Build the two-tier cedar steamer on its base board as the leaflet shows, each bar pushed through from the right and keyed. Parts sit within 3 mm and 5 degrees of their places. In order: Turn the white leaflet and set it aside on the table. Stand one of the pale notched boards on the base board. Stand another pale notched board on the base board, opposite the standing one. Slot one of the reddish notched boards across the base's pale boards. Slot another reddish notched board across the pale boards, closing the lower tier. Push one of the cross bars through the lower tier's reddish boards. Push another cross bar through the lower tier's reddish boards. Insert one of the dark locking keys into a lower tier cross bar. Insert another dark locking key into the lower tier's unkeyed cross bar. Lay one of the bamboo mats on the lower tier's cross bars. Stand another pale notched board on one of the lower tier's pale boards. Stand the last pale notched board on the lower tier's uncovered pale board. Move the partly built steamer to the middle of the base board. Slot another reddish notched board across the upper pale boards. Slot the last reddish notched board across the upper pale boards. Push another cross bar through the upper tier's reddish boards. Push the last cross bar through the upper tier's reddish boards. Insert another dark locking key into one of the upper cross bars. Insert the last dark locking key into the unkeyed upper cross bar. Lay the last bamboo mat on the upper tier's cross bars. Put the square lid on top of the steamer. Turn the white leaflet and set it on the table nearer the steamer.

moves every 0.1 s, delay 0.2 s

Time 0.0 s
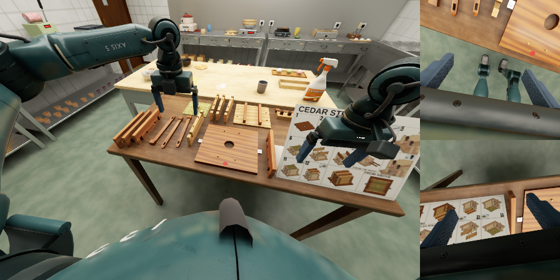C545 R575579300500600499401500512110e615491245 L473572347499600500599501489110e411522304 E507546

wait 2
R502499500500501500500
R505498500500503500500
R508496501501505500500
R511495501501506500500
R514494500502507500500e503499488
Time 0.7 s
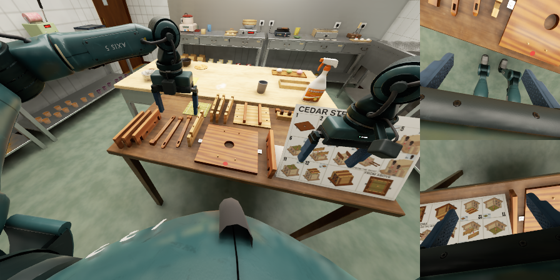C545 R577578300500600500401500516110e616491244 L473572347499600500599501489110e411522304 E507546

R516493500502509500500e503498486
R518491500502511501500e504499484
R521491499502513501500e505501482
R523490498502514502500e506503479
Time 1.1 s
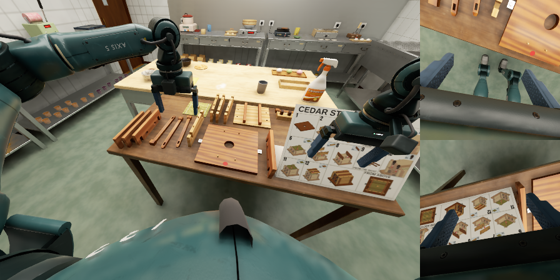C545 R584575300499600503404498529110e617491238 L473572347499600500599501489110e411522304 E507546

R524490496502515502500
R524490495502516503500
R525491495502517504500
R525492493502518505500e507508476
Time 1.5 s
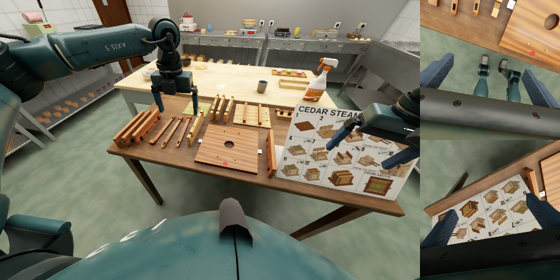C545 R594570299496600507414494550110e621494228 L473571347499600500599501489110e411522304 E507546

R524494492502519506500e506510475
R522495491502519507500e507514476
R521497491501518508500e508517478
R519499491501518509500e509520479
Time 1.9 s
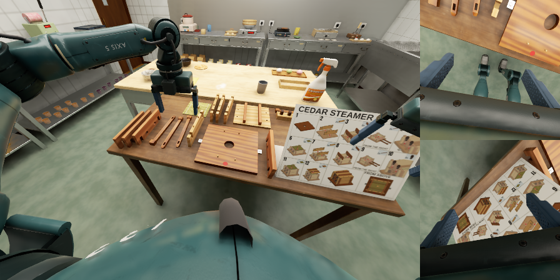C545 R603568296490599511429486569110e623497220 L473572347499600500599501489110e411522304 E507546

R516502491500517510500e509523480
R513503492500516511500e508525483
R510505494499516513500e508526486
R506507496499514513500e508527490
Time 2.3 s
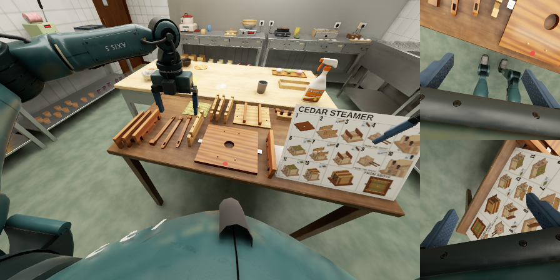C545 R611568292478596516456475586110e628509208 L473572347499600500599501489110e411522304 E507546

R502509497498513514500e508529494
R499509500497511514500e508530498
R496509503496509513500e507528501
R492509505496508513500e507528507
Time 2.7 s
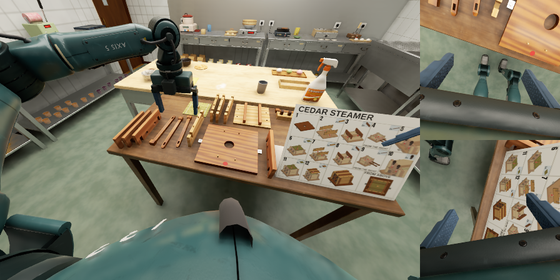C545 R613571291461590519479471593110e632521205 L473572347499600500599501489110e411522304 E507546

R489508507495507513500e506526509
R487506509494505512500e506524513
R486505510494504510500e505520516
R485502512494502509500e505515519
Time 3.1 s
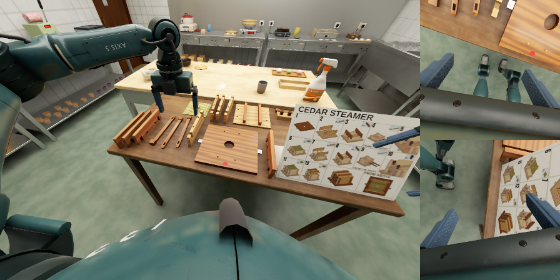C545 R608575294447583517494476597110e634532209 L473572347499600500599501489110e411522304 E507546

R484501512493501508500e503513521
R484499512493501507500e502511522
R484498512492500505500e502509522
R485496511492499503500e501502524 Le500498499
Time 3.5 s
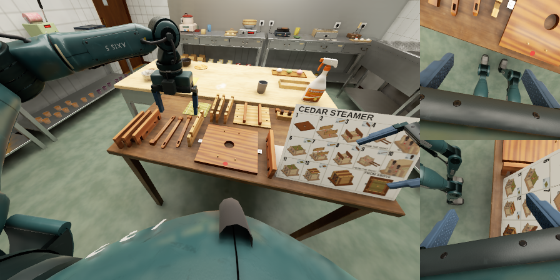C545 R602575299439578511498484599110e635537216 L473571347499600500599501489110e411522304 E507546

R487494511493499501500e500497523 Le500499499
R487491512492500500500e498495524
R488489511492500499500e498491524 Le501499500
R491490509493500498500e497488519
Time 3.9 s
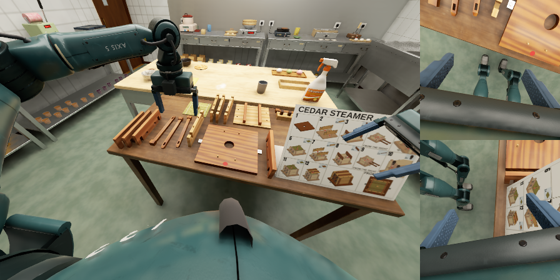C545 R596573304436577501498497600110e635539228 L473572347499600500599501489110e411522304 E507546

R494490507494500496500e497488517
R496489506494501495500e497487516
R497488506494501495500e496484515 Le500503501
R499489505494502495500e496484512
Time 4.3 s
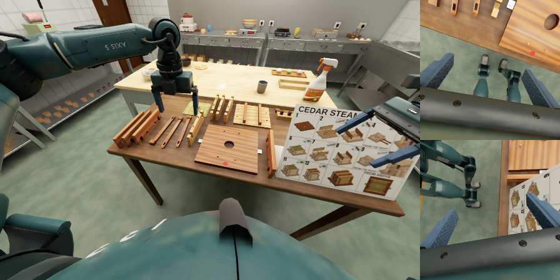C545 R593568307440580493499508600110e634534236 L473572347499600500599501489110e411522304 E507546

R500488504495502495500e496485509
R501488503496502495500e496485507
R502489503496502495500e495483507
R502489502496502495500e496486505
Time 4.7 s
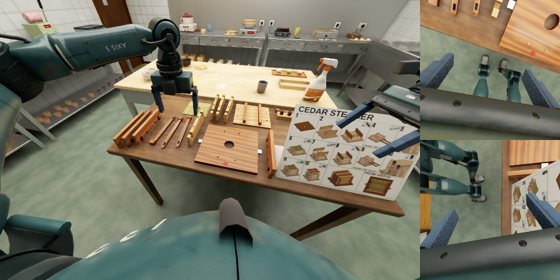C545 R593563309446584489503515599110e632526241 L473572347499600500599501489110e411522304 E507546

R503490502497503495500e496487505
R503491501498503495500e497489501
R503492501498502496500e497491502
R503493500498502497500e497491502
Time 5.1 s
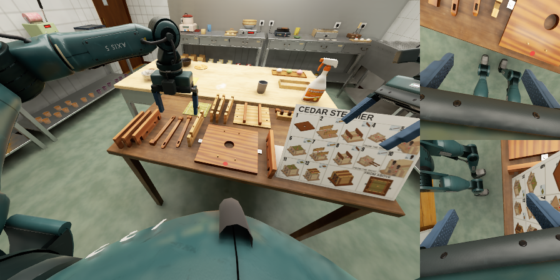C545 R594558310453587487508519598110e631520243 L473571347499600500599501489110e411522304 E507546

R502495500499502498500e498493500
R501496500500501498500
R501498500
hold
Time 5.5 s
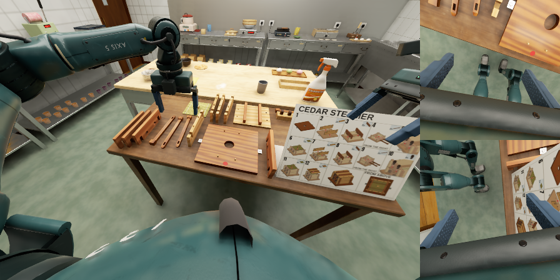C545 R595556310456589487511521597110e630517243 L473571347499600500599501489110e411522304 E507546

hold
hold
B505499498
B516495495
B530491491
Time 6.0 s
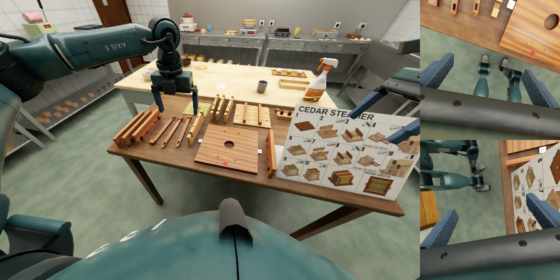C545 R595556310456589487511520597110e630517244 L473571347499600500599501489110e411522305 E507546

B542488487
B551485483
B556483482
B558482481
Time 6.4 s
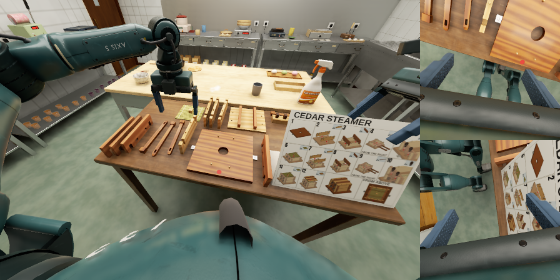C545 R595556310456589487511520597110e630517243 L473571347500600500599501489110e411522304 E507546

B557483482
B553485483
B545487485
B535490488
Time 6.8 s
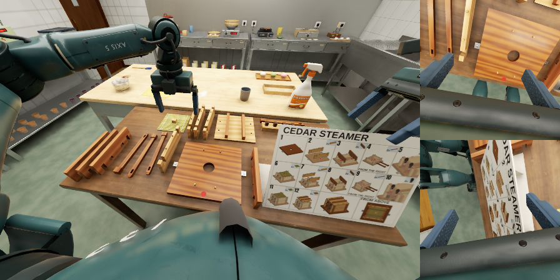C545 R595556310456589487511520597110e630517243 L473572347499600500599501489110e411522304 E507546

R499499498500500500500 B523493492
R499499499 B510497497
hold
hold
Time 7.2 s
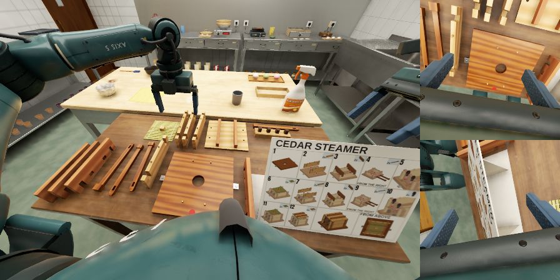C546 R595556310456589486511521597110e629517243 L472572347499600500599501489110e411522304 E507546

hold
hold
hold
hold
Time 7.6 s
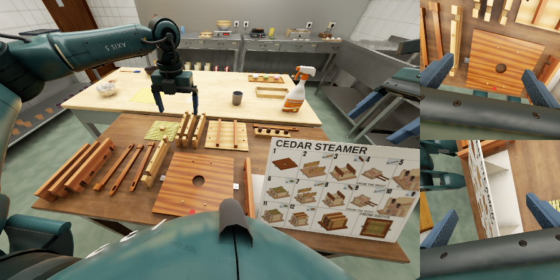C545 R595556310456589486511521597110e630517243 L473571347499600500599501489110e411522304 E507546

R500505499496500500460
R500511498491500501460
R500517497487499502460
R501519496485499502460
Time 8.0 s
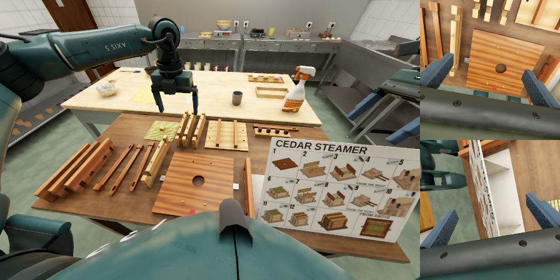C545 R595558309455587481511527596100e629517246 L473571347499600500599501489110e411522304 E507546

R500519496485499502460
R499517496487500501460
R498515496491500501460
R496514495496500501466
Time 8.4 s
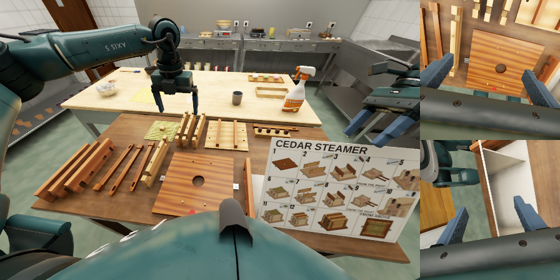C545 R595566308454580462509547588064e626519253 L473571347499600500599501489110e411522304 E507546

R494514494499500500500
R493514493
R492513494
R493511495
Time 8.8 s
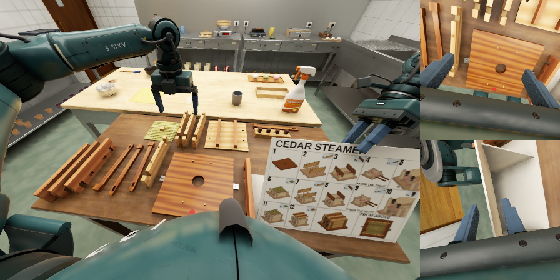C545 R593572305453578459509550586030e627521253 L473571347499600500599501489110e411522304 E507546

R496506497e500497498
Re500498499
hold
R500500500500500500470
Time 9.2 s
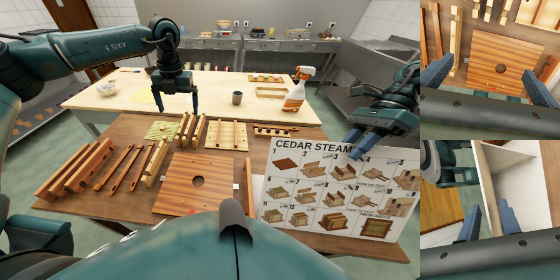C545 R591575304453578459509550586030e627521252 L473571347499600500599501489110e411522304 E507546

hold
R500501500
hold
hold
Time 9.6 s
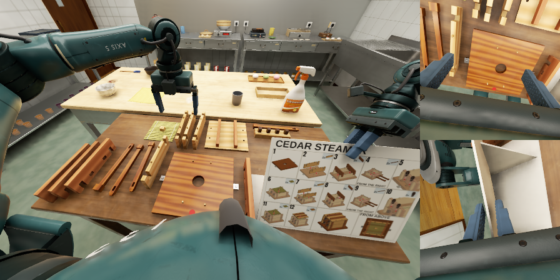C545 R591575304453578459509550586009e628521252 L473572347499600500599501489110e411522304 E507546

R500500500
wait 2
R500498500
R500496500
R500494500
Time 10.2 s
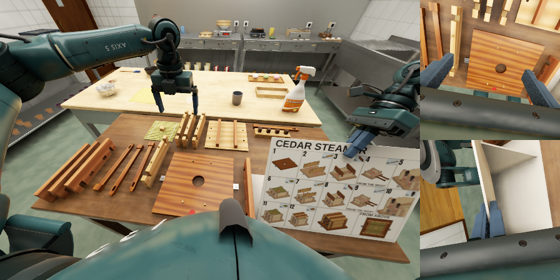C545 R591575304453578459509550586003e628521252 L473572347499600500599501489110e411522304 E507546

R500494499
R500495500
hold
hold
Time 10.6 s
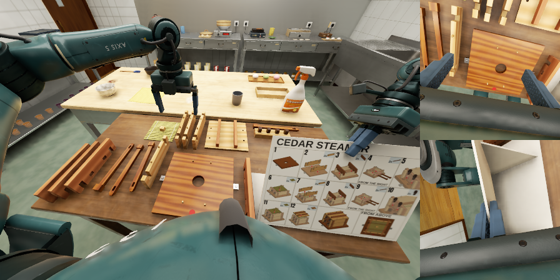C545 R591573304453579460509550586003e628521252 L473572347499600500599501489110e411522304 E507546

R500499500499500500500
R500498499
R504494496
R508490494
R509491494500505500500
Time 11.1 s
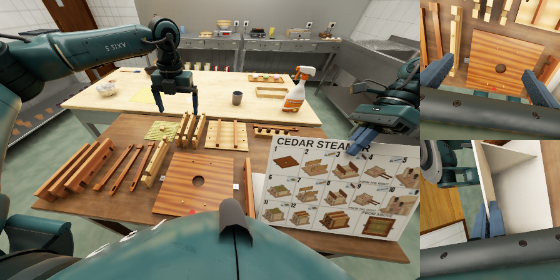C545 R591572303453578459509550586003e628521251 L473572347499600500599501489110e411522304 E507546

R508495495499510500500
R508498496499514501500
R509499495499517501500
R512499493499518500500
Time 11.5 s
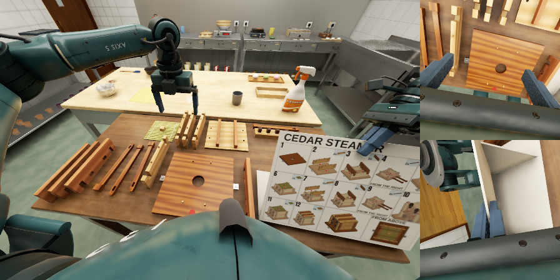C545 R595570301448578466520550584003e630523245 L473572347499600500599501489110e411522304 E507546

R515499491499518500500
R517500490499518500500
R517500490499518501500
R517499490499518501500
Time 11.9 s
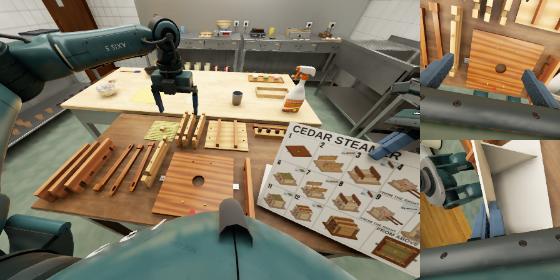C545 R601570298441578481543551575003e634528233 L473572347499600500599501489110e411522304 E507546

R517499491500518501500
R517500491500518500500
R518499490499518500500
R518499490499518501500
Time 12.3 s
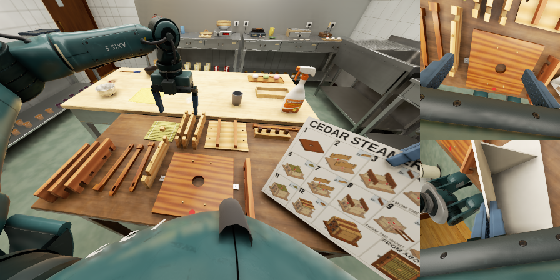C545 R609570294438578498562550560003e635537220 L473572347499600500599501489110e411522304 E507546

R518499490499518501500
R517500490500518501500
R518500490500518501500
R519499491499518501500
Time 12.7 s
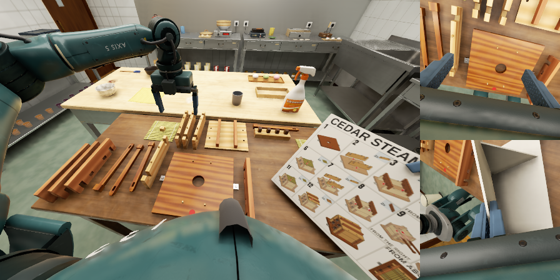C545 R617570289440578515576551541003e634545210 L473572347499600500599501489110e411522304 E507546

R519499490499518501500e493520483
R518500490500517501500
R517500491500517501500
R514500493499518500500
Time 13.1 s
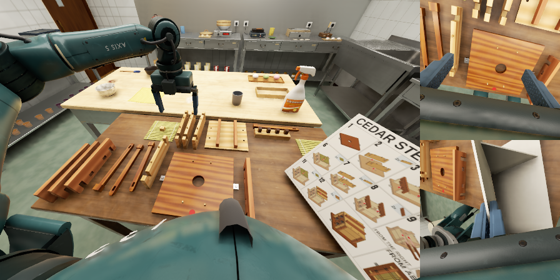C545 R624570286445578529583551521003e632551203 L473571347499600500599501489110e411522304 E507546

R511500495500517501500
R509500496500513501500
R508501496500509501500
R507502496e497507497
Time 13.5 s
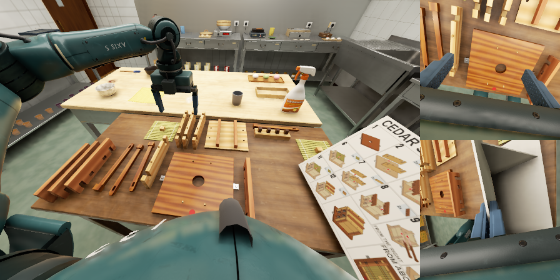C545 R630570283455578543586551497003e628558196 L473571347499600500599501489110e411522304 E507546

R506504496
R505506496
R504509497
R502509498500501500500
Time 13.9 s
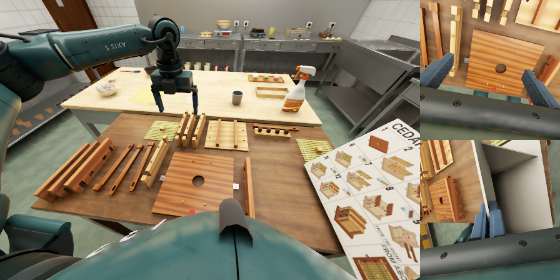C545 R633572282456578545586551494003e627560194 L473571347499600500599501489110e411522304 E507546

R500508499
R500504500
R500503500
hold
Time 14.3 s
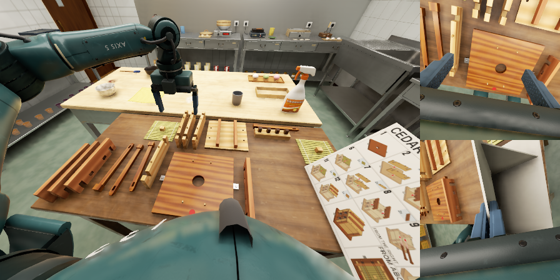C545 R634575281458578546586551493003e627561193 L473571347499600500599501489110e411522304 E507546

hold
R500501500 L491511497500500500460
R500500500500500501532 L481523493500500500460
R500500500 L471534490500500500460
R501499499 L465540488500500500460
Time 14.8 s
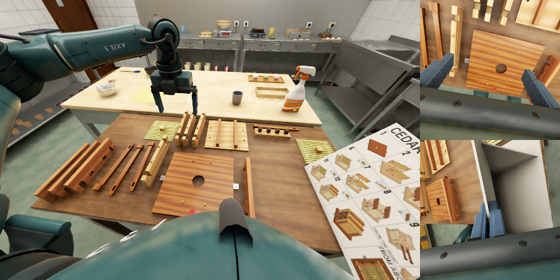C545 R634574281457578546586551493003e626560193 L470575346499600500599501489100e407525303 E507546

R504493495 L462543487500500500460
R507485492 L462544487500500500462
R508481491 L465541488
R508479491e503497506 L470538489499501500500e481511483
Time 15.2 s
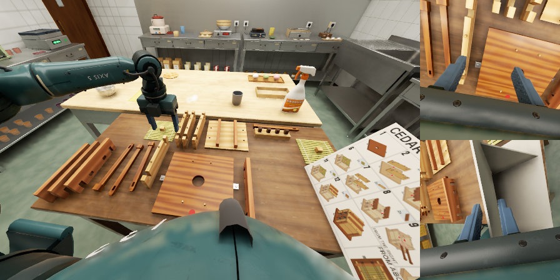C545 R635572280457578546586551493035e627560193 L455592341500600500599500489064e393533294 E507546

R506473494e505493508 L478533492
R503469498e507483506 L486526495
R501472499e506484505 L493515498
R500479500e505490507 L498505499
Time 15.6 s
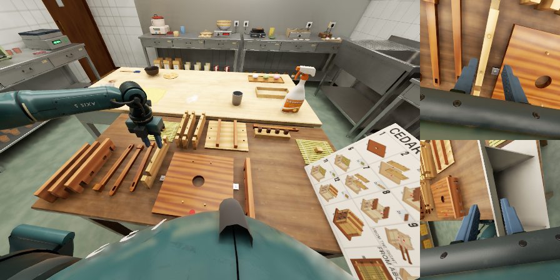C545 R638562277457578546586551493035e629556195 L443608337500600499599500487040e387538288 E507546

R500488501e503495505 L500500500
Re501499502
hold
hold
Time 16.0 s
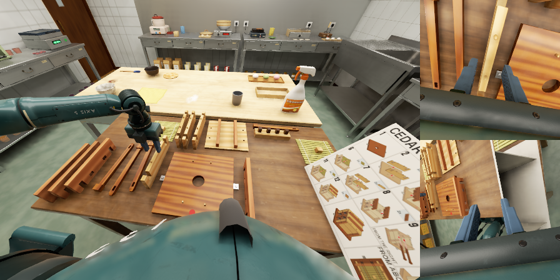C545 R638554277457578546586551493035e630553197 L442610336500600499599500487040e386539288 E507546

L500510501
L500520501
R500500500 L500524501
L500522500501500500500
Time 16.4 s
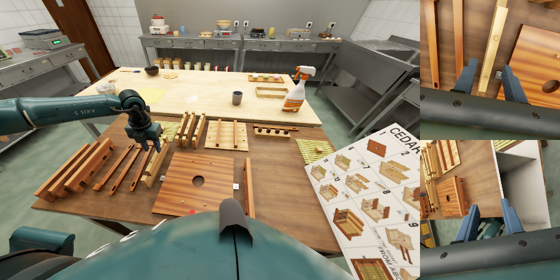C545 R638554277457578546586551493035e630554197 L442613336500600499599500488040e387540289 E507546

L500519500
L500516500
L500510500
hold
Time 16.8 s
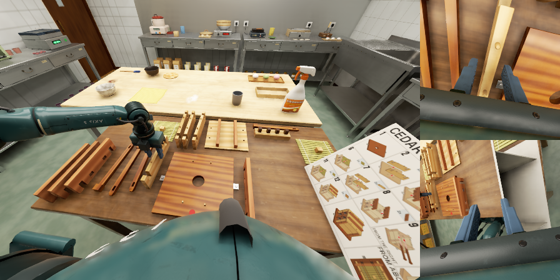C545 R638554277457578546586551493035e630554197 L442622337499600500599501487040e388544290 E507546

hold
L500499500500500500460
L500500500
hold
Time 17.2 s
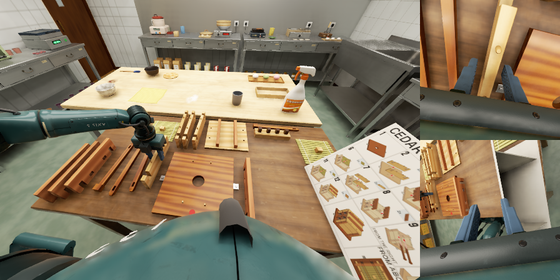C545 R638554277457578546586551493035e630554197 L442624337499600500599501487036e388544290 E507546

hold
hold
hold
hold
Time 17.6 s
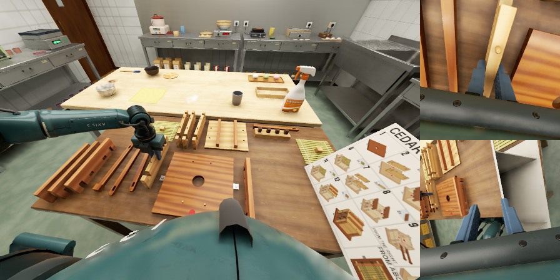C545 R638554277457578546586551493035e630554197 L442624337499600500599501487016e388544290 E507546

hold
L503487500
L507475500500499500500
L517474500500493500500
L526481499499486500500
L528488500500477500500
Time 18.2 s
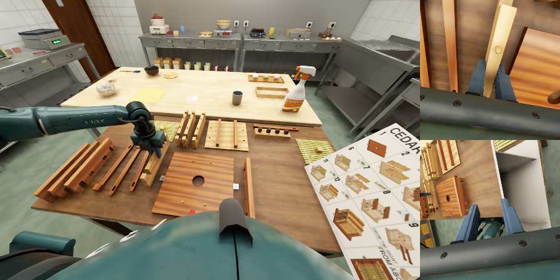C545 R638554277457578546586551493035e630554197 L444617337499600500599501490016e389541291 E507546

L526493500500469500500e514496513
L527495499500465500500e517497514
L529495499500465500500e519497515
L533496499500466500500
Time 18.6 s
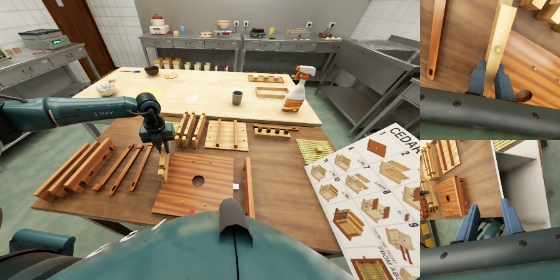C545 R638554277457578546586551493035e630553197 L456612336499600500596501527016e396540297 E507546

L535496500500465499500
L534496500500465499500
L532497499500465500500
L528498499500465500500
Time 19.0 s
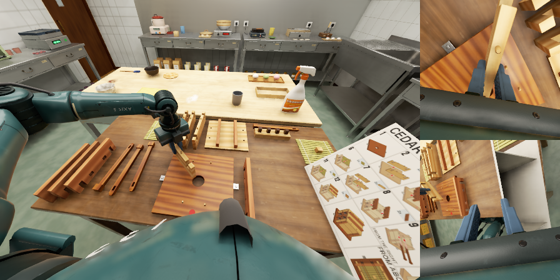C545 R638554277457578546586551493035e630554197 L468611336499600500575501567016e403540302 E507546

L525499500501466500500
L525500500501471500500
L526502500500478500500
L522509499500488500500
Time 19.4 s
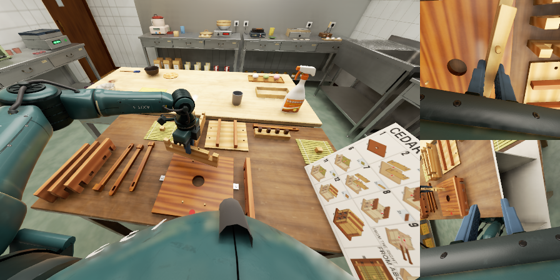C545 R638554277457578546586551493035e630554197 L482610336499600500526500596016e415541308 E507546

L515514499
L507510500
hold
hold
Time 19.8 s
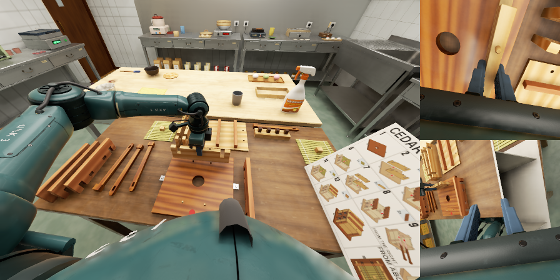C545 R638554277457578546586551493035e630554197 L491614336499600500511500599016e422544310 E507546

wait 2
L500502500
L500505500
L500507500499500500500
L500508500
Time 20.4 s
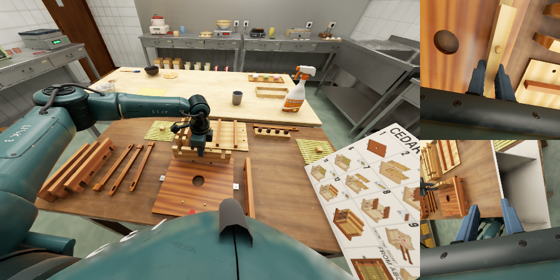C545 R638554277457578546586551493035e630554197 L491615336499600500511500599016e422544310 E507546

L500509500
L500510500
L500511500
L500512500
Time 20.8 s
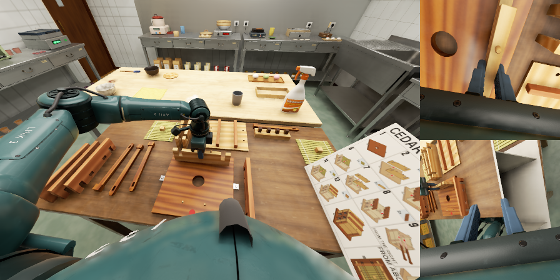C545 R638554277457578546586551493035e630554197 L491618336499600500511501599016e422546311 E507546

L500510500
hold
L500510500
hold
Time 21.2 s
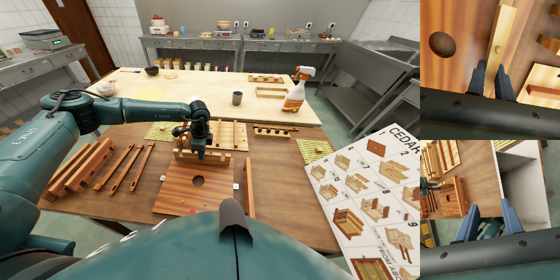C545 R638554277457578546586551493035e630554198 L491619336499600500512500599016e423547311 E507546

L500509500
L500505500
L500501500500500500514
L500500500
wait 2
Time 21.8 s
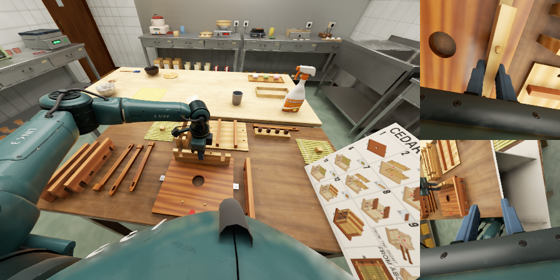C545 R638554277457578546586551493035e630554197 L491619336500600500512500599027e422546310 E507546

L500497500
L500484500
L499471501500500500492
L496465509
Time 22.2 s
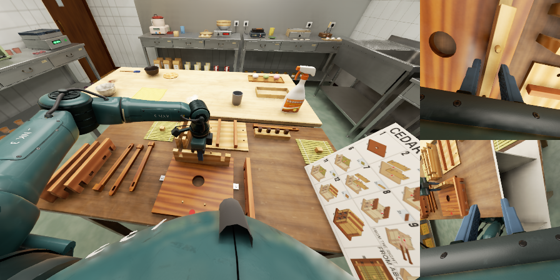C545 R638554277457578546586551493035e630553197 L491617336499600500512500599030e422545310 E507546

L492468518500504501500e499482501
L490480523500516502500e503486501
L490492524501529503500
L488499527502535503500
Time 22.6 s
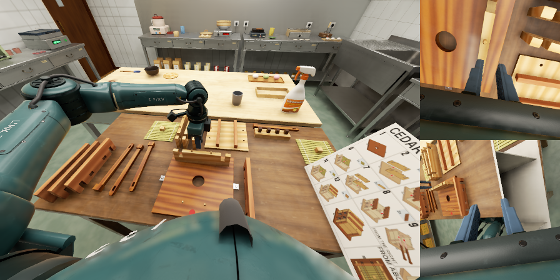C545 R638554277457578546586551493035e630554197 L488604343498600500522500598022e421538310 E507546

L487501531502536503500
L486502534502537503500
L486503535503536503500
L486504535504536503500
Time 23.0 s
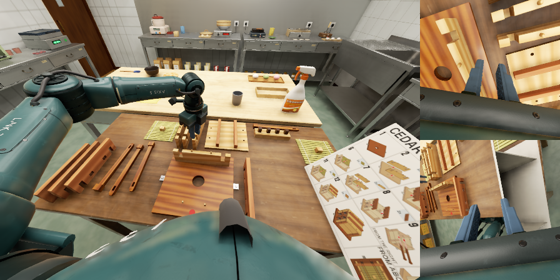C545 R638554277457578546586551493035e630554197 L482604355495600504568501573022e423538311 E507546

L487504534504537502500
L489504529504537501500
L490504525504536501500
L491504524504532501500
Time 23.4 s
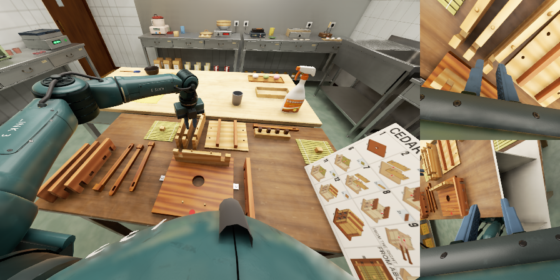C545 R638554277457578546586551493035e630554197 L477605368495599511594501534022e425539311 E507546

L492505524504527500500
L492509523502516500500
L491512521
L494509514
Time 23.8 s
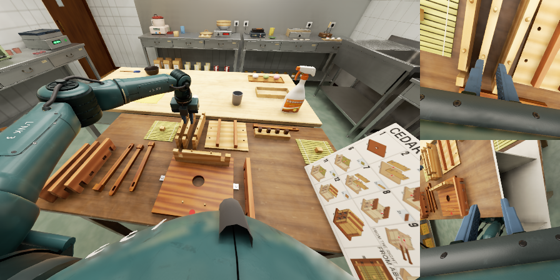C545 R638554277457578546586551493035e630554197 L473608380501599517599501489022e426542312 E507546

hold
hold
hold
L500510500501500500500
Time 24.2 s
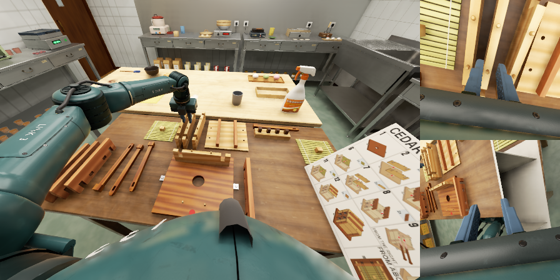C545 R638554277457578546586551493035e630554197 L471611383501599516599501489022e429544312 E507546

L500520500
L500524500
L500521500
L500519500
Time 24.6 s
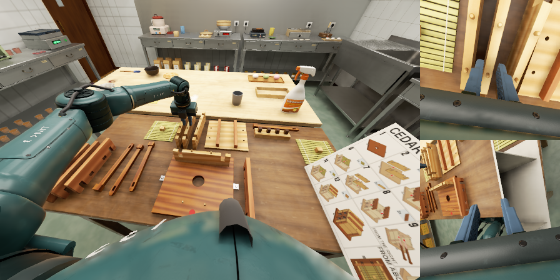C545 R638554277457578546586551493035e630554197 L471617383501598517599501489022e430547312 E507546

L500516500
L500509500
hold
hold
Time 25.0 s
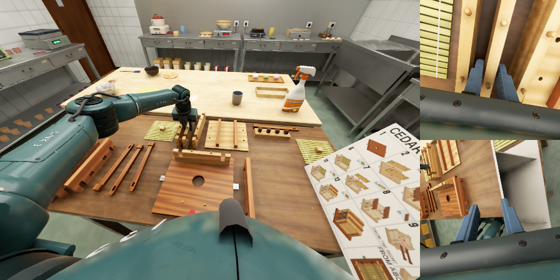C545 R638554277457578546586551493035e630554197 L471623383501598517599501489022e431550312 E507546

L500500500500500500478
hold
hold
hold
hold
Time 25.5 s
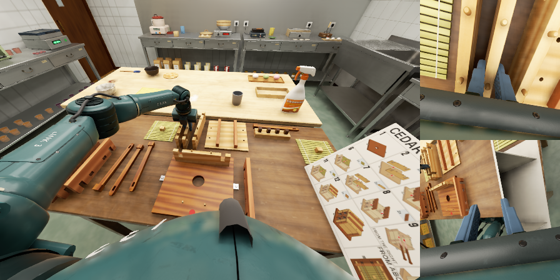C545 R638554277457578546586551493035e630554197 L471624383501598517599501489016e432551312 E507546

hold
L500485500
L500469500
L501456498
L501453494
L503455485
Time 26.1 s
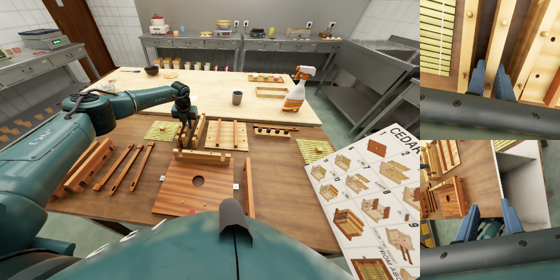C545 R638554277457578546586551493035e630554197 L471615383501598517599501489016e429545312 E507546

L505461476500498500500
L507472469500488500500e481480494
L507483463500476500500e484482494
L509493453499469500500
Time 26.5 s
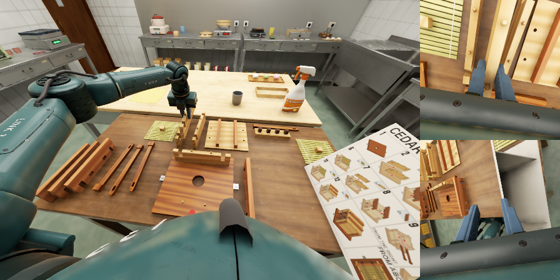C545 R638554277457578546586551493035e630554197 L473597376500598518600501492016e421535310 E507546

L511498445499467499500
L512502440499468499500
L513503438499469500500
L513504438500470500500
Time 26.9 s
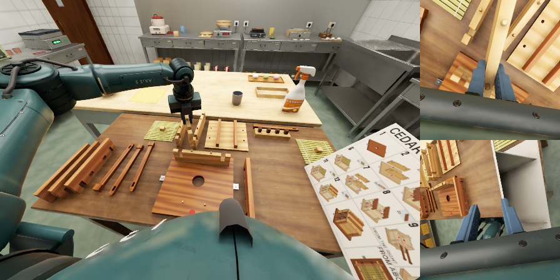C545 R638554277457578546586551493035e630554197 L477594355493598517593500537016e415532308 E507546

L514504438500470500500
L514504437499469500500
L514504437499469500500
L513505441499468500500e517501506
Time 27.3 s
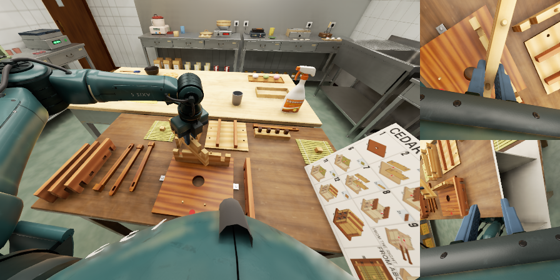C545 R638554277457578546586551493035e630554197 L483595328487598512568500574016e417531309 E507546

L512506446499467500500e520501506
L510510455499471500500
L508515463500478500500
L507524469500487500500
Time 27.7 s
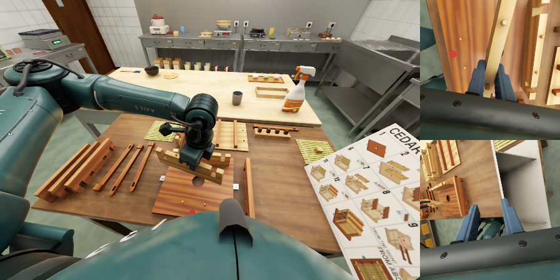C545 R638554277457578546586551493035e630554197 L488597304483598505527500596016e424532311 E507546

L506531475
L504532485
L502527494
L501516499
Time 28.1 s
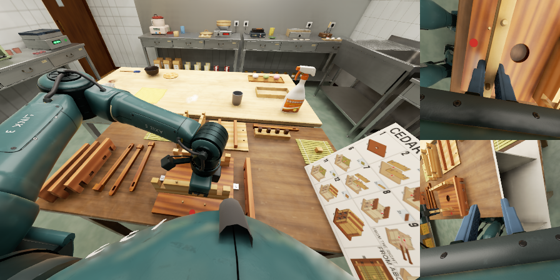C545 R638554277457578546586551493035e630554197 L491608291482598502511500599016e431540313 E507546

L500505500
hold
hold
L500502500
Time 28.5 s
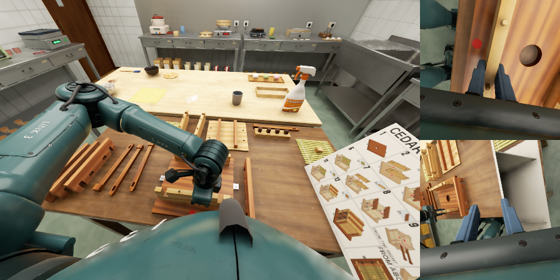C545 R638554277457578546586551493035e630554197 L491614291482598502511500599016e431543313 E507546

L500504500
L500506500
L499508500
L499509500
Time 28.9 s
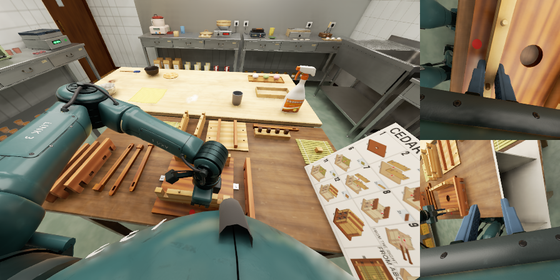C545 R638554277457578546586551493035e630554197 L491616291482598502511500599016e431543313 E507546

L500510500
L500511500
L500511500
hold
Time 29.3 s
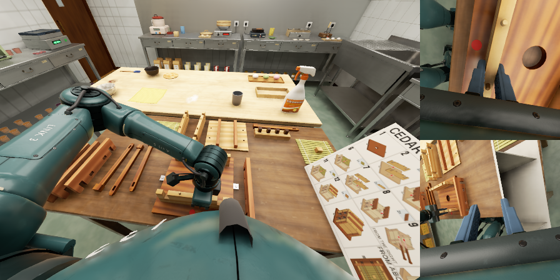C545 R638554277457578546586551493035e630554198 L491619291482598502511500599016e432545313 E507546

hold
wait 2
L500504500
L500501500500501500514
L500500500
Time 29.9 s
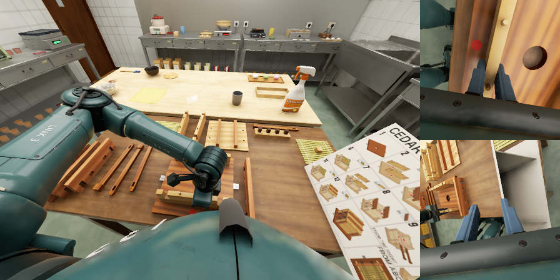C545 R638554277457578546586551493035e630554197 L491619291482598502511500599016e432546313 E507546

hold
L500499500
L500497500
L500486500
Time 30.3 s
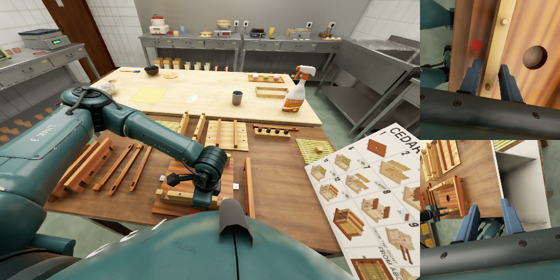C545 R638554277457578546586551493035e630554197 L491619291482598502512500599030e432545313 E507546

L500473500
L503463501
L508460503500499500510
L516470504500492499500
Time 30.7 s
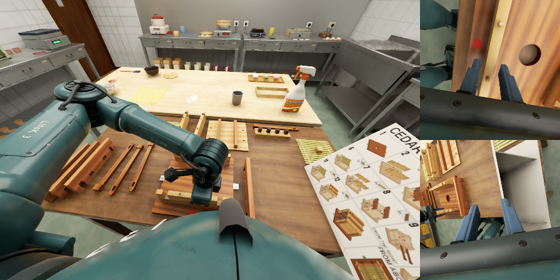C545 R638554277457578546586551493035e630554197 L492609291483598502512500599030e431540313 E507546

L523483506500484498500
L525493506500475497500e514497502
L524498506500469497500e514498501
L524503506500467496500e512504501
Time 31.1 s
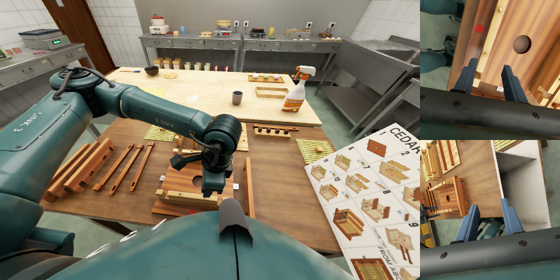C545 R638555277457578546586551493035e630554197 L501600293485599499489500599040e436536313 E507546

L527505507501467496500
R500500500 L530506508502467496500
L531508509503466497500
L530508509503466497500
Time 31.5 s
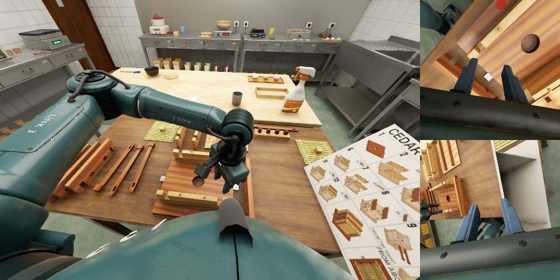C545 R638555277457578546586551493035e630554197 L512602296492600494443500582040e443539314 E507546

L527508508503466497500
L523507507503466498500
L520507506503467498500
L520508506503472499500
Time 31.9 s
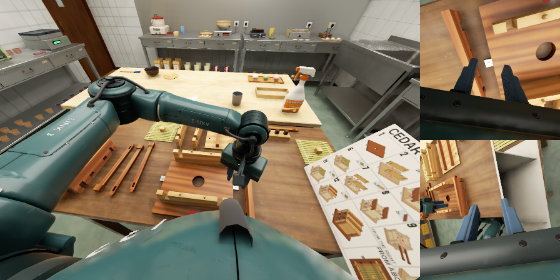C545 R638555277457578546586551493035e630554197 L524606300498600496410500544040e451541314 E507546

L522510507503478499500
L521513507502488500500
L519515506501496500500
L511510503
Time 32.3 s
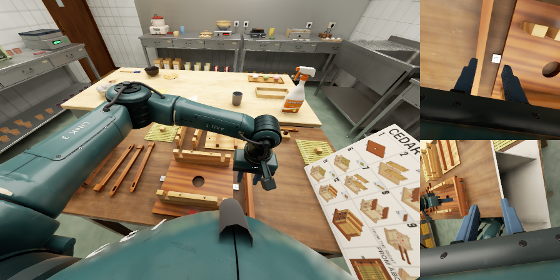C545 R638555277457578546586551493035e630554197 L533610303499600500401499512040e459544312 E507546

L504503501
hold
hold
L500509501
L500518501
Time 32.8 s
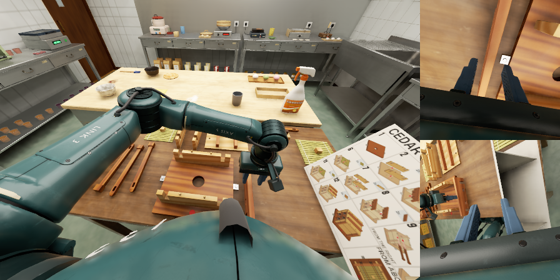C545 R638555277457578546586551493035e630554197 L536613303500600500401500512040e462545312 E507546

L499521500
L500519500
L500517500
L500514499
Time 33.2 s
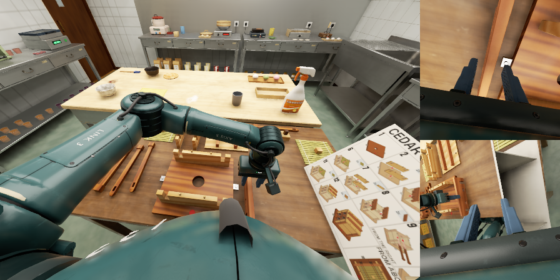C545 R638555277457578546586551493035e630554197 L536620304500600500401500512040e462549311 E507546

L500508500
hold
hold
L500500500500500500460
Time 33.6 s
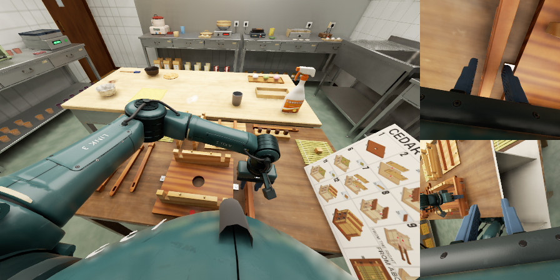C545 R638555277457578546586551493035e630554197 L536625304500600500401500512040e463552311 E507546

hold
hold
hold
hold
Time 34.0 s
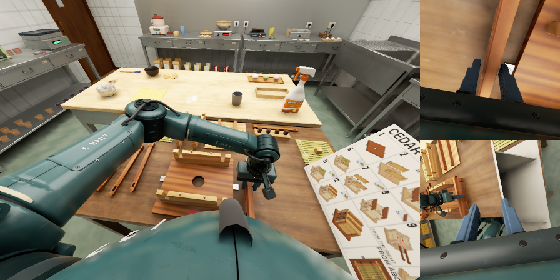C545 R638555277457578546586551493035e630554197 L536625304500600500401500512021e463552311 E507546

hold
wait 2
L500485500
L499469500
L495458501
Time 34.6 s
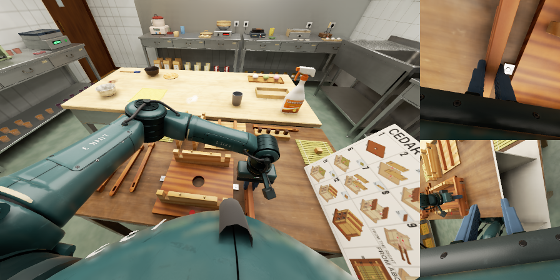C545 R638555277457578546586551493035e630554197 L536624304500600500401500512016e462550311 E507546

L489455502
L479456506
L468462510
L457474513
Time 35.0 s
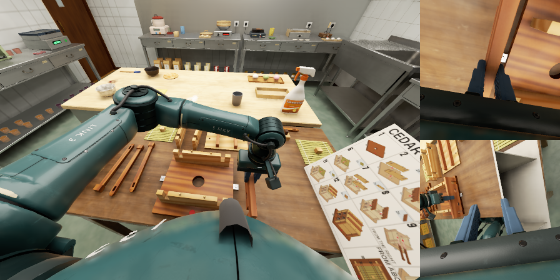C545 R638555277457578546586551493035e630554197 L532606304500600500401500512016e456540313 E507546

L452486514499499500500
L463501511
L480512507
L492512502
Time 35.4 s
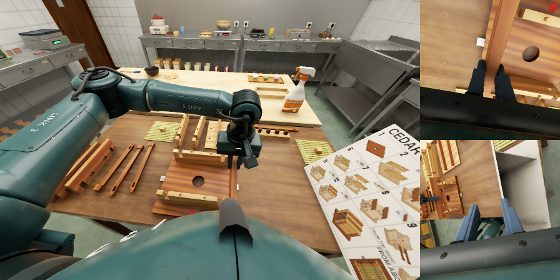C545 R638555277457578546586551493035e630554197 L514596310500600500401500511016e438537314 E507546

hold
L500500500
hold
hold
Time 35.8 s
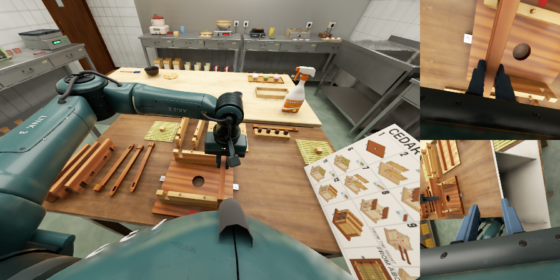C545 R638555277457578546586551493035e630554197 L511600311500600500401500511016e436538313 E507546

L501502501501500500500
L500505501
L500508501
L500510500
L500513500
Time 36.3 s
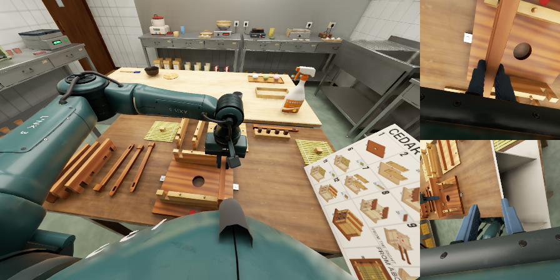C545 R638555277457578546586551493035e630554197 L511602311500600500401500511016e436539313 E507546

L500517500
L500519500
L500520500
L500519500e502507500
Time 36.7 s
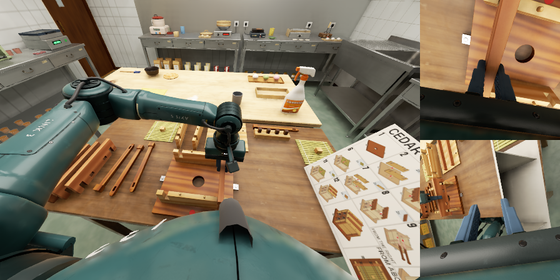C545 R638555277457578546586551493035e630554197 L511608311500600500401500511016e436543313 E507546

L500519500e502506500
L500520500
L500521500
L500519500
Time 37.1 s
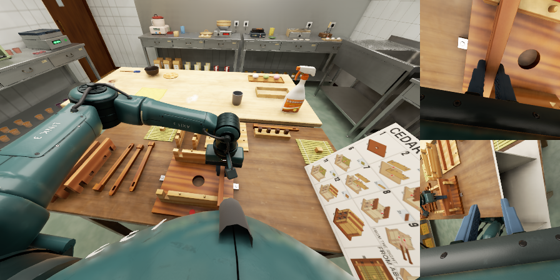C545 R638554277457578546586551493035e630553197 L511615311500600501401500511016e437545313 E507546

L500516500
L500514500
hold
hold
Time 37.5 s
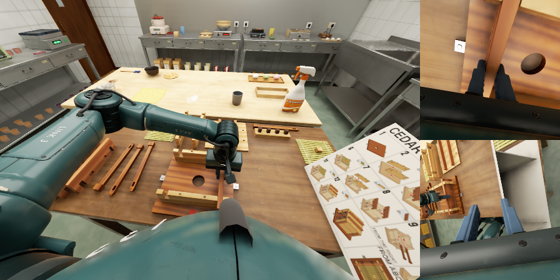C545 R638554277457578546586551493035e630554198 L511620312500600501401500512016e438547313 E507546

L500505500
L500501500499500500514
L500500500
L500498500
hold
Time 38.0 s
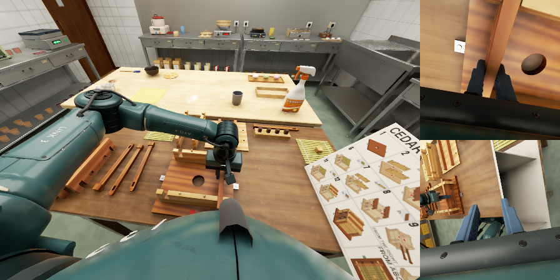C545 R638554277457578546586551493035e630554197 L511620311500600500401500512026e437547313 E507546

L500497500
L500486500
L498472501
L491465501
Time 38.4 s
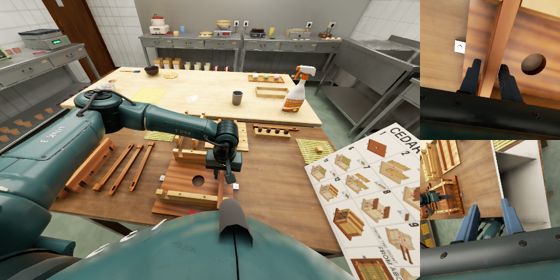C545 R638554277457578546586551493035e630553197 L511619311500600500401500511030e437546313 E507546

L481467503500500500494
L465477505
L452490507
L444498508
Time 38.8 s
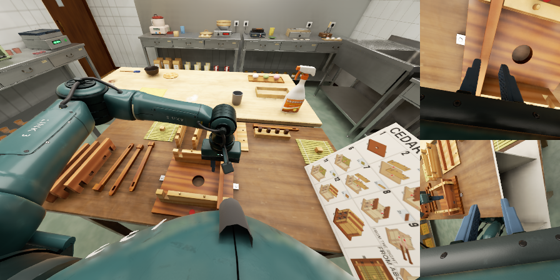C545 R638554277457578546586551493035e630554197 L505605312500600500401500511024e427539312 E507546

L442502509e445497478
L441503509e446496473
L440503509
L441503509
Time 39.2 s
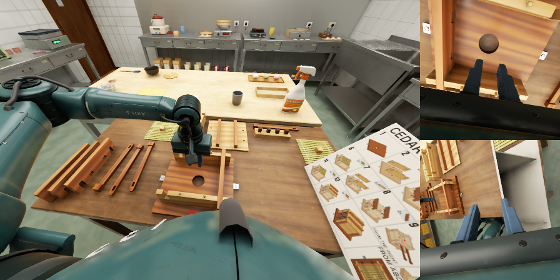C545 R638554277457578546586551493035e630554197 L481604316500600500401500511024e404538302 E507546

L441503509
L441503509
L440503509
L441503509
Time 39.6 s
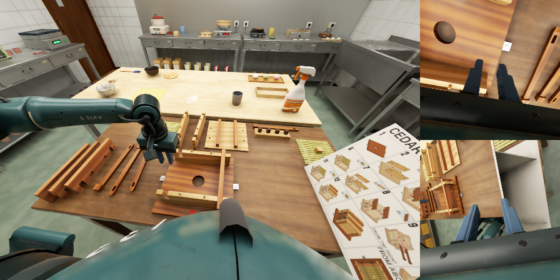C545 R638555277457578546586551493035e630554197 L455605319500600500401500511024e385539286 E507546

L441503509
L441503509
L440503509
L440503509
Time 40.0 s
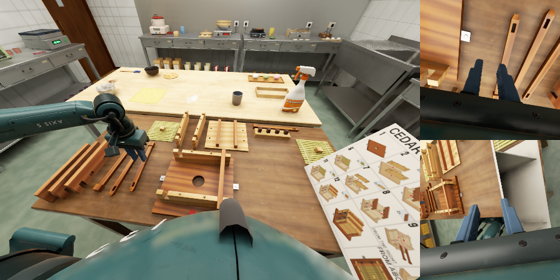C545 R638555277457578546586551493035e630554197 L429607323500600500401500511024e374540269 E507546

L441503510
L441503510500500500500
L442503509
L447504508
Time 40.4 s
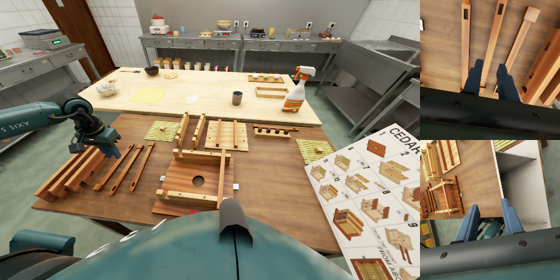C545 R638555277457578546586551493035e630554197 L403608327500600500401500511024e370540259 E507546

L454505507
L463508506500500501500
L472509505
L485506503
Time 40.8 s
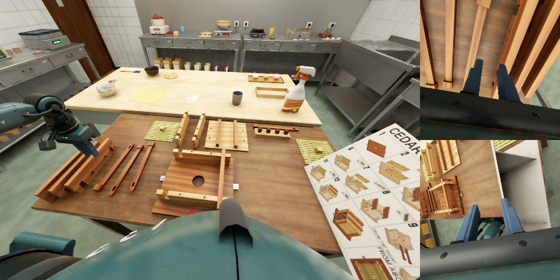C545 R638555277457578546586551493035e630554197 L380610330500600499401501511024e369540257 E507546

hold
L500500501501500501500
hold
hold
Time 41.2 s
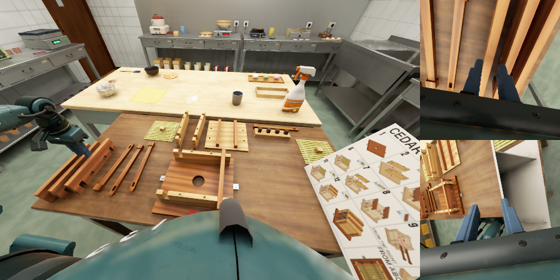C545 R638555277457578546586551493035e630554197 L375612331500600499401500511024e370541258 E507546

L502509500
L503518500
L502521500499501500500
L500520500
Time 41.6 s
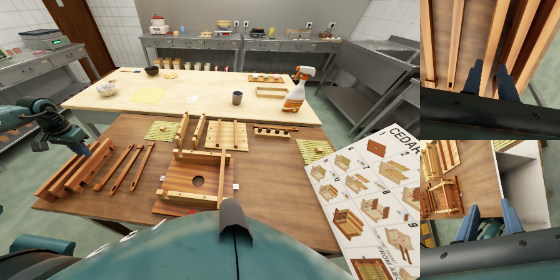C545 R638555277457578546586551493035e630554197 L375615331499600500401499511024e370541259 E507546

L500518500500500500500
L500514500
L500508499
hold
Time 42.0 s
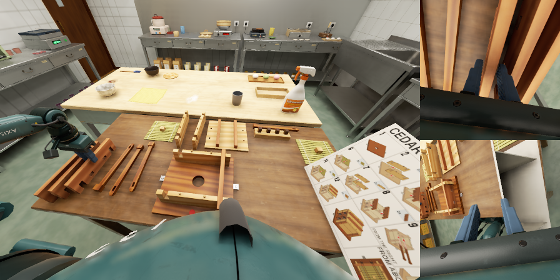C545 R638555277457578546586551493035e630554197 L376623331499600499401499512024e371543261 E507546

L500500500
L500500500500500500476
hold
hold
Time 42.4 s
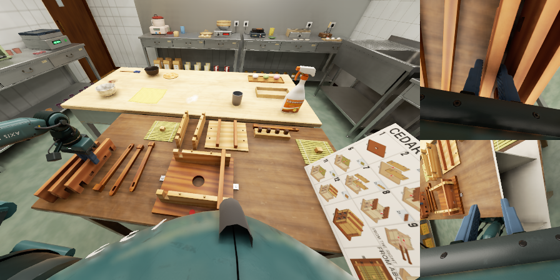C545 R638555277457578546586551493035e630554197 L376624331499600499401499512023e371543261 E507546

hold
hold
hold
L500486500
L501472500
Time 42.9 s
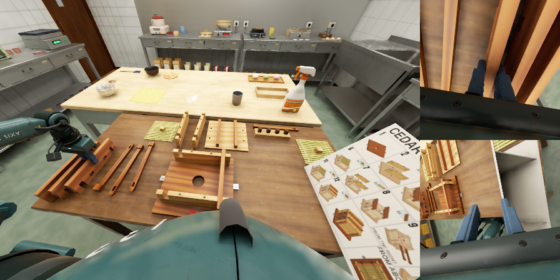C545 R638555277457578546586551493035e630554197 L376624331499600499401499512016e371543261 E507546

L508463499
L517463497
L531470494
L544479492
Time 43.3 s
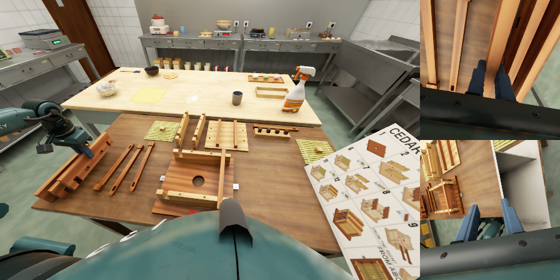C545 R638555277457578546586551493035e630554197 L379610331499600499401499512016e370541257 E507546

L553486491
L557490490
L558491490
L558492490e506498520
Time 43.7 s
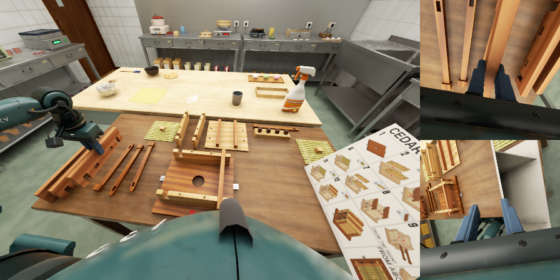C545 R638555277457578546586551493035e630554197 L401603327499600500401499512016e370540259 E507546

L558492491e509498525
L558491490e512499528
L558491490e515498532
L559491490
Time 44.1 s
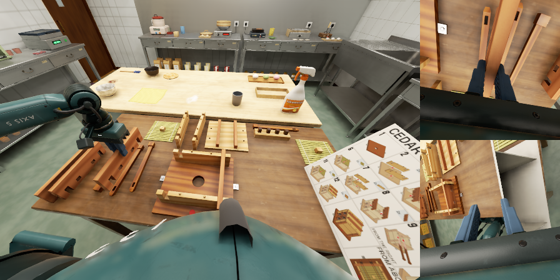C545 R638555277457578546586551493035e630554197 L426600323499600499401499512016e374540269 E507546

L558493490
L557493490
L552495491
L545499492e528498530
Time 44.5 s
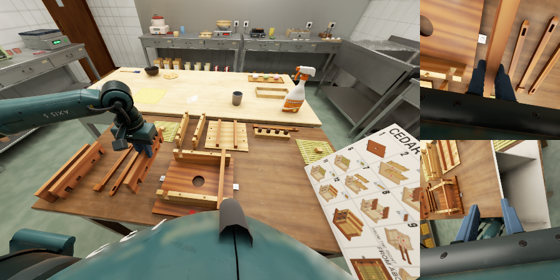C545 R638555277457578546586551493035e630554197 L451596319499600499401499512016e384539285 E507546

L531507495e522500521
L517513498
L507510499
L502503499
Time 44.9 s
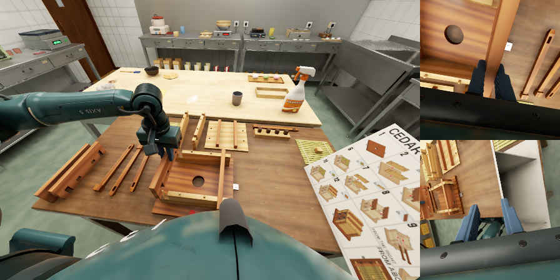C545 R638555277457578546586551493035e630554197 L466599316499600499401499511016e394540295 E507546

hold
hold
L500502500
L499505500
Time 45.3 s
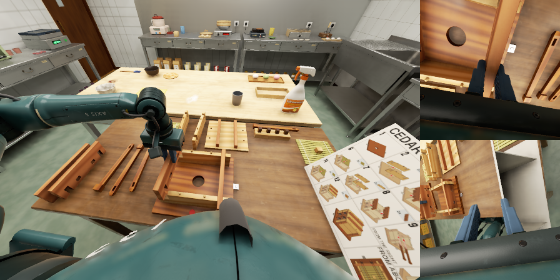C545 R638555277457578546586551493035e630554197 L466600316500600499401500511016e394540295 E507546

L499508500
L500509500501500499500
L500513500
L499517500500500500500
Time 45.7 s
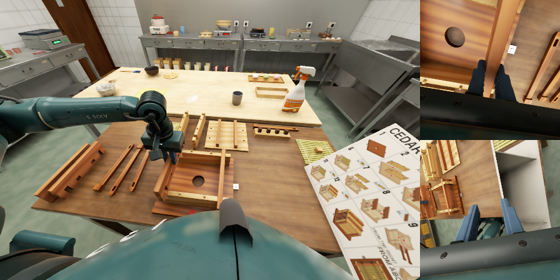C545 R638555277457578546586551493035e630554197 L466603316500600500401500512016e394542295 E507546

L500519500
L500519500
L500520500
L500519500
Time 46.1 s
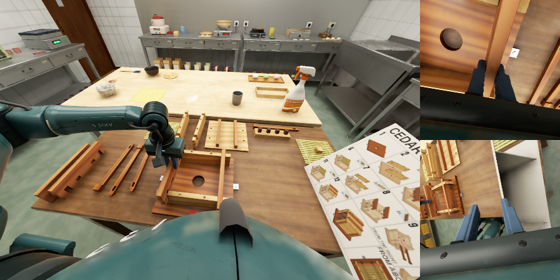C545 R638555277457578546586551493035e630554197 L466611316500600500401500512016e394545295 E507546

L500521500
L500522500
L500520500
L500516500
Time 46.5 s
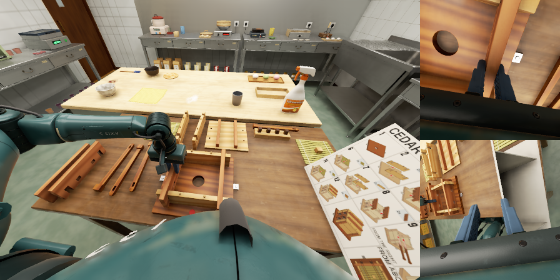C545 R638555277457578546586551493035e630554197 L466618316500600500401500512016e395548295 E507546

L500511499
hold
hold
hold
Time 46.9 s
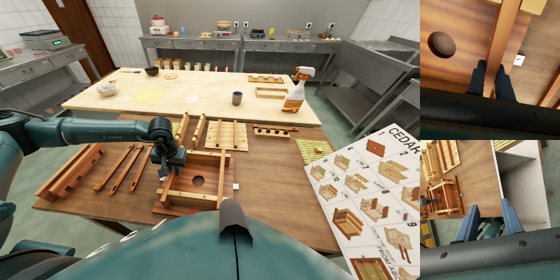C545 R638555277457578546586551493035e630554197 L466620317499600501401499512016e395550296 E507546

L500505500
L501501500499500499514
L501500500
hold
hold
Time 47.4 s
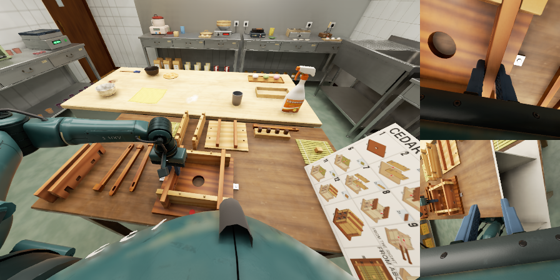C545 R638555277457578546586551493035e630554197 L466620316500600500401500512027e395550295 E507546

L500496500e500494501
L500484500
L498471500
L489465498
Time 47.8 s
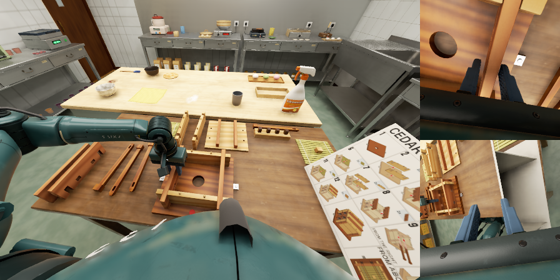C545 R638554277457578546586551493035e630554197 L466617316500600500401500512030e395548295 E507546

L481468497500503501520
L478481497500515501500
L480494497500527500500
L481501497500534500500
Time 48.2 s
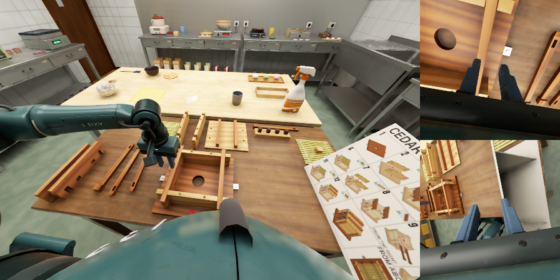C545 R638555277457578546586551493035e630554197 L460605315500600500402500521039e389542290 E507546

L480503497500537500500
L477505497500537500500
L475506497500537500500e484497479
L473506497500537500500e484497477
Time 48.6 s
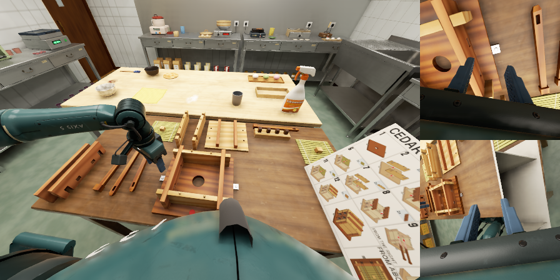C545 R638555277457578546586551493035e630554197 L451606314501600500426500567050e382542283 E507546

L471506496501537500500e484498474
L470508495501537500500e485499473
L470508496500538500500
L470508497500538501500
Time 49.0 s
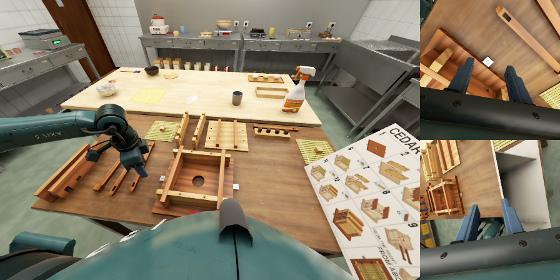C545 R638555277457578546586551493035e630554197 L438609312501600501472500596050e375541271 E507546

L470508496500537501500
L470507496500537500500
L469507496500537500500
L469508496500538500500
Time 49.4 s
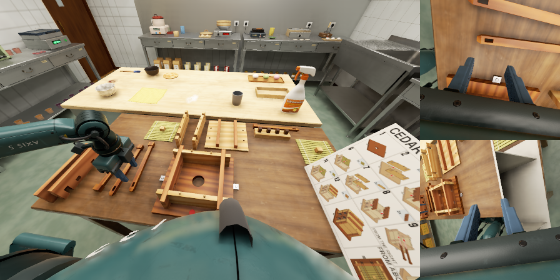C545 R638554277457578546586551493035e630554197 L425612310501600500527500596050e370541260 E507546

L470508496500538500500
L472507496501537500500
L473507496501537501500
L477506497500538501500
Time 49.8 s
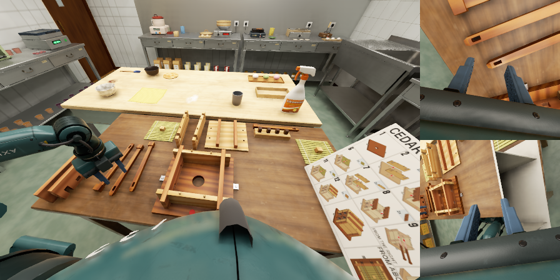C545 R638554277457578546586551493035e630554197 L412615309501600500574499568050e368540250 E507546

L480505498500538501500
L484505498500537500500
L485505498500536500500
L482506498500531500500
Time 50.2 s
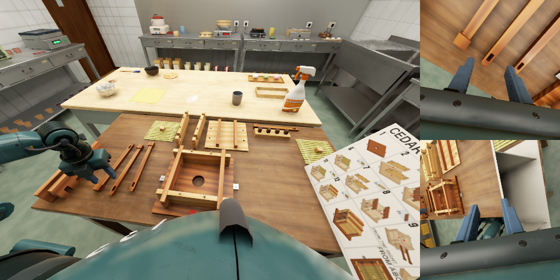C545 R638554277457578546586551493035e630554197 L404618307500600500597500525050e367540246 E507546

L478508497500522501500
L475513496500512501500
L477516497
L486511499500501500500
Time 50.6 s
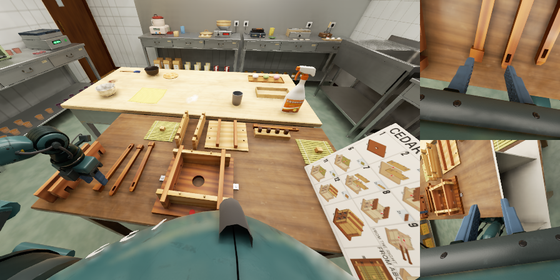C545 R638554277457578546586551493035e630554197 L395621306500600499599500485050e367539242 E507546

hold
L500500500
hold
hold
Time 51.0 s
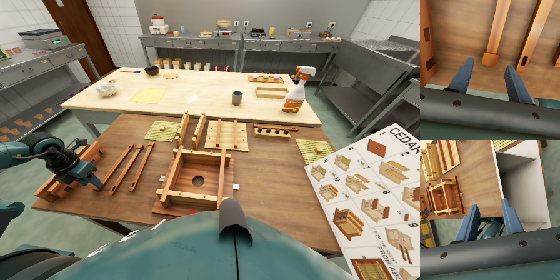C545 R638554277457578546586551493035e630554197 L390625305500600499599500483050e367538241 E507546

hold
L500510500
L500521501
L500523501
L500519501
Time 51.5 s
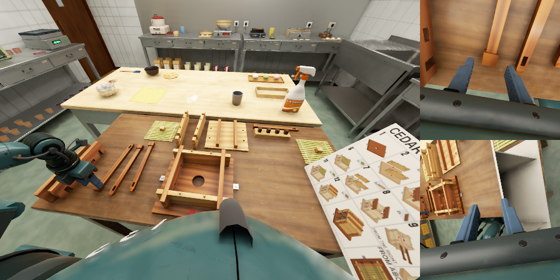C545 R638555277457578546586551493035e630554197 L390628305500600499599500483050e367539243 E507546

L500511500
hold
hold
L500499500501500500460
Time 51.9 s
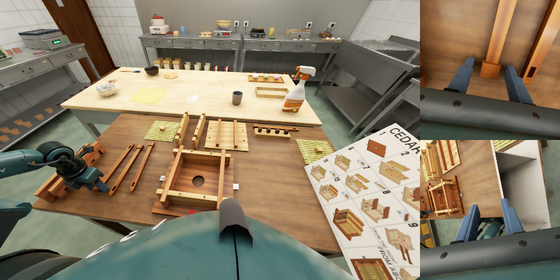C545 R638554277457578546586551493035e630554197 L390634306500600499599500483050e367540246 E507546

L500500500501500500460
L500501500500500500460
L500501500499500500460
hold
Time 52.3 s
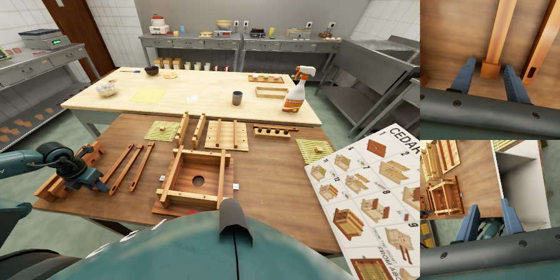C545 R638554277457578546586551493035e630554197 L390634306500600500599500483037e367540246 E507546

hold
hold
hold
L501485500
L504470499
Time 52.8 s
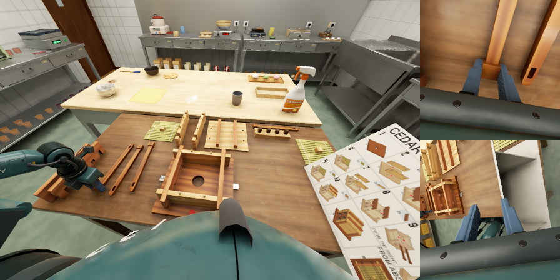C545 R638554277457578546586551493035e630554197 L390634306500600499599500483025e367540246 E507546

L515463500
L527465500500498500500
L536473501500490500500
L542481501500480500500
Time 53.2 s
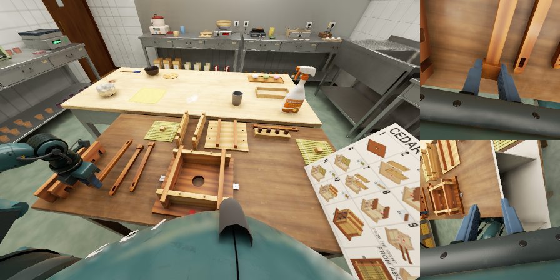C545 R638554277457578546586551493035e630554197 L395622306500600499599500483025e367538242 E507546

L550487501500476500500
L558489501500475500500
L562490501500475499500
L562491501500476499500
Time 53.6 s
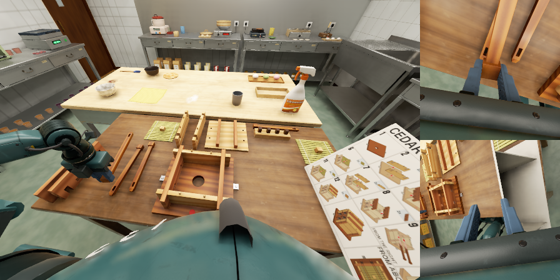C545 R638554277457578546586551493035e630554197 L415614306499600499599501512025e368541253 E507546

L562491501500477499500e522507553
L563491502500477499500
L561491502500477500500
L562491501500476500500
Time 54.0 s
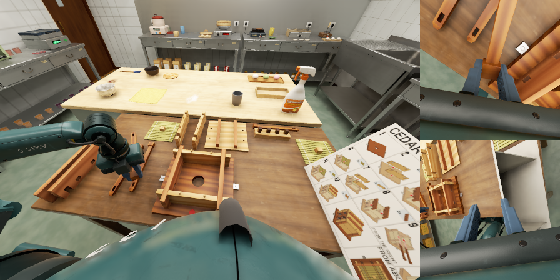C545 R638554277457578546586551493035e630554197 L442610307500600500589500546025e378544276 E507546

L562490501501477499500
L563490501501477499500
L563491502500477499500e555501540
L563491502500477500500
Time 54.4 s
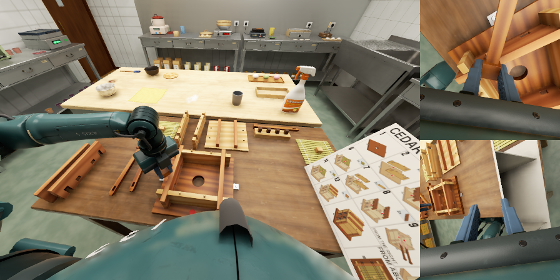C545 R638554277457578546586551493035e630554197 L466606308500600500571500570025e392547293 E507546

L562491501500477500500
L562491501500477499500
L563490501500477499500
L562490501501476500500
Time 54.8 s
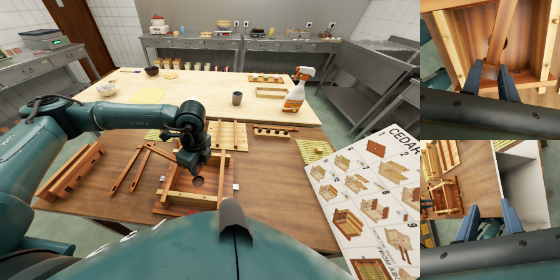C545 R638555277457578546586551493035e630554197 L493603308500600500543500590025e417548308 E507546

L558492501501473500500
L552494501501471500500
L546499501500478499500
L541505502500488499500
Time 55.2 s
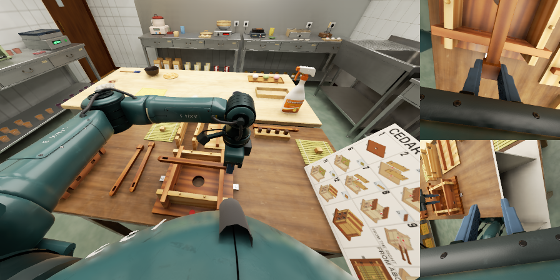C545 R638555277457578546586551493035e630554197 L522599309499600500502500600025e450547313 E507546

L531513502
L520519501
L509514500
L503505500
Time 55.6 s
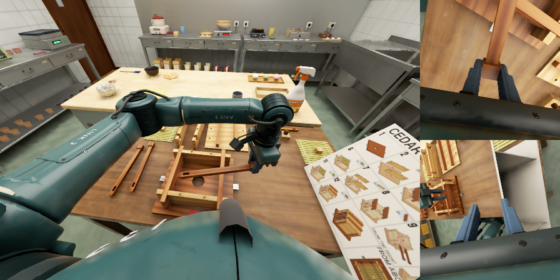C545 R638555277457578546586551493035e630554197 L538602309500600500486500599025e463550311 E507546

hold
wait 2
B500500499
B500496490
B500489473
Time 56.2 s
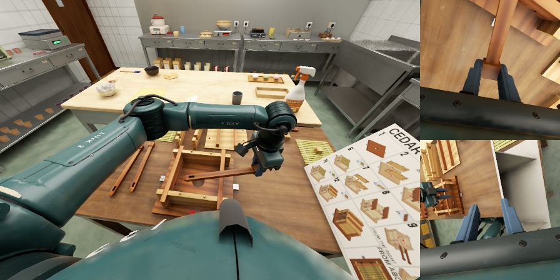C545 R638555277457578546586551493035e630554197 L539605309500600500486500599025e464550311 E507546

B499482456
B499477444
B499475440
B500476443
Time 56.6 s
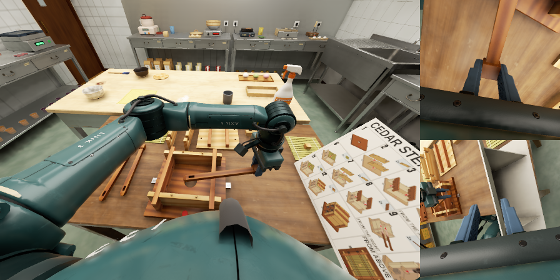C545 R638555277457578546586551493035e631554194 L539605309500600500486500599025e467550311 E507546

B500481453
B500488469
hold
hold
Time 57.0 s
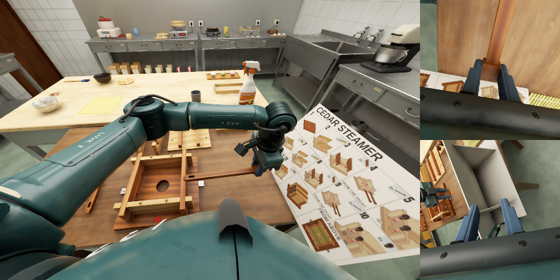C545 R638555277457578546585551493035e629554196 L539605309500600500486500599025e464550311 E507546

hold
hold
hold
hold
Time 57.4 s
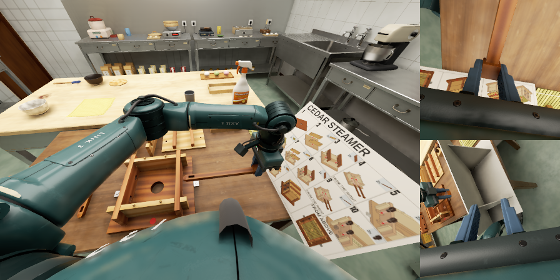C545 R638555277457578546586551493035e630554197 L539604309500600500486500599025e464550310 E507546

hold
L500514500
L499530499
L499540499
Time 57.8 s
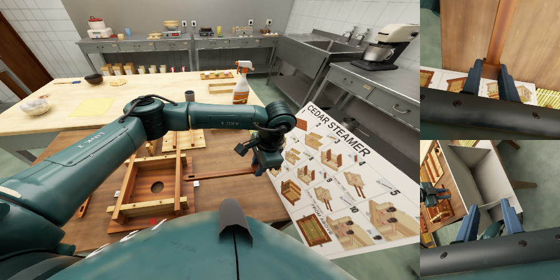C545 R638555277457578546586551493035e630554197 L539607309500600500486500599025e464551310 E507546

L499541500
L500536500
L500527500
L500514500
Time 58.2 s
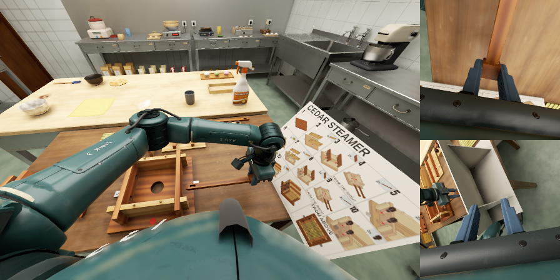C545 R638555277457578546586551493035e630554197 L539622309500600500486500599025e464558309 E507546

hold
L500500500
hold
L499500499
L497499499500500501500
L494499498
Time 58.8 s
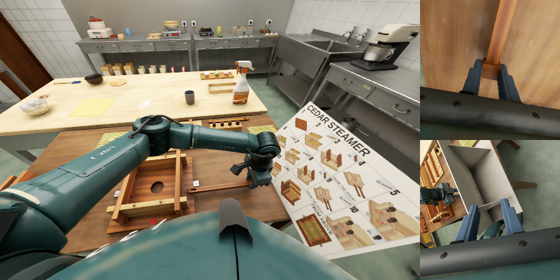C545 R638555277457578546586551493035e630554197 L539627309500600500486500599025e464561308 E507546

L493499498
L491500498
L486500498
L480500497
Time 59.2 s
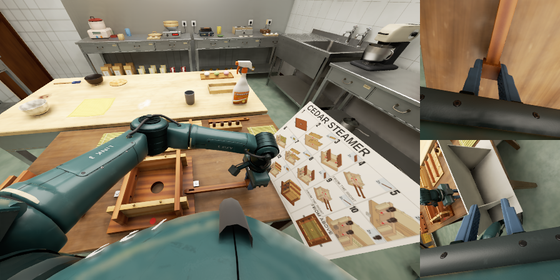C545 R638555277457578546586551493035e630554197 L537627308499600500486500599025e461561309 E507546

L473499496
L465500496
L457502496
L455502495
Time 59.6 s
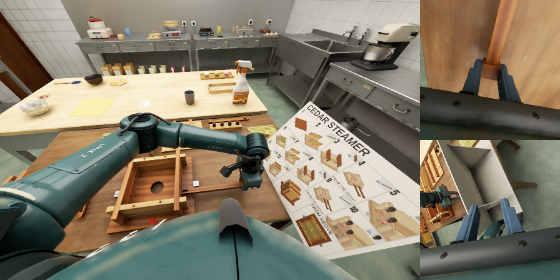C545 R638555277457578546586551493035e629554197 L530626307501600501487499599025e454561310 E507546

L456502495
L455502495
L455502494
L455502494
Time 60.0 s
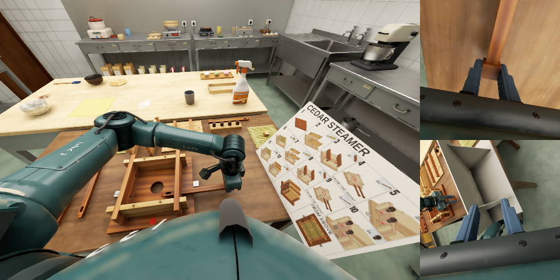C545 R638555277457578546586551493035e629554197 L513626305502600501486500599025e434560310 E507546

L455502494
L455502495
L456502495
L456501495
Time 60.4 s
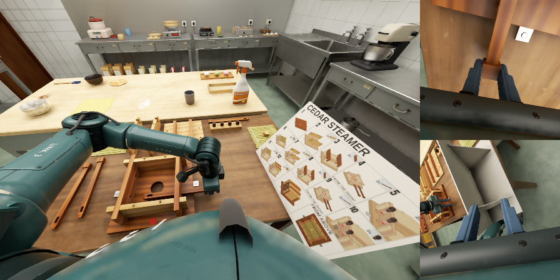C545 R638555277457578546586551493035e629554197 L497626303502600501487500599025e418559307 E507546

L460501495
L460502495
L467503496
L479502498
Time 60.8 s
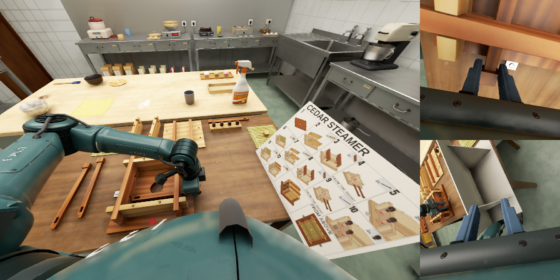C545 R638555277457578546585552493035e629554197 L483626301503600501486500599023e405557301 E507546

L483502498
hold
hold
hold
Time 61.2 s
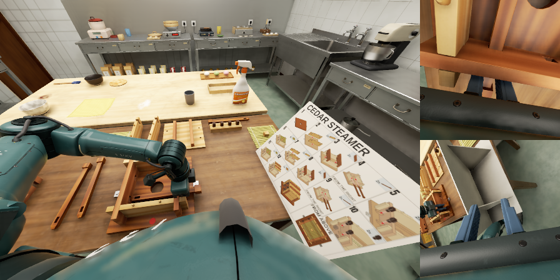C545 R638555277457578546585551493035e629554197 L478626300503600500486500599018e401556299 E507546

L492502499
L494501500
L497501500
L499501500
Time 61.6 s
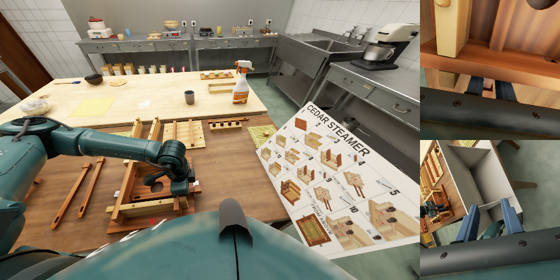C545 R638555277457578546586551493035e629554197 L478626300502600500486500599017e402556299 E507546

L501500500
L503500501
L504499501
hold
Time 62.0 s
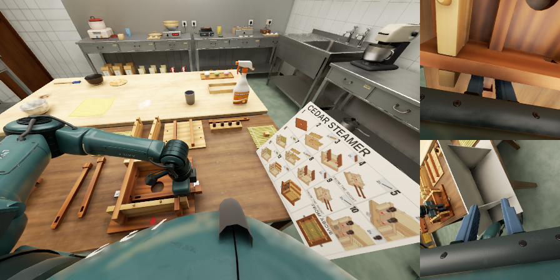C545 R638555277457578546586551493035e630554197 L478626300500600500486500599017e405556301 E507546

hold
L502499501500501500500
L501499500500500502500
L500499500500500502500
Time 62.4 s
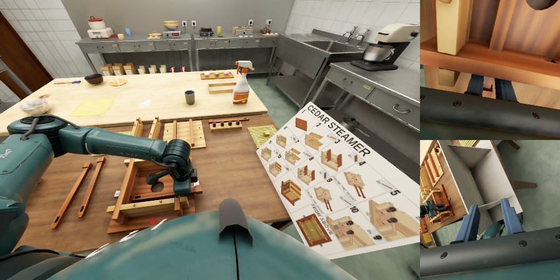C545 R638555277457578546586551493035e630554197 L479626300498600499486500599017e405556301 E507546

L499499500500500502500
L497499500
L495499500
L492499499
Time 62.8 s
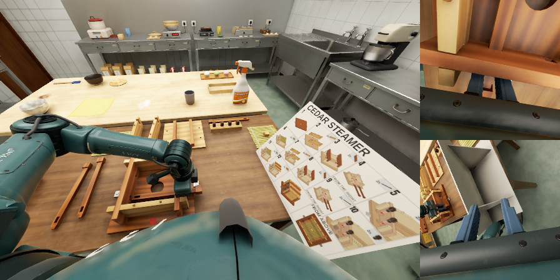C545 R638555277457578546586551493035e630554197 L478626300496600499486500599017e406556301 E507546

L490500499
L491500499499500503500
hold
hold
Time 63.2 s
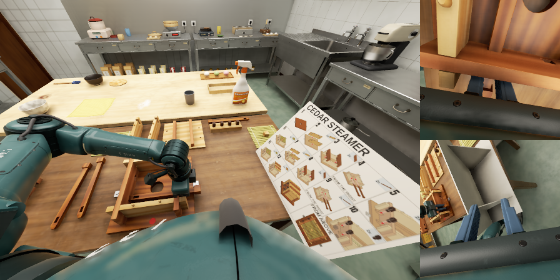C545 R638555277457578546586551493035e629554197 L477626300497600499486500599017e404556300 E507546

hold
L497499499
L499499500500500502519
hold
hold
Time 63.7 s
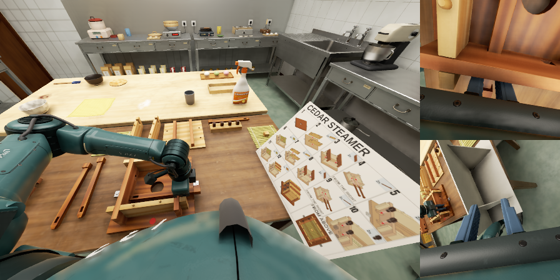C545 R638555277457578546586551493035e630554197 L477626300496600499487500599017e405556301 E507546

hold
L501500500
L508501501500500499500
L516501502500500498500
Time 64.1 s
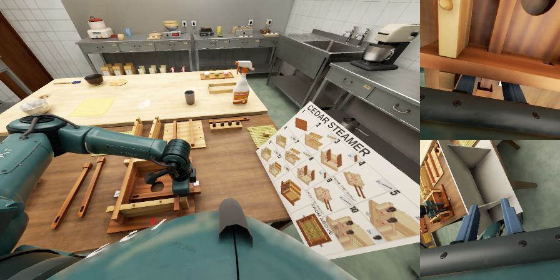C545 R638555277457578546586551493035e630554197 L477626300495600499486500599036e405556301 E507546

L520501502500500498500
L520501503501500498500
L518502503501500498500e515500507
L515502502e513500506
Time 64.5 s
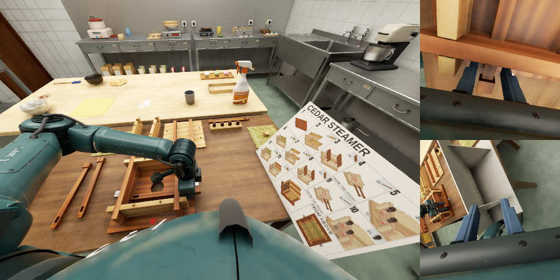C545 R638555277457578546586551493035e630554197 L484626301498600499487500599036e411558304 E507546

L509500501500500499500
L503500500
hold
L500500500500500500464
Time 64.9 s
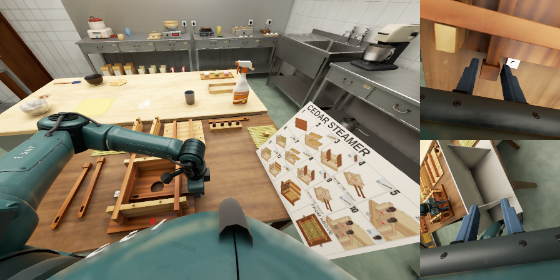C545 R638555277457578546586551493035e630554197 L489627302499600500486500599036e415558305 E507546

hold
L501500500
hold
hold
hold
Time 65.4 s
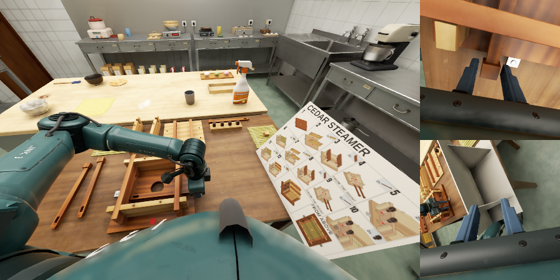C545 R638555277457578546586551493035e630554197 L489627302499600500486500599029e415558306 E507546

hold
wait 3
L496500500
L492500499500500501500
L488500499
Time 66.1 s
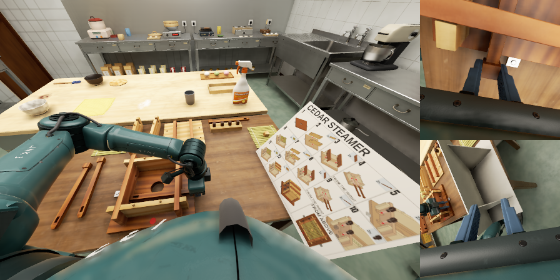C545 R638555277457578546586551493035e630554197 L489627302500600500487500599025e414558305 E507546

L484500498499499504500
L480500498
L477501497
L476500497500500503500
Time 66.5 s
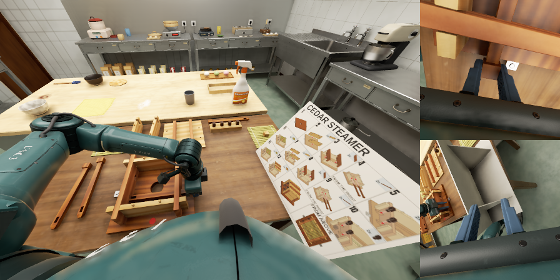C545 R638555277457578546586551493035e629554197 L485626301500600500486500599025e411557304 E507546

L476500497
L479500498
L483500498
L488500498
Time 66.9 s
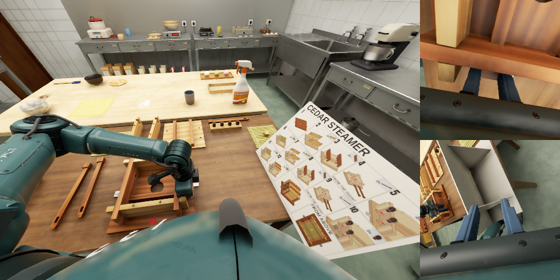C545 R638555277457578546586551493035e629554197 L478626300500600500486500599025e404556301 E507546

L491500499
hold
hold
R503500504498508498509 L496500500
R508501509496517496500 L498499500500500503510
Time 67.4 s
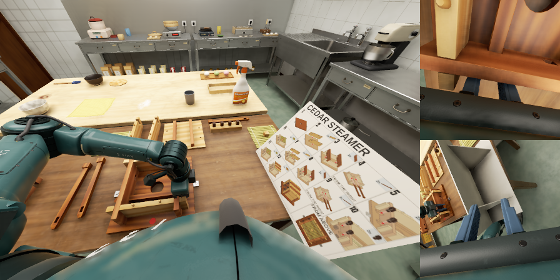C545 R638555277457578546586551493035e629554197 L477627300500600500486500599025e403556300 E507546

R512501512494524496500 L499499500500500502509
R516502513492528496500 L499497500
R517502514491531496500e504492507 L500485500
R517502515490532497500e506491513 L500471500
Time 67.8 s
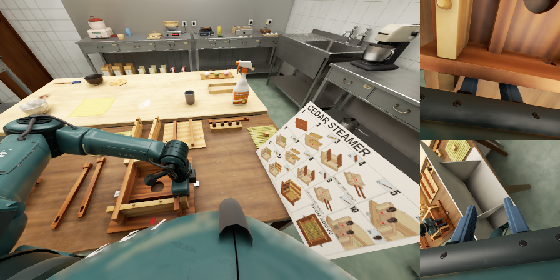C545 R642556281474583550582546467044e630552197 L477626300498600500486500599034e404556301 E507546

R516502514490532498500 L500460500
R516503512489531499500 L498456500500500500511
R515502512490531501500 L486460500500503500500
R514502512490531502500 L471467501499507500500
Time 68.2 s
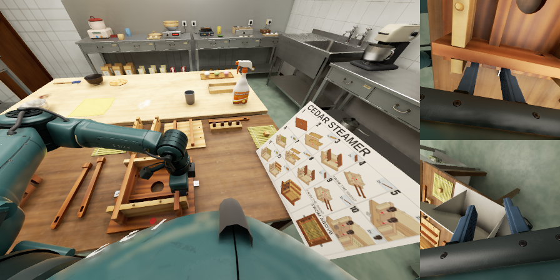C545 R649556287500590543559534427044e633546203 L477612300498600500486500599034e403548301 E507546

R513502511490531503500 L456474503499515500500e458479468
R512501511491531504500 L447481504500523500500
R512501512492532505500 L443484503500525500500
R512502512492532506500 L441486503499524500500
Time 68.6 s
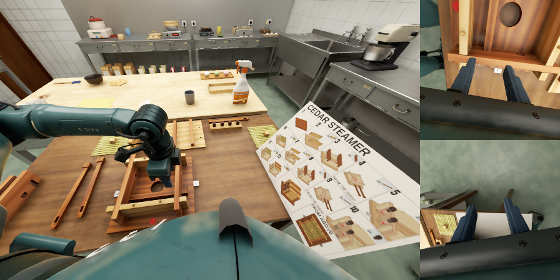C545 R656557292513596525517523404044e635539214 L463599301498600500502500600045e386540288 E507546

R511502512493531507500 L441487504499523501500
R510502512494531508500 L441487504500523501500
R510501512495531508500e496484528 L441487504500524500500
R509501512496529508500 L442488503499525500500
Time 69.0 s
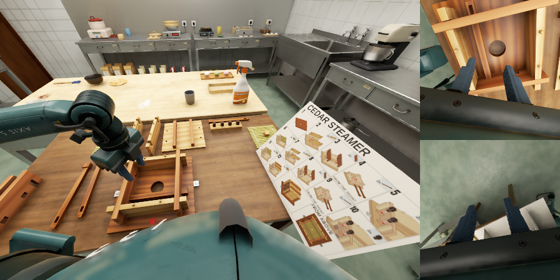C545 R660558297511599508470511405044e635532228 L438593302499600500537501593045e371539262 E507546

R507499510498523506500 L449491503499524501500
R505501507499516505500 L456494503499522501500
R503501504500509503500 L464500502500514501500
L472505501
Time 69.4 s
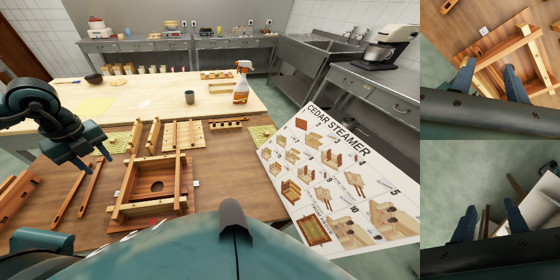C545 R664558302502600500435501424044e633527238 L414588304499600499567501574045e367538244 E507546

L485504501
L496501501500500500500
hold
L500500500
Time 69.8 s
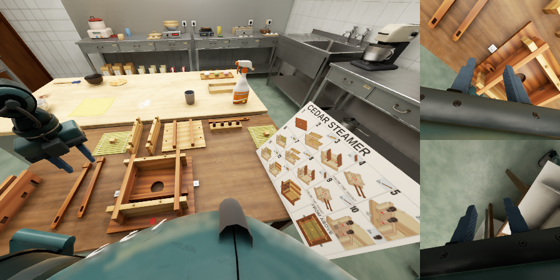C545 R664558303500600500431500427044e633527239 L404589304499600500573501569045e367538239 E507546

B500500501
B501502509
B502506523
R499499501 B503510540
B504514554
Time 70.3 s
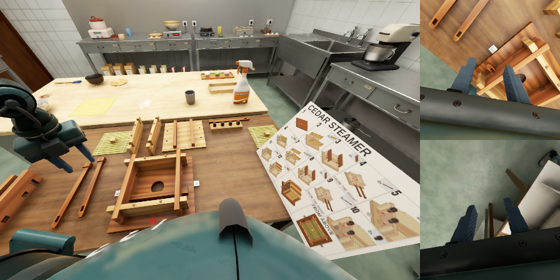C545 R664559303500600500431500427044e632527240 L404589304499600500573501569045e365538238 E507546

B505516564
B506517567
B506517568
B505516565
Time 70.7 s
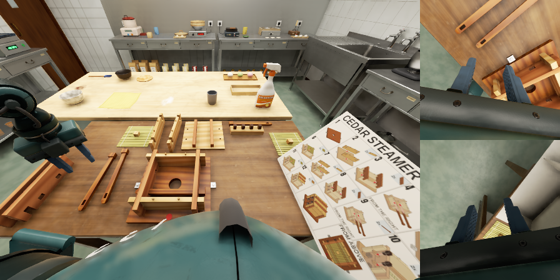C545 R664558303500600500431500427044e632527242 L404589304499600499573501569045e365538236 E507546

B504514557
B503511545
B503507529
B501503513
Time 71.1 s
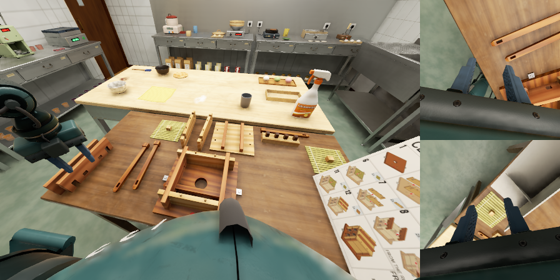C545 R664558303500600500431500427044e633527238 L404589304499600500573501569045e367538239 E507546

hold
B500500501
B501501503
B501502506
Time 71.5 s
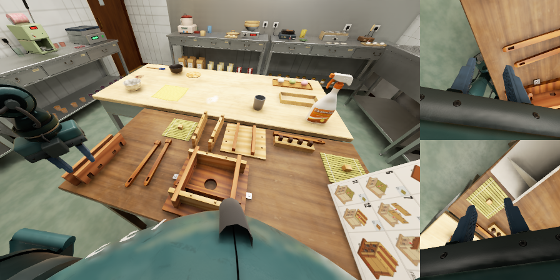C545 R664558303500600500431500427044e633527239 L404589304499600500573501569045e366538239 E507546

B501502507
B501502508
B501502509
B501502511
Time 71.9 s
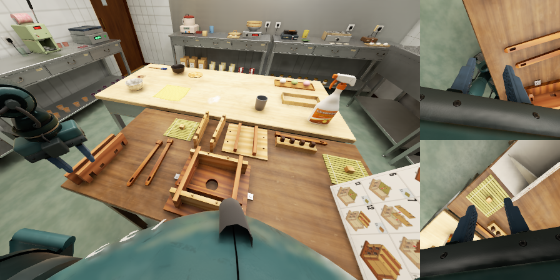C545 R664558303500600500431500427044e633527239 L404589304499600500573501569045e366538239 E507546

B501503512
B501504513
B501504514
B501503515
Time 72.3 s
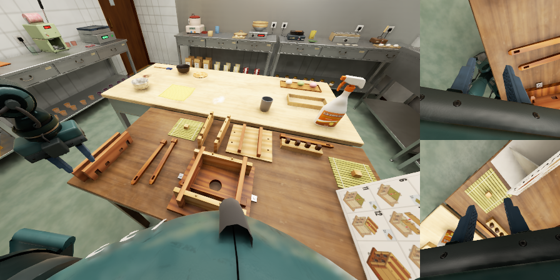C545 R664558303500600500431500427044e633527239 L404589304499600500573501569045e366538239 E507546

B501503515
B501504516
B502505517
B502504517
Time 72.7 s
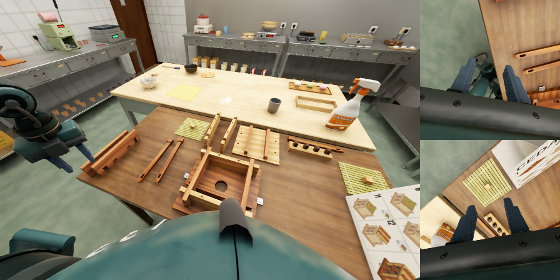C545 R664558303500600500431500427044e632527239 L404589304499600500573501569045e366538238 E507546

B502504517
B501504518
B501505518
B502505518
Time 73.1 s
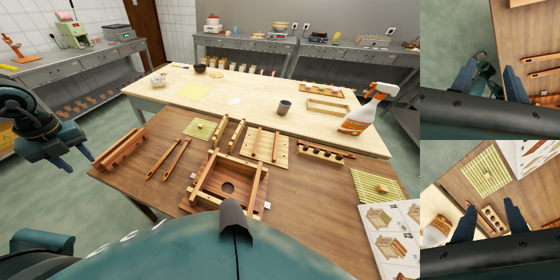C545 R664558303500600500431500427044e632527239 L404589304499600500573501569045e366538238 E507546

B502504517
B501504517
B501504516
B502504516
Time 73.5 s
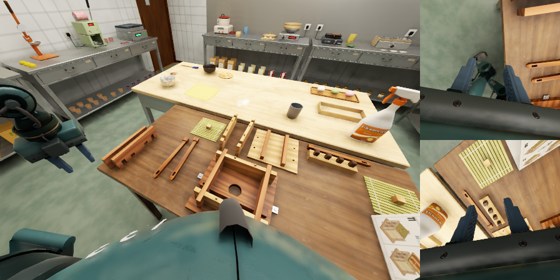C545 R664558303500600500431500427044e633527239 L404589304499600499573501569045e366538238 E507546

B502503515
B501503514
B501503513
B501503512
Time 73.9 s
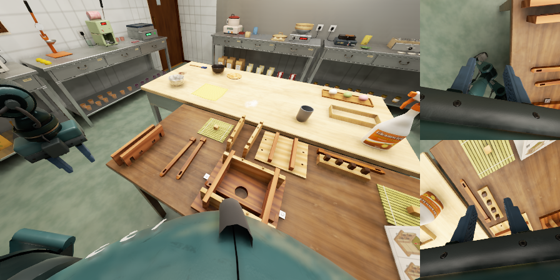C545 R664558303500600500431500427044e633527239 L404589304499600499573501569045e366538238 E507546

B501503510
B501503509
B501502508
B500501507
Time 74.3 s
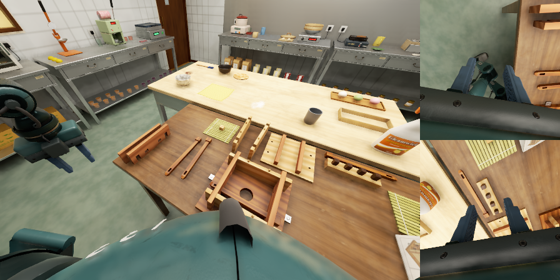C545 R664558303500600500431500427044e633527239 L404589304499600499573501569045e366538239 E507546

B500501505
B500501503
B501501502
hold
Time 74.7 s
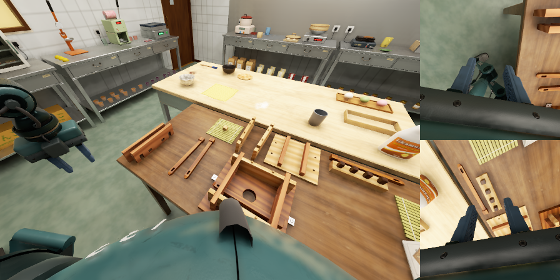C545 R664558303500600500431500427044e633527239 L404589304499600500573501569045e366538239 E507546

hold
hold
hold
hold
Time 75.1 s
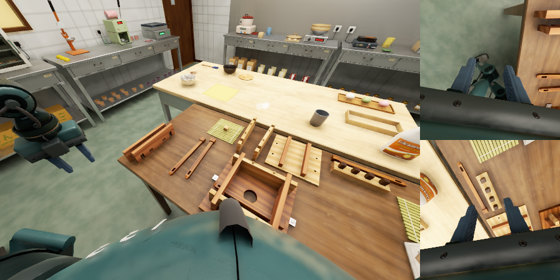C545 R664558303500600500431500427044e633527238 L404589304499600499573501569045e367538239 E507546

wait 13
E499500
E486501
E458502
E424503
E398504
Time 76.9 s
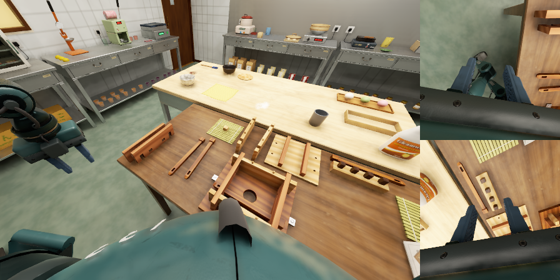C546 R662558308500600500434500425044e633527242 L402589301499600499571501571045e366538235 E506546

E387504
E396504
E425503
hold
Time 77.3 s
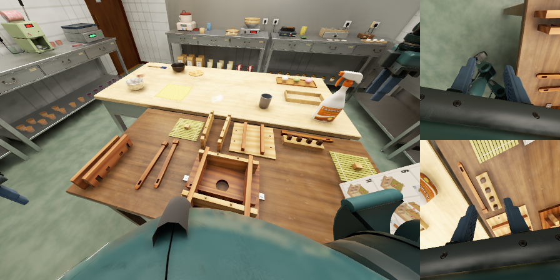C546 R614558366500600500470500405044e614527295 L379589255499600499536501593045e373538180 E482547

hold
hold
hold
hold
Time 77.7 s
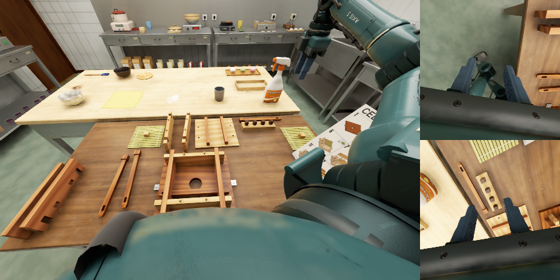C547 R584557386500600500489500401044e598526316 L375588230499600499517501599045e385538156 E470547

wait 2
B500500501
B500501505
B500501510
B499502513
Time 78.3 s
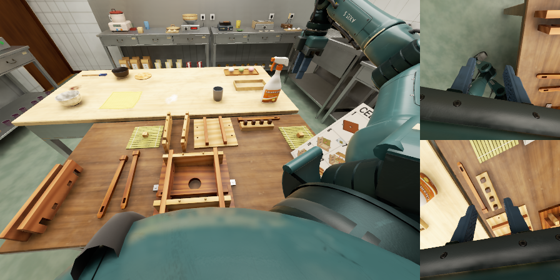C547 R584558386500600500489500401044e597526316 L375588230499600499516501599045e385538156 E470547

B499502512
B500501508
hold
hold
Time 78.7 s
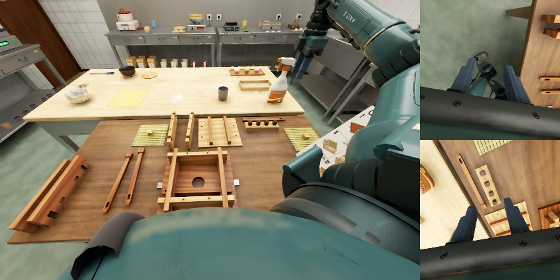C547 R584557386500600500489500401044e598526316 L375588230499600499516501599045e385538156 E470547

B500500498
B500498489
B500497482
hold
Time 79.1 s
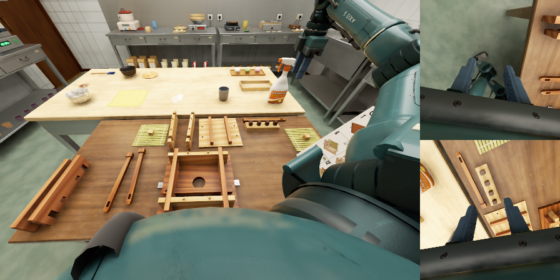C547 R584557386500600500489500401044e598526316 L375588230499600499516501599045e385538156 E470547

hold
hold
hold
hold
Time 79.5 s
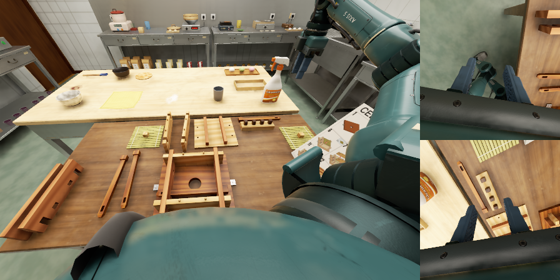C547 R584557386500600500489500401044e598526316 L375588230499600499516501599045e385538156 E470547

hold
hold
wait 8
B496500507
B489500521
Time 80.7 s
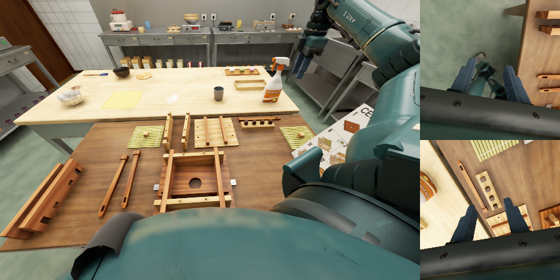C547 R584557386500600500489500401044e598526316 L375588230499600499516501599045e385538156 E470547

B483501532
B483501531
B490500518
B496499513
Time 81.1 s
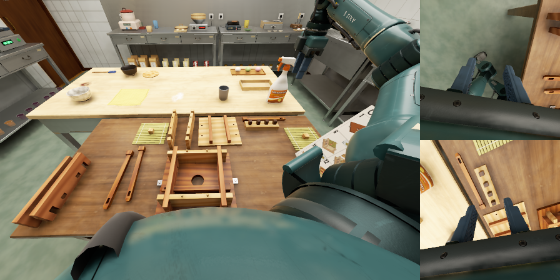C547 R584557386500600500489500401044e597526316 L375588230499600499516501599045e386538154 E470547

B498497523
B496494540
B494492554
B492491559
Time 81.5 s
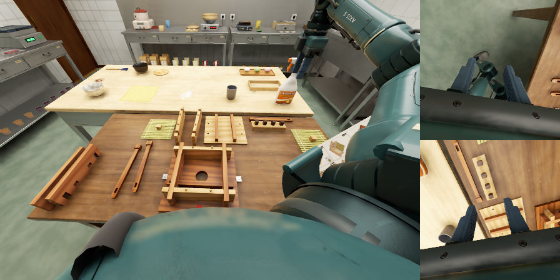C547 R584558386500600500489500401044e596526317 L375588230499600499516501599045e386538153 E470547

B493492556
B494494545
B496496529
hold
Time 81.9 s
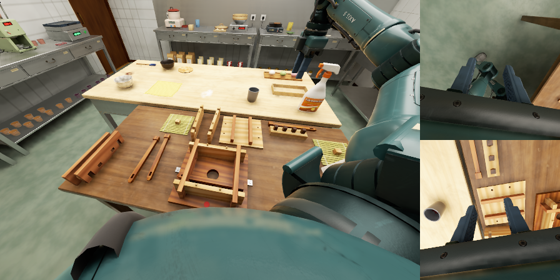C547 R584557386500600500489500401044e596526317 L375588230499600499516501599045e386538154 E470547

hold
hold
hold
hold
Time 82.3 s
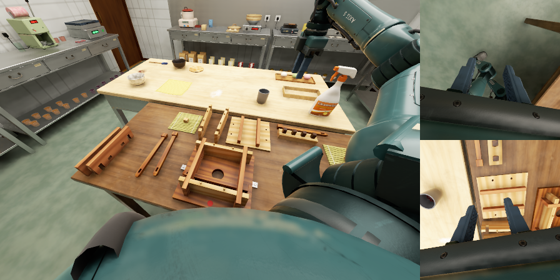C547 R584558386500600500489500401044e598526316 L375588230499600499516501599045e385538156 E470547

hold
R503513501500501500492
R505527503500502500500
R508540505500503500500
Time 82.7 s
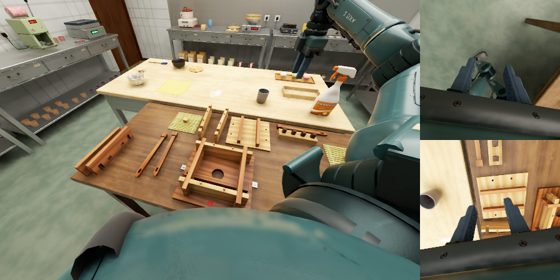C547 R584559386500600500489500401044e598527316 L375588230499600499516501599045e385538156 E470547

R510548506500504500500
R512552506500504500500
R512553506500504500500
R511555506500504500500
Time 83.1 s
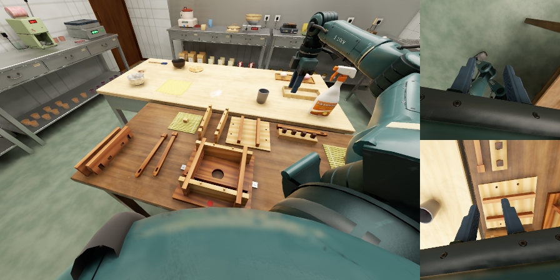C547 R588579389500600499484499401036e600533315 L375588230499600499516501599045e385538156 E470547

R510554506500504500500
R509550505501504500500
R508546504501504500500
R507542503
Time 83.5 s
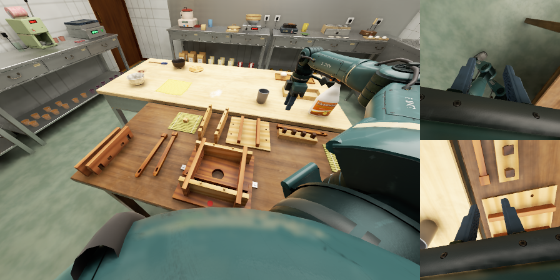C547 R592603391499600499478499403036e598538317 L375588230499600499516501599045e385538156 E470547

R505538503
R503531502
R501523501
R500512500
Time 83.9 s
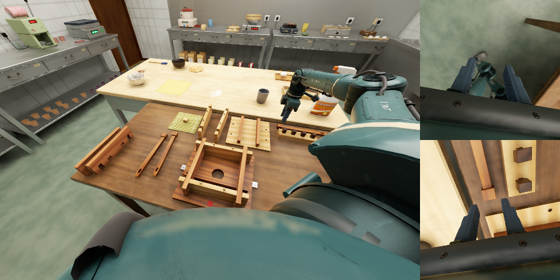C547 R594620392499600499475499403036e593544320 L375588230499600499516501599045e385538156 E470547

R500504500
R500500500
hold
R500501501
R500510501
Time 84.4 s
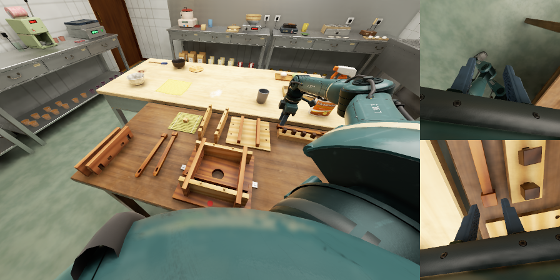C547 R594623392499600500476499403036e592546321 L375588230499600499516501599045e385538156 E470547

R500520500
R500522500
R500519500500501499500
R499511500
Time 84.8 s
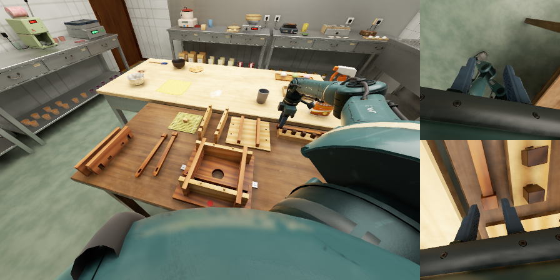C547 R594629392499600499475499403036e589549322 L375588230499600499516501599045e385538156 E470547

R500503500
hold
R500500500500500500464
hold
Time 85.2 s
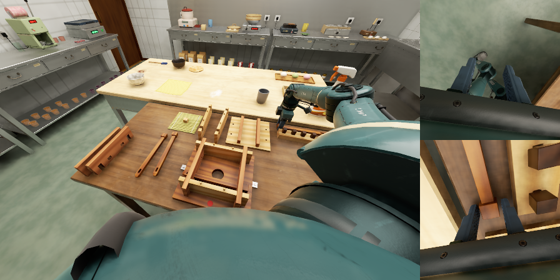C547 R594633393500600499475499403036e588551323 L375588230499600499516501599045e385538156 E470547

hold
hold
hold
hold
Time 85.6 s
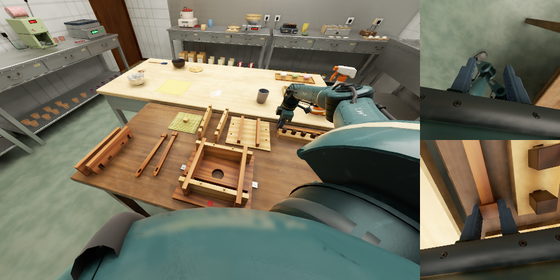C547 R594633393500600499475499403025e588551323 L375588230499600499516501599045e385538156 E470547

R500485500e506488498
R500469499
R501458495
R503456490500499501500
R507462483500493501500
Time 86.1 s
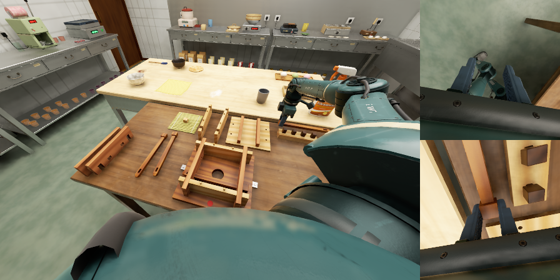C547 R594621392500600500475500403025e594544320 L375588230499600499516501599045e385538156 E470547

R509472477499486500500
R509482476499476500500
R508488477499468500500
R509490475499464500500
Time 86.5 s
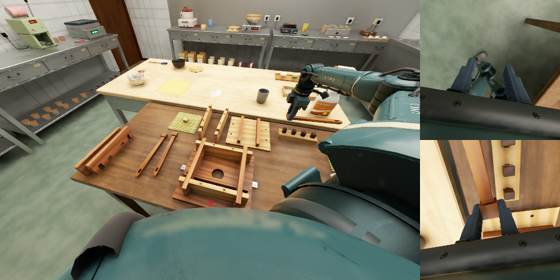C547 R598608383500600500496500400025e605539310 L375588230499600499516501599045e385538156 E470547

R511491472500464500500
R513491469500464500500
R514491466500463500500
R514491465499463500500e517504464
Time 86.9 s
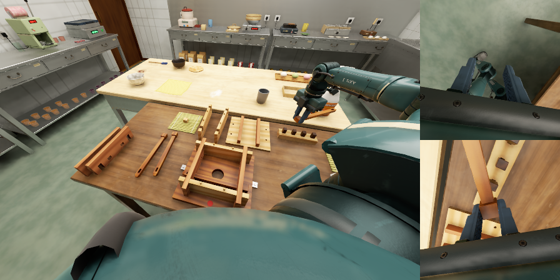C547 R603604371500600500548500412025e614539297 L375588230499600499516501599045e385538156 E470547

R514492464499463500500e515506463
R512493465500463500500e513506464
R511493467500464500500e510505467
R510494468499464500500
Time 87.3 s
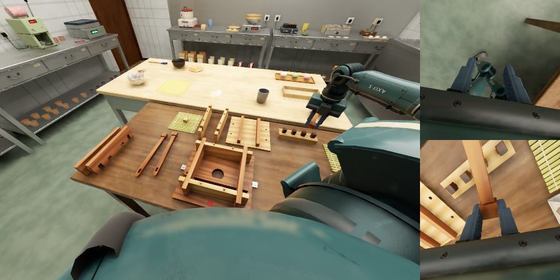C547 R609601356500600500587500451025e621541281 L375588230499600499516501599045e385538156 E470547

R508495470500463500500
R506497471500463500500
R505497472500464500500e503503473
R503498474500464500500e502503473
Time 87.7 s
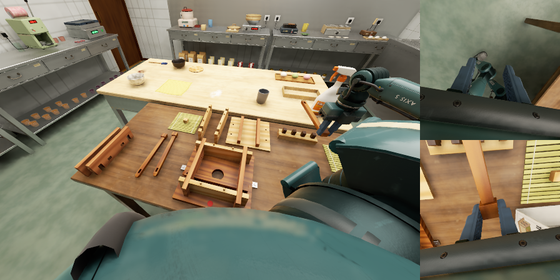C547 R613599343501600500600499504025e624542268 L375589230499600499516501599045e385538156 E470547

R501499473500463500500e501502472
R496502462500463500500e499502464
R489507451499464500500e497501452
R479513449499464500500e494500454 Le499499500
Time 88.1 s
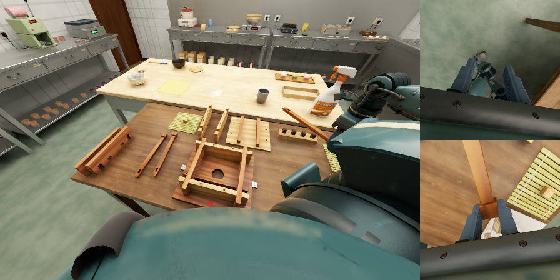C547 R613598329501600501583499556025e625543254 L375588230499600499516501599045e385538156 E470547

R471518456499464501500e492501463
R471523467499465501500e494499474 Le499497500
R475527476499468501500e497495486
R481532483500480501500e500486498 Le500505500
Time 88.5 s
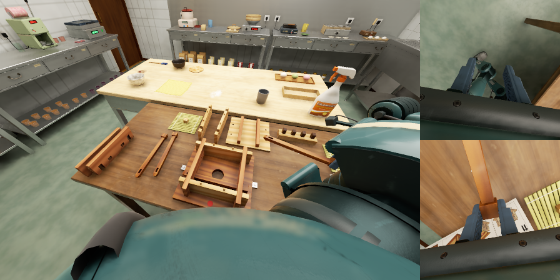C547 R603606310500600500542500591025e622544238 L375589230499600499516501599045e385537156 E470547

R486536488500493500500e503479510
R492535493e504483517
R497530497e504487519
R499517499e503491512
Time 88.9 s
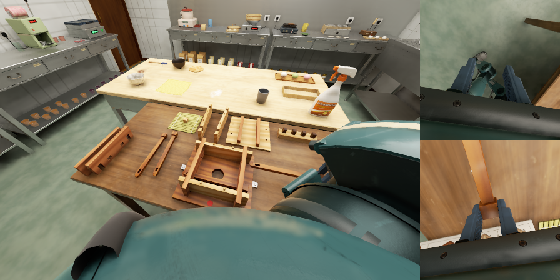C547 R596620304500600499525500597025e623536240 L375588230499600499516501599045e385537156 E470547

hold
hold
hold
R497499500500500501500
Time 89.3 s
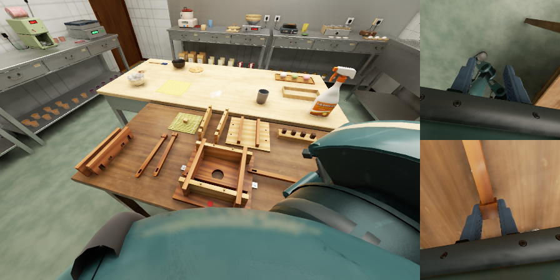C547 R596626304500600500526500597025e624535244 L375589230499600499516501599045e385537156 E470547

R494499500
R493499501
R491499502
R486500504501500501500
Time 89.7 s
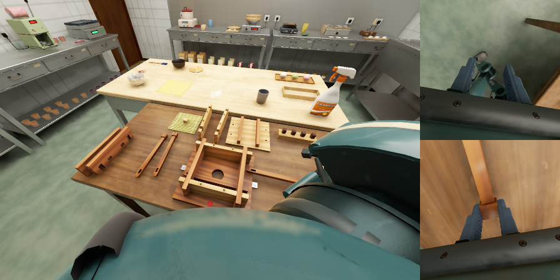C547 R594625304499600500526500597025e624535244 L375589230499600499516501599045e385537156 E470547

R480500505
R476500507
R469499509500500501500e503509523
R463499511500500502500e502512529
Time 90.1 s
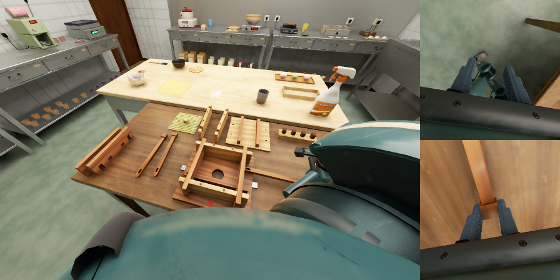C547 R587625306499600500526500597025e624536250 L375589230499600499516501599045e384537156 E470547

R460499511e500511533
R459499512
R458499512
R458499512
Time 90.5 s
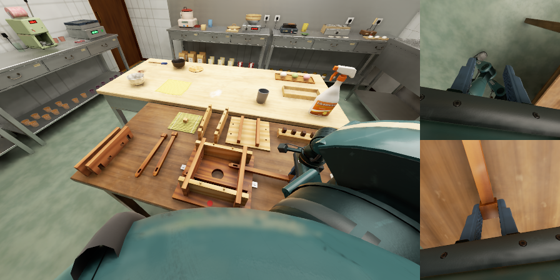C547 R573625309500600500526500596025e624540263 L375588230499600499516501599045e384537156 E470547

R459499512
R463499512
R467499511
R474499508
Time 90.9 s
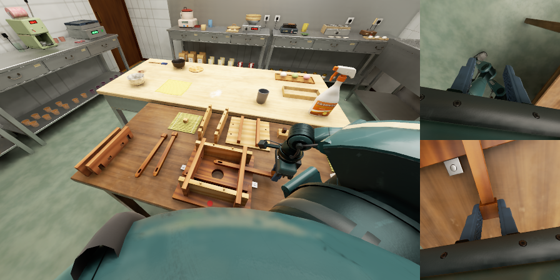C547 R558625313500600500526500597025e621541282 L375588230499600499516501599045e384537156 E470547

R481499506
R488499504
hold
R495499503
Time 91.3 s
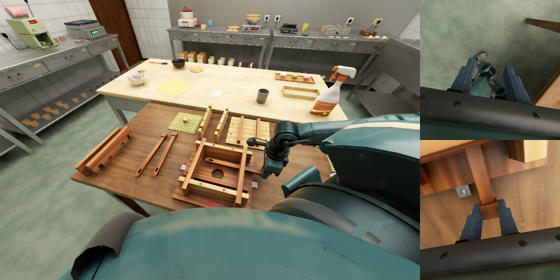C547 R552625315500600500526500596025e617541291 L375588230499600499516501599045e385537156 E470547

hold
R494499503
R489499504
R483500506
R477500507
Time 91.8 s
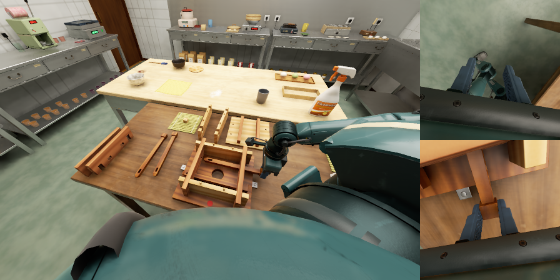C547 R551625315500600500526500596025e616541293 L375588230499600499516501599045e384537156 E470547

R474500507
R472500508
R470500508
R474500507
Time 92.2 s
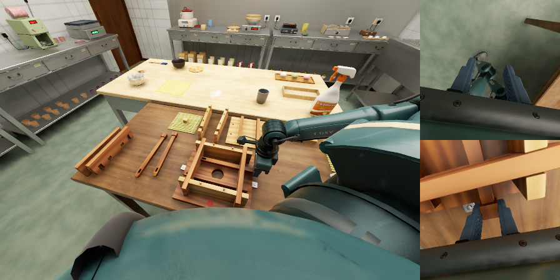C547 R542625317500600500526500596025e610541303 L375588230499600499516501599045e384537156 E470547

R479500506
R486500504
hold
hold
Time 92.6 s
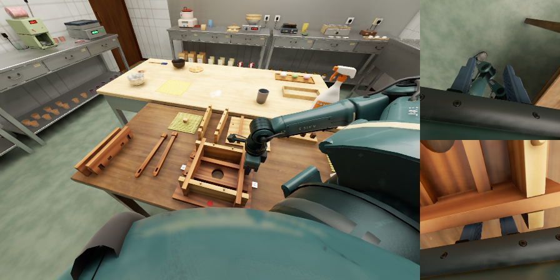C547 R536625319500600500526500596025e605540310 L375588230499600499516501599045e384537156 E470547

R496500501
R499500501501500503515
R500500501
hold
hold
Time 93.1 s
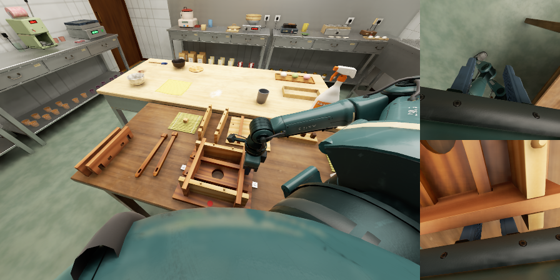C547 R536625319499600500526500596034e606541309 L375589230499600499516501599045e385537156 E470547

R500498500
R500485500
R500470500
R500459500
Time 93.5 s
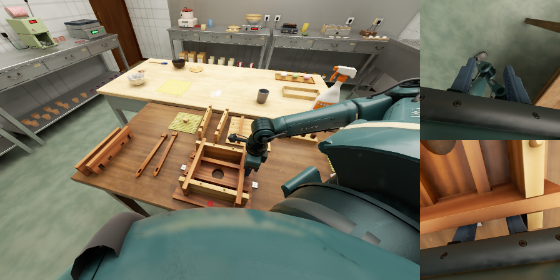C547 R536624319498600501526500596040e607540307 L375589230499600499516501599045e385537156 E470547

R502455502499500500504
R516465510
R532478520
R544491528
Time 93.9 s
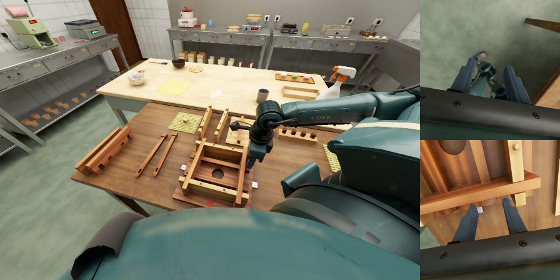C547 R537606320497600500526500597044e612539300 L375589230499600499516501599045e385537156 E470547

R551500533
R553506534500501499500e511508474
R553508534
R553508533
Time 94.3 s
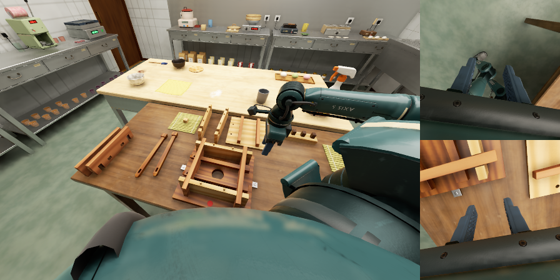C547 R554603331497600500526501596044e618541290 L375589230499600499516501599045e385537156 E470547

R554508534
R553508534
R552508534500500498500e497501507
R552508534e495501513
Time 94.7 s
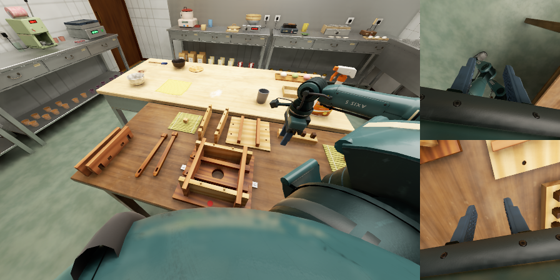C547 R579607348497600499527501596044e620542284 L375588230499600499516501599045e385537156 E470547

R552508534e494497515
R548509531501500499500e492495518
R542510528e489497522
R533512522
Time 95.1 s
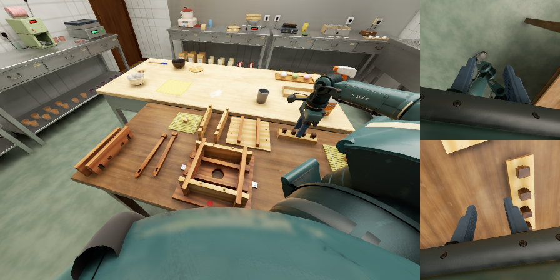C547 R602610362498600499528502596044e617541291 L375588230499600499516501599045e385537156 E470547

R523513516
R512509508
hold
hold
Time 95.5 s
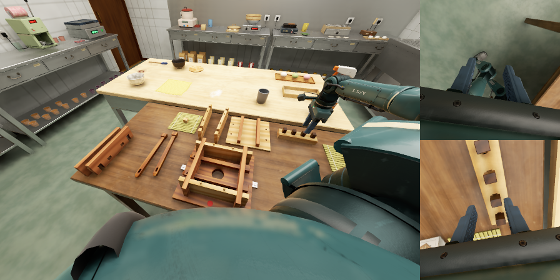C547 R614615370498600499528501596044e614540298 L375588230499600499516501599045e385537156 E470547

hold
R499511501
R499521501500500499500
R499523501
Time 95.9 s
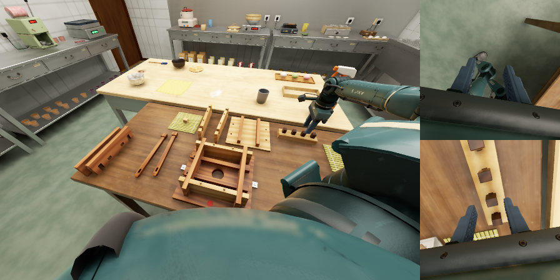C547 R614616371499600500528501596044e613540299 L375588230499600499516501599045e385537156 E470547

R500519500
R501511500
R500504500
hold
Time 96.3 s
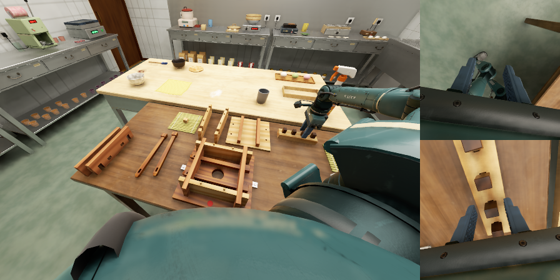C547 R614625371500600499528501596044e611540302 L375588230499600499516501599045e385537156 E470547

R500500500500500500460
R501500500500500500460
R500500500500500500460
R500500500500500500465
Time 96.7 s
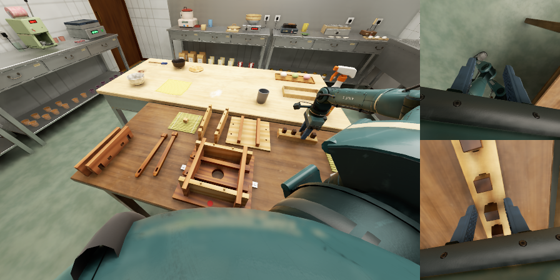C547 R614625371500600499528501596040e611540302 L375588230499600499516501599045e385537156 E470547

hold
hold
hold
hold
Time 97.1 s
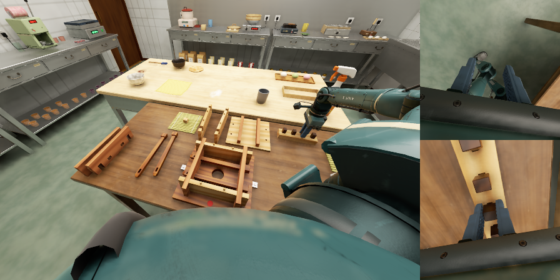C547 R614625371500600499528501596019e611540302 L375588230499600499516501599045e385537156 E470547

R499485500
R497470499
R488464496
R476466494500500501500
R462474491
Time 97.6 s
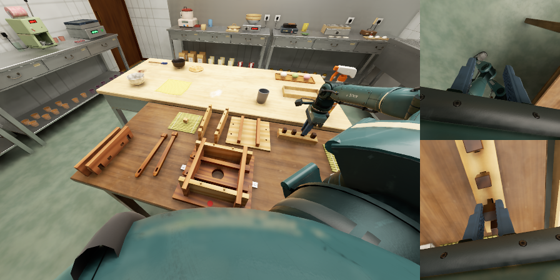C547 R614619371500600500527500596019e613540299 L375588230499600499516501599045e385537156 E470547

R451483487
R443489485
R440491485
R438492484
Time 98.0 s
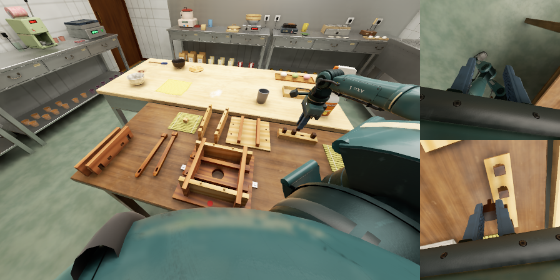C547 R596607366499600500527500596019e616540294 L375588230499600499516501599045e385537156 E470547

R438493484
R438493484
R438492484
R439492484
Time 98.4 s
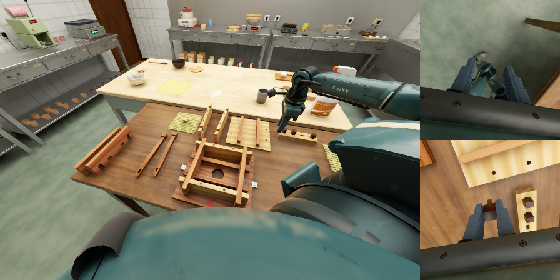C547 R569603358500600500527500596019e613539299 L375588230499600499516501599045e385537156 E470547

R439492484e478491529 Le500501500
R439492485500499500500e472488531
R438491485500499500500e468487533
R439492484
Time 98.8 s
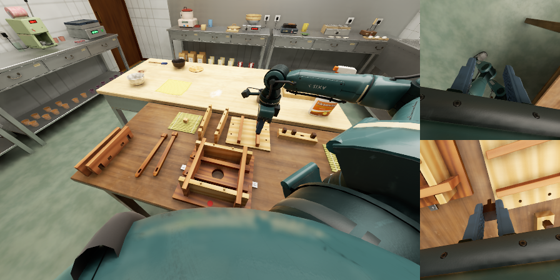C547 R543600351500600500527500596019e604536311 L375589230499600499516501599045e385539156 E470547

R439492484
R439492484
R439492484
R439493484e448488523
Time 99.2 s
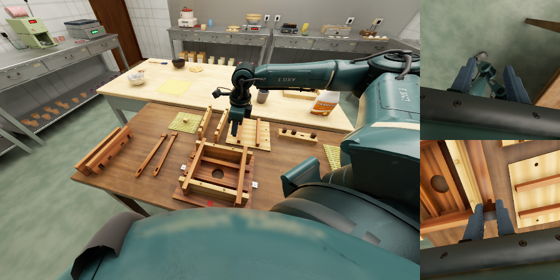C547 R517596344501600500526500596019e586531325 L375588230499600499516501599045e385538156 E470547

R441497484 Le499497500
R448504487
R459514489
R475528494
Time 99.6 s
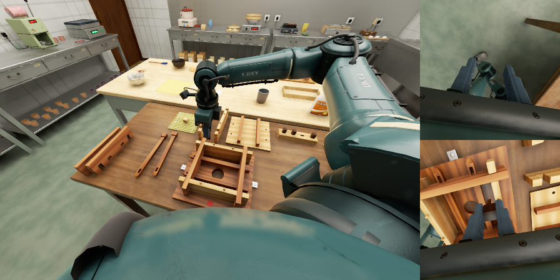C547 R491595337501600500526500596019e563528333 L375589230499600499516501599045e385538156 E470547

R489538497
R498538499
R500530500
R500517501
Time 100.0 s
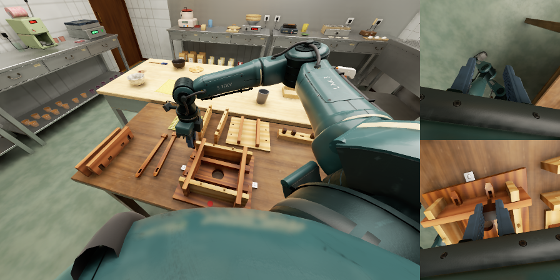C547 R482608334500600500527500596019e554534335 L375589230499600499516501599045e385538156 E470547

hold
hold
hold
hold
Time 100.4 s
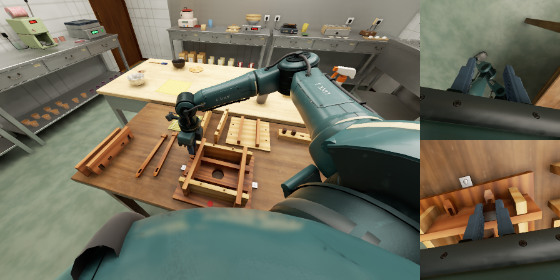C547 R482614334500600500527500596019e554537335 L375589230499600499516501599045e385538156 E470547

R502502499
R504504498500499500500
R504506498
R503508499
R501511500
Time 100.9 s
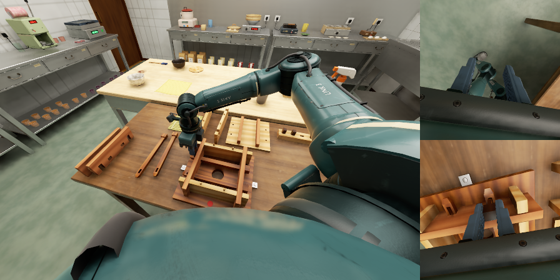C547 R483615333500600500526500597019e555537335 L375589230499600499516501599045e385538156 E470547

R501514500
R500514500
R500512500
R500507500
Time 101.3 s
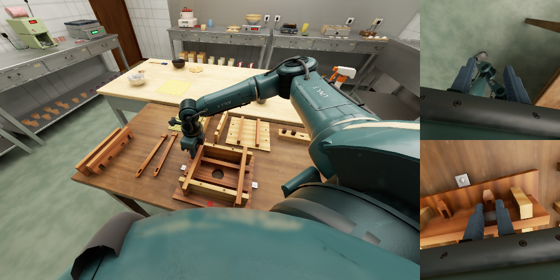C547 R483620333500600500526500597019e554540335 L375589230499600499516501599045e385538156 E470547

hold
hold
R500502500500500500510
R500502500500500500507
hold
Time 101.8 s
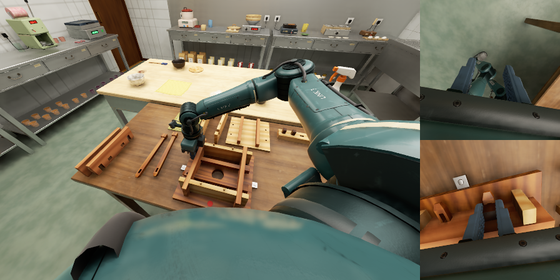C547 R483622333500600500526500597019e554541335 L375589230499600499516501599045e385538156 E470547

hold
R500497500
R500485500
R500471500
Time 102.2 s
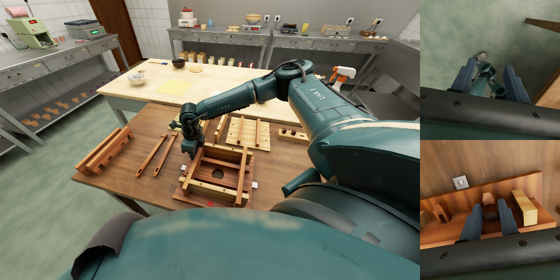C547 R483622333500600500526500597026e554541335 L375589230499600499516501599045e385538156 E470547

R502461500
R507458501500500500518
R523469506e526482494
R540483510 Le499500500
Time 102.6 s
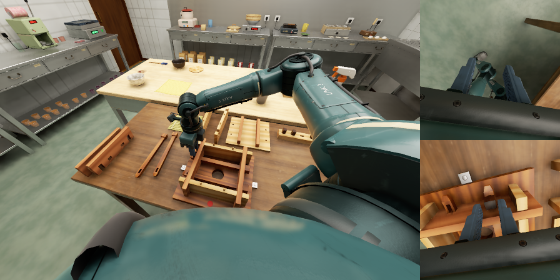C547 R484609333500600500526500597027e558534335 L375589230499600499516501599045e385538156 E470547

R552494512
R558500513
R560505513
R560505514
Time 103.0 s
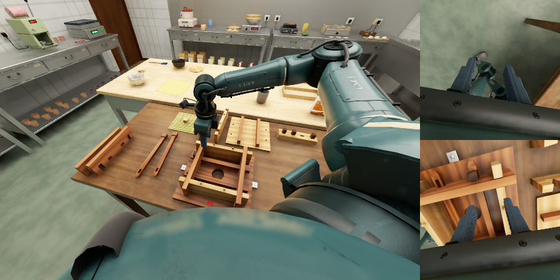C547 R502602338500600500526500597044e578532329 L375589230499600499516501599045e385538156 E470547

R560506514
R559505514
R560505514
R560505514500501500500
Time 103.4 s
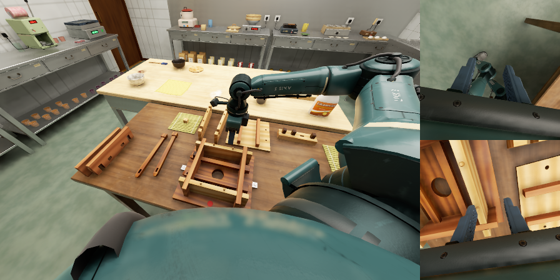C547 R528605344499600500526500597044e599536316 L375589230499600499516501599045e385538156 E470547

R560505514
R560505513
R560505513
R559505514e513507476
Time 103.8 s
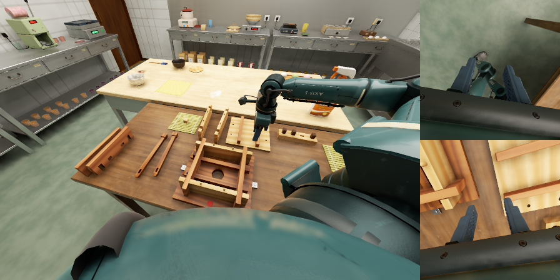C547 R550606350499600500526500596044e609538304 L375589230499600499516501599045e385538156 E470547

R559505514e510508479
R560505514e508506484
R559504513e505504489
R559505513
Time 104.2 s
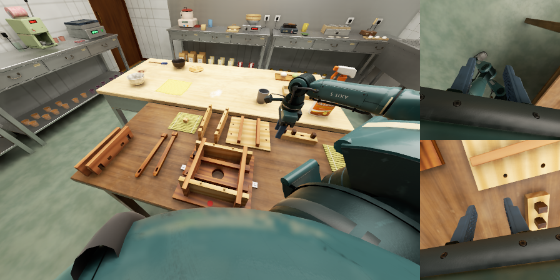C547 R579608357499600500527501596044e617541292 L375588230499600499516501599045e385538156 E470547

R559505513
R558505513
R553506512
R545508511500500499500
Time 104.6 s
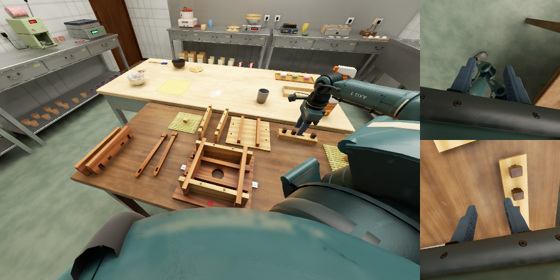C547 R605610363498600500527501596044e618541290 L375588230499600499516501599045e385538156 E470547

R536510509
R526512506
R514508504
hold
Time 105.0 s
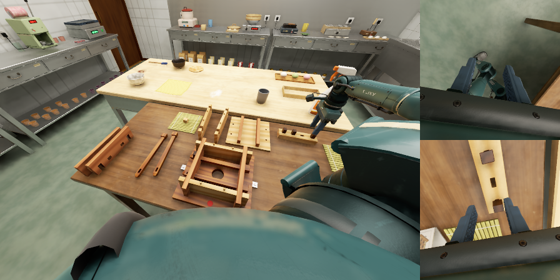C547 R623614367499600499527501596044e615540296 L375588230499600499516501599045e385538156 E470547

hold
hold
R500510500
R501520500501501499500
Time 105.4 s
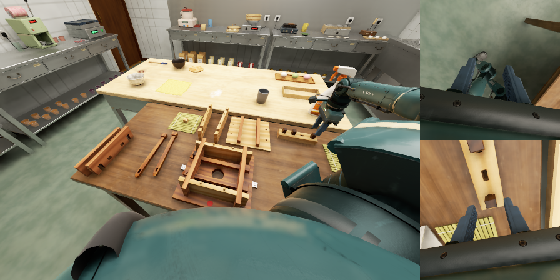C547 R625616368499600499527501596044e615540297 L375588230499600499516501599045e385538156 E470547

R501521501
R500517501
R500510500
hold
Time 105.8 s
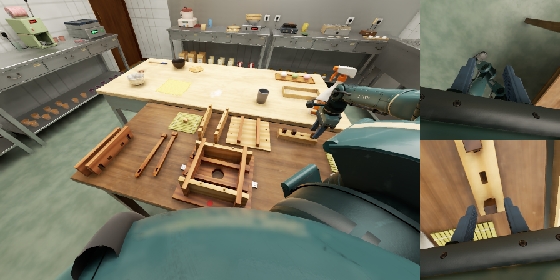C547 R625623368500600500528500596044e613541299 L375588230499600499516501599045e385538156 E470547

hold
R500500500500500500460
R500500500500500500460
R500500500500500500460
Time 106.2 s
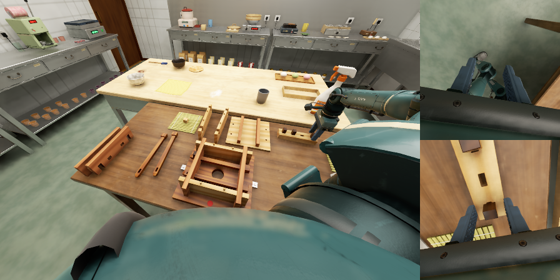C547 R625625368500600500527500596044e613541300 L375588230499600499516501599045e385538156 E470547

hold
hold
hold
hold
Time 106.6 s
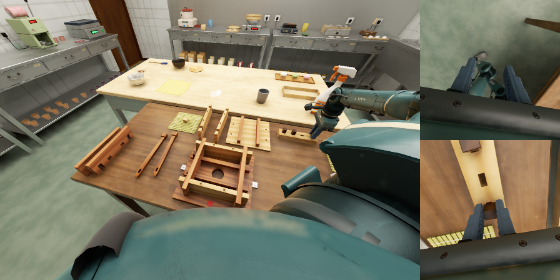C547 R625625368500600500527500596019e613541300 L375588230499600499516501599045e385538156 E470547

hold
R500486500
R498472499
R488466495
R476469491
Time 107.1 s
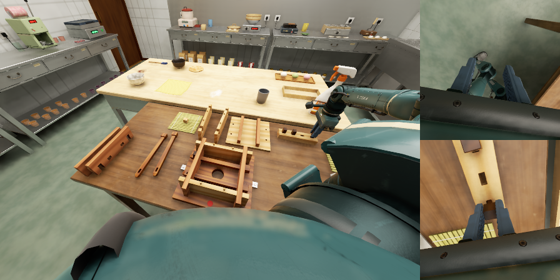C547 R625619368500600500527500596019e614540297 L375588230499600499516501599045e385538156 E470547

R463476488e509504479
R453485484e508504483
R446490482e505504487 Le500498500
R443492480499499501500e503502493
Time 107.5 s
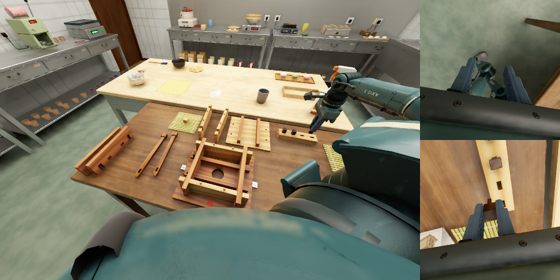C547 R610608363500600501527499596019e619541288 L375588230499600499516501599045e385538156 E470547

R441493480e501501497
R441495479
R441494480
R441494480
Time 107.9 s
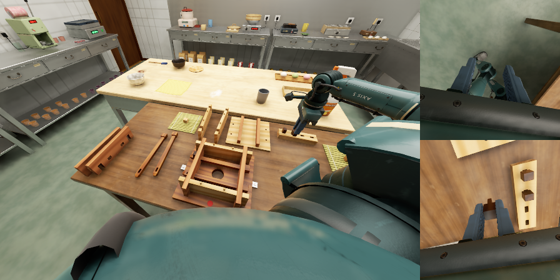C547 R586604354500600501527499596019e619542286 L375588230499600499516501599045e385538156 E470547

R442494480
R441494479
R442494480
R442493480
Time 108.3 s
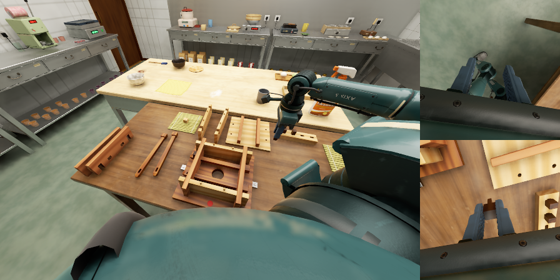C547 R561602345500600501527499596019e616540293 L375588230499600499516501599045e385538156 E470547

R442493480
R441493479e471490538 Le500501500
R441493479e464489540
R443493480e459488538 Le499498500
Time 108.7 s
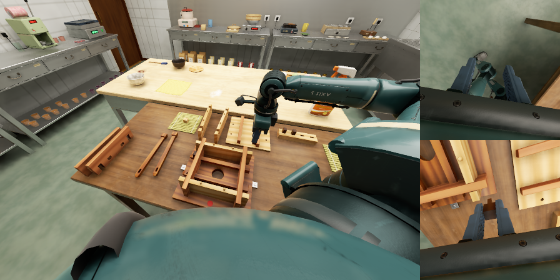C547 R536599335500600501526499596019e606537309 L375589230499600499516501599045e385539156 E470547

R443493480e455488537
R443493480499499501500e450488534
R442493480e445489530
R442493480 Le500499500
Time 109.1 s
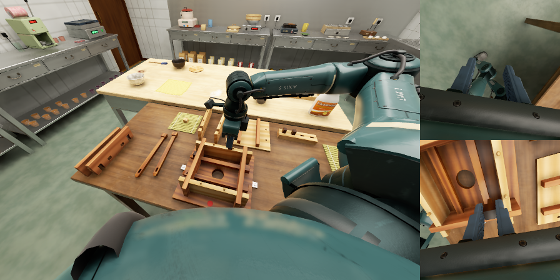C547 R511596326500600500526500597019e586532325 L375588230499600499516501599045e385538156 E470547

R443495480
R447500481
R454508483
R463516487
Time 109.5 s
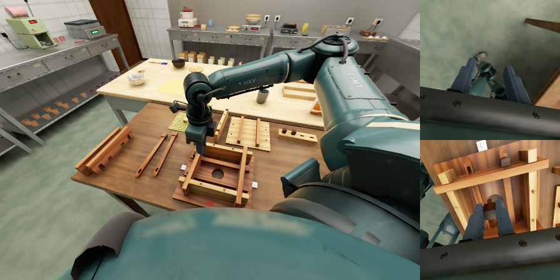C547 R487594317500600500526500597019e560528334 L375589230499600499516501599045e385538156 E470547

R479528493
R492538497
R499536500
R500529501
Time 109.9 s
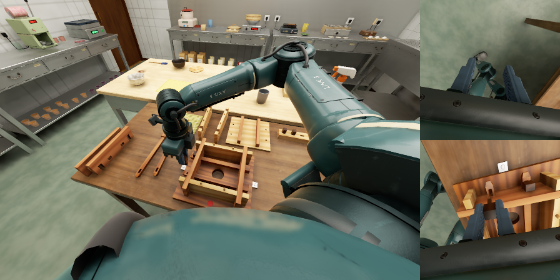C547 R477605313500600500526500597019e547534336 L375589230499600499516501599045e385538156 E470547

R500516500
hold
R500500500
hold
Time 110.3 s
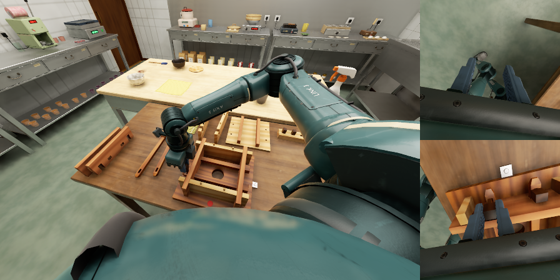C547 R477613313500600500526500597019e546538336 L375589230499600499516501599045e385538156 E470547

hold
R502502500
R504504499
R504506499
R503507499501500499500
R502510500
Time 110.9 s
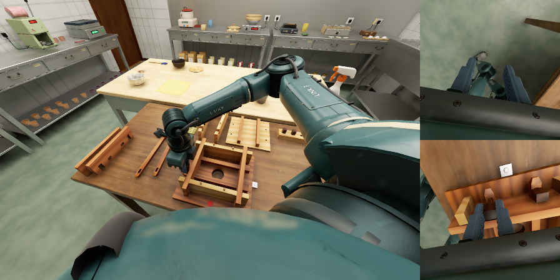C547 R477614313500600500526500597019e547539336 L375589230499600499516501599045e385538156 E470547

R501514500
R500514500
R500512500
R500507500
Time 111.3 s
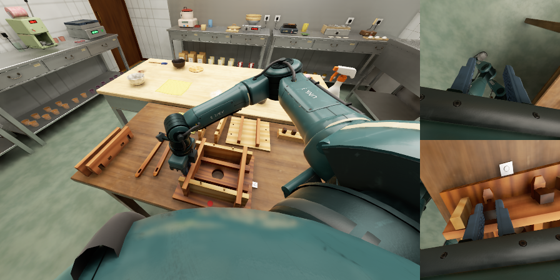C547 R478619313501600501526499597019e546542336 L375589230499600499516501599045e385538156 E470547

hold
hold
R500503500
R500501500500500500510
R500501500500500500507
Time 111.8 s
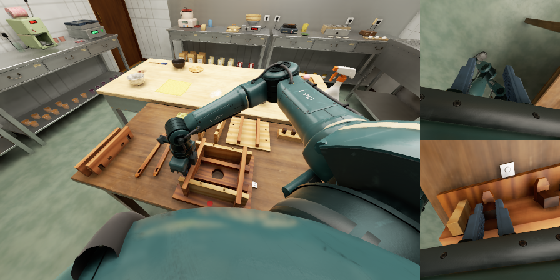C547 R478621313501600501526499597019e546542336 L375589230499600499516501599045e385538156 E470547

hold
hold
R500496500
R500484500
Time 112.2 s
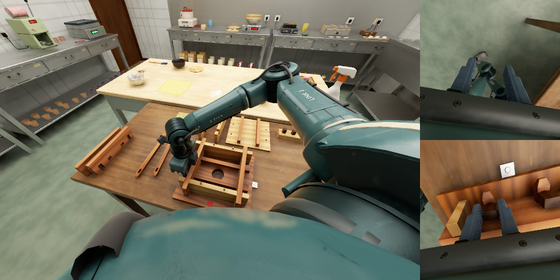C547 R478621313501600501526499597026e546542336 L375589230499600499516501599045e385538156 E470547

R500470500e505481500 Le500501500
R501459501e507477500
R505455501499500500522e513475499
R519461503
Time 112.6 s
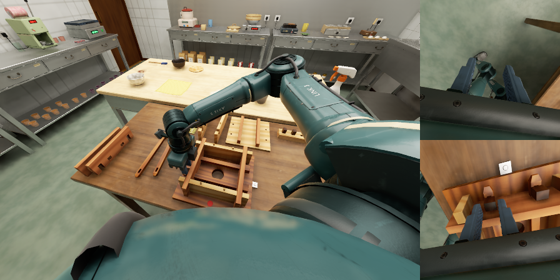C547 R478612313501600501526499597026e547538336 L375588230499600499516501599045e385538156 E470547

R535472504
R549486506499500496500
R559497507498500493500
R562505508498500493500
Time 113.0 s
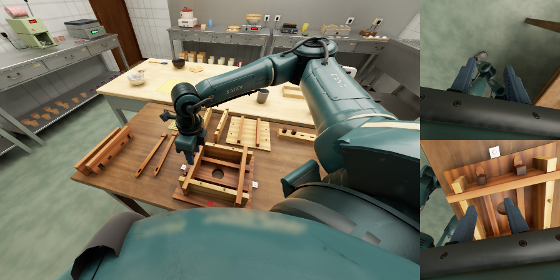C547 R492597315502600500526500597048e563529334 L375588230499600499516501599045e385538156 E470547

R564508508498500494500
R564509508498500494500e554507473
R564509508499500494500
R564509508499500494500
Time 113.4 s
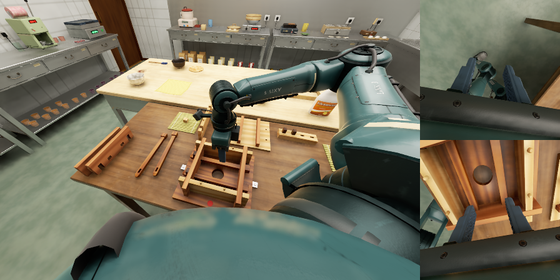C547 R516599318510599497526500597048e581532327 L375588230499600499516501599045e385538156 E470547

R564509508498500494500
R564509508499500494500
R564509508499500494500
R563508508499499494500e528513453
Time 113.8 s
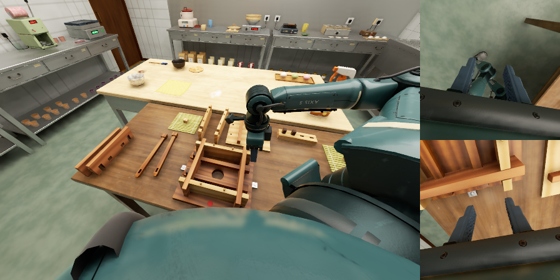C547 R547604323519598495526500597048e608538306 L375589230499600499516501599045e385538156 E470547

R564508509499500494500e524512455
R564508508499500494500e518510458
R564508508499500494500e514508461
R564508508499500494500
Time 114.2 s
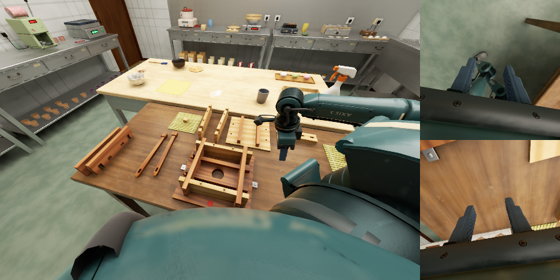C547 R574606326526596493526500597048e619542286 L375588230499600499516501599045e385538156 E470547

R564508509498500494500
R565508509498500493500e506500477
R564507509499500494500e504501481
R563507508499499494500e502499488
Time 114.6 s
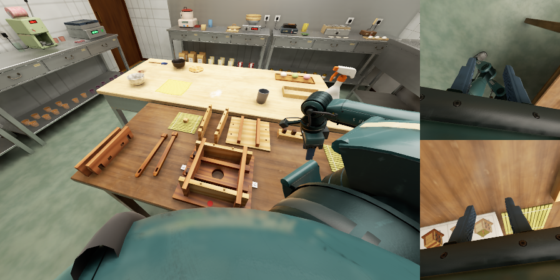C547 R601610330534593490526501597048e623544273 L375588230499600499516501599045e385538156 E470547

R563507508499499494500e501497494
R563508509499500493500e501497497
R563508509499500493500e500498504 Le500499500
R556507508499500494500e499498506
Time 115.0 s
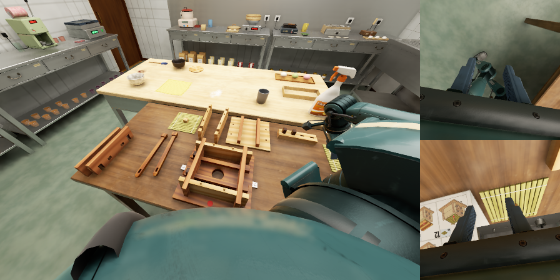C547 R629613334542590488526501597048e624542270 L375588230499600499516501599045e385538156 E470547

R548508508500500495500e498500511
R537512507
R527513506501499498500
R514509504
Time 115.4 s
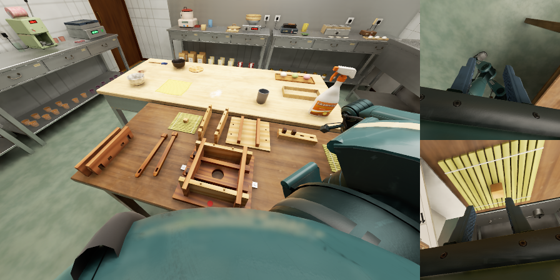C547 R650618336547587487526500597048e623543273 L375589230499600499516501599045e385537156 E470547

R504503503
R500500501500500500500
hold
R500502501
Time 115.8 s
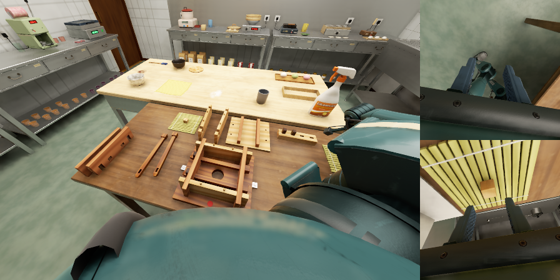C547 R654621337548587487525500597048e623543275 L375589230499600499516501599045e385537156 E470547

R500511501
R500520501
R500522501
R500519501e497502508
R500511500e499505502
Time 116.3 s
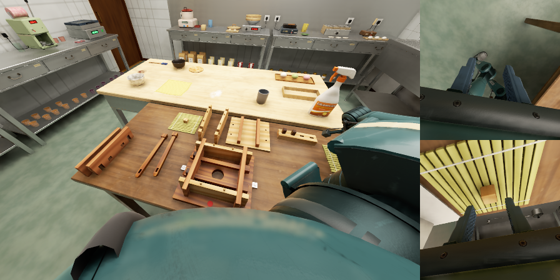C547 R654626338548587487526500597048e622543279 L375589230499600499516501599045e385537156 E470547

Re500502500
hold
R499500500500500500460
R499501500500499500460
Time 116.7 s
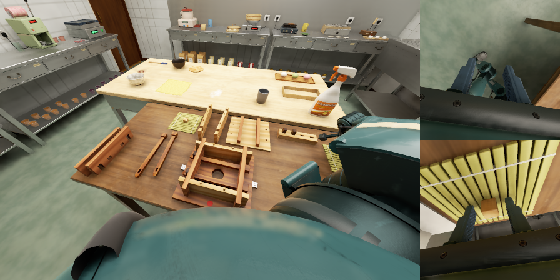C547 R654629338548587487526500597048e622543280 L375588230499600499516501599045e385537156 E470547

R500501500500499500460
R500500500500500501462
R500500500
hold
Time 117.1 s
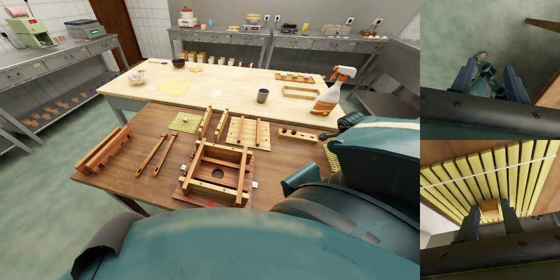C547 R653630338548587488525500597025e622543280 L375588230499600499516501599045e385537156 E470547

hold
hold
R499486501
R496471502500501500500
R485465507500504500500
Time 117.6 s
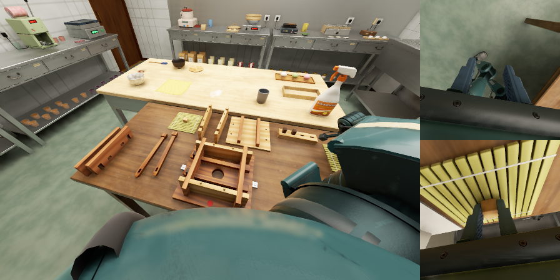C547 R653628338547587488525500597023e622543279 L375588230499600499516501599045e385537156 E470547

R472465514500507499500
R460468521500512499500e494500520
R453471522500515500500e492501527
R448474521500515500500
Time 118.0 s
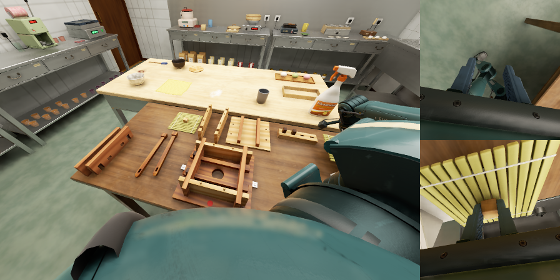C547 R642613343547587483535499594023e621542280 L375589230499600499516501599045e385537156 E470547

R445478515499514500500
R442480510500513500500
R440484504500514500500
R439487498500518500500
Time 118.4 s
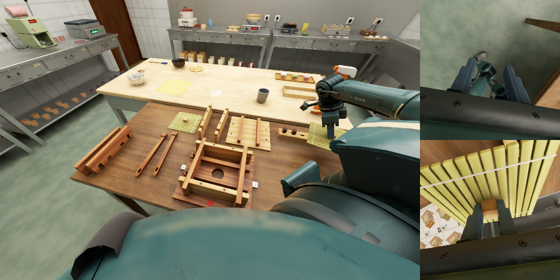C547 R619602350542587474554499584023e617540293 L375588230499600499516501599045e385537156 E470547

R438490493499522500500
R437493488499524501500
R437496484500524501500
R439498481500522501500e490496513
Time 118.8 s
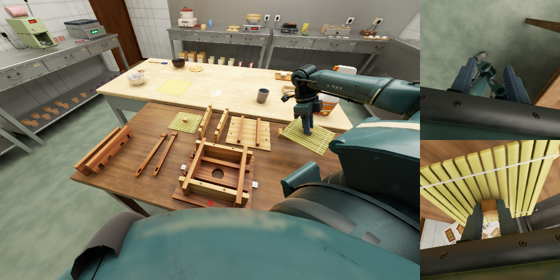C547 R592597346533587462577499564023e611539302 L375588230499600499516501599045e385537156 E470547

R439500479500521501500e490495513
R439501478500520501500e489495514 Le500498500
R439501478500520500500e488497513
R438500478500520501500e486497515 Le500502500
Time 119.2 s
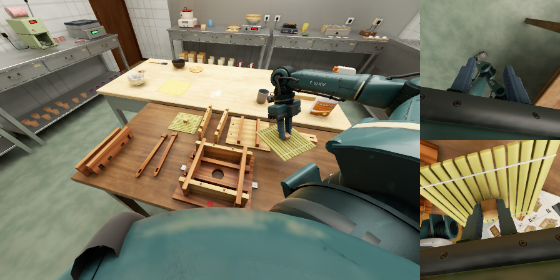C547 R566598337520587454592499538023e606538308 L375589230499600499516501599045e385538156 E470547

R438500478499519501500e484496515
R439500479500519501500
R438500479500520501500
R438500480500523501500
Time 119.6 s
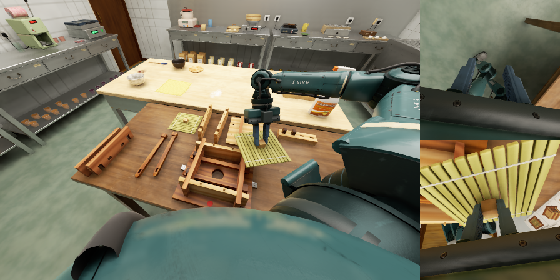C547 R540597328507587451599499511023e599536315 L375588230499600499516501599045e385538156 E470547

R439502480500525501500
R445505483500519502500e479497515
R455508486500512502500
R472515492500506501500
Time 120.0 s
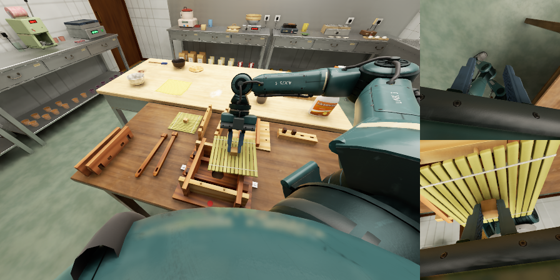C547 R515598319491587451598499480023e590535322 L375588230499600499516501599045e385538156 E470547

R487521496
R496515500
R499506501
hold
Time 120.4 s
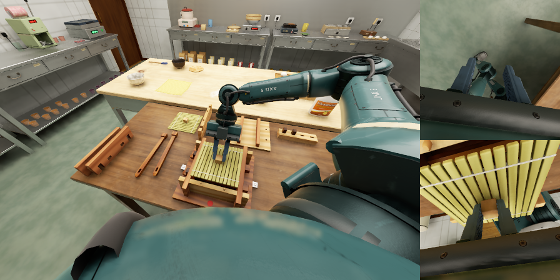C547 R507604316488587451597499475023e585537326 L375588230499600499516501599045e385538156 E470547

hold
R500502500
R501505500
R501507500
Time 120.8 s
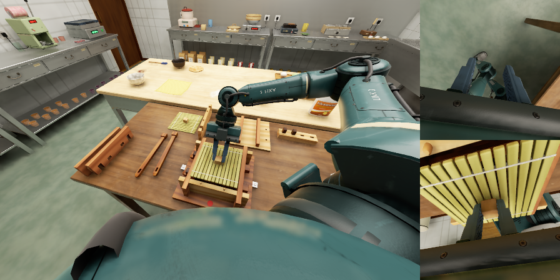C547 R507605316488587452597500475023e585537326 L375588230499600499516501599045e385538156 E470547

R500508500
R500512500
R500516500
R500519500
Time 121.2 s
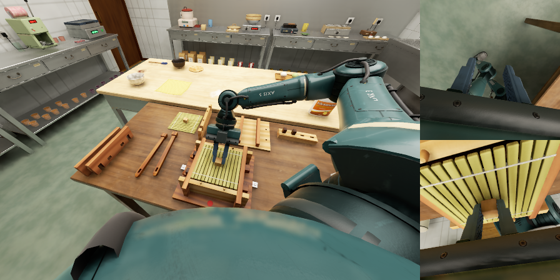C547 R507609316488587451597500475023e584538326 L375588230499600499516501599045e385538156 E470547

R500520500
R500517500
R500512500
R501506500
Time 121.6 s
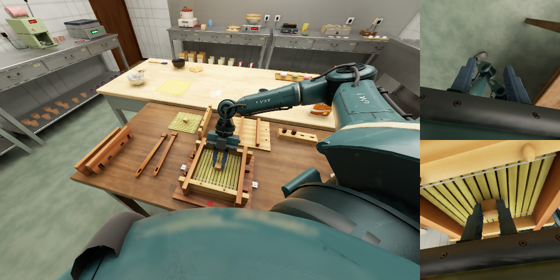C547 R507617316487586451597500475023e582541327 L375588230499600499516501599045e385538156 E470547

hold
hold
R500501500500500499515
hold
hold
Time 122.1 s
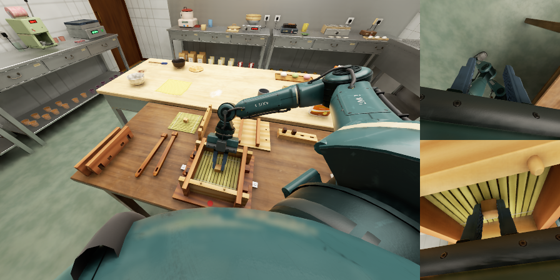C547 R507618316488587451597500475025e582542327 L375588230499600499516501599045e385538156 E470547

hold
R500492500
R500479500
R501471506
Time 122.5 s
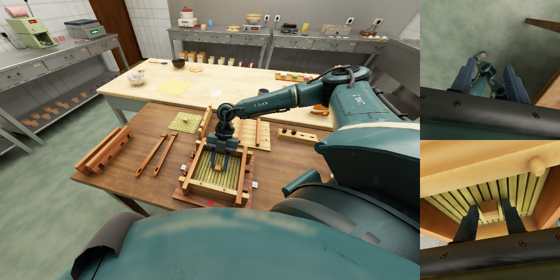C547 R507618316488587451597499475038e582541327 L375588230499600499516501599045e385538156 E470547

R502469516
R503475531503500500503e499487500
R504485547510501498500
R506495556514501496500
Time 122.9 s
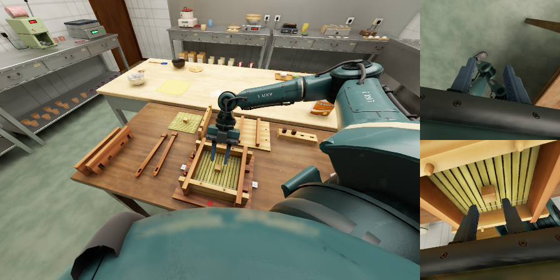C547 R508606321488587452597499475039e584537326 L375588230499600499516501599045e385538156 E470547

R507500559514501496500
R507501561513501496500
R507501562513501496500
R506502562513502496500
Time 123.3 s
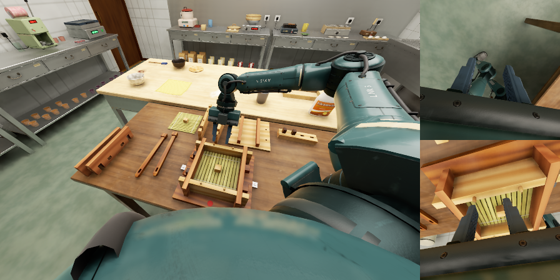C547 R510604345492595469596500473041e579534329 L375588230499600499516501599045e385538156 E470547

R506502561514502496500
R507503559514501496500
R506504554514501496500e477498508
R505507545511501496500
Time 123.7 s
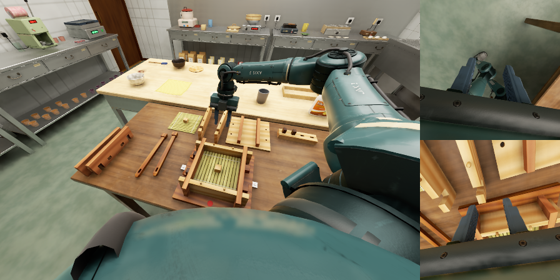C547 R513605371497599488596500471041e571534332 L375588230499600499516501599045e385538156 E470547

R503510533
R502510520
R501506508
hold
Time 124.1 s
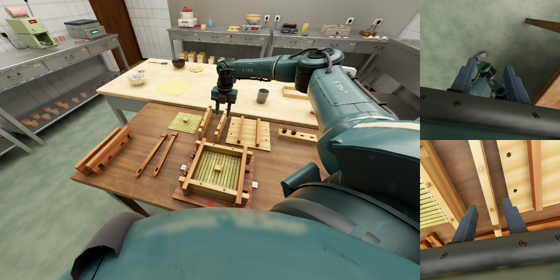C547 R514608389500600499595499470041e562536334 L375588230499600499516501599045e385538156 E470547

hold
R500500500
R500505500
R500515499
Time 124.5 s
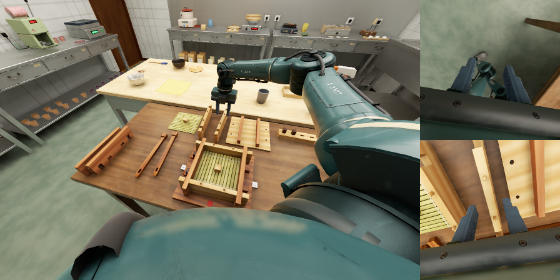C547 R514609390500600500595500470041e562536334 L375588230499600499516501599045e385538156 E470547

R500523499
R500524500
R500521500
R500518500
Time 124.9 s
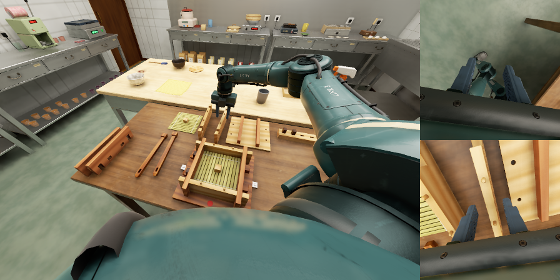C547 R514616389500600500595500470041e561540334 L375588230499600499516501599045e385538156 E470547

R500513500
hold
hold
R500499500500500500460
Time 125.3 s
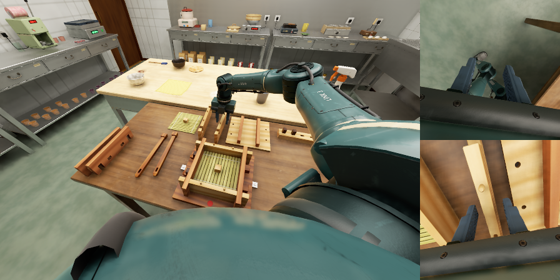C547 R514622389500600500595500470041e559543334 L375588230499600499516501599045e385538156 E470547

R500500500
hold
hold
hold
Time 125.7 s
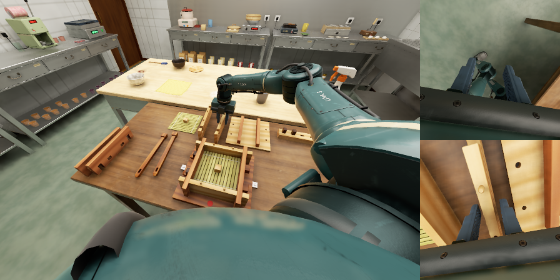C547 R514622389500600500595500470023e559543334 L375588230499600499516501599045e385538156 E470547

hold
hold
hold
R500486500
R500470498
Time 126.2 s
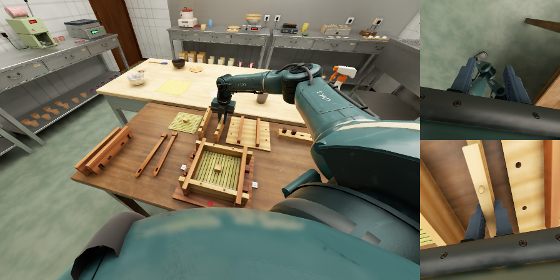C547 R514622389500600500595500470016e559543334 L375588230499600499516501599045e385538156 E470547

R499459493
R499457486500499500500
R499463481500493500500
R499471477499486500500
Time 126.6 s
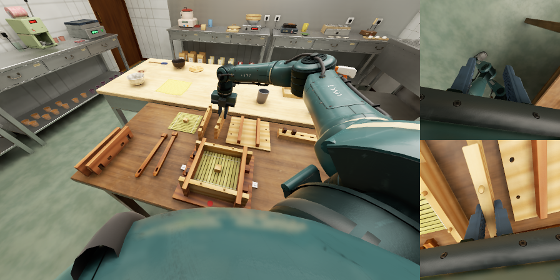C547 R514607386500600500596500471016e565535333 L375588230499600499516501599045e385538156 E470547

R499480476499477500500
R498486476499469500500
R499489473500465500500e515493494
R498490470500464500500e516494493
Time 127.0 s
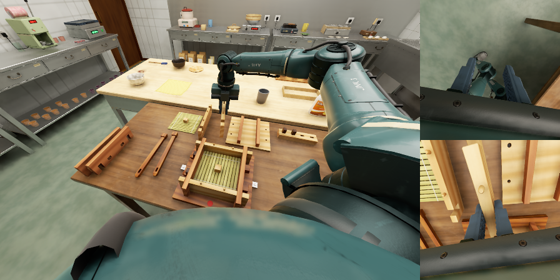C547 R514597376500600500600500503016e573531331 L375588230499600499516501599045e385538156 E470547

R498492466500465500500e515495493
R498493463499465500500
R499494463499465500500
R499494465500465500500
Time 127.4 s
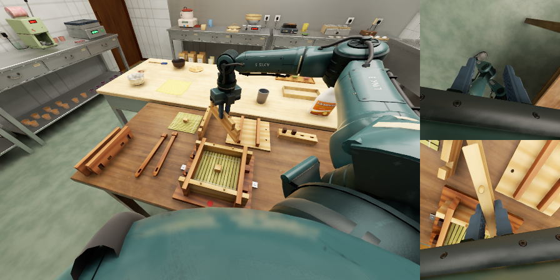C547 R514593362500600500584499554016e580528328 L375588230499600499516501599045e385538156 E470547

R498495469500465500500
R498496473500466500500
R498498473500470500500
R499501473500477500500
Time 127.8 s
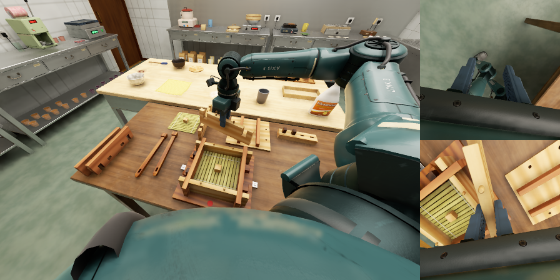C547 R513591348500600501546499589016e585529325 L375588230499600499516501599045e385538156 E470547

R499507478499487500500
R499512484e500501500
R500510491e500500500
hold
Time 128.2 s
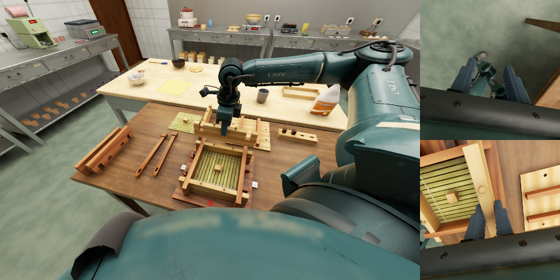C547 R513594338500600500525500597016e586530324 L375588230499600499516501599045e385538156 E470547

hold
hold
R500502501
R501505500
R501507500
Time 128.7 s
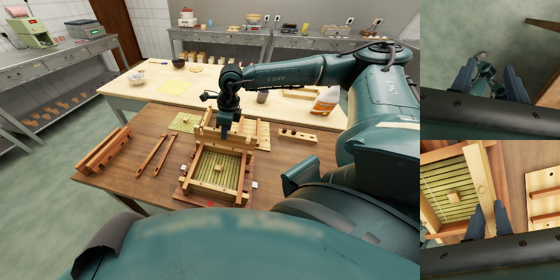C547 R513596338500600500525500597016e586530324 L375588230499600499516501599045e385538156 E470547

R501508500
R500509500
R500510500
R500511500
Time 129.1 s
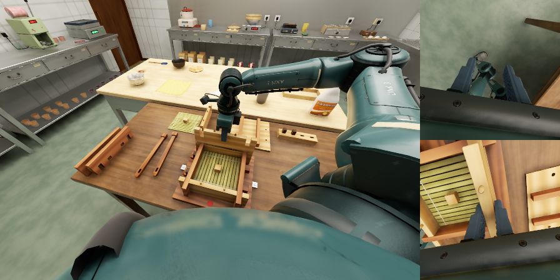C547 R513599338500600500525500597016e586531325 L375588230499600499516501599045e385538156 E470547

R500512500
R500510500
hold
hold
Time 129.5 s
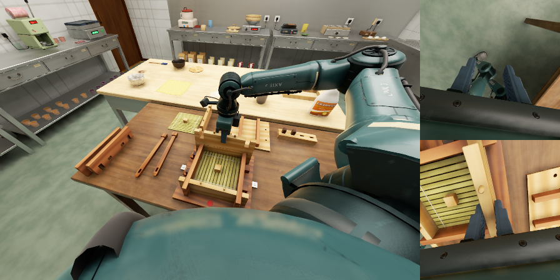C547 R513601338500600501525499597016e586532325 L375589230499600499516501599045e385538156 E470547

R500505500
R500501500500501499514
R500500500
R500500500500500500500
hold
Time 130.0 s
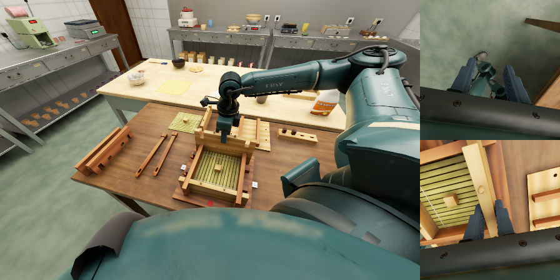C547 R513601338500600501526499597027e586532325 L375588230499600499516501599045e385538156 E470547

R501497499
R500485500
R499471501
R498461505e500485498
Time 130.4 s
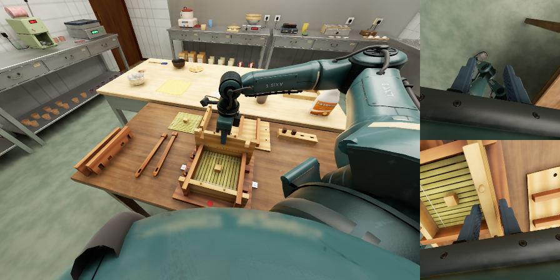C547 R513598338500600500526500597030e587531324 L375588230499600499516501599045e385538156 E470547

R496460511500499499510
R493474519499491498500
R491491525499481496500
R491503529500473494500
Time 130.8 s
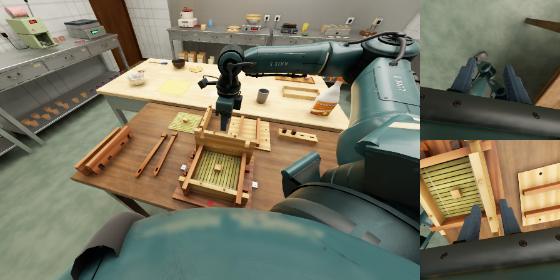C547 R512583342501600500520499598039e584525325 L375588230499600499516501599045e385538156 E470547

R490509530501468493500
R489514535501465493500
R488518540502465492500
R487521543504465493500e468503510
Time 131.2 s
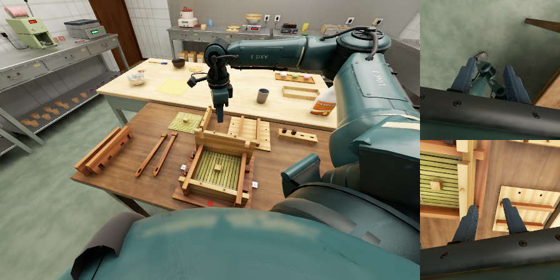C547 R507586356510599503475500597040e572525330 L375588230499600499516501599045e385538156 E470547

R485521543505465494500
R485520543505465494500
R486519541506464494500
R488517535507465496500
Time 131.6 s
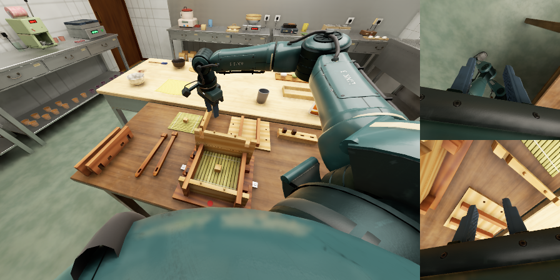C547 R500595374516598515431500572040e559528334 L375588230499600499516501599045e385538156 E470547

R489514530507466497500
R490514527506472498500
R490515526505479499500
R491518523503489499500
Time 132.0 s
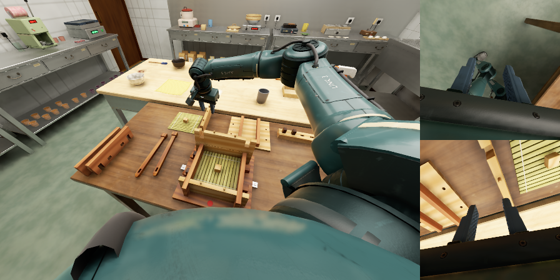C547 R495601388510595530405500531040e554532335 L375588230499600499516501599045e385538156 E470547

R492519519
R496512511
hold
R500500500
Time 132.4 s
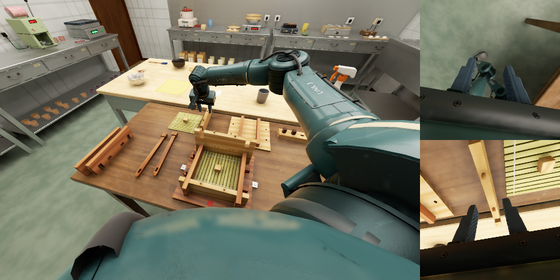C547 R492608396508594533402501522040e547537335 L375588230499600499516501599045e385538156 E470547

hold
R500502500
R500510499500499500500
R501520499
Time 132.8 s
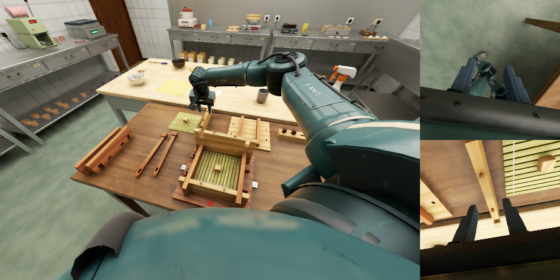C547 R492609396508594533402500522040e547537336 L375588230499600499516501599045e385538156 E470547

R501524500
R500522500
R500520500
R500516500
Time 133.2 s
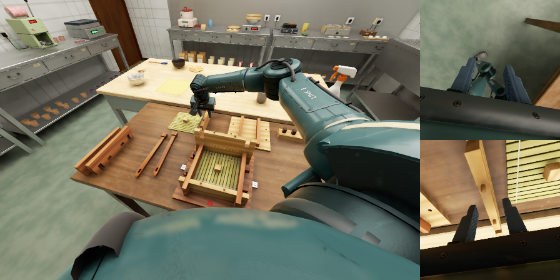C547 R492618395507594533402500521040e546542335 L375588230499600499516501599045e385538156 E470547

R500510500
hold
hold
R500499500500500500460
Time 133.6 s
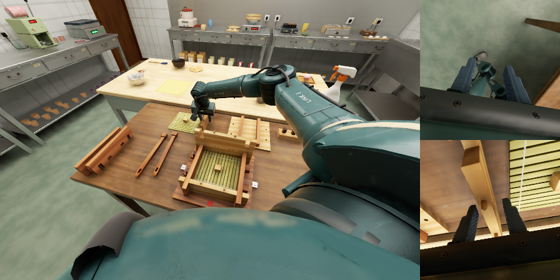C547 R492622395507594533402500521040e545544335 L375588230499600499516501599045e385538156 E470547

R500500500
hold
hold
hold
hold
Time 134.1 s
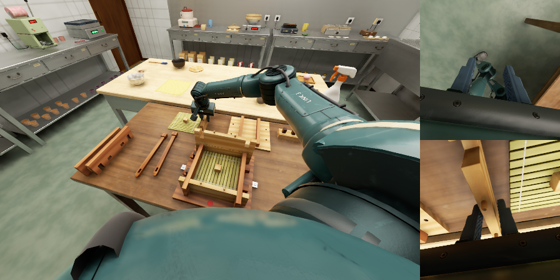C547 R492622395507594533402500521016e545544335 L375588230499600499516501599045e385538156 E470547

hold
hold
R500485500
R500469499
R499456497e510474501 Le500501500
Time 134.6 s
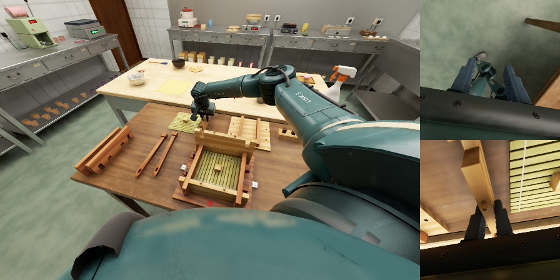C547 R492620395508594533402500521016e546543335 L375588230499600499516501599045e385538156 E470547

R498452494
R498451490
R497453484500502501500
R496456476500511501500
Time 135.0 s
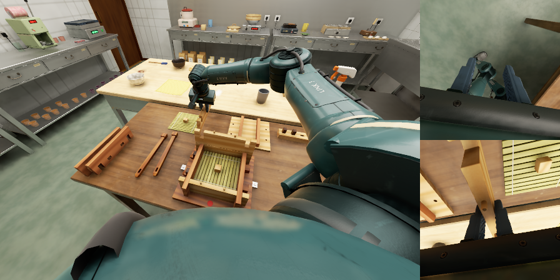C547 R492601393507594533402500521016e550532335 L375588230499600499516501599045e385538156 E470547

R495460466500520500500
R493467454500526500500
R492474445499529500500
R494481439499530500500e492484497
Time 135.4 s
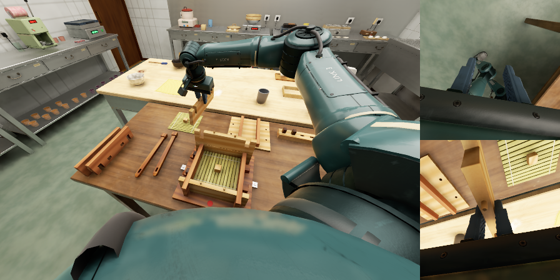C547 R490583378515594531411499545016e552523334 L375588230499600499516501599045e385538156 E470547

R496486437500530500500e493483496
R499491435500530500500
R502495434499530500500
R506499433499531500500
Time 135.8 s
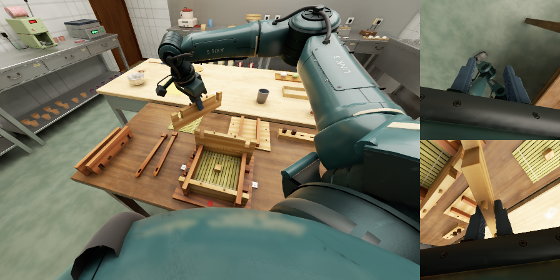C547 R489577352526594523439498579016e549516332 L375588230499600499516501599045e385538156 E470547

R509503433499531500500
R512508434499530500500e500497499
R515511436499530500500e501498499 Le500497500
R516515440499532500500e502501500
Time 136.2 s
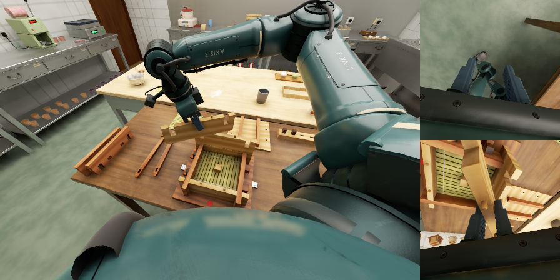C547 R493578324533594510479497598016e549515332 L375588230499600499516501599045e385538156 E470547

R516519445499532500500e501504501
R513523454499524500500
R510526464499513500500
R506528478499506500500
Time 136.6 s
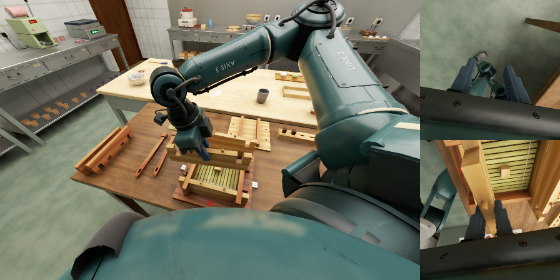C547 R500585301534594496520497598016e549516332 L375588230499600499516501599045e385537156 E470547

R503526489
R501516496
hold
hold
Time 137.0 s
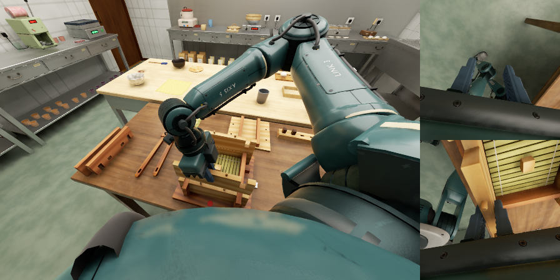C547 R502595294533594493525498597016e547521334 L375588230499600499516501599045e385537156 E470547

hold
R500502500500500499500
R500505500
R500507500
R500508501
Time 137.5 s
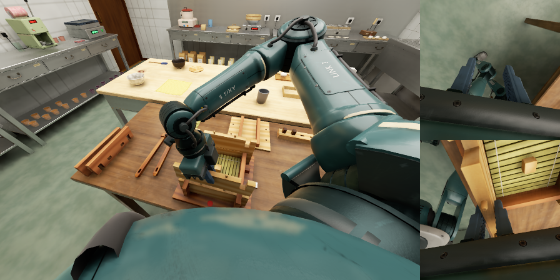C547 R502596294534594493525498597016e546522334 L375588230499600499516501599045e385538156 E470547

R501509500
R500510500
R500511500
R500511500
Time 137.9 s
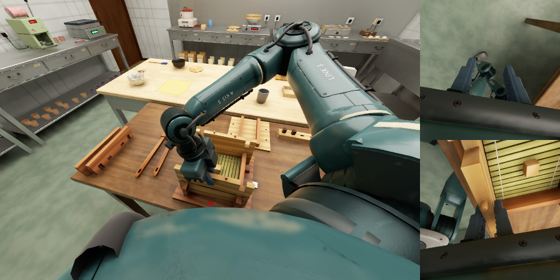C547 R502600295534594493525498597016e545524334 L375588230499600499516501599045e385537156 E470547

R500509500
hold
hold
hold
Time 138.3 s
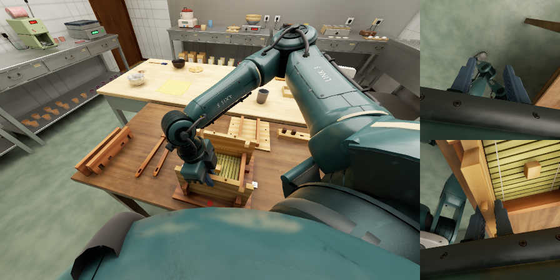C547 R502601295534594494525497597016e545524335 L375589230499600499516501599045e385538156 E470547

R500504500
R500501500500500500514
R500500500
hold
hold
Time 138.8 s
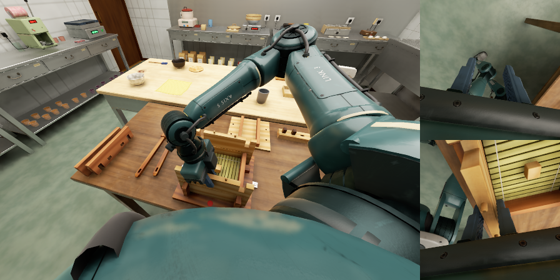C547 R502601295534594494525497597030e545524334 L375588230499600499516501599045e385537156 E470547

R501498502500500501515
R505492511501502503500
R510483521503505505500
R515475533505508508500
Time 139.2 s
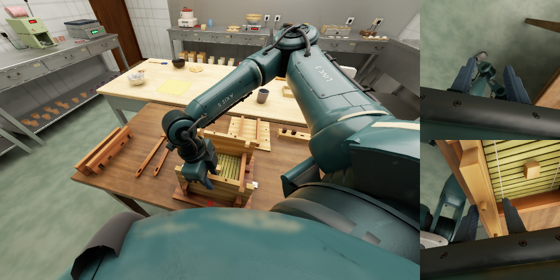C547 R503599296533594494527497596045e548524334 L375588230499600499516501599045e385537156 E470547

R518469541507510509500e559485486
R521466549509511509500
R524469555511512508500
R527473557512512507500
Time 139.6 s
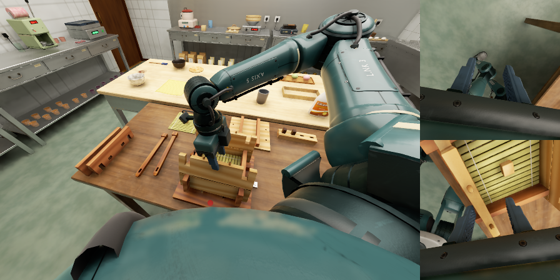C547 R509585311518598497539496592049e572518330 L375589230500600499516501599045e385538157 E470547

R524471552511512508500
R521464546511511507500
R521463546511511507500
R522465549511511507500
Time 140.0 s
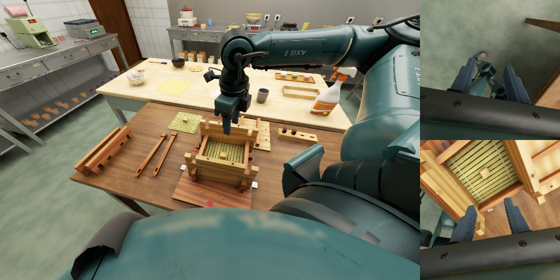C547 R519572332506599509556489582045e591521320 L375588230499600499516501599045e385538156 E470547

R523466548511512506500
R522465546512512506500e511498490
R522464546512511506500
R522464547513511505500
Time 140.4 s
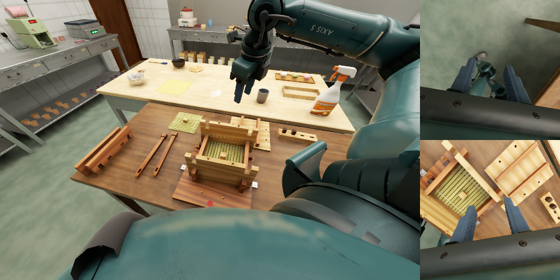C547 R528556353498597525571484569045e598522314 L375588230499600499516501599045e385537156 E470547

R522466547514513505500
R520470542514513504500
R518475537513511503500
R515484530509507502500
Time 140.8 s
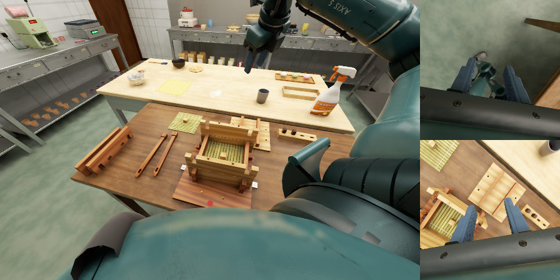C547 R537542373497590544583478551045e599521313 L375588230499600499516501599045e385537156 E470547

R512492524
R506497513
R501499504
hold
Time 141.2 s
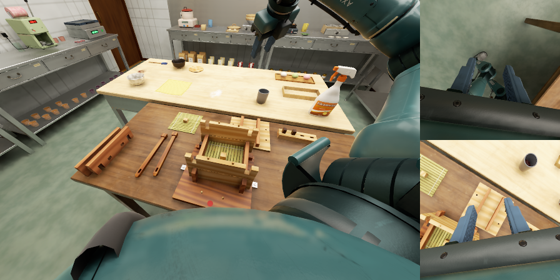C547 R542537383498586550587476544045e598521314 L375588230499600499516501599045e385537156 E470547

R500501500
hold
hold
B500500496
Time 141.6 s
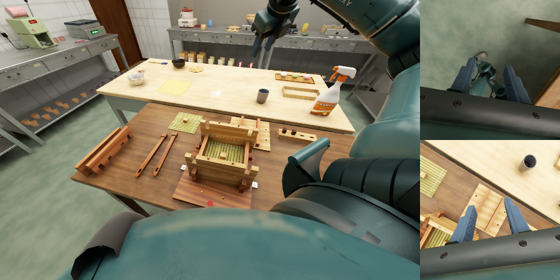C547 R542537383498586551586476544045e598521314 L375588230499600499516501599045e385537156 E470547

B499499484
B498499467
B498498451
B497497441
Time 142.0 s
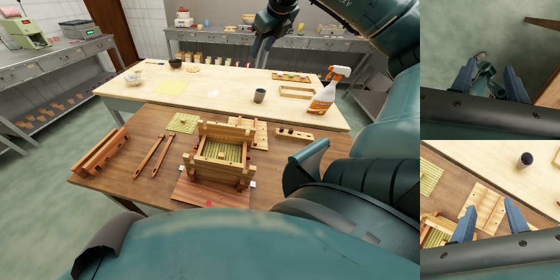C547 R542537383498586551586476544045e599521314 L375589230499600499516501599045e385537156 E470547

B497497435
B497497434
B497498437
B497498446
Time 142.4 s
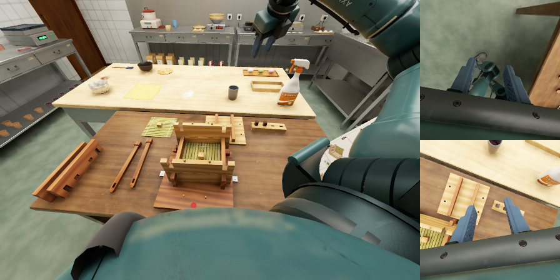C547 R542537383498586551586476544045e598521314 L375588230499600499516501599045e385538156 E470547

B498498460
B499499476
B500500490
B500499490
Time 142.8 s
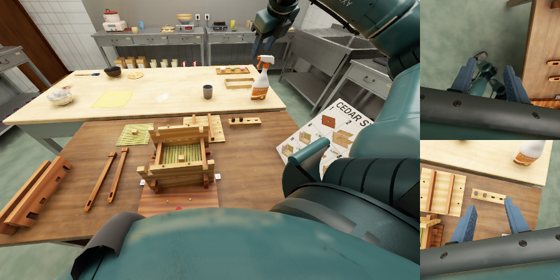C547 R542537383498586551586476544045e598521314 L375588230499600499516501599045e384537156 E470547

B499497480
B499496465
B499495453
B499494442
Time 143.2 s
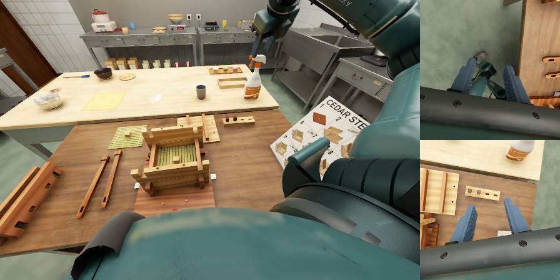C547 R542537383498586551586476544045e598521314 L375589230499600499516501599045e385538156 E470547

B498493435
B498492429
B498492425
B498492423
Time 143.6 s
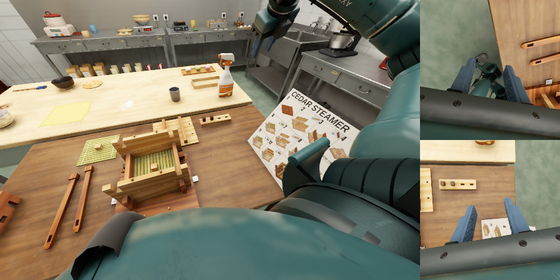C547 R542537383498586551586476544045e598521314 L375589230499600499516501599045e385537156 E470547

B498492426
B498493430
B498493436
B499494443
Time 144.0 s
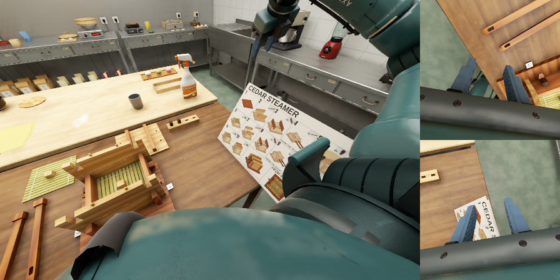C547 R542537383498586551586476544045e598521314 L375588230499600499516501599045e385537156 E470547

B499495453
B499496465
B499497477
hold
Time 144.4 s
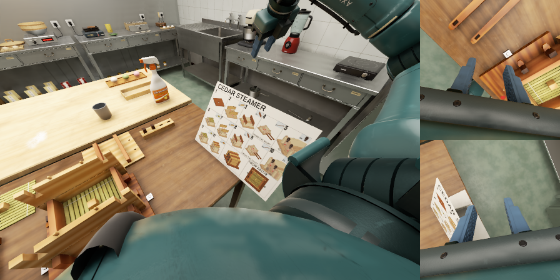C547 R542537383498586551586476544045e598521314 L375588230499600499516501599045e385537156 E470547

hold
hold
hold
hold
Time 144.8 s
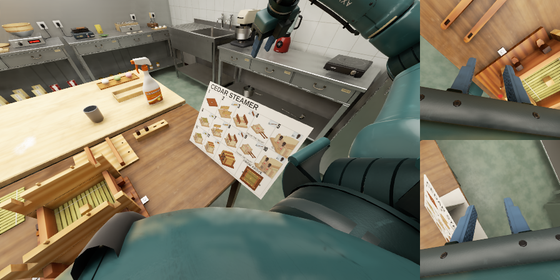C547 R542537383498586551586476544045e599521314 L375589230499600499516501599045e385538156 E470547

E501500
E515500
E544501
E578502
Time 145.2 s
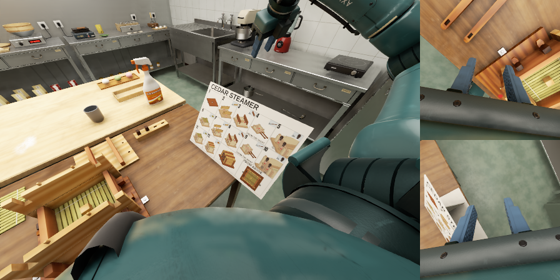C547 R543537383498586551587476544045e599521313 L375589230499600499517501599045e384537156 E470547

E607502
E622502
E619502
E599502
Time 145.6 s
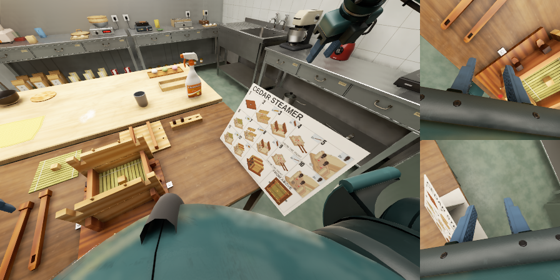C547 R601537354518586547597476506045e626521268 L388588279499600499554501584045e367537207 E493548

E565502
hold
hold
hold
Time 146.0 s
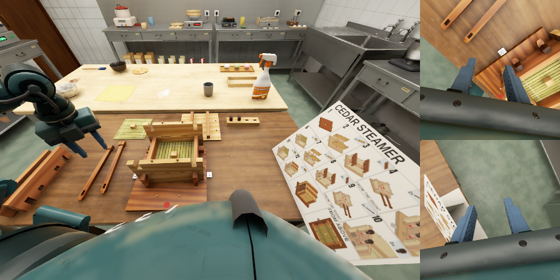C548 R639537312533586538593476473045e633520223 L413588314499600500579501561045e369537253 E513548

hold
hold
hold
R485506502499499501491
R469513505498498502500
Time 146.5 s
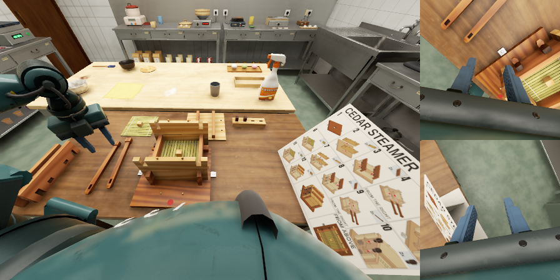C548 R640537310534586538593476472045e633520221 L414588315499600500580501560045e369537255 E514548

R454520508497498503500
R445524509496498504500
R441526509495497504500e494490523
R440525509495497504500
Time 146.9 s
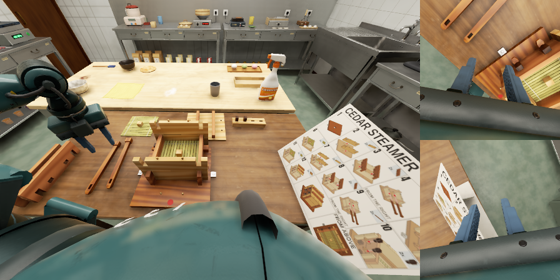C548 R622545313529589535595479475036e632519226 L414588315499600500580501560045e369537255 E514548

R440525509495497504500
R440526510496497505500
R440526510496497505500e485492537
R441525509495497504500e481491539
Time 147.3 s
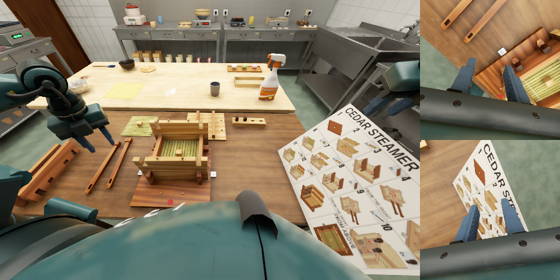C548 R596556316523593530597483481036e628515240 L414588315499600500580501560045e369537255 E514548

R441525509495497504500e478493541
R440525509495497504500
R440525509495497504500
R441526509495497504500
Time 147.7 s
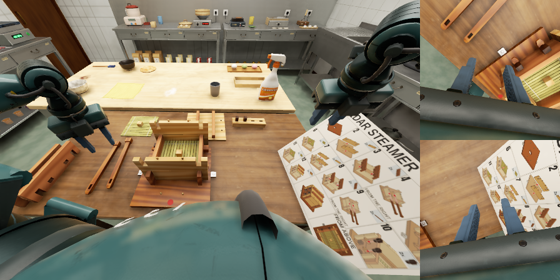C548 R570567320516596523598487486036e618512258 L414588316499600500580501560045e369537255 E514548

R441525509496497504500
R441525509496497504500e461506537 L502501501500501500491
R441525509495497503500 L510505505500506500500
R442525509495497503500 L519509510500511500500
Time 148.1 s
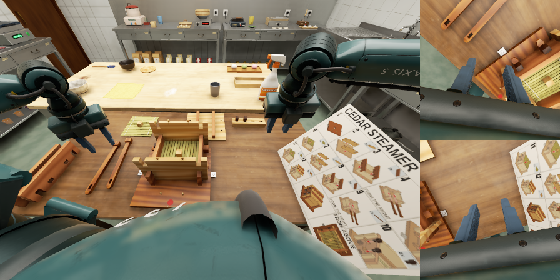C548 R544578323510598517599491491036e602515275 L414588316499600500581501559041e369537256 E514548

R441526509495497504500 L531515516500518500500
R441526509495497504500 L539518520500523499500
R442525509495497504500 L540519520500526499500
R442525508494496504500 L538520519500528499500
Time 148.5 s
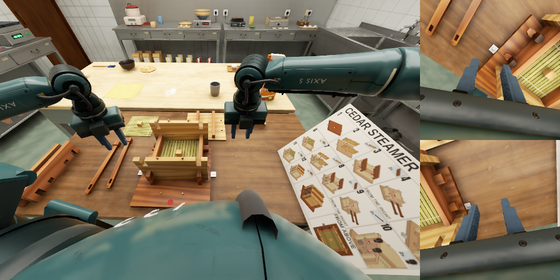C548 R519589327506599509600495496036e582522288 L427594322499600500593501537036e373538269 E514548

R449524507495496503500 L533519516500524500500
R457523507497497502500 L528517514500517500500
R467522506 L522517511500509499500
R477520505500500501500 L515516507
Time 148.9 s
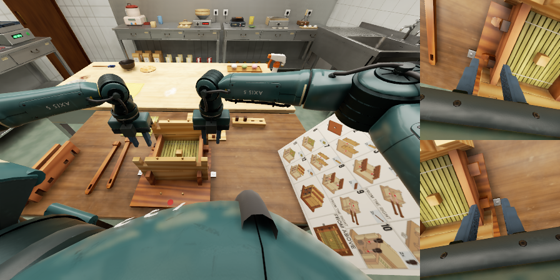C548 R496600329501600501600499502036e561532294 L441602329499600499600501503036e381541285 E514548

R488512503 L508510503
R496504502 L503503501501500500500
L500500500
hold
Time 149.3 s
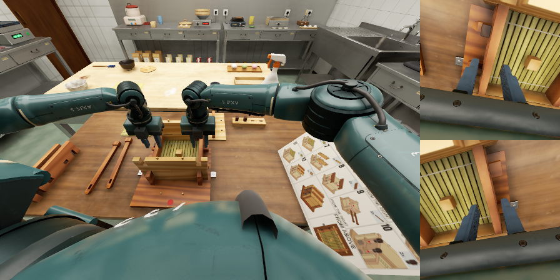C548 R489605331500600500600500501036e554536294 L445607331500600499600500501036e384543289 E514548

R501500500
hold
R501505500500500500496 L500504500500500500496
R501514500 L499513501
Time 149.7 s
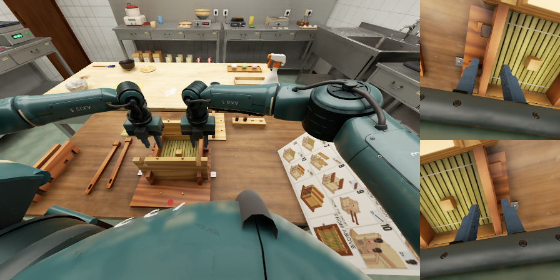C548 R489605331500600501600500502036e554536294 L445607331500600500600500501036e383543289 E514548

R501520499 L499519501
R501520500 L500520501
R500519500 L501518500e503503503
R500516500 L500515500e502502502
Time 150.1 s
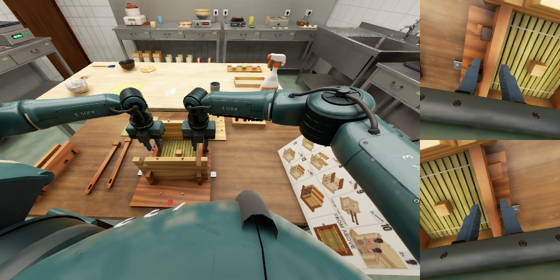C548 R490613331500600500600500502032e553540294 L445614331500600500600500501032e384545289 E514548

R500511500 L500511500e501502501
R500505500
hold
R501500500500500499468 L500499500500499500468
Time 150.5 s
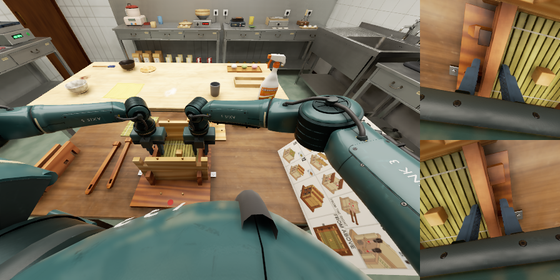C548 R490618331500600500600500502032e552543294 L445619331500600500600500501032e385546290 E514548

hold
R500500500 L499500500
hold
hold
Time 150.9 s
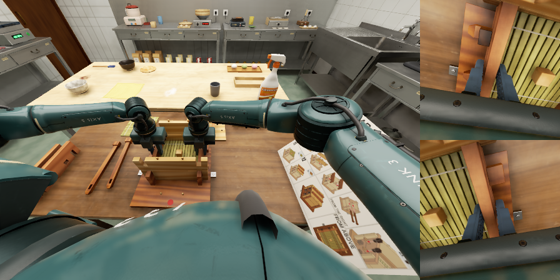C548 R490618331501600500600499502016e552543294 L445619331500600500600500501016e385546290 E514548

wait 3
R501495500 L500495500
R500490500500500500500 L500490500
R500487498 L499487498
R500488494 L499488494
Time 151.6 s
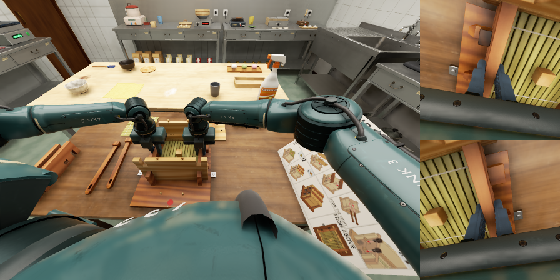C548 R490617330501600500600499502016e552542293 L445618331499600500600501501016e384545290 E514548

R499491488 L498492489500501500500
R498495483500501500500 L498495485
R497497480 L497497482500501500500
R497498480 L497498481500501500500
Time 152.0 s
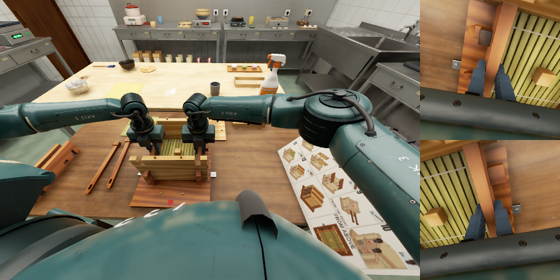C548 R489613327501600500600499501016e555539294 L445614328500600500600500501016e382544287 E514548

R497499481500501500500 L497499482
R497498482 L498499483500501500500
R498498485 L498498487
R498499489 L499499491499501500500
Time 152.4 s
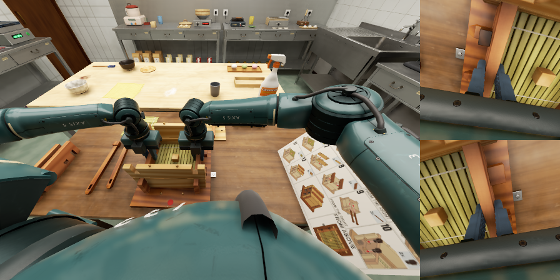C548 R488613319501600501600499500016e557538294 L444614320500600500600500499016e379543282 E514548

R499501493 L499501494
R499502496 L500502496
L500501498500500500500
L500499499
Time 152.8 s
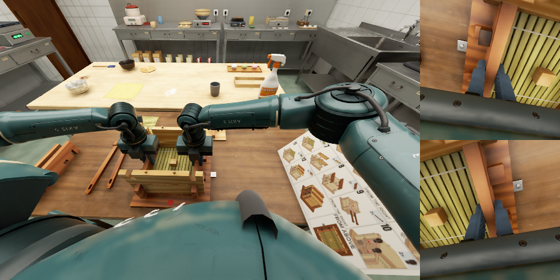C548 R488613315501600500600499499016e557538294 L443614316500600500600500498016e378543281 E514548

hold
hold
R500501499 L501501500
R500504499 L501504500500501500500
R500506499 L501506500
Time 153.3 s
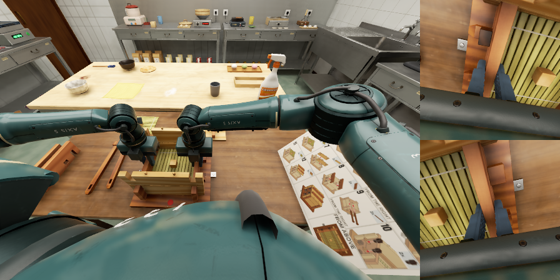C548 R488614314501600500600499499016e557538294 L443615316500600500600500499016e378543281 E514548

R500506499 L501506500
R500507499 L500507500
R500507499 L500507500
R500507500 L500506500
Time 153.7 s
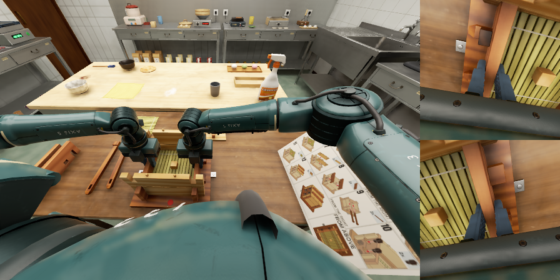C548 R488617314501600500600499499016e557540294 L443618316500600500600500498016e379544281 E514548

R500507500 L500508500
R500508500
hold
hold
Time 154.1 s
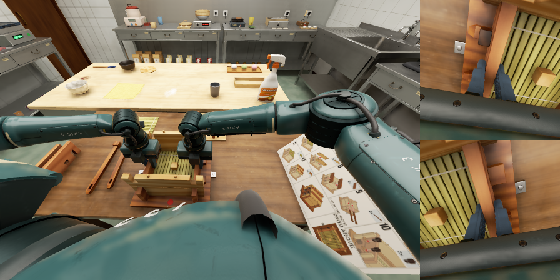C548 R487618315501600501600499499016e556541295 L443619317499600500600501498016e379545283 E514548

R500504499 L500503500
R501501499499500500514 L500500500500500500514
R501500499
L500499500
hold
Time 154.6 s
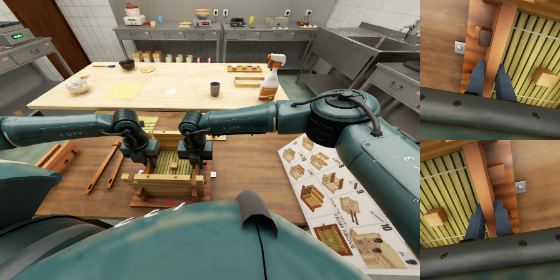C548 R488618314501600500600499498016e557540294 L443619316499600500600501498026e379545282 E514548

hold
R500500500500500500500
R500498501 L499498500
R500486501 L499488500
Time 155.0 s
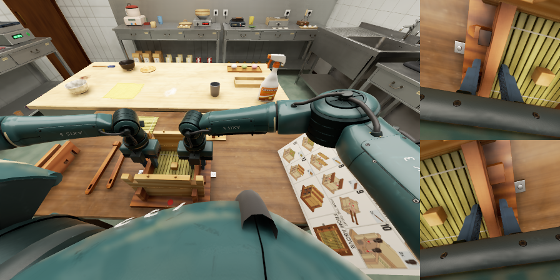C548 R488618314501600500600499499030e557540294 L443619316499600500600501498030e379545282 E514548

R501471500 L500477500
R507462500 L504468500
R515460499500500500515 L511467500499500500510
R529463499502501499500 L527479500494500500500e515497526
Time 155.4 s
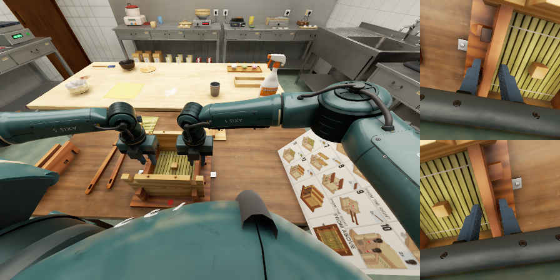C548 R489607314501600500600499499030e559535294 L444610316500600500600500498030e378543281 E514548

R540470499503502498500e537473492 L541496499489500500500e530502543
R549473499504502497500 L545509500488500501500
R554474498505502497500 L540516500490500501500
R556474498505503497500 L525519500494500500500
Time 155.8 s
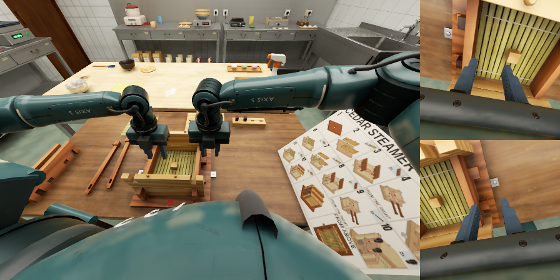C548 R505593314503600505600497496043e574523290 L458606316499599488600501498040e389543296 E514548

R557475498505503497500 L512518500
R557475497505502496500 L504512500
R556475497504502496500
R557475498504503496500
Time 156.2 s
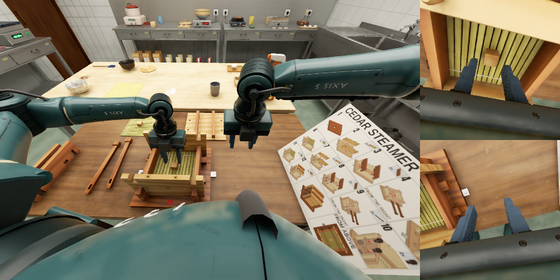C548 R530582313508599513599493492045e595515280 L466613316499598482600501498040e396547302 E514548

R557475498504503497500
R557475498504502497500e536492460
R557475498504502496500
R557475498504502496500
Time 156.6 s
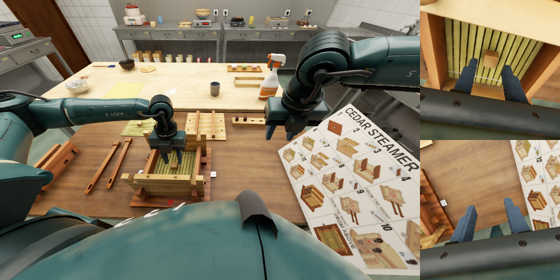C548 R554571312512597519599490488045e613512264 L466613316499598482600501498040e396547302 E514548

R557475498504503496500
R557475498505503496500
R557475498505502496500
R557475497504502496500e515505464
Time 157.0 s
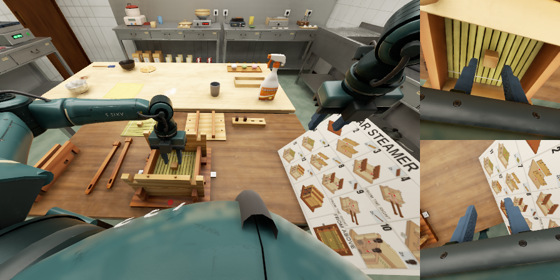C548 R579560312518595526598486484045e624513247 L466613316499598482600501498040e396547302 E514548

R557475497504503496500e512506467
R557475498504503496500e509507472
R558475498504503496500e508508474
R558475497505503495500e506507477
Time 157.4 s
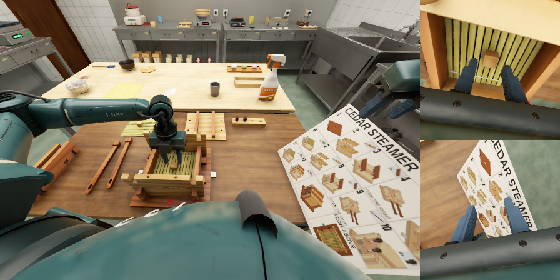C548 R604549311524592531596482479045e630516232 L466613316499598482600501498040e396547302 E514548

R556475497505503495500e504505481
R552478498505503495500
R547483498504502495500
R538491498503501497500
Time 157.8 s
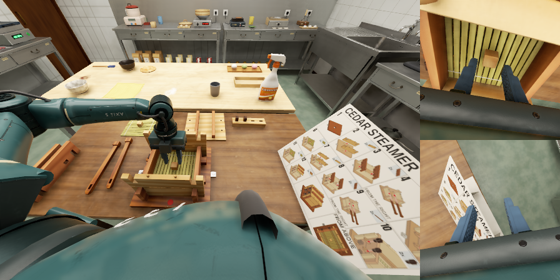C548 R628538310531588536594478474045e632519224 L466613316499598482600501498040e396547302 E514548

R528498499
R516501499
hold
hold
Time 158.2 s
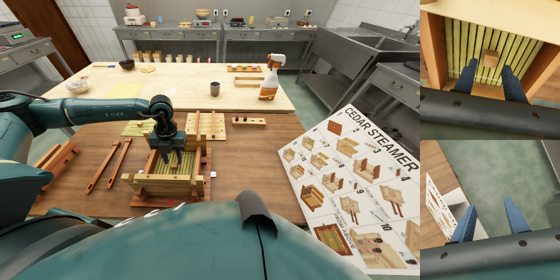C548 R640536310533586538593476473045e633521221 L466613316499598482600501498040e395547302 E514548

hold
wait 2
R499500501
hold
hold
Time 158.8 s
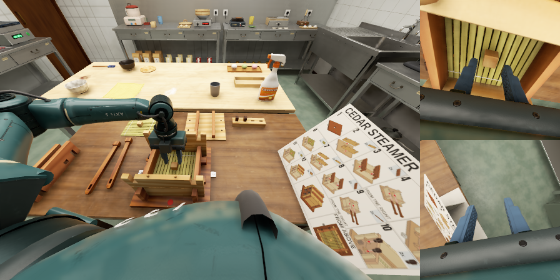C548 R640536310533586538593476472045e633521221 L466613316499598482600501498040e396547302 E514548

hold
L500508500500500500496
L500516500
L500518499500501500500
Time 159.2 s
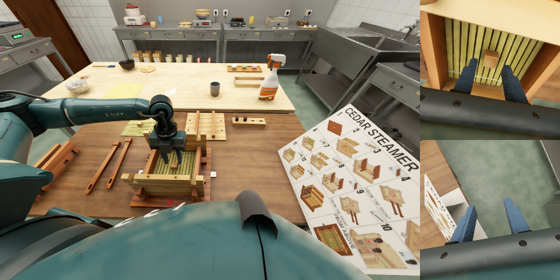C548 R640536310533586538593476472045e633521221 L466614317499598482600501498039e396548302 E514548

L499514500
L499508500
hold
hold
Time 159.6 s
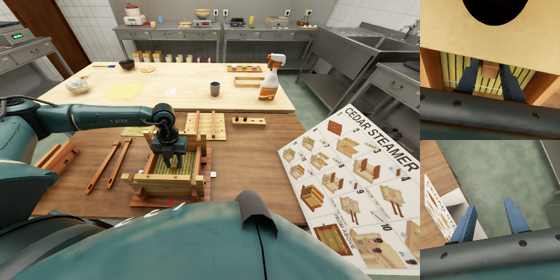C548 R640536310533586538593476472045e633521221 L465620316499598482600501497036e396550302 E514548

L500500500500500500464
hold
hold
hold
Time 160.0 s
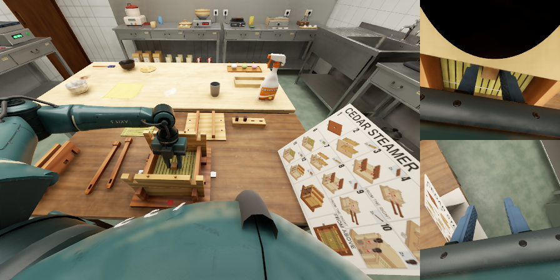C548 R640536310533586538593476472045e633521221 L465620316499598483600501497024e396550302 E514548

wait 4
L500500499
L500500498
hold
hold
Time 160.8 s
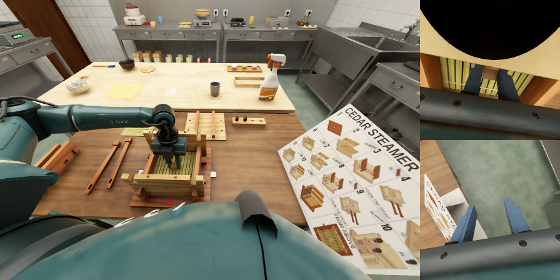C548 R640536310533586538593476472045e633521221 L466620316499598483600501497023e396550302 E514548

hold
L500500500500500500513
hold
hold
hold
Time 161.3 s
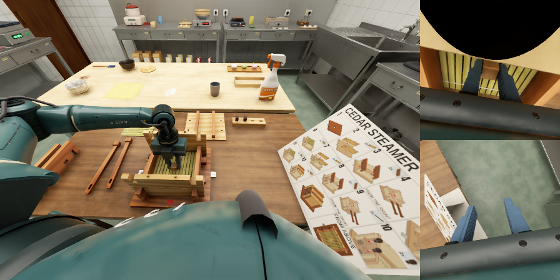C548 R640536310533586538593476472045e633521221 L466620316499598483600501497034e396550301 E514548

L500493500
L500479499
L500465498
L501457495
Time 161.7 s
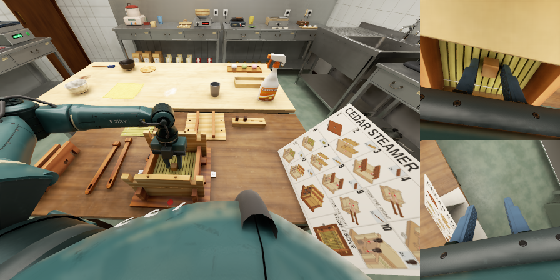C548 R640536310533586538593476472045e633521221 L465616316499598483600501497036e396549301 E514548

L501460492502495500504
L502469490505487500500
L502477490509479501500e493486495
L501483491512473503500e496489497
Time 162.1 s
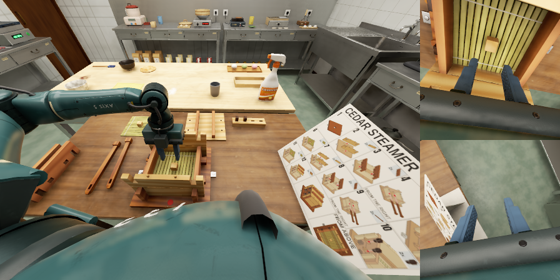C548 R640536310533586538593476472045e633521221 L466601313500599485600500503040e394544300 E514548

L501486491513469504500e501493501
L501487490513468505500e508494507
L500488489512468507500e514493514
L499488488511467508500e520491517
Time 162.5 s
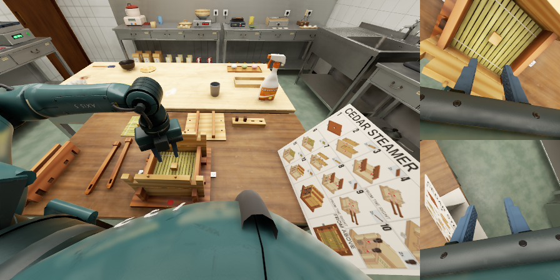C548 R640536310533586538593476472045e633521221 L467593309496600505588501548040e393539300 E514548

L499488487510468509500e527488520
Re500498500 L498489486509468511500e533480521
L498491487507467512500e537468519
L498492488506468512500e536461514
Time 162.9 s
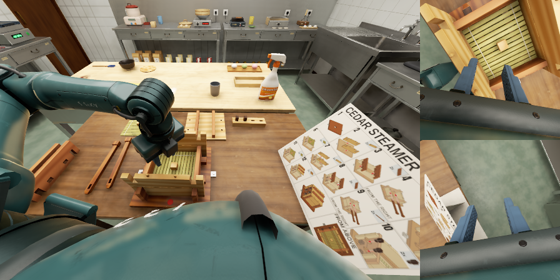C548 R640535310533586538593476472045e633520221 L466587303477596515556501583040e404532309 E514548

L498494487504469513500e535463510
L498495487503469513500e534463505
L499501486502476510500e530468501
L501510485e521484502
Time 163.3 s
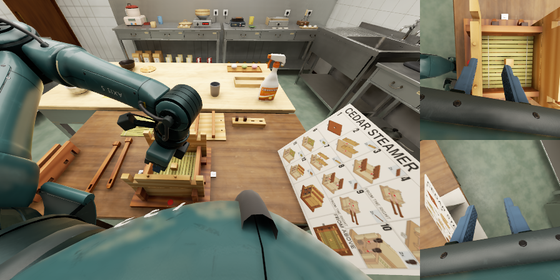C548 R640536310533586538593476472045e633520221 L465585297454589505512501599040e420517313 E514548

L501513487e512499503
L501507494499500499500
L500502499
L500500500500500500500
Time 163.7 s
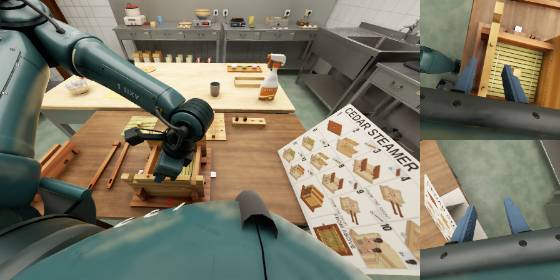C548 R640536310533586538593476472045e633520221 L465588293450587501502500600040e426513314 E514548

hold
hold
L500509502
L500518504
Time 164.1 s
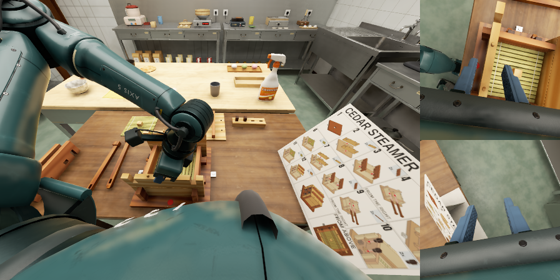C548 R640536310533586538593476472045e633520221 L465588293450586501502500600040e426513314 E514548

L500522503
L500520501
L500517500
L500515500
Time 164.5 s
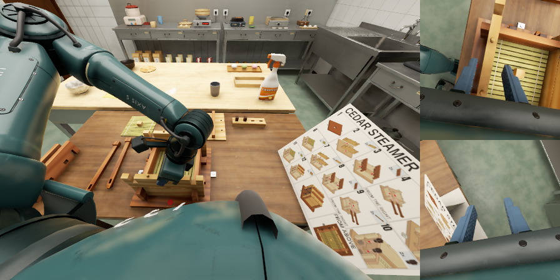C548 R640536310533586538593476472045e633520221 L465597294450586501502500600040e428518316 E514548

hold
L500503500
hold
L500500500500500500460
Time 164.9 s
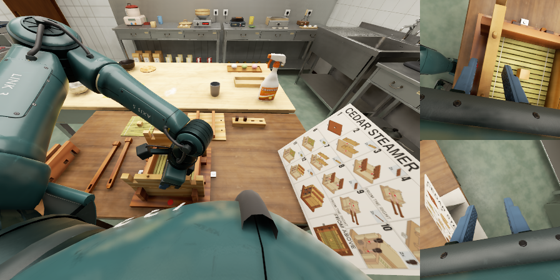C548 R640536310533586538593476472045e633520221 L465601294450586501502500600040e429521317 E514548

hold
hold
hold
hold
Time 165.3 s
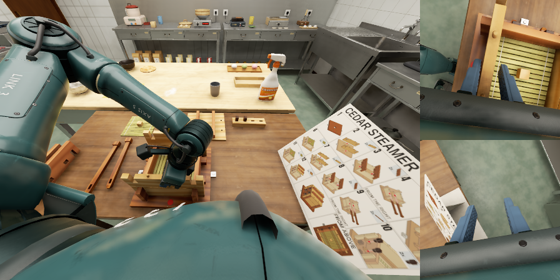C548 R640536310533586538593476472045e633520221 L465601294450586501502500600020e429521317 E514548

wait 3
L500501500
L500503500
L500506500
L500508500
L500509500500500500500
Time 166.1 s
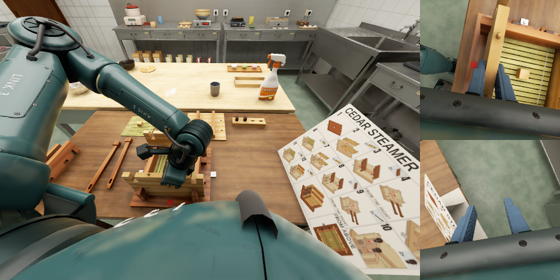C548 R640536310533586538593476472045e633520221 L465601294450586501502500600016e429521317 E514548

hold
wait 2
L500504500
L500500500500500499514
hold
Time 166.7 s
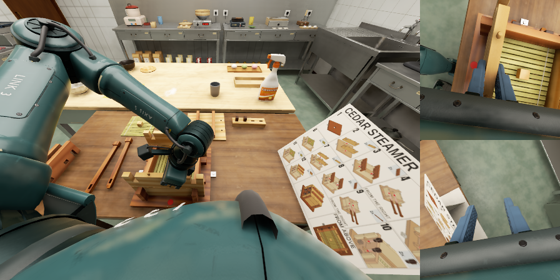C548 R640536310533586538593476472045e633520221 L465601294449586501502500600016e429521318 E514548

hold
hold
L500497500
L500485500
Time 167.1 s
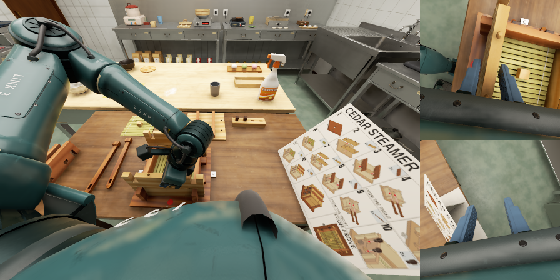C548 R640536310533586538593476472045e633520221 L465601294450586501502500600030e429521317 E514548

L499472500e493480493
L497462500e488474489
L492458501500500500492
L479467503500498500500
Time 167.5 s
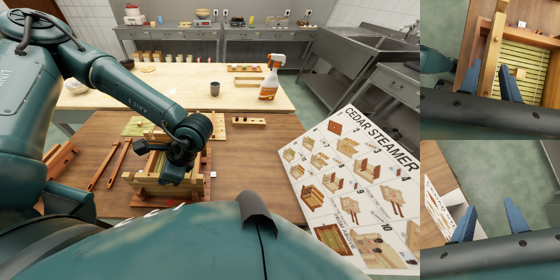C548 R640536310533586538593476472045e633520221 L465593294450587501502500600030e425514314 E514548

L465481504500494499500
L454494505500485495500
L449504505501477492500
L445511505501476492500
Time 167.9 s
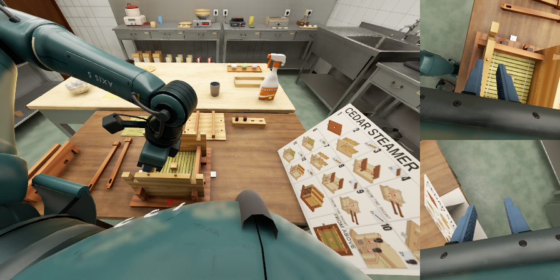C548 R640536310533586538593476472045e633520221 L454580295452588498495499600022e404513304 E514548

L444513506502478494500
L444514507503480495500
L444514508503480495500
L443514508503481495500
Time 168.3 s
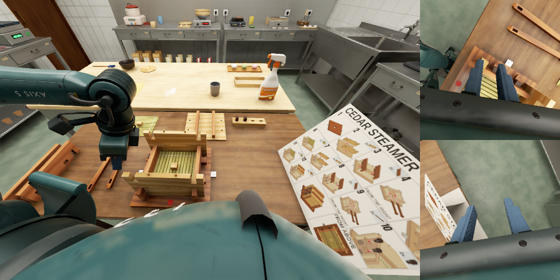C548 R640536310533586538593476472045e633520221 L430585297466593486462500592022e376531276 E514548

L442514508503481496500
L443514508504481496500e493518450
L442514508504480496500e496503457
L441513509505480497500e498494466
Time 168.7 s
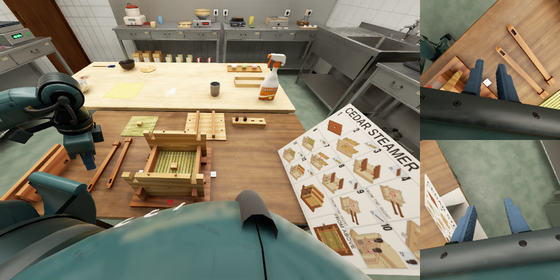C548 R640536310533586538593476472045e633520221 L406591300478596482437501578022e369545251 E514548

L442513511506481497500
L441513511506481498500
L441513511506480498500
L442513511506480498500e501505495
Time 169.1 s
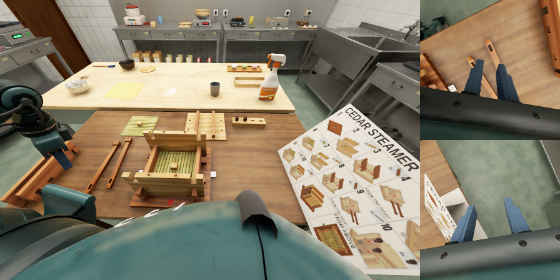C548 R640536310533586538593476472045e633520221 L381597304490598484417500556022e369544239 E514548

L443513511506480498500
L444514512508477498500
L447513511509476499500
L454512510507481500500e499502512
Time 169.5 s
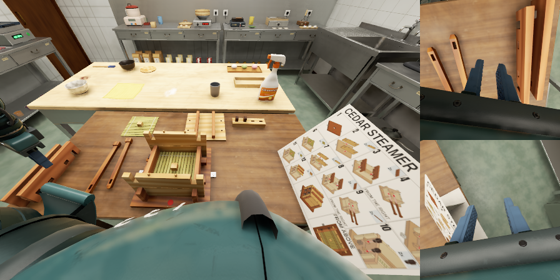C548 R640536310533586538593476472045e633521221 L356603307498599490404501528022e369546238 E514548

L460512509504487501500e499501517
L468514508502494501500
L476515506
L486510503
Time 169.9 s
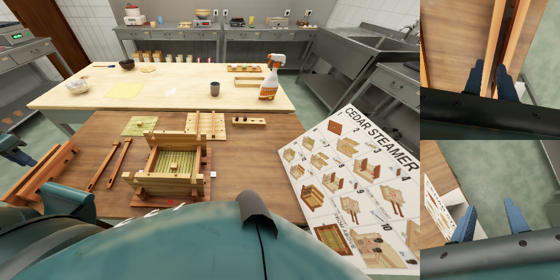C548 R640536310533586538593476472045e633520221 L337608311500600498400500503022e369545244 E514548

hold
hold
hold
L500509501501499500500
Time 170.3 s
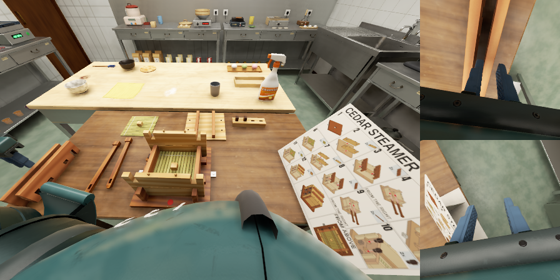C548 R640536310533586538593476472045e633520221 L333611311500600499400500503022e369544247 E514548

L501517502
L501519502500499501500
L500518501
L500516500
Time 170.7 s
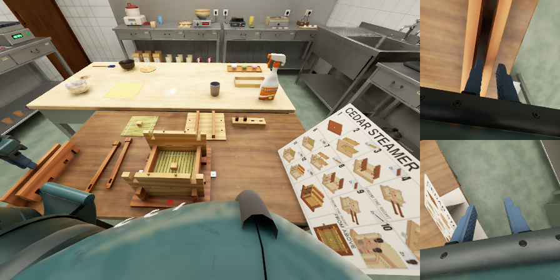C548 R640536310533586538593476472045e633520221 L333616312499600499400499502022e369544248 E514548

L500513500
L500507500
L500502500
hold
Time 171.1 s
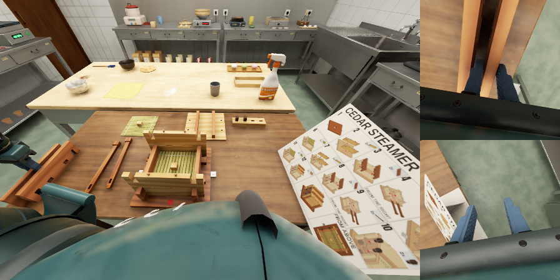C548 R640536310533586538593476472045e633520221 L333622312498600499400498502022e369544250 E514548

L501500500500500500478
hold
L500501500
hold
hold
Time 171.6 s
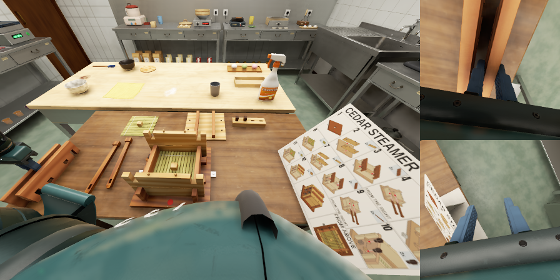C548 R640536310533586538593476472045e633520221 L333622312498600499400498502016e369544250 E514548

hold
L500486500
L499469500e500504489
L500457500
L502453500
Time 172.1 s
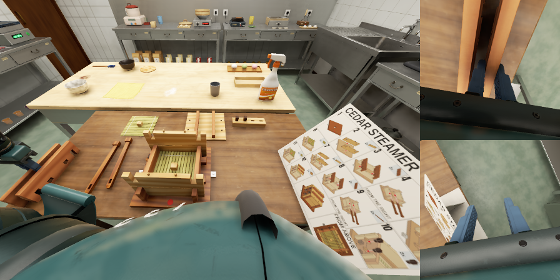C548 R640536310533586538593476472045e633520221 L333618312498600499400498502016e369544247 E514548

L505452499
L511452499
L519455499e500502494
L526461500e500503496
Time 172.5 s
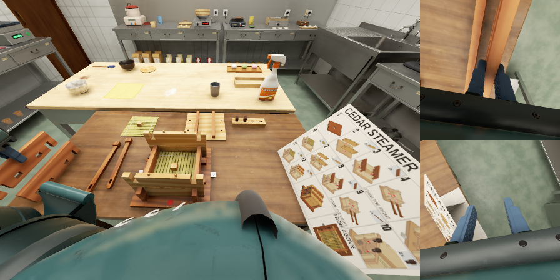C548 R640536310533586538593476472045e633520221 L335598312499600499400499502016e369544244 E514548

L538469501e500502495
L549477501e500499492
L557487501e500495490
L561494501e499490493
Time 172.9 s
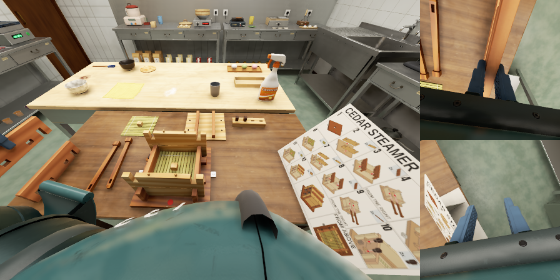C548 R640536310533586538593476472045e633520221 L348583312498600499400498501016e369544241 E514548

L564498501e500494499
L564499501
L564498502
L564499501
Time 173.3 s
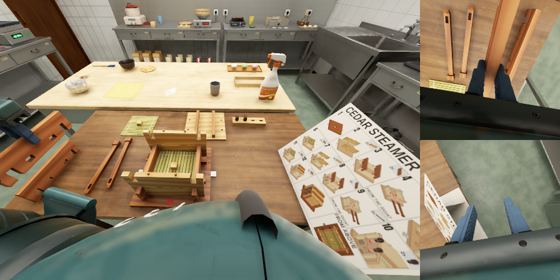C548 R640536310533586538593476472045e633520221 L374580313498600500400498501016e369542240 E514548

L564498502
L564498502
L564498501
L564498501
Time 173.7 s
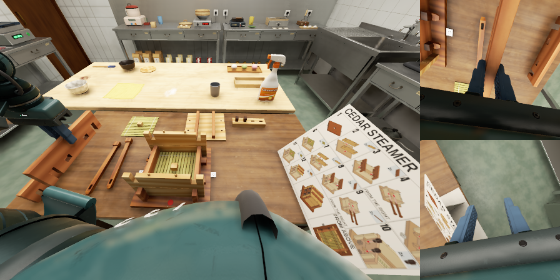C548 R640537310533586538593476472045e633521221 L401579314498600500400498501016e369540250 E514548

L564498501
L564498501
L564498501
L564498502e528487556
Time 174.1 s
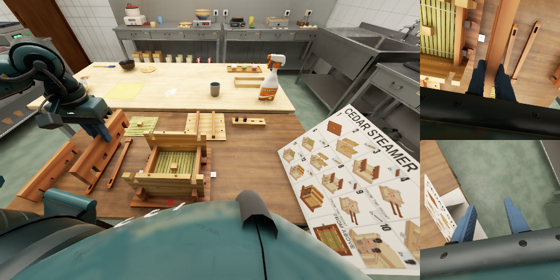C548 R640536310534586538593476472045e633521221 L429578314498600500400498501016e373536270 E514548

L564498502e535482555
L563497502500500499500
L562497501
L561498501
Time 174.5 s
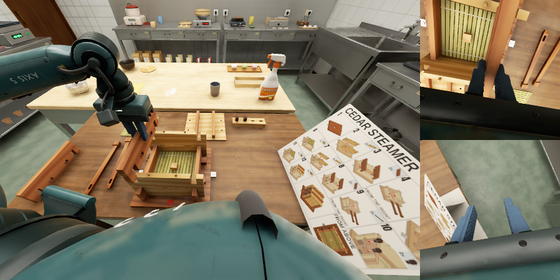C548 R640536310533586538593476472045e633520221 L456577315499600500400499502016e388529294 E514548

L556501501
L547504501
L533510501
L519514501e517501509
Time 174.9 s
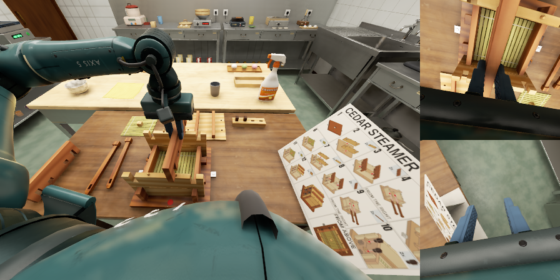C548 R640536310533586538593476472045e633520221 L481576315499600500400499502016e408526310 E514548

L508511501
hold
L500500500
hold
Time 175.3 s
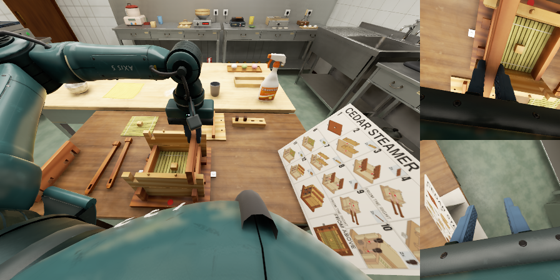C548 R640536310533586538593476472045e633520221 L489581316499600500400499502016e413526313 E514548

L500500500
L500502500
L499505500
L499508500
L499510500
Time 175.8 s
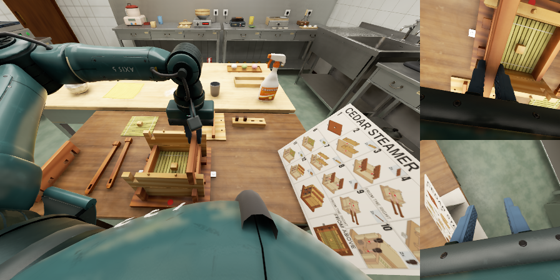C548 R640536310533586538593476472045e633520221 L488582316500600500400500502016e413527313 E514548

L500513500
L500517500
L500519500
L500519500
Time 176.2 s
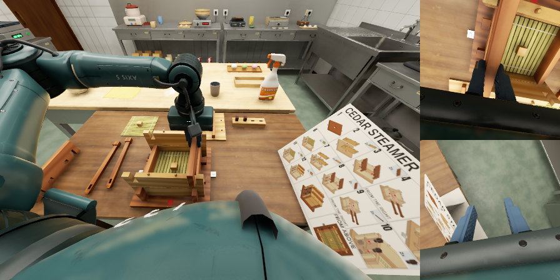C548 R640536310533586538593476472045e633520221 L488588316499600500400499502016e413530313 E514548

L500519500
L500519500
L500522500
L499525500
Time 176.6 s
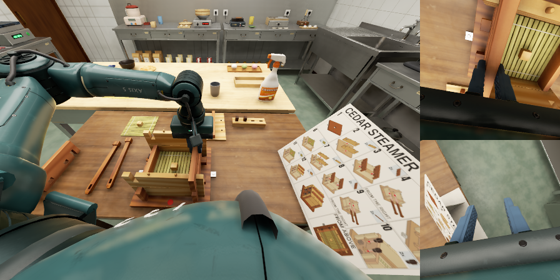C548 R640536310533586538593476472045e633520222 L488595316500600500400500502016e413533314 E514548

L499524500
R500500501 L499519500
L499514499
L499510499
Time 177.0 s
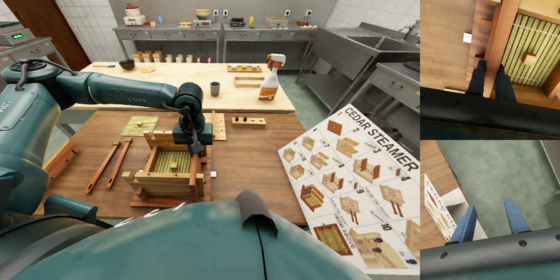C548 R640536310533586538593476472045e633520221 L488601316500600500400500502016e413537314 E514548

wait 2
L500505499
L500501500500501501514
L500500500
L500499500
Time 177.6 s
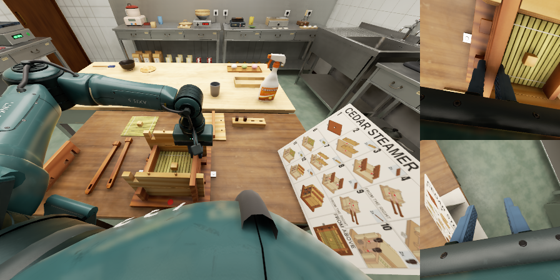C548 R640536310533586538593476472045e633520221 L488601316500600501400500502016e413537314 E514548

L500499500499500500500
L500497500
L500485500
L499471500e497481498
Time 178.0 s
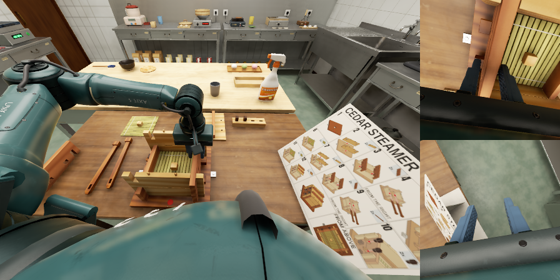C548 R640536310533586538593476472045e633520221 L488601316500600500400500502030e413537314 E514548

L495461499e495479496
L488459500500500500510e488481492
L473470500
L458483500
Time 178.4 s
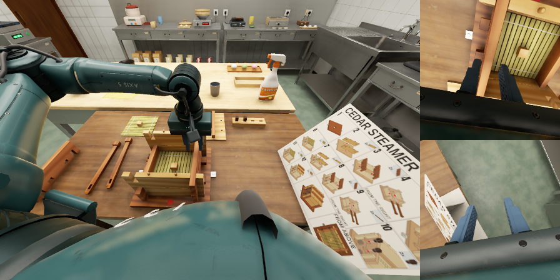C548 R640536310533586538593476472045e633520221 L486586316500600500400500502031e410529312 E514548

L447497500
L441506501
L440511500500500501500
L439512500
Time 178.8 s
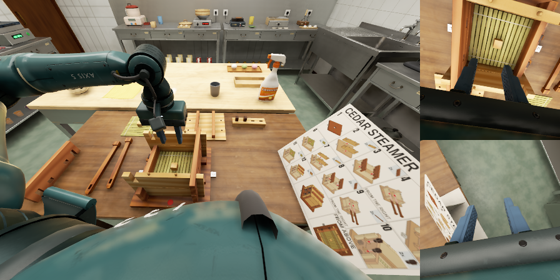C548 R640536310533586538593476472045e633520221 L465583316501600500400501502040e391531298 E514548

L440513500
L440513501
L439512501
L439512501
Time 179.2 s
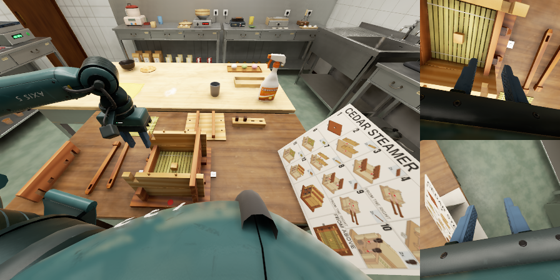C548 R640536310533586538593476472045e633520221 L438588316500600500400500502040e375536274 E514548

L440512501
Re500500500 L440512501e492507459
L440512501e495508464
L441512501
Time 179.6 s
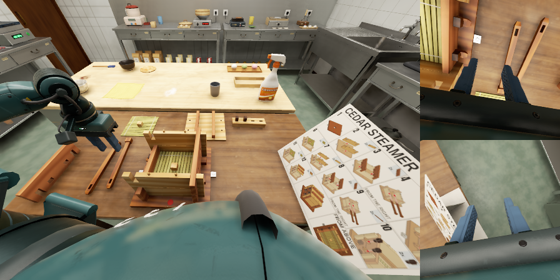C548 R640536310533586538593476472045e633520221 L411594316500600500400500502040e369539254 E514548

L440513500
L439512501
L440512501e500501487
L440512501500499500500e500502494
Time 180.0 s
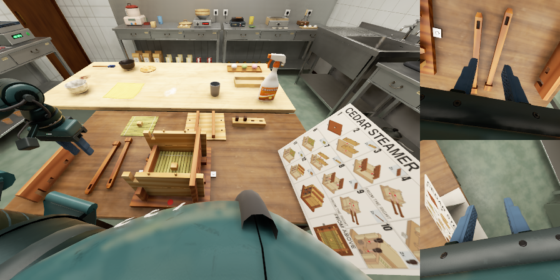C548 R640536310533586538593476472045e633520221 L385599316500600500400500502040e368540243 E514548

L440513501e501503499
L442513501e500501504
L448513502e500499509
L454514501e500500512
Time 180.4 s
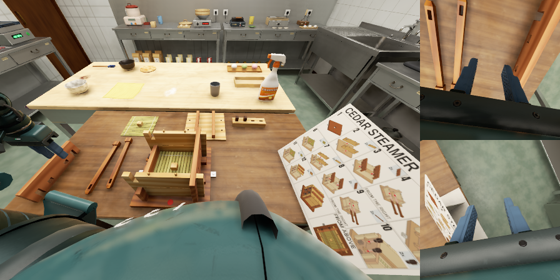C548 R640536310533586538593476472045e633520221 L359605316500600499400500501040e369541242 E514548

L465514502e500500514
L474515502
L487509502
hold
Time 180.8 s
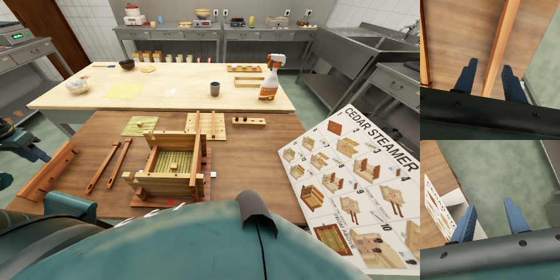C548 R640536310533586538593476472045e633520221 L343611316500600499400500501040e369541247 E514548

hold
hold
L501509501
L501518501500501501500
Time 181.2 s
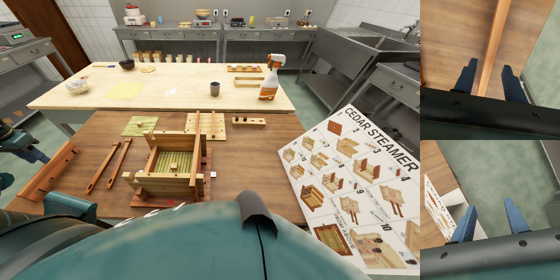C548 R640536310533586538593476472045e633520221 L342611316500600499400500502040e369541248 E514548

L501520500
L500518500
L500516500
L500513500
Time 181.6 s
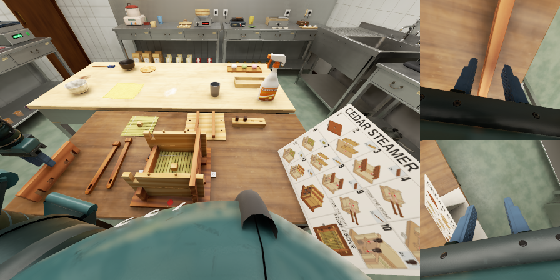C548 R640536310533586538593476472045e633520221 L342619316499600499400499502040e369540250 E514548

L500507500
hold
hold
L500500500500500500460
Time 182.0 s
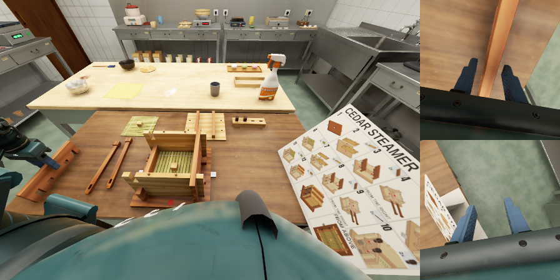C548 R640536310533586538593476472045e633520221 L342623316499600499400499502040e369540251 E514548

L500501500
hold
hold
hold
hold
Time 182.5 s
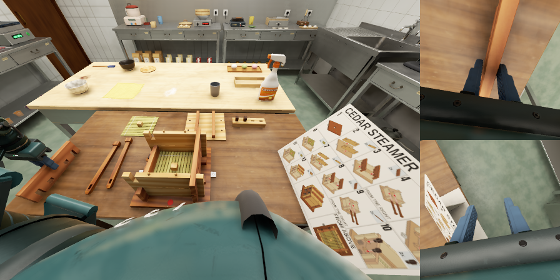C548 R640536310533586538593476472045e633520221 L342623316499600499400499502016e369540251 E514548

hold
hold
L503485500
L508471500
L521467500e499502482
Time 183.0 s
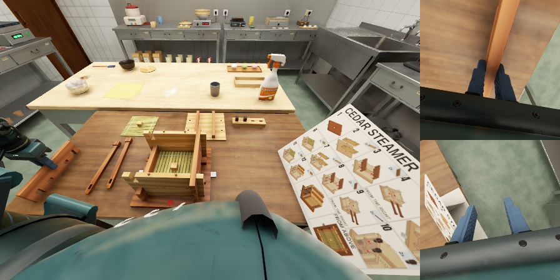C548 R640536310533586538593476472045e633520221 L342621316499600499400499503016e369540250 E514548

L536470500e499502483
L548473500e500502483
L555475499
L558477499
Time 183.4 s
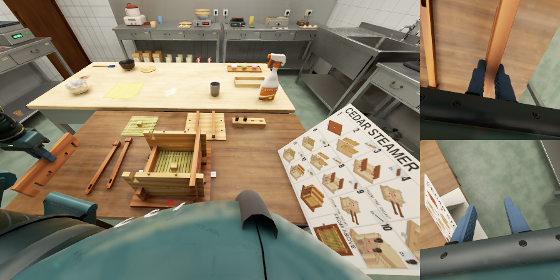C548 R640536310533586538593476472045e633520221 L356608316498600500400498502016e368541243 E514548

L559478499
L560479500e500501507
L560479500e500502513
L560478500e500499518
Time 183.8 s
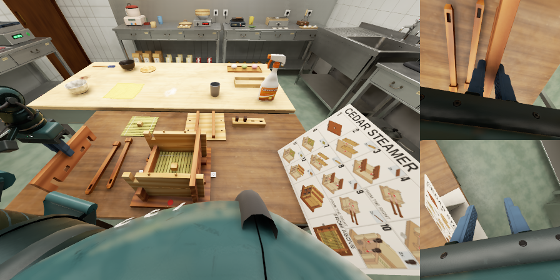C548 R640536310533586538593476472045e633520221 L382598316498600500400498502016e368540242 E514548

L561478500e501497525
L560479500
L559479500
L560479500
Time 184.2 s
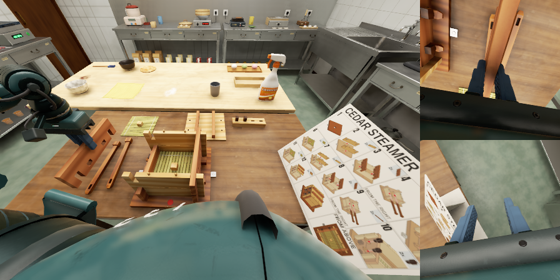C548 R640536310533586538593476472045e633520221 L408588317499600500400499502016e369539252 E514548

L559479500
L555482500
L548488500
L535499500500500499500e513491527
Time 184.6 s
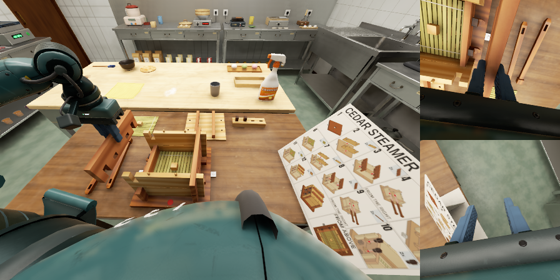C548 R640536310533586538593476472045e633520221 L433579317499600500400499502016e374536272 E514548

L521509500e508494515
L509508500e503499506
hold
hold
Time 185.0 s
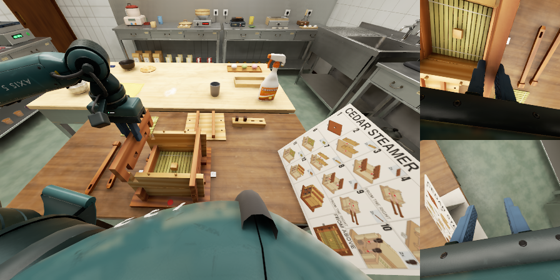C548 R640536310533586538593476472045e633520221 L443581317499600500400499502016e378534280 E514548

hold
hold
L500502500
L499505500
L499508500
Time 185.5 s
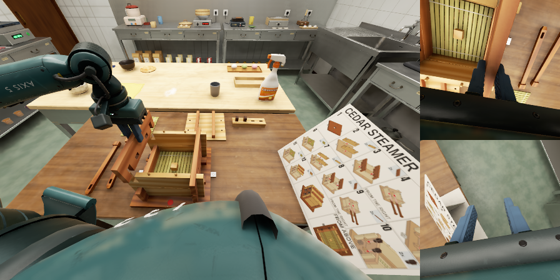C548 R640536310533586538593476472045e633520221 L443581317500600500400500502016e378534280 E514548

L499510500
L500514500
L500517500
L499521499
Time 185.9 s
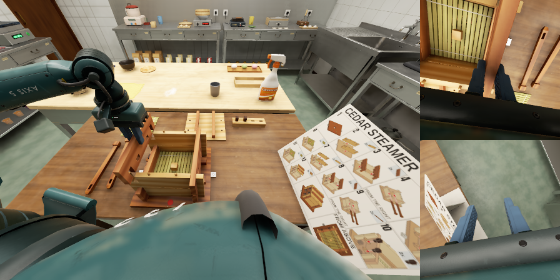C548 R640536310533586538593476472045e633520221 L443585317500600500400500502016e378535280 E514548

L499522499
L500522499
L500522499
L499522499
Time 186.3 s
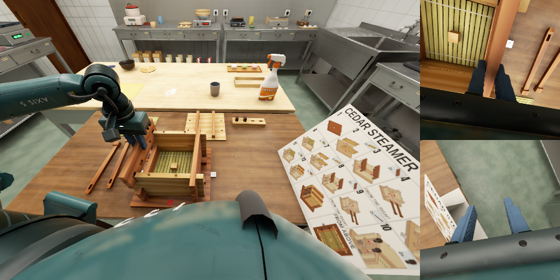C548 R640536310533586538593476472045e633520221 L443593317500600500400500502016e377537280 E514548

L499521500
L499519499
L500515499
L500510499
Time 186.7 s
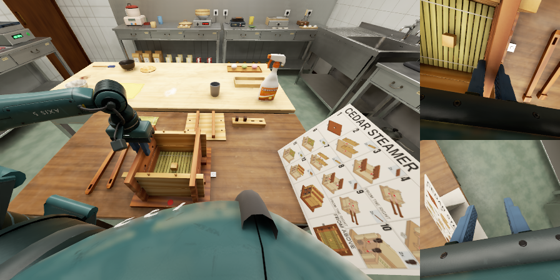C548 R640536310533586538593476472045e633520221 L443601317499600500400499502016e378538280 E514548

hold
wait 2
L499507498
L499506497
L500505496
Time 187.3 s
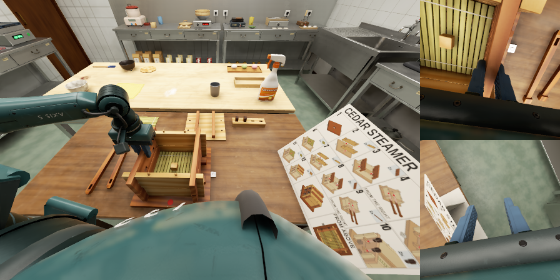C548 R640536310533586538593476472045e633520221 L443602317499600501400499502016e378538281 E514548

L500504496
hold
hold
L500502498
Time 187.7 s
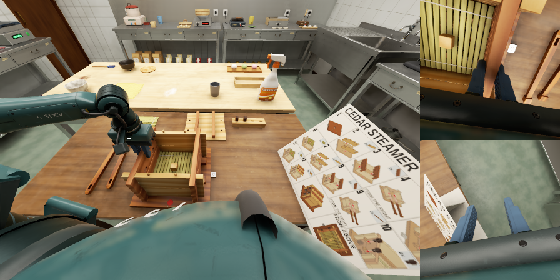C548 R640536310533586538593476472045e633520221 L443602317499600501400499502016e378538280 E514548

L500500499499500499514
L500499500
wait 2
L501498500
L500487500
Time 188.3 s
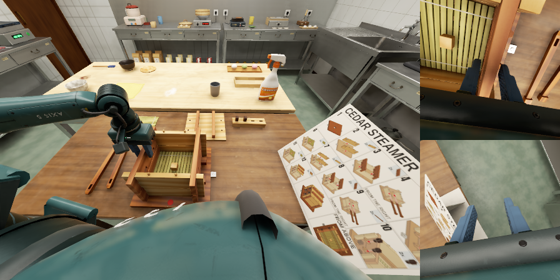C548 R640536310533586538593476472045e633520221 L443602317500600500400500502030e378538280 E514548

L500474500
L499464501
L495462504500500500514
L484475515
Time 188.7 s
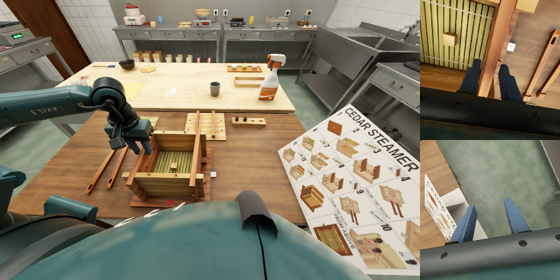C548 R640536310533586538593476472045e633520221 L443594317500600500400500502030e377537279 E514548

L474494526500499500500
L468513532500498500500
L466525534500498501500
L466530534500498501500
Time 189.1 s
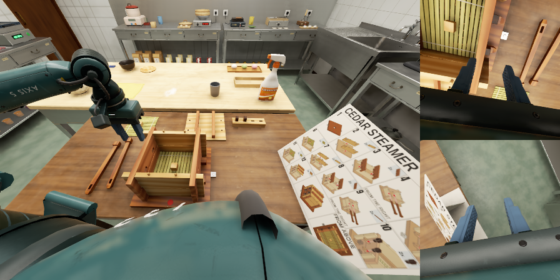C548 R640536310533586538593476472045e633520221 L435586325500600500400500501044e376536277 E514548

L466532534
Re500501500 L466533534501498500500e504501507
L466533534
L467532534501498500500
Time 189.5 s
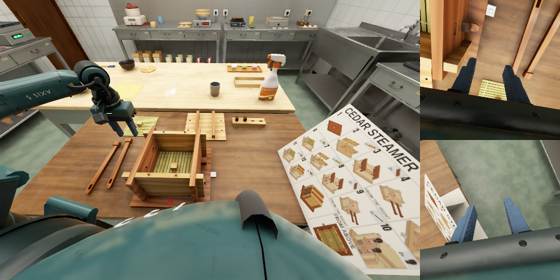C548 R640536310533586538593476472045e633520221 L420599339500600499400500498044e377538279 E514548

L467534533500498501500
L471532530500498501500
L476529525501498500500
L482526519
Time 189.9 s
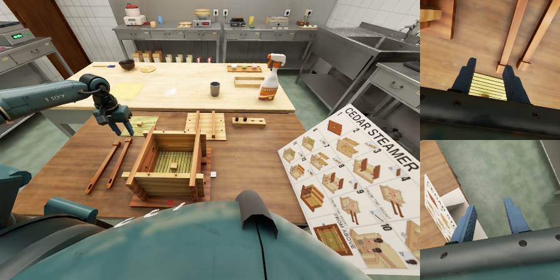C548 R640536310533586538593476472045e633520221 L405613353499600499400499495044e381540286 E514548

L488522513
L494513507
L498505502
hold
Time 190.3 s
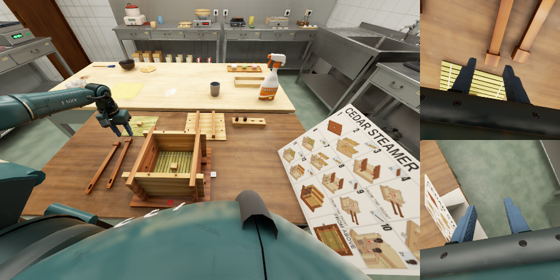C548 R640536310533586538593476472045e633520221 L398623360499600499400499494044e385543290 E514548

hold
L500511500
L500521500
L500523500
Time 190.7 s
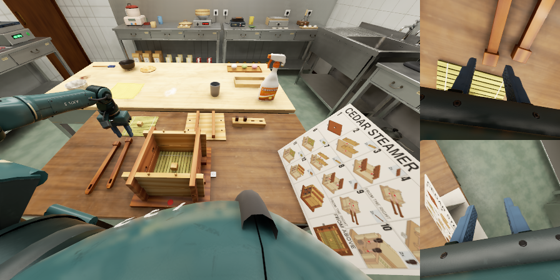C548 R640536310533586538593476472045e633520221 L398624360499600500400499494044e385544291 E514548

L500519500
L500511500
hold
hold
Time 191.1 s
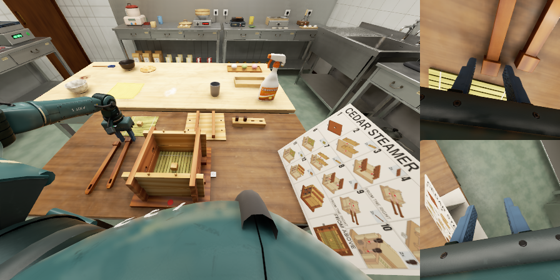C548 R640536310533586538593476472045e633520221 L398633360499600500400499494044e387547292 E514548

L500500500500500500460
L500500500500500500460
L500500500500500500462
hold
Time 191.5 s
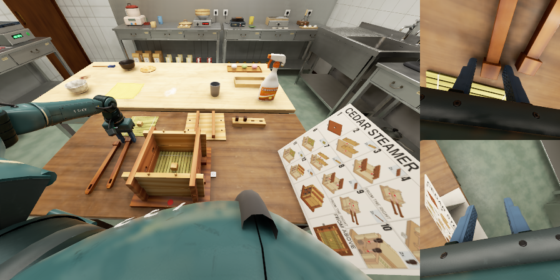C548 R640536310533586538593476472045e633520221 L398633360499600500400499494033e387547293 E514548

hold
hold
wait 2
L500485500
L500470500
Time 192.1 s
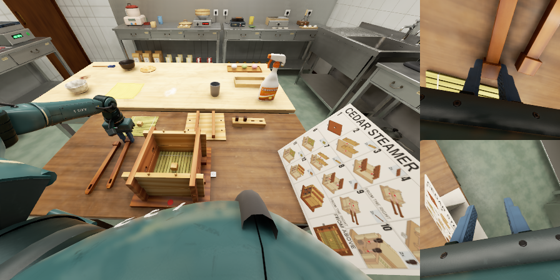C548 R640536310533586538593476472045e633520221 L398633360499600500400499494025e387547293 E514548

L501458499
L503454498
L506451497
L511453495
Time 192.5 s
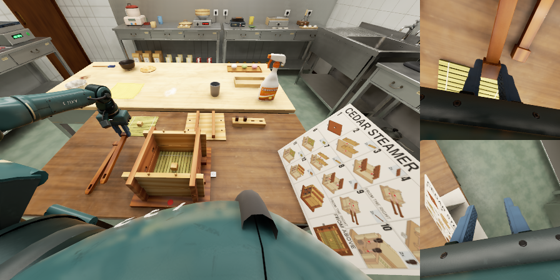C548 R640536310533586538593476472045e633520221 L399617360499600500400499494025e383542289 E514548

Re500500501 L518456493e497487496
L525461491499502501500
L534467487499511501500
L543473484500521500500
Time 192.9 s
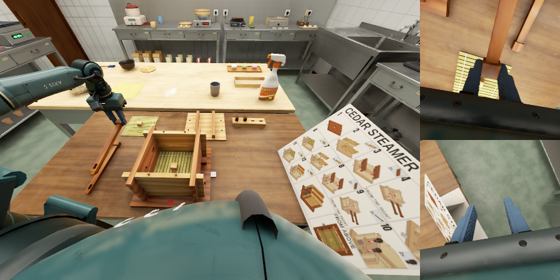C548 R640536310533586538593476472045e633520221 L406598357499600500400499495025e381537286 E514548

L551481481500522499500
L555487480499519500500
L557489479499518500500
L557489479499518500500e515491518
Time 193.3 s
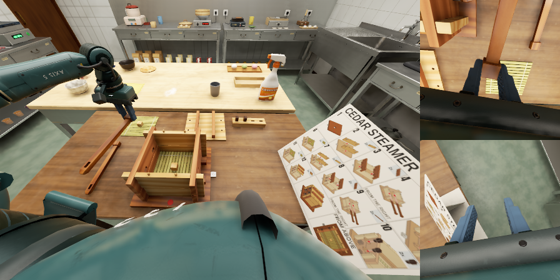C548 R640536310533586538593476472045e633521221 L427589350498600500403498524025e383535289 E514548

L558489479500517499500
L558488479500517499500
L557489479499517500500
L557489479499517500500
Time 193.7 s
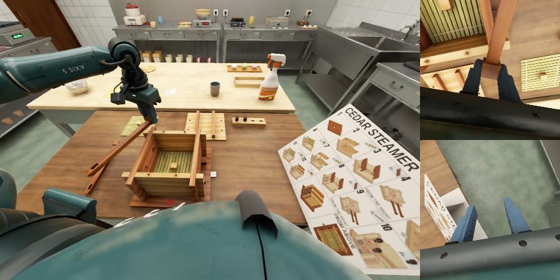C548 R640536310533586538593476472045e633520221 L452584341499600501413499549025e391532298 E514548

L557489479500517500500
L557488479500518499500e540488525
L557488479499518499500
L557489479500517500500
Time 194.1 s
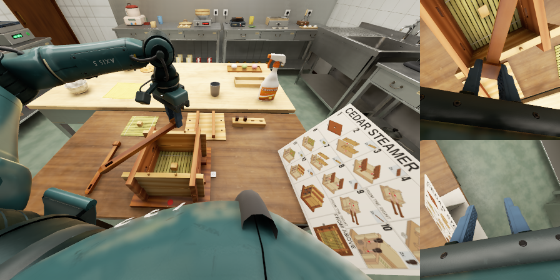C548 R640536310534586538593476472045e633520221 L478579332499600501428499570025e406528309 E514548

L557489479500517500500
L557488480500517499500
L558488480500517499500
L557489479500517500500
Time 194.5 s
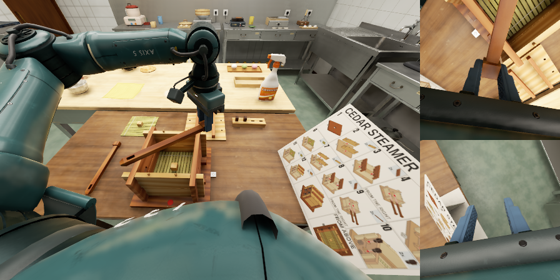C548 R640536310534586538593476472045e633521221 L503574323499600501449499586025e428524317 E514548

L557489479500517500500
L557489479500518499500e557490496
L557492479500521499500
L554497480500522500500
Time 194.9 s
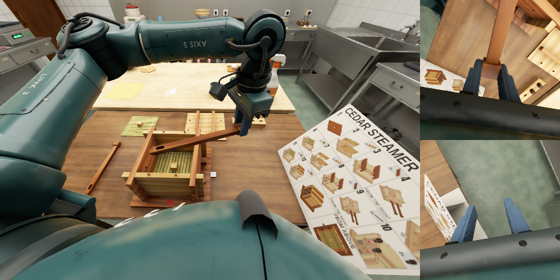C548 R640536310534586538593476472045e633520221 L528569314499600501473499596025e453520319 E514548

L545509484500518500500
L535522488500513499500
L525532491
L519538494500502500500
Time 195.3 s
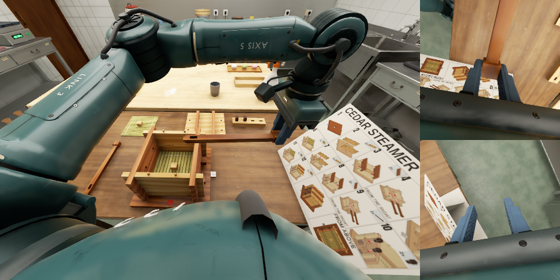C548 R640536310533586538593476472045e633520222 L548572306499600501500499600025e473522314 E514548

L514542496
L510543497
L506544497
L503543498
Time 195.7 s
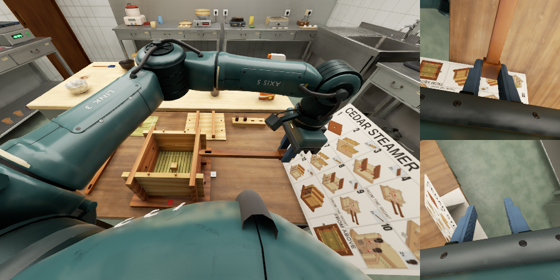C548 R640536310533586538593476472045e633520221 L554590304499600501502500600025e480531313 E514548

L502538499
L501532500
L500518500
L500506500
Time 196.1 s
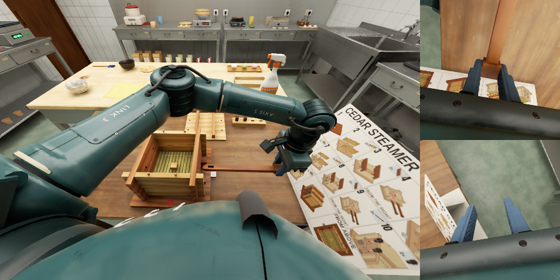C548 R640536310533586538593476472045e633520221 L555607303499600501502499600025e481540312 E514548

hold
hold
L497499500
L494499501
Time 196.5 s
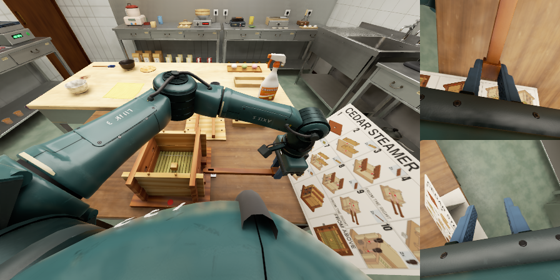C548 R640536310533586538593476472045e633520221 L555608303500600501502499600025e482540312 E514548

L492499501499499500500
L490499501
L486499501
L480500501
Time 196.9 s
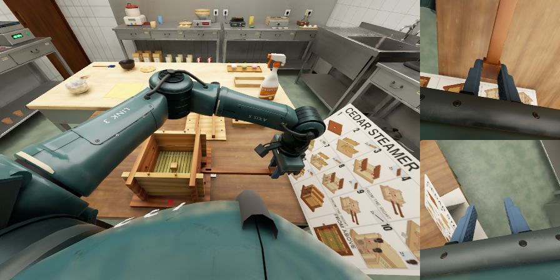C548 R640536310533586538593476472045e633520221 L552608304500600500501500600025e478540314 E514548

L474500500500500501500
L469500501500500502500
L463501502
L459501502
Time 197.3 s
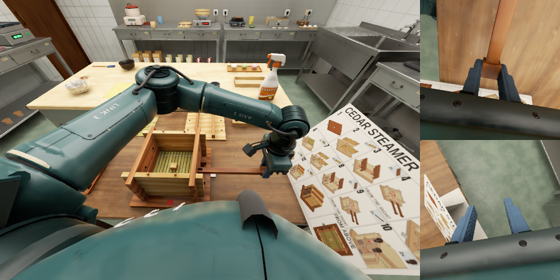C548 R640536310533586538593476472045e632520221 L543608304501600500502500600025e469539317 E514548

L458501501
L458501501
L458501501
L459501502
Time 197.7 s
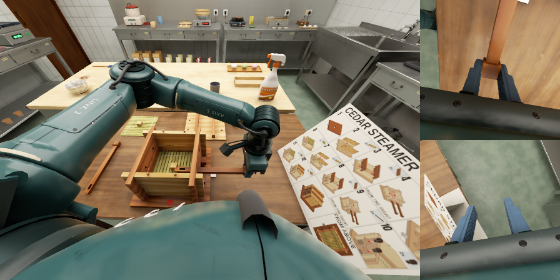C548 R640536310533586538593476472045e633520221 L527608304501600500502500600025e454538320 E514548

L462501501
L466501501
L473500501
L481500501
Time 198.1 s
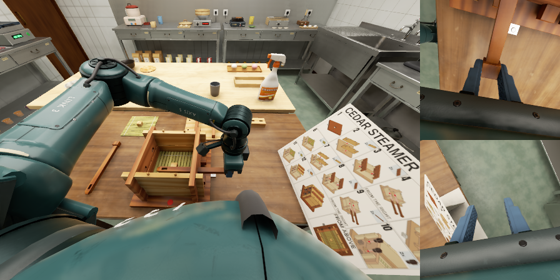C548 R640536310533586538593476472045e633520221 L513608305501600500502500600025e440537321 E514548

L488500501
hold
hold
L497500500
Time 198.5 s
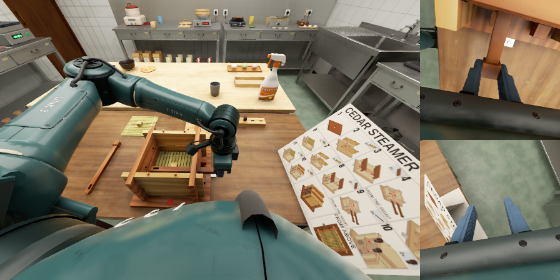C548 R640536310533586538593476472045e633520221 L508608305500600500501500600025e436537320 E514548

L496500500
L490500500e497496499
L484500501e490496498
L479500501e484497497
L476500501e481498496
L473500501e476496495
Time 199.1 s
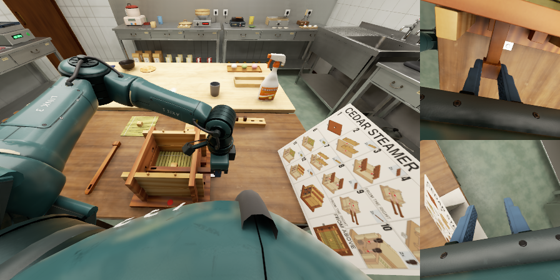C548 R640536310533586538593476472045e633520222 L505607305500600500502500600025e431536320 E514548

L472500500
L476500500
L481501500
hold
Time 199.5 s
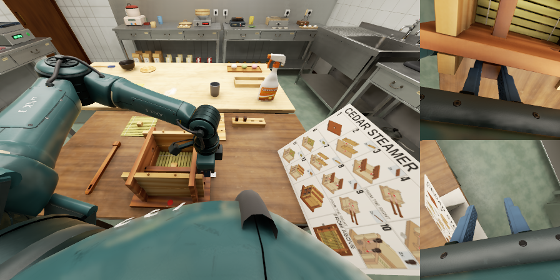C548 R640536310533586538593476472045e633521221 L495608305501600500502500600025e422536317 E514548

L494500500
hold
hold
L497500500
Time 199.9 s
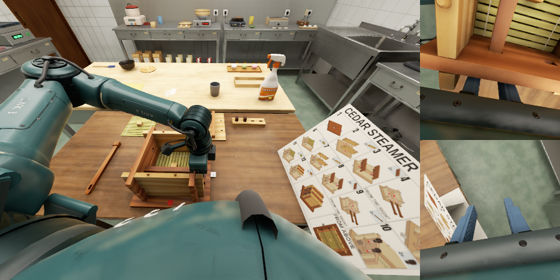C548 R640536310533586538593476472045e633521221 L493608305500600500502500600025e420536316 E514548

L499499500500500502510
L499499500500500502509
hold
hold
L501498501
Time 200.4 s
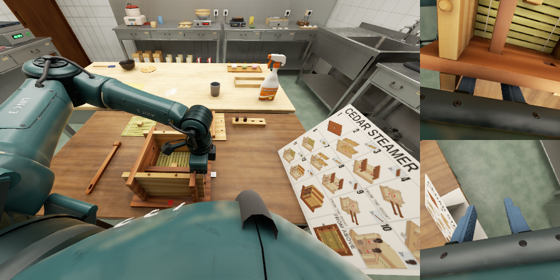C548 R640536310533586538593476472045e633521221 L493608305499600500502500600034e421535317 E514548

L500485500
L500471500
L499460500
L497456500500499500516
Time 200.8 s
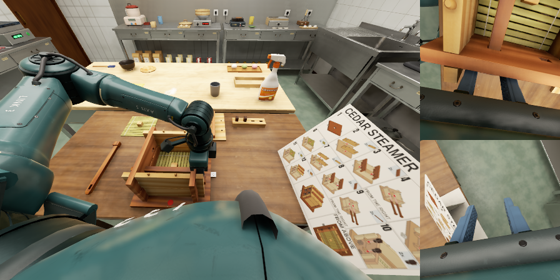C548 R640536310533586538593476472045e633521221 L493601305499600500502500600034e420532316 E514548

L483463503500495500500
L466474508500489500500
L451486512499482500500e451497472
L443494514499476500500e445504464
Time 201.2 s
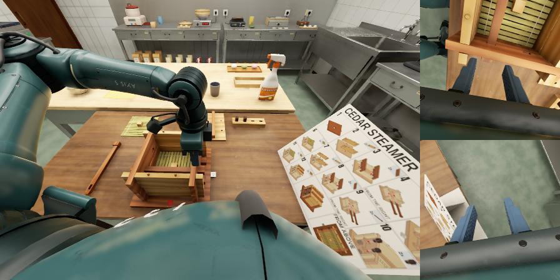C548 R640536310533586538593476472045e633521221 L485586307499600500494500600050e410525311 E514548

L441499515500475500500e445508458
L441503516500476500500
L442506517500477500500
L442508520500476501500
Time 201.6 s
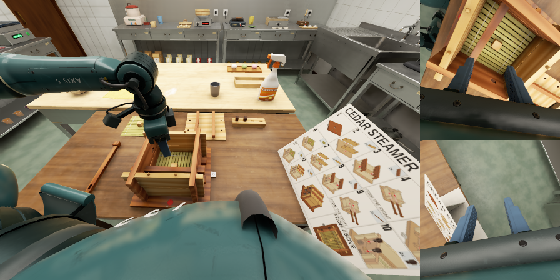C548 R640536310533586538593476472045e633521221 L461584313500600499459501591050e388528294 E514548

L443510522500476501500
L445513524500477500500
L447516526500478500500
L448518528500478501500
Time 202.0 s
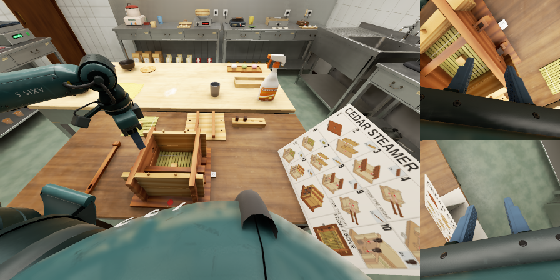C548 R640536310533586538593476472045e633521221 L436589322501600499430501571050e376535276 E514548

L450521530501479501500
L452523531501479501500
L454525533501479501500
L456526534501479501500
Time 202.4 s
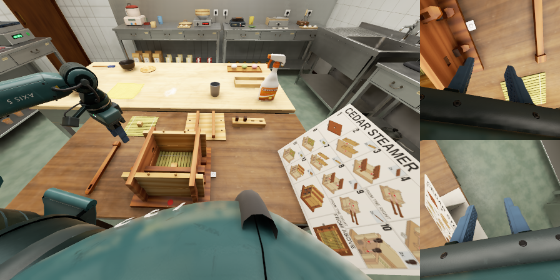C548 R640536310533586538593476472045e633521221 L413598334500600499411501545050e373537271 E514548

L458528534501476501500
Re500501500 L460530532500474501500e510499521
L467530527500481501500
L474528523501490501500
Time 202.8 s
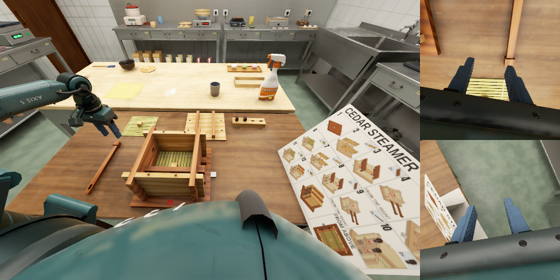C548 R640536310533586538593476472045e633521221 L394610347500600498401500511050e376538277 E514548

L483530515
L491527510
L497516505
hold
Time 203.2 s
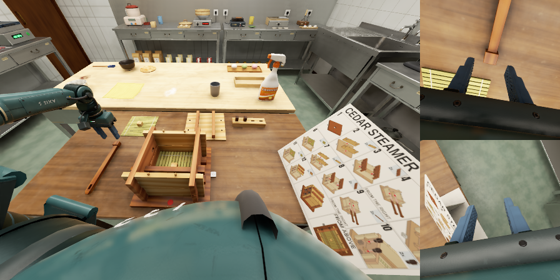C548 R640536310533586538593476472045e633521221 L385622354499600499400499502050e380540284 E514548

hold
L501500500
L501502500
L501511500
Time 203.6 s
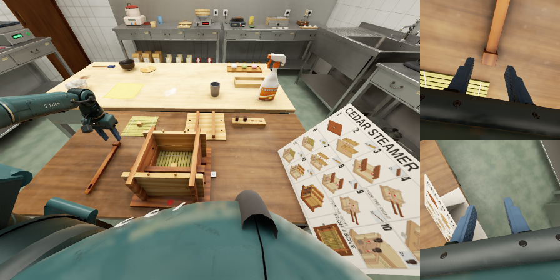C548 R640536310533586538593476472045e633521221 L385623355499600499400499502050e381540285 E514548

L501521500500500499500
L501523501
L500520500
L500511500
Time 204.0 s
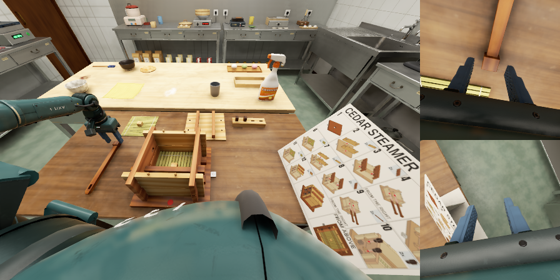C548 R640536310533586538593476472045e633521221 L386630355499600499400499502050e382542287 E514548

L500504500
hold
L500500500501500500460
L500500500501500500460
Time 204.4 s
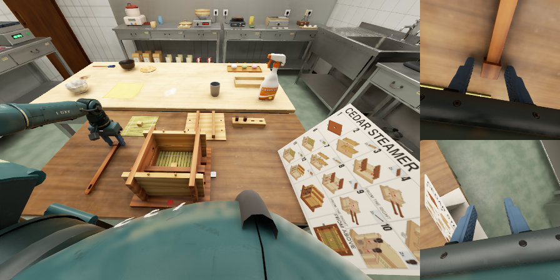C548 R640536310533586538593476472045e633521221 L386633355499600499400499502050e383543288 E514548

L500500500500500500460
L500500500500500500463
hold
hold
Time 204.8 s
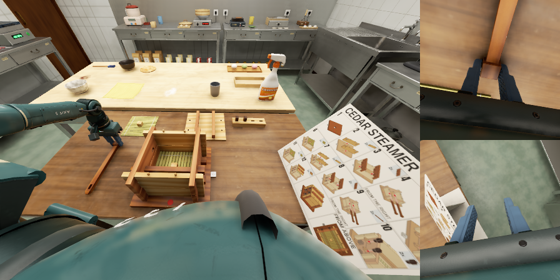C548 R640536310533586538593476472045e633521221 L386633355499600500400499502025e382543288 E514548

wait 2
L500485500
L501469500
L503458499
L506454499
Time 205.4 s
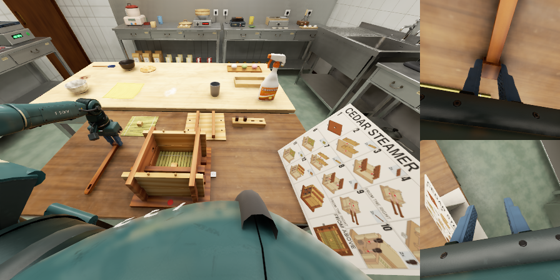C548 R640536310533586538593476472045e633521221 L386629355499600500400499502025e381541285 E514548

L511454498
L517455496
L525460495499503500500
L533465493499507500500
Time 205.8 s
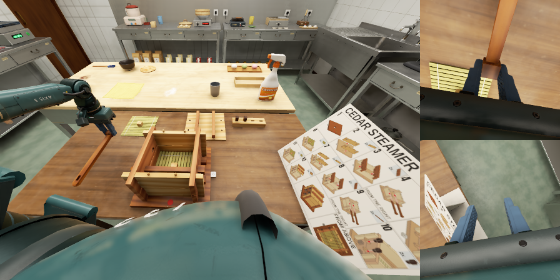C548 R640536310533586538593476472045e633521221 L389610354499600501400499502025e378537280 E514548

L544473492499514500500e503491503
L553479490500520500500
L558484489500520500500
L559486489499518500500
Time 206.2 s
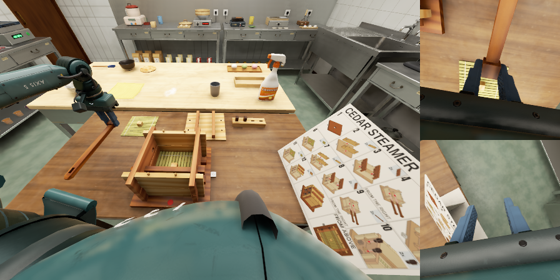C548 R640536310533586538593476472045e633521221 L406596351499600500402499517025e379535281 E514548

L560487489499516500500
L560488489500516500500e518489523
L559488489500516499500
L559487489500516499500
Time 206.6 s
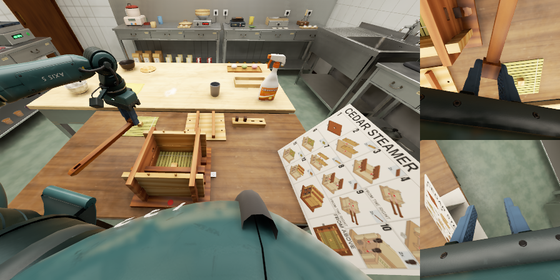C548 R640536310533586538593476472045e633521221 L432590347499600500410499543025e384531290 E514548

L560487489499516500500
L560488489499516500500
L560487490500516500500
L559487490500515499500
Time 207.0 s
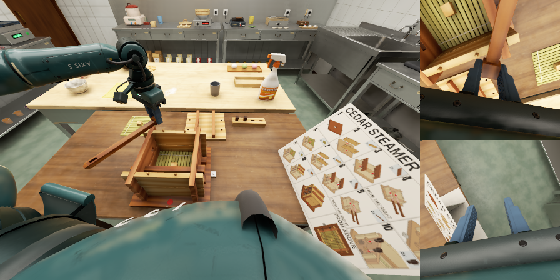C548 R640535310533586538593476472045e633520222 L458583342499600500423499564025e397526302 E514548

L560487489500515499500e544487524
L559487489500516500500e546487521
L559487489500516500500e549489518
L559488489500516500500e551493515
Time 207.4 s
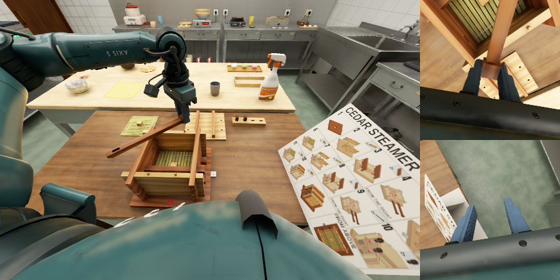C548 R640536310534586538593476472045e633520221 L484578337499600500440499580025e416521313 E514548

L559487490500516500500e553492511
L559487489500516499500e555493507
L560487489500516499500e556493502
L559488489500516500500
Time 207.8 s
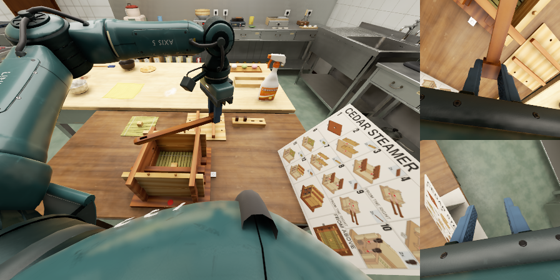C548 R640536310534586538593476472045e633521221 L510573333499600500461499592025e439518318 E514548

L560490490500518500500
L557496490500520499500
L548508491500517499500
L538520494501512499500
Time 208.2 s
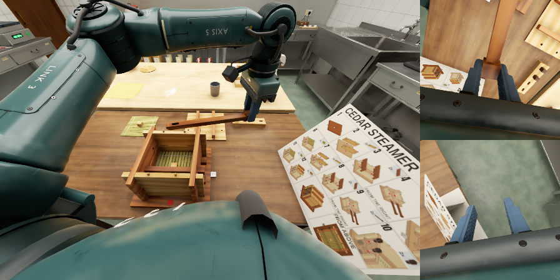C548 R640536310533586538593476472045e633521221 L536568328499600500486500599025e465517316 E514548

L527532496501506500500
L520538497500502500500
L514542498
L510543499
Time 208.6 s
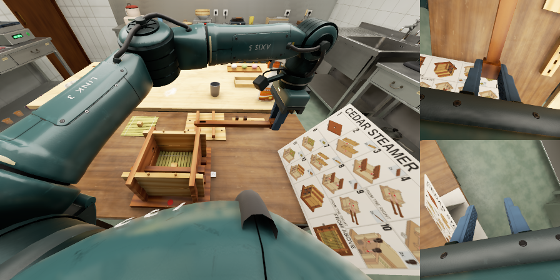C548 R640536310533586538593476472045e633521221 L551578326499600500502500600025e478524313 E514548

L506543499
L504543499
L502539499
L501532500
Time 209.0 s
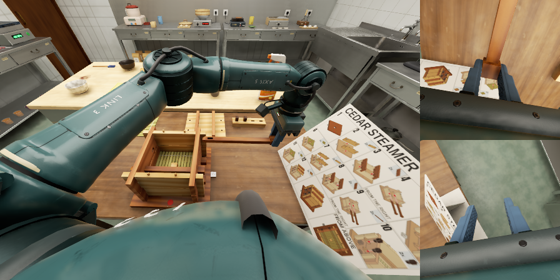C548 R640536310533586538593476472045e633521221 L555597325500600500502500600025e482535312 E514548

L500518500
hold
L500500500
hold
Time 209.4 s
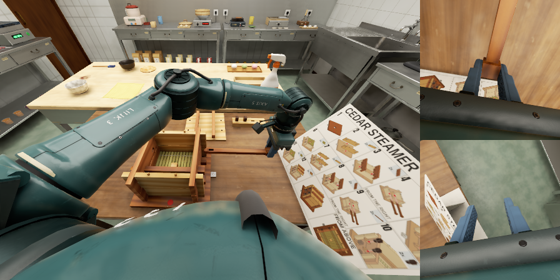C548 R640536310533586538593476472045e633521221 L556608325500600500502500600025e482539312 E514548

hold
L497499500
L494499500
L492499501
L490500501
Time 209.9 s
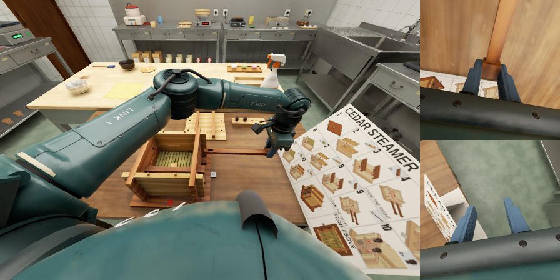C548 R640536310533586538593476472045e633521221 L554608325500600500502500600025e481539313 E514548

L485500501
L479500501500500501500
L474499501
L468500501
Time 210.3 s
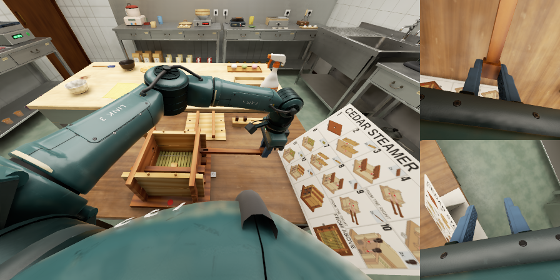C548 R640536310533586538593476472045e633521221 L549608325500600500502500600025e475538315 E514548

L462501502
L458501502
L458501502500499503500
L457501502
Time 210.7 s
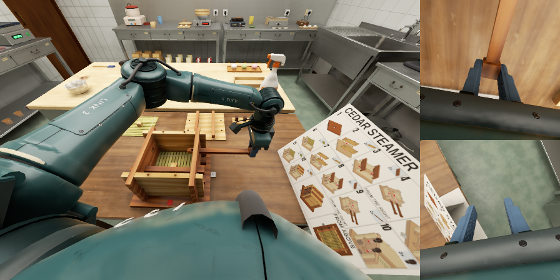C548 R640536310533586538593476472045e633521221 L535608325501600500502499600025e461536319 E514548

L457501502
L458501502e465492501
L462501502
L466501501
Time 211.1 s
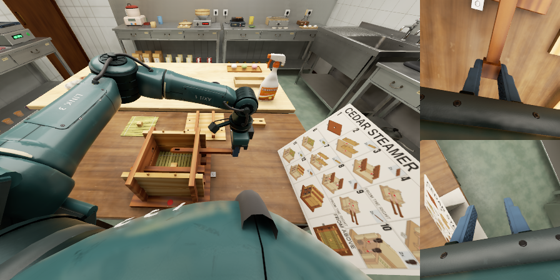C548 R640536310533586538593476472045e633520221 L520607326501600501502499600025e446534321 E514548

L473501501
L480501501
L487500501
hold
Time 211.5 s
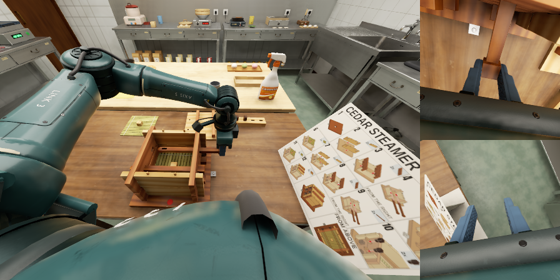C548 R640535310533586538593476472045e633520222 L510607326500600500502500600025e437532320 E514548

hold
hold
L490500500
L483500500
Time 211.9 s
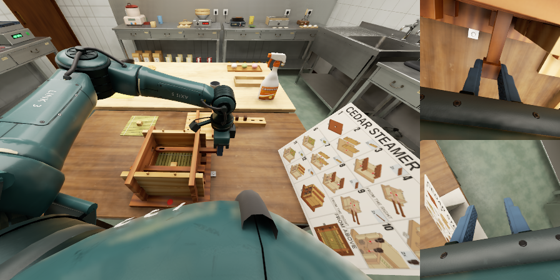C548 R640535310533586538593476472045e633520222 L509607326500600500502500600025e436532320 E514548

L477500500
L475501500
L473501500
L472500501
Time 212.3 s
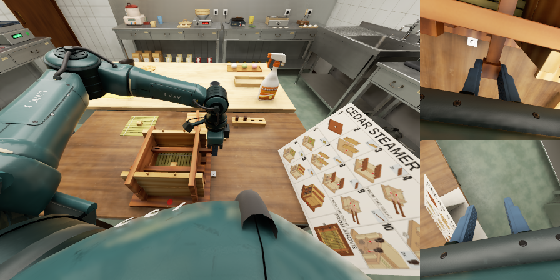C548 R640535310533586538593476472045e632520222 L502607326500600501502499600025e429532319 E514548

L475500500
L481501500
L488501500
hold
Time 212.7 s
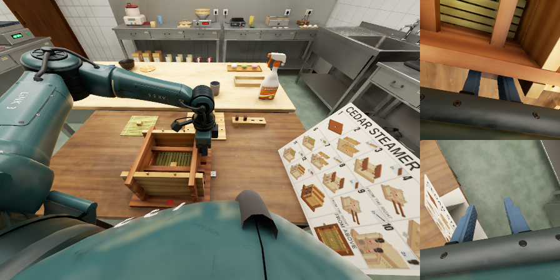C548 R640535310533586538593476472045e633520222 L494607326500600501502499600025e421532317 E514548

hold
hold
L497500500
L499499500500500502515
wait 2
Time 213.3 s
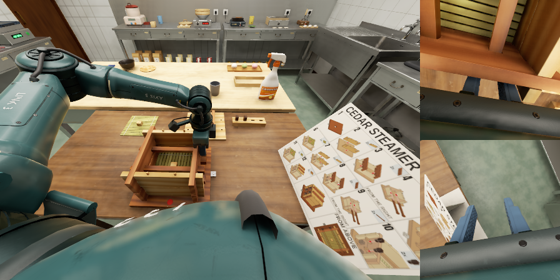C548 R640535310533586538593476472045e633520222 L493607326500600500502500600025e421532317 E514548

hold
L500498501
L500486501
L500472500
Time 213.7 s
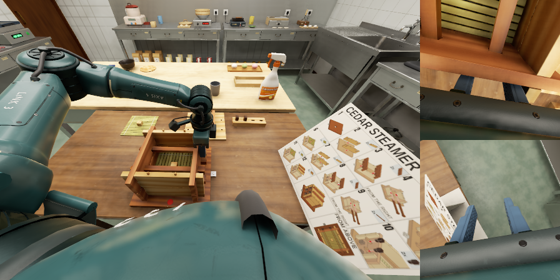C548 R640535310533586538593476472045e633520222 L493607326498600500502500600040e422532317 E514548

L500461500e497480497
L497457499500500500505e494477495
L485462498500498500500e482481490
L470471496499494500500e471489485
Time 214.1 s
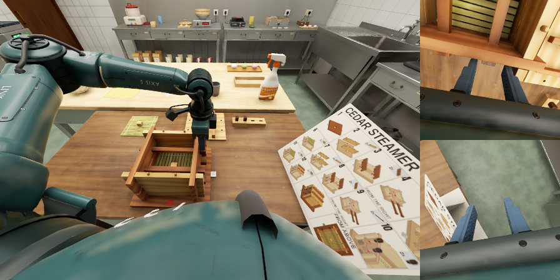C548 R640536310533586538593476472045e633521221 L493593326499600501502499600043e420525315 E514548

L455481495499486500500e458495478
L446489494500479500500
L441495493500477500500
L440497493500478500500
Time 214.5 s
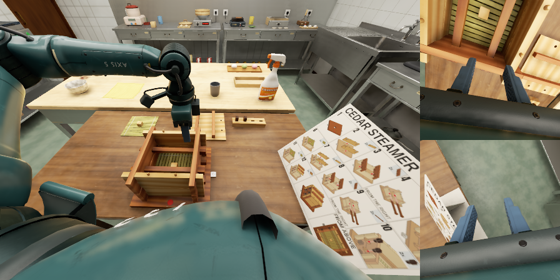C548 R640536310533586538593476472045e633521221 L475583324499600500482500598045e402522306 E514548

L440498493500480501500
L440498493500480501500
L440498493500480500500
L440498494500480500500
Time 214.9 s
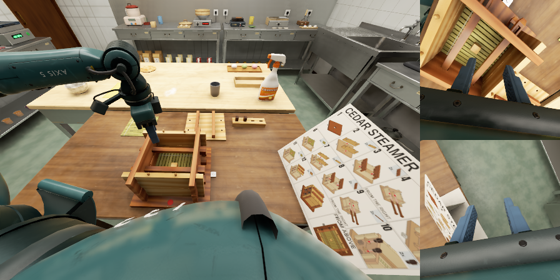C548 R640536310533586538593476472045e633521221 L449581321499600500453500588045e382529287 E514548

L441498494500478501500
L442499494499476501500
L448500495500478500500
L455503496500483501500
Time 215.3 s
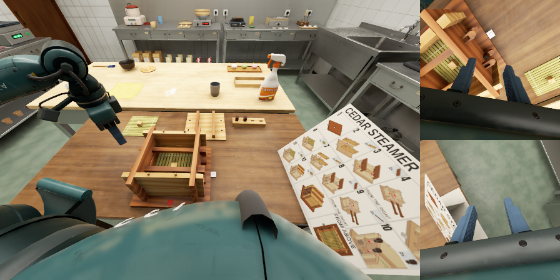C548 R640536310533586538593476472045e633521221 L427581318500600500430500571045e373535270 E514548

L465506497500490501500e496514475
L474509497
L486507499
L495503500
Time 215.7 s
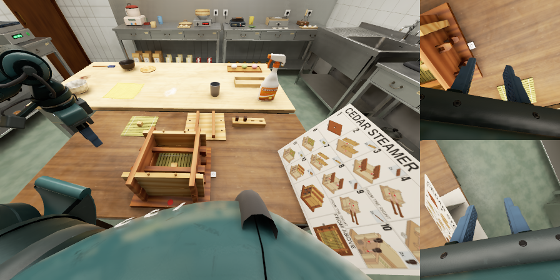C548 R640536310533586538593476472045e633521221 L408583316500600500416500555045e369543253 E514548

hold
hold
B500500501
B501502509
B503504522
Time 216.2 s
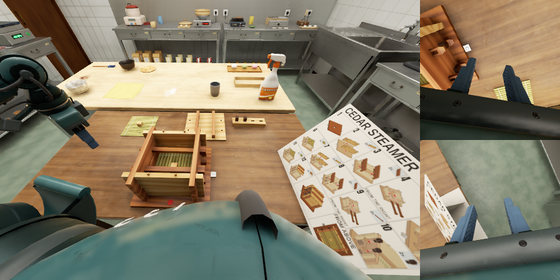C548 R640536310533586538593476472045e633521221 L406584316499600500416500555045e369544252 E514548

B505506538
B506509552
B507511562
B508512568
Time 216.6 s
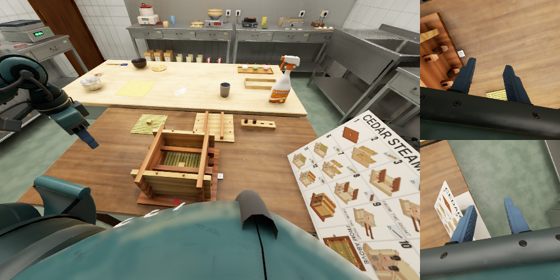C548 R640536310533586538593476472045e633521221 L406584316499600500416499555045e369544252 E514548

B509512570
B509512569
B508511564
B506510554
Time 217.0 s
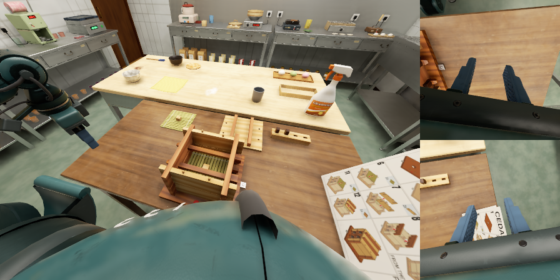C548 R640536310533586538593476472045e633521221 L406584316499600500416500555045e369544252 E514548

B505508542
B503505528
B501502513
hold
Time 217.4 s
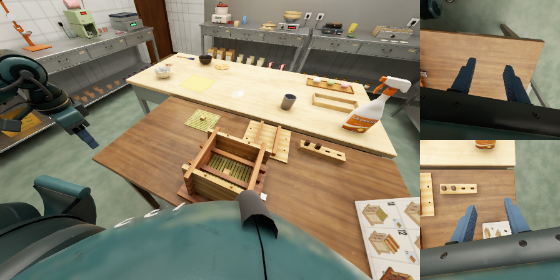C548 R640536310534586538593476472045e633521221 L407584316499600500416500555045e369544252 E514548

hold
hold
hold
hold
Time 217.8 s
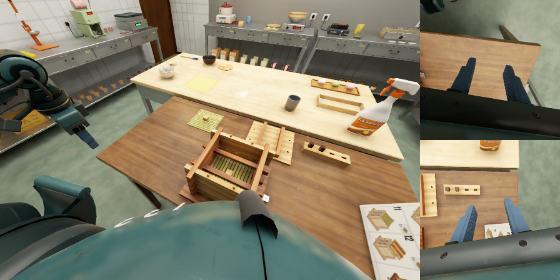C548 R640536310533586538593476472045e633521221 L406584316499600500416499555045e369544252 E514548

hold
E499500
E483500
E455500
E422500
E400500
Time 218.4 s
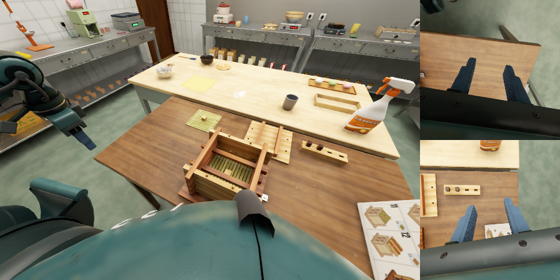C548 R635536319531586540595476478045e633521230 L401584310499600500413499550045e368544244 E510548

E398500
E417500
E449500
hold
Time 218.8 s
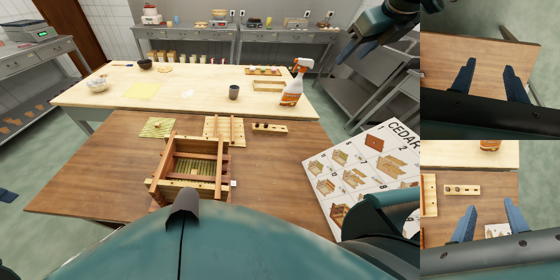C548 R586536364512586549595476518045e620521282 L375584263499600499401499511045e371544189 E487548

hold
hold
hold
hold
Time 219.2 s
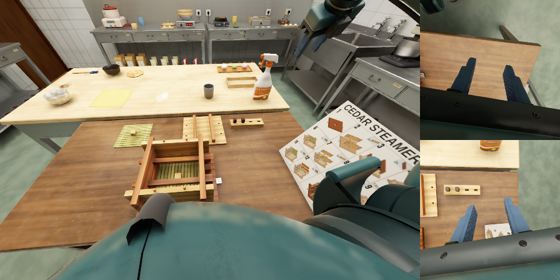C548 R574536371508586550594476526045e614521292 L372584252499600499400499502045e375544178 E482548

hold
R493514504497493500500
R485530509494484501500
R478544514491477500500
R474552515489472499500
R472556516488470498500
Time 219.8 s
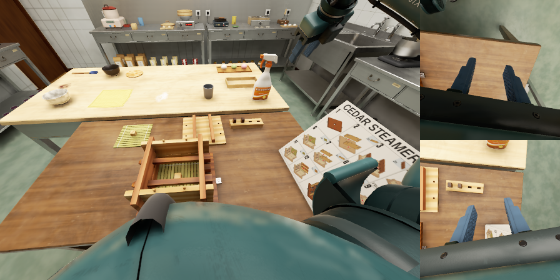C548 R569545374500589545588479542045e613522295 L372584252499600499400499502045e375544178 E482548

R473557516488470497500
R474556516489470496500e472504528
R475555515490470495500
R476554515491469493500
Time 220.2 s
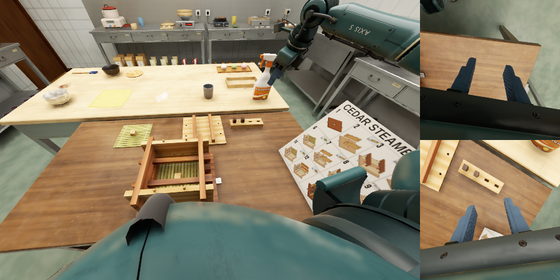C548 R557569380488596525560487579045e603525306 L372584252499600499400499502045e375543178 E482548

R478553514491468491500
R483544512492468490500
R488536509494470490500
R489535509497480493500
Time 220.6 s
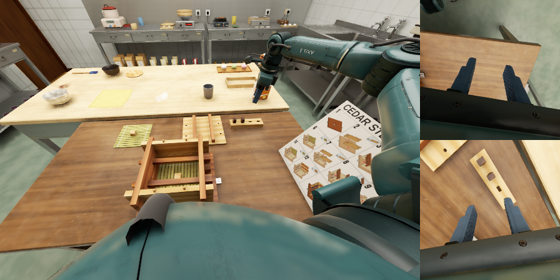C548 R547592387492600505517497598045e584532319 L372584252499600499400499502045e375544178 E482548

R489539509
R491537507
R495531505
R497518503
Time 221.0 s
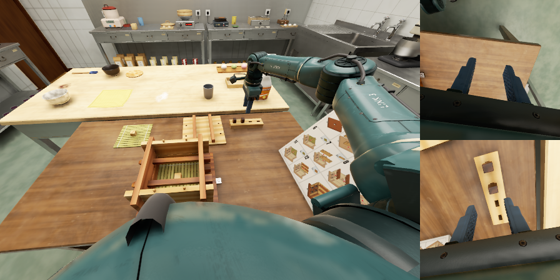C548 R542608390500600499493501600045e571540323 L372584252499600499400499502045e375544178 E482548

hold
hold
hold
hold
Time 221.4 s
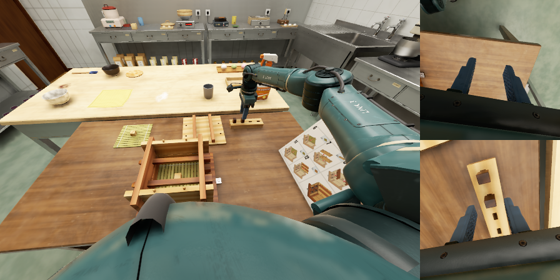C548 R541615391500600500494500600045e569543324 L372584252499600499400499502045e375544178 E482548

hold
R501500500
hold
R501500500
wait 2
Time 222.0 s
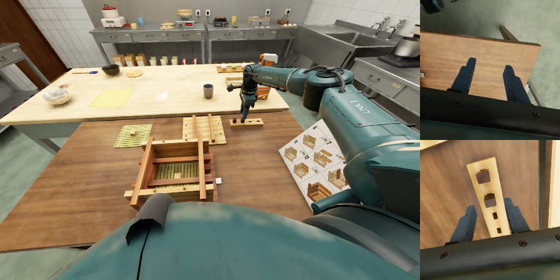C548 R541615391500600500494500600045e569543324 L372584252499600499400499502045e375544178 E482548

hold
R500511499500499500500
R499521499
R499524499
R500519500
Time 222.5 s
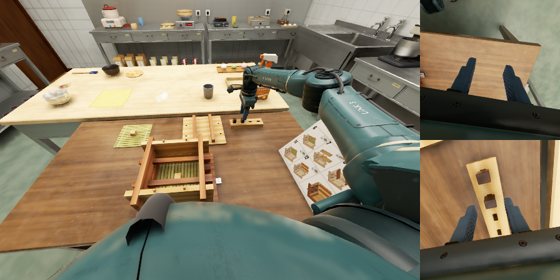C548 R541619391500600500493500600045e568545324 L372584252499600499400499502045e375544178 E482548

R500511500
hold
hold
R500499500500500499460
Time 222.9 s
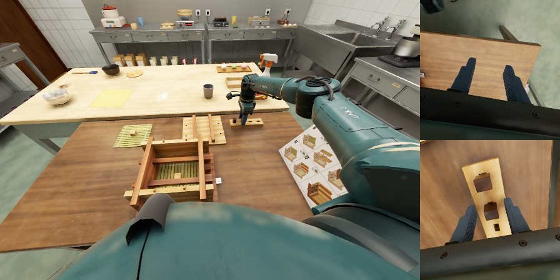C548 R541625391500600500493500600045e567548324 L372584252499600499400499502045e375544178 E482548

R501500500500500499460
R500500500500500500460
R500501500500500500467
R500500500
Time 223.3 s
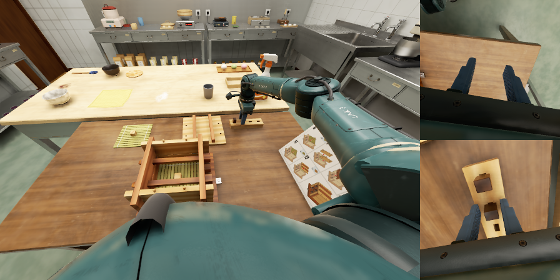C548 R541625391500600500493500600024e567548324 L372584252499600499400499502045e375544178 E482548

hold
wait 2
R500486500
R499471499
R492462495
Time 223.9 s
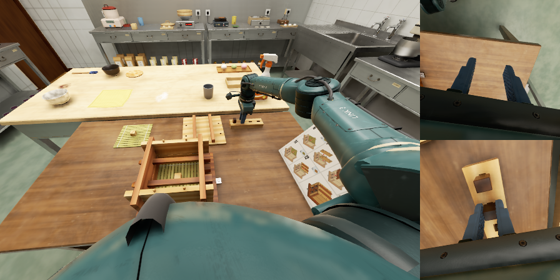C548 R541624391500600500493501600019e567547324 L372584252499600499400499502045e375544178 E482548

R484464488
R472469479499500501500e511476498 Le500500499
R463476472
R457481467
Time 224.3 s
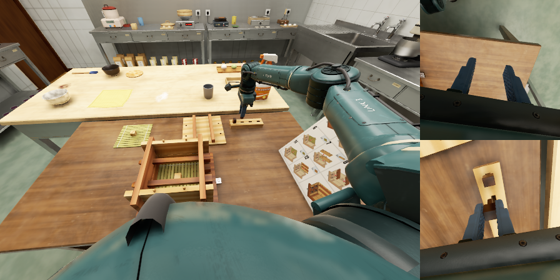C548 R536609387500600500493500600019e573537323 L372584252499600499400500502045e375543178 E482548

R454483465500499500500
R452483464
R452484464
R452484464
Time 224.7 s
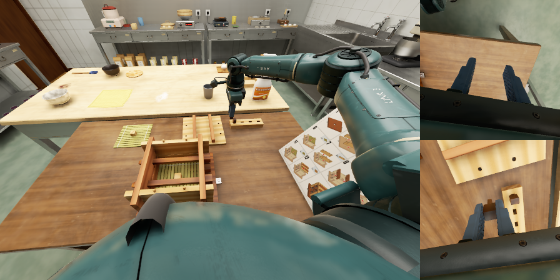C548 R518600373500600500492500600019e572531323 L372584252499600499400499502045e375543178 E482548

R453484464
R452483464e474485502
R453484464
R453484464
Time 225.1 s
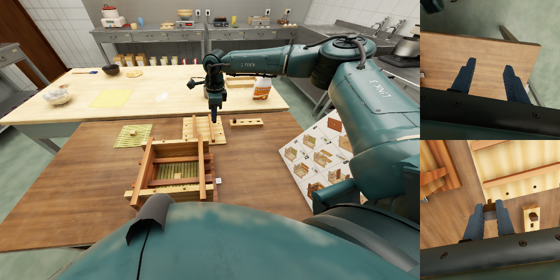C548 R498593357500600500492500600019e563526324 L372584252499600499400499502045e375544178 E482548

R452483464
R453484463
R452484463500499501500
R453484464
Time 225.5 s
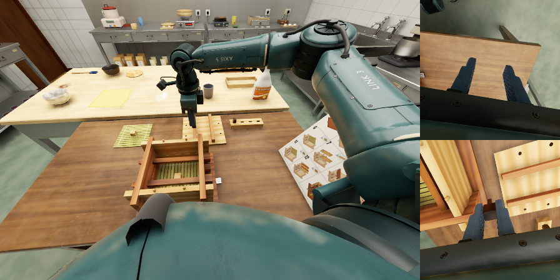C548 R477586341501600500492500600019e548521324 L372583252499600499400499502045e375543178 E482548

R454484464
R454486465
R454489465
R459498469
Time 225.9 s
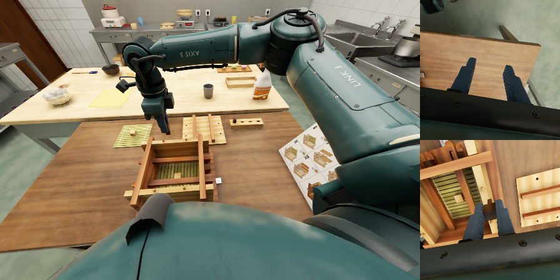C548 R457579325500600501491499600019e530518319 L372583252499600499400499502045e375543178 E482548

R467509475500499500500
R481525485
R492537494e491516499
R499537499e495514501
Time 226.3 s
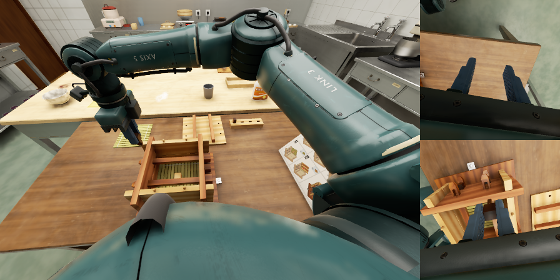C548 R441580312501600500490500600019e516521314 L372584252499600499400499502045e375543178 E482548

R500529500e497512501
R500516500e500507501
Re500504501
hold
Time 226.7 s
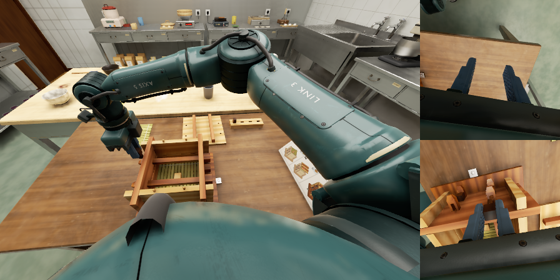C548 R441595311500600500490500600019e514526314 L372584252499600499400499502045e375543178 E482548

hold
R502502501
R503504501500501500500
R503505501
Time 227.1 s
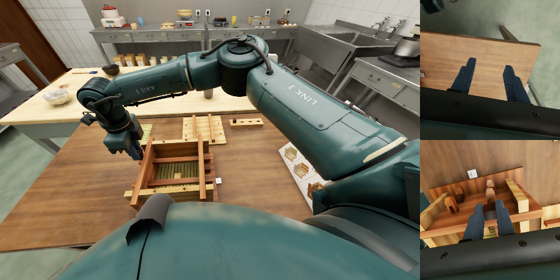C548 R441595311500600500490500600019e515526315 L372584252499600499400499502045e375543178 E482548

R503505501
R502507501
R501509500
R501511500
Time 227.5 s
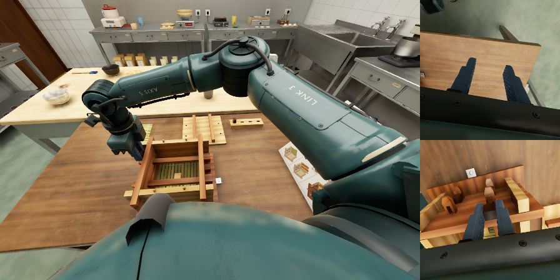C548 R442597312500600500491500600019e516528315 L372584252499600499400500502045e375543178 E482548

R500512500
R500511500
R500509500
R500505500
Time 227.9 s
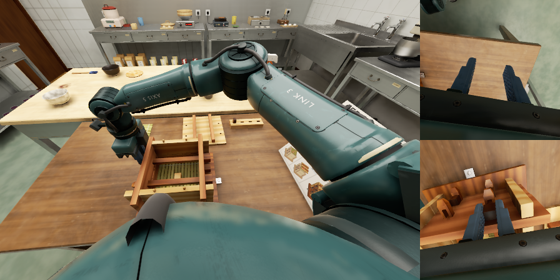C548 R442602312500600500491500600019e515530315 L372584252499600499400499502045e375543178 E482548

R500503500
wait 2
R500502500
R501500500500500500510
R501500500500500500507
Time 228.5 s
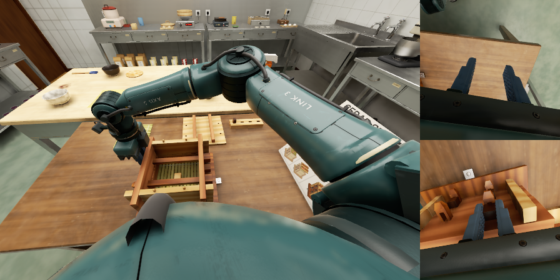C548 R442603312500600500491500600019e515531315 L372584252499600499400499502045e374544178 E482548

hold
hold
R499497500
R499484500
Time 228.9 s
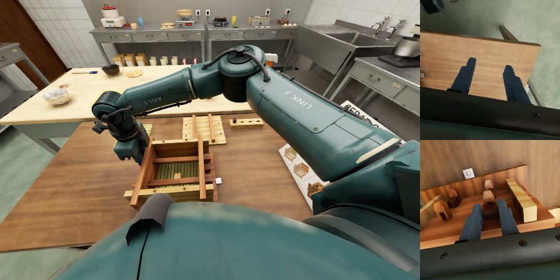C548 R442603312500600500491500600026e515530315 L372584252499600499400499502045e375544178 E482548

R500470500
R502459501
R505455505499500500518
R516464514
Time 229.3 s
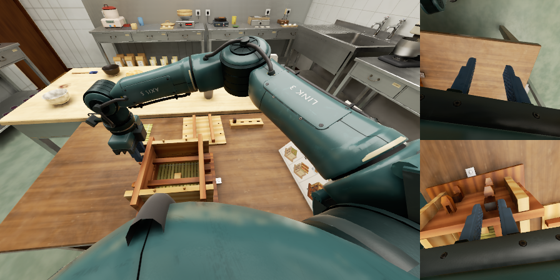C548 R443592312500600501491499600026e517525315 L372584252499600499400499502045e375543178 E482548

R528479525
R539496534
R544508538
R546515540
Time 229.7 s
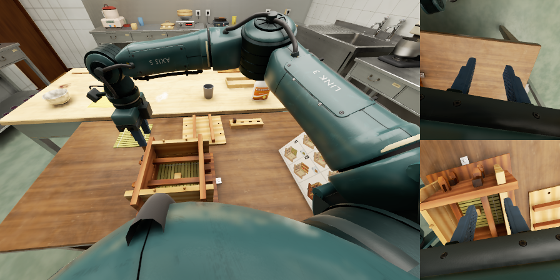C548 R451581320500600500491500600044e524520318 L372584252500600499400500502045e375543178 E482548

R547517540e540506509
R547518540
R546518539501501500500
R546519540
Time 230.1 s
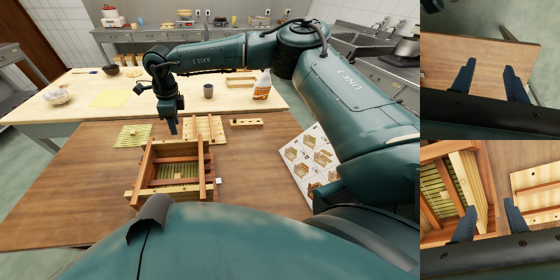C548 R473588339500600499491501600044e546523324 L372583252500600499400500502045e375544178 E482548

R545518540
R546518540500500499500
R546517539
R546517539
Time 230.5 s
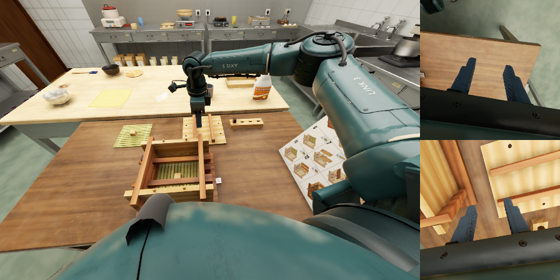C548 R493596357500600500492500600044e560528325 L372583252500600499400500502045e375543178 E482548

R547518540500501500500
R547518540
R545518539
R540517535
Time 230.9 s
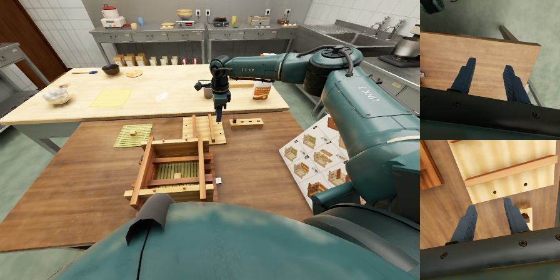C548 R510603372500600499493501600044e566533324 L372583252499600499400499502045e375544178 E482548

R535517530
R526518523
R519518516
R510511509
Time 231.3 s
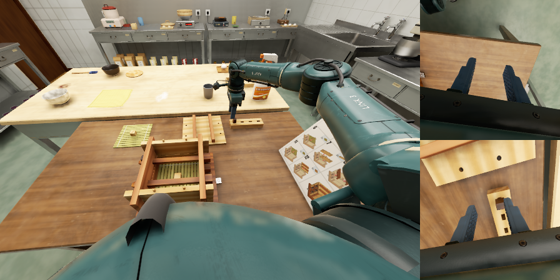C548 R528612388500600499493501600044e565541325 L372583252499600499400499502045e375543178 E482548

hold
hold
hold
R500511500
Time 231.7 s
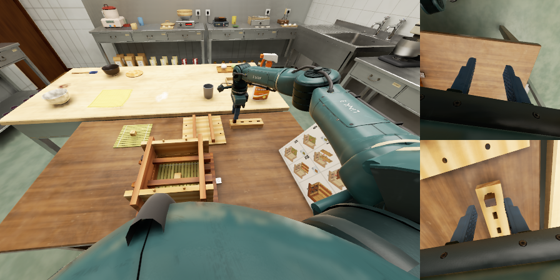C548 R530614390500600499493501600044e563543325 L372583252499600499400499502045e375543178 E482548

R499521500501500499500
R499524500
R499519500
R500511500
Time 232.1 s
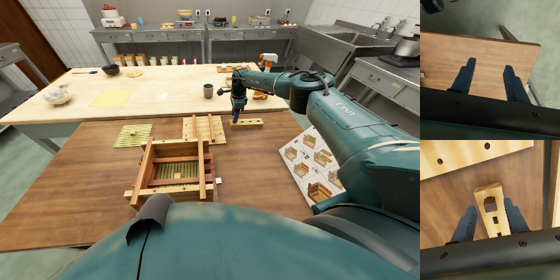C548 R530621390501600500493500600044e561547324 L372583252499600499400499502045e375543178 E482548

hold
hold
R500500500500500500460
R500500500500500500460
R500500500500500500460
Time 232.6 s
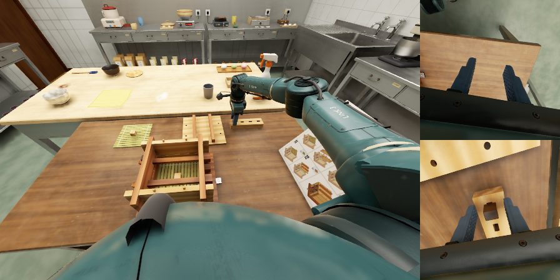C548 R530624390501600500493500600044e560549324 L372583252499600499400499502045e375543178 E482548

R500500500500500500466
R500500500
hold
hold
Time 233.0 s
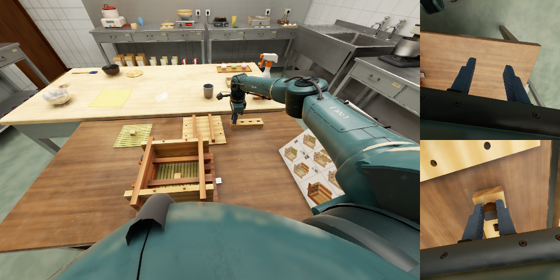C548 R530624390501600500493500600019e560549324 L372583252499600499400499502045e375543178 E482548

hold
R500485500
R498470499
R493462493e514474500
R486462485e516472499
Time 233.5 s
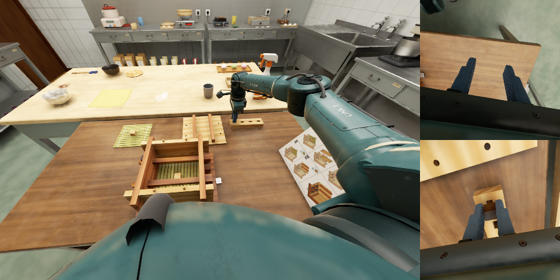C548 R530618390501600500493500600019e562545325 L372583252499600499400499502045e375543178 E482548

R478466475499500501500e517475497
R469471466e513477497
R463475460
R461477458
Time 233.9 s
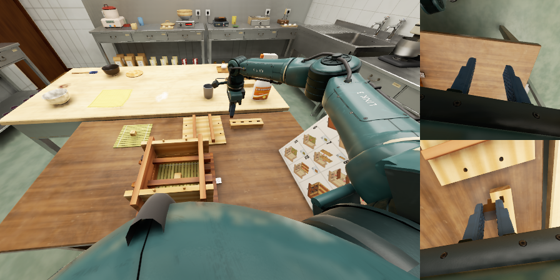C548 R523605382500600500493500600019e568536324 L372583252499600499400499502045e375544178 E482548

R460478457
R460478457
R460478457500499500500
R460478457
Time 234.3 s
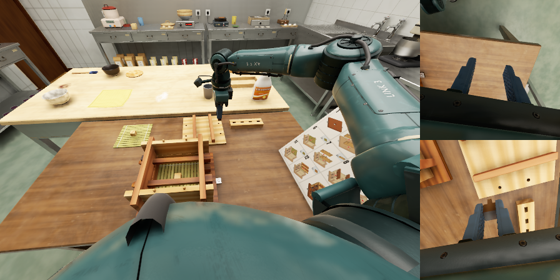C548 R504594361500600500493500600019e569527323 L372584252499600499400499502045e375543178 E482548

R460478456
R461479457e476485500
R460479457e471484499
R460480456e469483497
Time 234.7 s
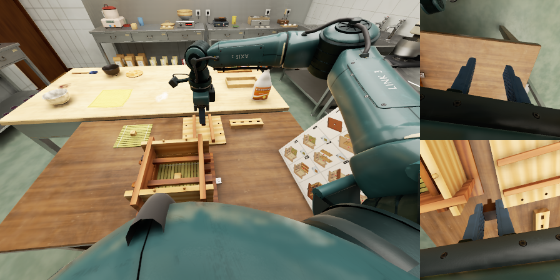C548 R488584342501600501492499600019e560520323 L372584252499600499400499502045e375543178 E482548

R459482456
R458485455
R459489454
R459492455499499501500
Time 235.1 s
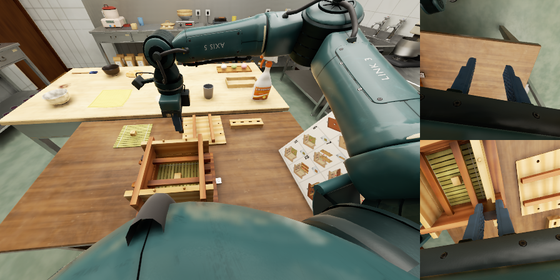C548 R470576322501600501492499600019e545514321 L372584252499600499400499502045e375543178 E482548

R458498455
R459504455
R461512457
R465518462
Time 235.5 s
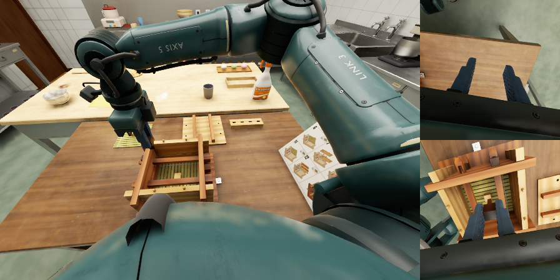C548 R453575303501600501491499600019e526513316 L372584252499600499400499502045e375543178 E482548

R477529476
R490537489e484515496
R498537497
R500529500
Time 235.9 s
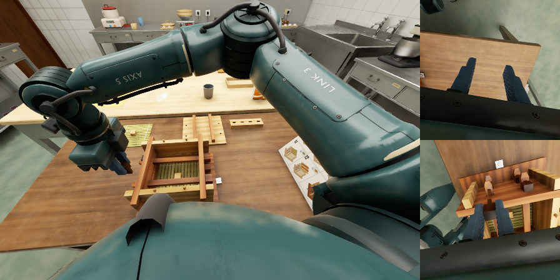C548 R443587291500600501491500600019e514518312 L372584252499600499400499502045e375543178 E482548

R500516501
hold
hold
R501500500
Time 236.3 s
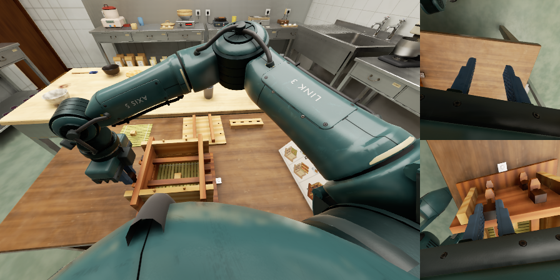C548 R442595291500600500491500600019e512522312 L372584252499600499400499502045e375543178 E482548

hold
R502502500
R503504500
R504504500500500499500
R504504500
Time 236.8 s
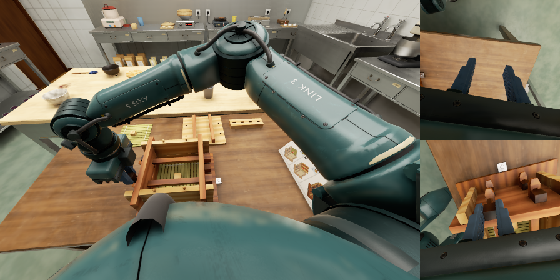C548 R443595291500600500491500600019e513522312 L372584252499600499400499502045e375543178 E482548

R503506500
R501509500
R500511500
R500513500
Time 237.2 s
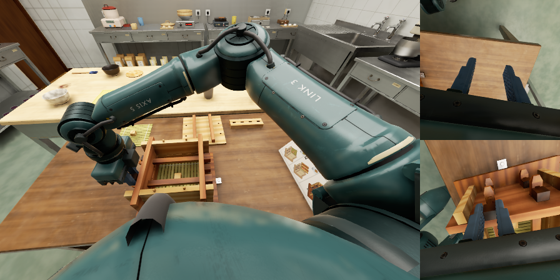C548 R444598291501600500491500600019e513523313 L372584252499600499400499502045e375543178 E482548

R500512500
R500510500
R500506500
hold
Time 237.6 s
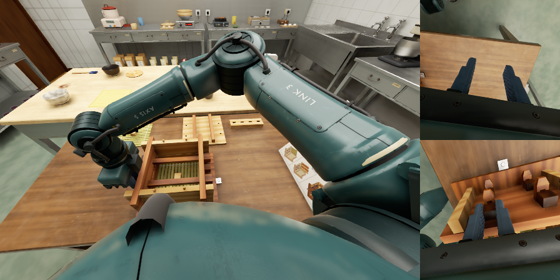C548 R444603291501600500491500600019e512526313 L372584252499600499400499502045e375543178 E482548

hold
R500502500
R500501500500500500510
R500500500500500500507
R500500500
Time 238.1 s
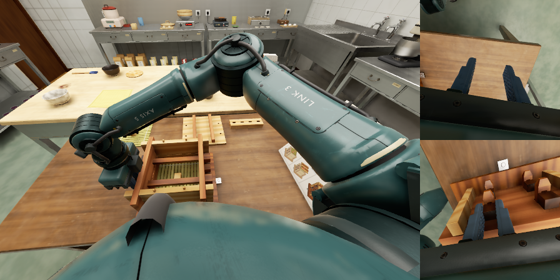C548 R444603291501600501491499600019e512526313 L372584252499600499400499502045e375544178 E482548

hold
R500497500
R500486500
R501472501 L501501502500500500503
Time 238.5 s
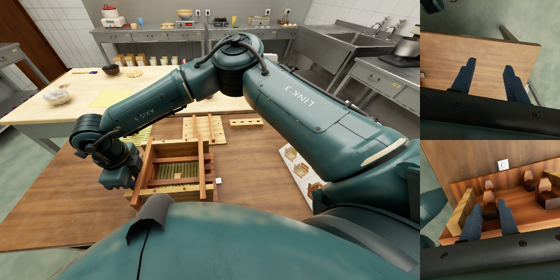C548 R444603291501600501491500600026e512525313 L372584252499600499400499502045e375543178 E482548

R502462503 L504504513502500500500
R505460507500501500514 L507508528504499500500
R512473519500506500500 L510511542505499500500
R520487532499514500500 L513514552506499500500
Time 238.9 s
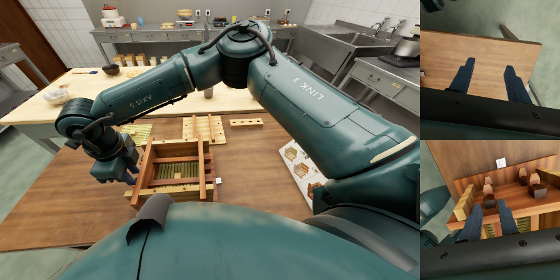C548 R445591292501600501491499600026e516518313 L374585256499600501400499502048e373541182 E482548

R527498543499522500500 L514516556507499500500
R530503548500527500500 L515516557508498500500
R532506549500527500500 L515516557508498499500
R532507549500526500500 L514516558508499500500e498487549
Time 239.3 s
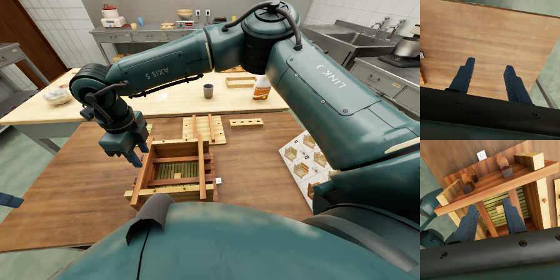C548 R454586307500600500516500599040e529516318 L379591278499599510400499500048e368535200 E482548

R532508550500525499500e529501507 L514516558508499500500e502490548
R532508550500525499500 L514514558508498500500
R532507550500525500500 L514515557508498500500
R532508550500525500500 L514515558508499500500
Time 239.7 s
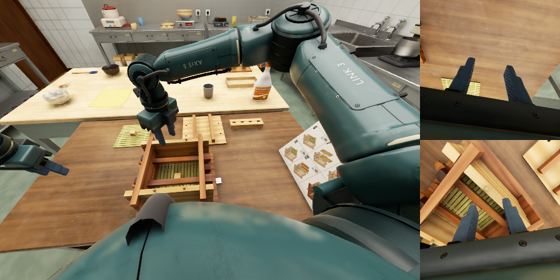C548 R468589328501600500552500585040e542518322 L385598303499598521400500498048e368531222 E482548

R532508550501525500500 L514516558508499500500
R532507550501525500500 L514516558508498500500
R532508550500525500500 L514515557508498501500e520509545
R531509548500526499500 L513515557509499501500e523508543
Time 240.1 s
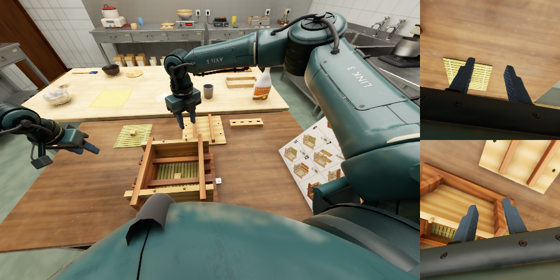C548 R481592350500600500580500559040e550521324 L391606328499595531400500496048e373534243 E482548

R526510540501529499500 L513515558510498501500e525513541
R521513532501529500500e500506500 L512515556510498501500e528518538
R518520528501519500500e495513502 L512515551508498500500
R516527525 L510515543506499500500
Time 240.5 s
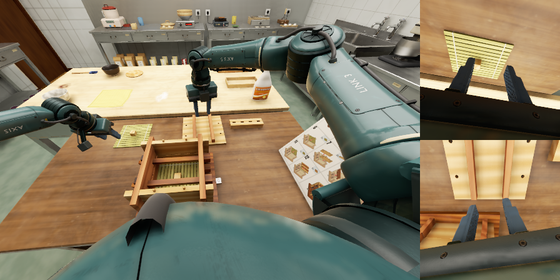C548 R493595369500600500598500522040e551525325 L397612352497590543400499493048e384539261 E482548

R513535520 L507517533
R509536515 L504515524502500501500
R505535508 L502510512
R502529503
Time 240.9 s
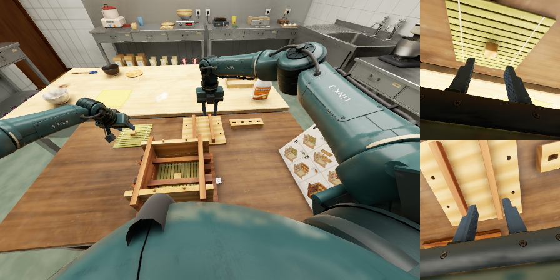C548 R499606379500600500599500510040e548533325 L401618368496587549400500492048e394546270 E482548

R501517501 L499500500
hold
hold
hold
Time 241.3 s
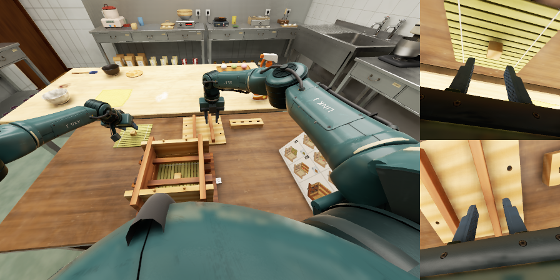C548 R500618381500600500599500511040e545541325 L402621371495587549400499492048e398549273 E482548

L497510500500499500500
L496520501
L498523501
L499519500
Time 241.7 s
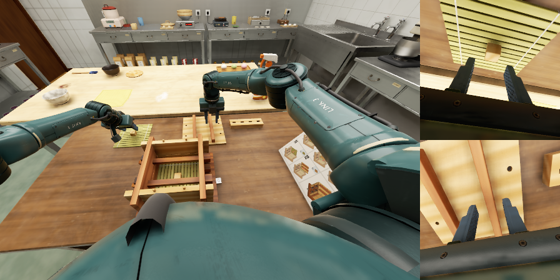C548 R500618381500600500599500511040e546541325 L401625371495587549400499491048e399552273 E482548

L500511500
hold
L500500500
L499500499500500500460
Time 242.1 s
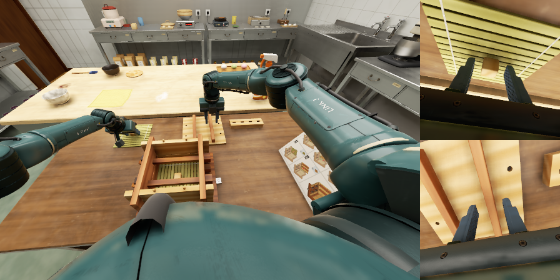C548 R500618381500600500599500511040e546541325 L401630371495587550400499492048e401555274 E482548

L499500500500500500460
L500500500500500500460
L501501500500500499464
hold
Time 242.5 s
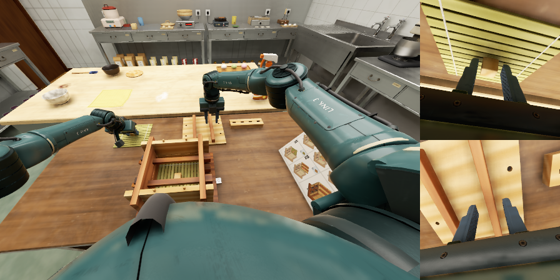C548 R500618381500600500599500511040e546541325 L400630371495587550400499492027e401555274 E482548

L499501500500500500500
hold
hold
L500486500
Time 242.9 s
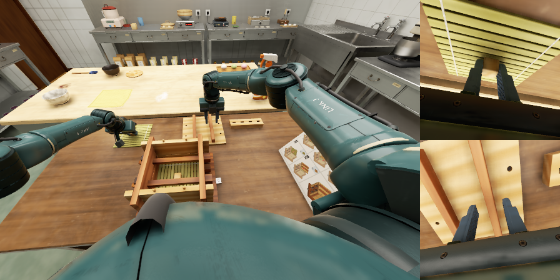C548 R500618381500600500599500511040e545541325 L400630371495587550400500492023e401555274 E482548

L500471499
L501459499
L502455498
L504453497
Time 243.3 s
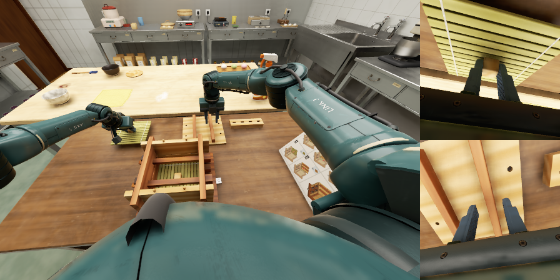C548 R500618381500600500599500511040e546541325 L400620371495587550400500491023e397549272 E482548

L506453495
Re500499500 L509455492e489470491
L512457489500501500500
L516461485500506500500
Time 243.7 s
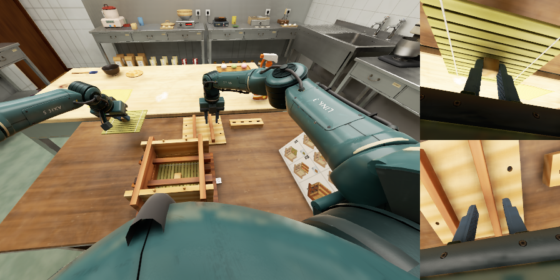C548 R500618381500600500599500511040e546541325 L403600369495587550400500491023e392537269 E482548

L520466482500512500500
L526474477500521500500
L533482472500529500500
L540490466500532499500
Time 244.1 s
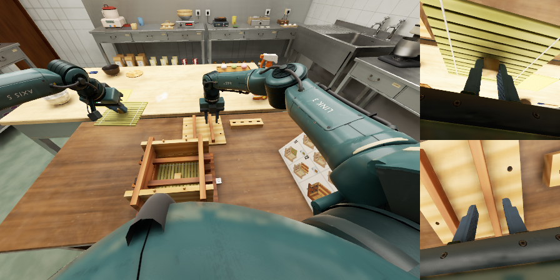C548 R500619381500600500599500511040e545541325 L412586361504587550400499509023e386529262 E482548

L545495460500532499500
L546497457500530500500
L546498457500529500500e492500488
L547499457500530500500e496501494
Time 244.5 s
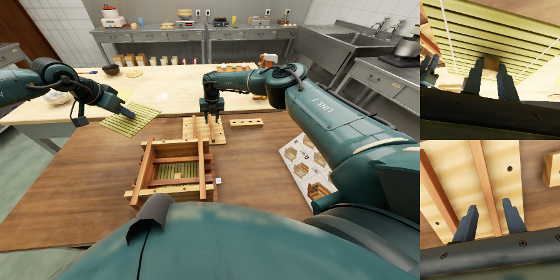C548 R500619381500600500599500511040e545541325 L430582345526586543415499553023e380530254 E482548

L547498457499530499500e497502496
L546498455499530499500e499502499
L544499456500531500500
L541500460500532500500
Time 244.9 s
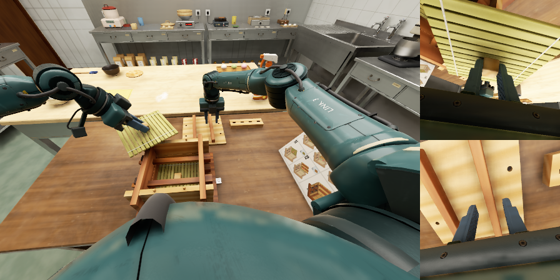C548 R500618381500600500599500511040e545541325 L450581326542586527446500584023e379530252 E482548

L536500464499532500500
L532504468499523499500
L527507473500513499500
L518514483
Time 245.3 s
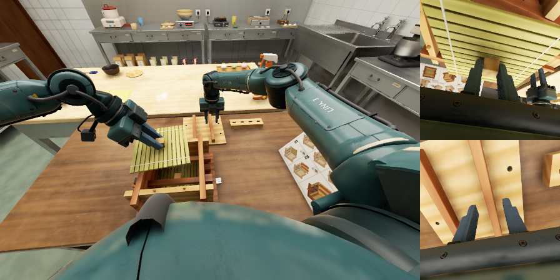C548 R500618381500600500599500511040e545541325 L466581310550587507486500599023e382532257 E482548

L508519493500501500500
L502514498
L500505500
hold
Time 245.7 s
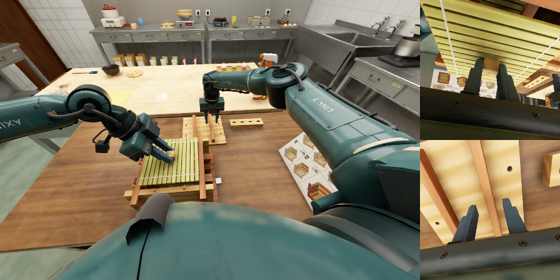C548 R500618381500600500599500511040e545541325 L471587305550586504491500600023e382534258 E482548

hold
L499503501
L499505501
L499507501
L499509501e501500501
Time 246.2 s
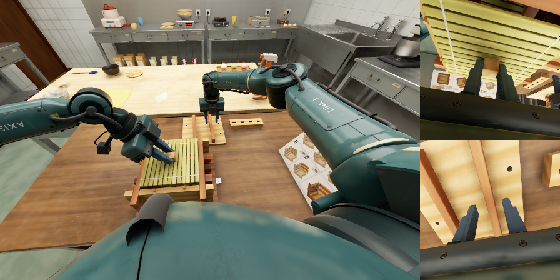C548 R500618381500600500599500511040e545541325 L471589305550586505490500600023e382535258 E482548

L499513500
L500516500
L500519499
L500519500
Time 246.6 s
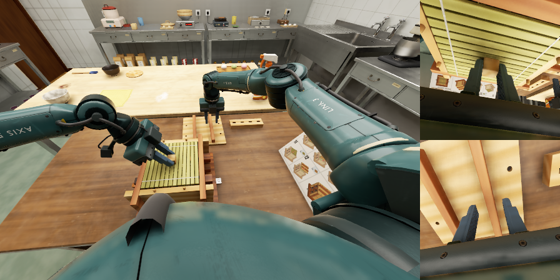C548 R500619381500600500599500511040e545541325 L471594305550586505491500600023e383537258 E482548

L500516499
L500512499
hold
L500502500
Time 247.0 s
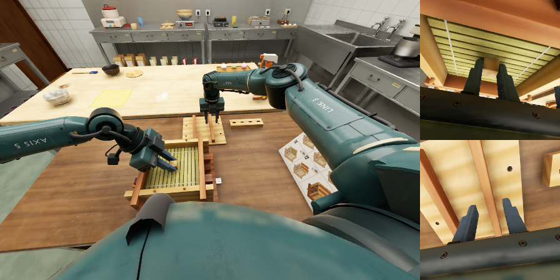C548 R500619381500600500599500511040e545541325 L471601305550586505490500600023e383541259 E482548

hold
hold
L500501500500500501515
hold
hold
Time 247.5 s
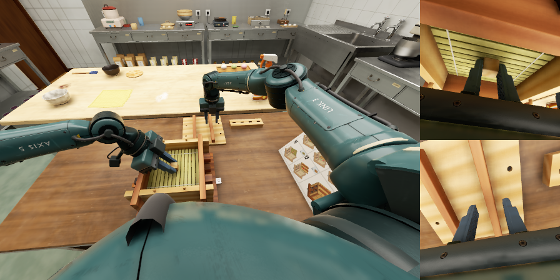C548 R500619381500600500599500511040e545541325 L471602305550586505490500600024e383541259 E482548

hold
R499504500 L500492501
R499512500 L500478500
R500517500499500500500 L494468497
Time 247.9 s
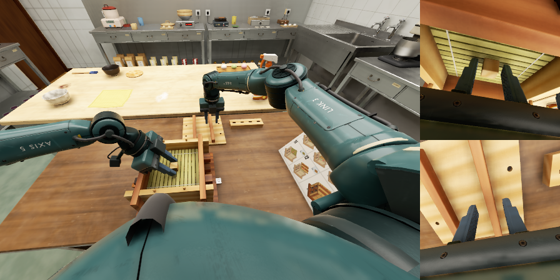C548 R500619381500600500599500511040e545542325 L471602305549587504491500600038e383540259 E482548

R501518500 L484467491
R500516500 L471473484499496502507
R499514500 L458482478498489507500e479481462
R500510500 L450490474498485510500
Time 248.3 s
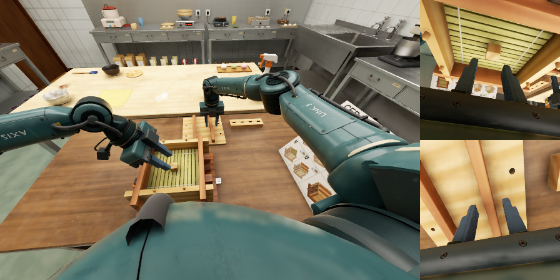C548 R500626381500600499599500511040e542547324 L466589303549587505490500599038e378534251 E482548

L446493472498485511500
R500500500501500500460 L444495471497486510500
L444496471496486509500
L444496471496487509500
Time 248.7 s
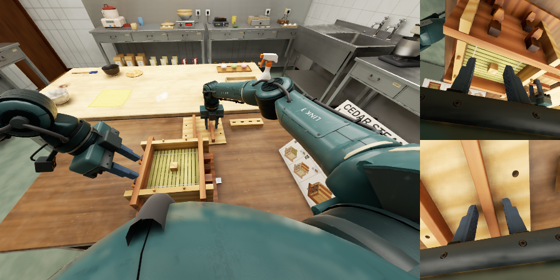C548 R500629381500600499599500511040e541549324 L447584293537592511472500596045e371529236 E482548

L444496471496487509500
L444496470495487508500
R500500500 L444495470494487508500
L443495470494486508500
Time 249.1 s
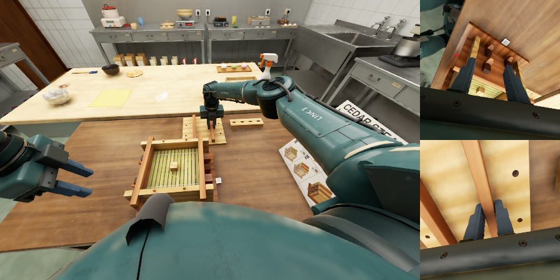C548 R500629381500600500599500511016e542548324 L420582279521597512451500587045e367533206 E482548

L443495469493485509500
L446497470492485509500
L451498473492485508500
L458501477494489506500
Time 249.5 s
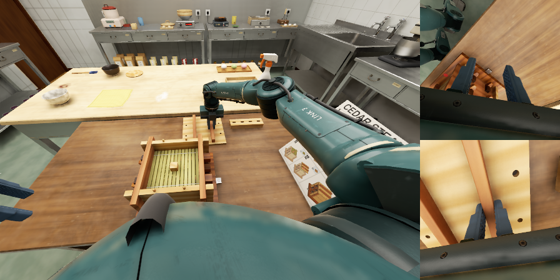C548 R500629381500600500599500511016e542548324 L396579265508600506433501575045e370537189 E482548

L468505483497495504500
L479506489
L490504496
hold
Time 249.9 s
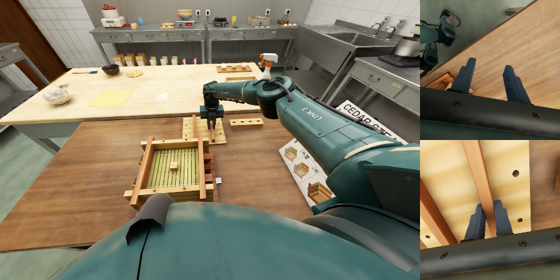C548 R500629381500600500599500511016e542548324 L380580256500600500424500565045e373539182 E482548

L500500500
hold
R500493500 L500500500
R500479500
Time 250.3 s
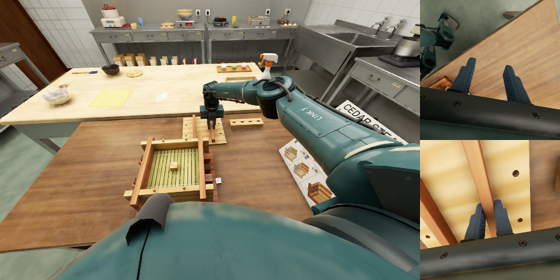C548 R500629381500600500599500511016e542548324 L379581255500600499424500565045e373539182 E482548

R499464500
R498454499
R497451497499500501500
R496451494
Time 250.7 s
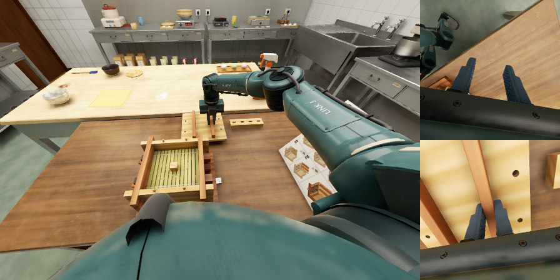C548 R500616381501600500599499511016e546540325 L379581256500600499424500565045e373539182 E482548

R495453490
R494455487
R492458484500496501500
R490464480500489501500
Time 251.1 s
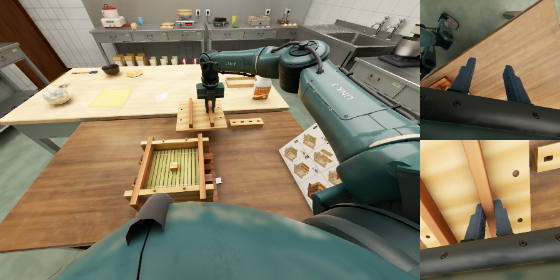C548 R498596377501600500599499511016e550528325 L379581256500600499424500565045e373539182 E482548

R488472476500480500500e506478496
R486478473500472500500
R483485466500467500500e503491499 Le500504501
R480491458500466500500e505490497
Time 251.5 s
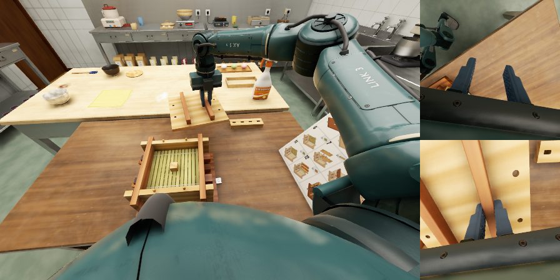C548 R493583367501600500592499539016e554519323 L379581256500600499424500565045e373539182 E482548

R477494453500466501500
R475495450499466501500
R476496450499466500500
R476496451500466500500
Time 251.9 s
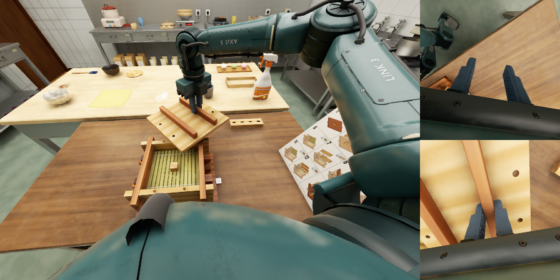C548 R484580347501600501561499579016e554515322 L379581256500600499424500565045e373540182 E482548

R478497455500466501500
R481498462499466501500
R484500467499470500500
R485501469499478500500
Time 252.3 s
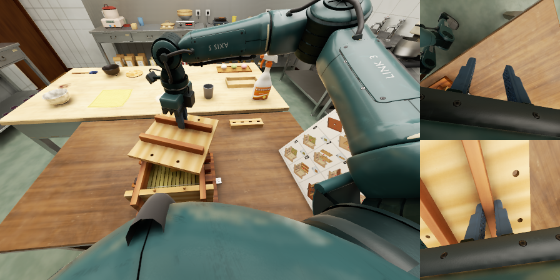C548 R475579328500600501513499599016e550514322 L379581256500600499424500565045e373540182 E482548

R487506473499488500500
R491512481500495500500
R495513489
hold
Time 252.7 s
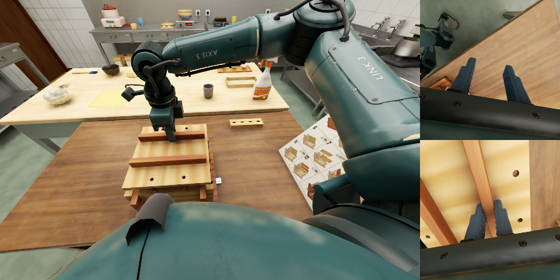C548 R470583317500600502490498600016e544515322 L379581256500600499424500565045e373540182 E482548

hold
hold
R500501500498500500500
R500504500
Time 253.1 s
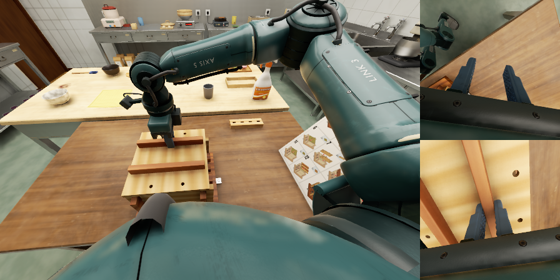C548 R470584315500600502490499600016e543516322 L379581256500600499424500565045e373540182 E482548

R500506500e499500500
R501506500499501500500
R501506500
R500508500
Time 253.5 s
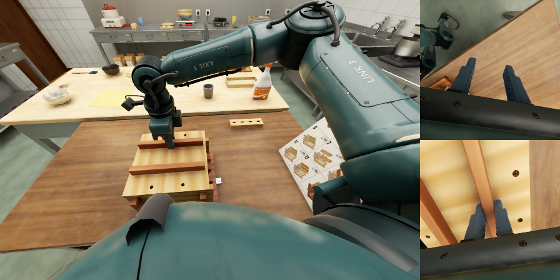C548 R470587315500600500491500600016e543516322 L379581256500600499424500565045e373540182 E482548

R500508500
R500507500
R500504500
hold
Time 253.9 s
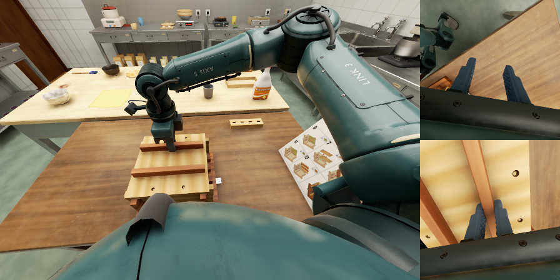C548 R470590316500600500491500600016e543518322 L379581256500600499424500565045e373540182 E482548

hold
R501502499
R501501498500500500514
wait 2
R501500500
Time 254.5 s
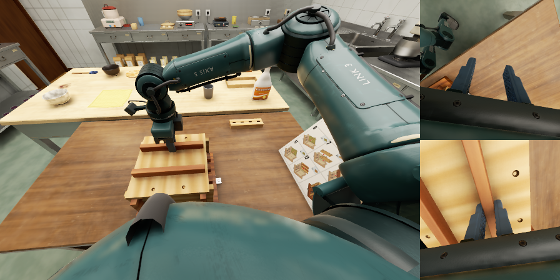C548 R470590315500600500491500600024e543518322 L379581255500600499424500565045e373540182 E482548

R501498500
R500489500
R500478500
R504470501
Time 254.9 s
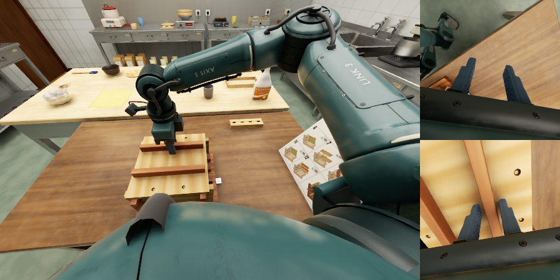C548 R470589315500600500491500600030e543517322 L379581256500600499424500565045e373540182 E482548

R510466501
R518464501
R524465502
R524470502
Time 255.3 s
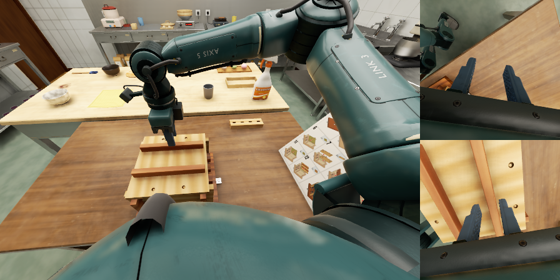C548 R473576315500600500491500600030e549511321 L379581256500600499424500565045e373540182 E482548

R519478502
R510489501
hold
R500500500
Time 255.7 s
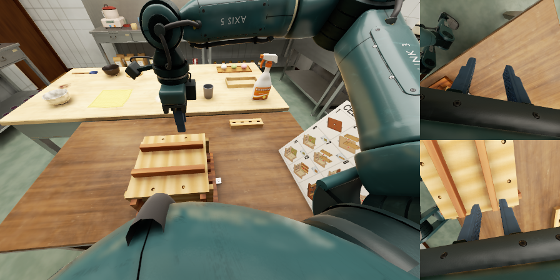C548 R482564316500600500491500600030e558507319 L379581256500600499424500565045e373540182 E482548

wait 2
R500500500
R502500502499501501500
R504499504497502502500
R507498506496503503500
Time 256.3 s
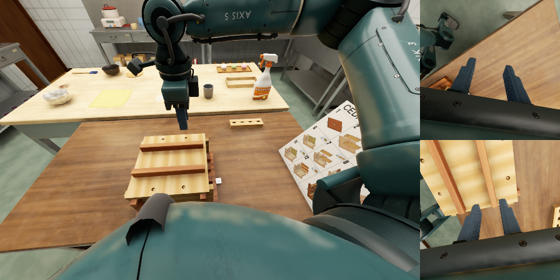C548 R482564316500600500491500600030e558507319 L379581256500600499424500565045e373540182 E482548

R510497508496505503500
R512497510495506504500
R515497511494507505500
R519497513493508506500e528515499
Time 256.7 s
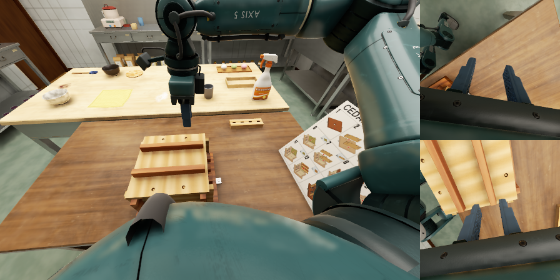C548 R486563319496600494497506600030e565510319 L379581256500600499424500565045e373540182 E482548

R523497515492509507500e531519498
R526497517492510507500e533519496
R530497517492511507500e536518492
R535498517491513508500e539520488
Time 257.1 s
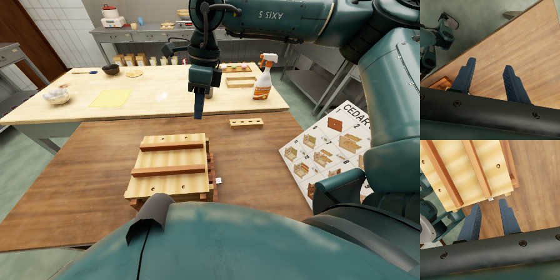C548 R494562325485598484508517598030e578517318 L379581256500600499424500565045e373540182 E482548

R539499518491514509500e541521484
R543500518492514509500e541521480
R548501516492515508500e540519476
R552502513492516508500e540519471
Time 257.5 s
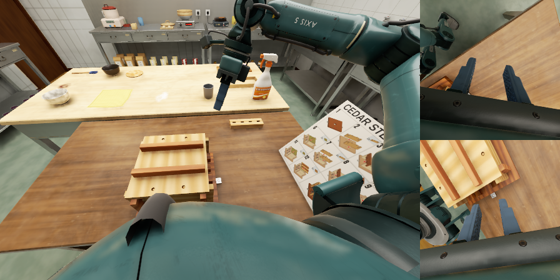C548 R510561333469592476524532592030e596526312 L379581256500600499424500565045e373540182 E482548

R555502511492517508500e539519467
R559502508493517508500e537515462
R562502504495518508500e536513457
R564501500495518507500
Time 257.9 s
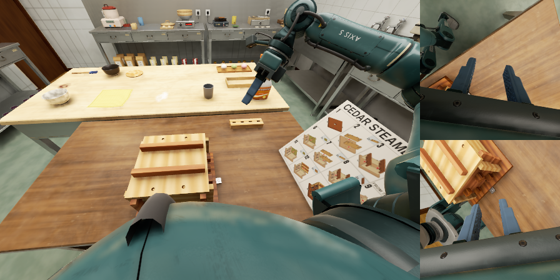C548 R533562339451584475540546579030e613534297 L379581256500600499424500565045e373540182 E482548

R565500495496518505500
R565499491497518505500
R565497486498519504500
R563495482499518503500e515496447 Le499500500
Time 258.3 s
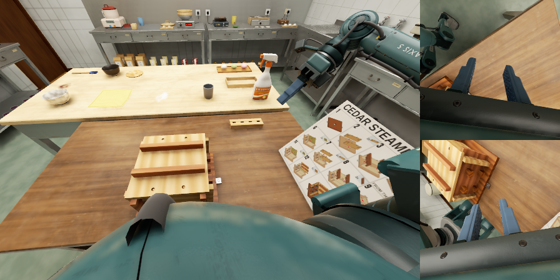C548 R560562338438577486555556562030e625537276 L379581256500600499424500565045e373540182 E482548

R560493478499517502500e510492448
R557491475499517500500e506490449
R553488473500516500500e502489452
R548486471501515499500e498485453
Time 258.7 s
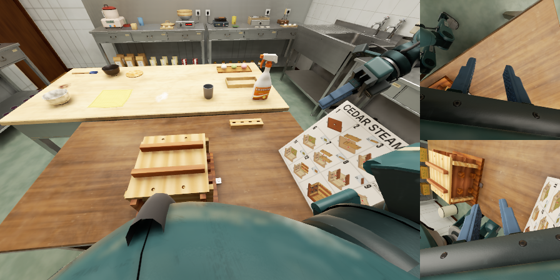C548 R587560331432574502566560545030e631534253 L379581256500600499424500565045e373540182 E482548

R544485470501514498500e495485456
R539483470501513497500e493485461
R534482471501512497500e491485464
R529483472502511497500e489484466
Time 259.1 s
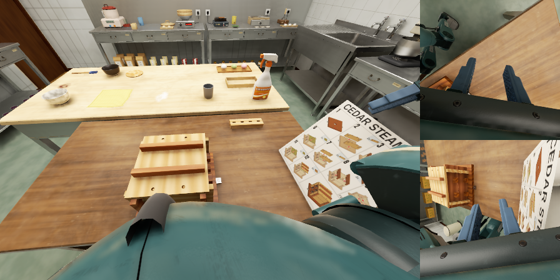C548 R608553318436575518576558529030e629528234 L379581256500600499424500565045e373540182 E482548

R524483474502510497500e489485472
R520483477501508497500e489486477
R516485480501507497500e490488481
R512488483501506497500e491490484
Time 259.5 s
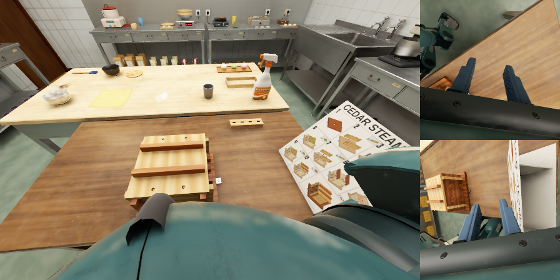C548 R620546307443577530582554518030e624521221 L379581256500600499424500565045e373540182 E482548

R509490486501504498500e492492487
R507492490500503498500e494493492
R504495494500502499500e496495495
R502497497
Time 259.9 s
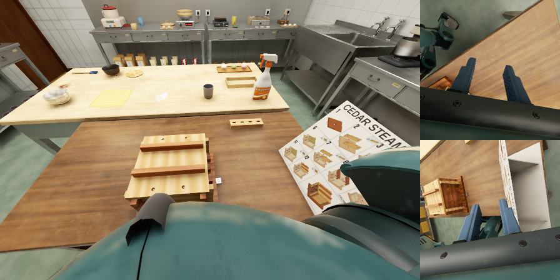C548 R625541300449578536585551512030e621518215 L379581256500600499424500565045e373540182 E482548

hold
hold
hold
R499516500
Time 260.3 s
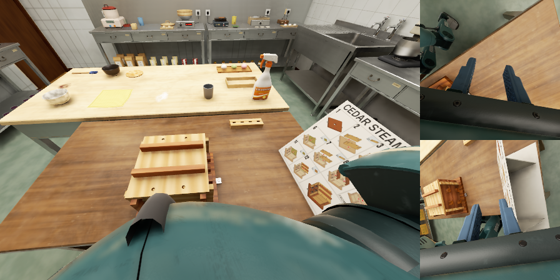C548 R626539299450578536586550511030e620517214 L379581256500600499424500565045e373540182 E482548

R500531500
R500540500
R500543499
R499540500
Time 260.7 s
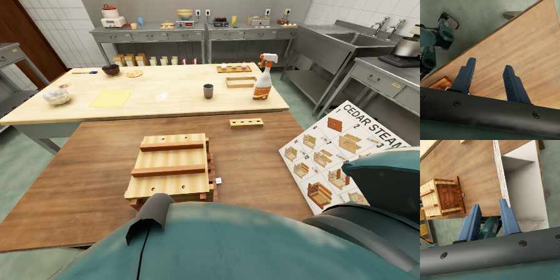C548 R626550299449578536586550511030e620521213 L379581256500600499424500565045e373540182 E482548

R498534501
R496527502
R495521503
R492518505
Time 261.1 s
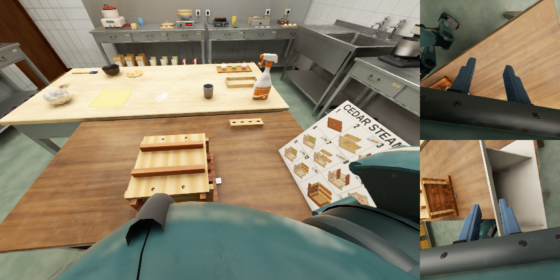C548 R625566299449578536586550511030e620526211 L379581256500600499424500565045e373540182 E482548

R491516507
R491514507
R492512506
R495507504
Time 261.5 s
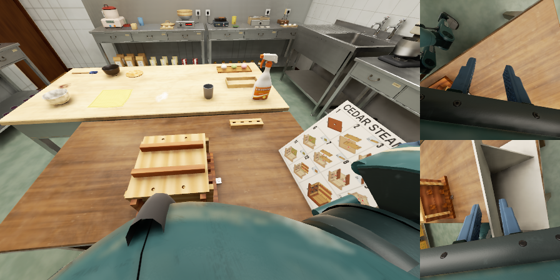C548 R621573302449578536586550511030e621528211 L379581256500600499424500565045e373540182 E482548

hold
hold
R500500500499500500470
hold
hold
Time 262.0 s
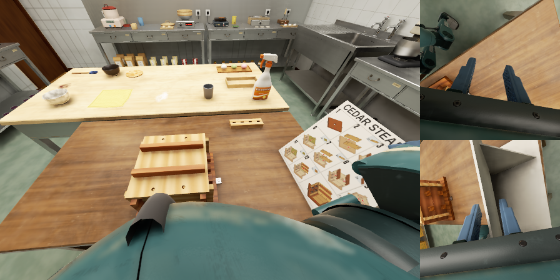C548 R620575303449578536586550511030e621528212 L379581256500600499424500565045e373540182 E482548

hold
hold
hold
hold
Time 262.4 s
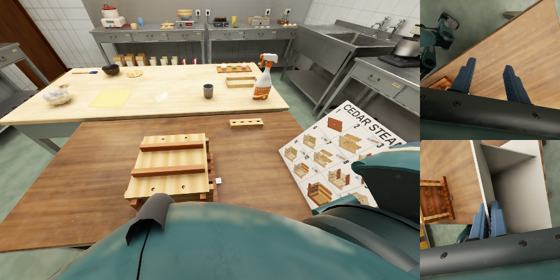C548 R620574303449578536586551511003e621528212 L379581256500600499424500565045e373540182 E482548

hold
R499492500
R497485501
R492486503501498500500e501501502
R488491504501495501500
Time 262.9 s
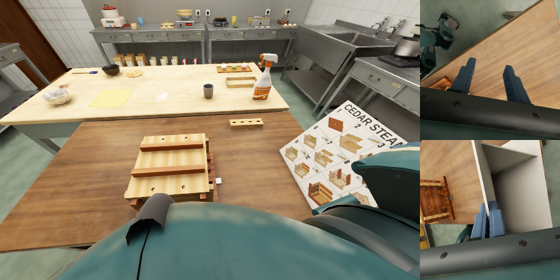C548 R619573303450579535586550511003e621526212 L379581255500600499424500565045e373540182 E482548

R487495504500489501500
R487497503500484501500
R484498504500482501500
R481499505500482501500
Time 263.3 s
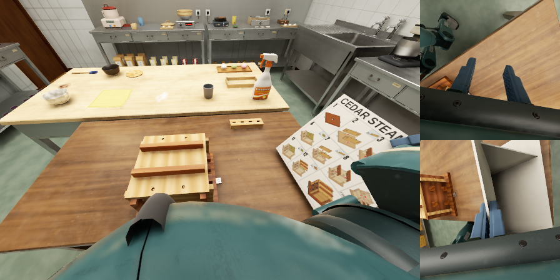C548 R615569304446579529584550521003e623527216 L379581256500600499424500565045e373540182 E482548

R479500505500482500500
R479500506500482500500
R480499506500482501500
R480499506500481501500
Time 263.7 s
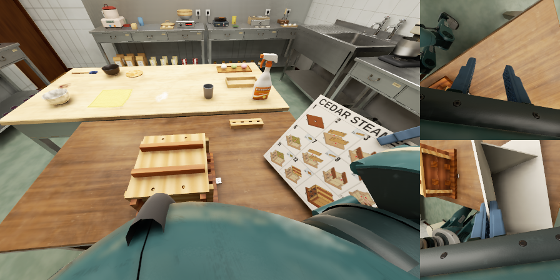C548 R607569306440579513575550543003e627528225 L379581256500600499424500565045e373540182 E482548

R480499506500482501500
R479499506500482501500
R479499505500482501500
R480500505500482500500
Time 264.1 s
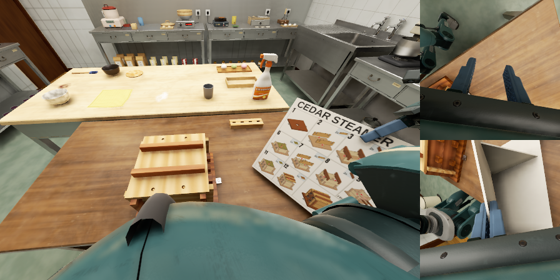C548 R599569308438579498562550561003e629529234 L379581256500600499424500565045e373540182 E482548

R481500506499481500500
R481500506499481501500
R481500506500482501500
R481499506500482501500
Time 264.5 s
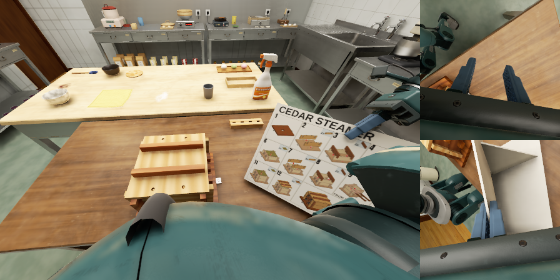C548 R589569311442579478539550577003e630531250 L379581256500600499424500565045e373540182 E482548

R481499506500482501500
R482500506500482501500
R486500504499482500500
R489500503499482500500
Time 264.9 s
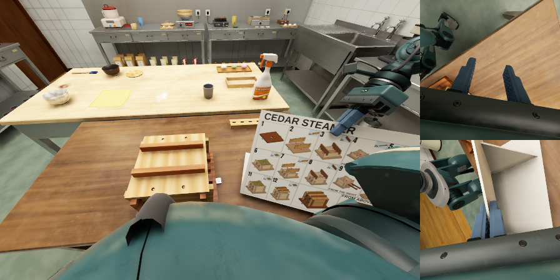C548 R581569313450578463516550585003e629533263 L379581256500600499424500565045e373540182 E482548

R492500502500485500500
R494501502500490500500
R493502502499495500500
R492503503
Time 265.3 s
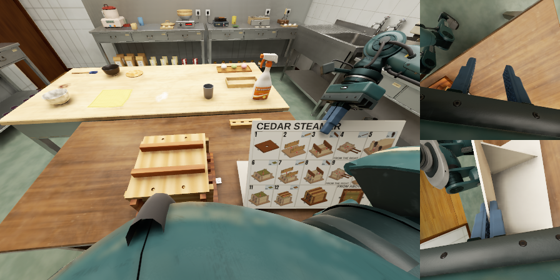C548 R577570314461579452495550586003e627536272 L379581255500600499424500565045e373540182 E482548

R493506503
R495508502
R497509501
R499508500500499500500
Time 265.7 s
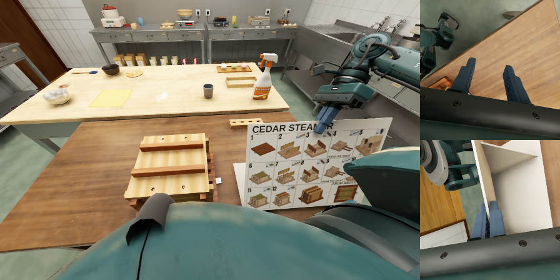C548 R574572316462578451493550586003e626536274 L379581256500600499424500565045e373540182 E482548

R500504500
hold
hold
R500502500500500500532
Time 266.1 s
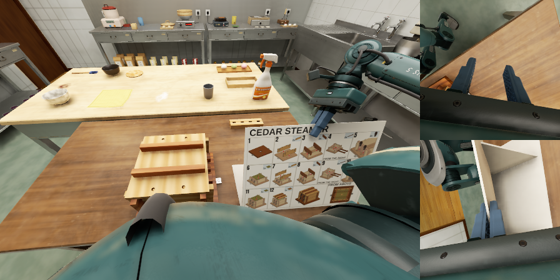C548 R574574316462578451492550586003e626537275 L379581256500600499424500565045e373540182 E482548

hold
hold
hold
hold
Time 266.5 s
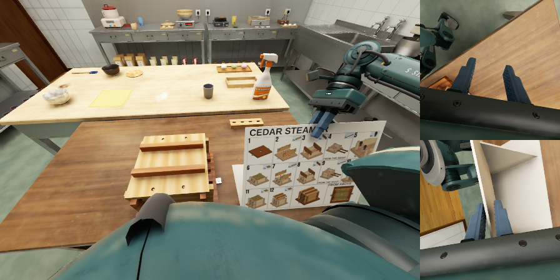C548 R573575316462578451492550586024e626537275 L379581256500600499424500565045e373540182 E482548

hold
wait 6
Re499498500
hold
Re499499500
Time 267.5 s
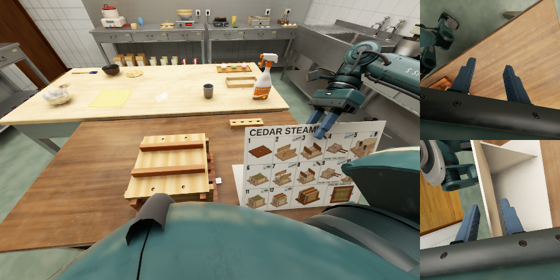C548 R573575316462578451492550586035e626537275 L379581256500600499424500565045e373540182 E482548

R500500500e499500500
Re499500500
Re499500500
Re499500500
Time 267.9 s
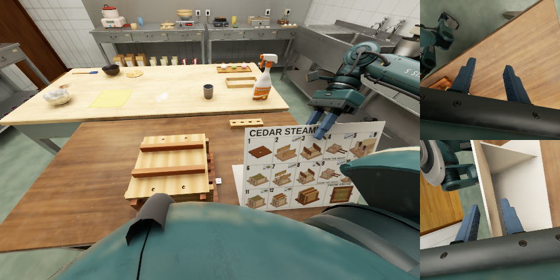C548 R573575316462578451492550586035e626536275 L379582256500600499424500565045e373540182 E482548

Re499500500
Re499500500
R500500500500499499500e499499501
Re499499501
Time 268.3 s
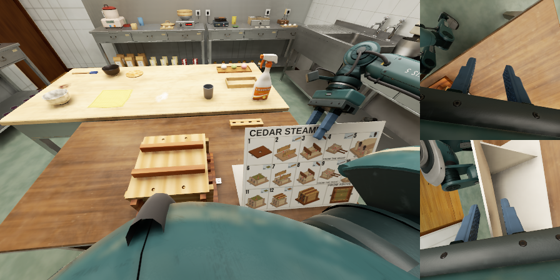C548 R573575316462578451492550586035e626536275 L379582256500600499424500565045e373540182 E482548

Re499500500
R500500501
Re500499499
hold
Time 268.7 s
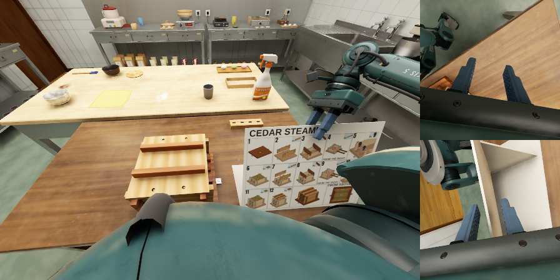C548 R573575316463579450492550586035e626537275 L379582256500600499424500565045e373540182 E482548

hold
R502495503501500500500e499500501
R506487508e498503506
R508481511
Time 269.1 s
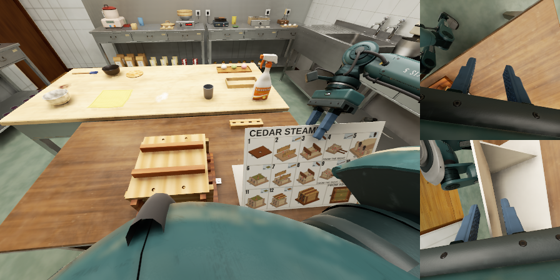C548 R574575316463579451492550586035e626536275 L379582256500600499424500565045e373540182 E482548

R509479513
R509478513504500498500
R508477513512500495500
R507474513520500493500
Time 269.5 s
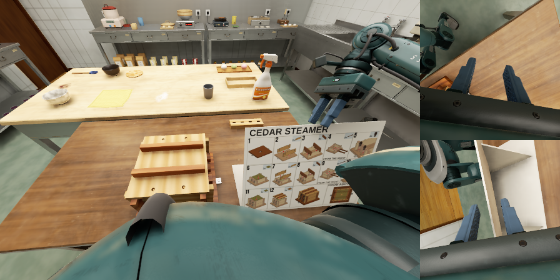C548 R578565322464581453493548588035e624537279 L379581255500600499424500565045e373540182 E482548

R506470515526500491500
R506471515526500490500
R505476512520500492500
R503484507513500495500
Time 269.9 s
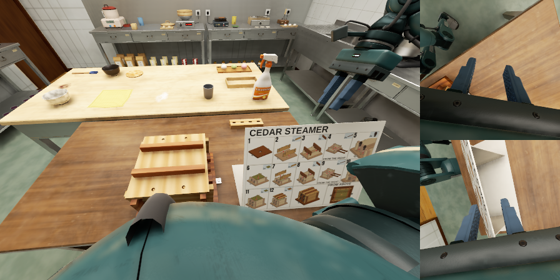C548 R580553328475596484497515599035e625536277 L379581256500600499424500565045e373540182 E482548

R501494503
hold
hold
hold
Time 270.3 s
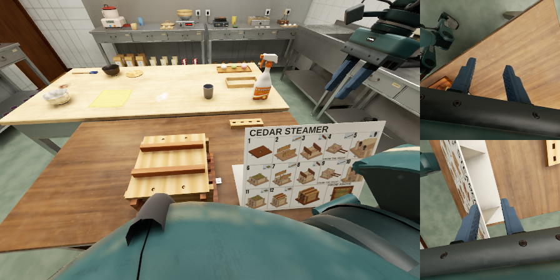C548 R581549330479598496497504600035e625535277 L379581256500600499424500565045e373540182 E482548

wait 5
R500501499
R500502499e501500497
Re501500498
Re501500499
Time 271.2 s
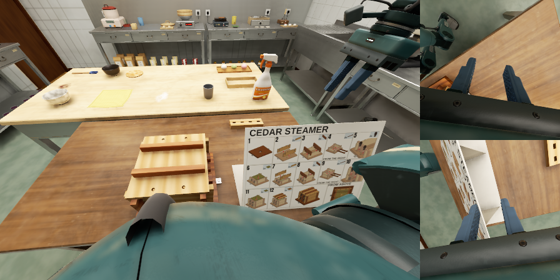C548 R581550330479598496497504600035e625535277 L379581256500600499424500565045e373540182 E482548

Re501500499
Re501500499
Re501500499
Re501500499
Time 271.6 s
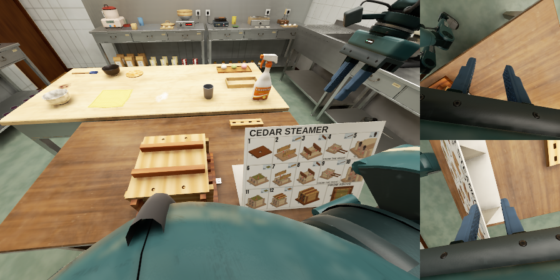C548 R581550330479598496497504600035e625535276 L379582256500600499424500565045e373540182 E482548

hold
hold
hold
hold
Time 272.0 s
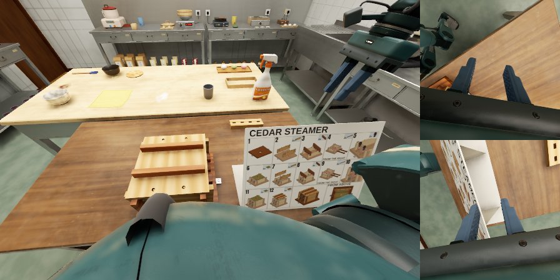C548 R581550330479598496497504600035e625535276 L379582256500600499424500565045e373540182 E482548

done
